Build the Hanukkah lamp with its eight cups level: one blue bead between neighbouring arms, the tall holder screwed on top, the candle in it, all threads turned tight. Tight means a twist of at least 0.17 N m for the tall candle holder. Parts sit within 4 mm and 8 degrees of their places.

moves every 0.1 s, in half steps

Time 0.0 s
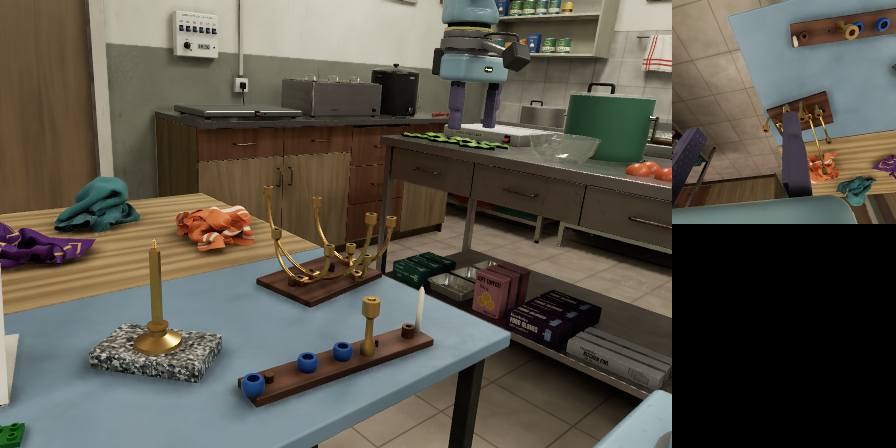C516 R542518438500600499424500435072e584442370

hold
B500500506
B500500520
B500500533
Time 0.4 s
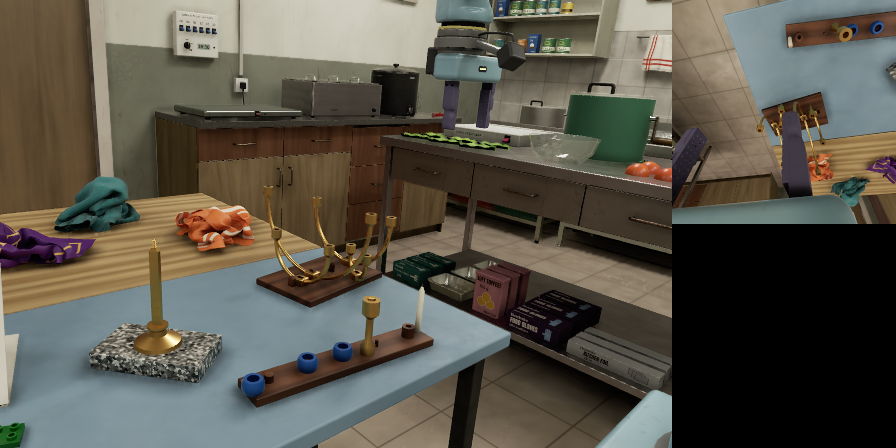C516 R539518435500600499427499432072e583442370

B500500536
B500500525
hold
hold
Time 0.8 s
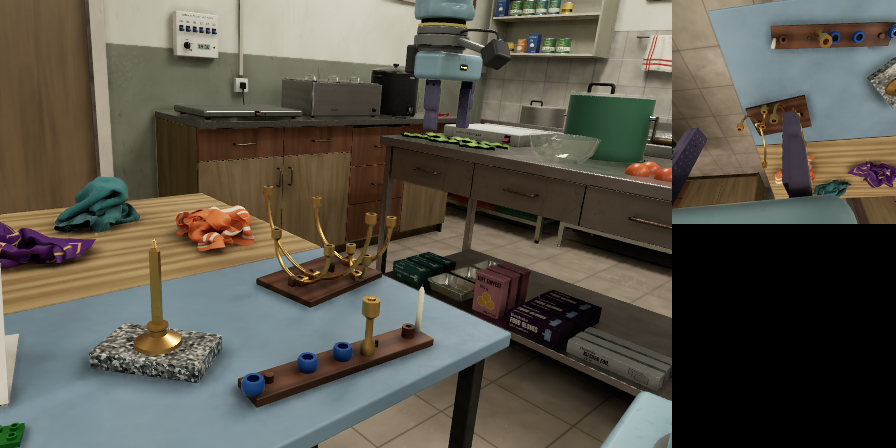C516 R533518430500600499431500428072e580442367

hold
hold
hold
R493514514499484498462
R486528530497466495500
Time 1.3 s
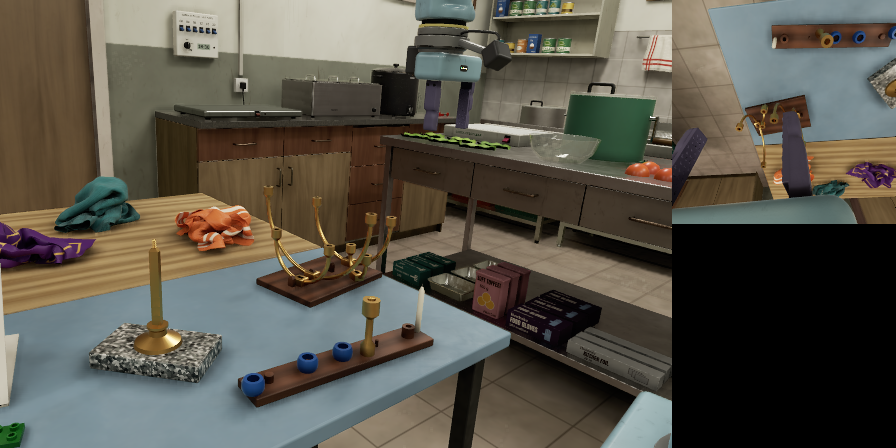C516 R532519432500600499435500424072e579443369

R484536539496454493500
R484538539496446493500
R485536536497442492500
R486534533499440491500
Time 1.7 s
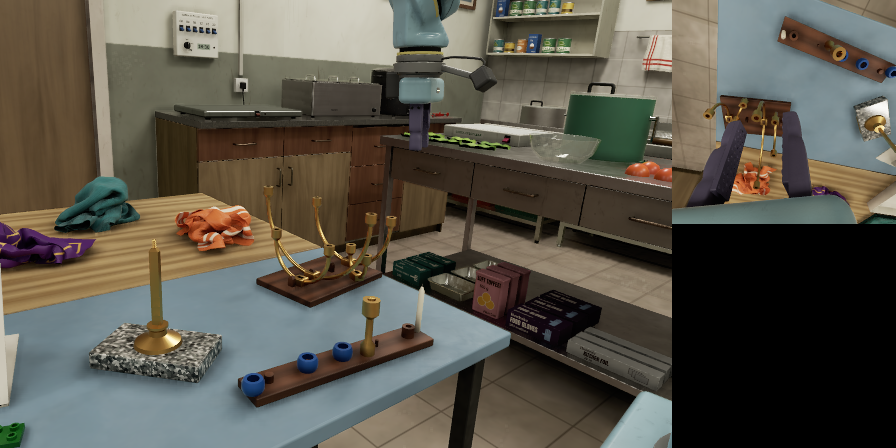C516 R529527440507600497468499405034e572447379

R486532533499440491500
R486530533499440491500
R487530532501440490500
R487530532503442491500
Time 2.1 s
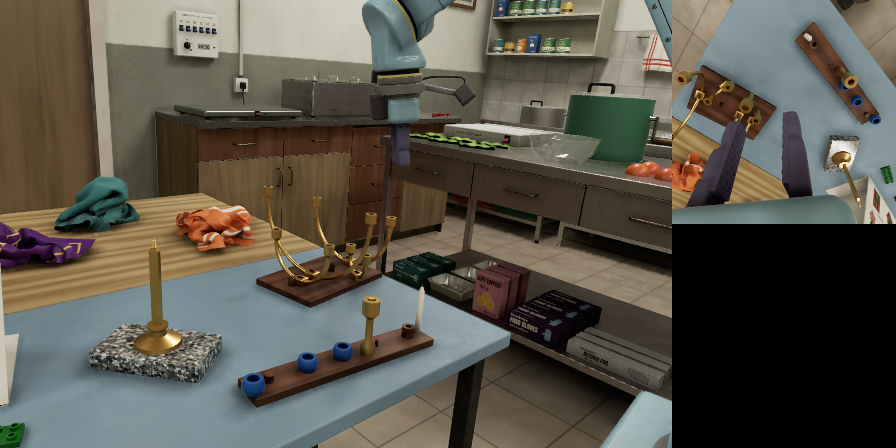C516 R526534447514599501515499401034e567452387

R484532534503442491500
R484534539505440492500
R483536540505442492500
R483536540506444491500
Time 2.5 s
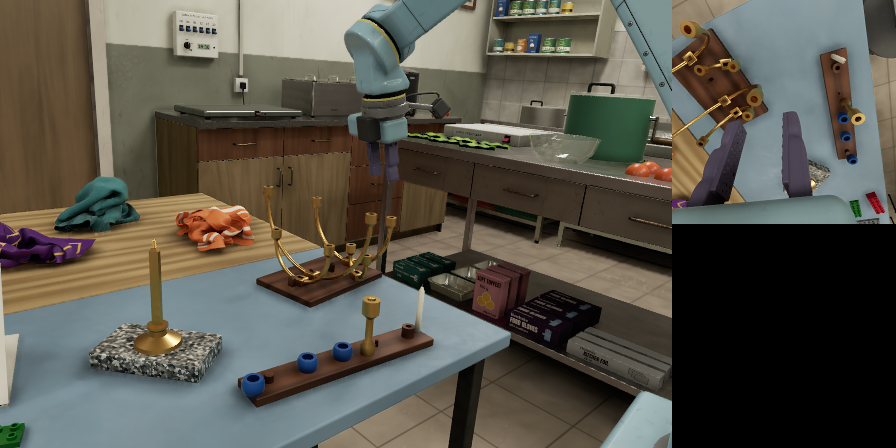C516 R523541455518598511556499417034e563457393

R482534538506454494500
R486528530503468498500
R495516518503484501500
hold
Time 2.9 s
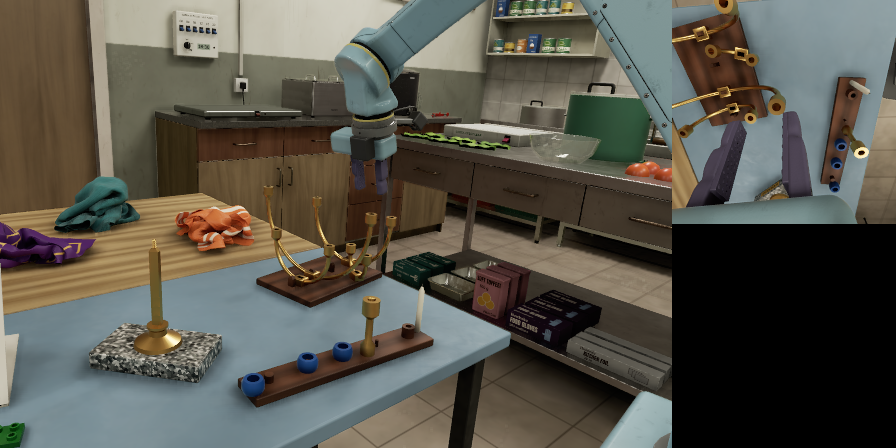C516 R520548462516597519576500435034e561460397

hold
hold
R500518500
R501538497499500498500
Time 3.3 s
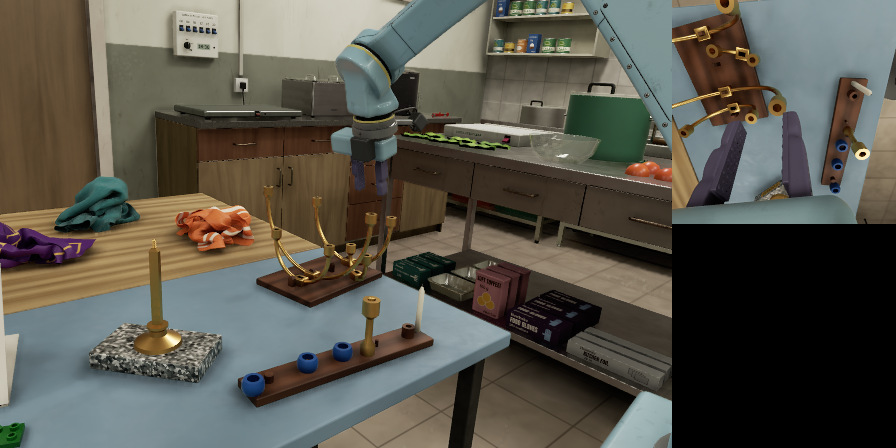C516 R520549462516597519576500435034e561461398

R502550496
R501550497
R498542501
R498532504
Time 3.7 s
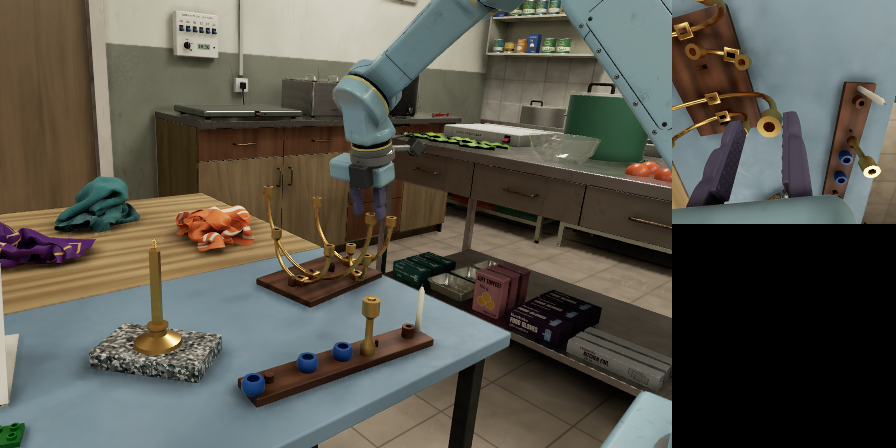C516 R520559461517597518576499435034e558464401

R499516503
R500504500
hold
hold
R500500500500500500466
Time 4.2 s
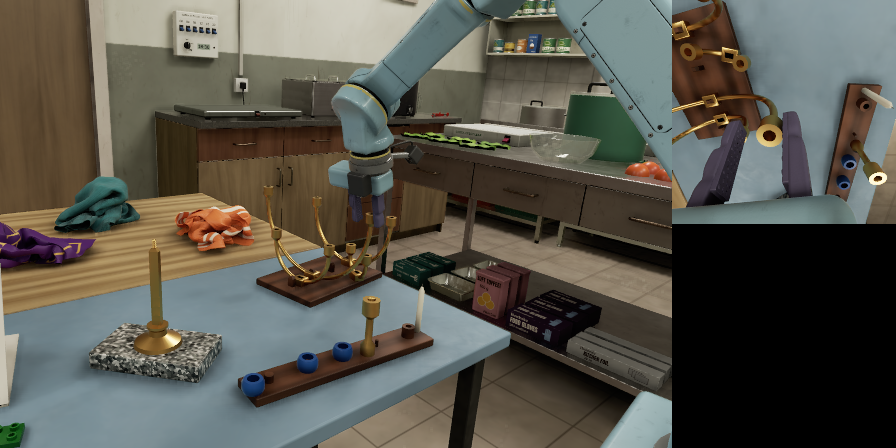C516 R520561462517597518576499435034e557465402

hold
hold
hold
hold
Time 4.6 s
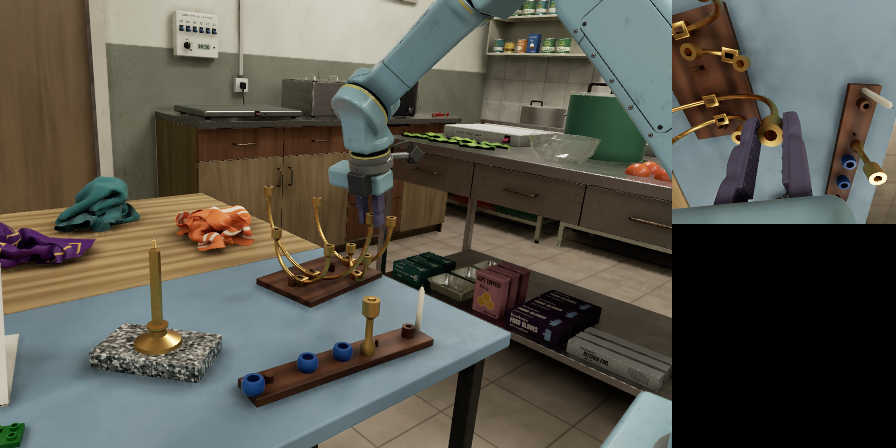C516 R520561462517597518576499435019e557465402

hold
R500496500
R500476500
R499448498
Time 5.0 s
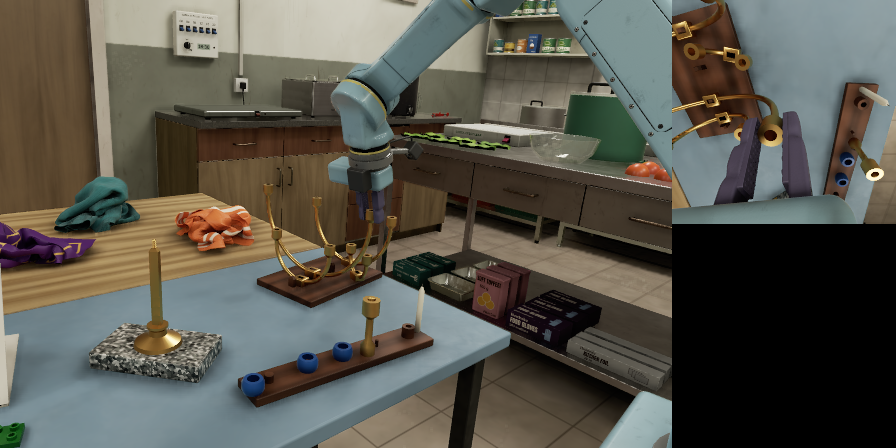C516 R520558462518597518576498435019e557465401

R496422493
R487406484
R472400463504496502500
R456402443504490502500
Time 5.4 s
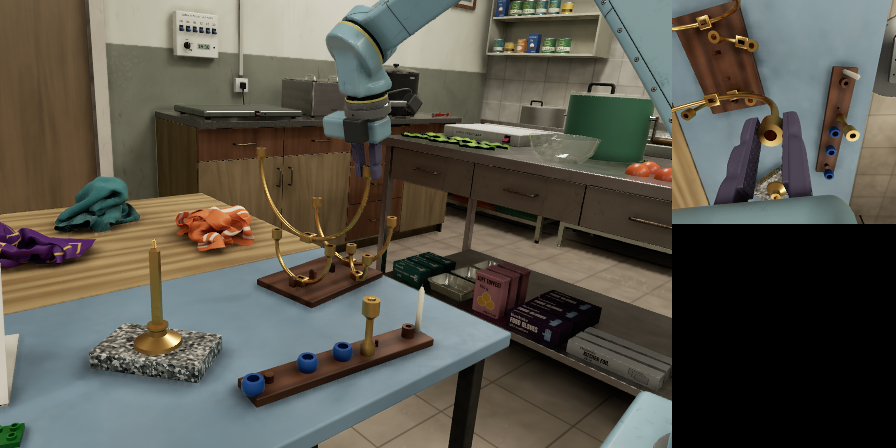C516 R517541458517597518577498436019e561458394

R443412427501480502500
R437424417501472502500
R433436410501466502500
R429444405501462502500
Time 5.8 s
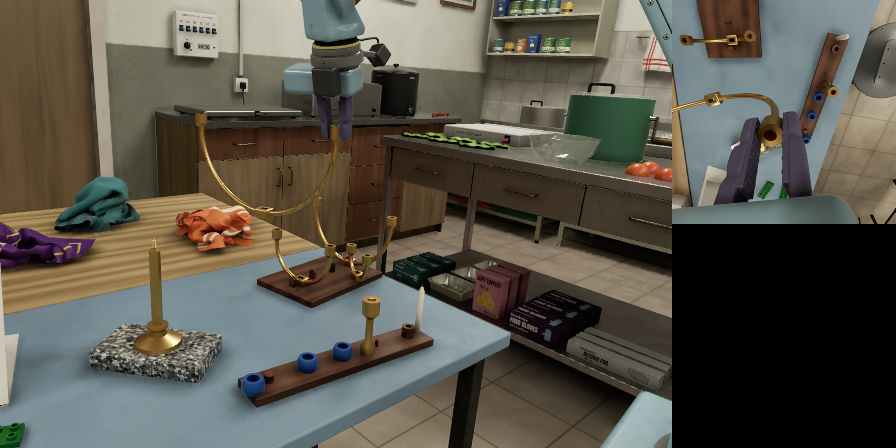C516 R501522437513597522590498456019e561452382

R428456403501462502500
R426466400502464503500
R426482400500468504500
R433498407499476503500
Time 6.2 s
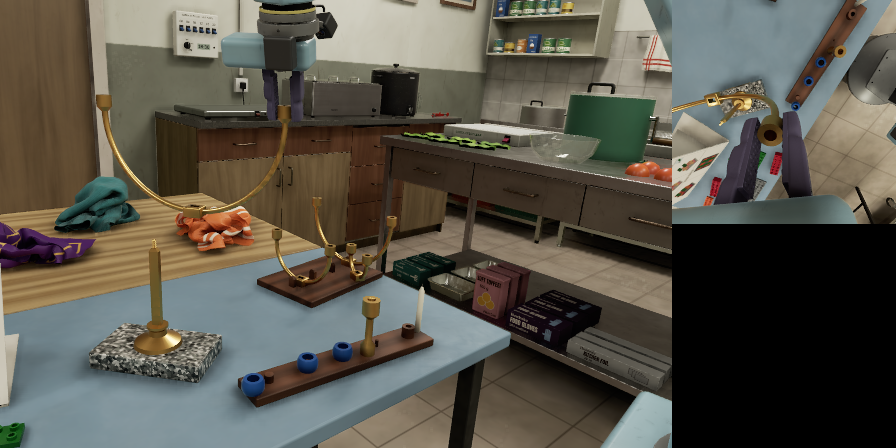C516 R485516416506597524598499481019e558451374

R447512429501486502500
R465518456501494502500
R484512482
R494504494
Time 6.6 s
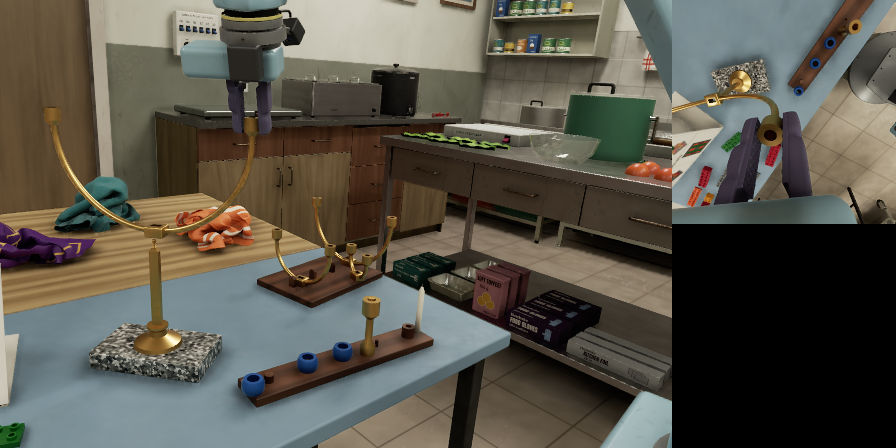C516 R478519407505597525599499485019e553453372

hold
hold
R498508501500500504500
R498518501500500507500
R498526501
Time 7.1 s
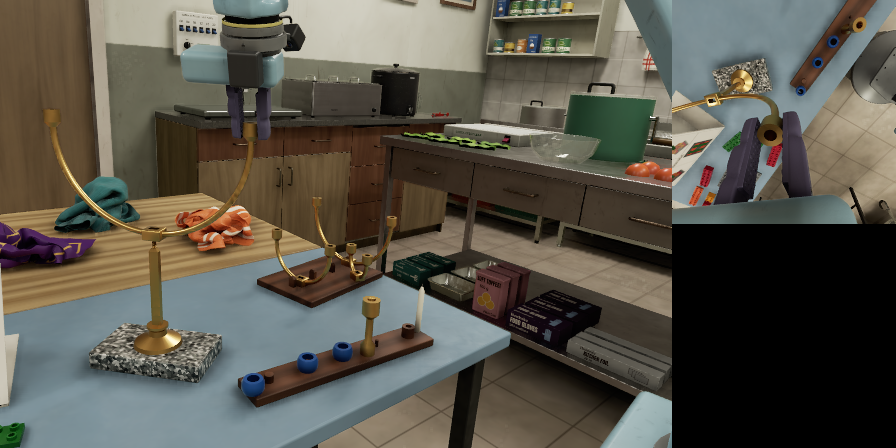C516 R478521407504597525599500485019e554453372

R500532500
R500546500
R500558500
R498570501
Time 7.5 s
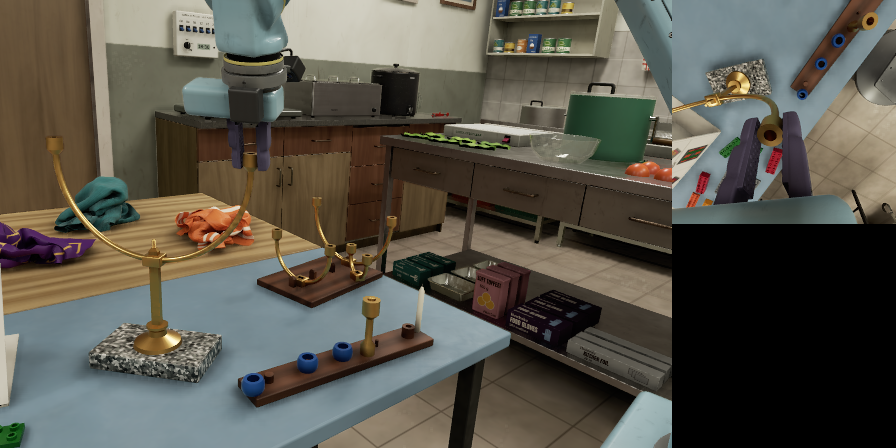C516 R478532407503597525599501485019e551454374

R498576501
R499574498
R499564498
R500542500
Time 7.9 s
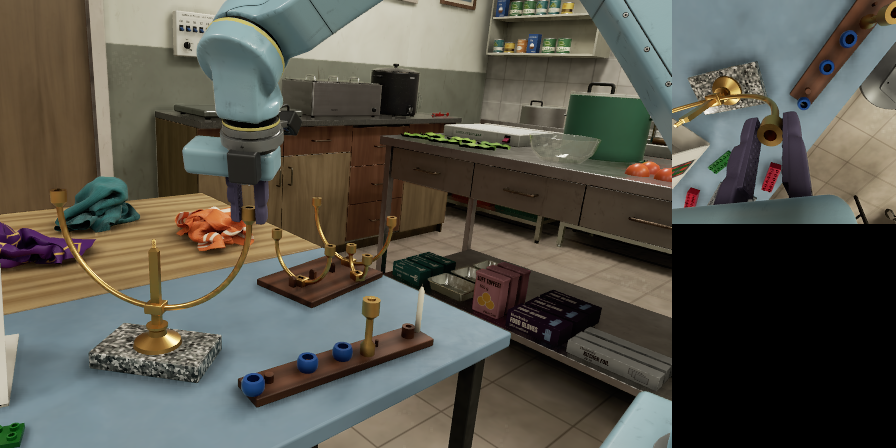C516 R478548407503597525599501485019e546458377

R498524501
R500508500
hold
R498500501
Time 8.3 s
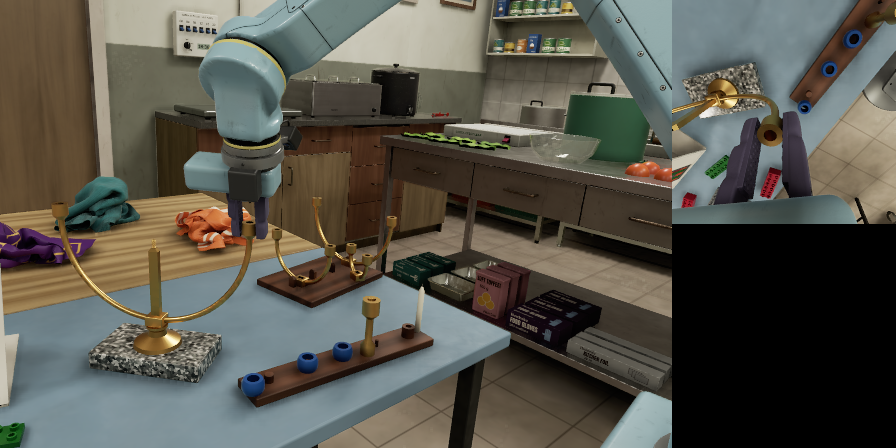C516 R478551407503597525599501485019e545459377

hold
R498502501500500500518
hold
hold
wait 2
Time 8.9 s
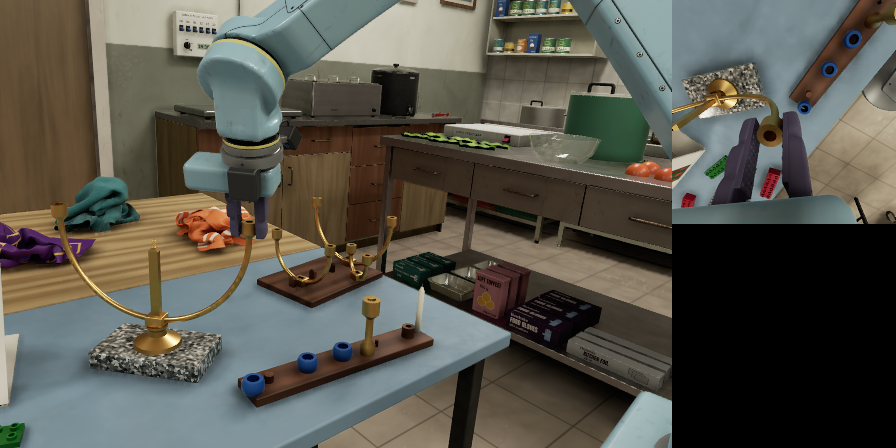C516 R478551407503597525599501485021e545459377

hold
R500500500
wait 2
R502498499
R504494500
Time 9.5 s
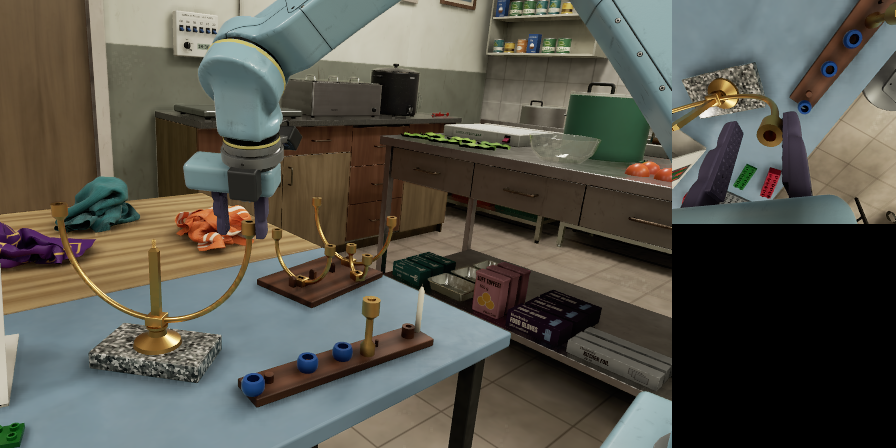C516 R478551407503597525599501485037e545459377

R504478500
R502464496
R503476479
R505500459
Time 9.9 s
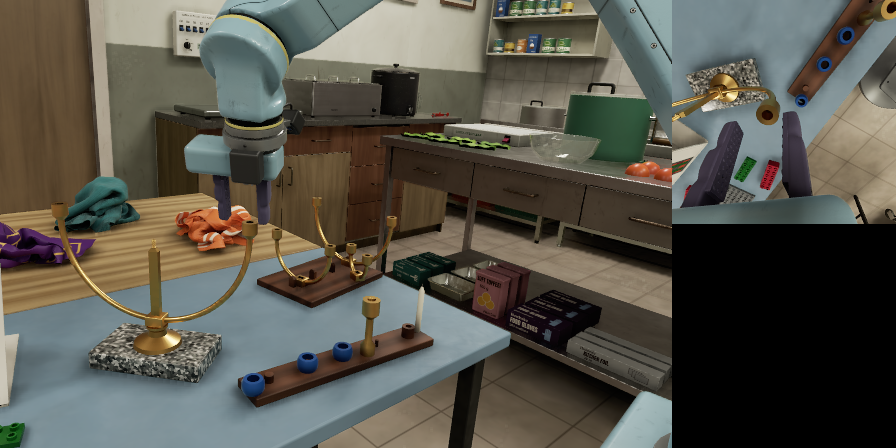C516 R479546404503597525599501485037e548457375

R506532439504502500500
R506558427512506497500
R505582442526516493500
R508598464538522490500
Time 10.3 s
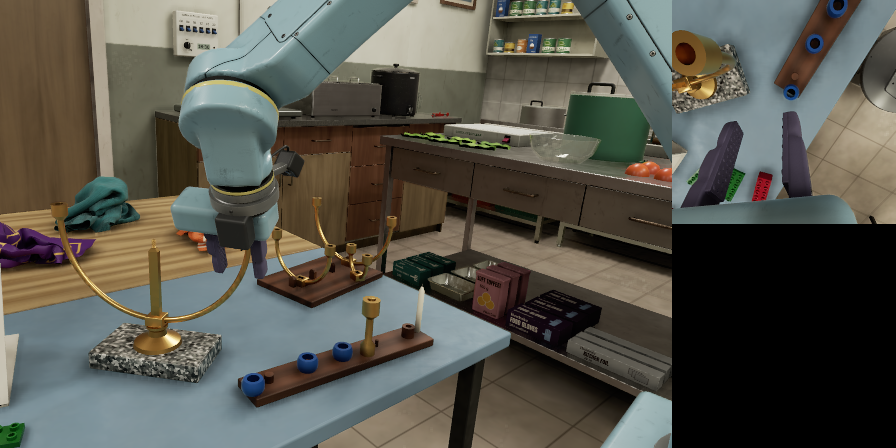C516 R480561391509592538597500477037e541459367

R510608486538520490500
R513606501531516492500
R513586509518510495500
R510560505
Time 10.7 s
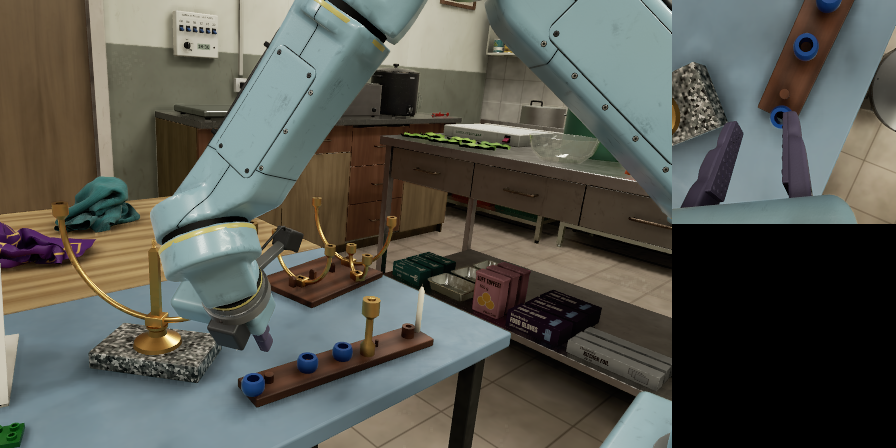C516 R483580391519583553594499467037e524472359

R507530503
hold
hold
hold
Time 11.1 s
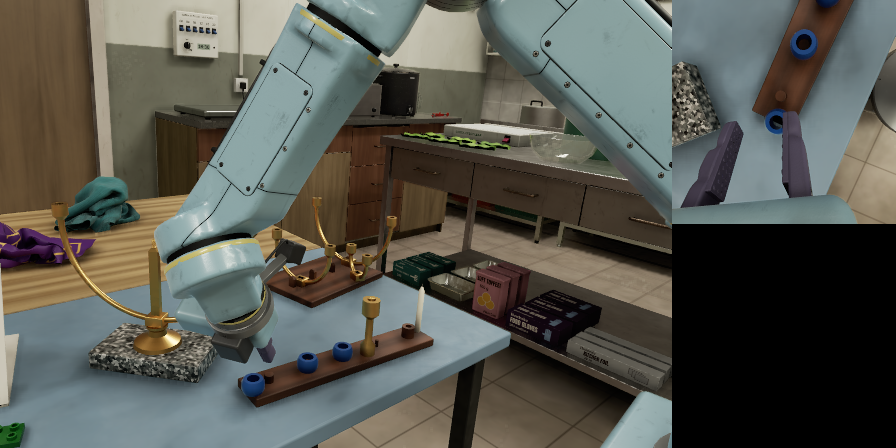C516 R484583391519582553594500467037e522474359

R502516499
R503532498
R503542498
R502540499
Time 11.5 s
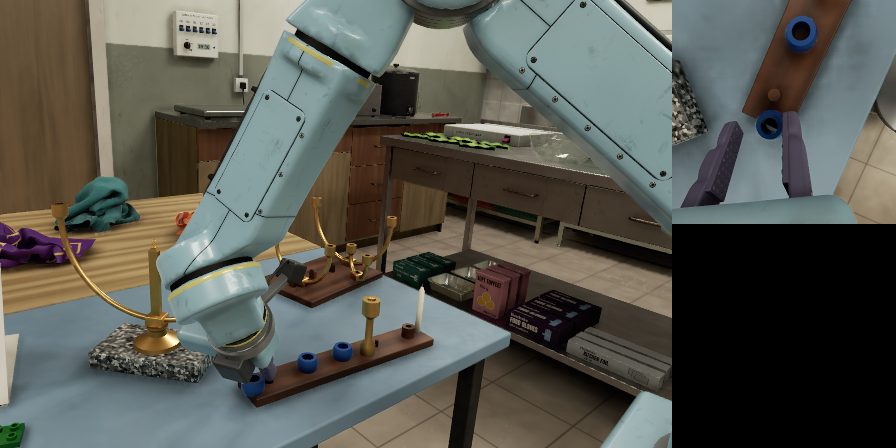C516 R485590391519582553594499467037e519478359

R498534501
R494524502
R496512500
hold
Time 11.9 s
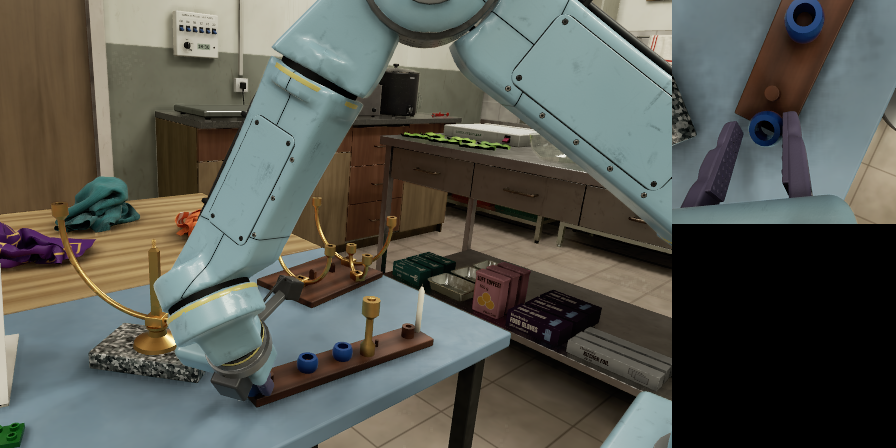C516 R484595391519582553594499467037e516482359

hold
R500502500500500500463
hold
hold
hold
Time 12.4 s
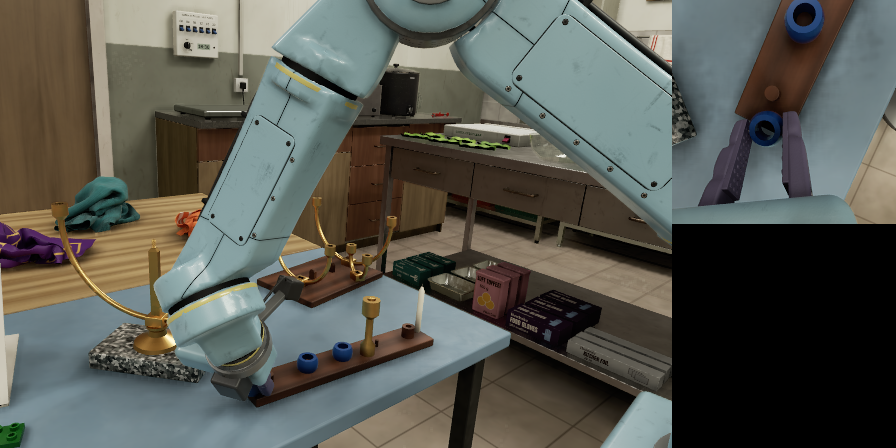C516 R484595391519582553594500467027e516482359

hold
hold
R500494500
R500478500
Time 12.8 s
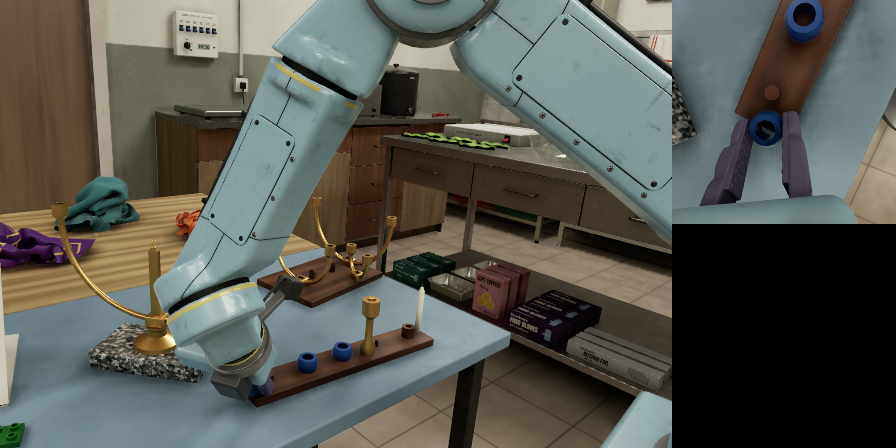C516 R484595391519582553594500467027e516481359

R498458501
R495442503500502500500
R484424508500506500500
R468406516500512500500
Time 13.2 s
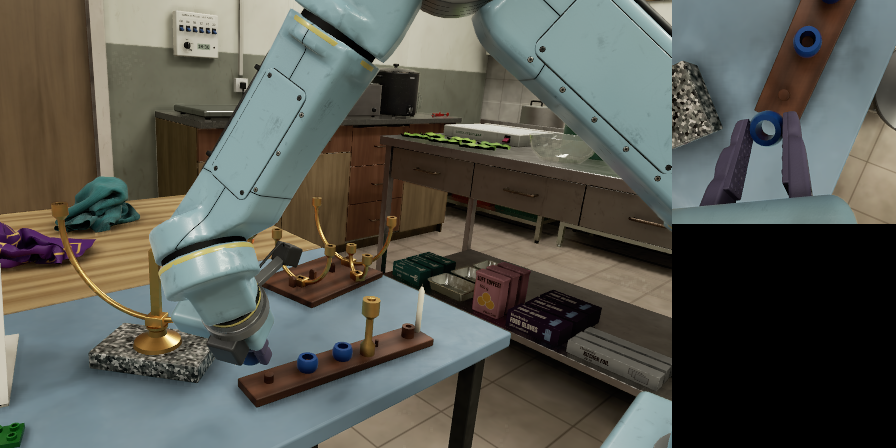C516 R482582392520582553594500465027e522474359

R451398524500516500500
R441400531500518500500
R436412537499518498500
R428424539499518498500
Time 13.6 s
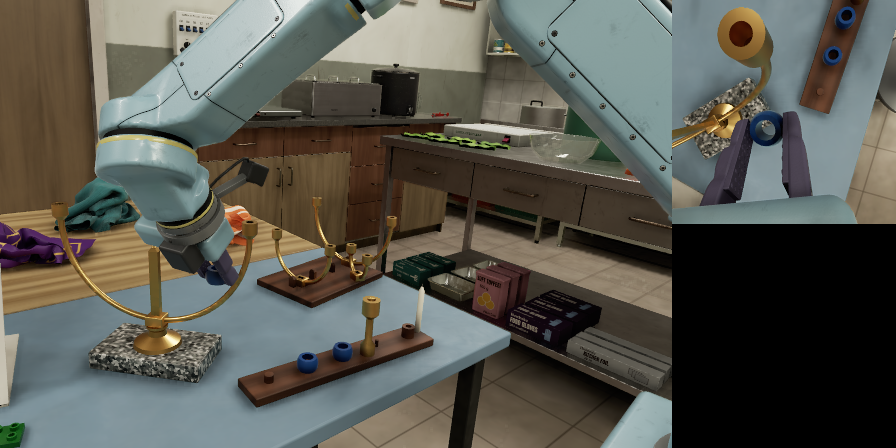C516 R469560399527583550589499453027e524473362

R428440539502516499500
R431460537503512501500
R433478536500508500500
R444498531500506500500
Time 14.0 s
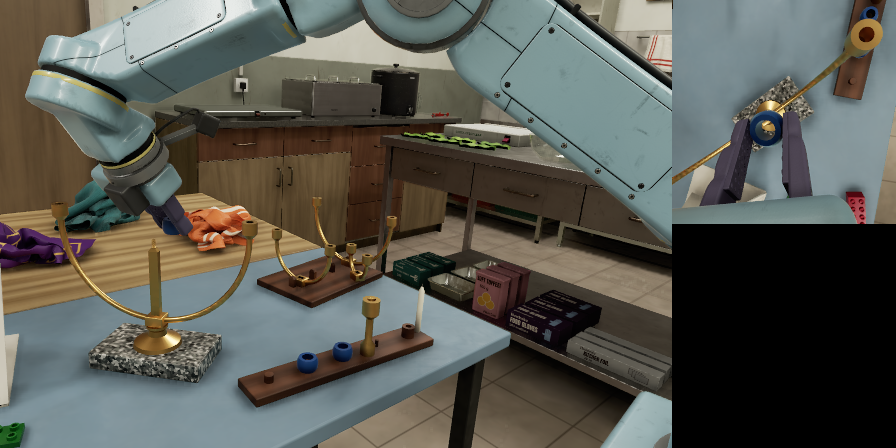C516 R454550407532583547584499445027e515485364

R457514523
R474514512
hold
hold
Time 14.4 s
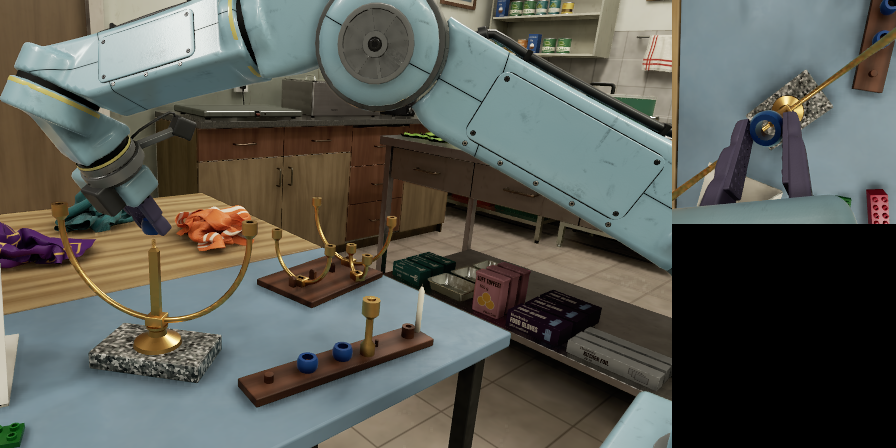C516 R448553410532583546583499444027e510494366

R498506501
R498516501
R498526501
R500532500
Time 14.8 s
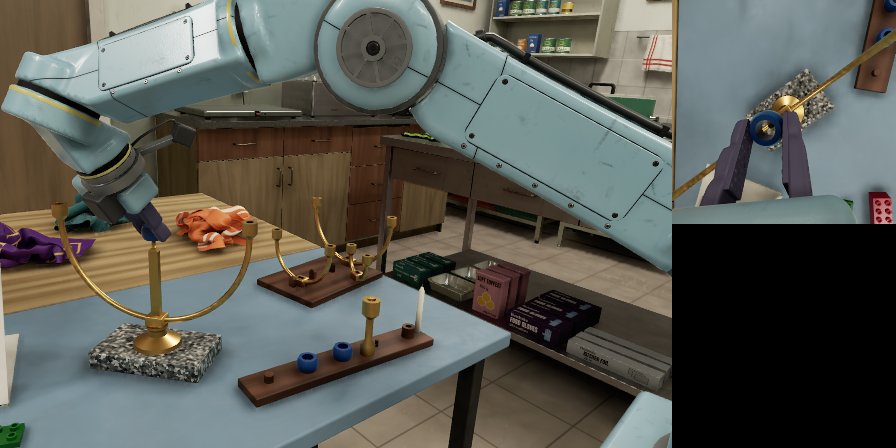C516 R448555410532583547583499444027e509495366

R498540501
R500546500
R500560500
R500574500
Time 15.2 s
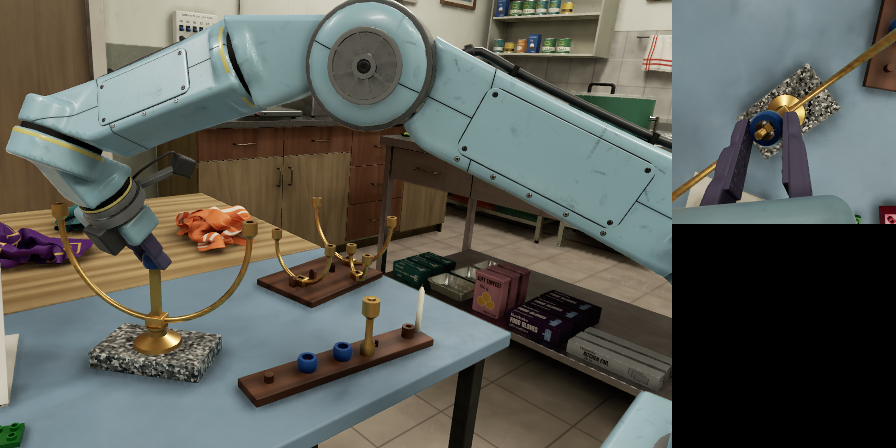C516 R448564410532583547583499444027e507499367

R498576501
R498564501
R500542500
R500526500
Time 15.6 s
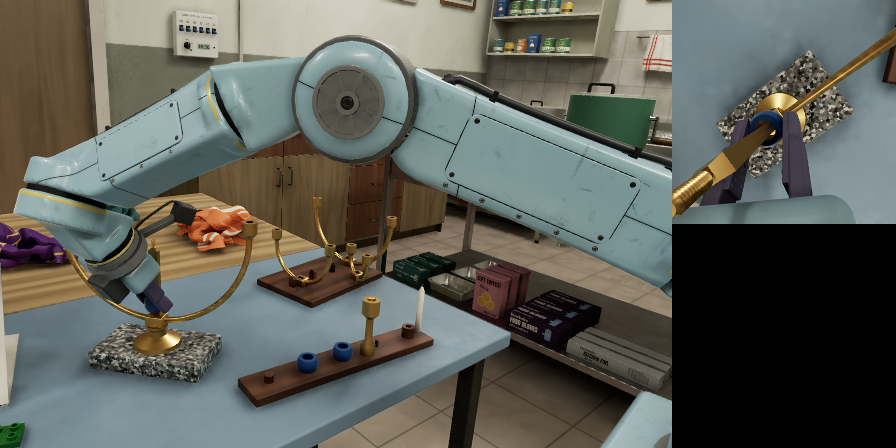C516 R448579410532582547583499444027e505506368

R500510500
hold
hold
R500500500500500500510
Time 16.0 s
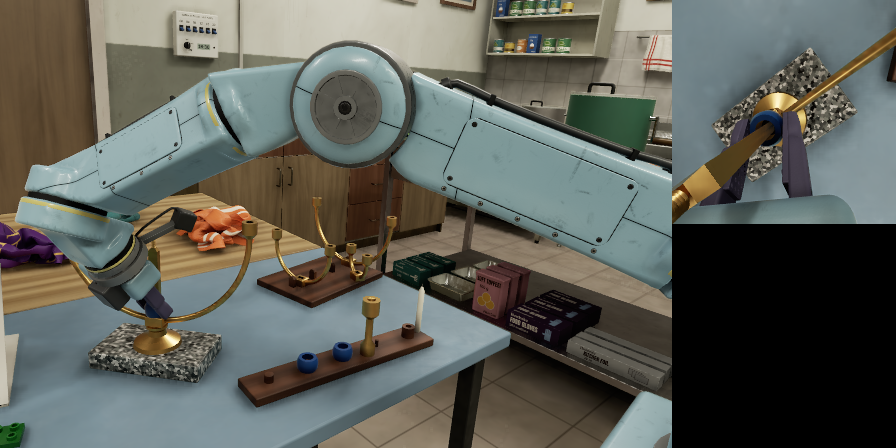C516 R448581410532583546583499444027e505506368

R500500500500500500507
hold
hold
R500500500
R502498499
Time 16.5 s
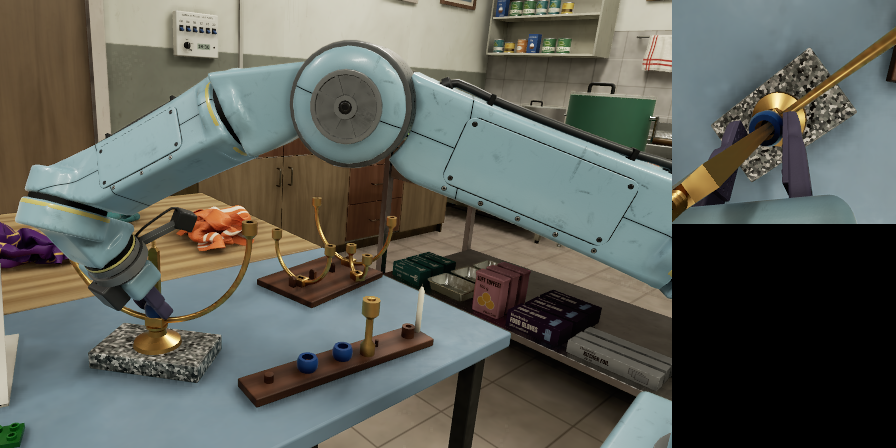C516 R448581410532583546583499444034e505506368

R503486498
R501468497
R500446500
R504428502
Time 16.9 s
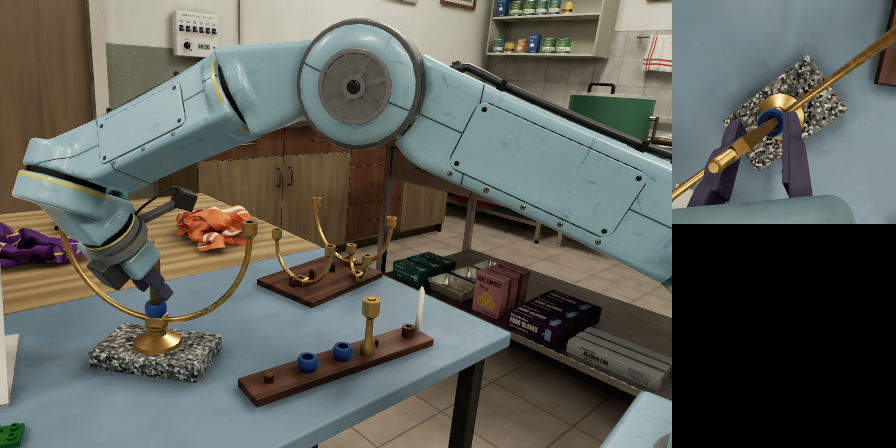C516 R448573410532583547583500444034e506502367

R512410511
R522400524
R535406539500502500500
R547422555498504501500
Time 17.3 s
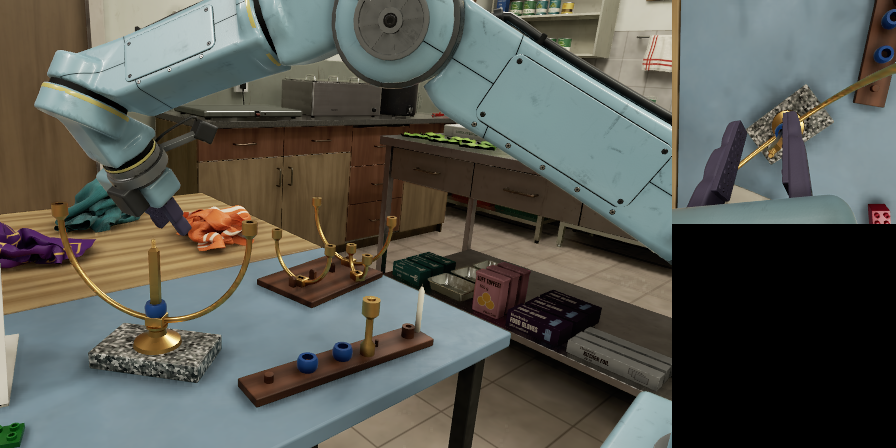C516 R454552417532583546582500443034e513490368

R562450567495512503500
R575470580488522508500e553454561
R584486586483532514500
R585500583480538517500
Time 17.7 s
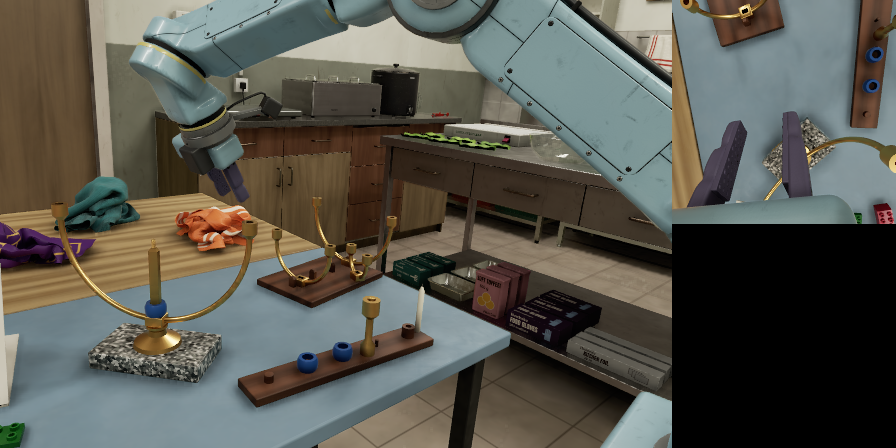C516 R469546432533588534573500431034e524479380

R585508581481542522500
R585512581482544524500
R587512580483546525500
R587512580485546529500
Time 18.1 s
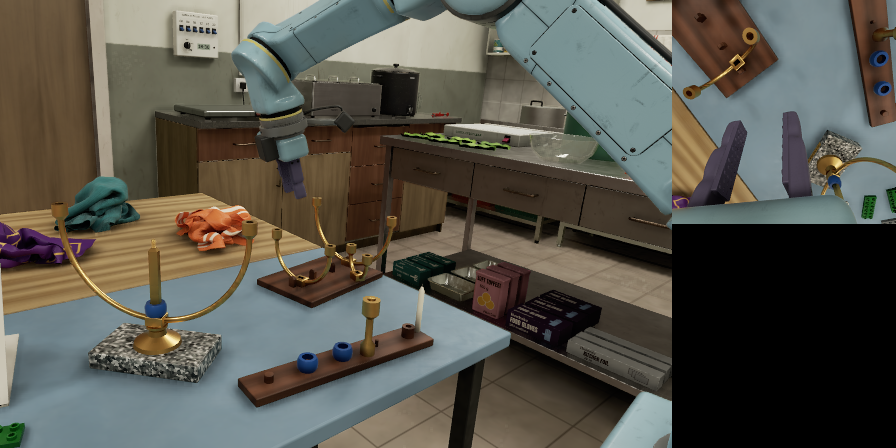C516 R491549451522597509542499409034e538474395

R587512580490544528500
R587512580491540527500
R589512579494534523500
R591512579497528518500
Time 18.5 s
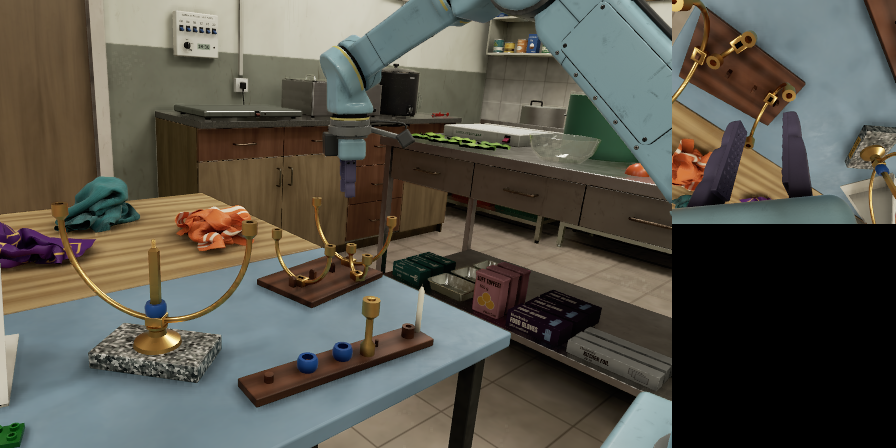C516 R511551469504600500514499401034e554471407

R589516576498518511500
R584526572499508506500
R572530563
R550528544
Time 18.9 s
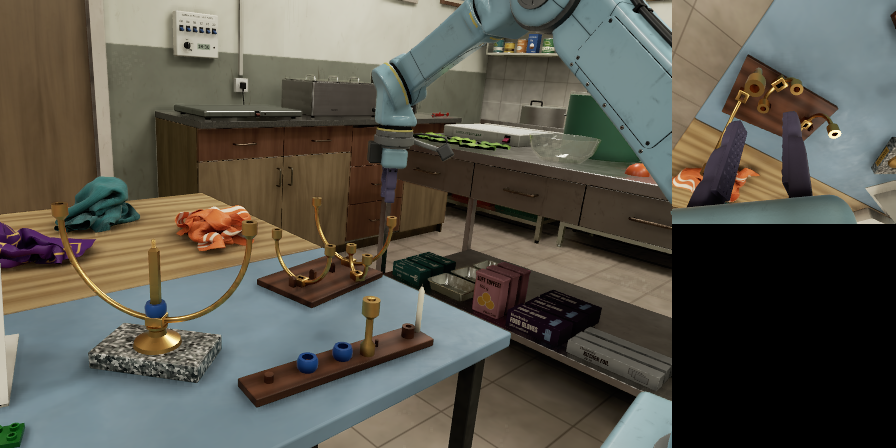C516 R528557483500600499508499400034e564474416

R526520526
R511510510
hold
R499498498
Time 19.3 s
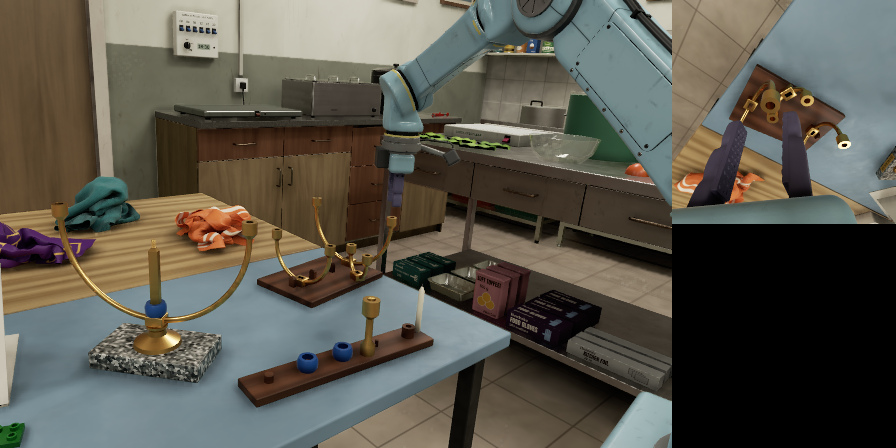C516 R530559485500600500508500400034e566475418

hold
hold
R498514501
R497530502
R497542502
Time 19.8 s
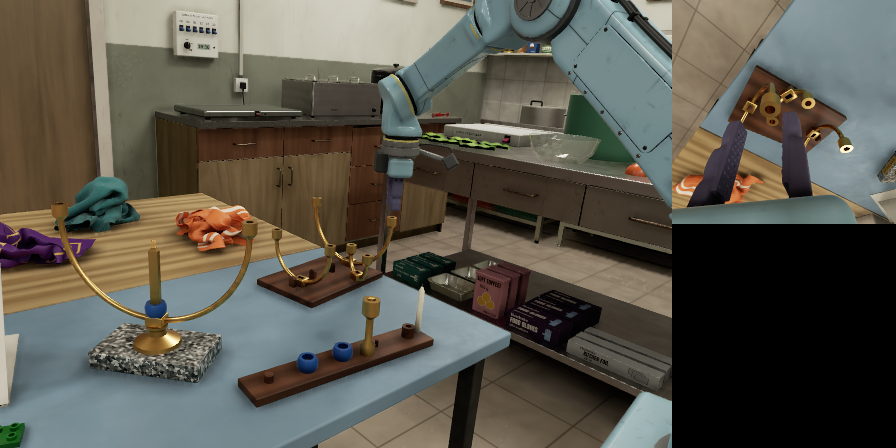C516 R530562486500600499508499400034e565477419

R498542501
R499534503
R500522504
R499512503
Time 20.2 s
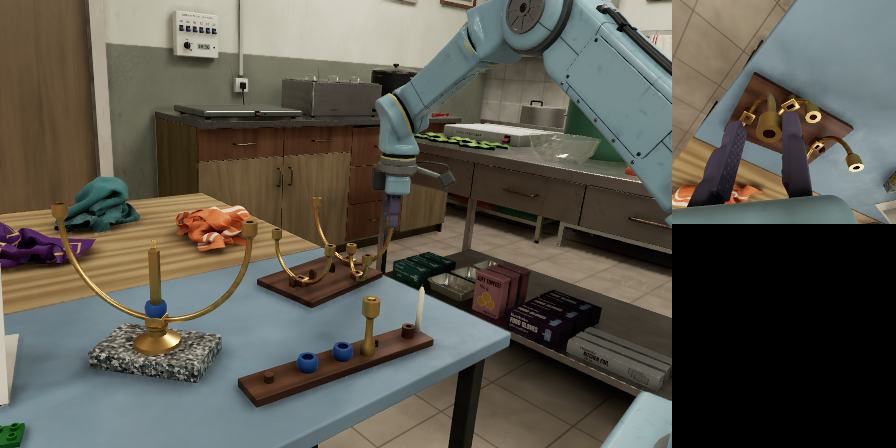C516 R530569486500600499508499400034e564480421

hold
hold
hold
R500500500498500501466
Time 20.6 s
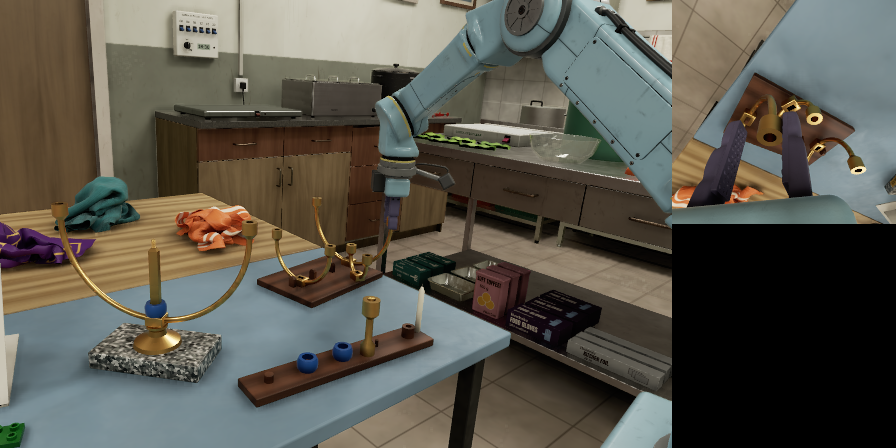C516 R530570486500600499508499400034e564480422

hold
hold
hold
hold
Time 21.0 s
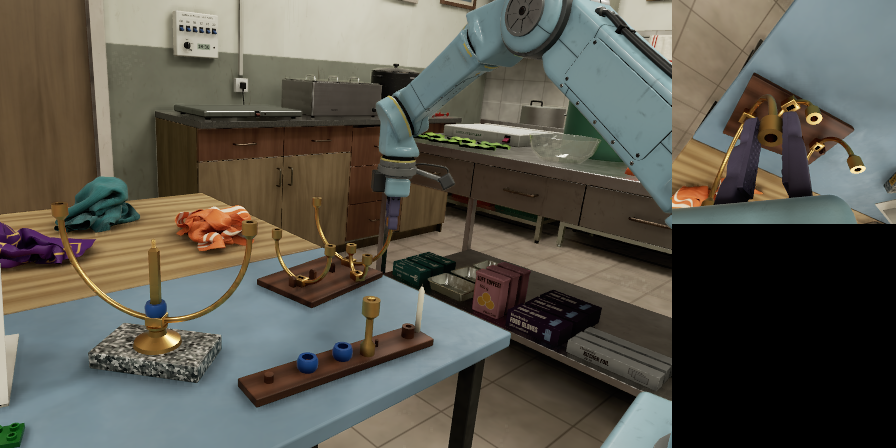C516 R530570486499600499508499400019e564480422

hold
R500496500
R500474500
R499448498
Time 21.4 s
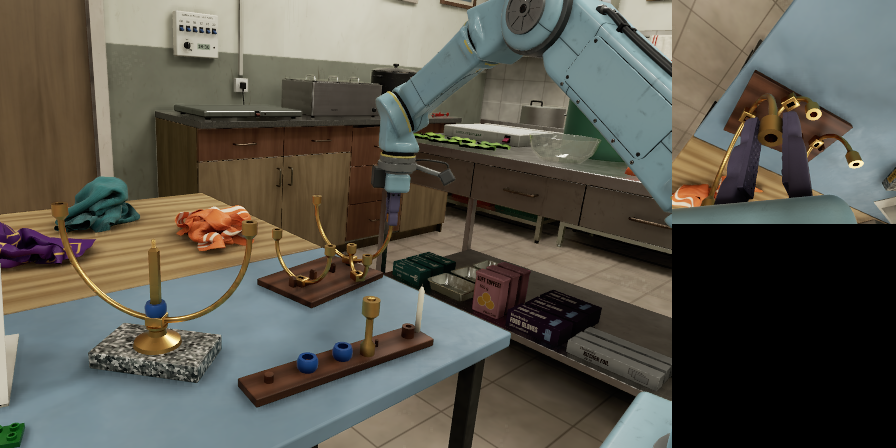C516 R530566486500600498508498400019e564480421

R492430488
R482422476503498501500
R461418451503494501500
R447418429501488502500
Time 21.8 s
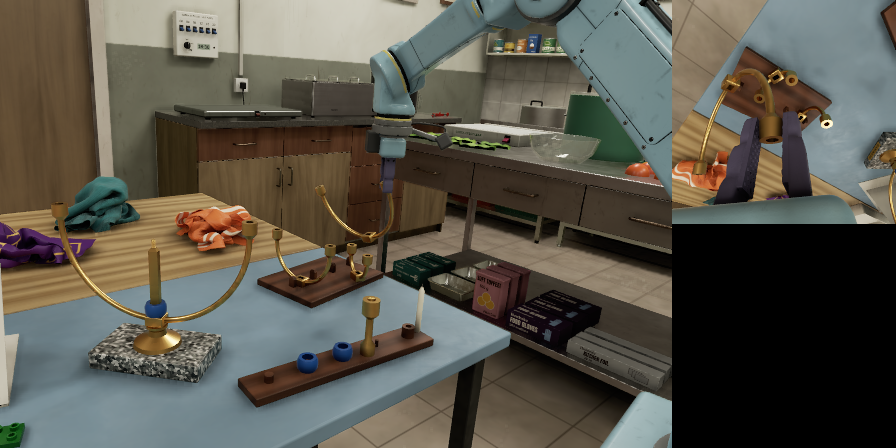C516 R524549478500600499511499401019e564472414

R436430415500476500500
R433438410500466500500
R430448407502460499500
R431450404503458501500
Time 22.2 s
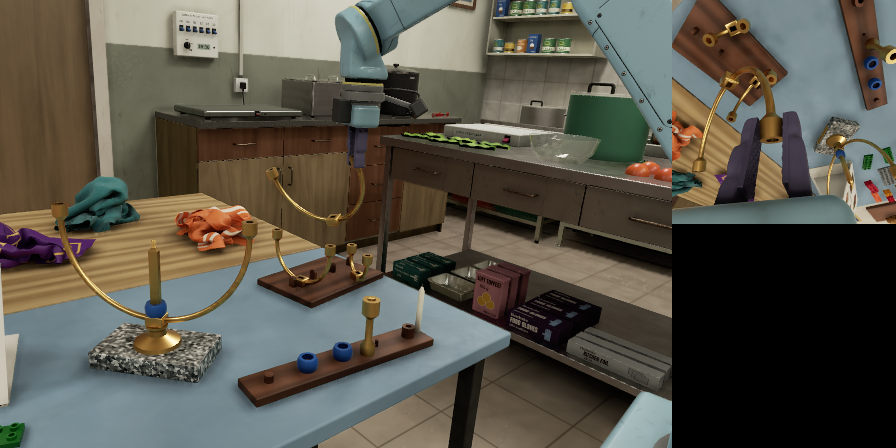C516 R508536458500600499537499407019e561463401

R429456401501460502500
R429460401501464502500
R427464402501474502500
R427468397501486502500
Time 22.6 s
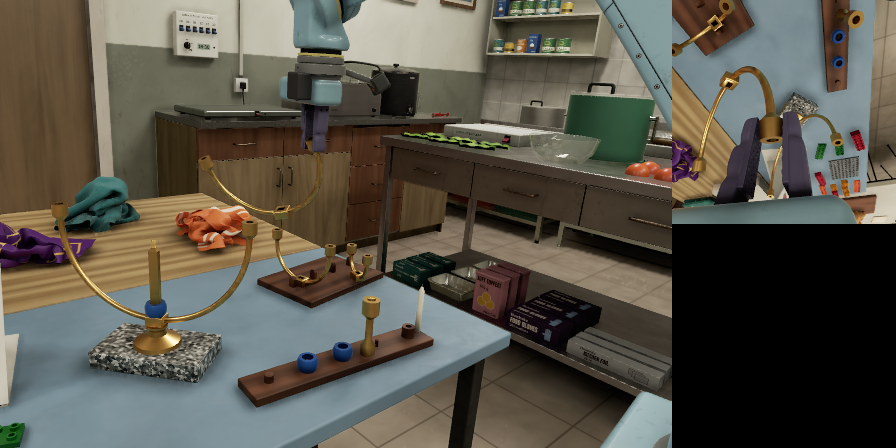C516 R492528437500600500558500418019e558458391

R427472397501494502500
R427478397
R429492401
R433504407
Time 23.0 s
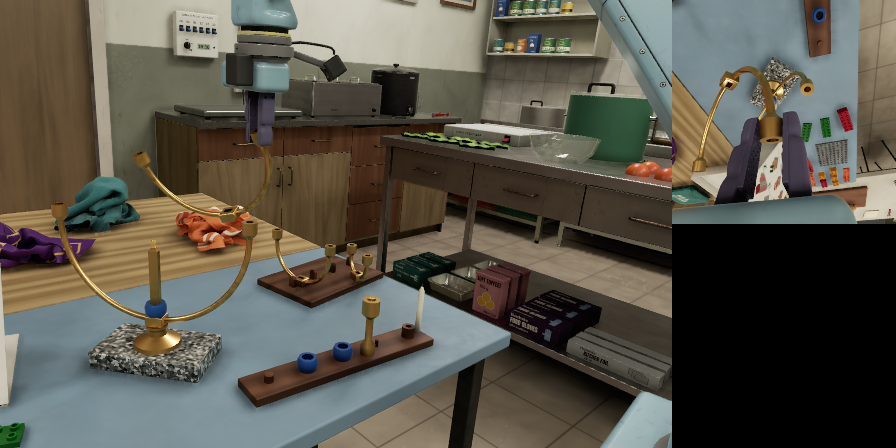C516 R476525414500600500559500419019e551458382

R446514430
R463516457
R483512480
hold
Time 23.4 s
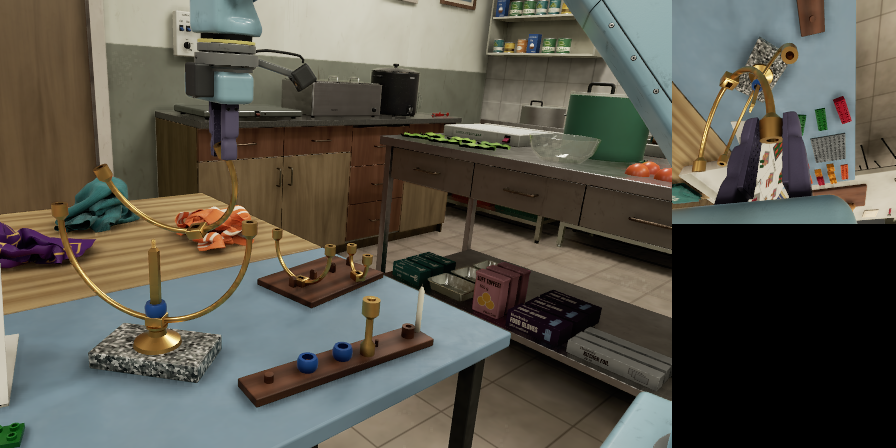C516 R469528406500600500559500419019e545460379

hold
hold
R499494503490494514500
R499490503480488527500
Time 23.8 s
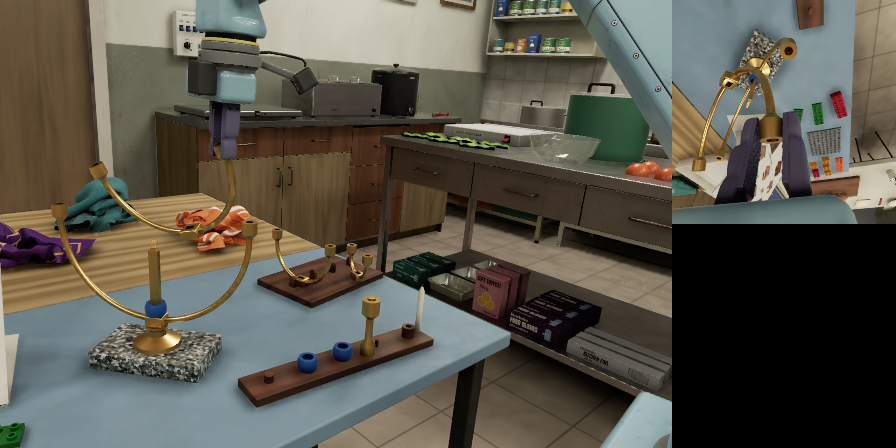C516 R469527406493600494562499421019e547459380

R503488505474486533500
R500492500469486534500
R497500499473488532500
R499506498479490526500
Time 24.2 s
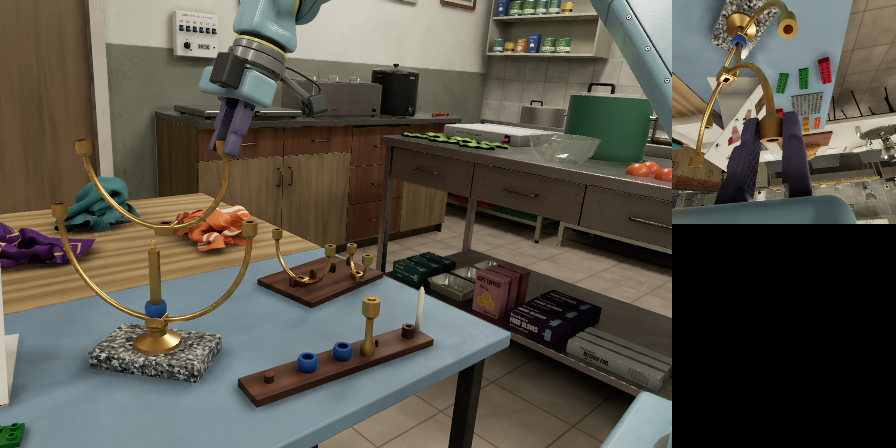C516 R469526406472592473569500428019e556458388

R499506498487494513500
hold
hold
R500498500501500502500
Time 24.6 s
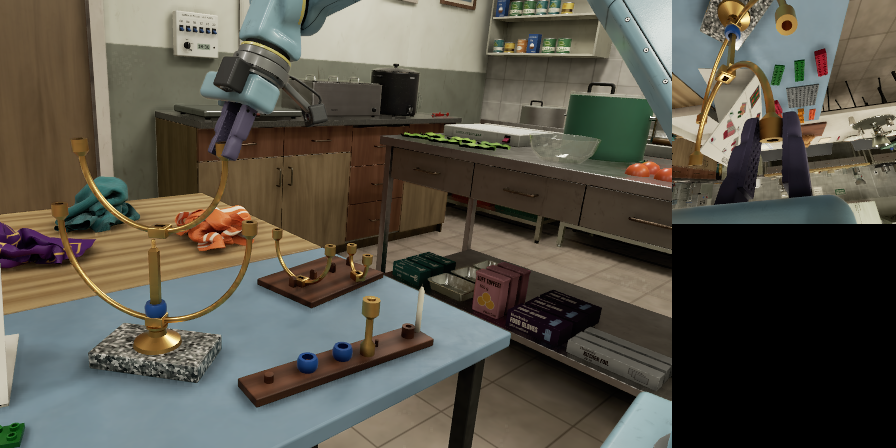C516 R469527406469590469570499429019e557458391

R500498500500500504500
R500498500497496509500
R501496502491494513500
R501498502494496509500
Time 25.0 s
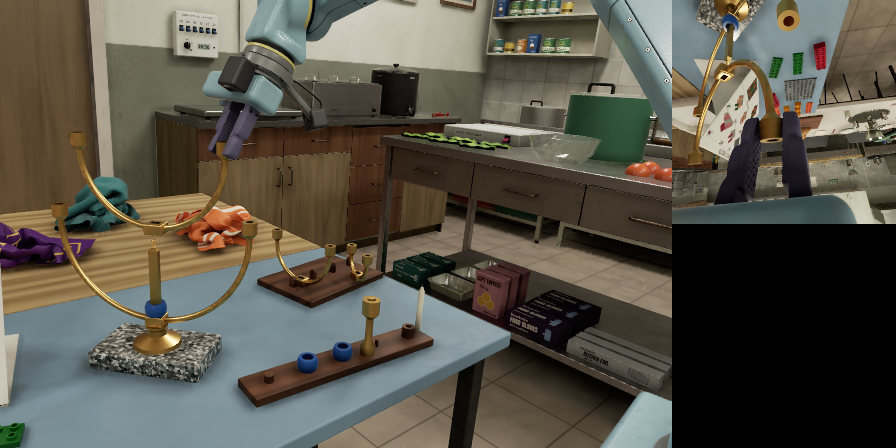C516 R469527406465587465572501431019e559458392

R500498500
hold
hold
R500506500498498504500
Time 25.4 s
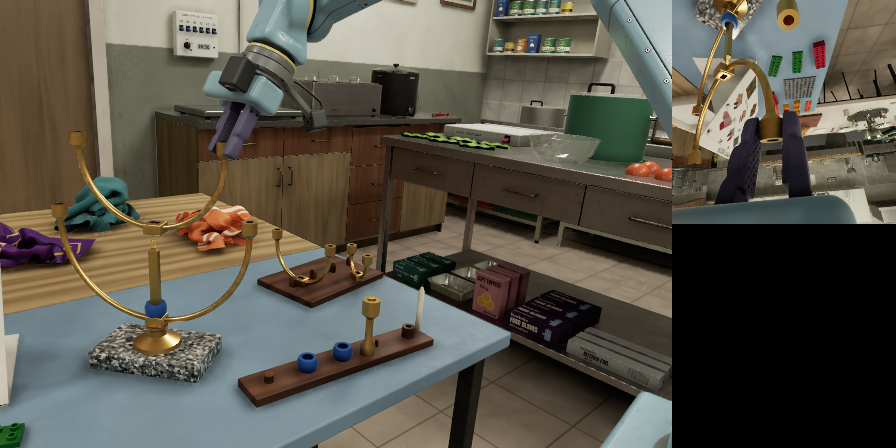C516 R469527406465586464573501431019e559459393

R497514499496498505500
R498522501
R500524500499498503500
R502524499
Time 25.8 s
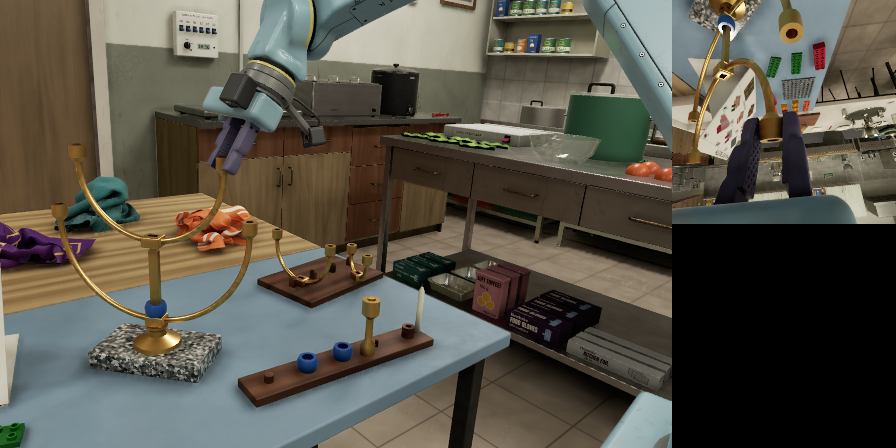C516 R468532406464585462574501432019e559460395

R500520500
R500512500
hold
hold
hold
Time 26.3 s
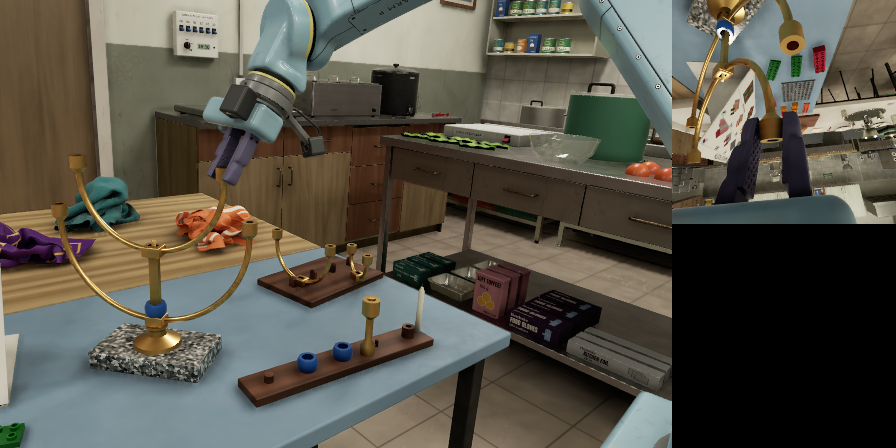C516 R469534406464585462574501432019e558461396

R501510502505500497500
R502520503510500494500
R502528503519502485500
R503530505525502479500
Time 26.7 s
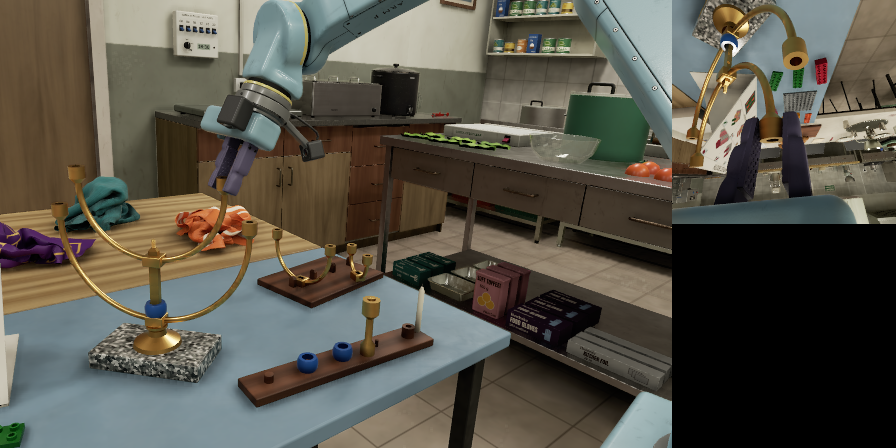C516 R469538406469590468574501432019e555461394

R502528503528502477500
R502532503530500476500
R501530502529500474500
R499528503525500477500
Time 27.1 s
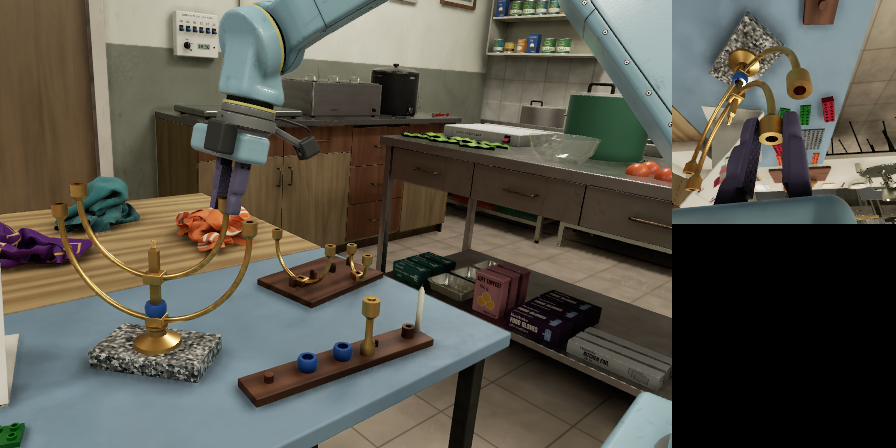C516 R469545407487598488573501432019e547462387

R499524503521500481500
R501522502517500486500
R500518500510500494500
R500514500
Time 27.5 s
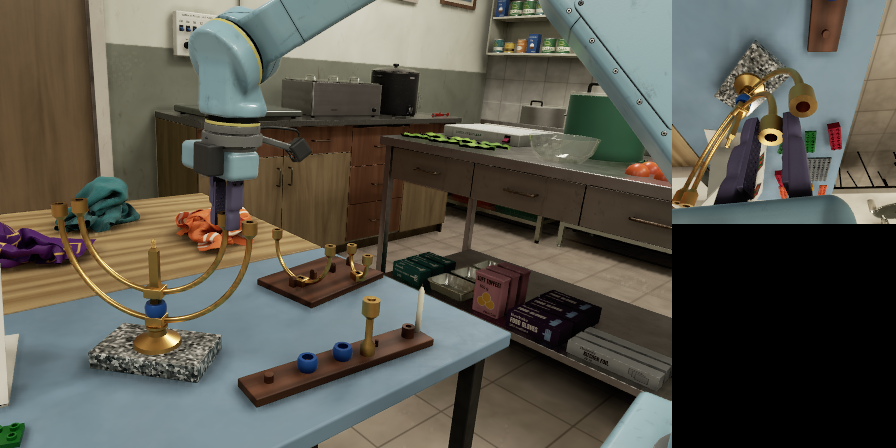C516 R470550407497600500573502432019e542464383

R498508501502500499500
hold
hold
hold
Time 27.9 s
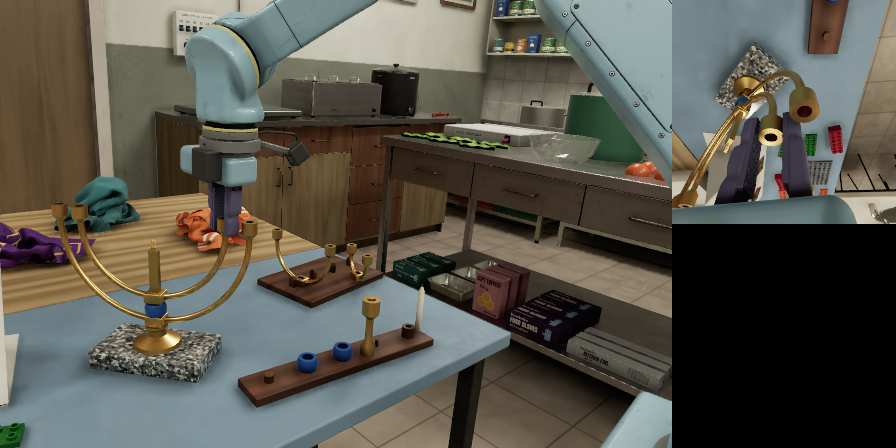C516 R469551407498600500573501432019e541464383

R500500500500498500518
hold
hold
hold
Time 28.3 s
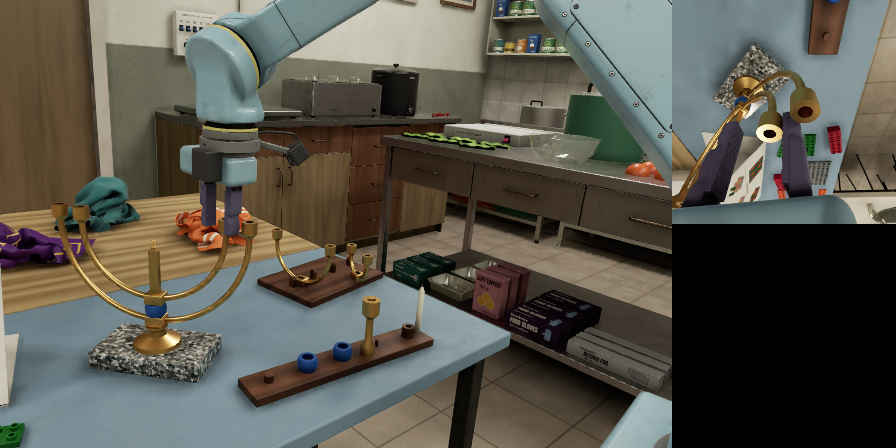C516 R469551407498600500574501433037e541465383

R502500499
R502498499
R502486499
R502468499
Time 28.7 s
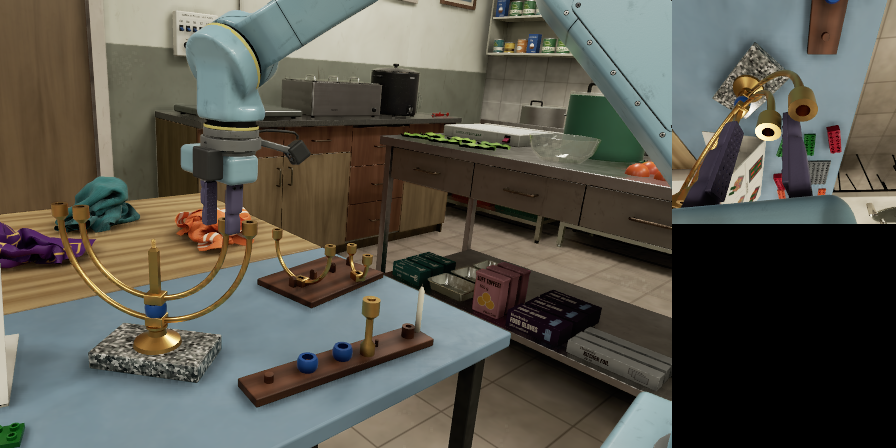C516 R470550407498600500574501433037e541464382

R510460501
R527468504502500499500
R550482508506498494500
R579490511511496488500
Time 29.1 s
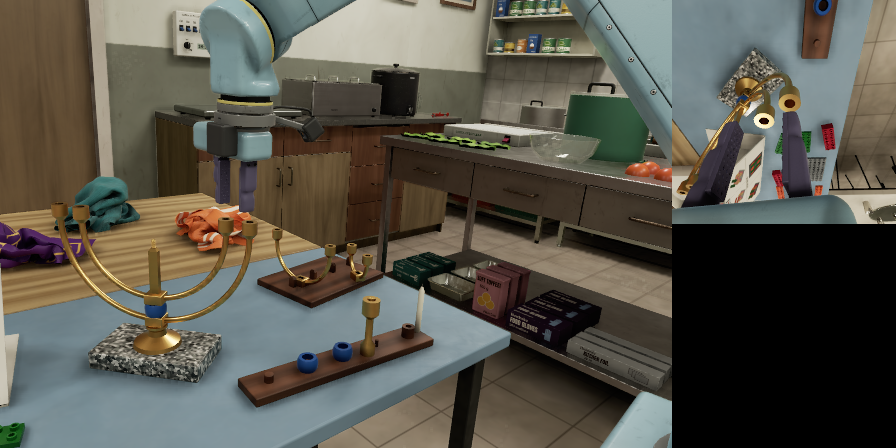C516 R476543407500600502574501433037e547459380

R596504512518496484500
R599524510523494480500
R590550506526492478500
R580572506528492477500
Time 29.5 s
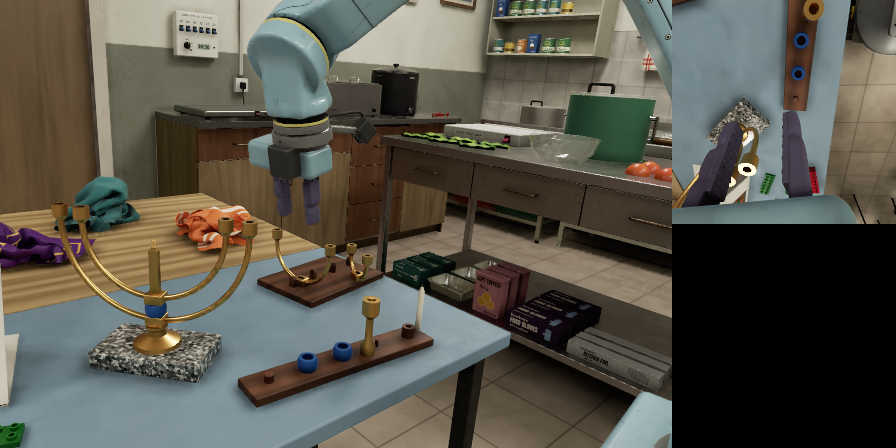C516 R496548409513597518577501437037e554453374

R568590506530492476500
R549598506528492477500
R535600506526492478500
R524598508522494483500
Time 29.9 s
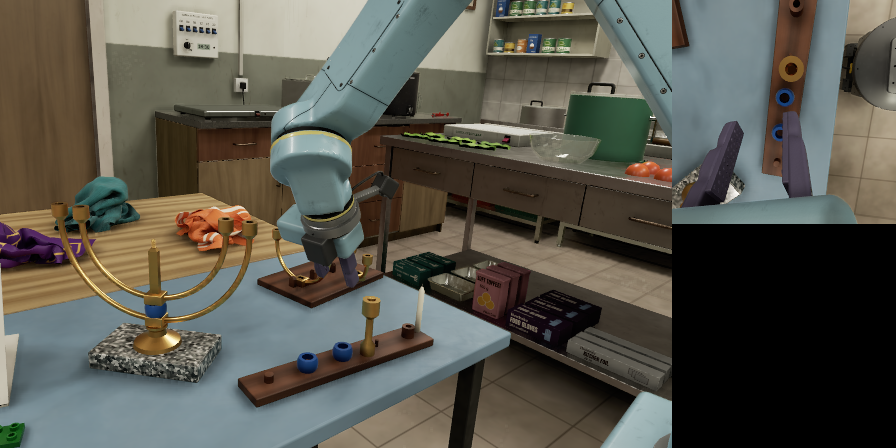C516 R509569411528588539581500442037e542459371

R514584507517496489500
R509564506508496495500e447542491
R503536505503498498500
R501512502
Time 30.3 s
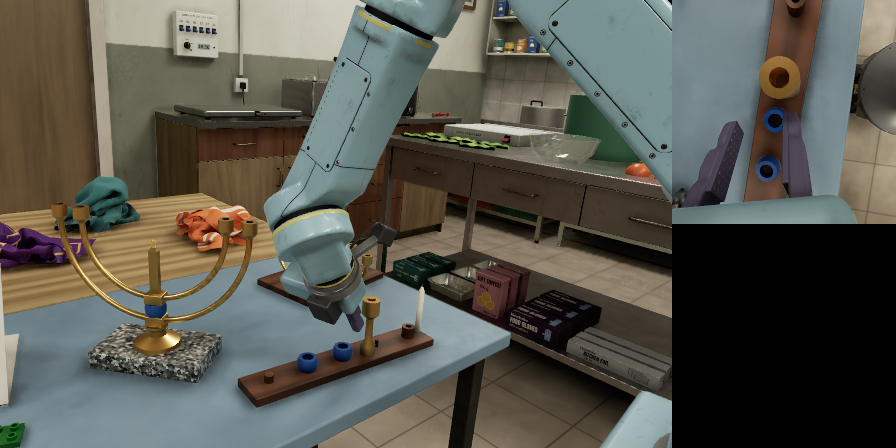C516 R511583412532583546583499444037e530468370

hold
hold
hold
R502516499
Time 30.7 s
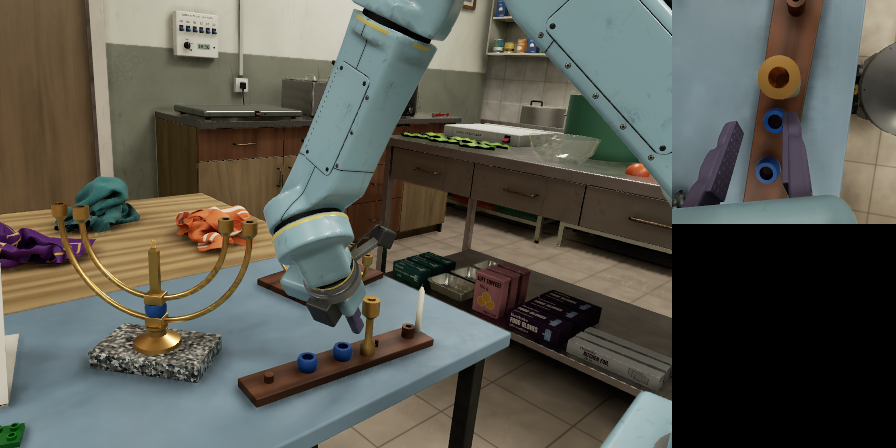C516 R511583412532583546583500444037e530469370

R502530499
R502540499
R500542500
R498536501
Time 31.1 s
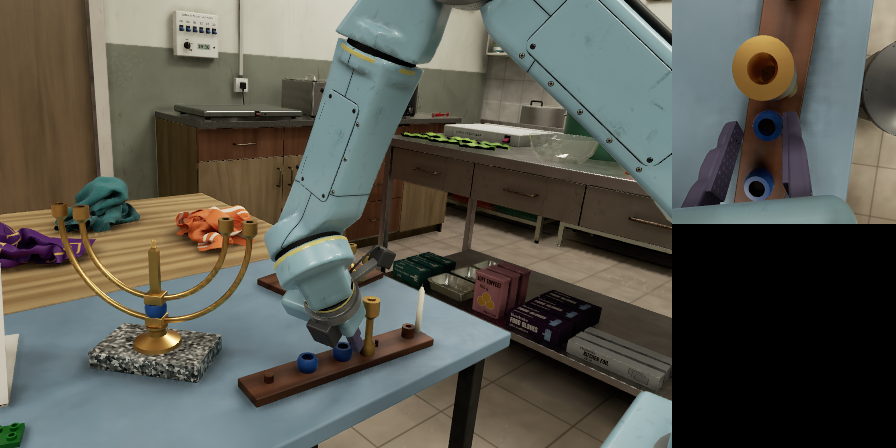C516 R512591412532583546582499443037e525474371

R495522503
R497510502
hold
hold
R500500500500500500463
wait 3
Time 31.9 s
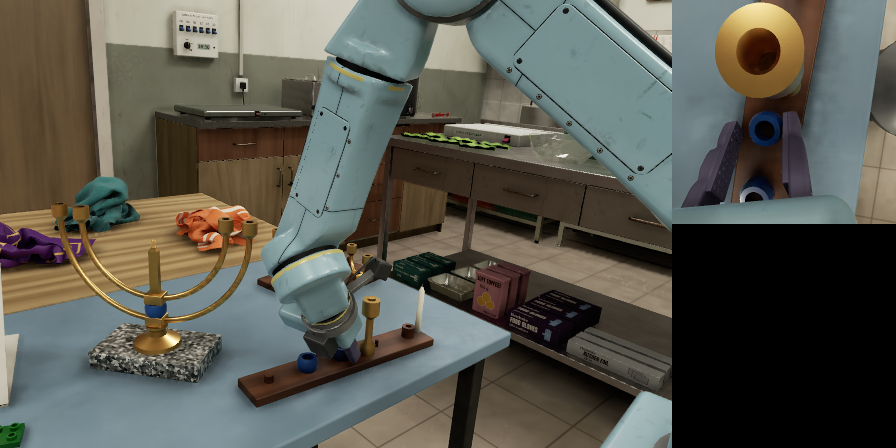C516 R511594412532583546582500443037e523477371

hold
hold
hold
hold
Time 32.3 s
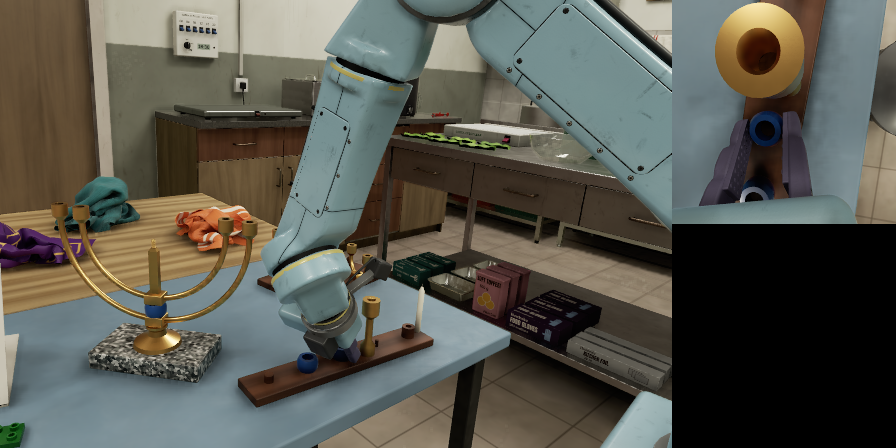C516 R511594412532583546582500443027e523477371

hold
hold
R500498500
R500484500
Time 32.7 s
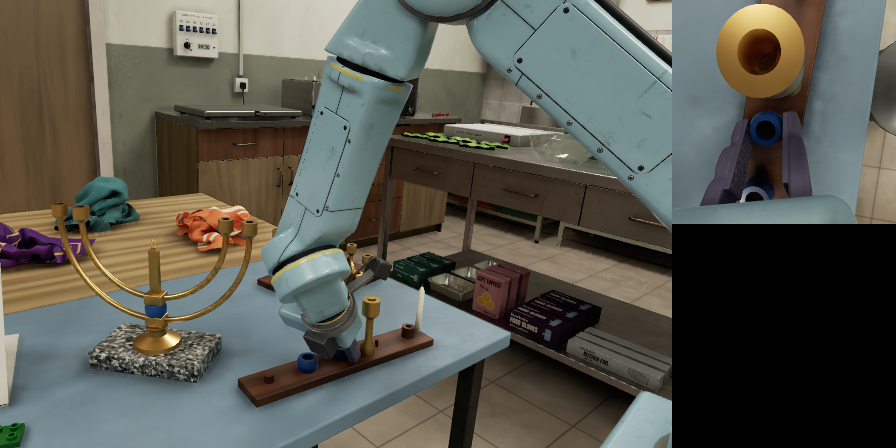C516 R511594412532583546583499444026e523476371

R502468499
R502452499
R500436500
R500412500
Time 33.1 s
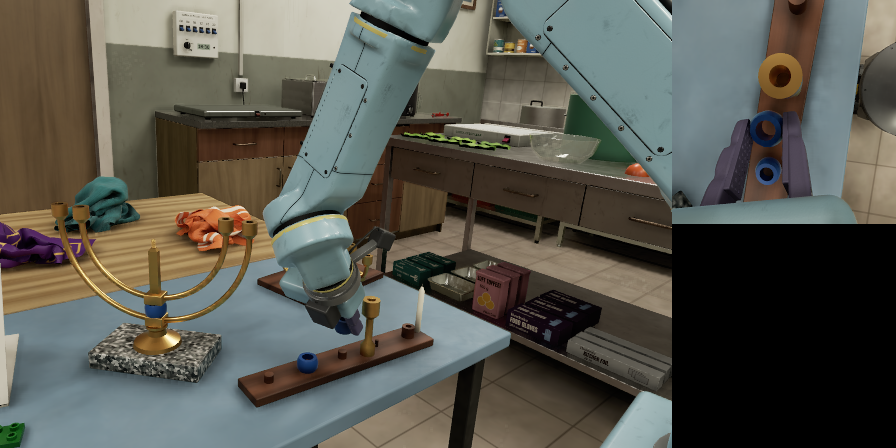C516 R511582412532583546583500444026e529469370

R497394499
R486386500
R472388501502496499500
R450400504502482499500
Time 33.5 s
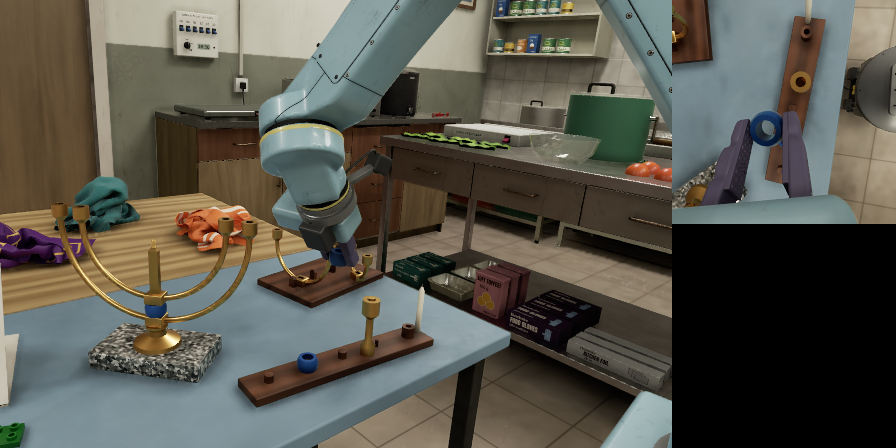C516 R506557412530582548584500446026e543457366

R428410506500470500500
R408426509500468500500
R397442509500472500500
R389462505500484500500
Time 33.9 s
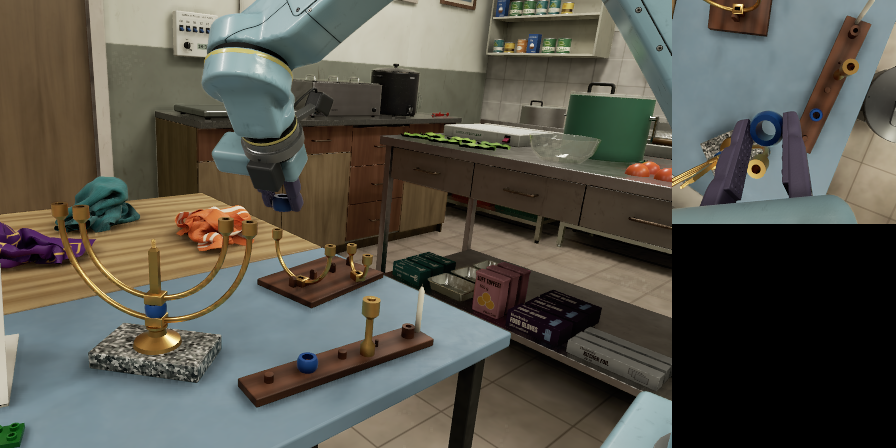C516 R485542414519583553594500466026e544456365

R385476503
R385498498
R384518494
R395538489
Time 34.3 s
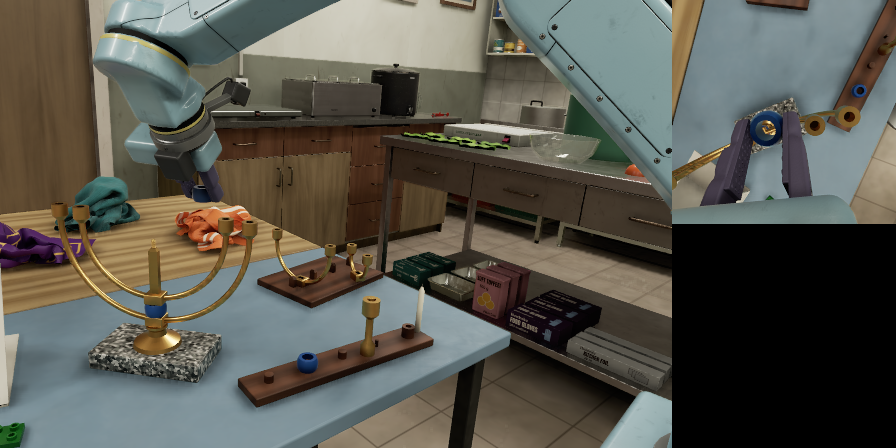C516 R460543414519583553594500466026e528470366

R409550485
R436546486
R462536489
R485520495
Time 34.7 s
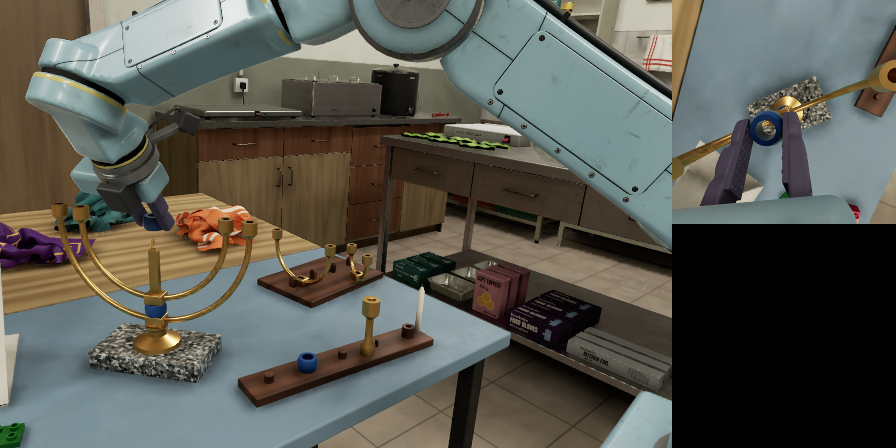C516 R448552411519583553594500466026e515485365

hold
R500500500
hold
R500502500
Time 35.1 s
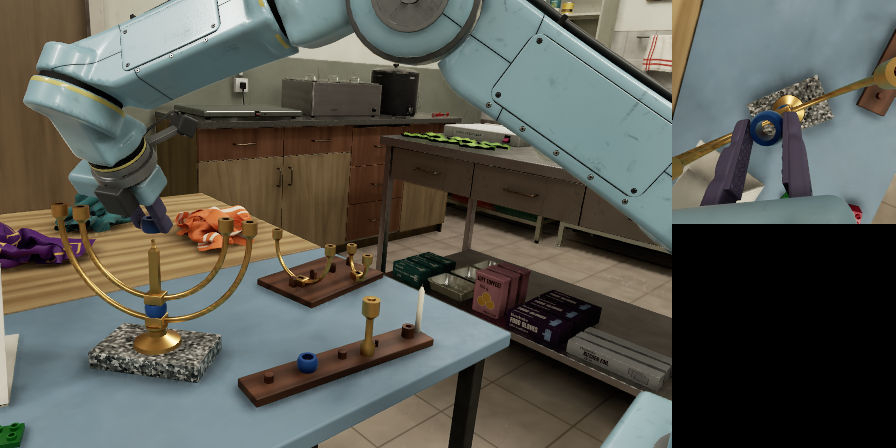C516 R448552411519583553594500466026e515485365

R500508500
R500516500
R498526501
R499534503
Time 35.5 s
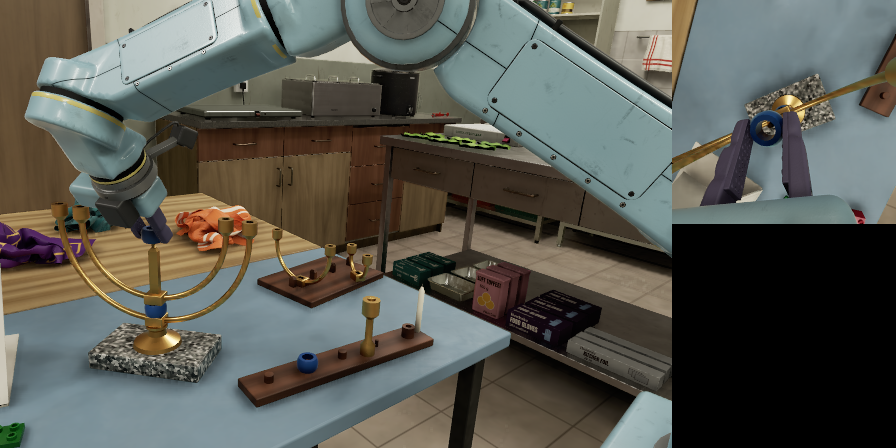C516 R448556411519583553594500466026e514487366

R500542500
R500546500
R500556500
R500562500
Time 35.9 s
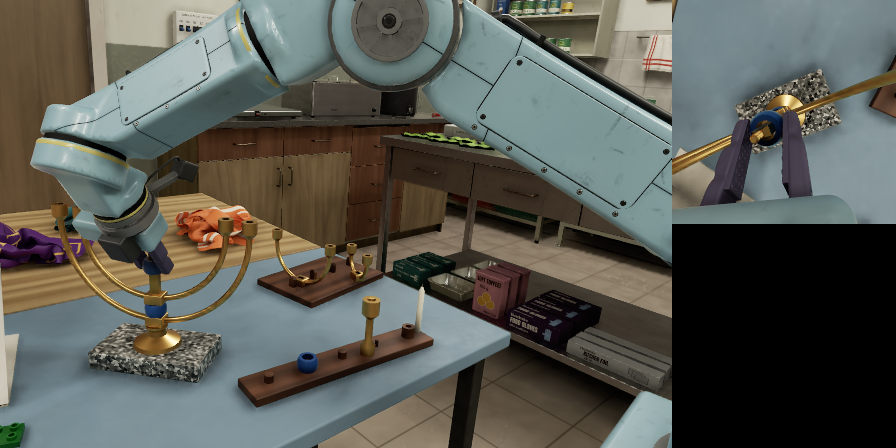C516 R448568411519583553594500466026e512491366

R500550500
R498528501
R500512500
hold
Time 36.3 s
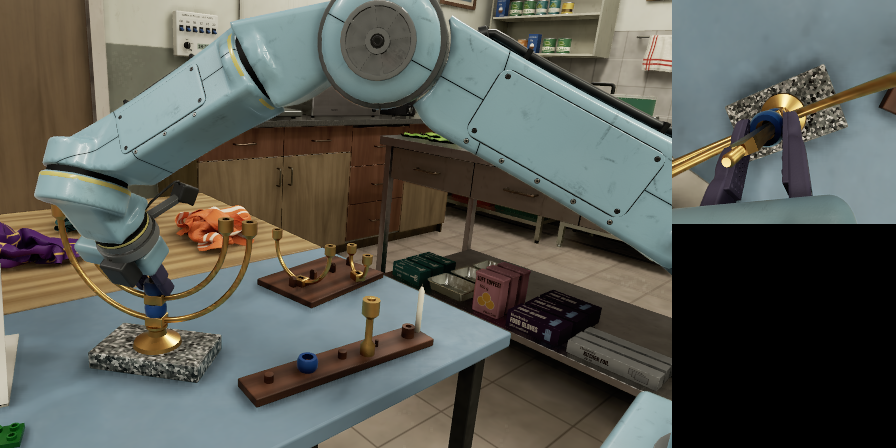C516 R448573411519583553594500466026e510494367

hold
R500502500499500498510
R500502500499500498507
hold
hold
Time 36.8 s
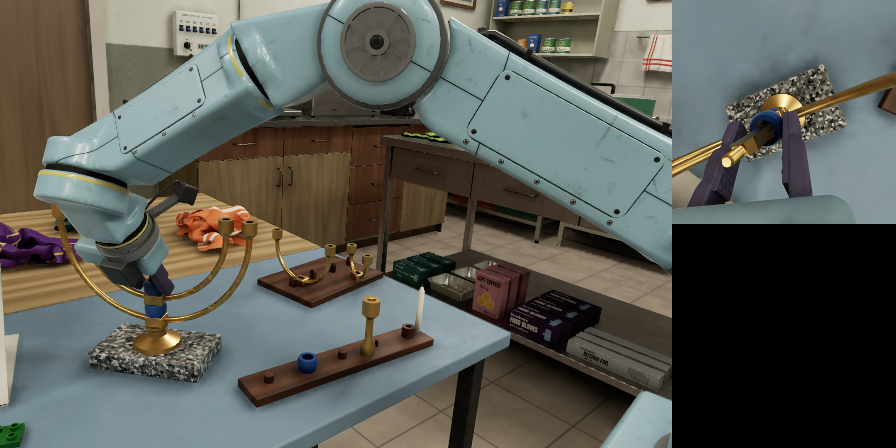C516 R448573411520583553594499466034e510494367

R500500500
R502500499
R503488498
R503468498
R504450507
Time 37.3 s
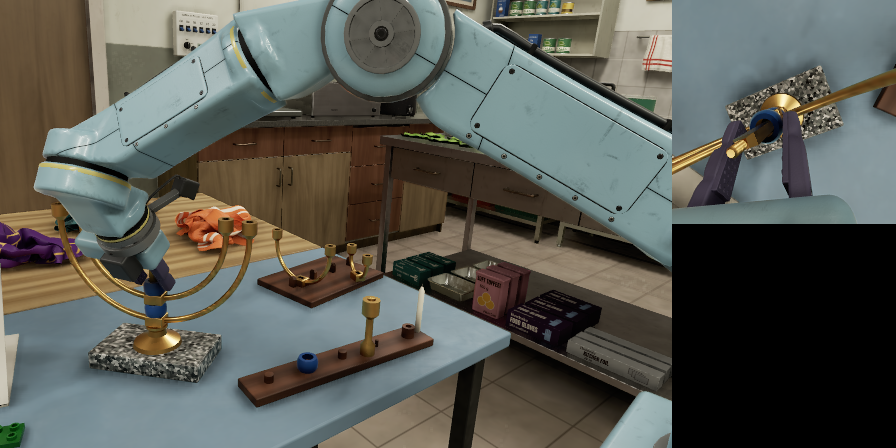C516 R449570411519583553594499466034e511492367

R508442516
R518442536
R534448557
R551458576495504503500
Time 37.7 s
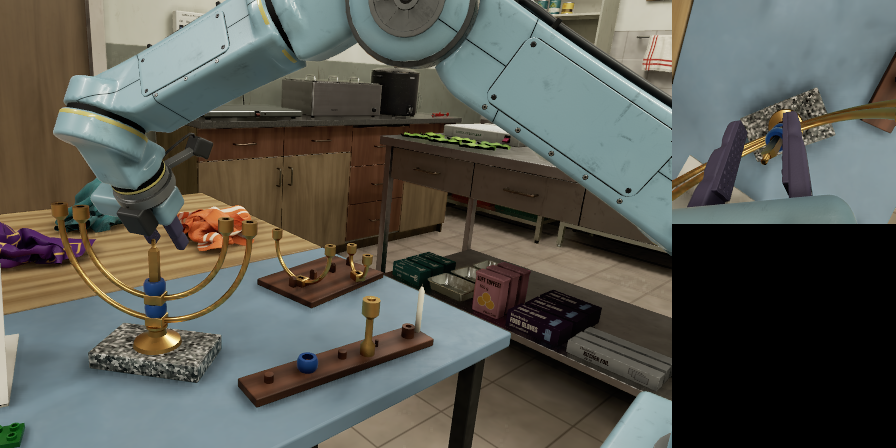C516 R453558418519583553594499467034e516485370

R564470585489512505500
R572482587483518506500
R576496582479520509500
R583504577478522510500
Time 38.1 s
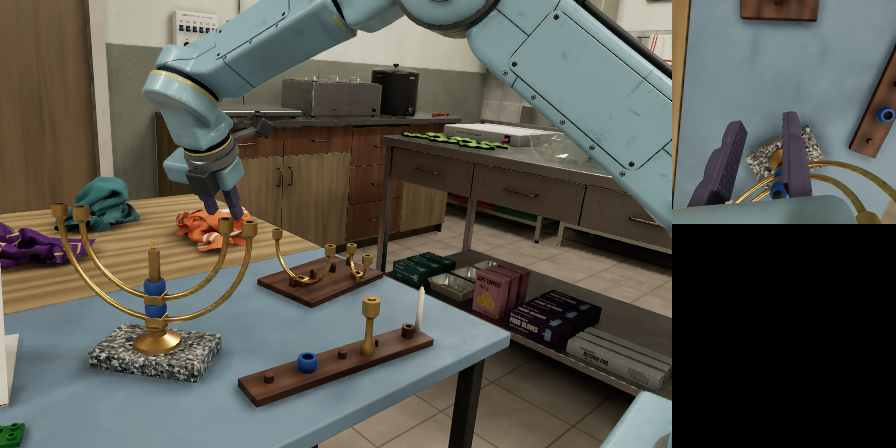C516 R469554437520589540590500455034e527477383

R587512572479522511500
R589520569480522510500
R590526566483520511500
R586534564487514509500
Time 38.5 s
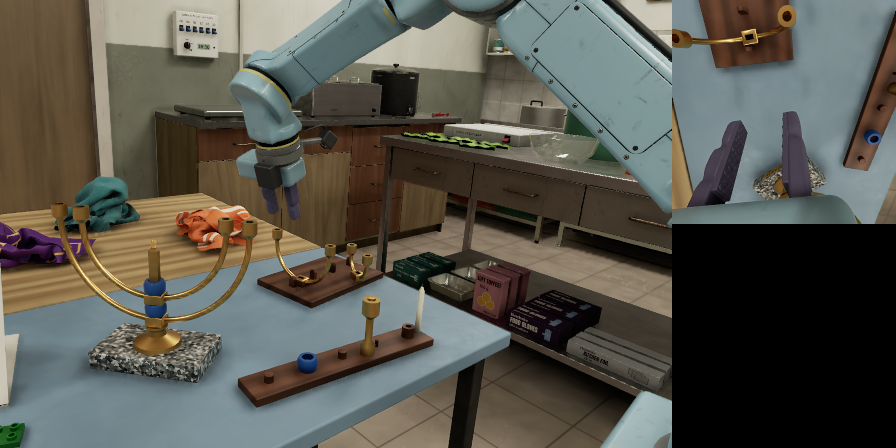C516 R488558452518596523581499442034e539473396

R584538560493508504500
R569536551
R546530535
R526520521500500500500
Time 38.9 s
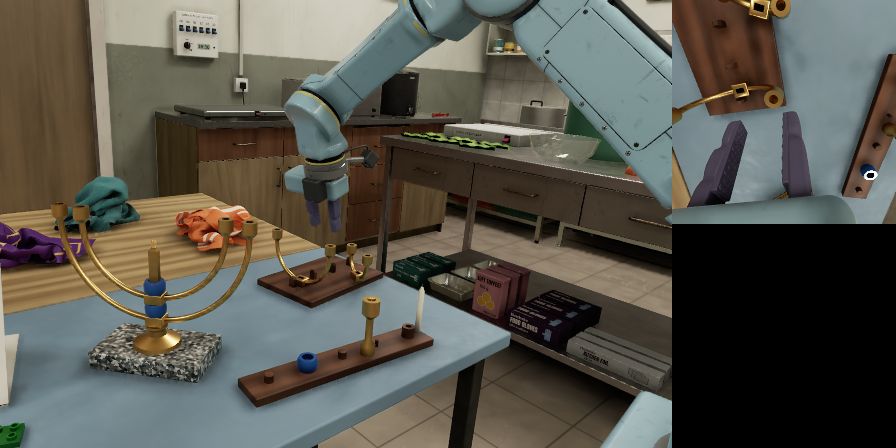C516 R503565463516597520579499439034e546474404

R510508508
R501500502
hold
hold
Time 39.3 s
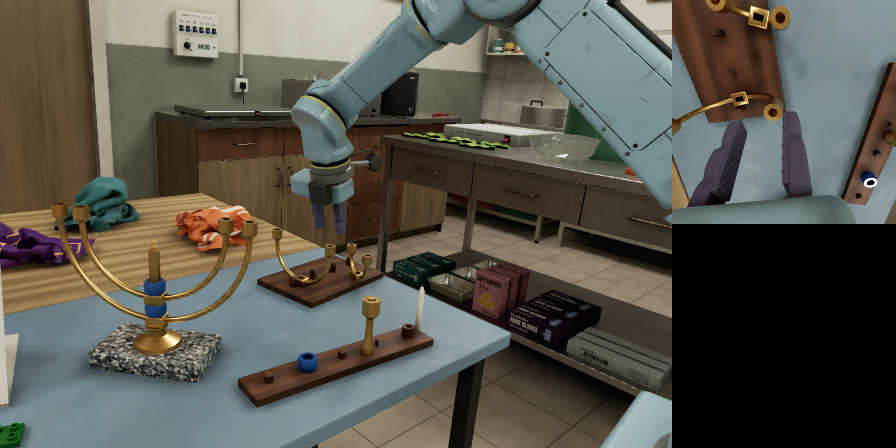C516 R505566464516597520579499439034e547474405

R500516500
R497532499498502501500
R497540499
R498540501
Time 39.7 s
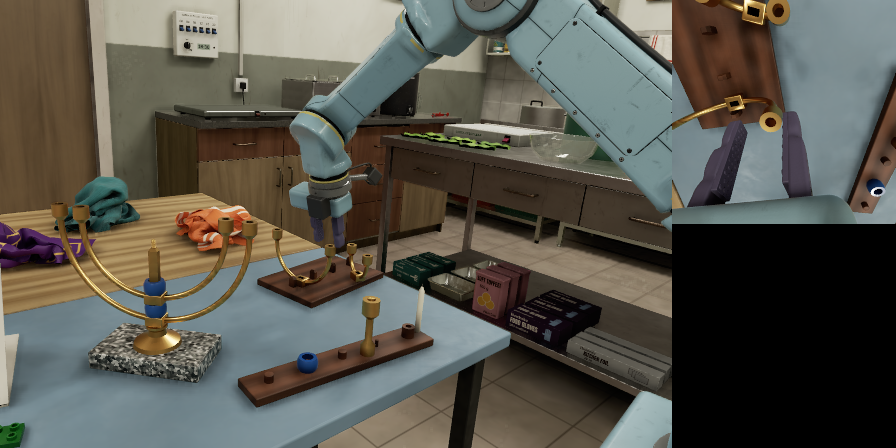C516 R504573464516597519578499438034e546477406

R497534502
R495524503
hold
R500502500
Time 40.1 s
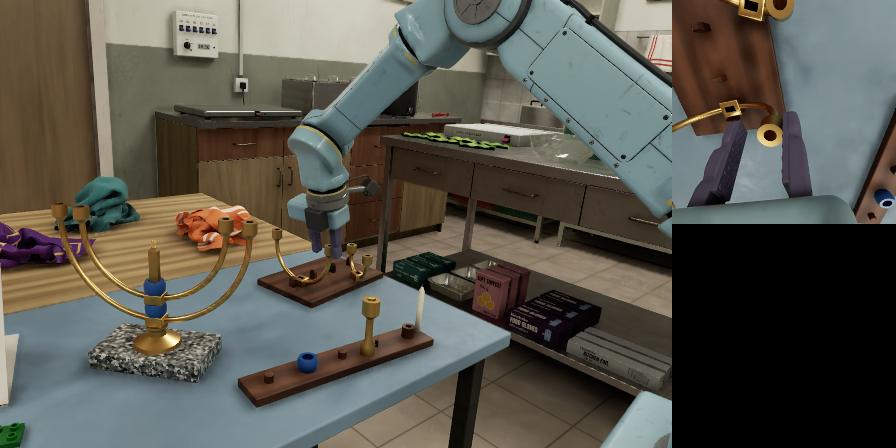C516 R504577464516597519578499438034e544480408

hold
hold
R500500500500500500467
hold
hold
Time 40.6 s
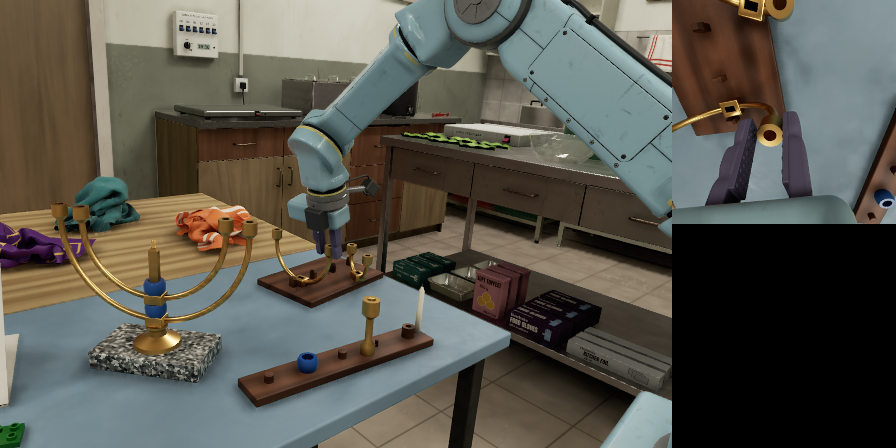C516 R504577464516597519578499438019e544480408

hold
hold
hold
R500486500
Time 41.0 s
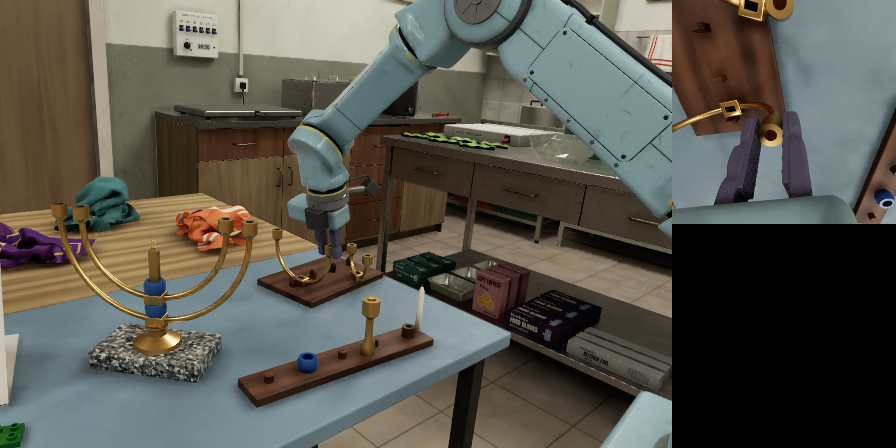C516 R504577464516597519578499438019e544480408

R500462500
R494448494
R485450481
R469448463501496502500
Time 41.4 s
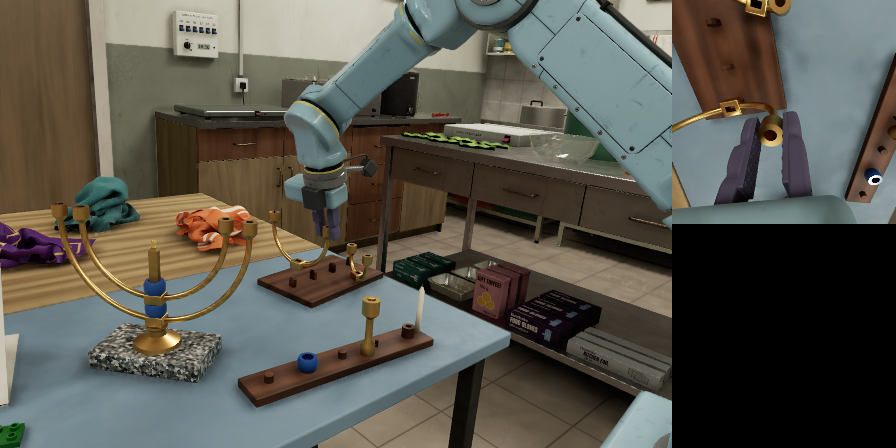C516 R501567461516597519579499438019e545475405

R453434445501490502500
R443426430500482500500
R437424421500476500500
R435428418501474502500
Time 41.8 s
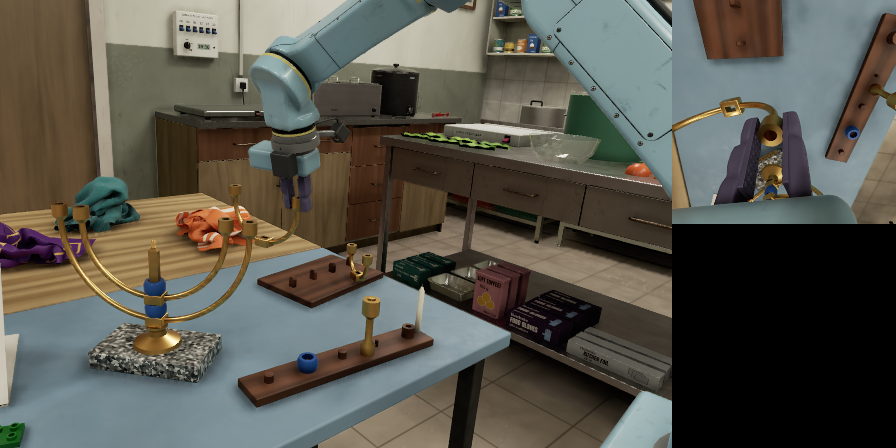C516 R488551446513597521587499451019e544468395

R436432415501472502500
R436438412500470500500
R433442407500468500500
R435454406500472500500
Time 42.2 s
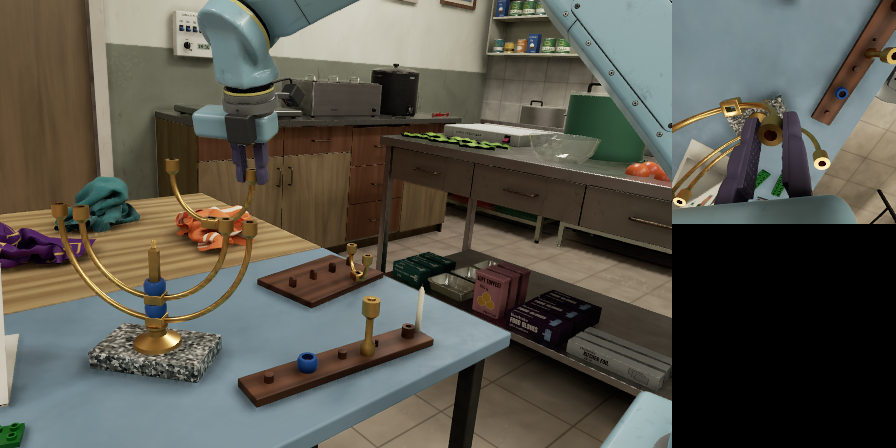C516 R474538426508597523596499472019e542464384

R438464404501476502500
R448480415501480502500
R460496438500488500500
R477506465500494500500
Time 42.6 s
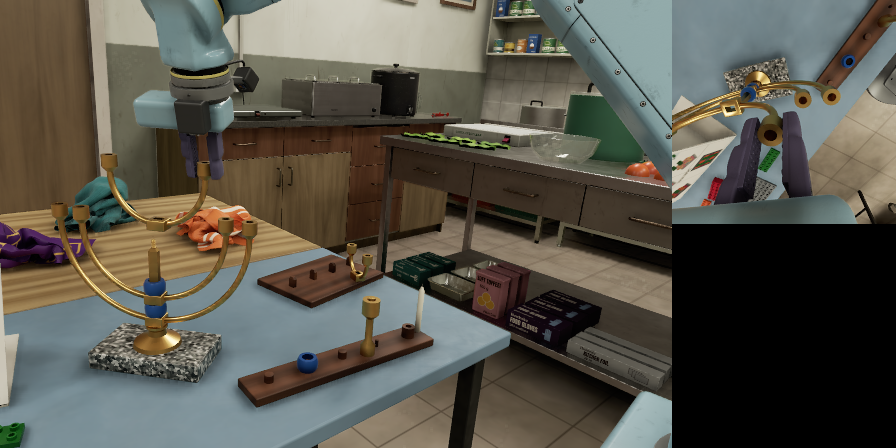C516 R463535410505597525599499484019e538464377

R491504487
R499500498499500503500
hold
hold
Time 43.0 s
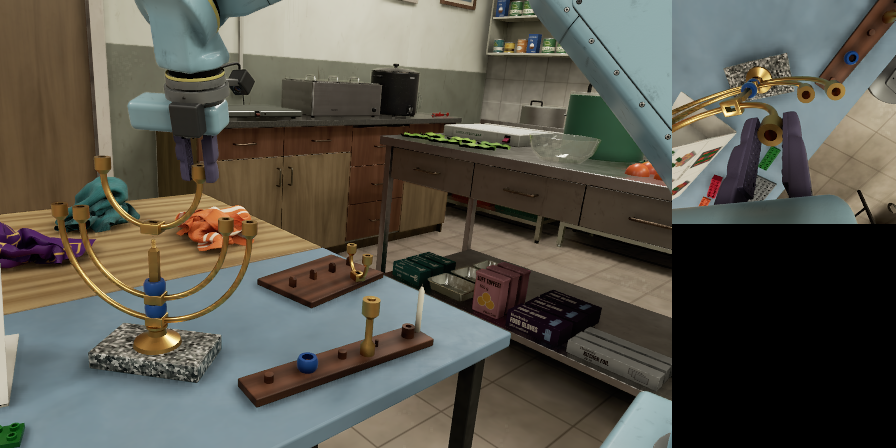C516 R462535409504597524599500485019e537464376

R500506500
R498514501
R498522501
R498528501
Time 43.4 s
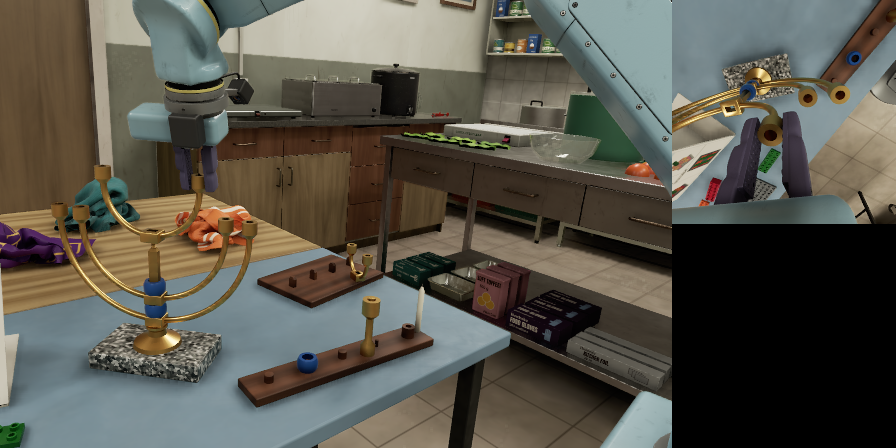C516 R462539410504597524599500485019e537465377

R500532500
R500534500
R498542501
R498544501
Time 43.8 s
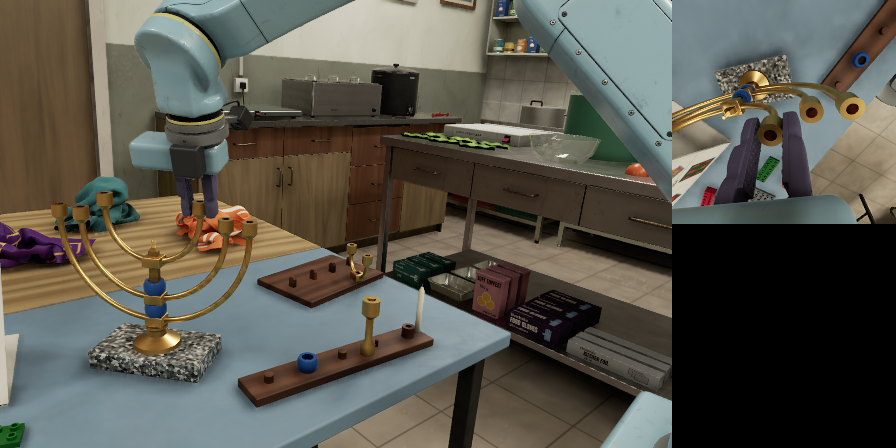C516 R462548410504597524599500485019e535467378

R500532500
R500520500
hold
hold
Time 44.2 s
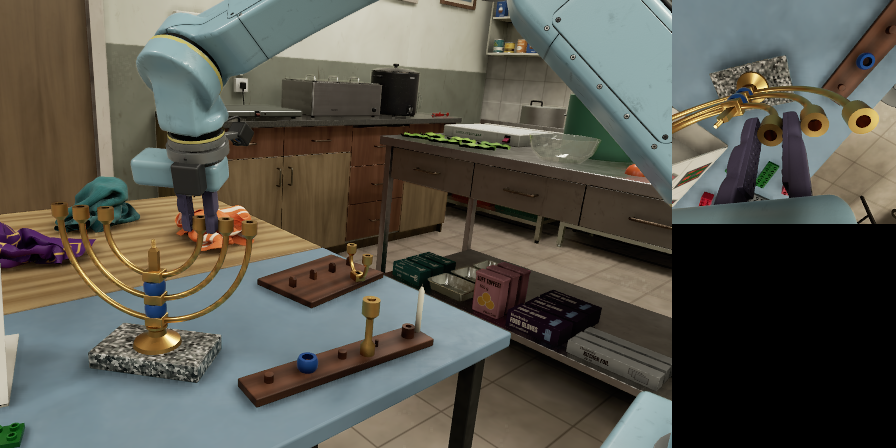C516 R462551410504597524599500485019e534468378

R500502500500500500518
hold
hold
hold
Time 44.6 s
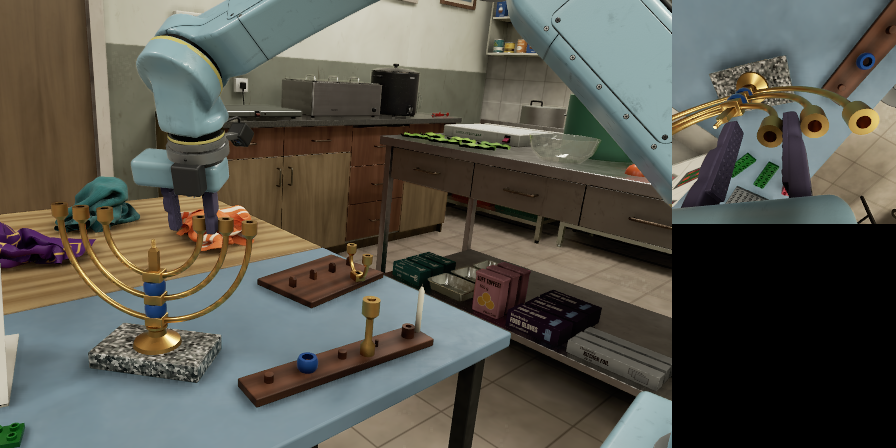C516 R462552410504597524599500485037e533469379

hold
R500498500
R500494500
R500476500
R502462496
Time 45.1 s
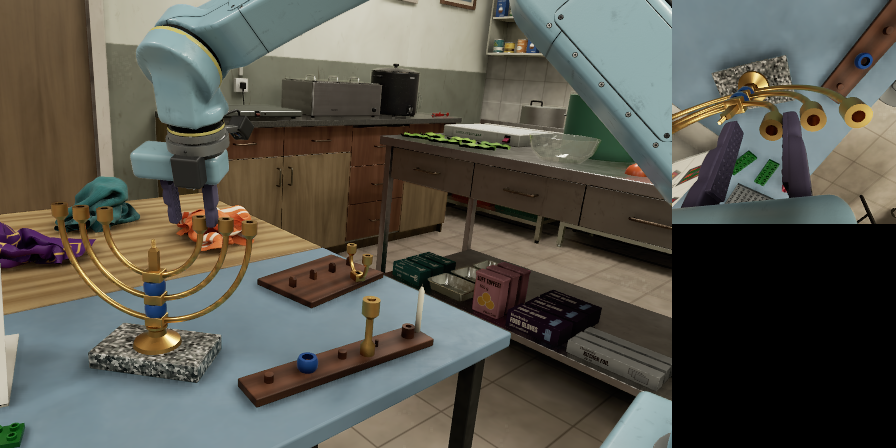C516 R463548410504597524599500485037e534468378

R514466484
R525480469500498500500
R543492453506494498500
R560502445512488497500
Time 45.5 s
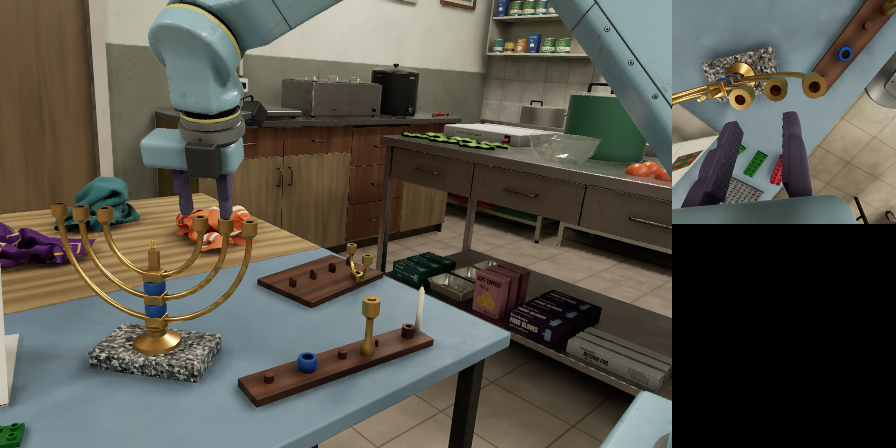C516 R470544402504596528599500488037e540461374

R565520456518482498500
R563540476523478499500
R559562500530472502500
R556578516533470503500
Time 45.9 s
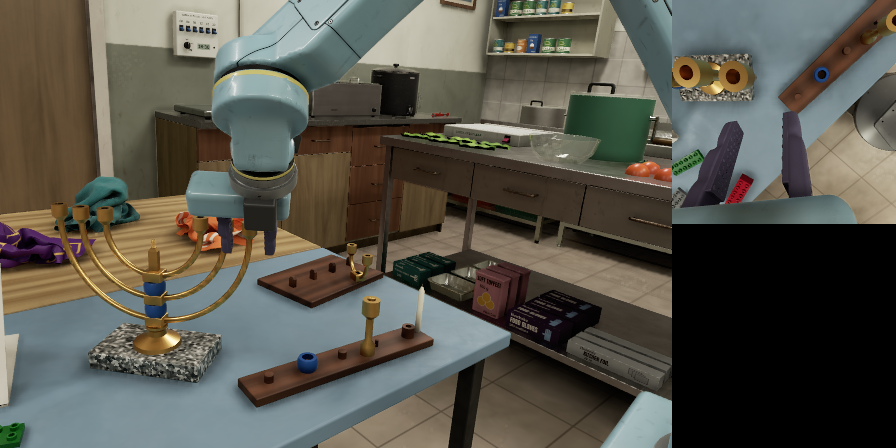C516 R483555398496589546600501507037e546455365

R551588527525474503500
R545592533518482503500
R546592535510490501500e454534503
R546586530e455536515
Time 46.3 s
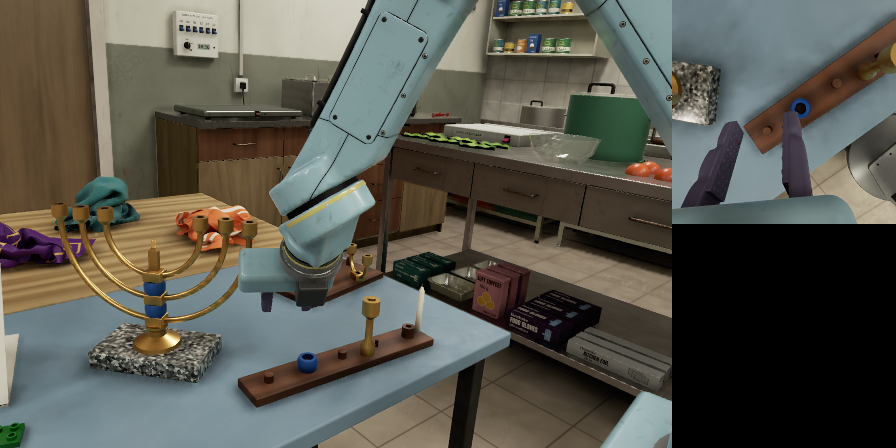C516 R494575405490583555598499519037e539459363

R538568523
R526546514
R513524506
R504506502
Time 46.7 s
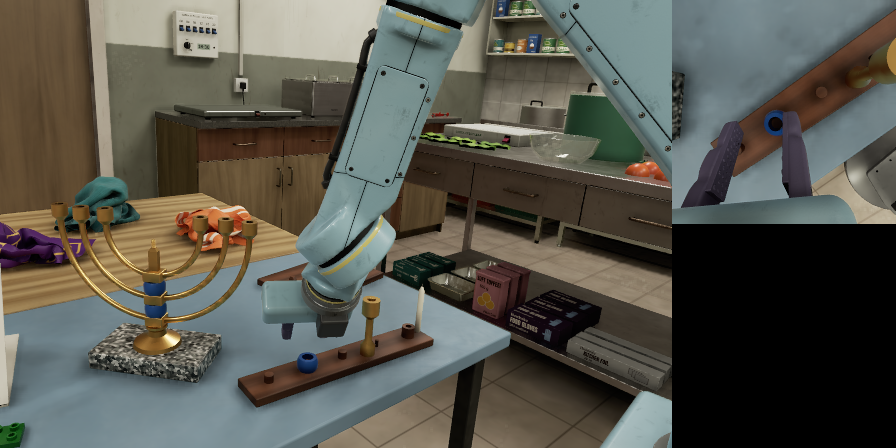C516 R499584407490583555598500519037e533465366

hold
hold
R502514499
R503530498501500502500
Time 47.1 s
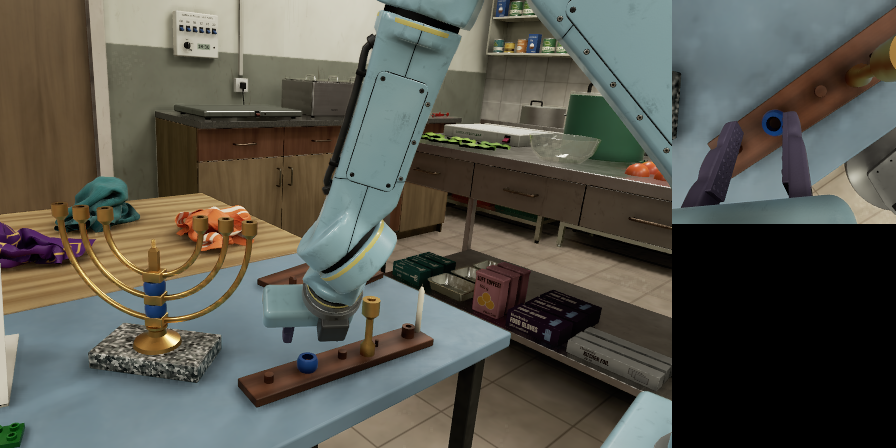C516 R500586407490583555598500518037e532466366

R502540499
R500542500
R497534499
R496522498
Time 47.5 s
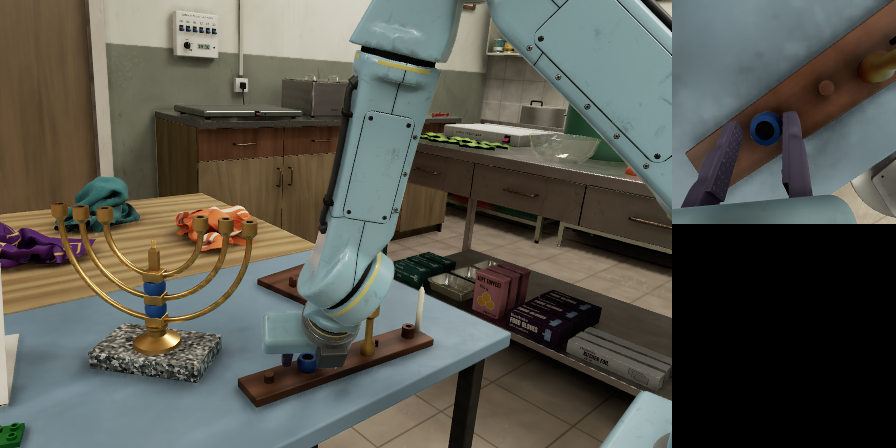C516 R500594407490582556598500518037e526472368

R497510499
hold
hold
R500500500500500500463
hold
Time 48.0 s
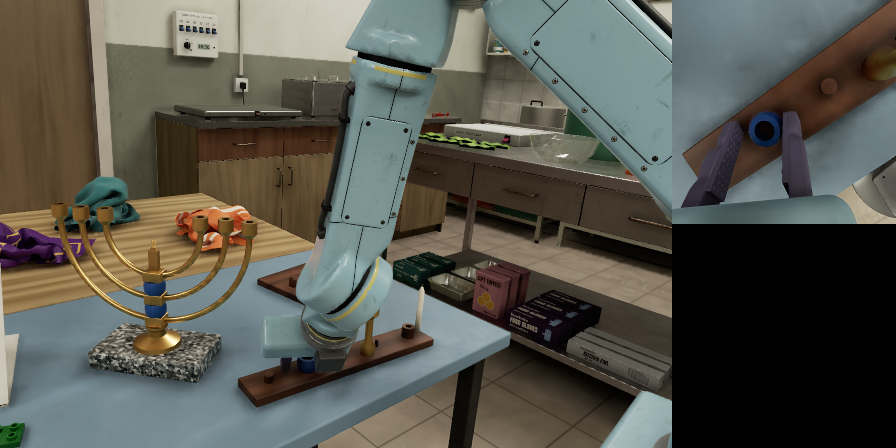C516 R499594407490582556598500518037e525473368

hold
hold
hold
hold
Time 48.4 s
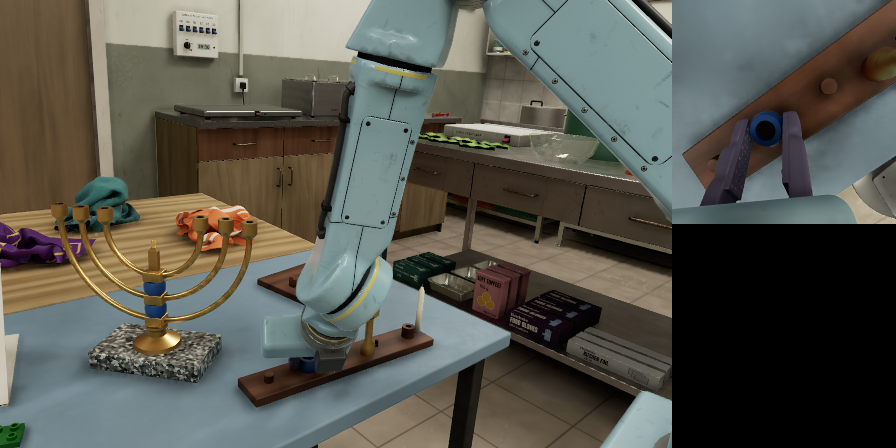C516 R499594407490582556598500518026e525473368

R500498500
R500486500
R497470499
R492458495
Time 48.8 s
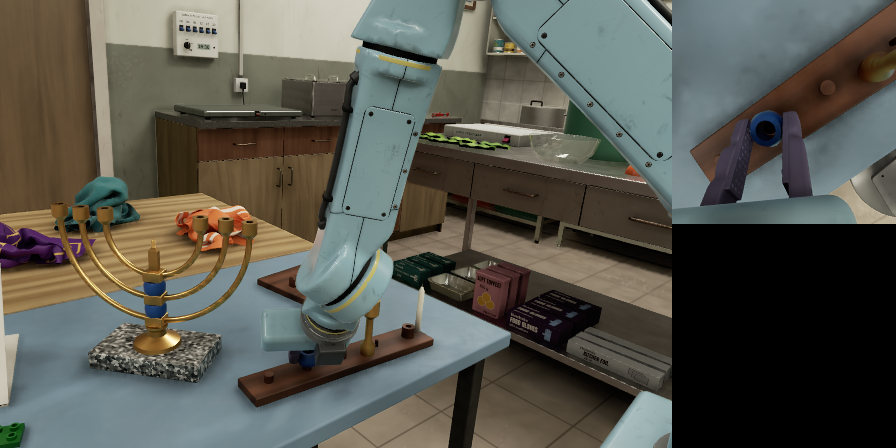C516 R499592407490582556598500518026e527470367

R482452490
R462436482
R446418475
R435410473
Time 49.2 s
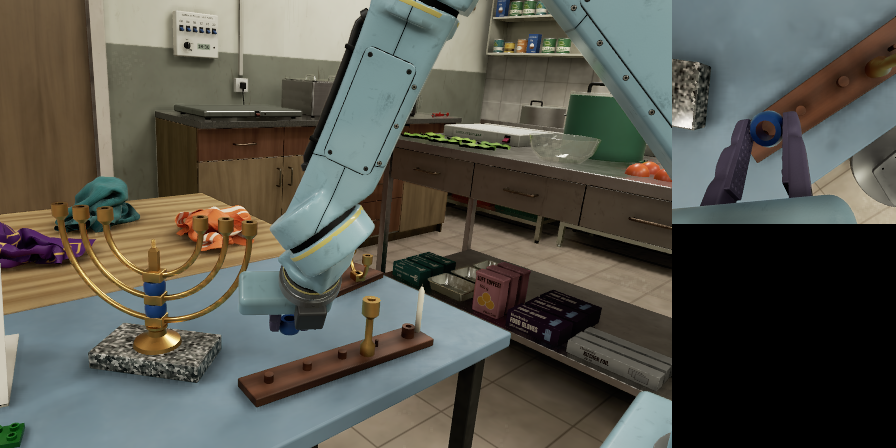C516 R491577403489582556598500519026e534463362

R429412474
R421414477
R416418480
R410426489
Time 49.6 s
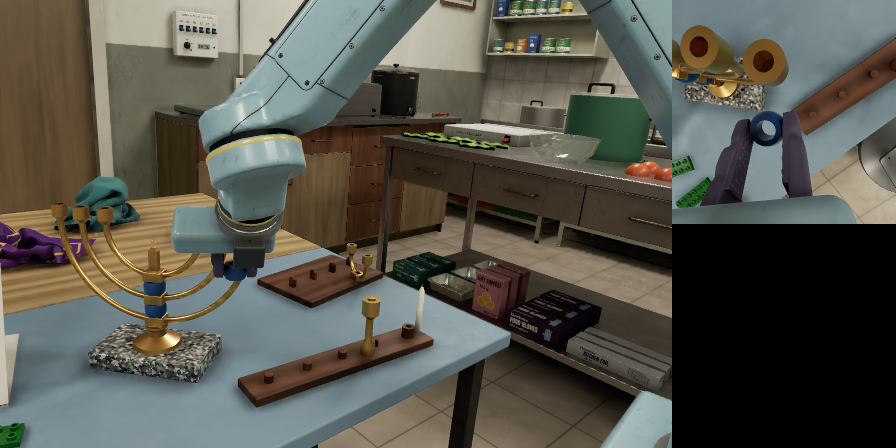C516 R474558398489582556598500518026e539459360

R406436498
R413454513
R423474528
R439498546
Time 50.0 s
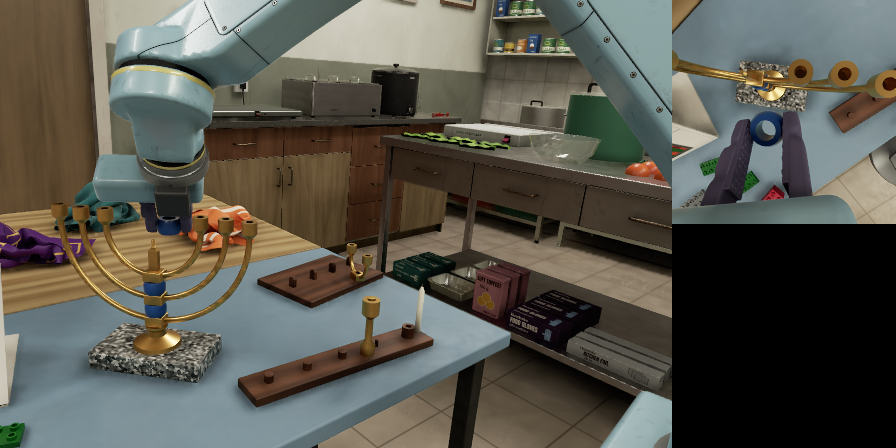C516 R455548401490583555598500519026e532465363

R456514557
R474522555
R485522540500500500500
R494512523
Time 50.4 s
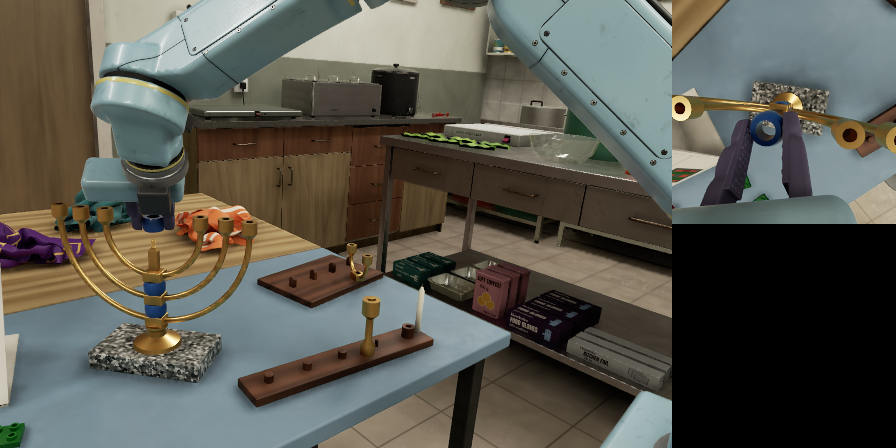C516 R448552412490583555598500518026e526472369

hold
hold
hold
R498508501
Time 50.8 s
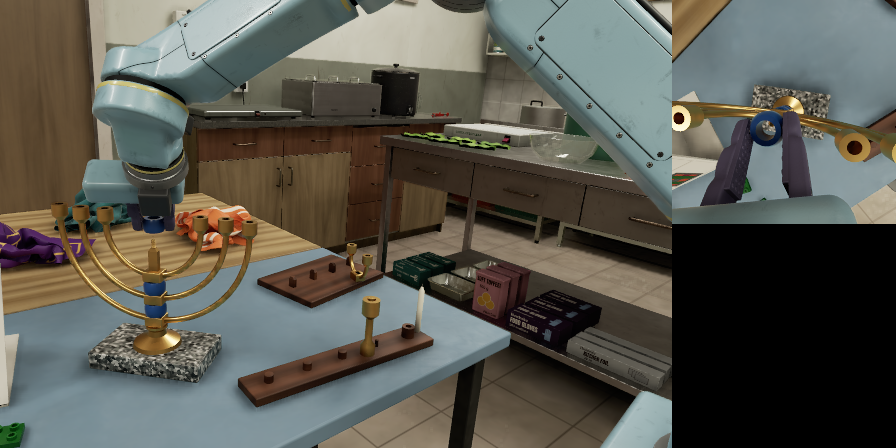C516 R448552413490583555598500518026e525473369

R497518499
R497528499
R500534500
R500538500
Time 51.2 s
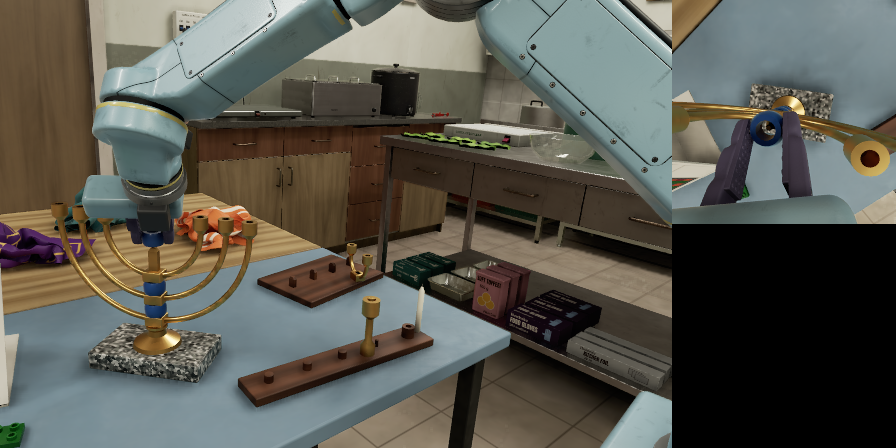C516 R448558413490583555598500518026e523475369

R498540501
R500534500
R500526500
hold
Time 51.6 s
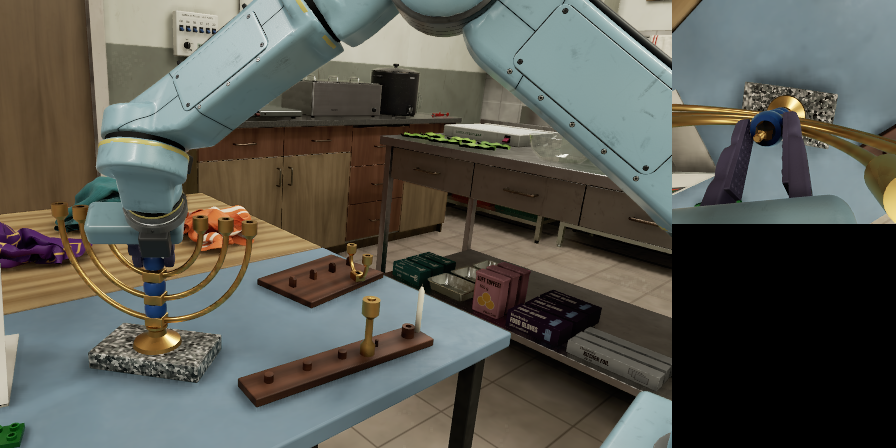C516 R448565413490583555598500518026e521478370

hold
R500500500
hold
R500500500500500500510
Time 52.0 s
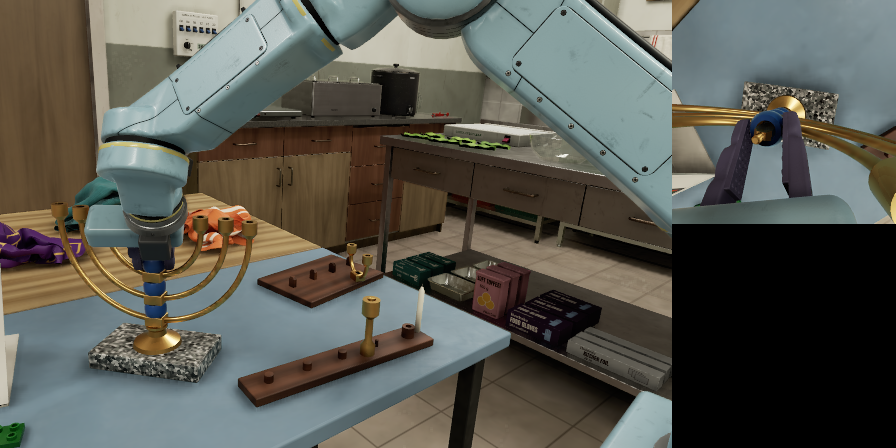C516 R448565413490583555598500518027e521479370

R500500500500500500507
hold
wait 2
R502498499
R504494500
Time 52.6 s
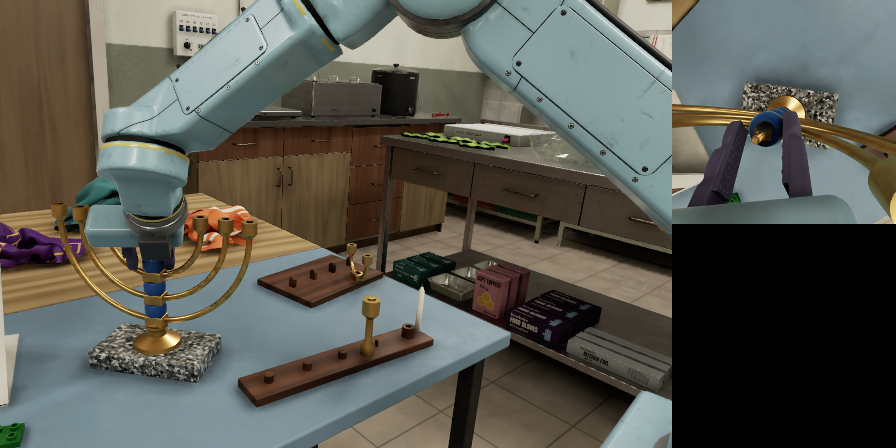C516 R448565413490583555598500518033e521478370

R504478500
R502460503
R505450511497506499500
R510450522496514498500
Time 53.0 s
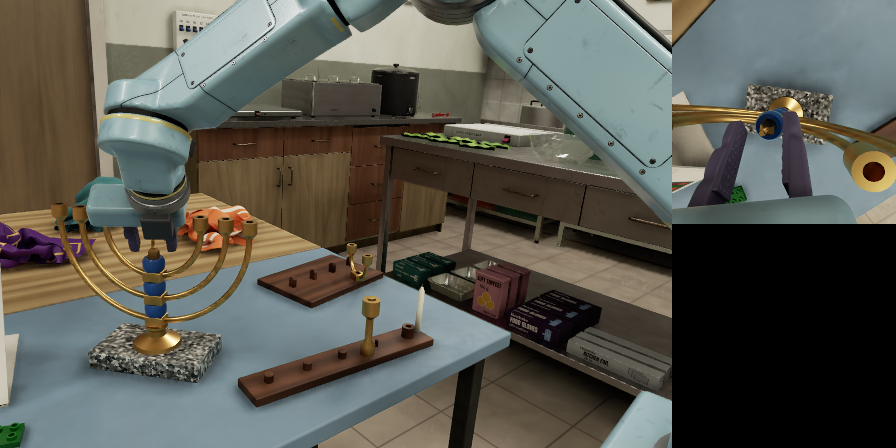C516 R449558414491583555599500517033e524475370

R525442543492530498500
R542436561487544499500
R558446572484554501500
R570466572482558502500
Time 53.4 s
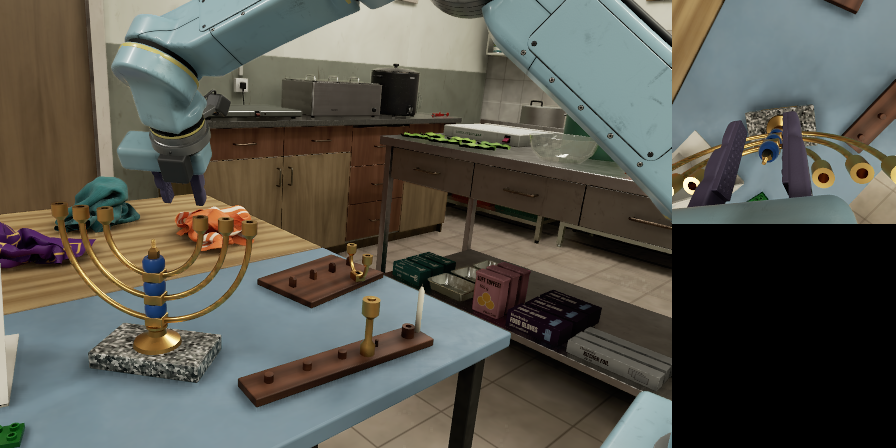C516 R457545426507588548599500486033e527473376

R574486567483558504500
R573500562484560505500
R569512555485560507500
R567522552487560509500
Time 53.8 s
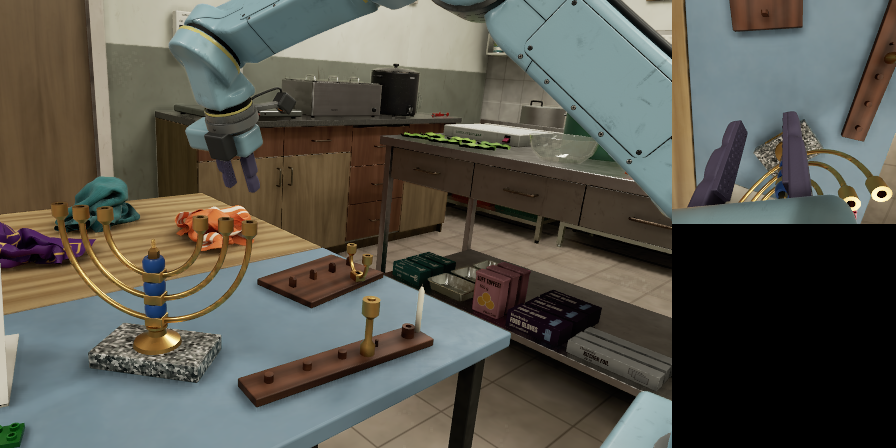C516 R473544440521593530583500444033e532474385

R566528550488560510500
R565532549489560512500
R564534547490558514500
R562538548491558515500
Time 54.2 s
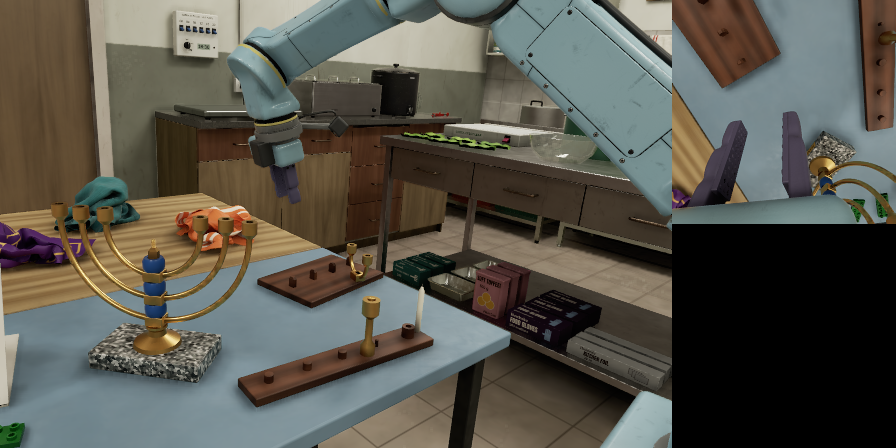C516 R488551450521597512549499413033e537475395

R563542550494560516500
R563546550495560515500
R566548550496558517500
R566552555499558517500
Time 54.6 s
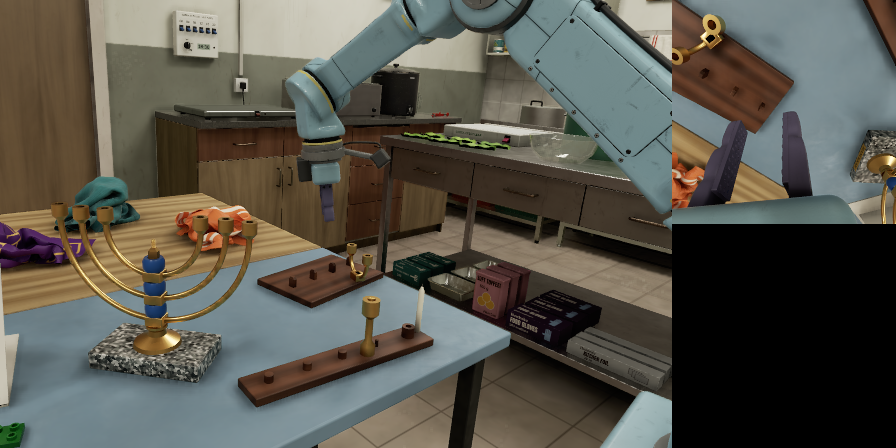C516 R500560460514599501511499401033e545476405

R569554560501554516500
R564554559501546513500
R551544546504534509500
R534530531503520505500
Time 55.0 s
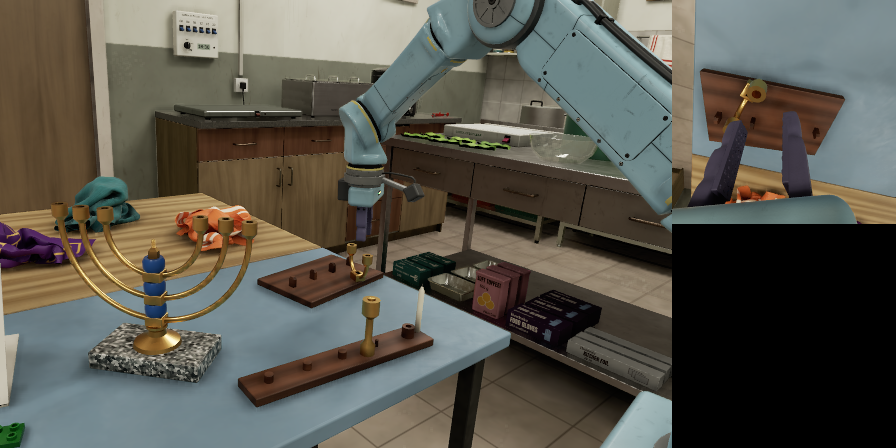C516 R516573473502600499470499404033e552478413

R517514515501510502500
hold
hold
hold
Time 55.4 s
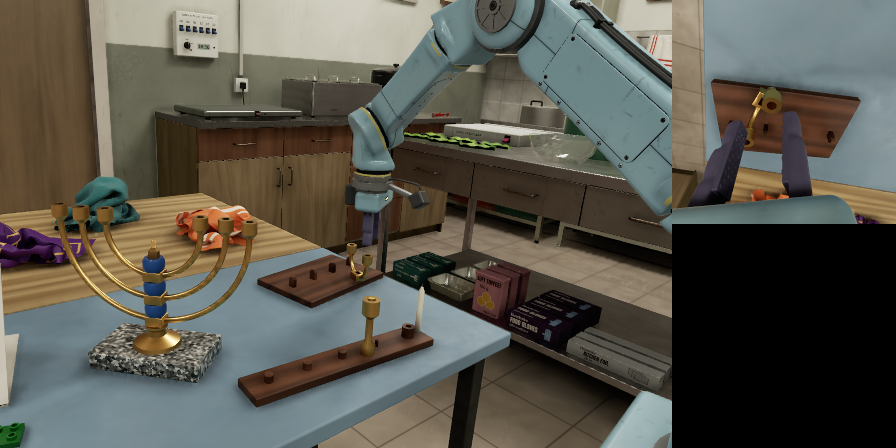C516 R518574475501600499466499406033e553479415

R497514499501498502500
R496530500
R497540502
R498540501
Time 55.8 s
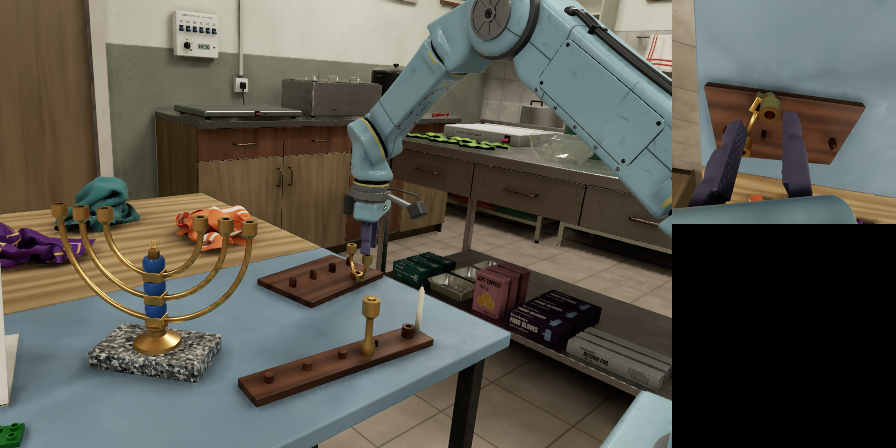C516 R518579475500600499467499406033e552482416

R501534502
R502524503
R500512504
hold
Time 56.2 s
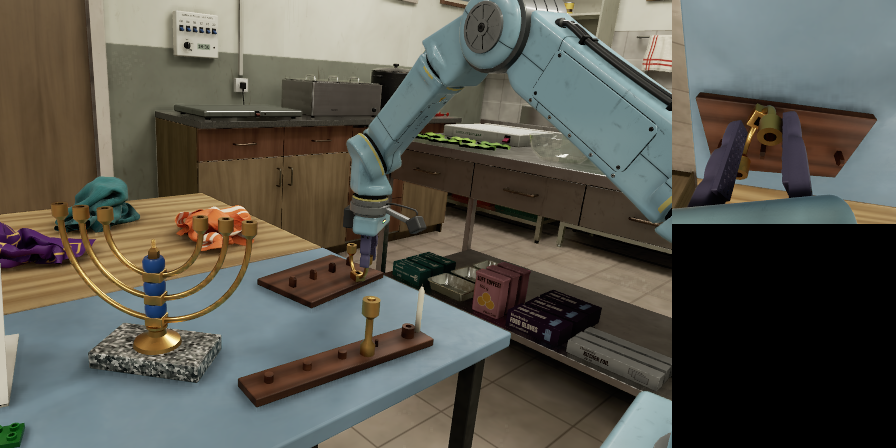C516 R518585476500600499467499406033e551485418

hold
hold
R500498500500500500467
hold
hold
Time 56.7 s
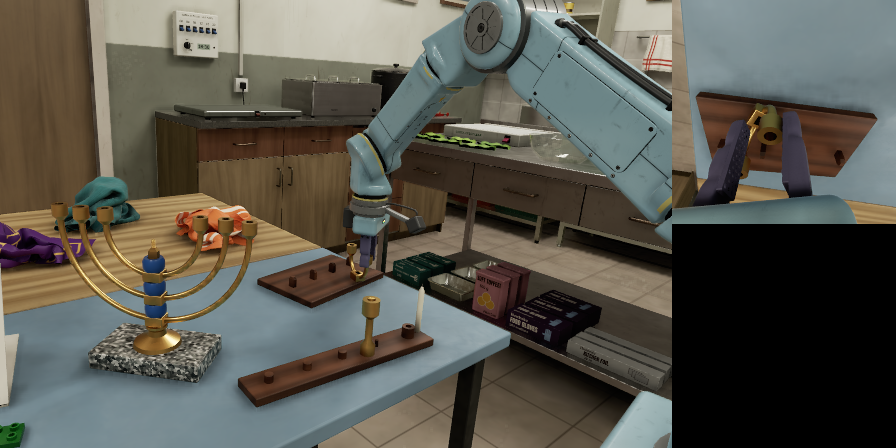C516 R518585476500600499467499406026e551485418

hold
hold
hold
R500488500
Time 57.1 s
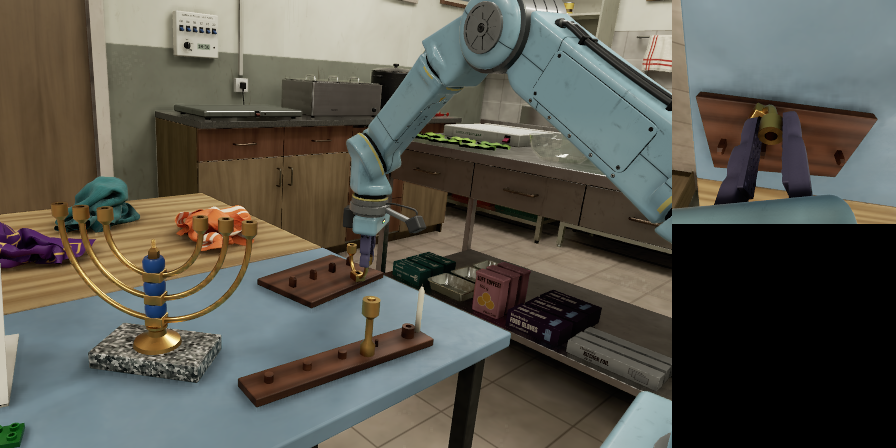C516 R518585476500600499467499406019e551485418

R500464500
R493450493
R483454480
R465458463
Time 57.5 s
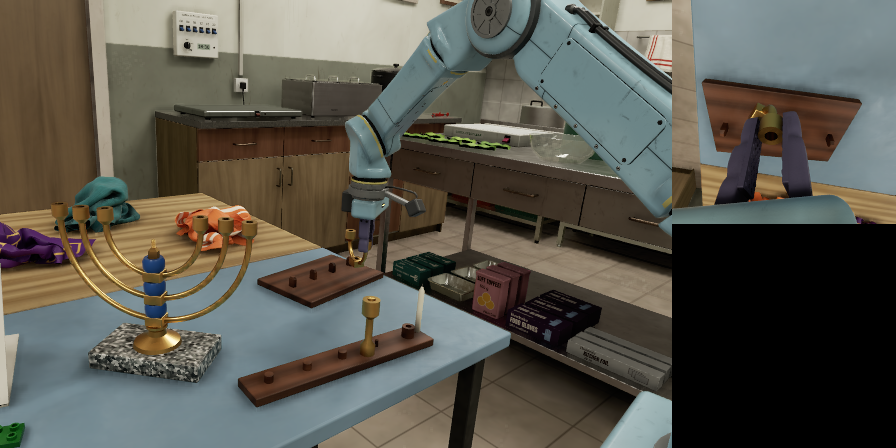C516 R516577474500600499467499406019e552480415

R445450448
R432440432
R426438426501498502500
R425438424501488502500
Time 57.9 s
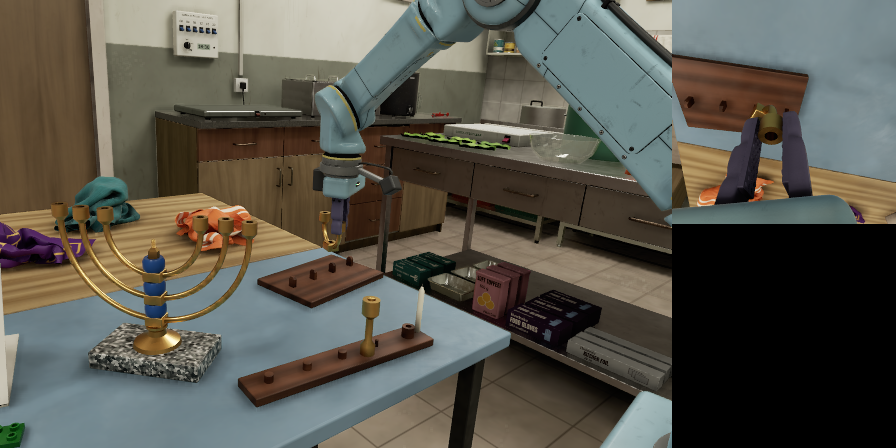C516 R502564460500600500467500406019e547473404

R425440424500472500500
R425440424500456500500
R424442423500446500500
R425444420500442500500
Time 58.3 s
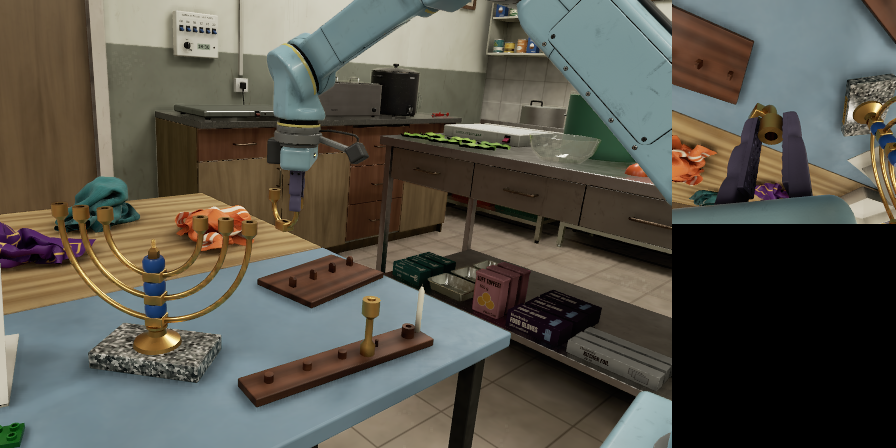C516 R485551444500600500497500400019e543469394

R425448417500440500500
R424454416500440500500
R422462412500442500500
R425476413500450500500
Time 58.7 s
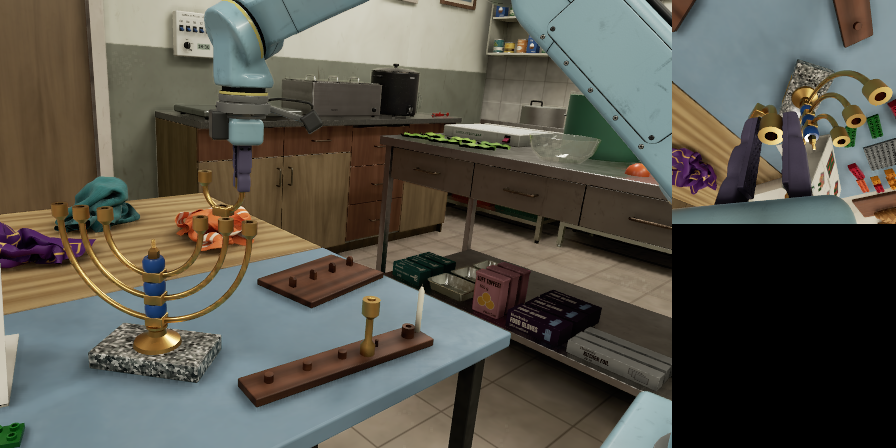C516 R468541425500600499542499409019e538469387

R428494413501460502500
R440510429501474502500
R458518449500488500500
R477516472
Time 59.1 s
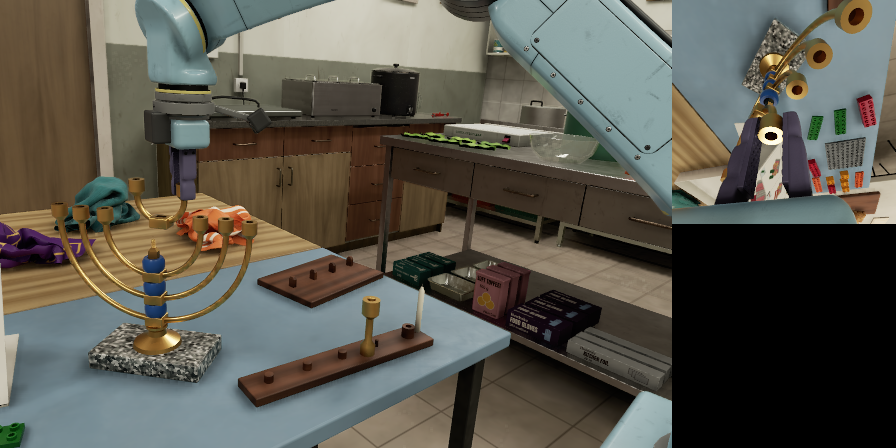C516 R455542410500600500560500420019e530473382

R491506489
hold
hold
R500500500
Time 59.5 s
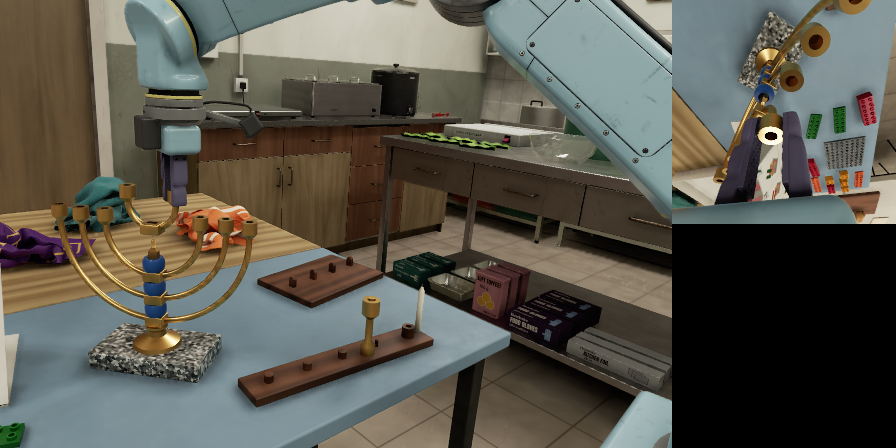C516 R453543408500600500560500420019e529474381

R500506500
R500516500
R501526502
R501530502
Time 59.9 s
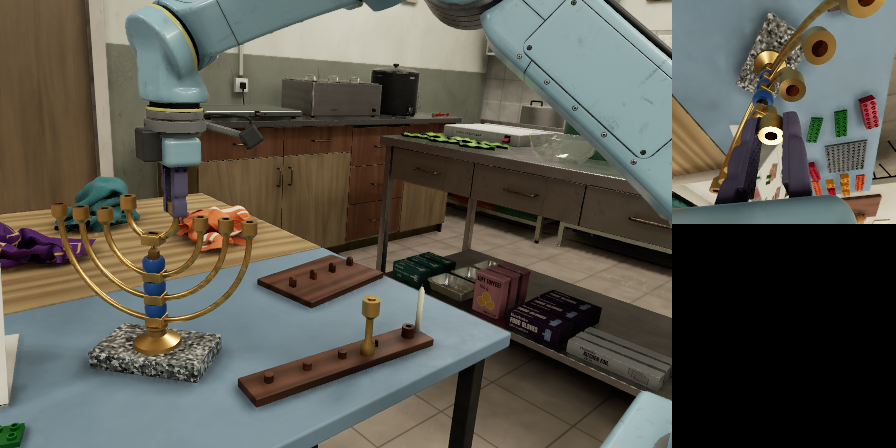C516 R453547408500600500560500420019e529475382

R500526500
R500520500
R500510500
hold
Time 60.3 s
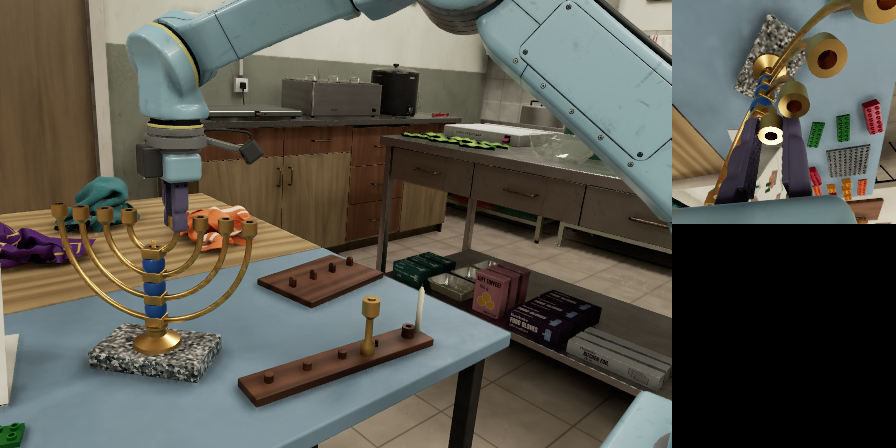C516 R453551408500600500560500420019e528476383

R500500500
hold
hold
R500500500500498500515
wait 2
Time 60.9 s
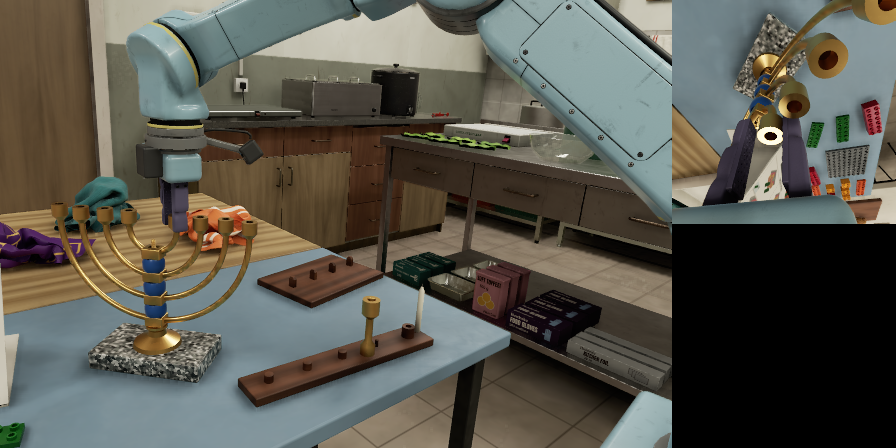C516 R453551408500600500561500420031e528476383

hold
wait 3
R502498499
R502488496
R502470496
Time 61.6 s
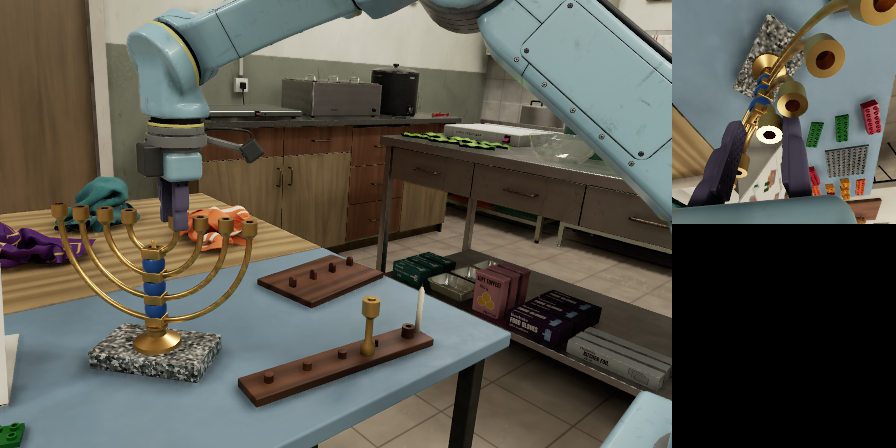C516 R454551408500600500561500420034e528475382

R508460502
R526466507
R551478512
R581482519
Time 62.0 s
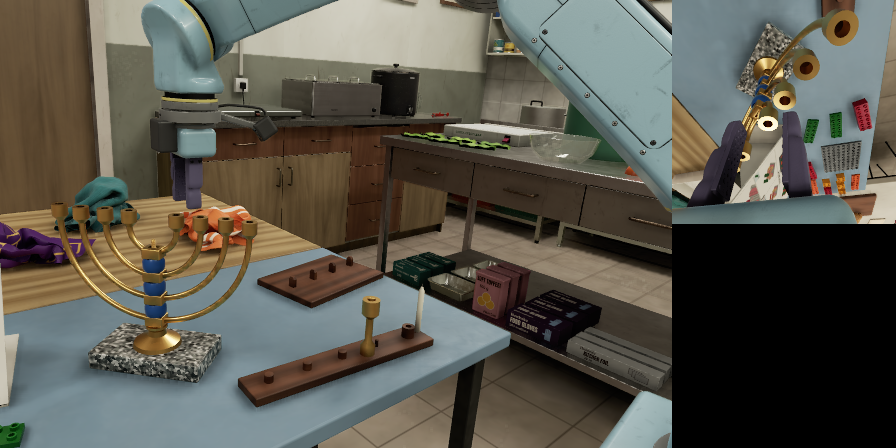C516 R460543409500600500561500420034e534469382

R602490522
R613506520
R611526514499498498500
R606544510499496498500
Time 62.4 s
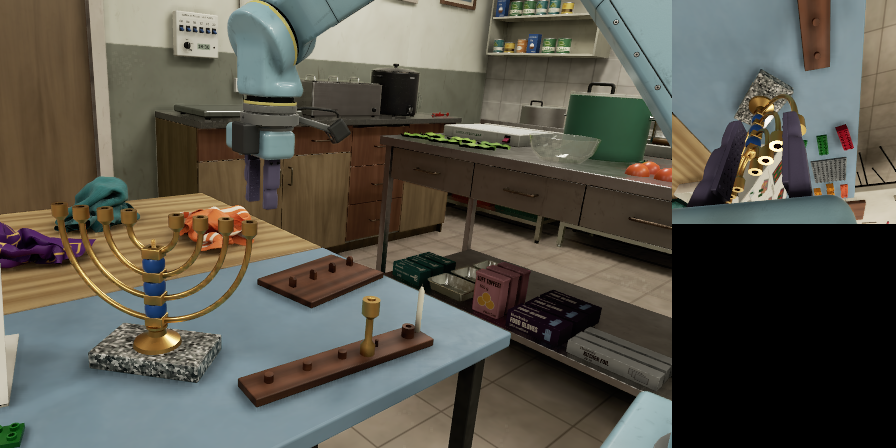C516 R483544413500600500561500421034e551457382

R603558508500494500500
R598568504500494500500
R591572501500496500500
R588570503500496500500
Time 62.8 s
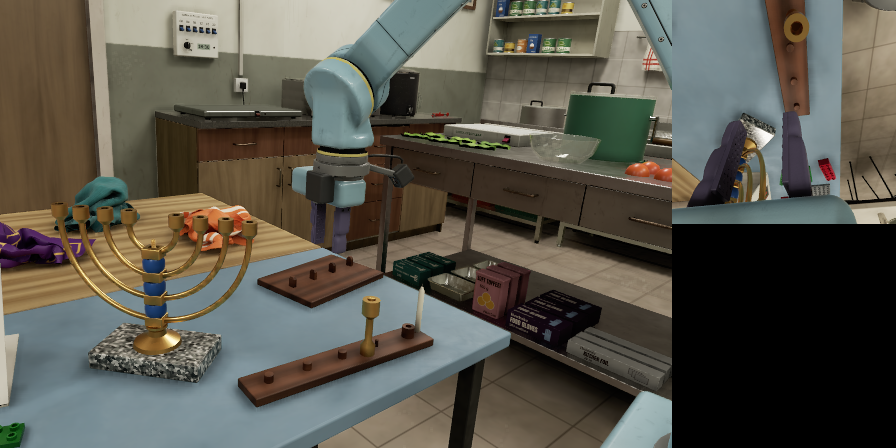C516 R505559414499600500564500423034e559453383

R577558505499496498500
R557542504
R534524502
R514508500
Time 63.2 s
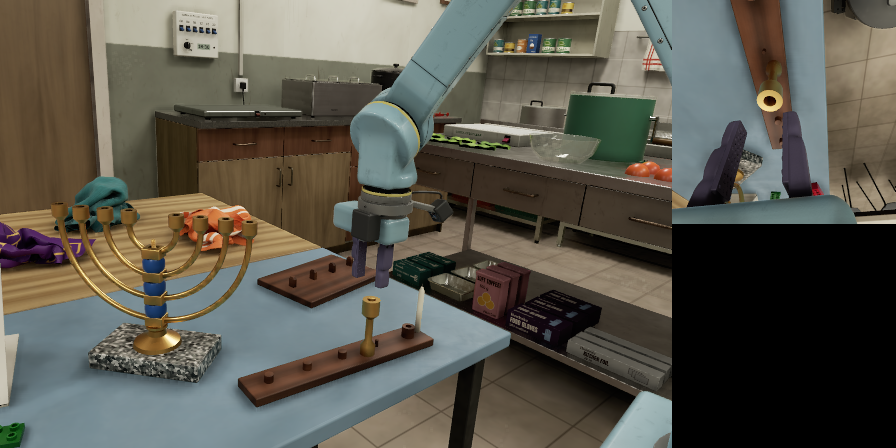C516 R518568414500600499565499424034e562453386

R503502501
hold
hold
R500514500
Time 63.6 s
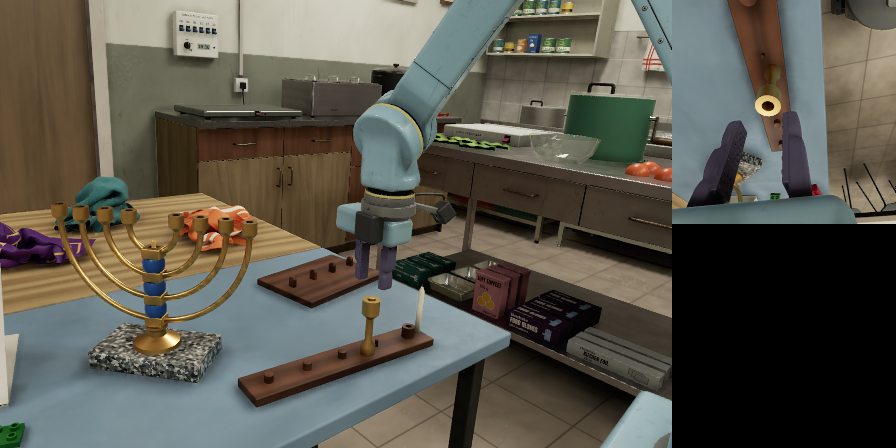C516 R519569414500600499565499424034e562454386

R499532498
R497542499
R498544501
R499536503
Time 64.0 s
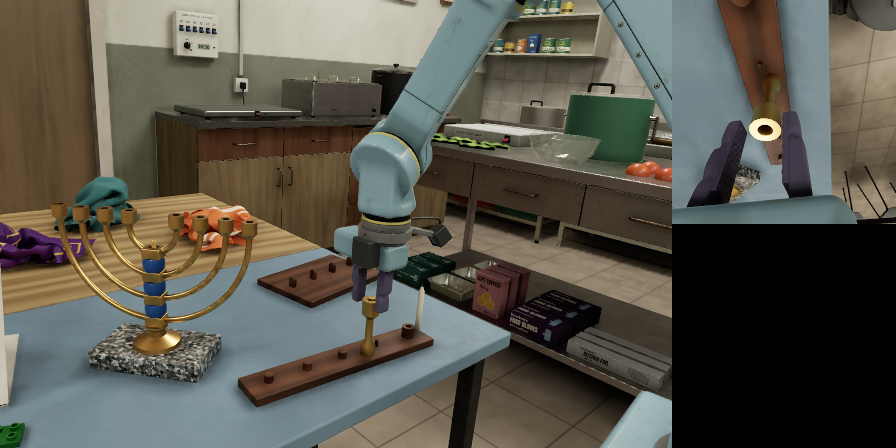C516 R518578414500600499565499424034e557458390

R498524504
R497512502
hold
hold
hold
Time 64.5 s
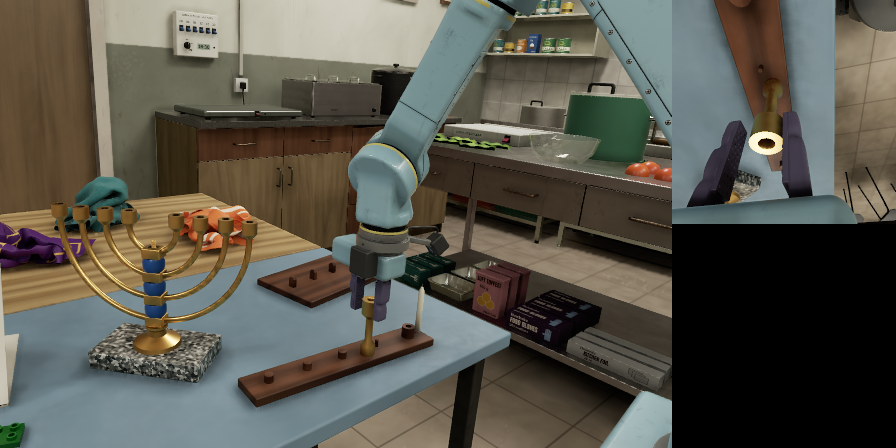C516 R518580415500600499565499424034e555460392

R500500500501500502466
hold
hold
hold
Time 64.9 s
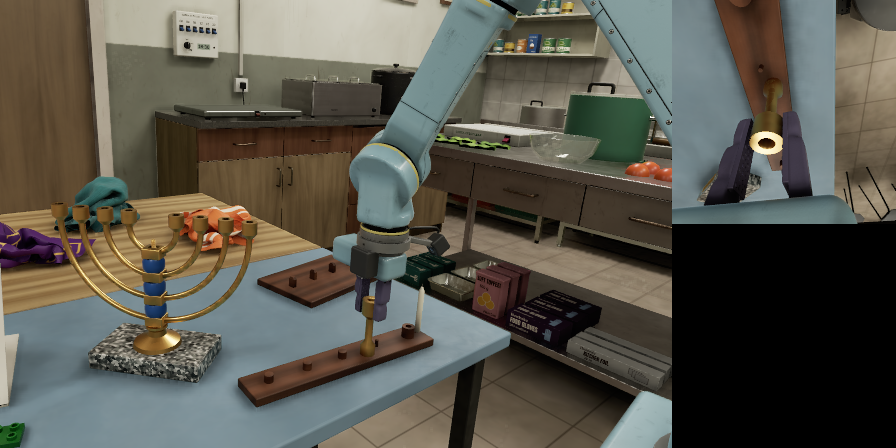C516 R518580415500600500565500424024e555459392

hold
hold
R500490500
R500476500
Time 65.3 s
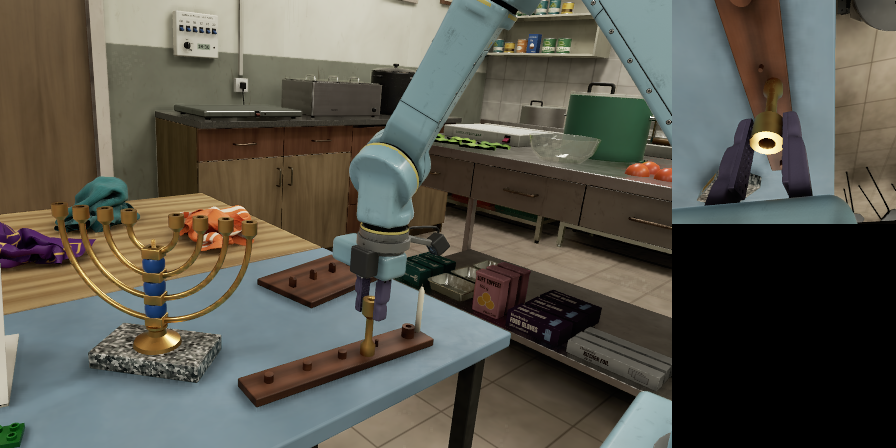C516 R518580415500600500565500424024e556459391

R498458501500496500500
R496442500500490500500
R482426505500478500500
R462410510500466500500
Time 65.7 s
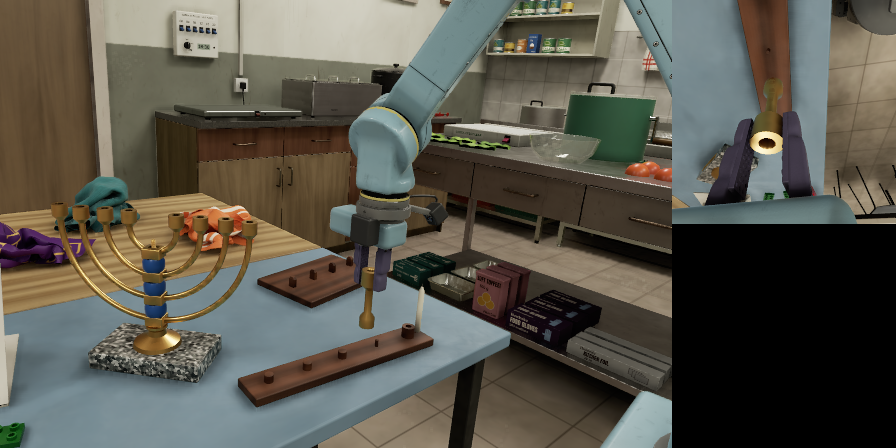C516 R516567415499600500572500430024e562454387

R441408516499456498500
R423412521499446498500
R410424522500442500500
R405436523500442500500
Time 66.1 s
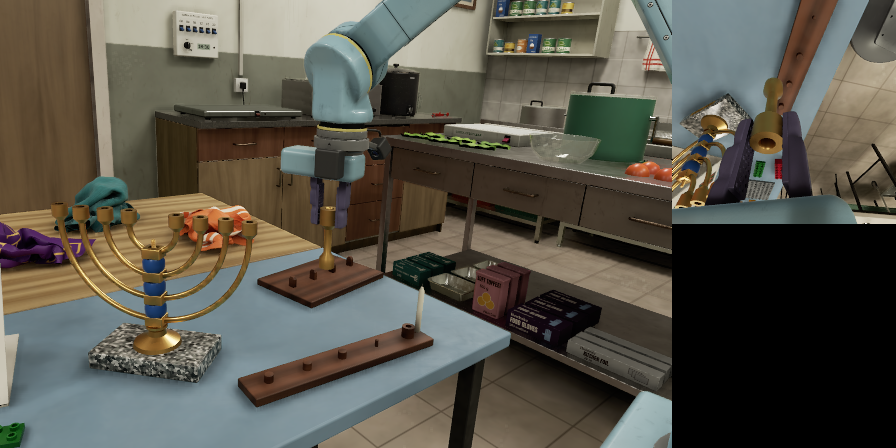C516 R500548420500600499593500463024e562454387

R403444522500440500500
R397450521500438500500
R398456518501440502500
R398462511501442502500
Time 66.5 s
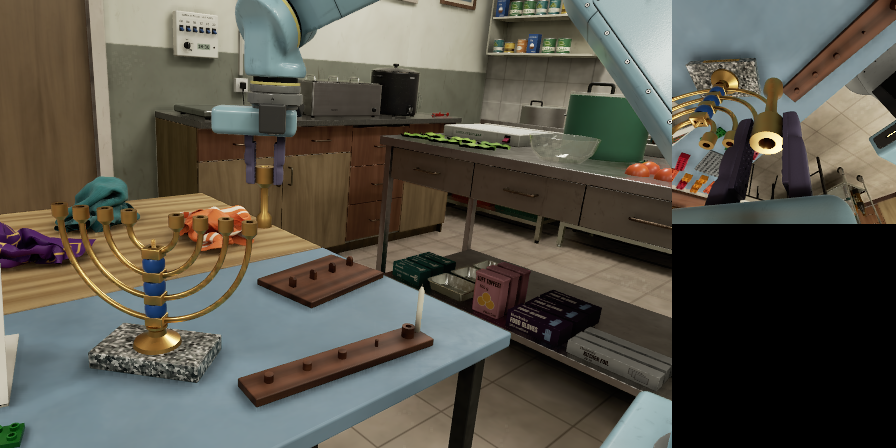C516 R478537425500600499600500508024e551463394

R398470504500444500500
R397482492500450500500
R407494477501456502500
R420510457501462502500
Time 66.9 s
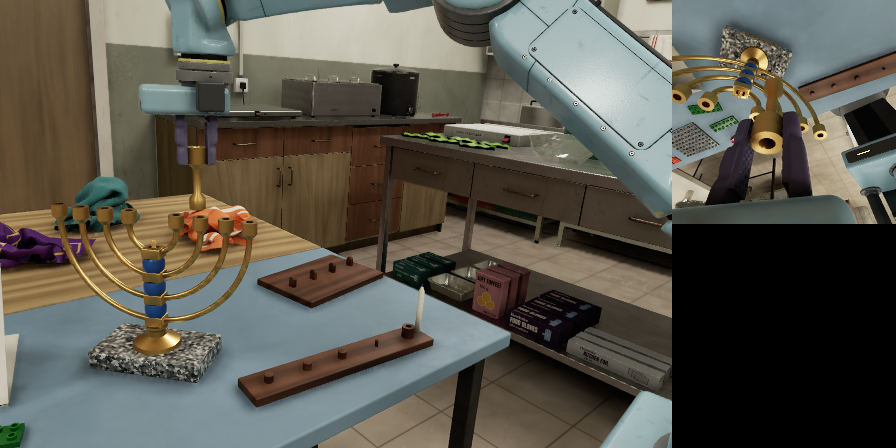C516 R456533423500600499589500546024e533479395

R444522450501470502500
R465524456500480500500
R482518469500488500500
R494510483
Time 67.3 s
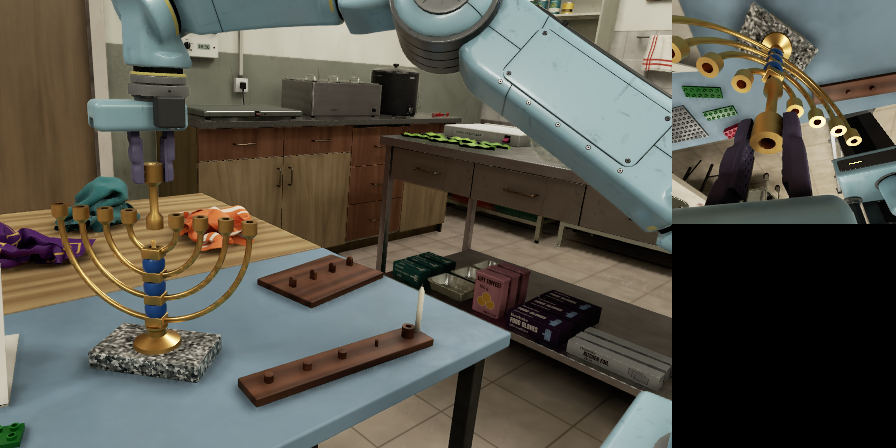C516 R447538414500600500580500560024e525484391

hold
R500498500498500501500
hold
hold
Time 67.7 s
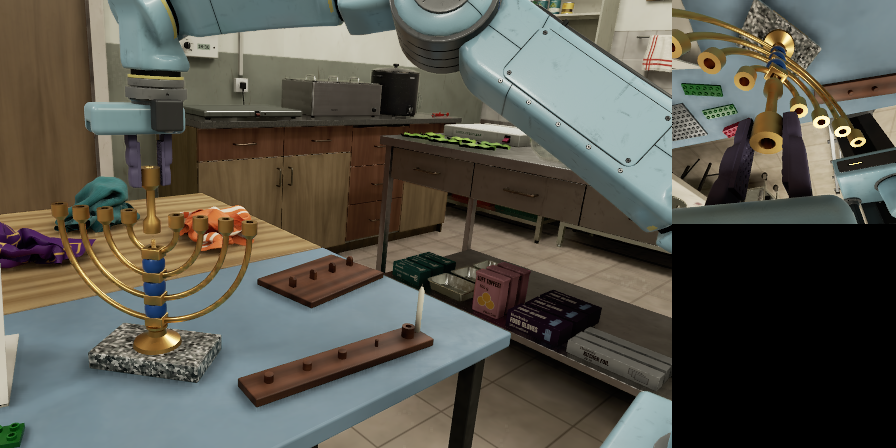C516 R447538413500600499579501561024e526484391

R501502502
R501508502
R501510502498500501500
R501510502
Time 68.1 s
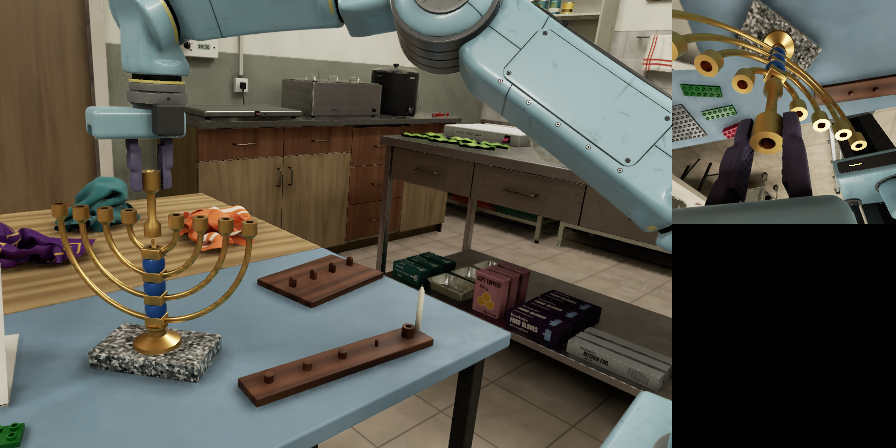C516 R447540413499600498579501561024e526484391

R501510502
R500512500
R500512500
R500510500
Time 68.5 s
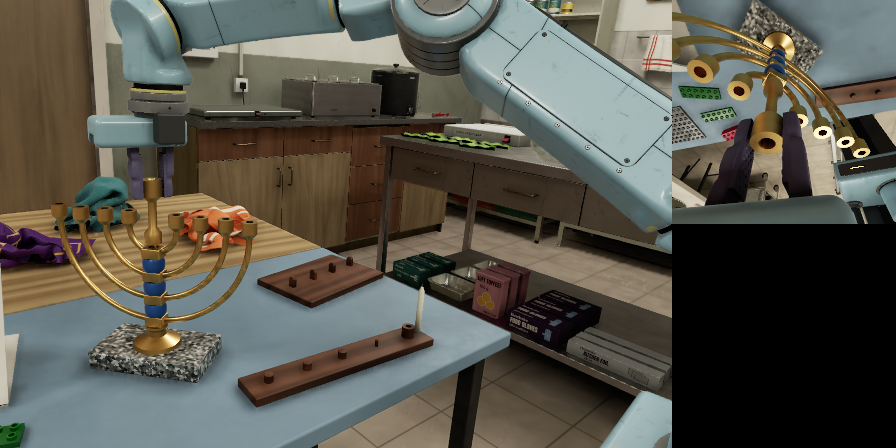C516 R447543413499600498579502561024e526485392

R500506500
hold
hold
R502504496500540500500
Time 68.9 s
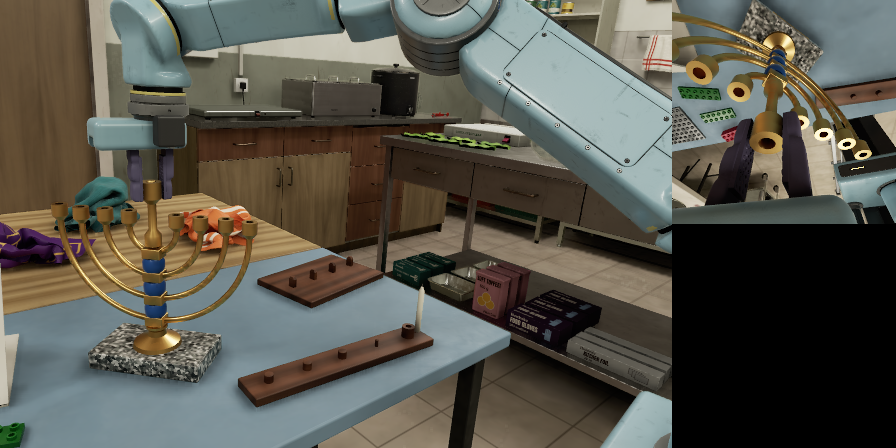C516 R447543413499600499582501558024e526485392

R503504493500582500500
R503504491497598499500
R502504492497602499500
R499504491499604498500
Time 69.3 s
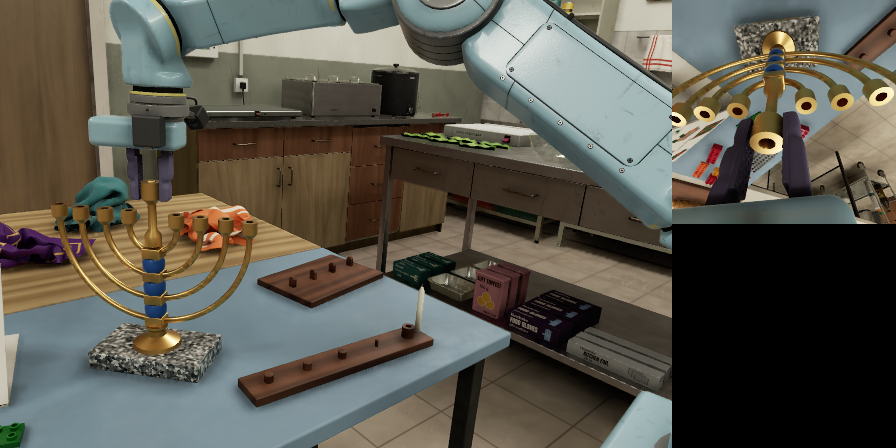C516 R447543411499600498599501488024e526482389

R499504491499602498500
R497502492500602500500
R496502493499604498500
R494502494499608498500
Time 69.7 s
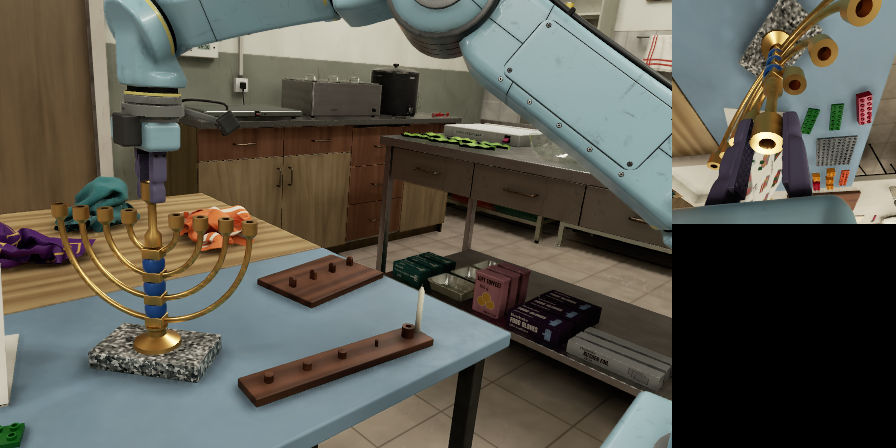C516 R446543409499600498562499422024e524481385

R492502495499610498500
R492502498499608498500
R491502501499606498500
R491502501499608498500
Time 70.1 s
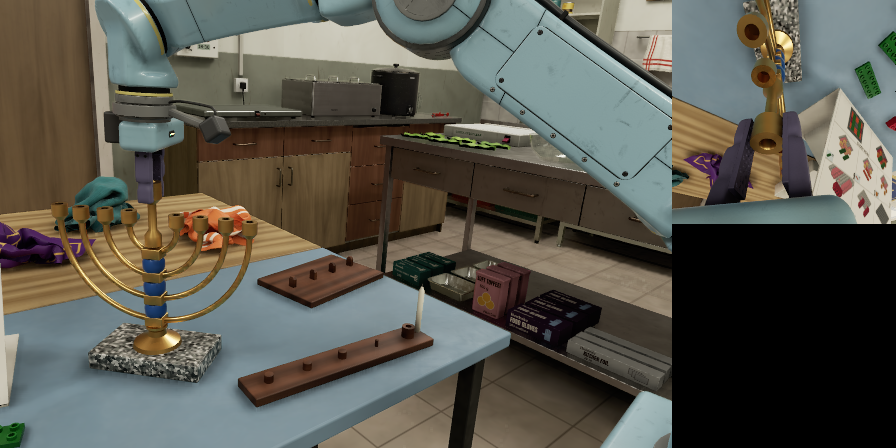C516 R444543409499600499485499401024e521483380

R492502503498610497500
R492502505496610498500
R494502509497612499500
R495502510497612499500
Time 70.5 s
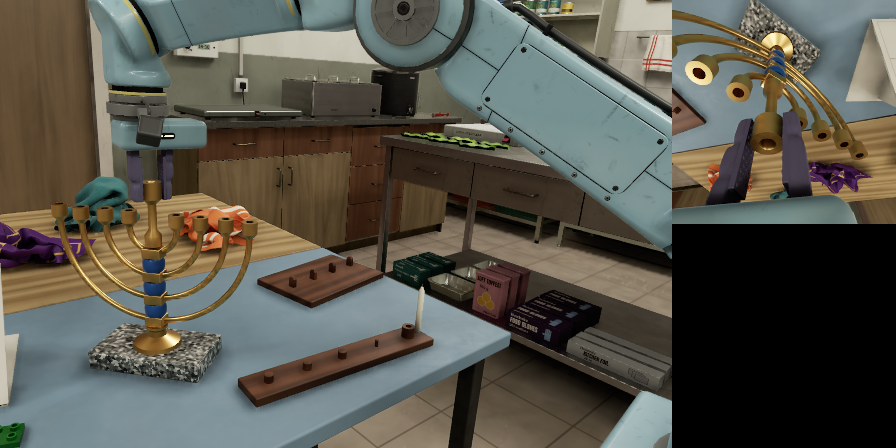C516 R442543410499600499417499445024e518486377

R498502511497610499500
R499502510497610499500
R502502511497610499500
R503502512497610499500
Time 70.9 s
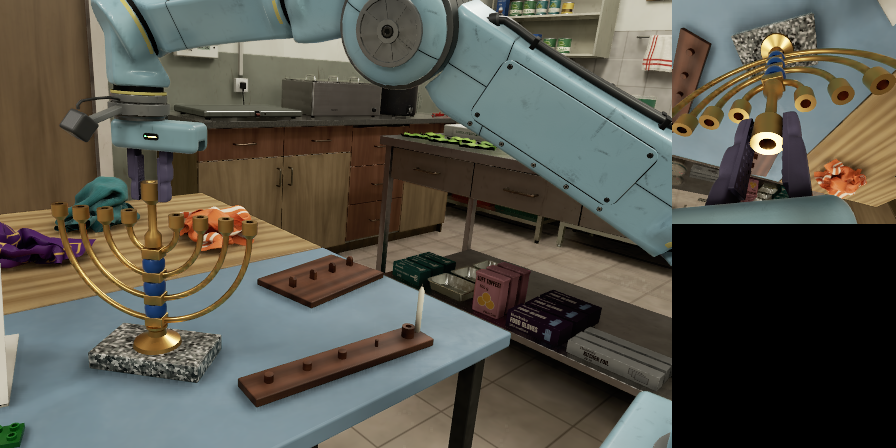C516 R442543412499600499403500526024e515489376

R506502510499606498500
R508502509499604498500
R510502508499608498500
R512502507499606498500
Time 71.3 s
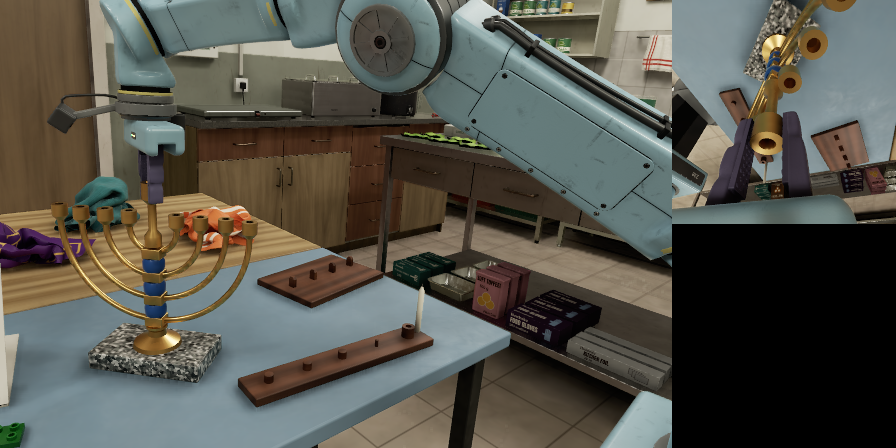C516 R443543414499600499443501582024e514490373

R512502504499606498500
R513502501499606498500
R512502500499606498500
R511502498497610499500
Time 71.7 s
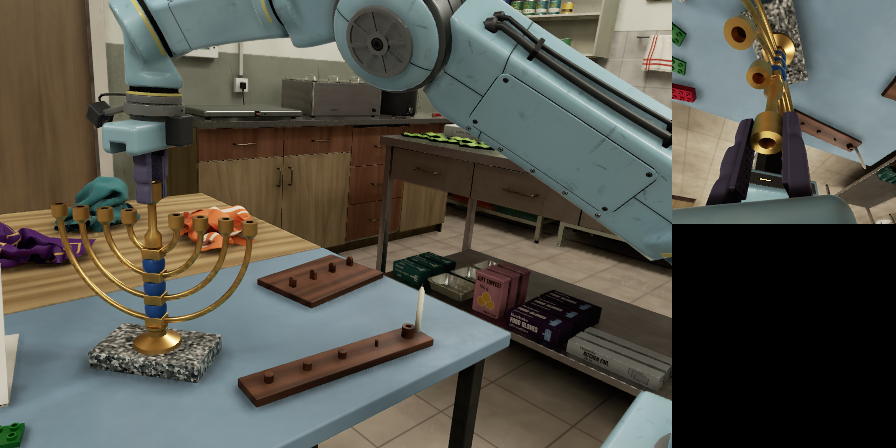C516 R445543414499600499530501595023e514488369

R511502495496612498500
R510502494496612498500
R507500496497580499500
R503500498498536501500
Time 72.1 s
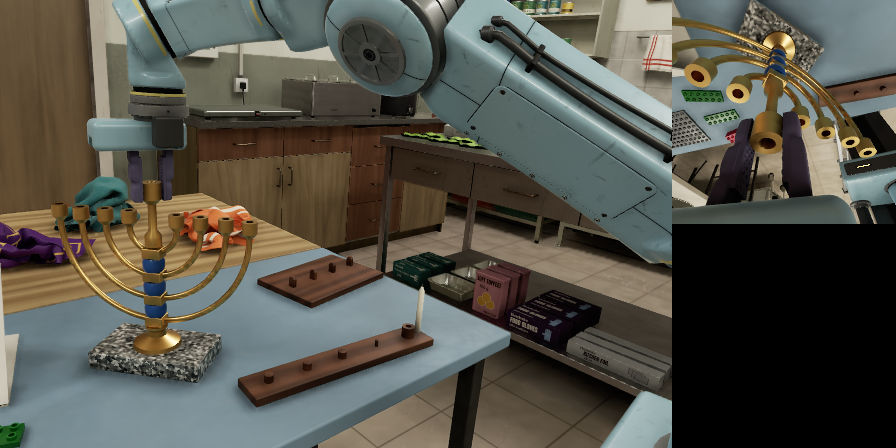C516 R447543413500600499582501557023e512489363

hold
hold
R501502502498500501510
R501502502498500501507
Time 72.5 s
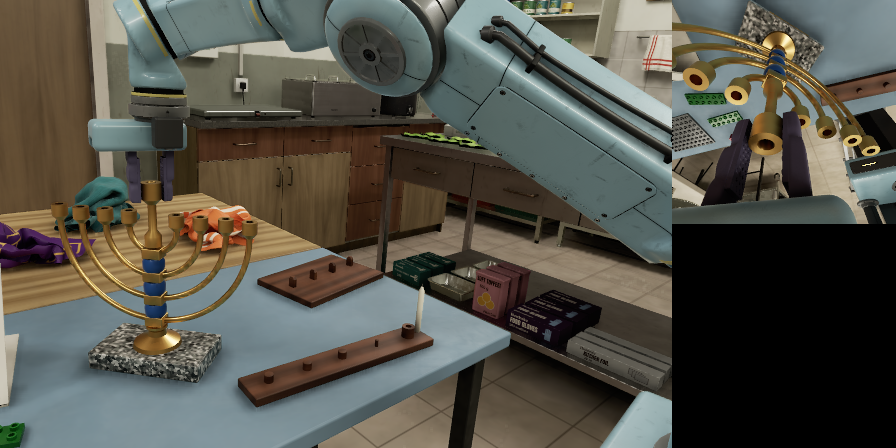C516 R447544413499600499584501554031e512489363

hold
R500498500500498500500
hold
hold
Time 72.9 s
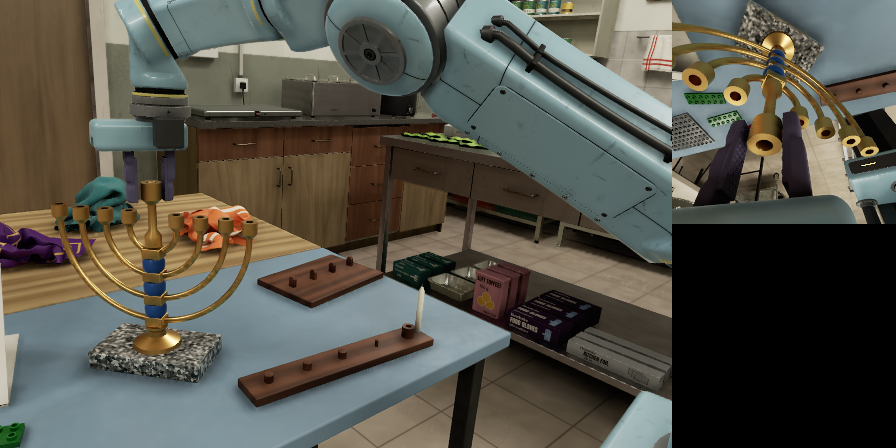C516 R447543413499600499584501554031e512489363

R501498502500490500500
R497498507500448500500
R494500509501408502500
R489502509501390502500
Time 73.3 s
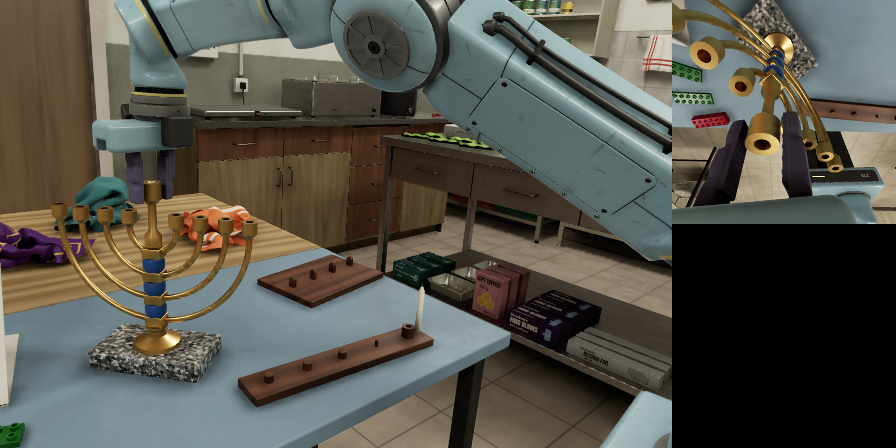C516 R446543415499600499549502587031e513488366

R486500504501390502500
R487500501500392500500
R488500500500392500500
R489500498501394502500
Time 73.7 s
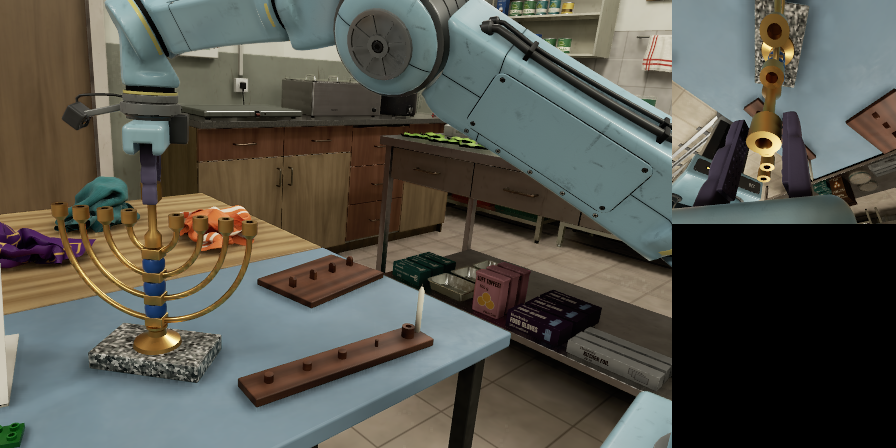C516 R444543415499600498469501595031e514490372

R487500494501394502500
R490498492501396502500
R492500491500394500500
R495500489503394501500
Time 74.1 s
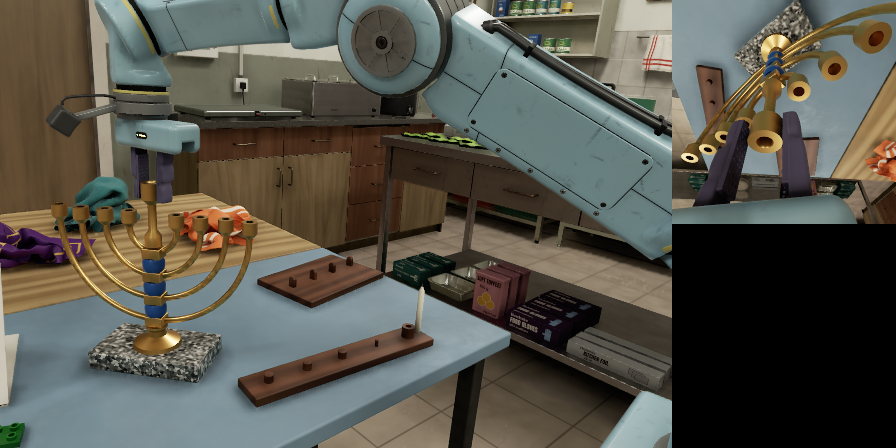C516 R441543413499600498410500543031e514490376

R494500487501396502500
R497498485500394500500
R501500487500390500500
R504500488501388502500
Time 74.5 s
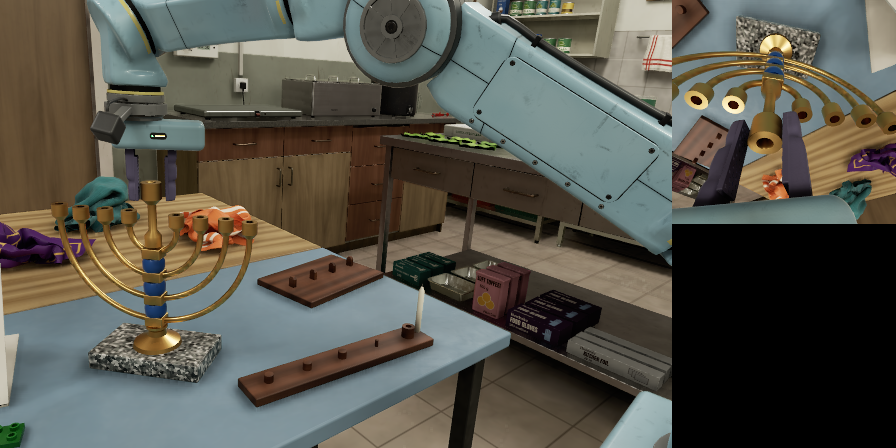C516 R441543410499600498407499464031e516489377

R507500488501388502500
R510500489501388502500
R512500492503388501500
R513500494503390501500
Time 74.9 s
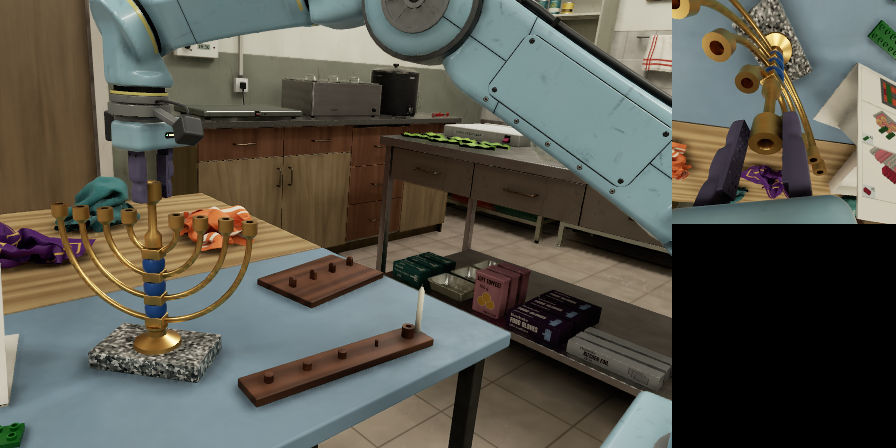C516 R443543408499600499466499406031e519485379

R512500497501394502500
R513500501500394500500
R512498504500394500500
R510500505501394502500
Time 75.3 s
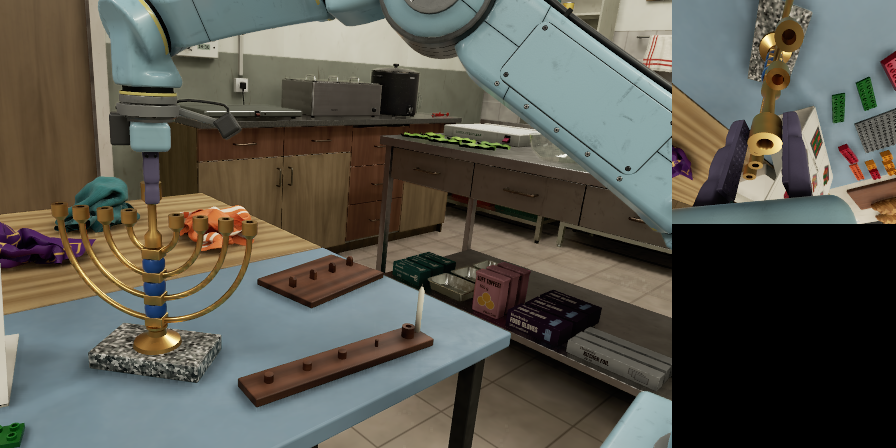C516 R446543408500600498545498411031e523482382

R510500508501394502500
R510500508501396502500
R506502510500398500500
R506500513500400500500
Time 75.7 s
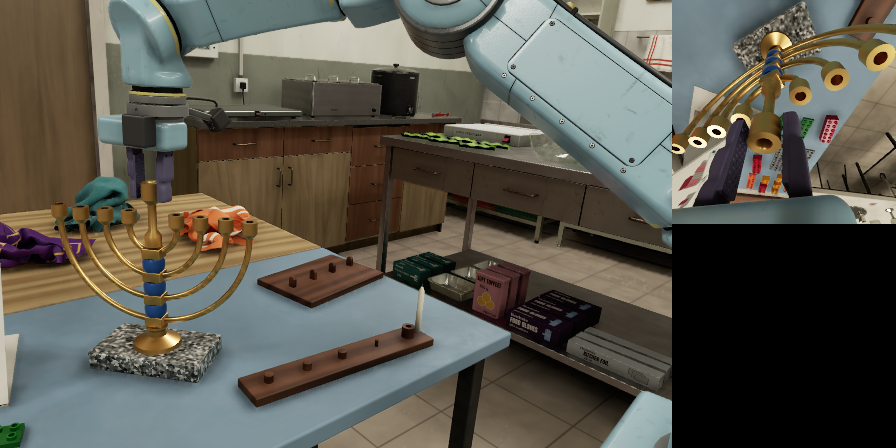C516 R448543411500600498595500470031e526481387

R501502513501402502500
R498500511501404502500
R495500510500404500500
R493500507500404500500
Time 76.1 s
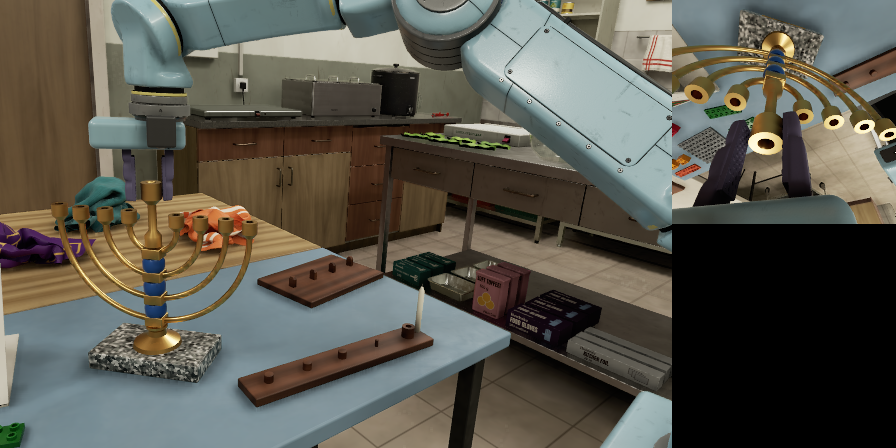C516 R447543413500600498591501542031e526483391

R494500506501428502500
R498500504501468502500
hold
hold
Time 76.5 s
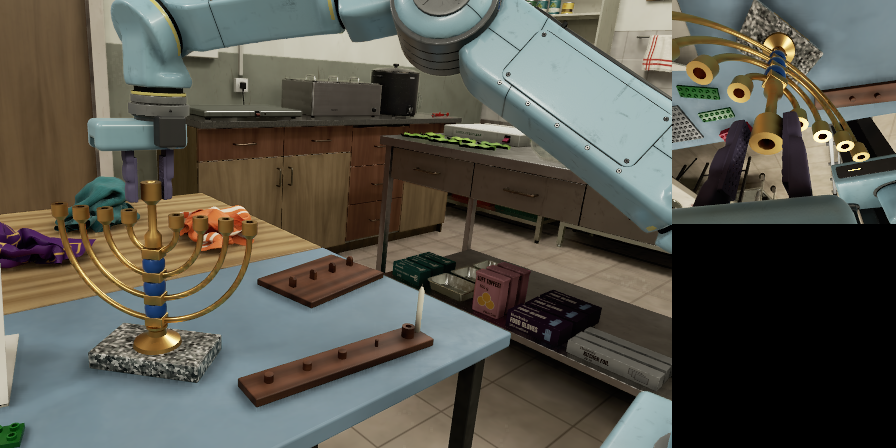C516 R447543414499600499578502562031e526485392

R499500498499502498470
hold
R500500500
hold
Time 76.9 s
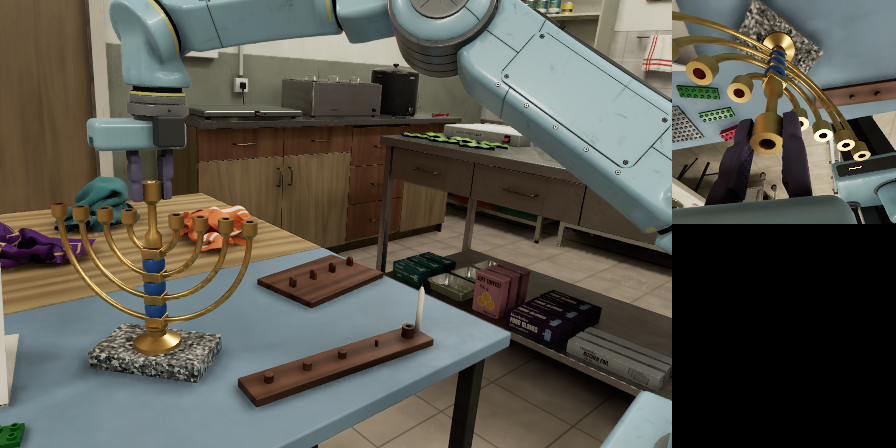C516 R447543414500600498579501562024e525485392

hold
hold
R502500499500510500500
R502500496500546500500
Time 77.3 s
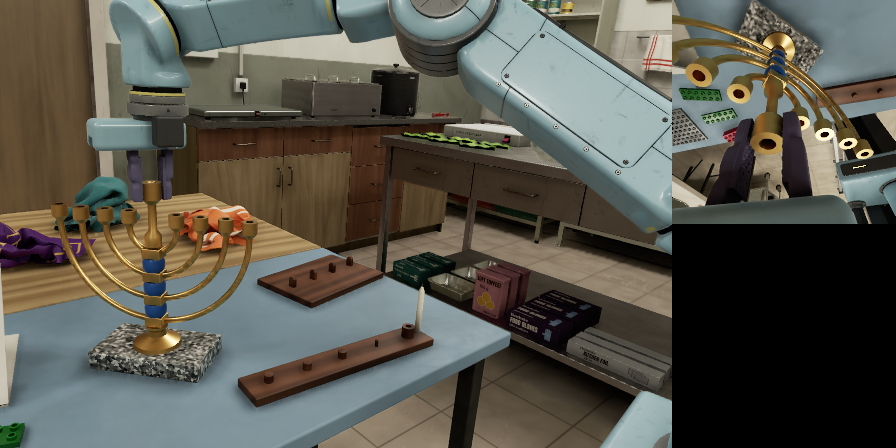C516 R447543413500600498580501559024e525485392

R505500492500580500500
R503500491500596500500
R502500492500598500500
R502500492500600500500
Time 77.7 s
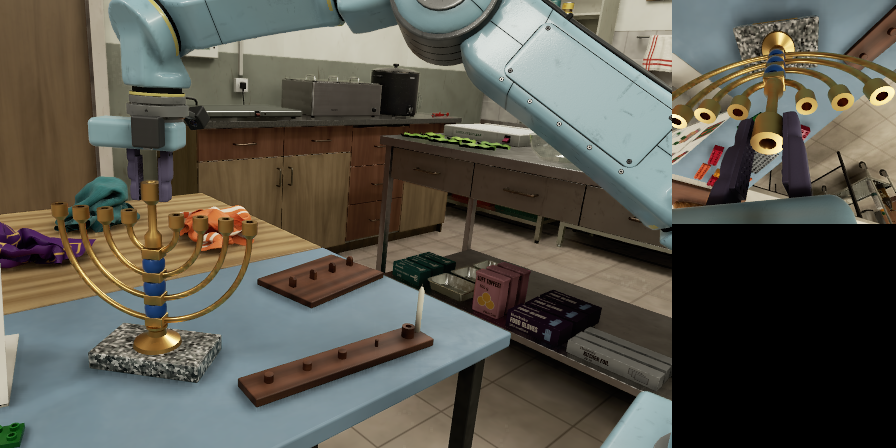C516 R447543411500600498599500487023e525483388

R499500491500600500500
R497500492500602500500
R496500493500604500500
R496500493499604498500
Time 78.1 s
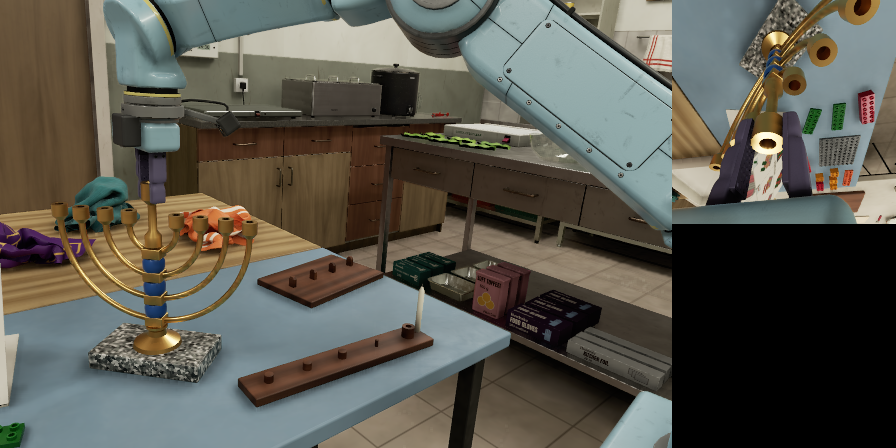C516 R446543409499600499561499421023e524481384

R494500494499604498500
R492500495499608498500
R492498498499608498500
R493498500497610499500
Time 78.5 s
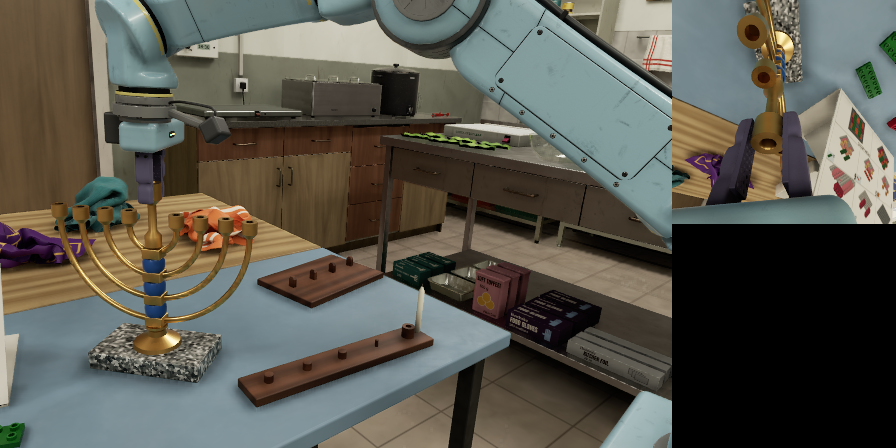C516 R444543409499600499484499401023e521483380

R492498503497608499500
R493498504496606498500
R494498506496610498500
R495498508497608499500
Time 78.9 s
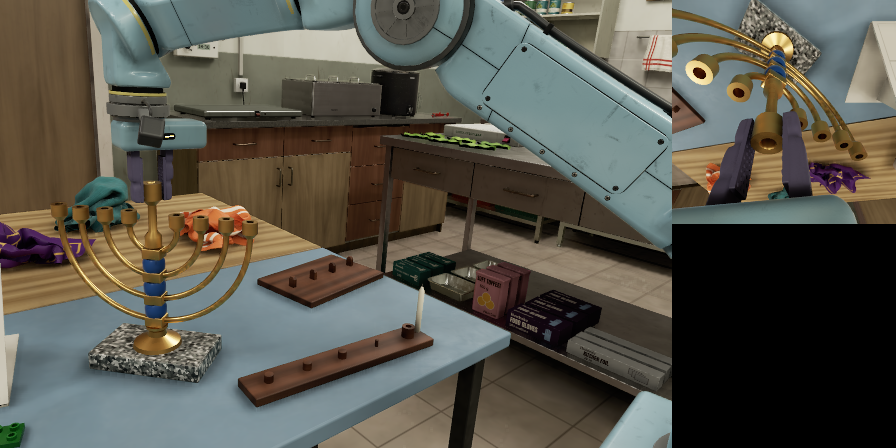C516 R442543410499600499417499444023e518486377

R497498509497608499500
R498498508497608499500
R499498510497608499500
R502500511497608499500
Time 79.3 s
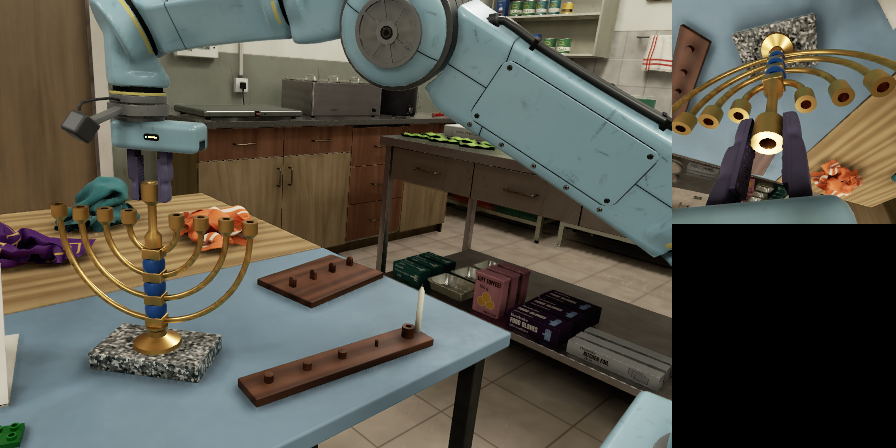C516 R442543412500600499403500523023e515489375

R504500509497608499500
R505500508497606499500
R507500507499608498500
R509500506499608498500
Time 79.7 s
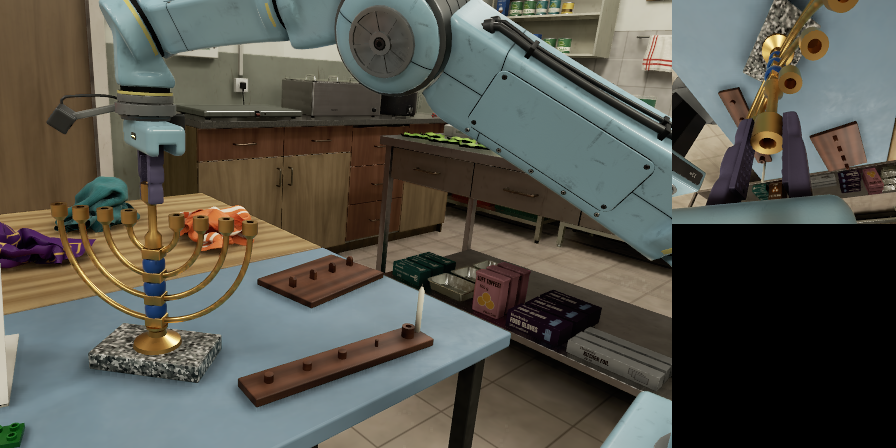C516 R443543414499600499450501587023e514490373

R509500503499608498500
R511500502497608499500
R510500501497608499500
R511500498496608498500
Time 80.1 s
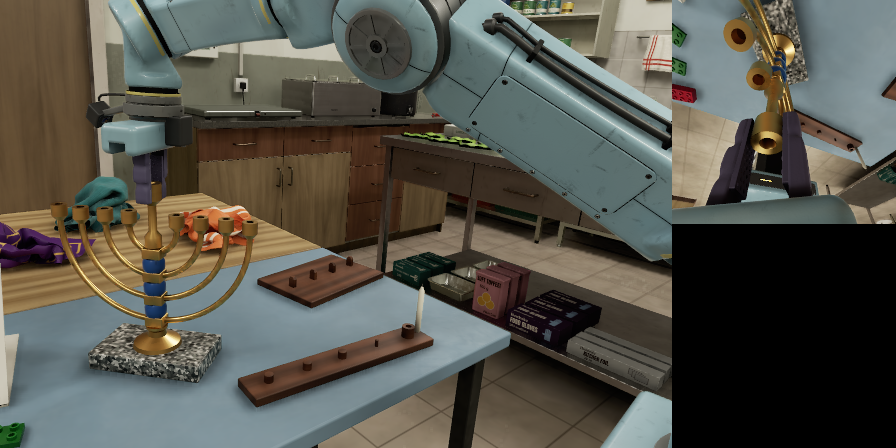C516 R445543414499600499530501595023e513489368

R509500496496606498500
R508500495497608499500
R508500495497600499500
R505500497497562499500
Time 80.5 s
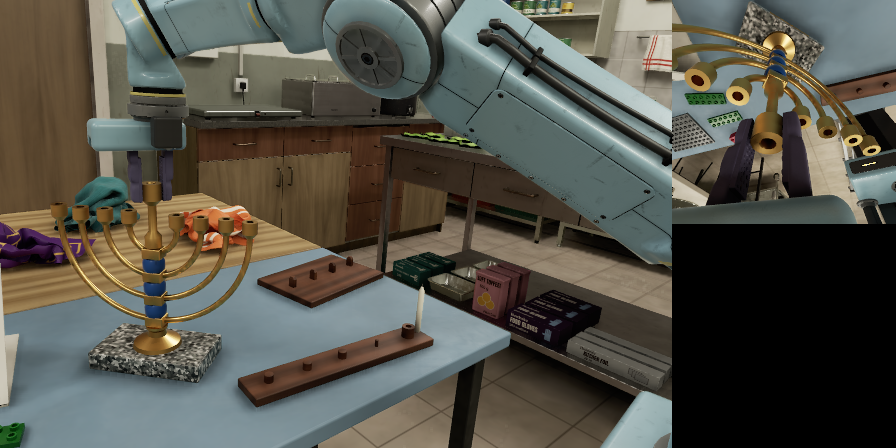C516 R447543413500600499587501549023e512489363

hold
hold
hold
R501500502498500501510
R501500502498500501507
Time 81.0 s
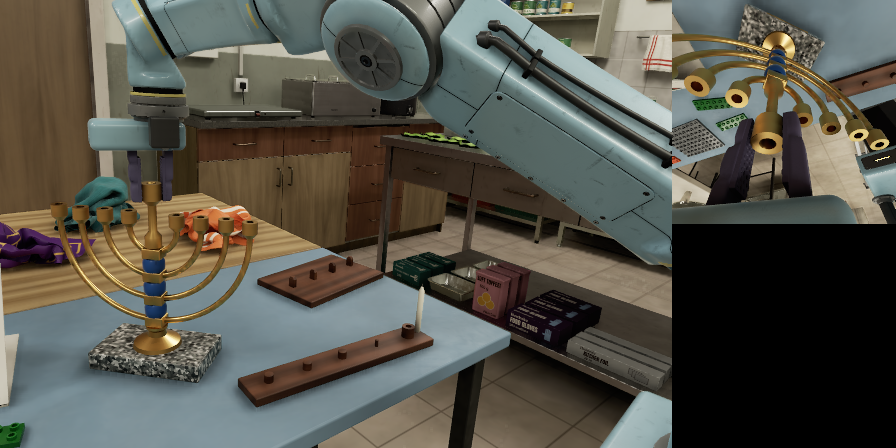C516 R447543413500600499589501546024e511490362

hold
hold
hold
R501500502
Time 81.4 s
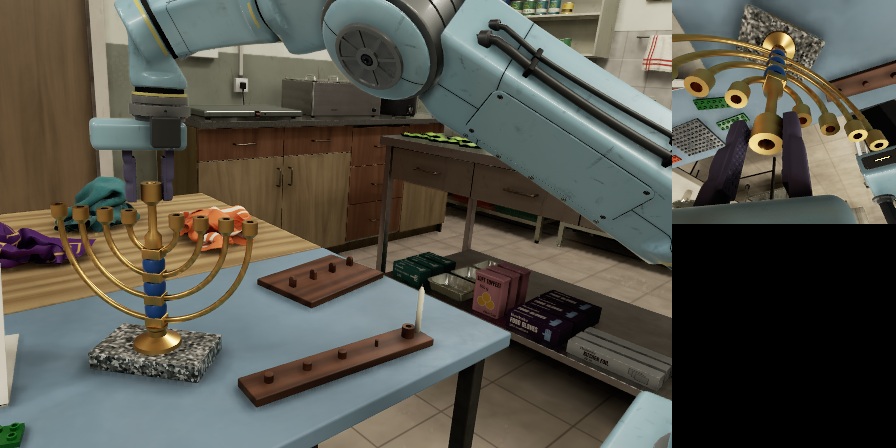C516 R447543413499600498589501546031e512490362

R500500504500474500500
R497500507501430502500
R494500509501398502500
R490500506501388502500
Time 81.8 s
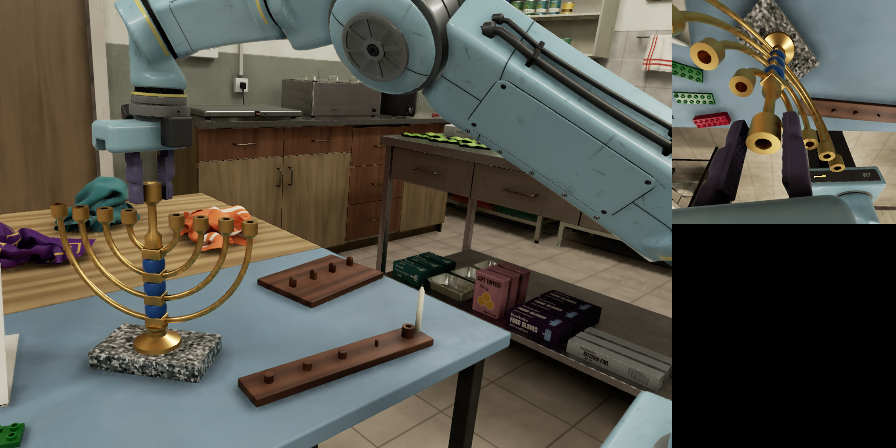C516 R446543415499600498550502587031e513489366

R487500506501390502500
R487500501501394502500
R487500499501392502500
R488500496503392501500
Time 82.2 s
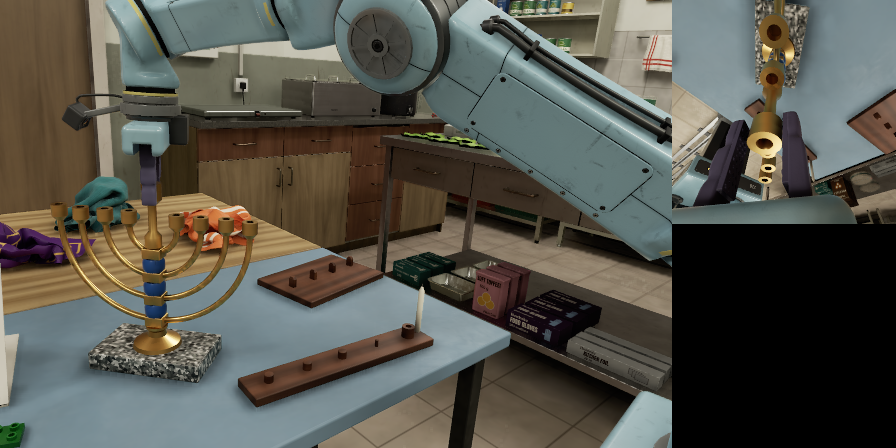C516 R444543415499600498470501596031e514489372

R488498496503394501500
R488500493500394500500
R492500491500394500500
R494500487501394502500
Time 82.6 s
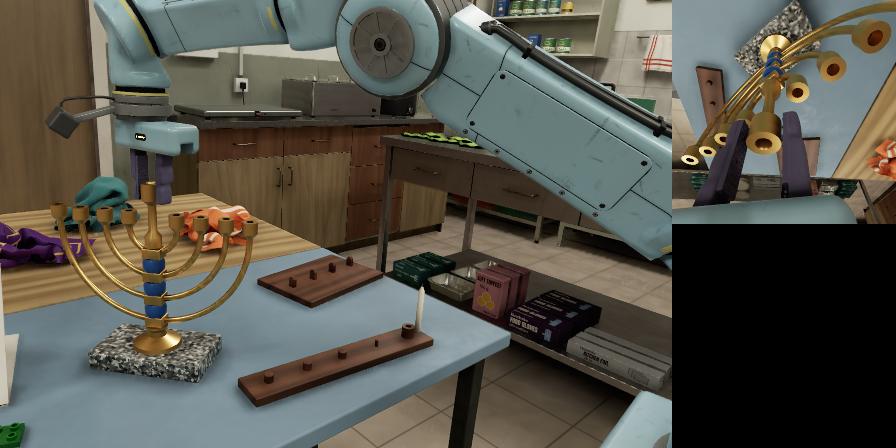C516 R441543413499600498410500543031e514491375

R496498486501394502500
R499500487500392500500
R501502487502390499500
R505500490503390501500
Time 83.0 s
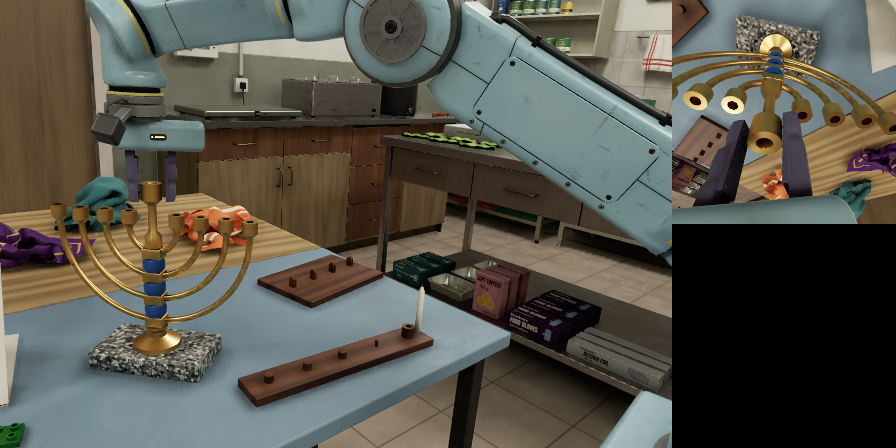C516 R441543410500600499407499463031e516489377

R509498487501388502500
R510498489501390502500
R512500492501388502500
R511500495500392500500
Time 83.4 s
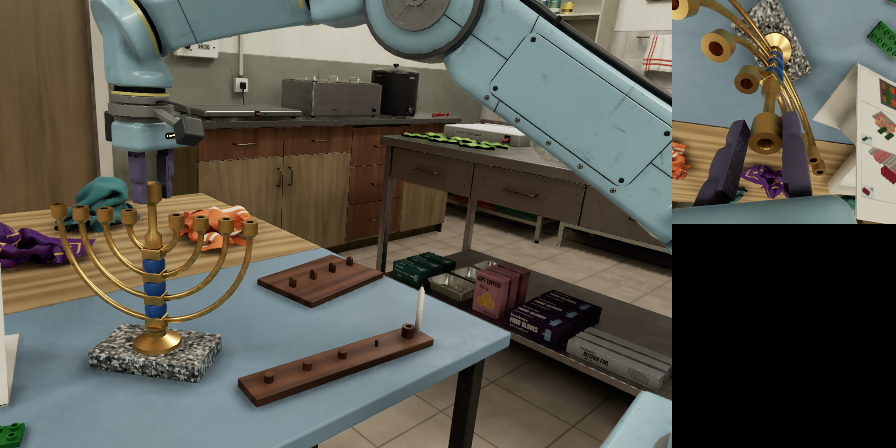C516 R443543408499600498457498410031e519484378

R512500497500394500500
R512502500501394502500
R514500503501392502500
R512500507501392502500
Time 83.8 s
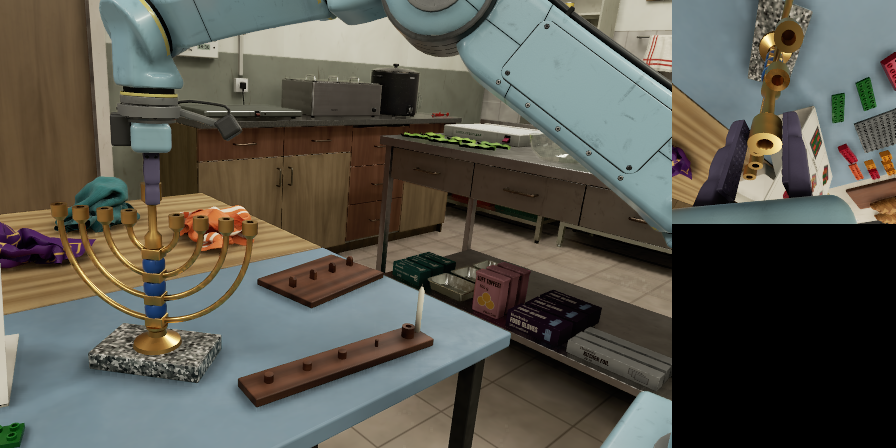C516 R446543408499600498546499411031e523481382

R510500508501394502500
R508500509503396501500
R506500510503398501500
R502500511500400500500
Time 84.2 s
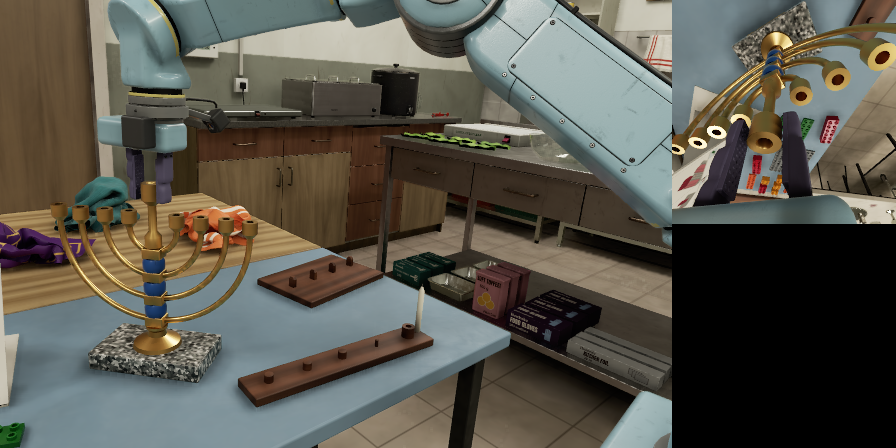C516 R448543410499600499592500461031e526481386

R499500513500402500500
R497502509500418500500
R499500506500458500500
R499500503500488500500
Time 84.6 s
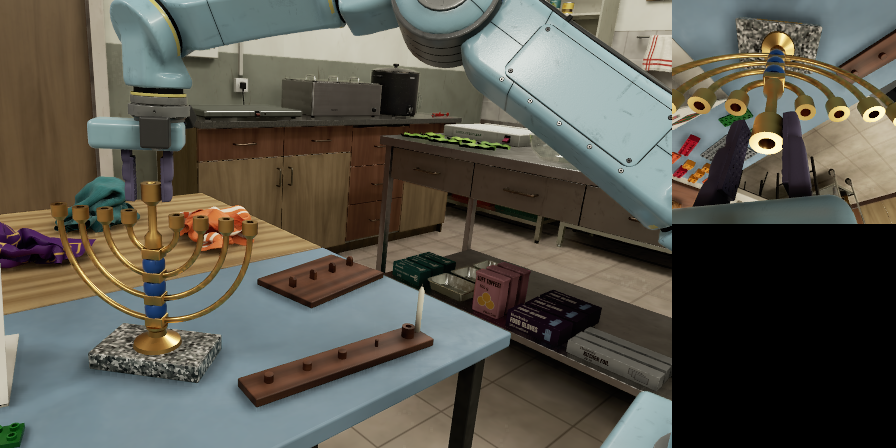C516 R447543412500600498598501517031e526483389

hold
hold
R499500498500500500470
hold
hold
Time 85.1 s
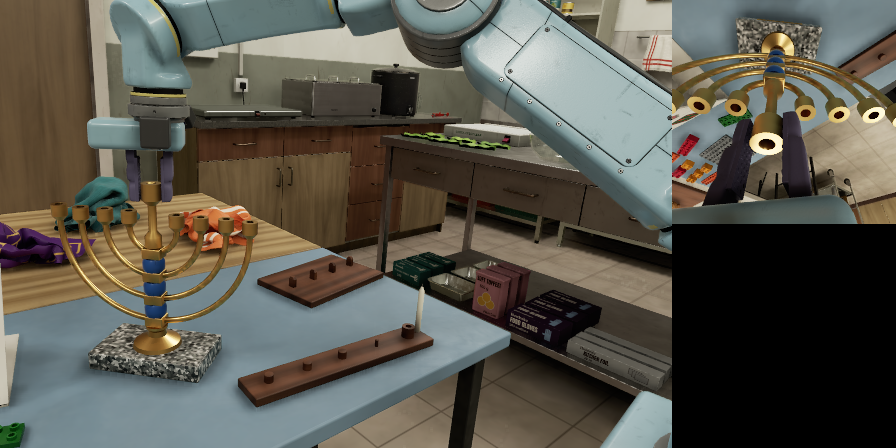C516 R447543412500600498598500518025e526483389

hold
hold
hold
R501500497500516500500
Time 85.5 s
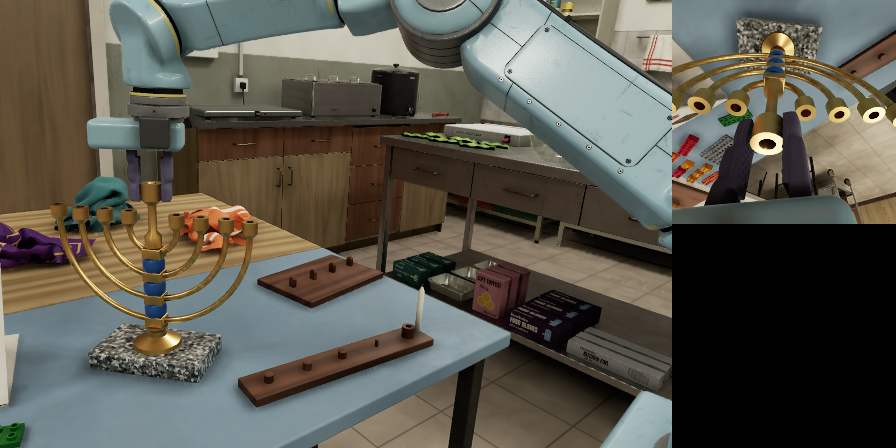C516 R447543412500600498598500517024e526483389

R501500494500554500500
R499500491500586500500
R498500489500596500500
R496500491500600500500
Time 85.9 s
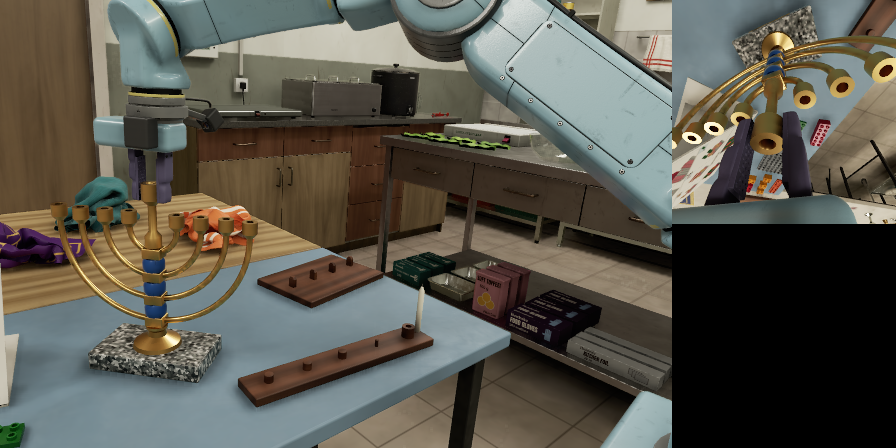C516 R447543410499600499593500463024e525482386

R495500492500602500500
R493500493499602498500
R491500494499604498500
R492500495499604498500
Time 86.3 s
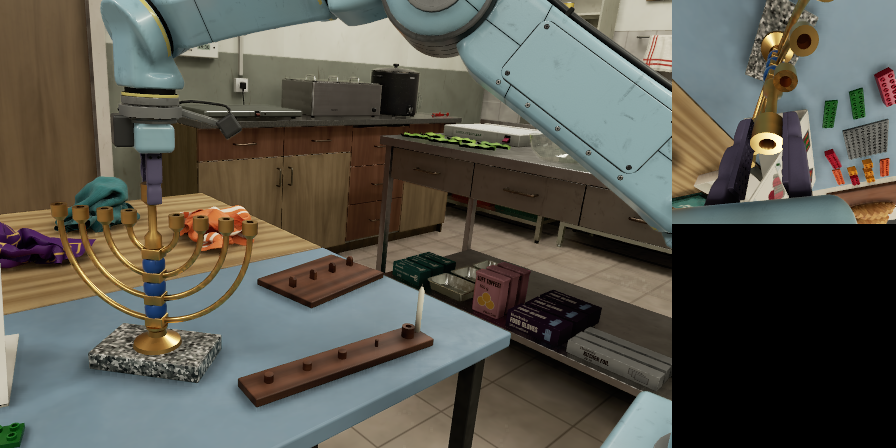C516 R446543409499600499539499408024e523482382

R492500498499606498500
R490498499497608499500
R491498501497608499500
R492498503497606499500
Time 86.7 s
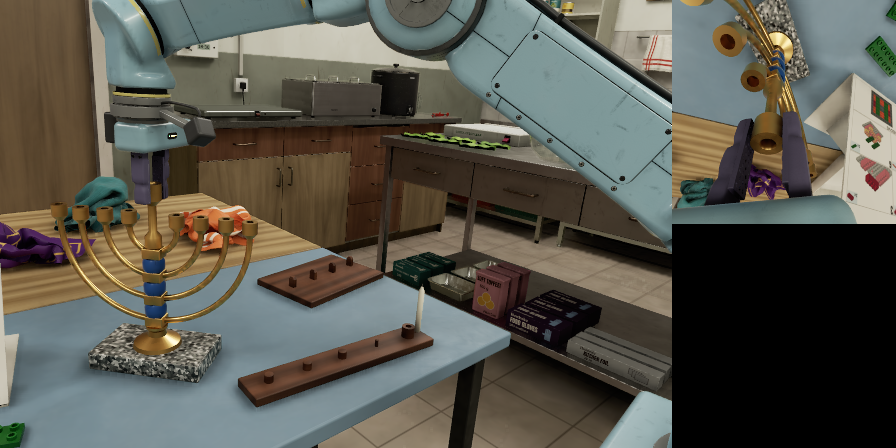C516 R443543409499600499460499408024e520484378

R493498504497608499500
R494500506497606499500
R495500508497608499500
R498500508497606499500
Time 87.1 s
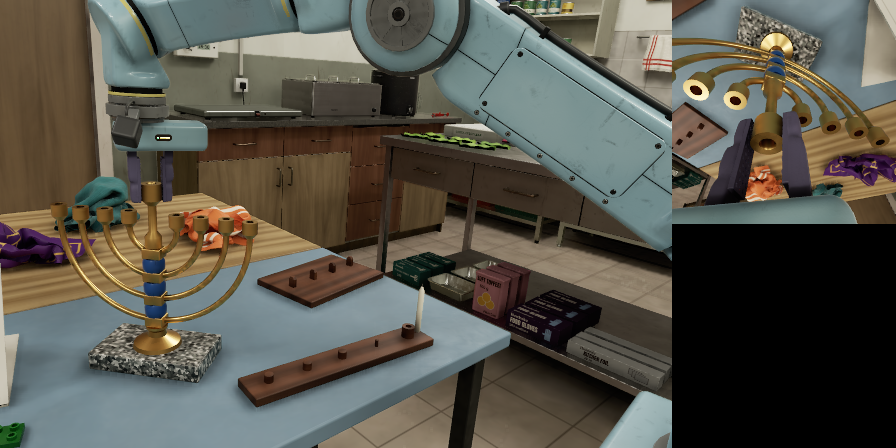C516 R442543410499600499406499466024e516487376

R499500510497608499500
R501500509497608499500
R504500509497606499500
R505500508497606499500
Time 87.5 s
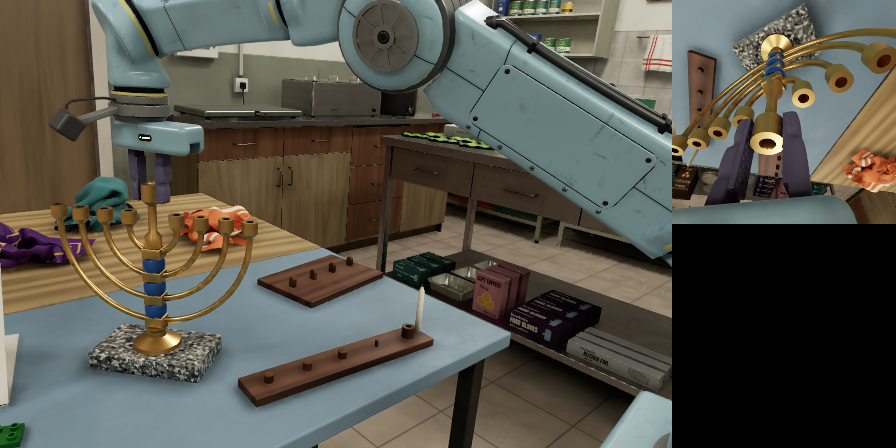C516 R442543413499600499411500546024e514490374

R507500507497606499500
R509500506497606499500
R509500503499606498500
R511500502499606498500
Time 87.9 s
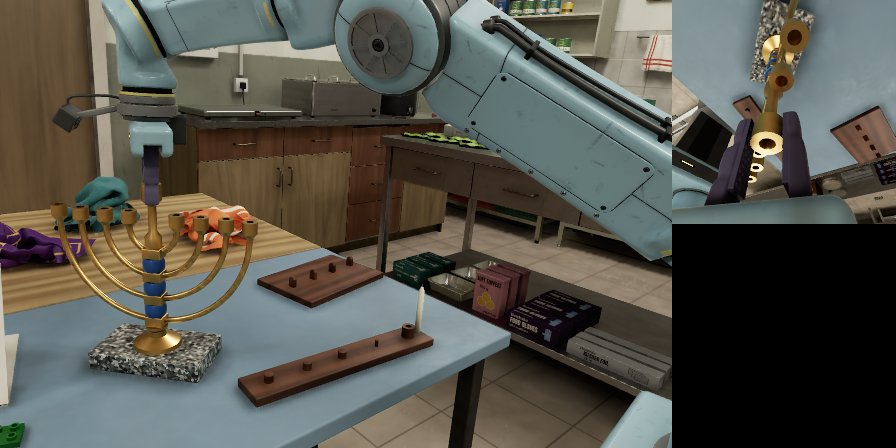C516 R443543414499600499462501593024e514489371

R512500500497608499500
R512500497497608499500
R511500495496606498500
R510500494496608498500
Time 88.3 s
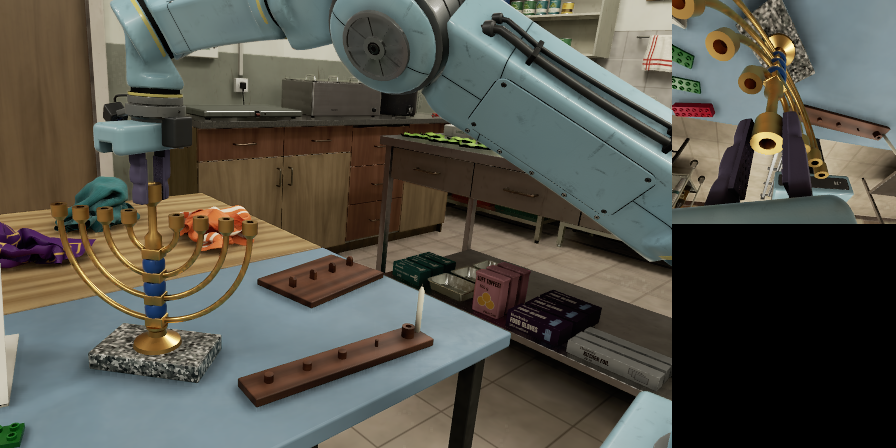C516 R446543414499600499542501591024e513489366

R509500492497612499500
R507500493497582499500
R502500496497534499500
hold
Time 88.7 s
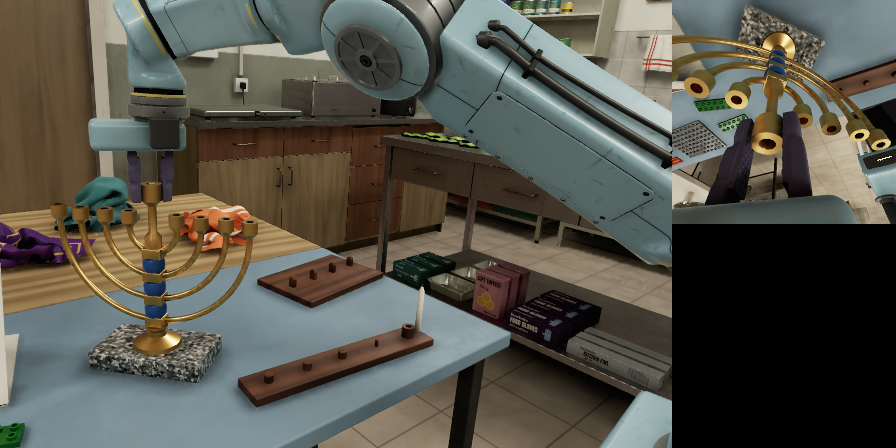C516 R447543413500600499590501544024e511490362

R500500500500500500500
hold
R500500500500500500510
R500500500500500500507
hold
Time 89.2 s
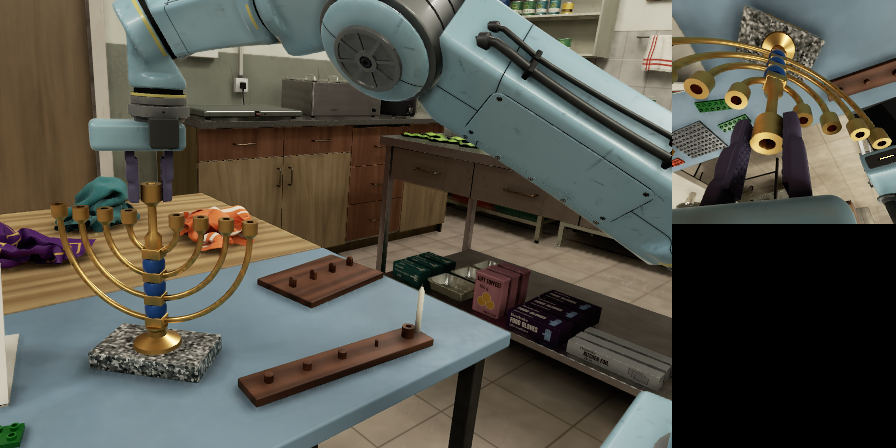C516 R447543413500600499590501544031e511490362

hold
hold
hold
R503500501e497504492
R502500503500470500500e500502500
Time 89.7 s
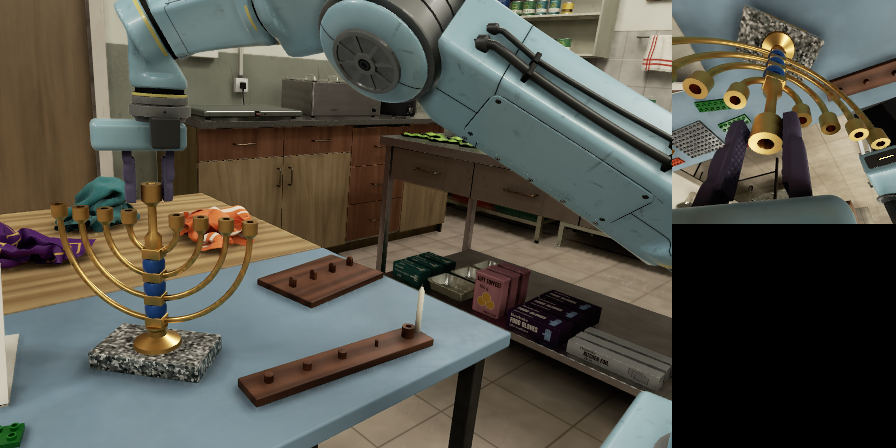C516 R447544413500600499588501547031e511490361

R497500507501424502500
R492498510501398502500
R489500509501390502500
R487500506501390502500
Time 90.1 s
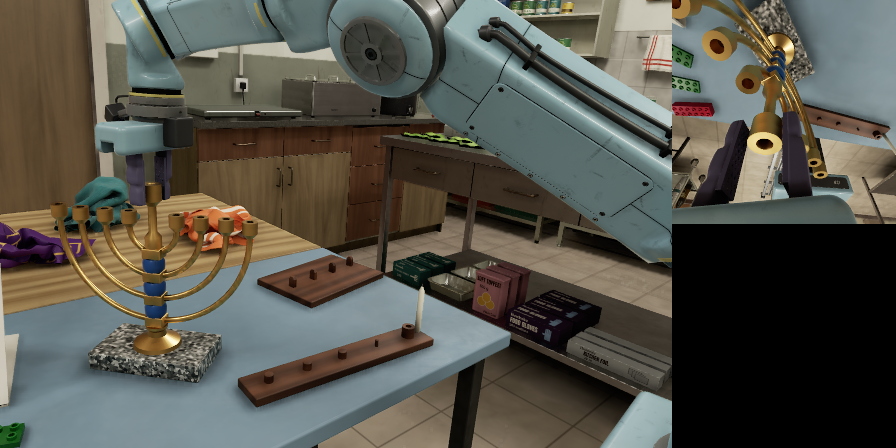C516 R446544415499600499531502595031e513489366

R488498503501388502500
R487498499500390500500
R486500497500392500500
R487502494501394502500
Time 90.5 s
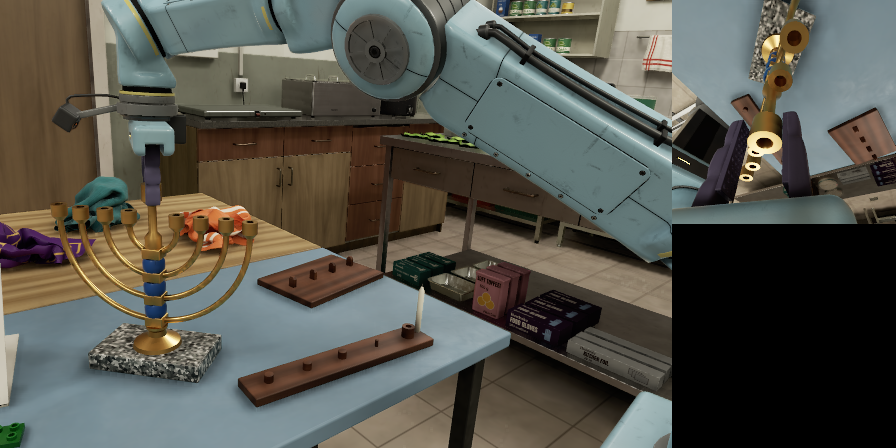C516 R443543415499600498460501592031e513491372

R490500492501394502500
R494498490501396502500
R495500489500394500500
R497500488502394499500
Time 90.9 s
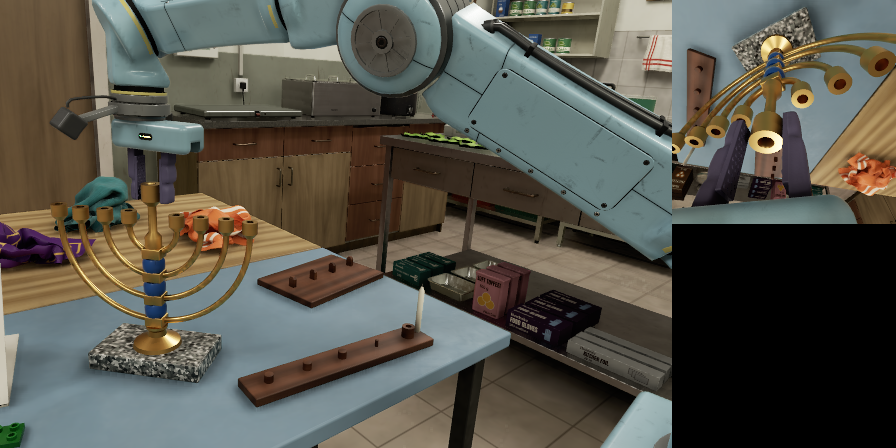C516 R441543412499600498406500533031e514490375

R497502488503392501500
R500500486501390502500
R506500487501390502500
R508500490501390502500
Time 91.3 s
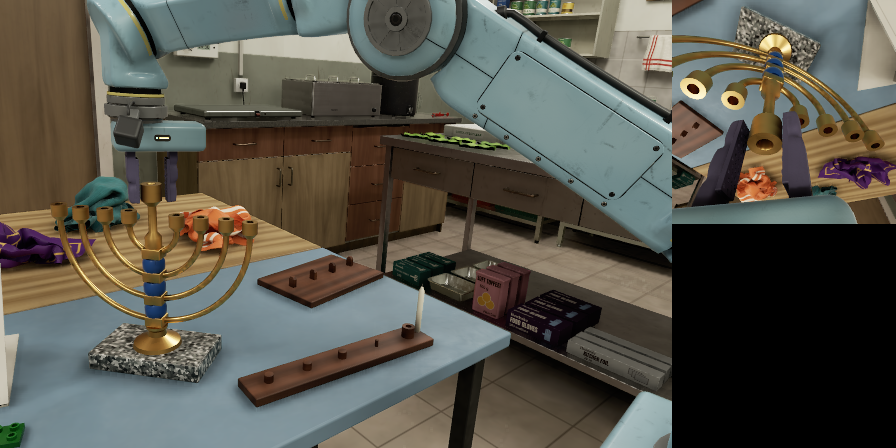C516 R442543410499600498417498444031e516488376

R510498489500388500500
R511500491502388499500
R511500495501390502500
R513500499501390502500
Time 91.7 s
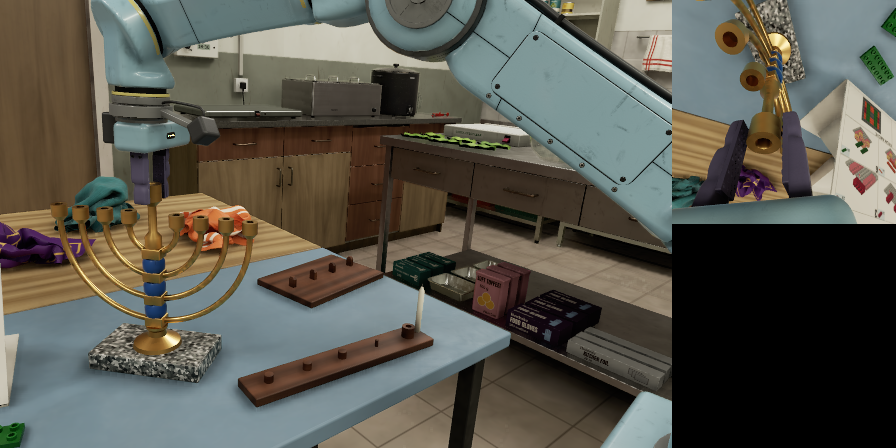C516 R444543408499600498478498403031e520484378

R514500503501392502500
R513500501501392502500
R513500506501394502500
R510500508502396499500
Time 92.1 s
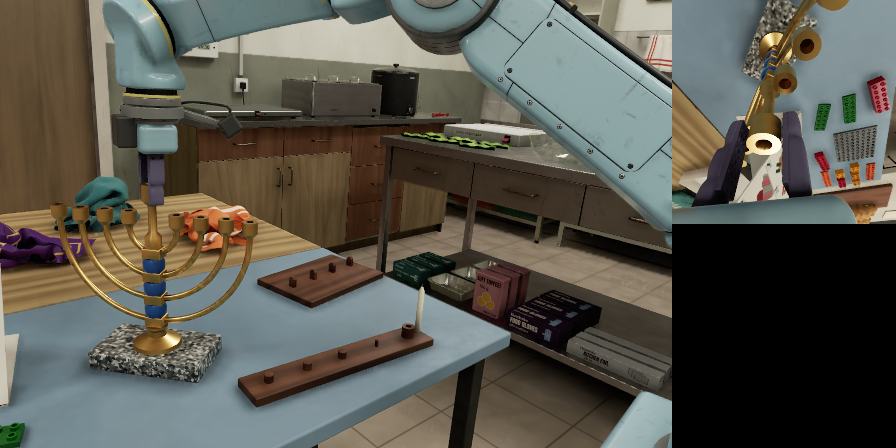C516 R447543408499600498556499417031e524481382

R506500510501396502500
R506500510501398502500
R503500512500400500500
R498500511500402500500
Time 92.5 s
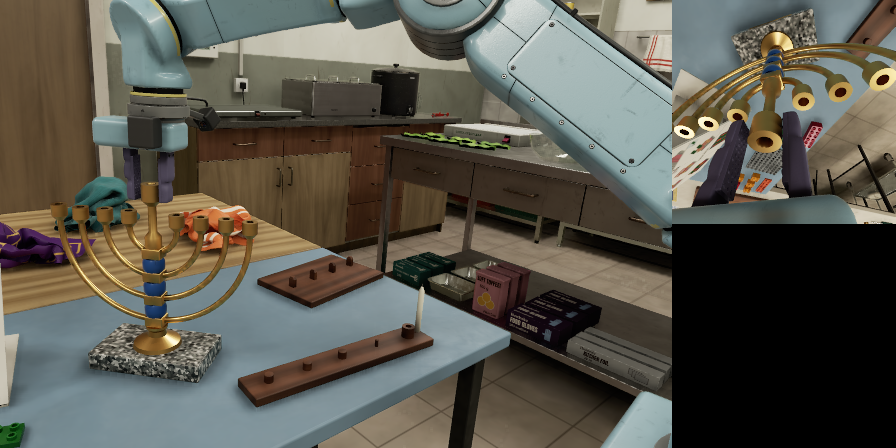C516 R448543411500600498599500489031e526481387

R497502509500428500500
R499500503501468502500
hold
R500500500
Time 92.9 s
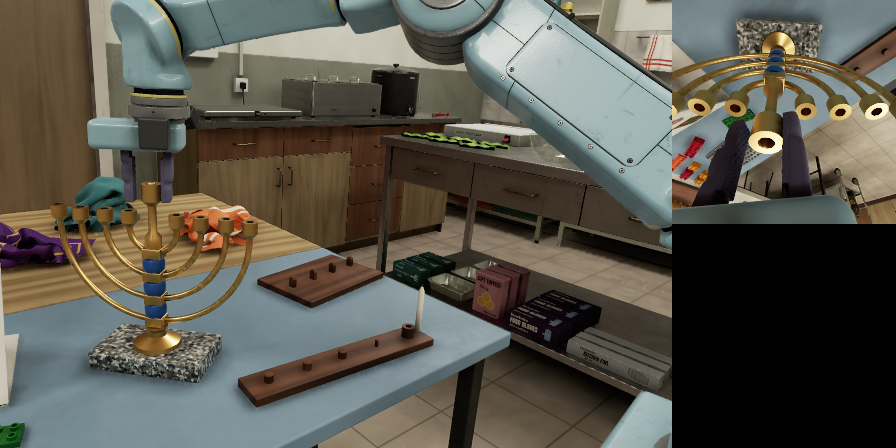C516 R448543412499600499599501513031e526482389

R500500500500502500469
hold
hold
hold
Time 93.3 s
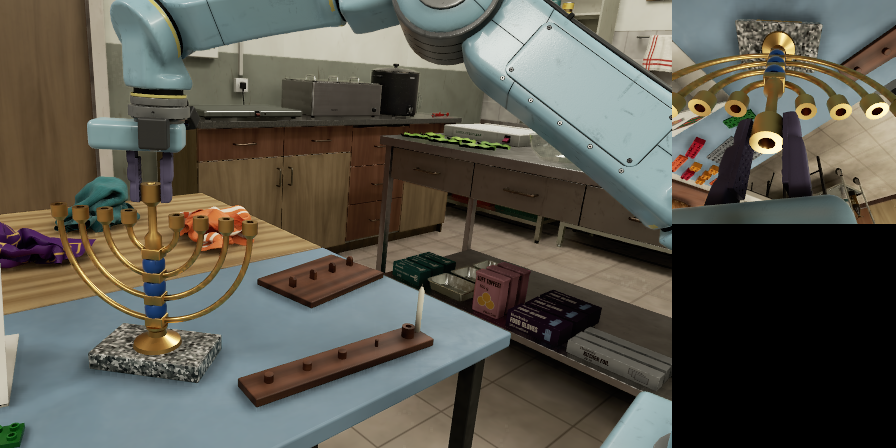C516 R447543412499600499599501512024e526482389

hold
hold
hold
R501500497500526500500
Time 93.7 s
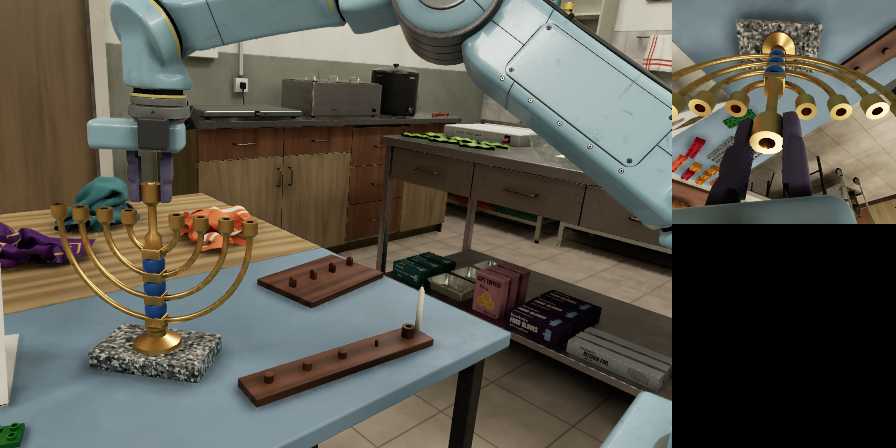C516 R447543412499600499599501512024e526482389

R500500493499566498500
R499500491499592498500
R496500491500600500500
R495500492500604500500
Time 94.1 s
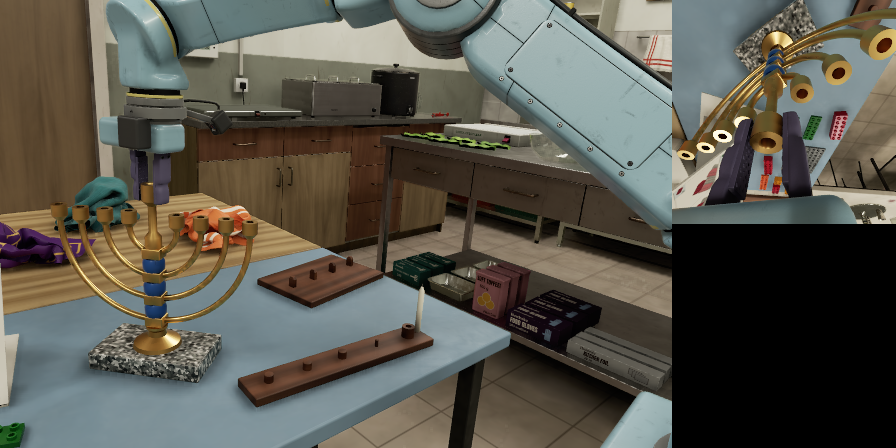C516 R447543410499600499583500444024e525481385

R493500493499604498500
R492498495499602498500
R491500497499606498500
R491500497499610498500
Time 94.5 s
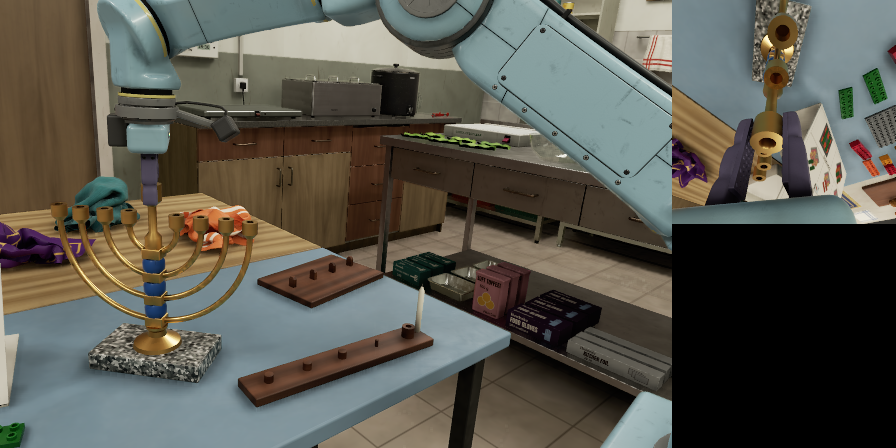C516 R445543409499600499517499401024e522482381

R490502499499608498500
R489504502497610499500
R491506504497610499500
R492508505497608499500
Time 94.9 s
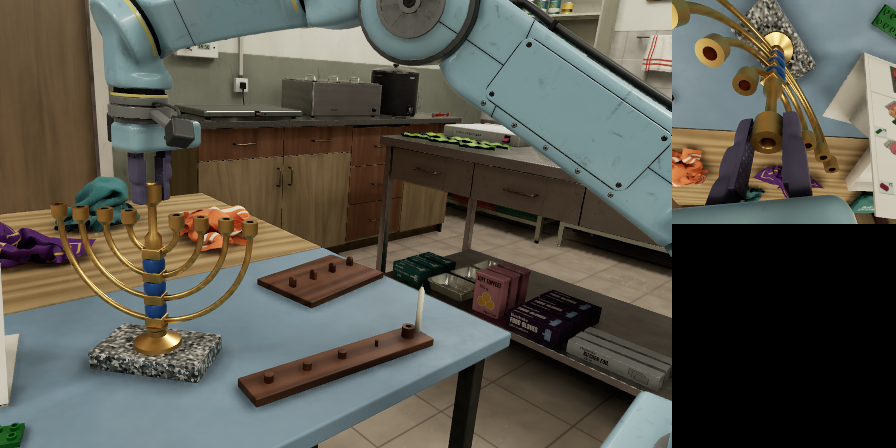C516 R443544409499600499439499421024e518485377

R493512507497608499500
R495514508497610499500
R497514509497610499500
R499516510497608499500
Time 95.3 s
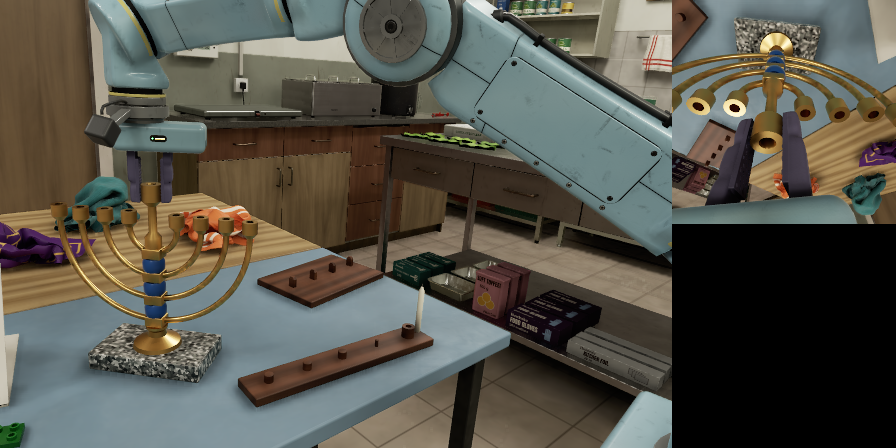C516 R441544411499600500400499492024e515488375

R502516511497608499500
R504516509497608499500
R505516508497610499500
R507516507497596499500
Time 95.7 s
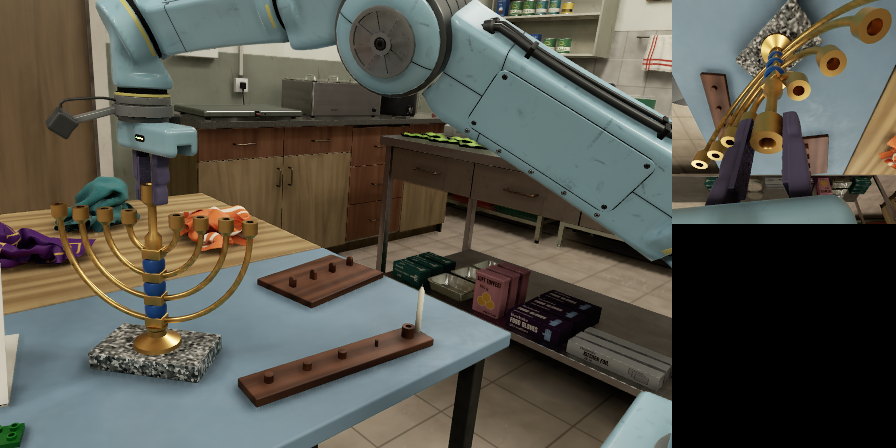C516 R442544413499600499420500560024e514490373

R504516502497554499500
hold
hold
R504516502499540498500
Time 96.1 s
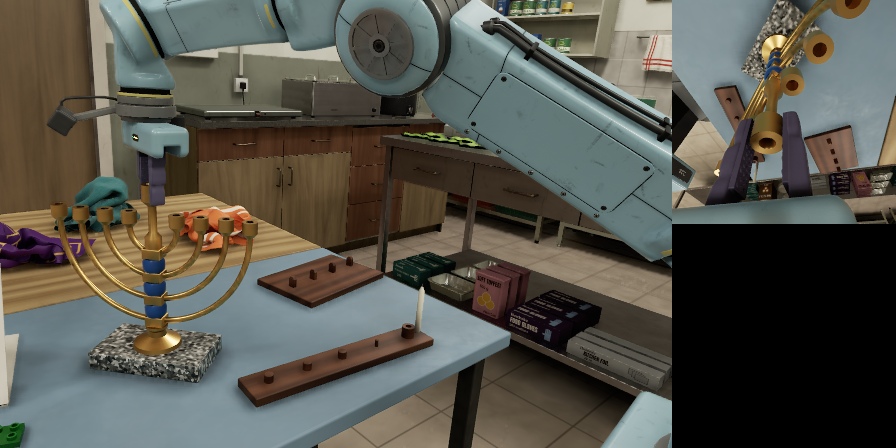C516 R443544414499600499440501580024e514490373

R508516505499580498500
R509516503499594498500
R510516501499590498500
R507516500499556498500
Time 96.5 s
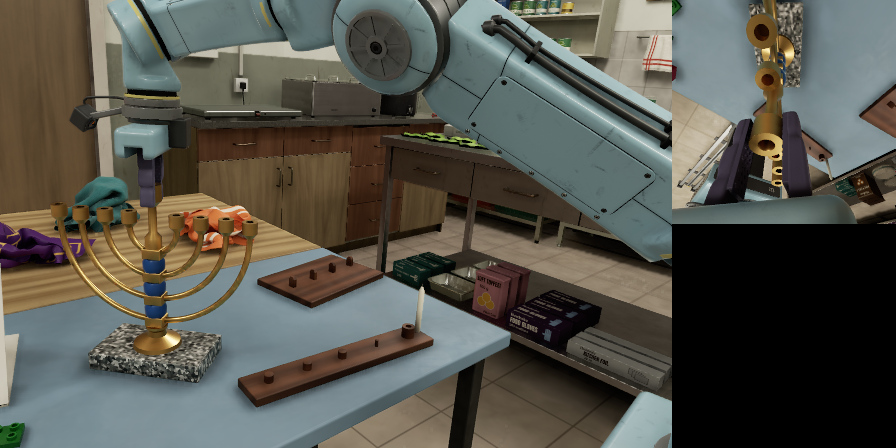C516 R444544415498600500499500600025e513489369

hold
R500512500499504498500
hold
hold
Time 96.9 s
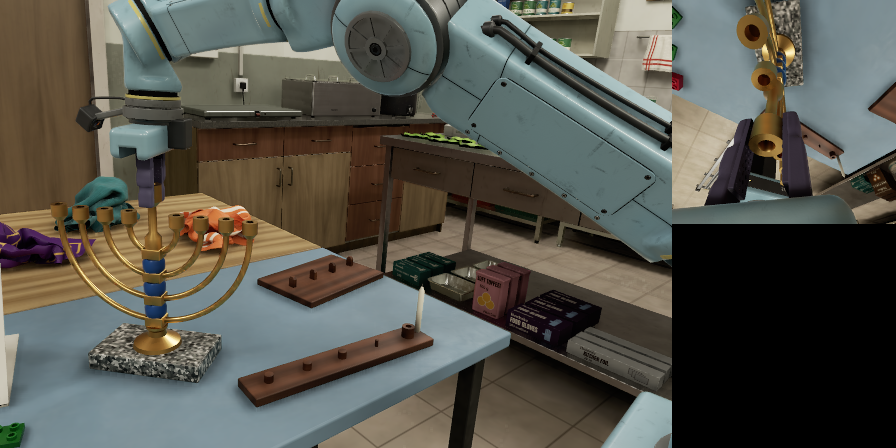C516 R445544414499600499504501600024e513489369

R504512500499532498500
R506512498498566497500
R508510497499578498500
R507510496497578499500
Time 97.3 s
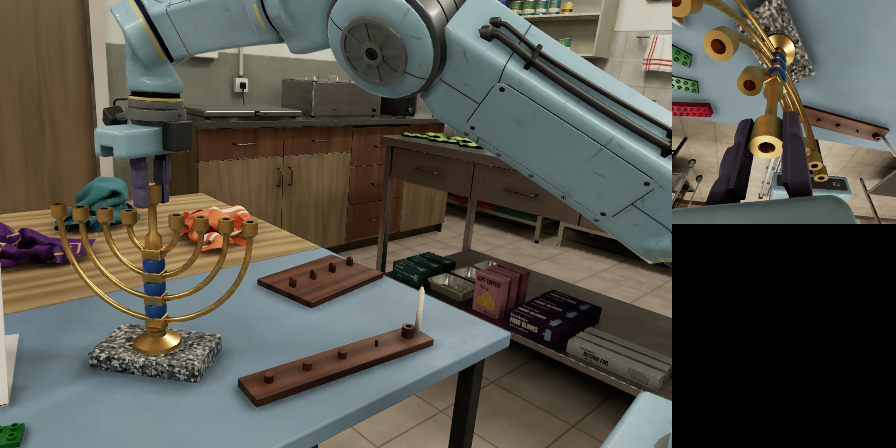C516 R446545414499600499548501588024e512489366

R507508496497580499500
R506508494497574499500
R504508495497546499500
hold
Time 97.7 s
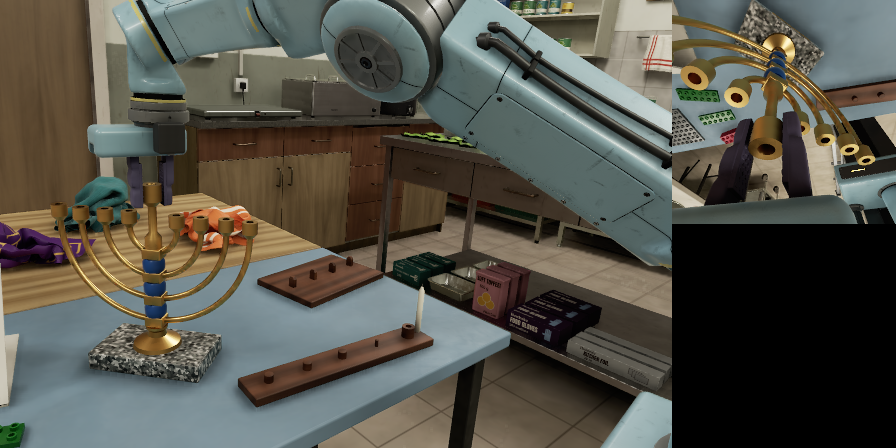C516 R447545413499600499580501560024e511490362

hold
R502504499
R502500499
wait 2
R500500500498500501510
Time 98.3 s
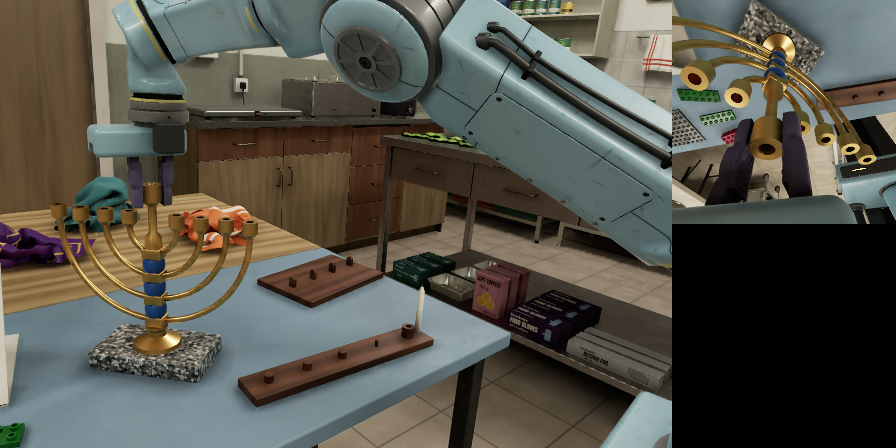C516 R447545413500600499580501560024e511490362

R500500500498500501507
hold
hold
hold
R503502501
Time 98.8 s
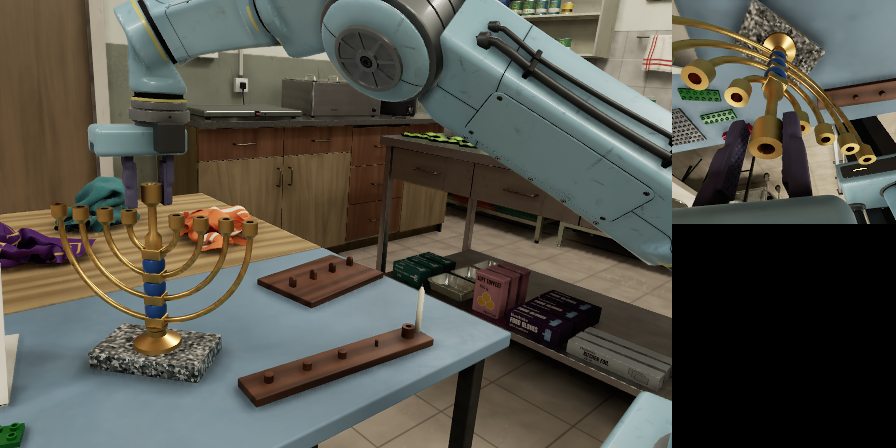C516 R447545413499600499580502560031e511490362

R500500504500476500500
R495498508500430500500
R492498510500400500500
R490498506501392502500
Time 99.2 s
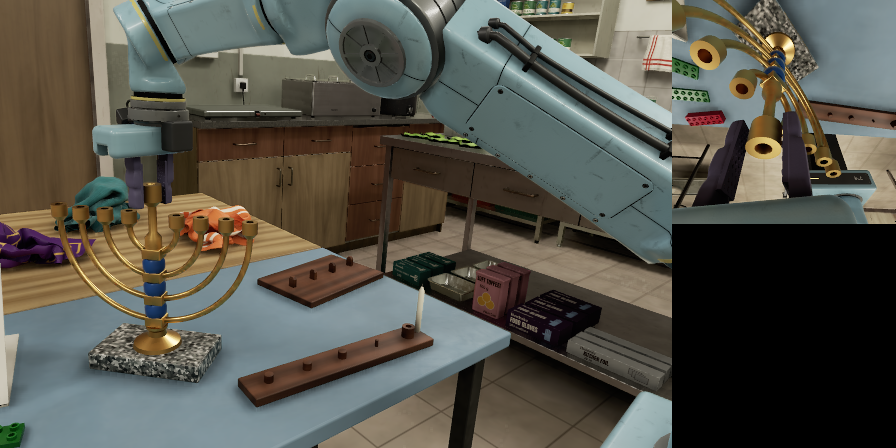C516 R446545415500600498545502589031e512490367

R487498501501392502500
R486498500501392502500
R487500499501390502500
R488498496501392502500
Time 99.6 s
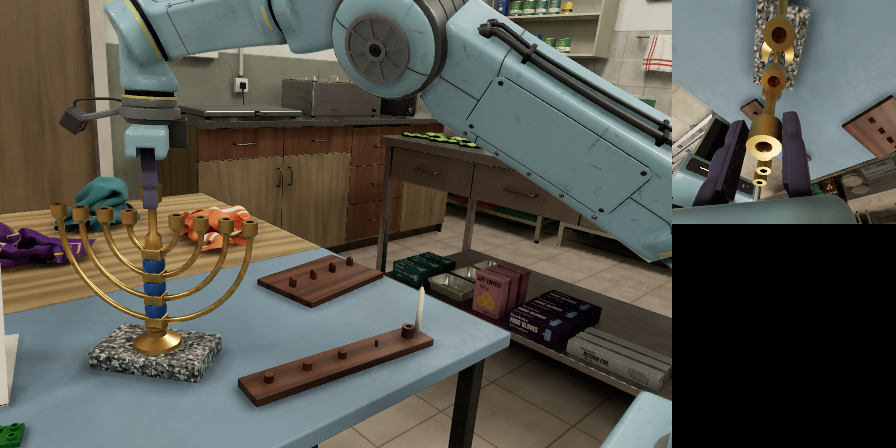C516 R443544415499600498465501594031e514490372

R487496491501390502500
R491498489502390499500
R495498489502390499500
R499500487501390502500
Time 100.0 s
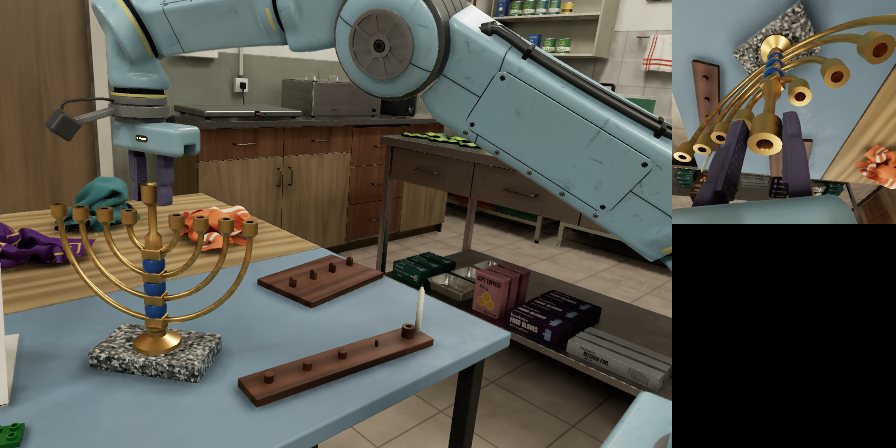C516 R441544413500600499411500546031e514491375

R502498489501396502500
R502498492500432500500
R502500496500476500500
R502500499
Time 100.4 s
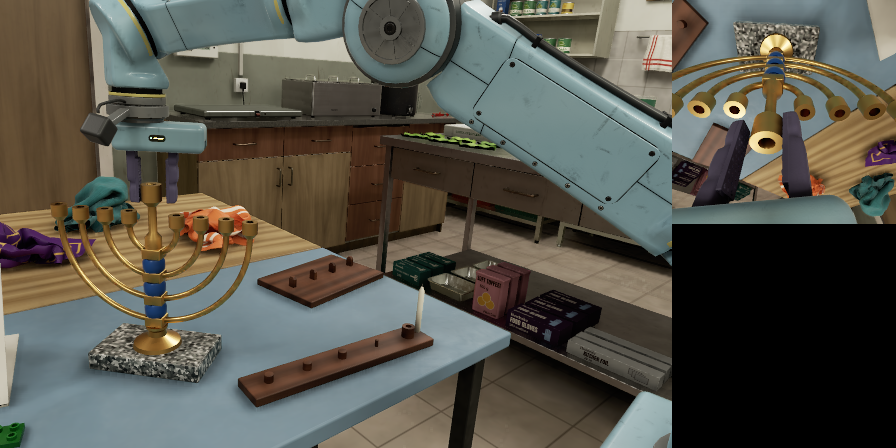C516 R441544411499600498401499486031e516488376

hold
R501500502499502498469
hold
R501500502500500500500
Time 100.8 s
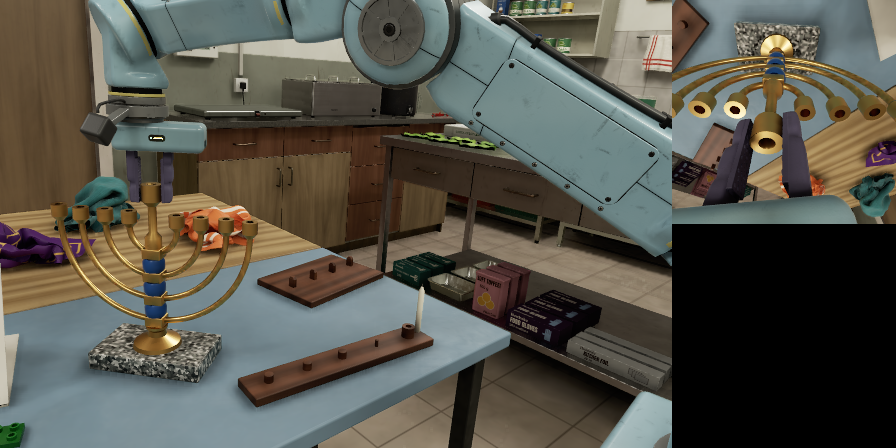C516 R441544411500600498401499486025e515489376

hold
hold
hold
R500500500500504500500
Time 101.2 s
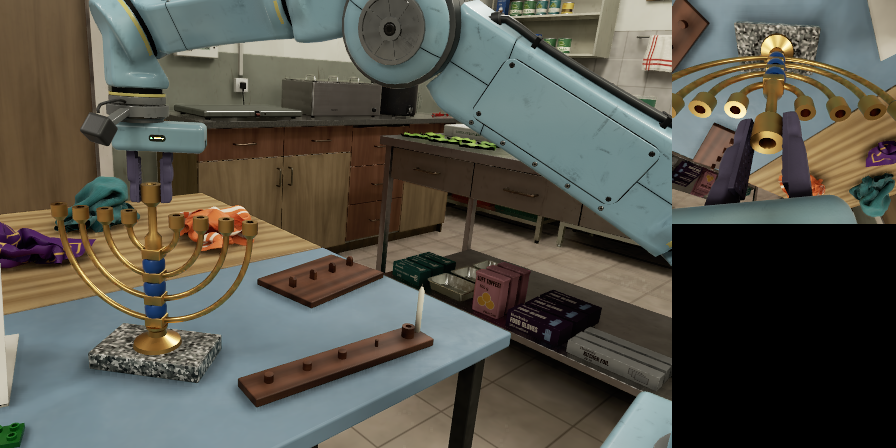C516 R441544411500600498401499486024e515489376

R500506504500540500500
R501512509500582500500
R502516511499602498500
R505516511497606499500
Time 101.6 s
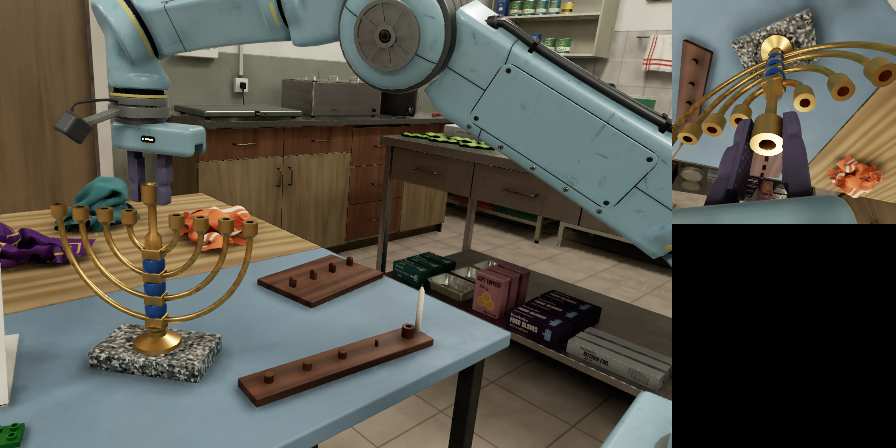C516 R442544412500600499406500534024e514490375

R503514508498576501500
R502512503500534500500
hold
hold
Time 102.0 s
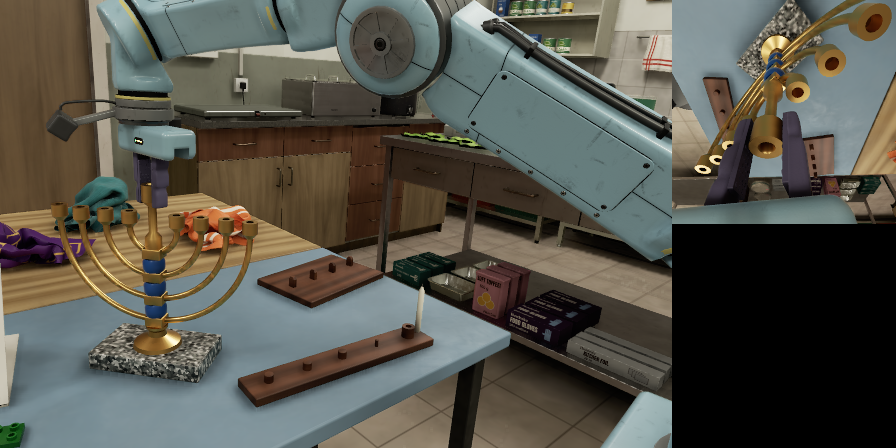C516 R442545413499600498423500564024e514490374

R502510503500536500500
R505510504499570498500
R506508506499582498500
R508508505499584498500
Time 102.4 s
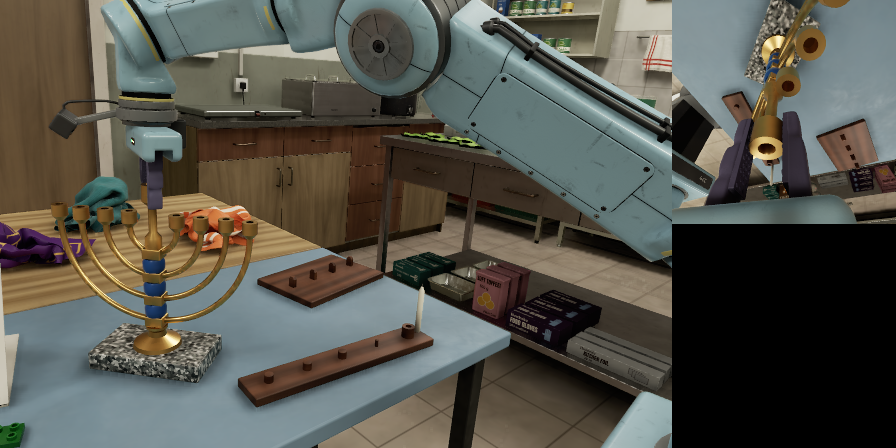C516 R443545414499600499448501585024e514490372

R508508502499588498500
R508508502499582498500e492504477
R504506502499552498500
R500506500
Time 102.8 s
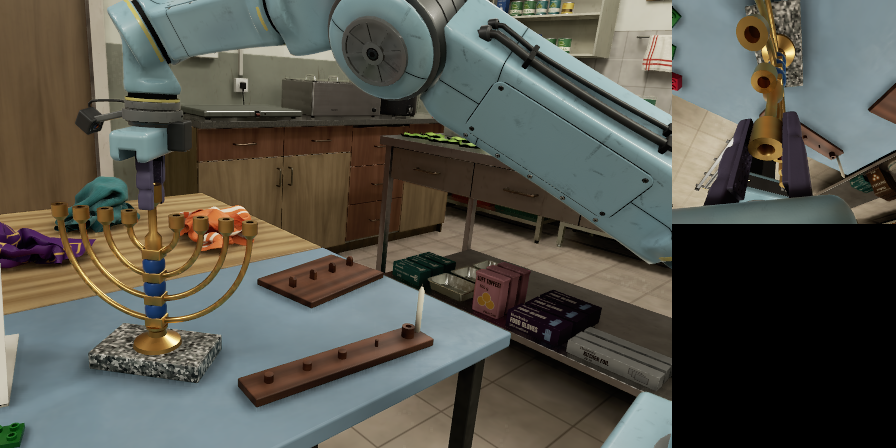C516 R445545415499600499505501600024e513490368

R500506500
hold
R500506500500510500500
R504504500499546498500
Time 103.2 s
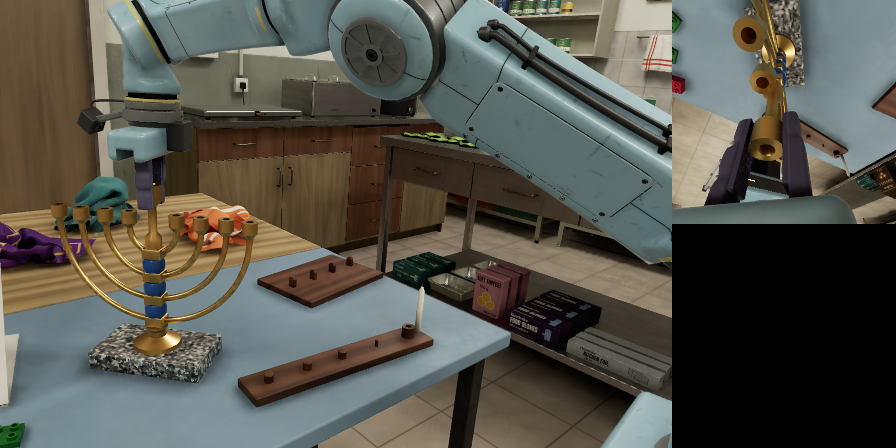C516 R445545414499600499507501600024e513490368

R509502499497586499500
R509502496497604499500
R510502494497598499500
R504502495497564499500
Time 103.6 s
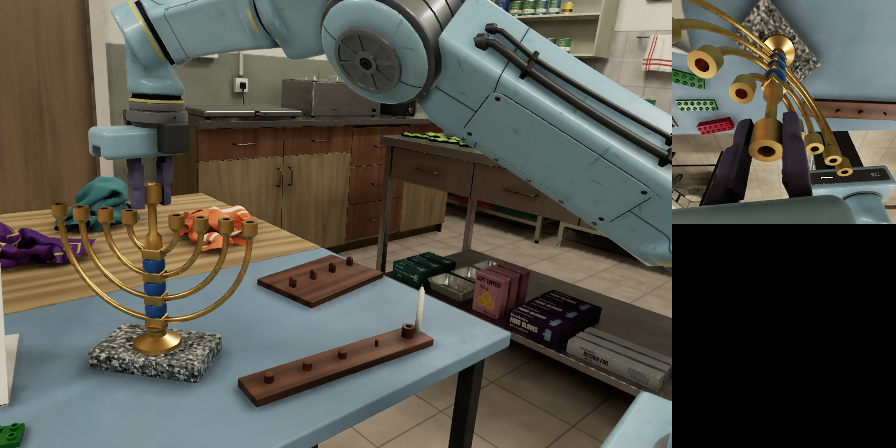C516 R446545414500600500570500572025e511491363

hold
R500500500498504501500
hold
hold
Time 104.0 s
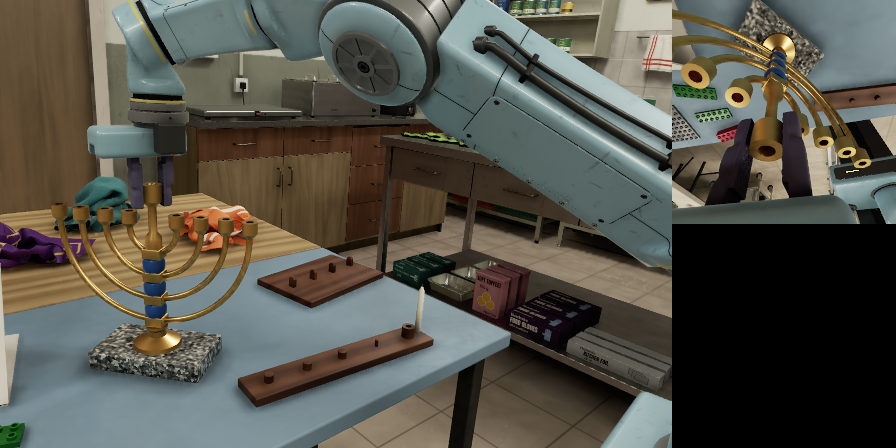C516 R447545413500600499577501564024e511491362

R500500500498500501510
R500500500498500501507
hold
hold
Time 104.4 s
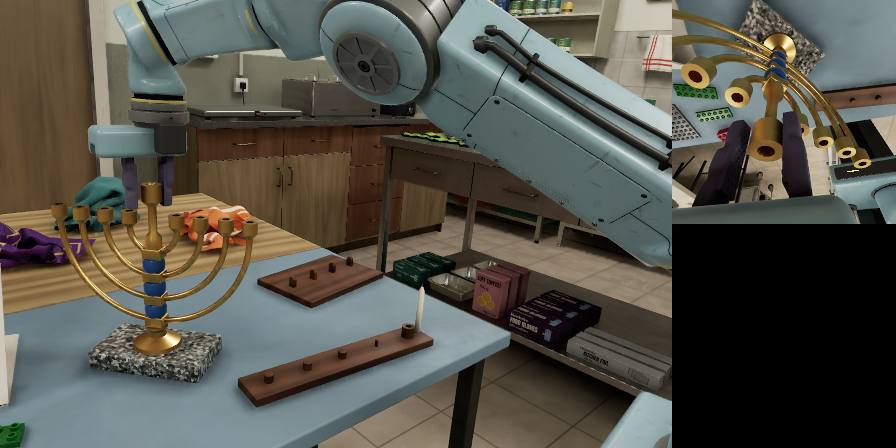C516 R447545414499600498577502564031e511491363

hold
R501500502
R504492502
R504466502
R504442502
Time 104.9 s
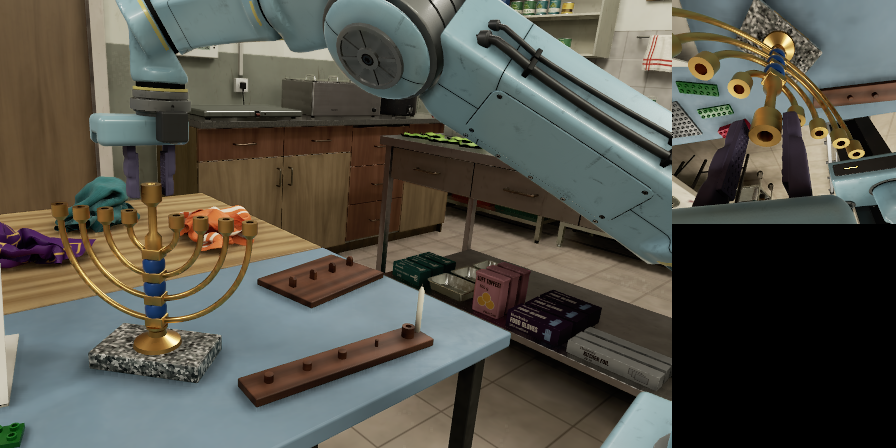C516 R447540414499600498577502564031e512489363

R519450504
R541470509
R572482516
R596490524
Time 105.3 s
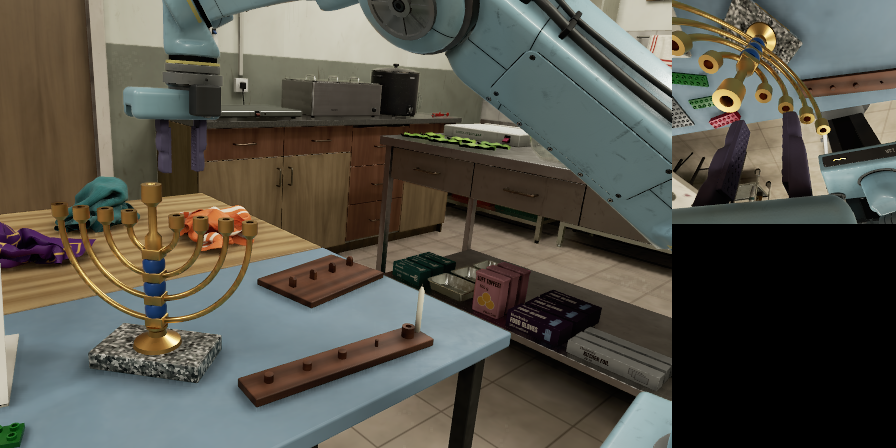C516 R456534416499600498577502564031e517480361

R609504529
R613522532499498498500
R610538531499488498500
R608550531502478499500
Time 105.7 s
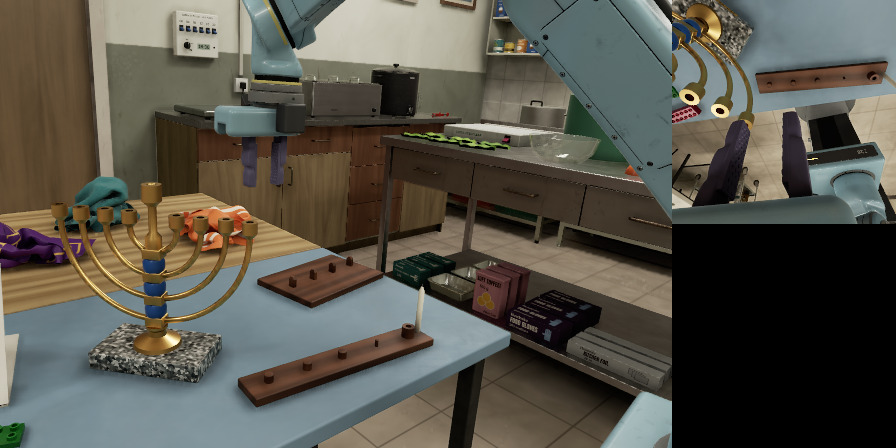C516 R484539423499600498573502569031e528468358

R602556529502464499500
R599558529502452499500
R600560530500446500500
R599562529500444500500
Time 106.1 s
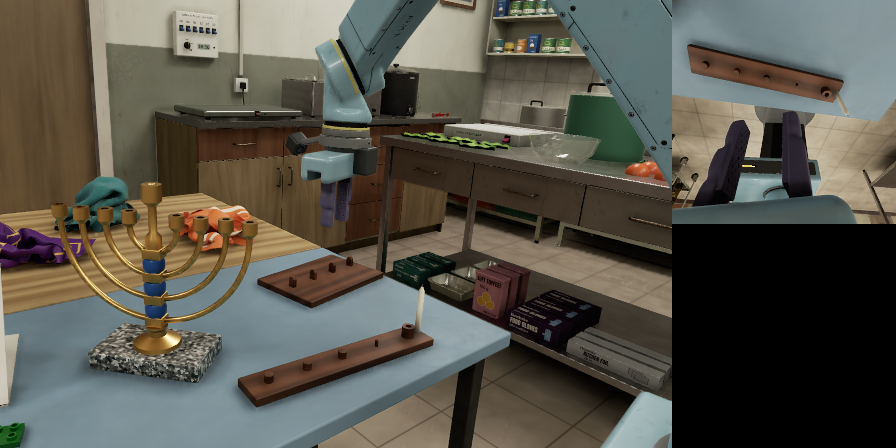C516 R504551429500600499548501588031e536462363

R598562530502446499500
R597560528502450499500
R597558528500462500500
R590554525500474500500
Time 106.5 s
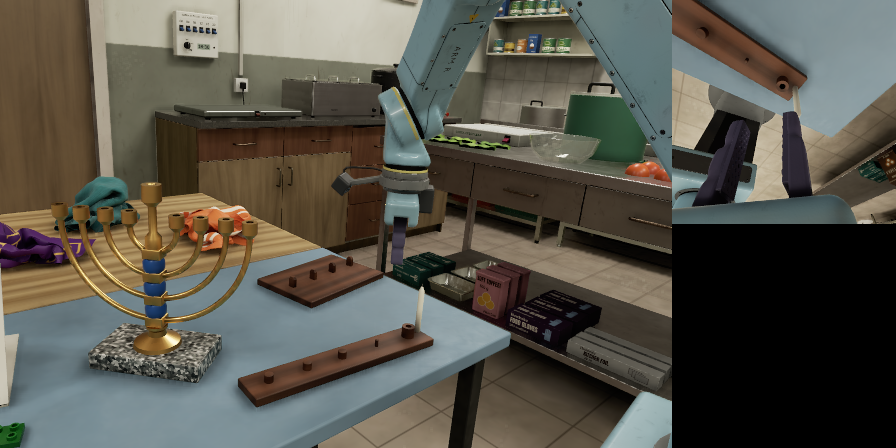C516 R528566435500600500511500599031e543459375

R569540518
R545526511
R523514506500500500500
hold
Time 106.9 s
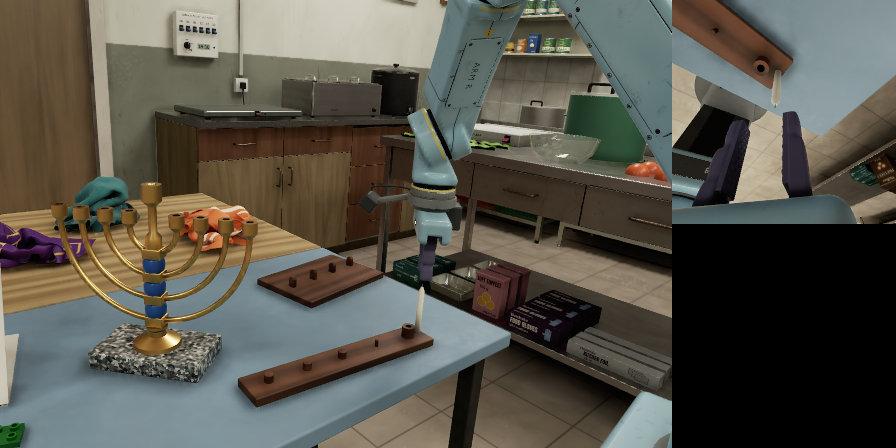C516 R537571437500600500508500600031e546460381

hold
hold
hold
R500518500
R500538500
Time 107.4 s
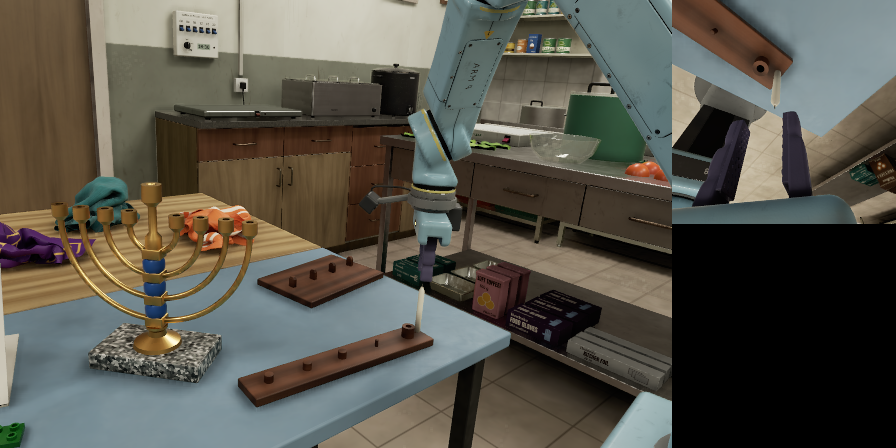C516 R537572437500600500508500600031e546461382

R500548500
R500548500
R500550500
R500550500
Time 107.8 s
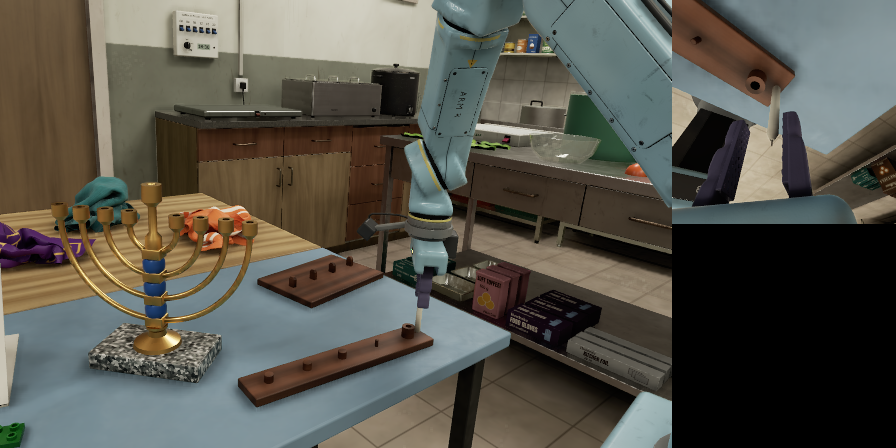C516 R537583437500600500508500600031e542466388

R499538498
R500524496
R500512496
hold
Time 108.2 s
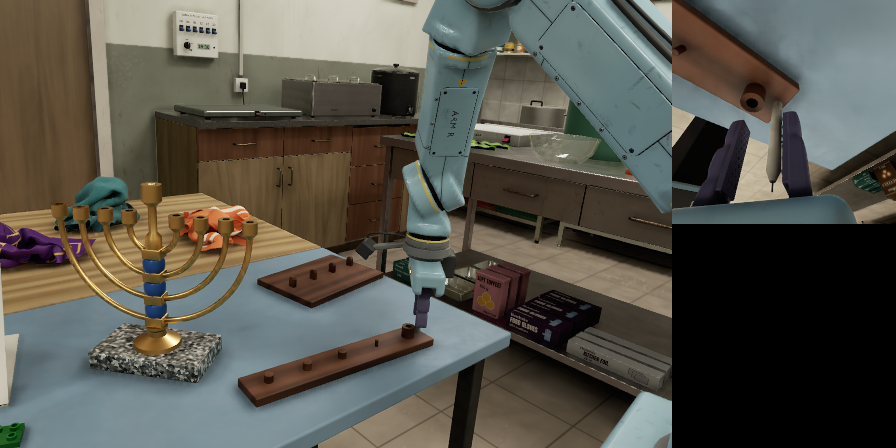C516 R537589437500600500508500600031e540469391

hold
hold
R500500500500500500469
hold
hold
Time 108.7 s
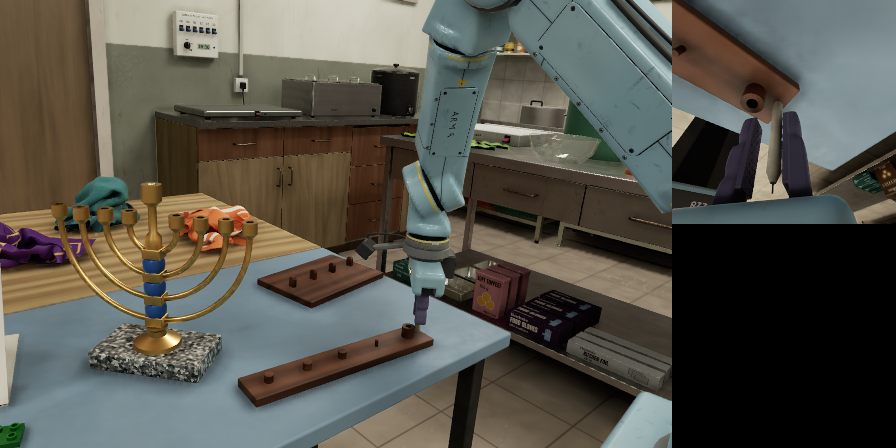C516 R537589437500600500508500600014e540469391

hold
hold
hold
R500488500
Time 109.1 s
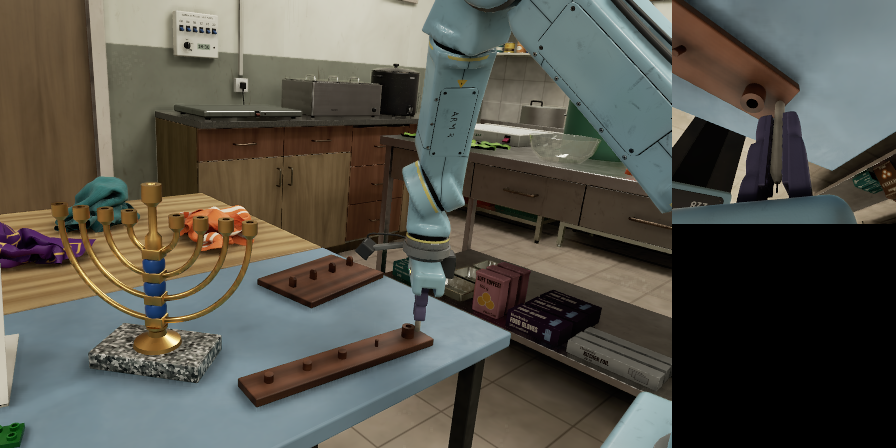C516 R537589437500600500508500600007e540469391

R500466500
R493454497
R478458492
R456458488
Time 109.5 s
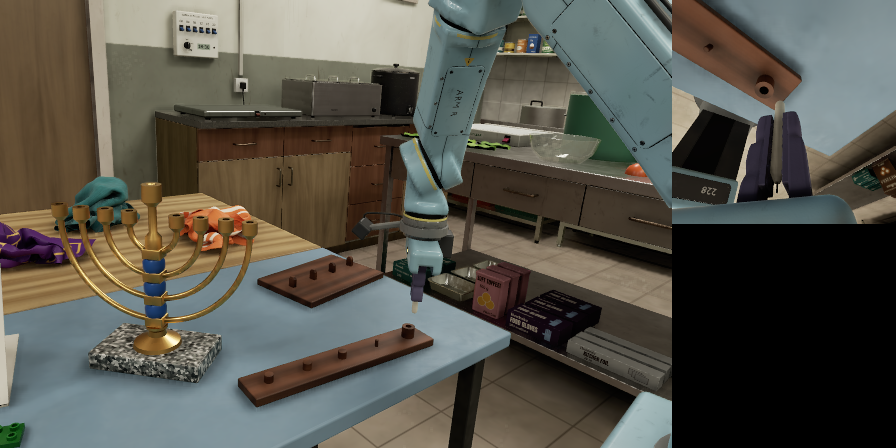C516 R534580436500600500508500600007e541465385

R434444483
R419434478
R413430475
R410432475
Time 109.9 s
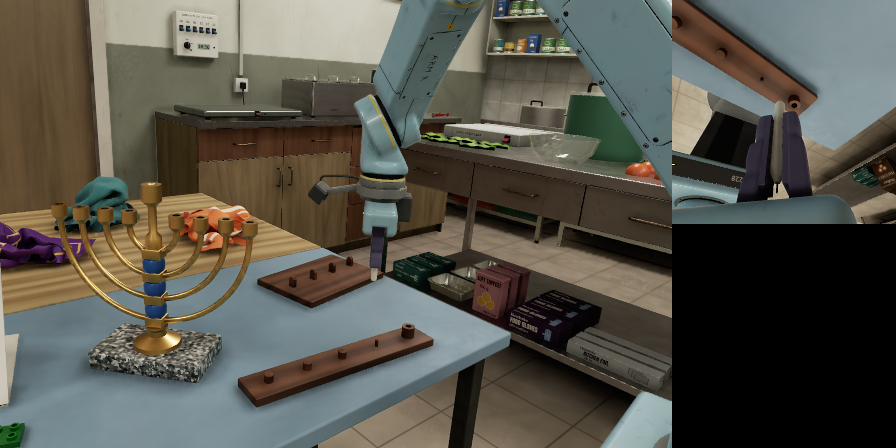C516 R515565431500600500508500600007e539462373

R410432475
R408432476
R408432476
R408436476
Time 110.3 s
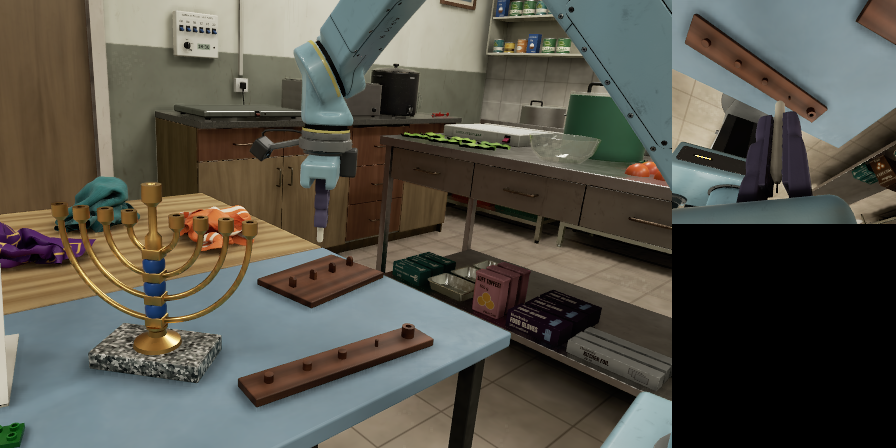C516 R495550426500600500508500600007e536462364

R407436477
R406438475
R404440474
R402444473
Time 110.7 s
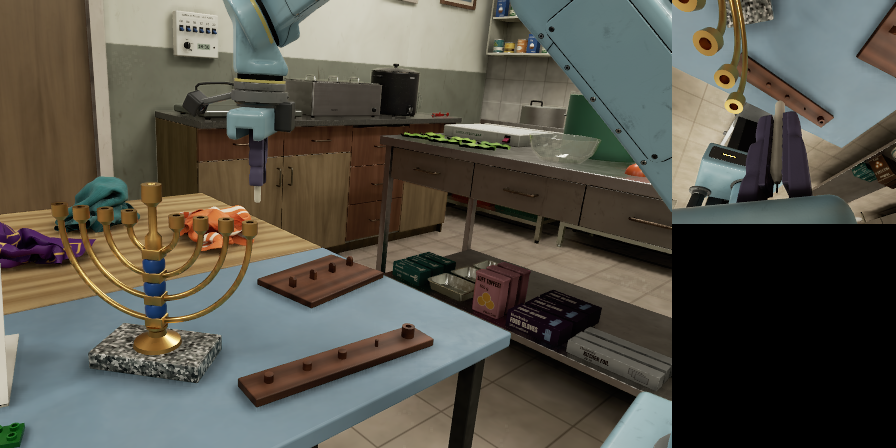C516 R476538421500600500507500600007e530467362

R403450475
R406460475
R414474477
R419484478
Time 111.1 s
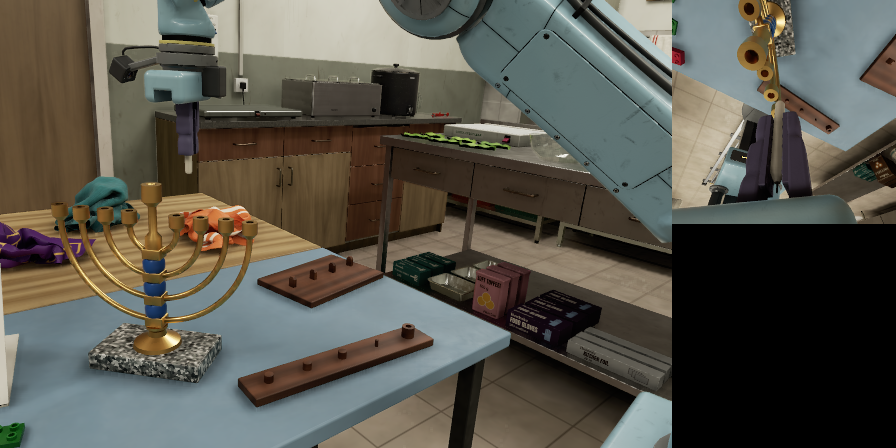C516 R453528415500600500507500600007e521478365

R436500482
R454512487
R475510495
R493504500
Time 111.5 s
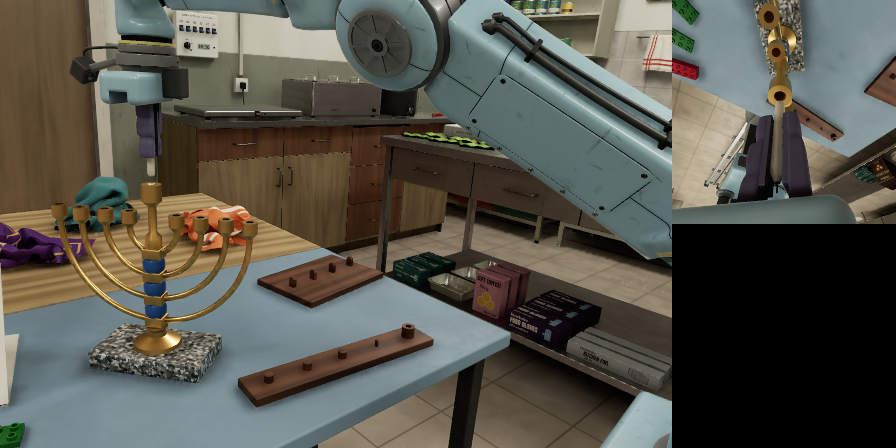C516 R445529413500600499507501600007e514488370

hold
hold
R500506500
R500510500
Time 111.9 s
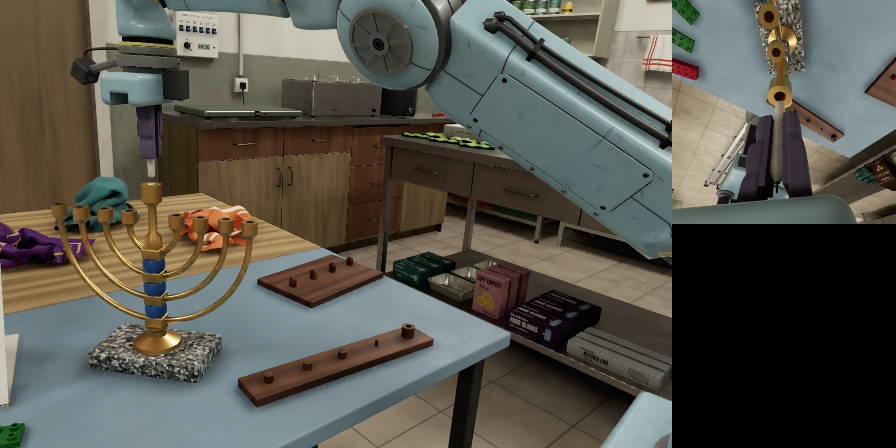C516 R445530412500600499507501600007e514488370

R497512499
R497514499
R500516500
R500518500
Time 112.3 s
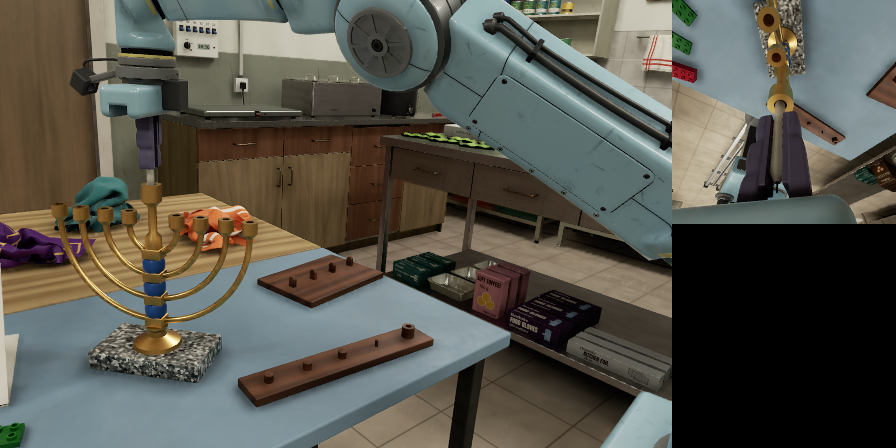C516 R444533412500600499507501600007e514488369

R500520500
R500524500
R500524500
R500522500
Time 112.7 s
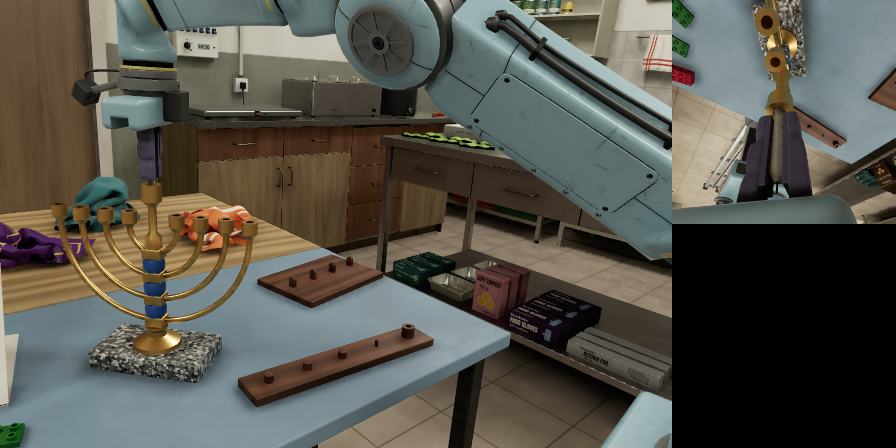C516 R445536412499600500507500600007e514488368

R500520500
hold
hold
R500510500
R500502500
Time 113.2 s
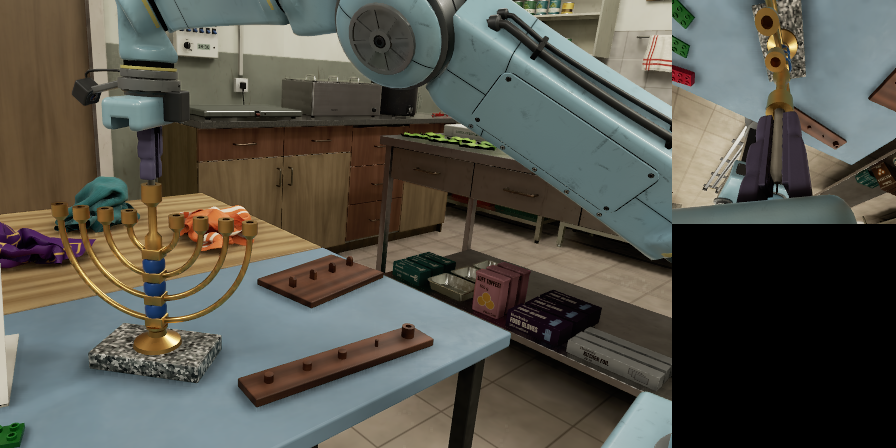C516 R445536412499600500507500600007e514488368

R500500500
hold
hold
R500500500500500500519
hold
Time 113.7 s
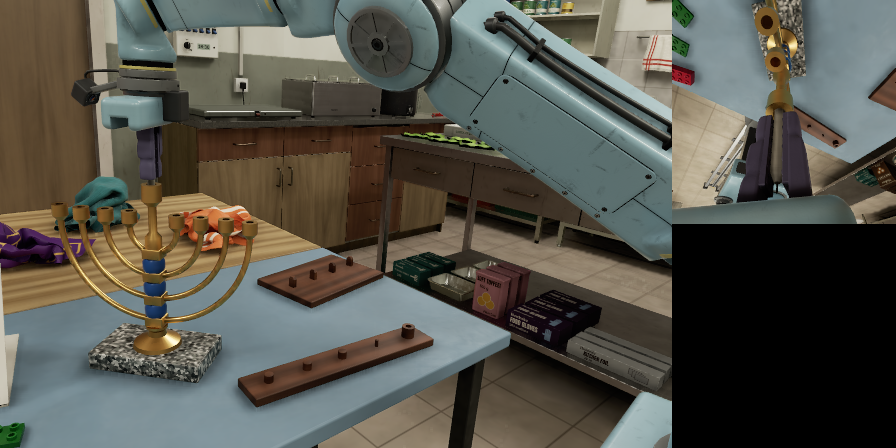C516 R445536412500600499507501600007e514488368

hold
hold
hold
hold
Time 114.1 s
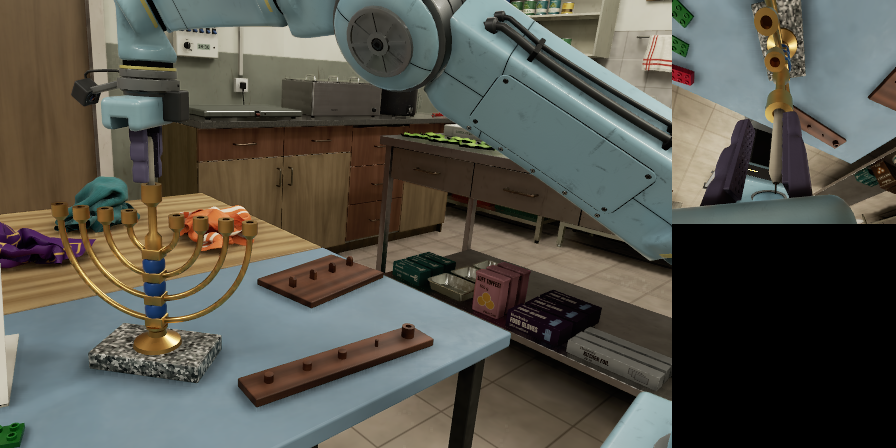C516 R445536413500600500507500600027e514488368

R500492500
R499476503
R500454504
R502430503
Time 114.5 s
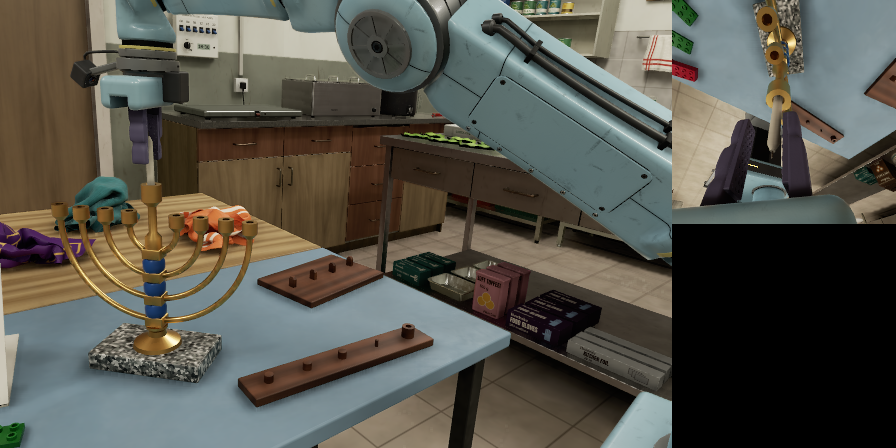C516 R445529413500600499507501600027e514488370

R514422496
R536430486
R552448478
R559472474
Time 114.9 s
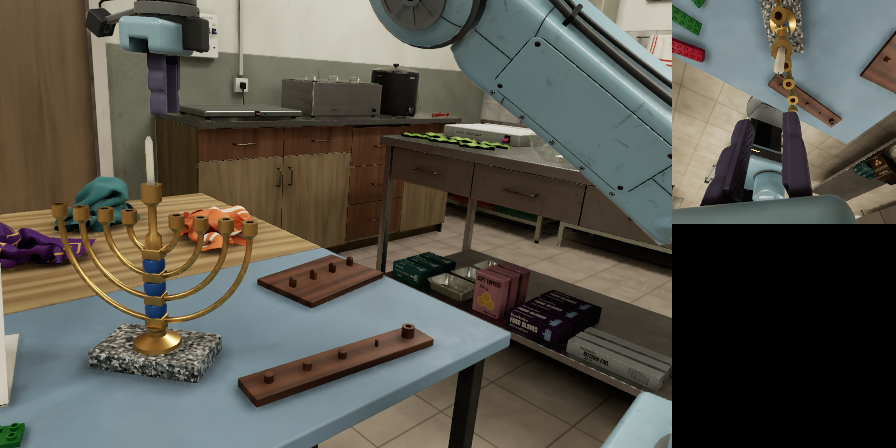C516 R453515410500600500507500600027e520479367

R560490475
R560496475
R555496479
R547496481
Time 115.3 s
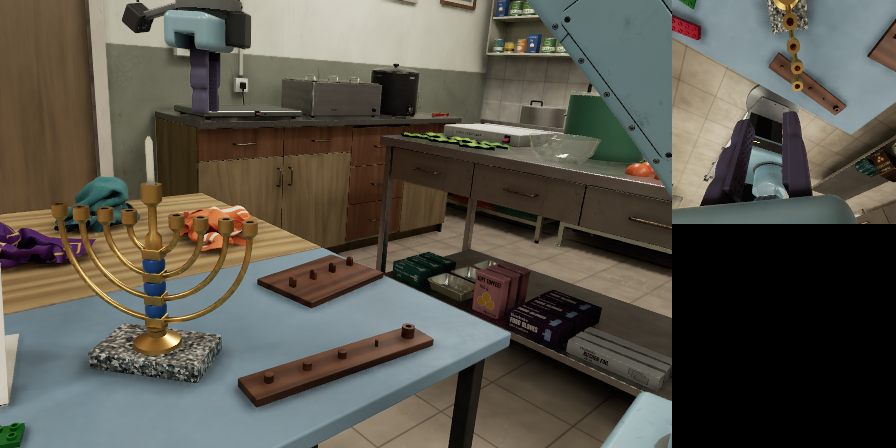C516 R465514404500600500507500600027e531465356

R528498489
hold
R500500500
hold
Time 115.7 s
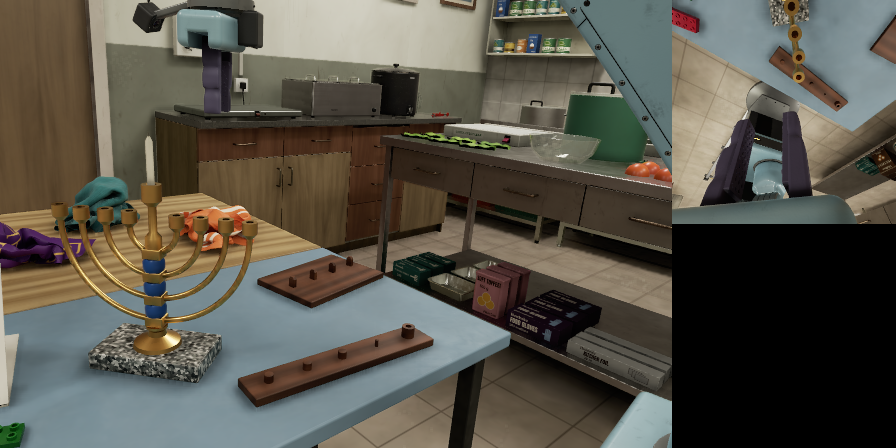C516 R468514403500600500507500600027e534462354

hold
hold
hold
hold
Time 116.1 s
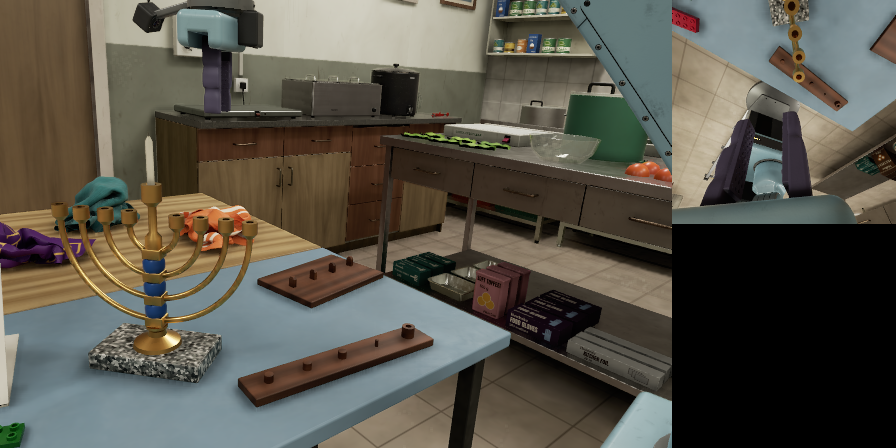C516 R468514403500600500507500600027e534462354

hold
hold
hold
hold
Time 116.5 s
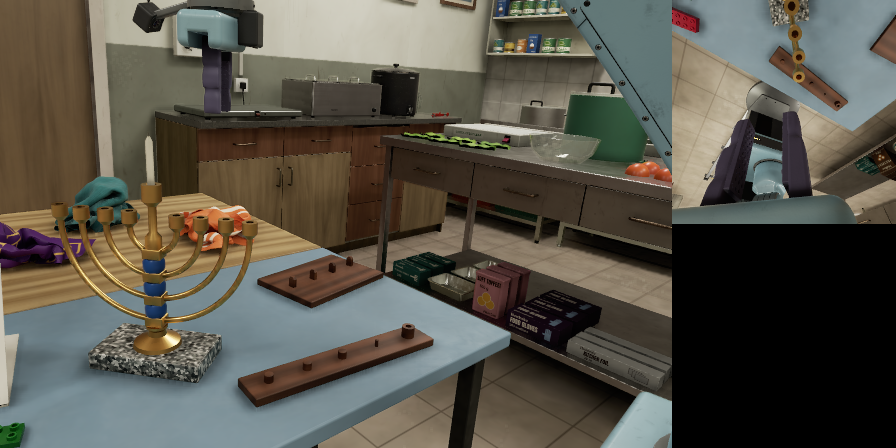C516 R468514403500600500507500600027e534462354

done
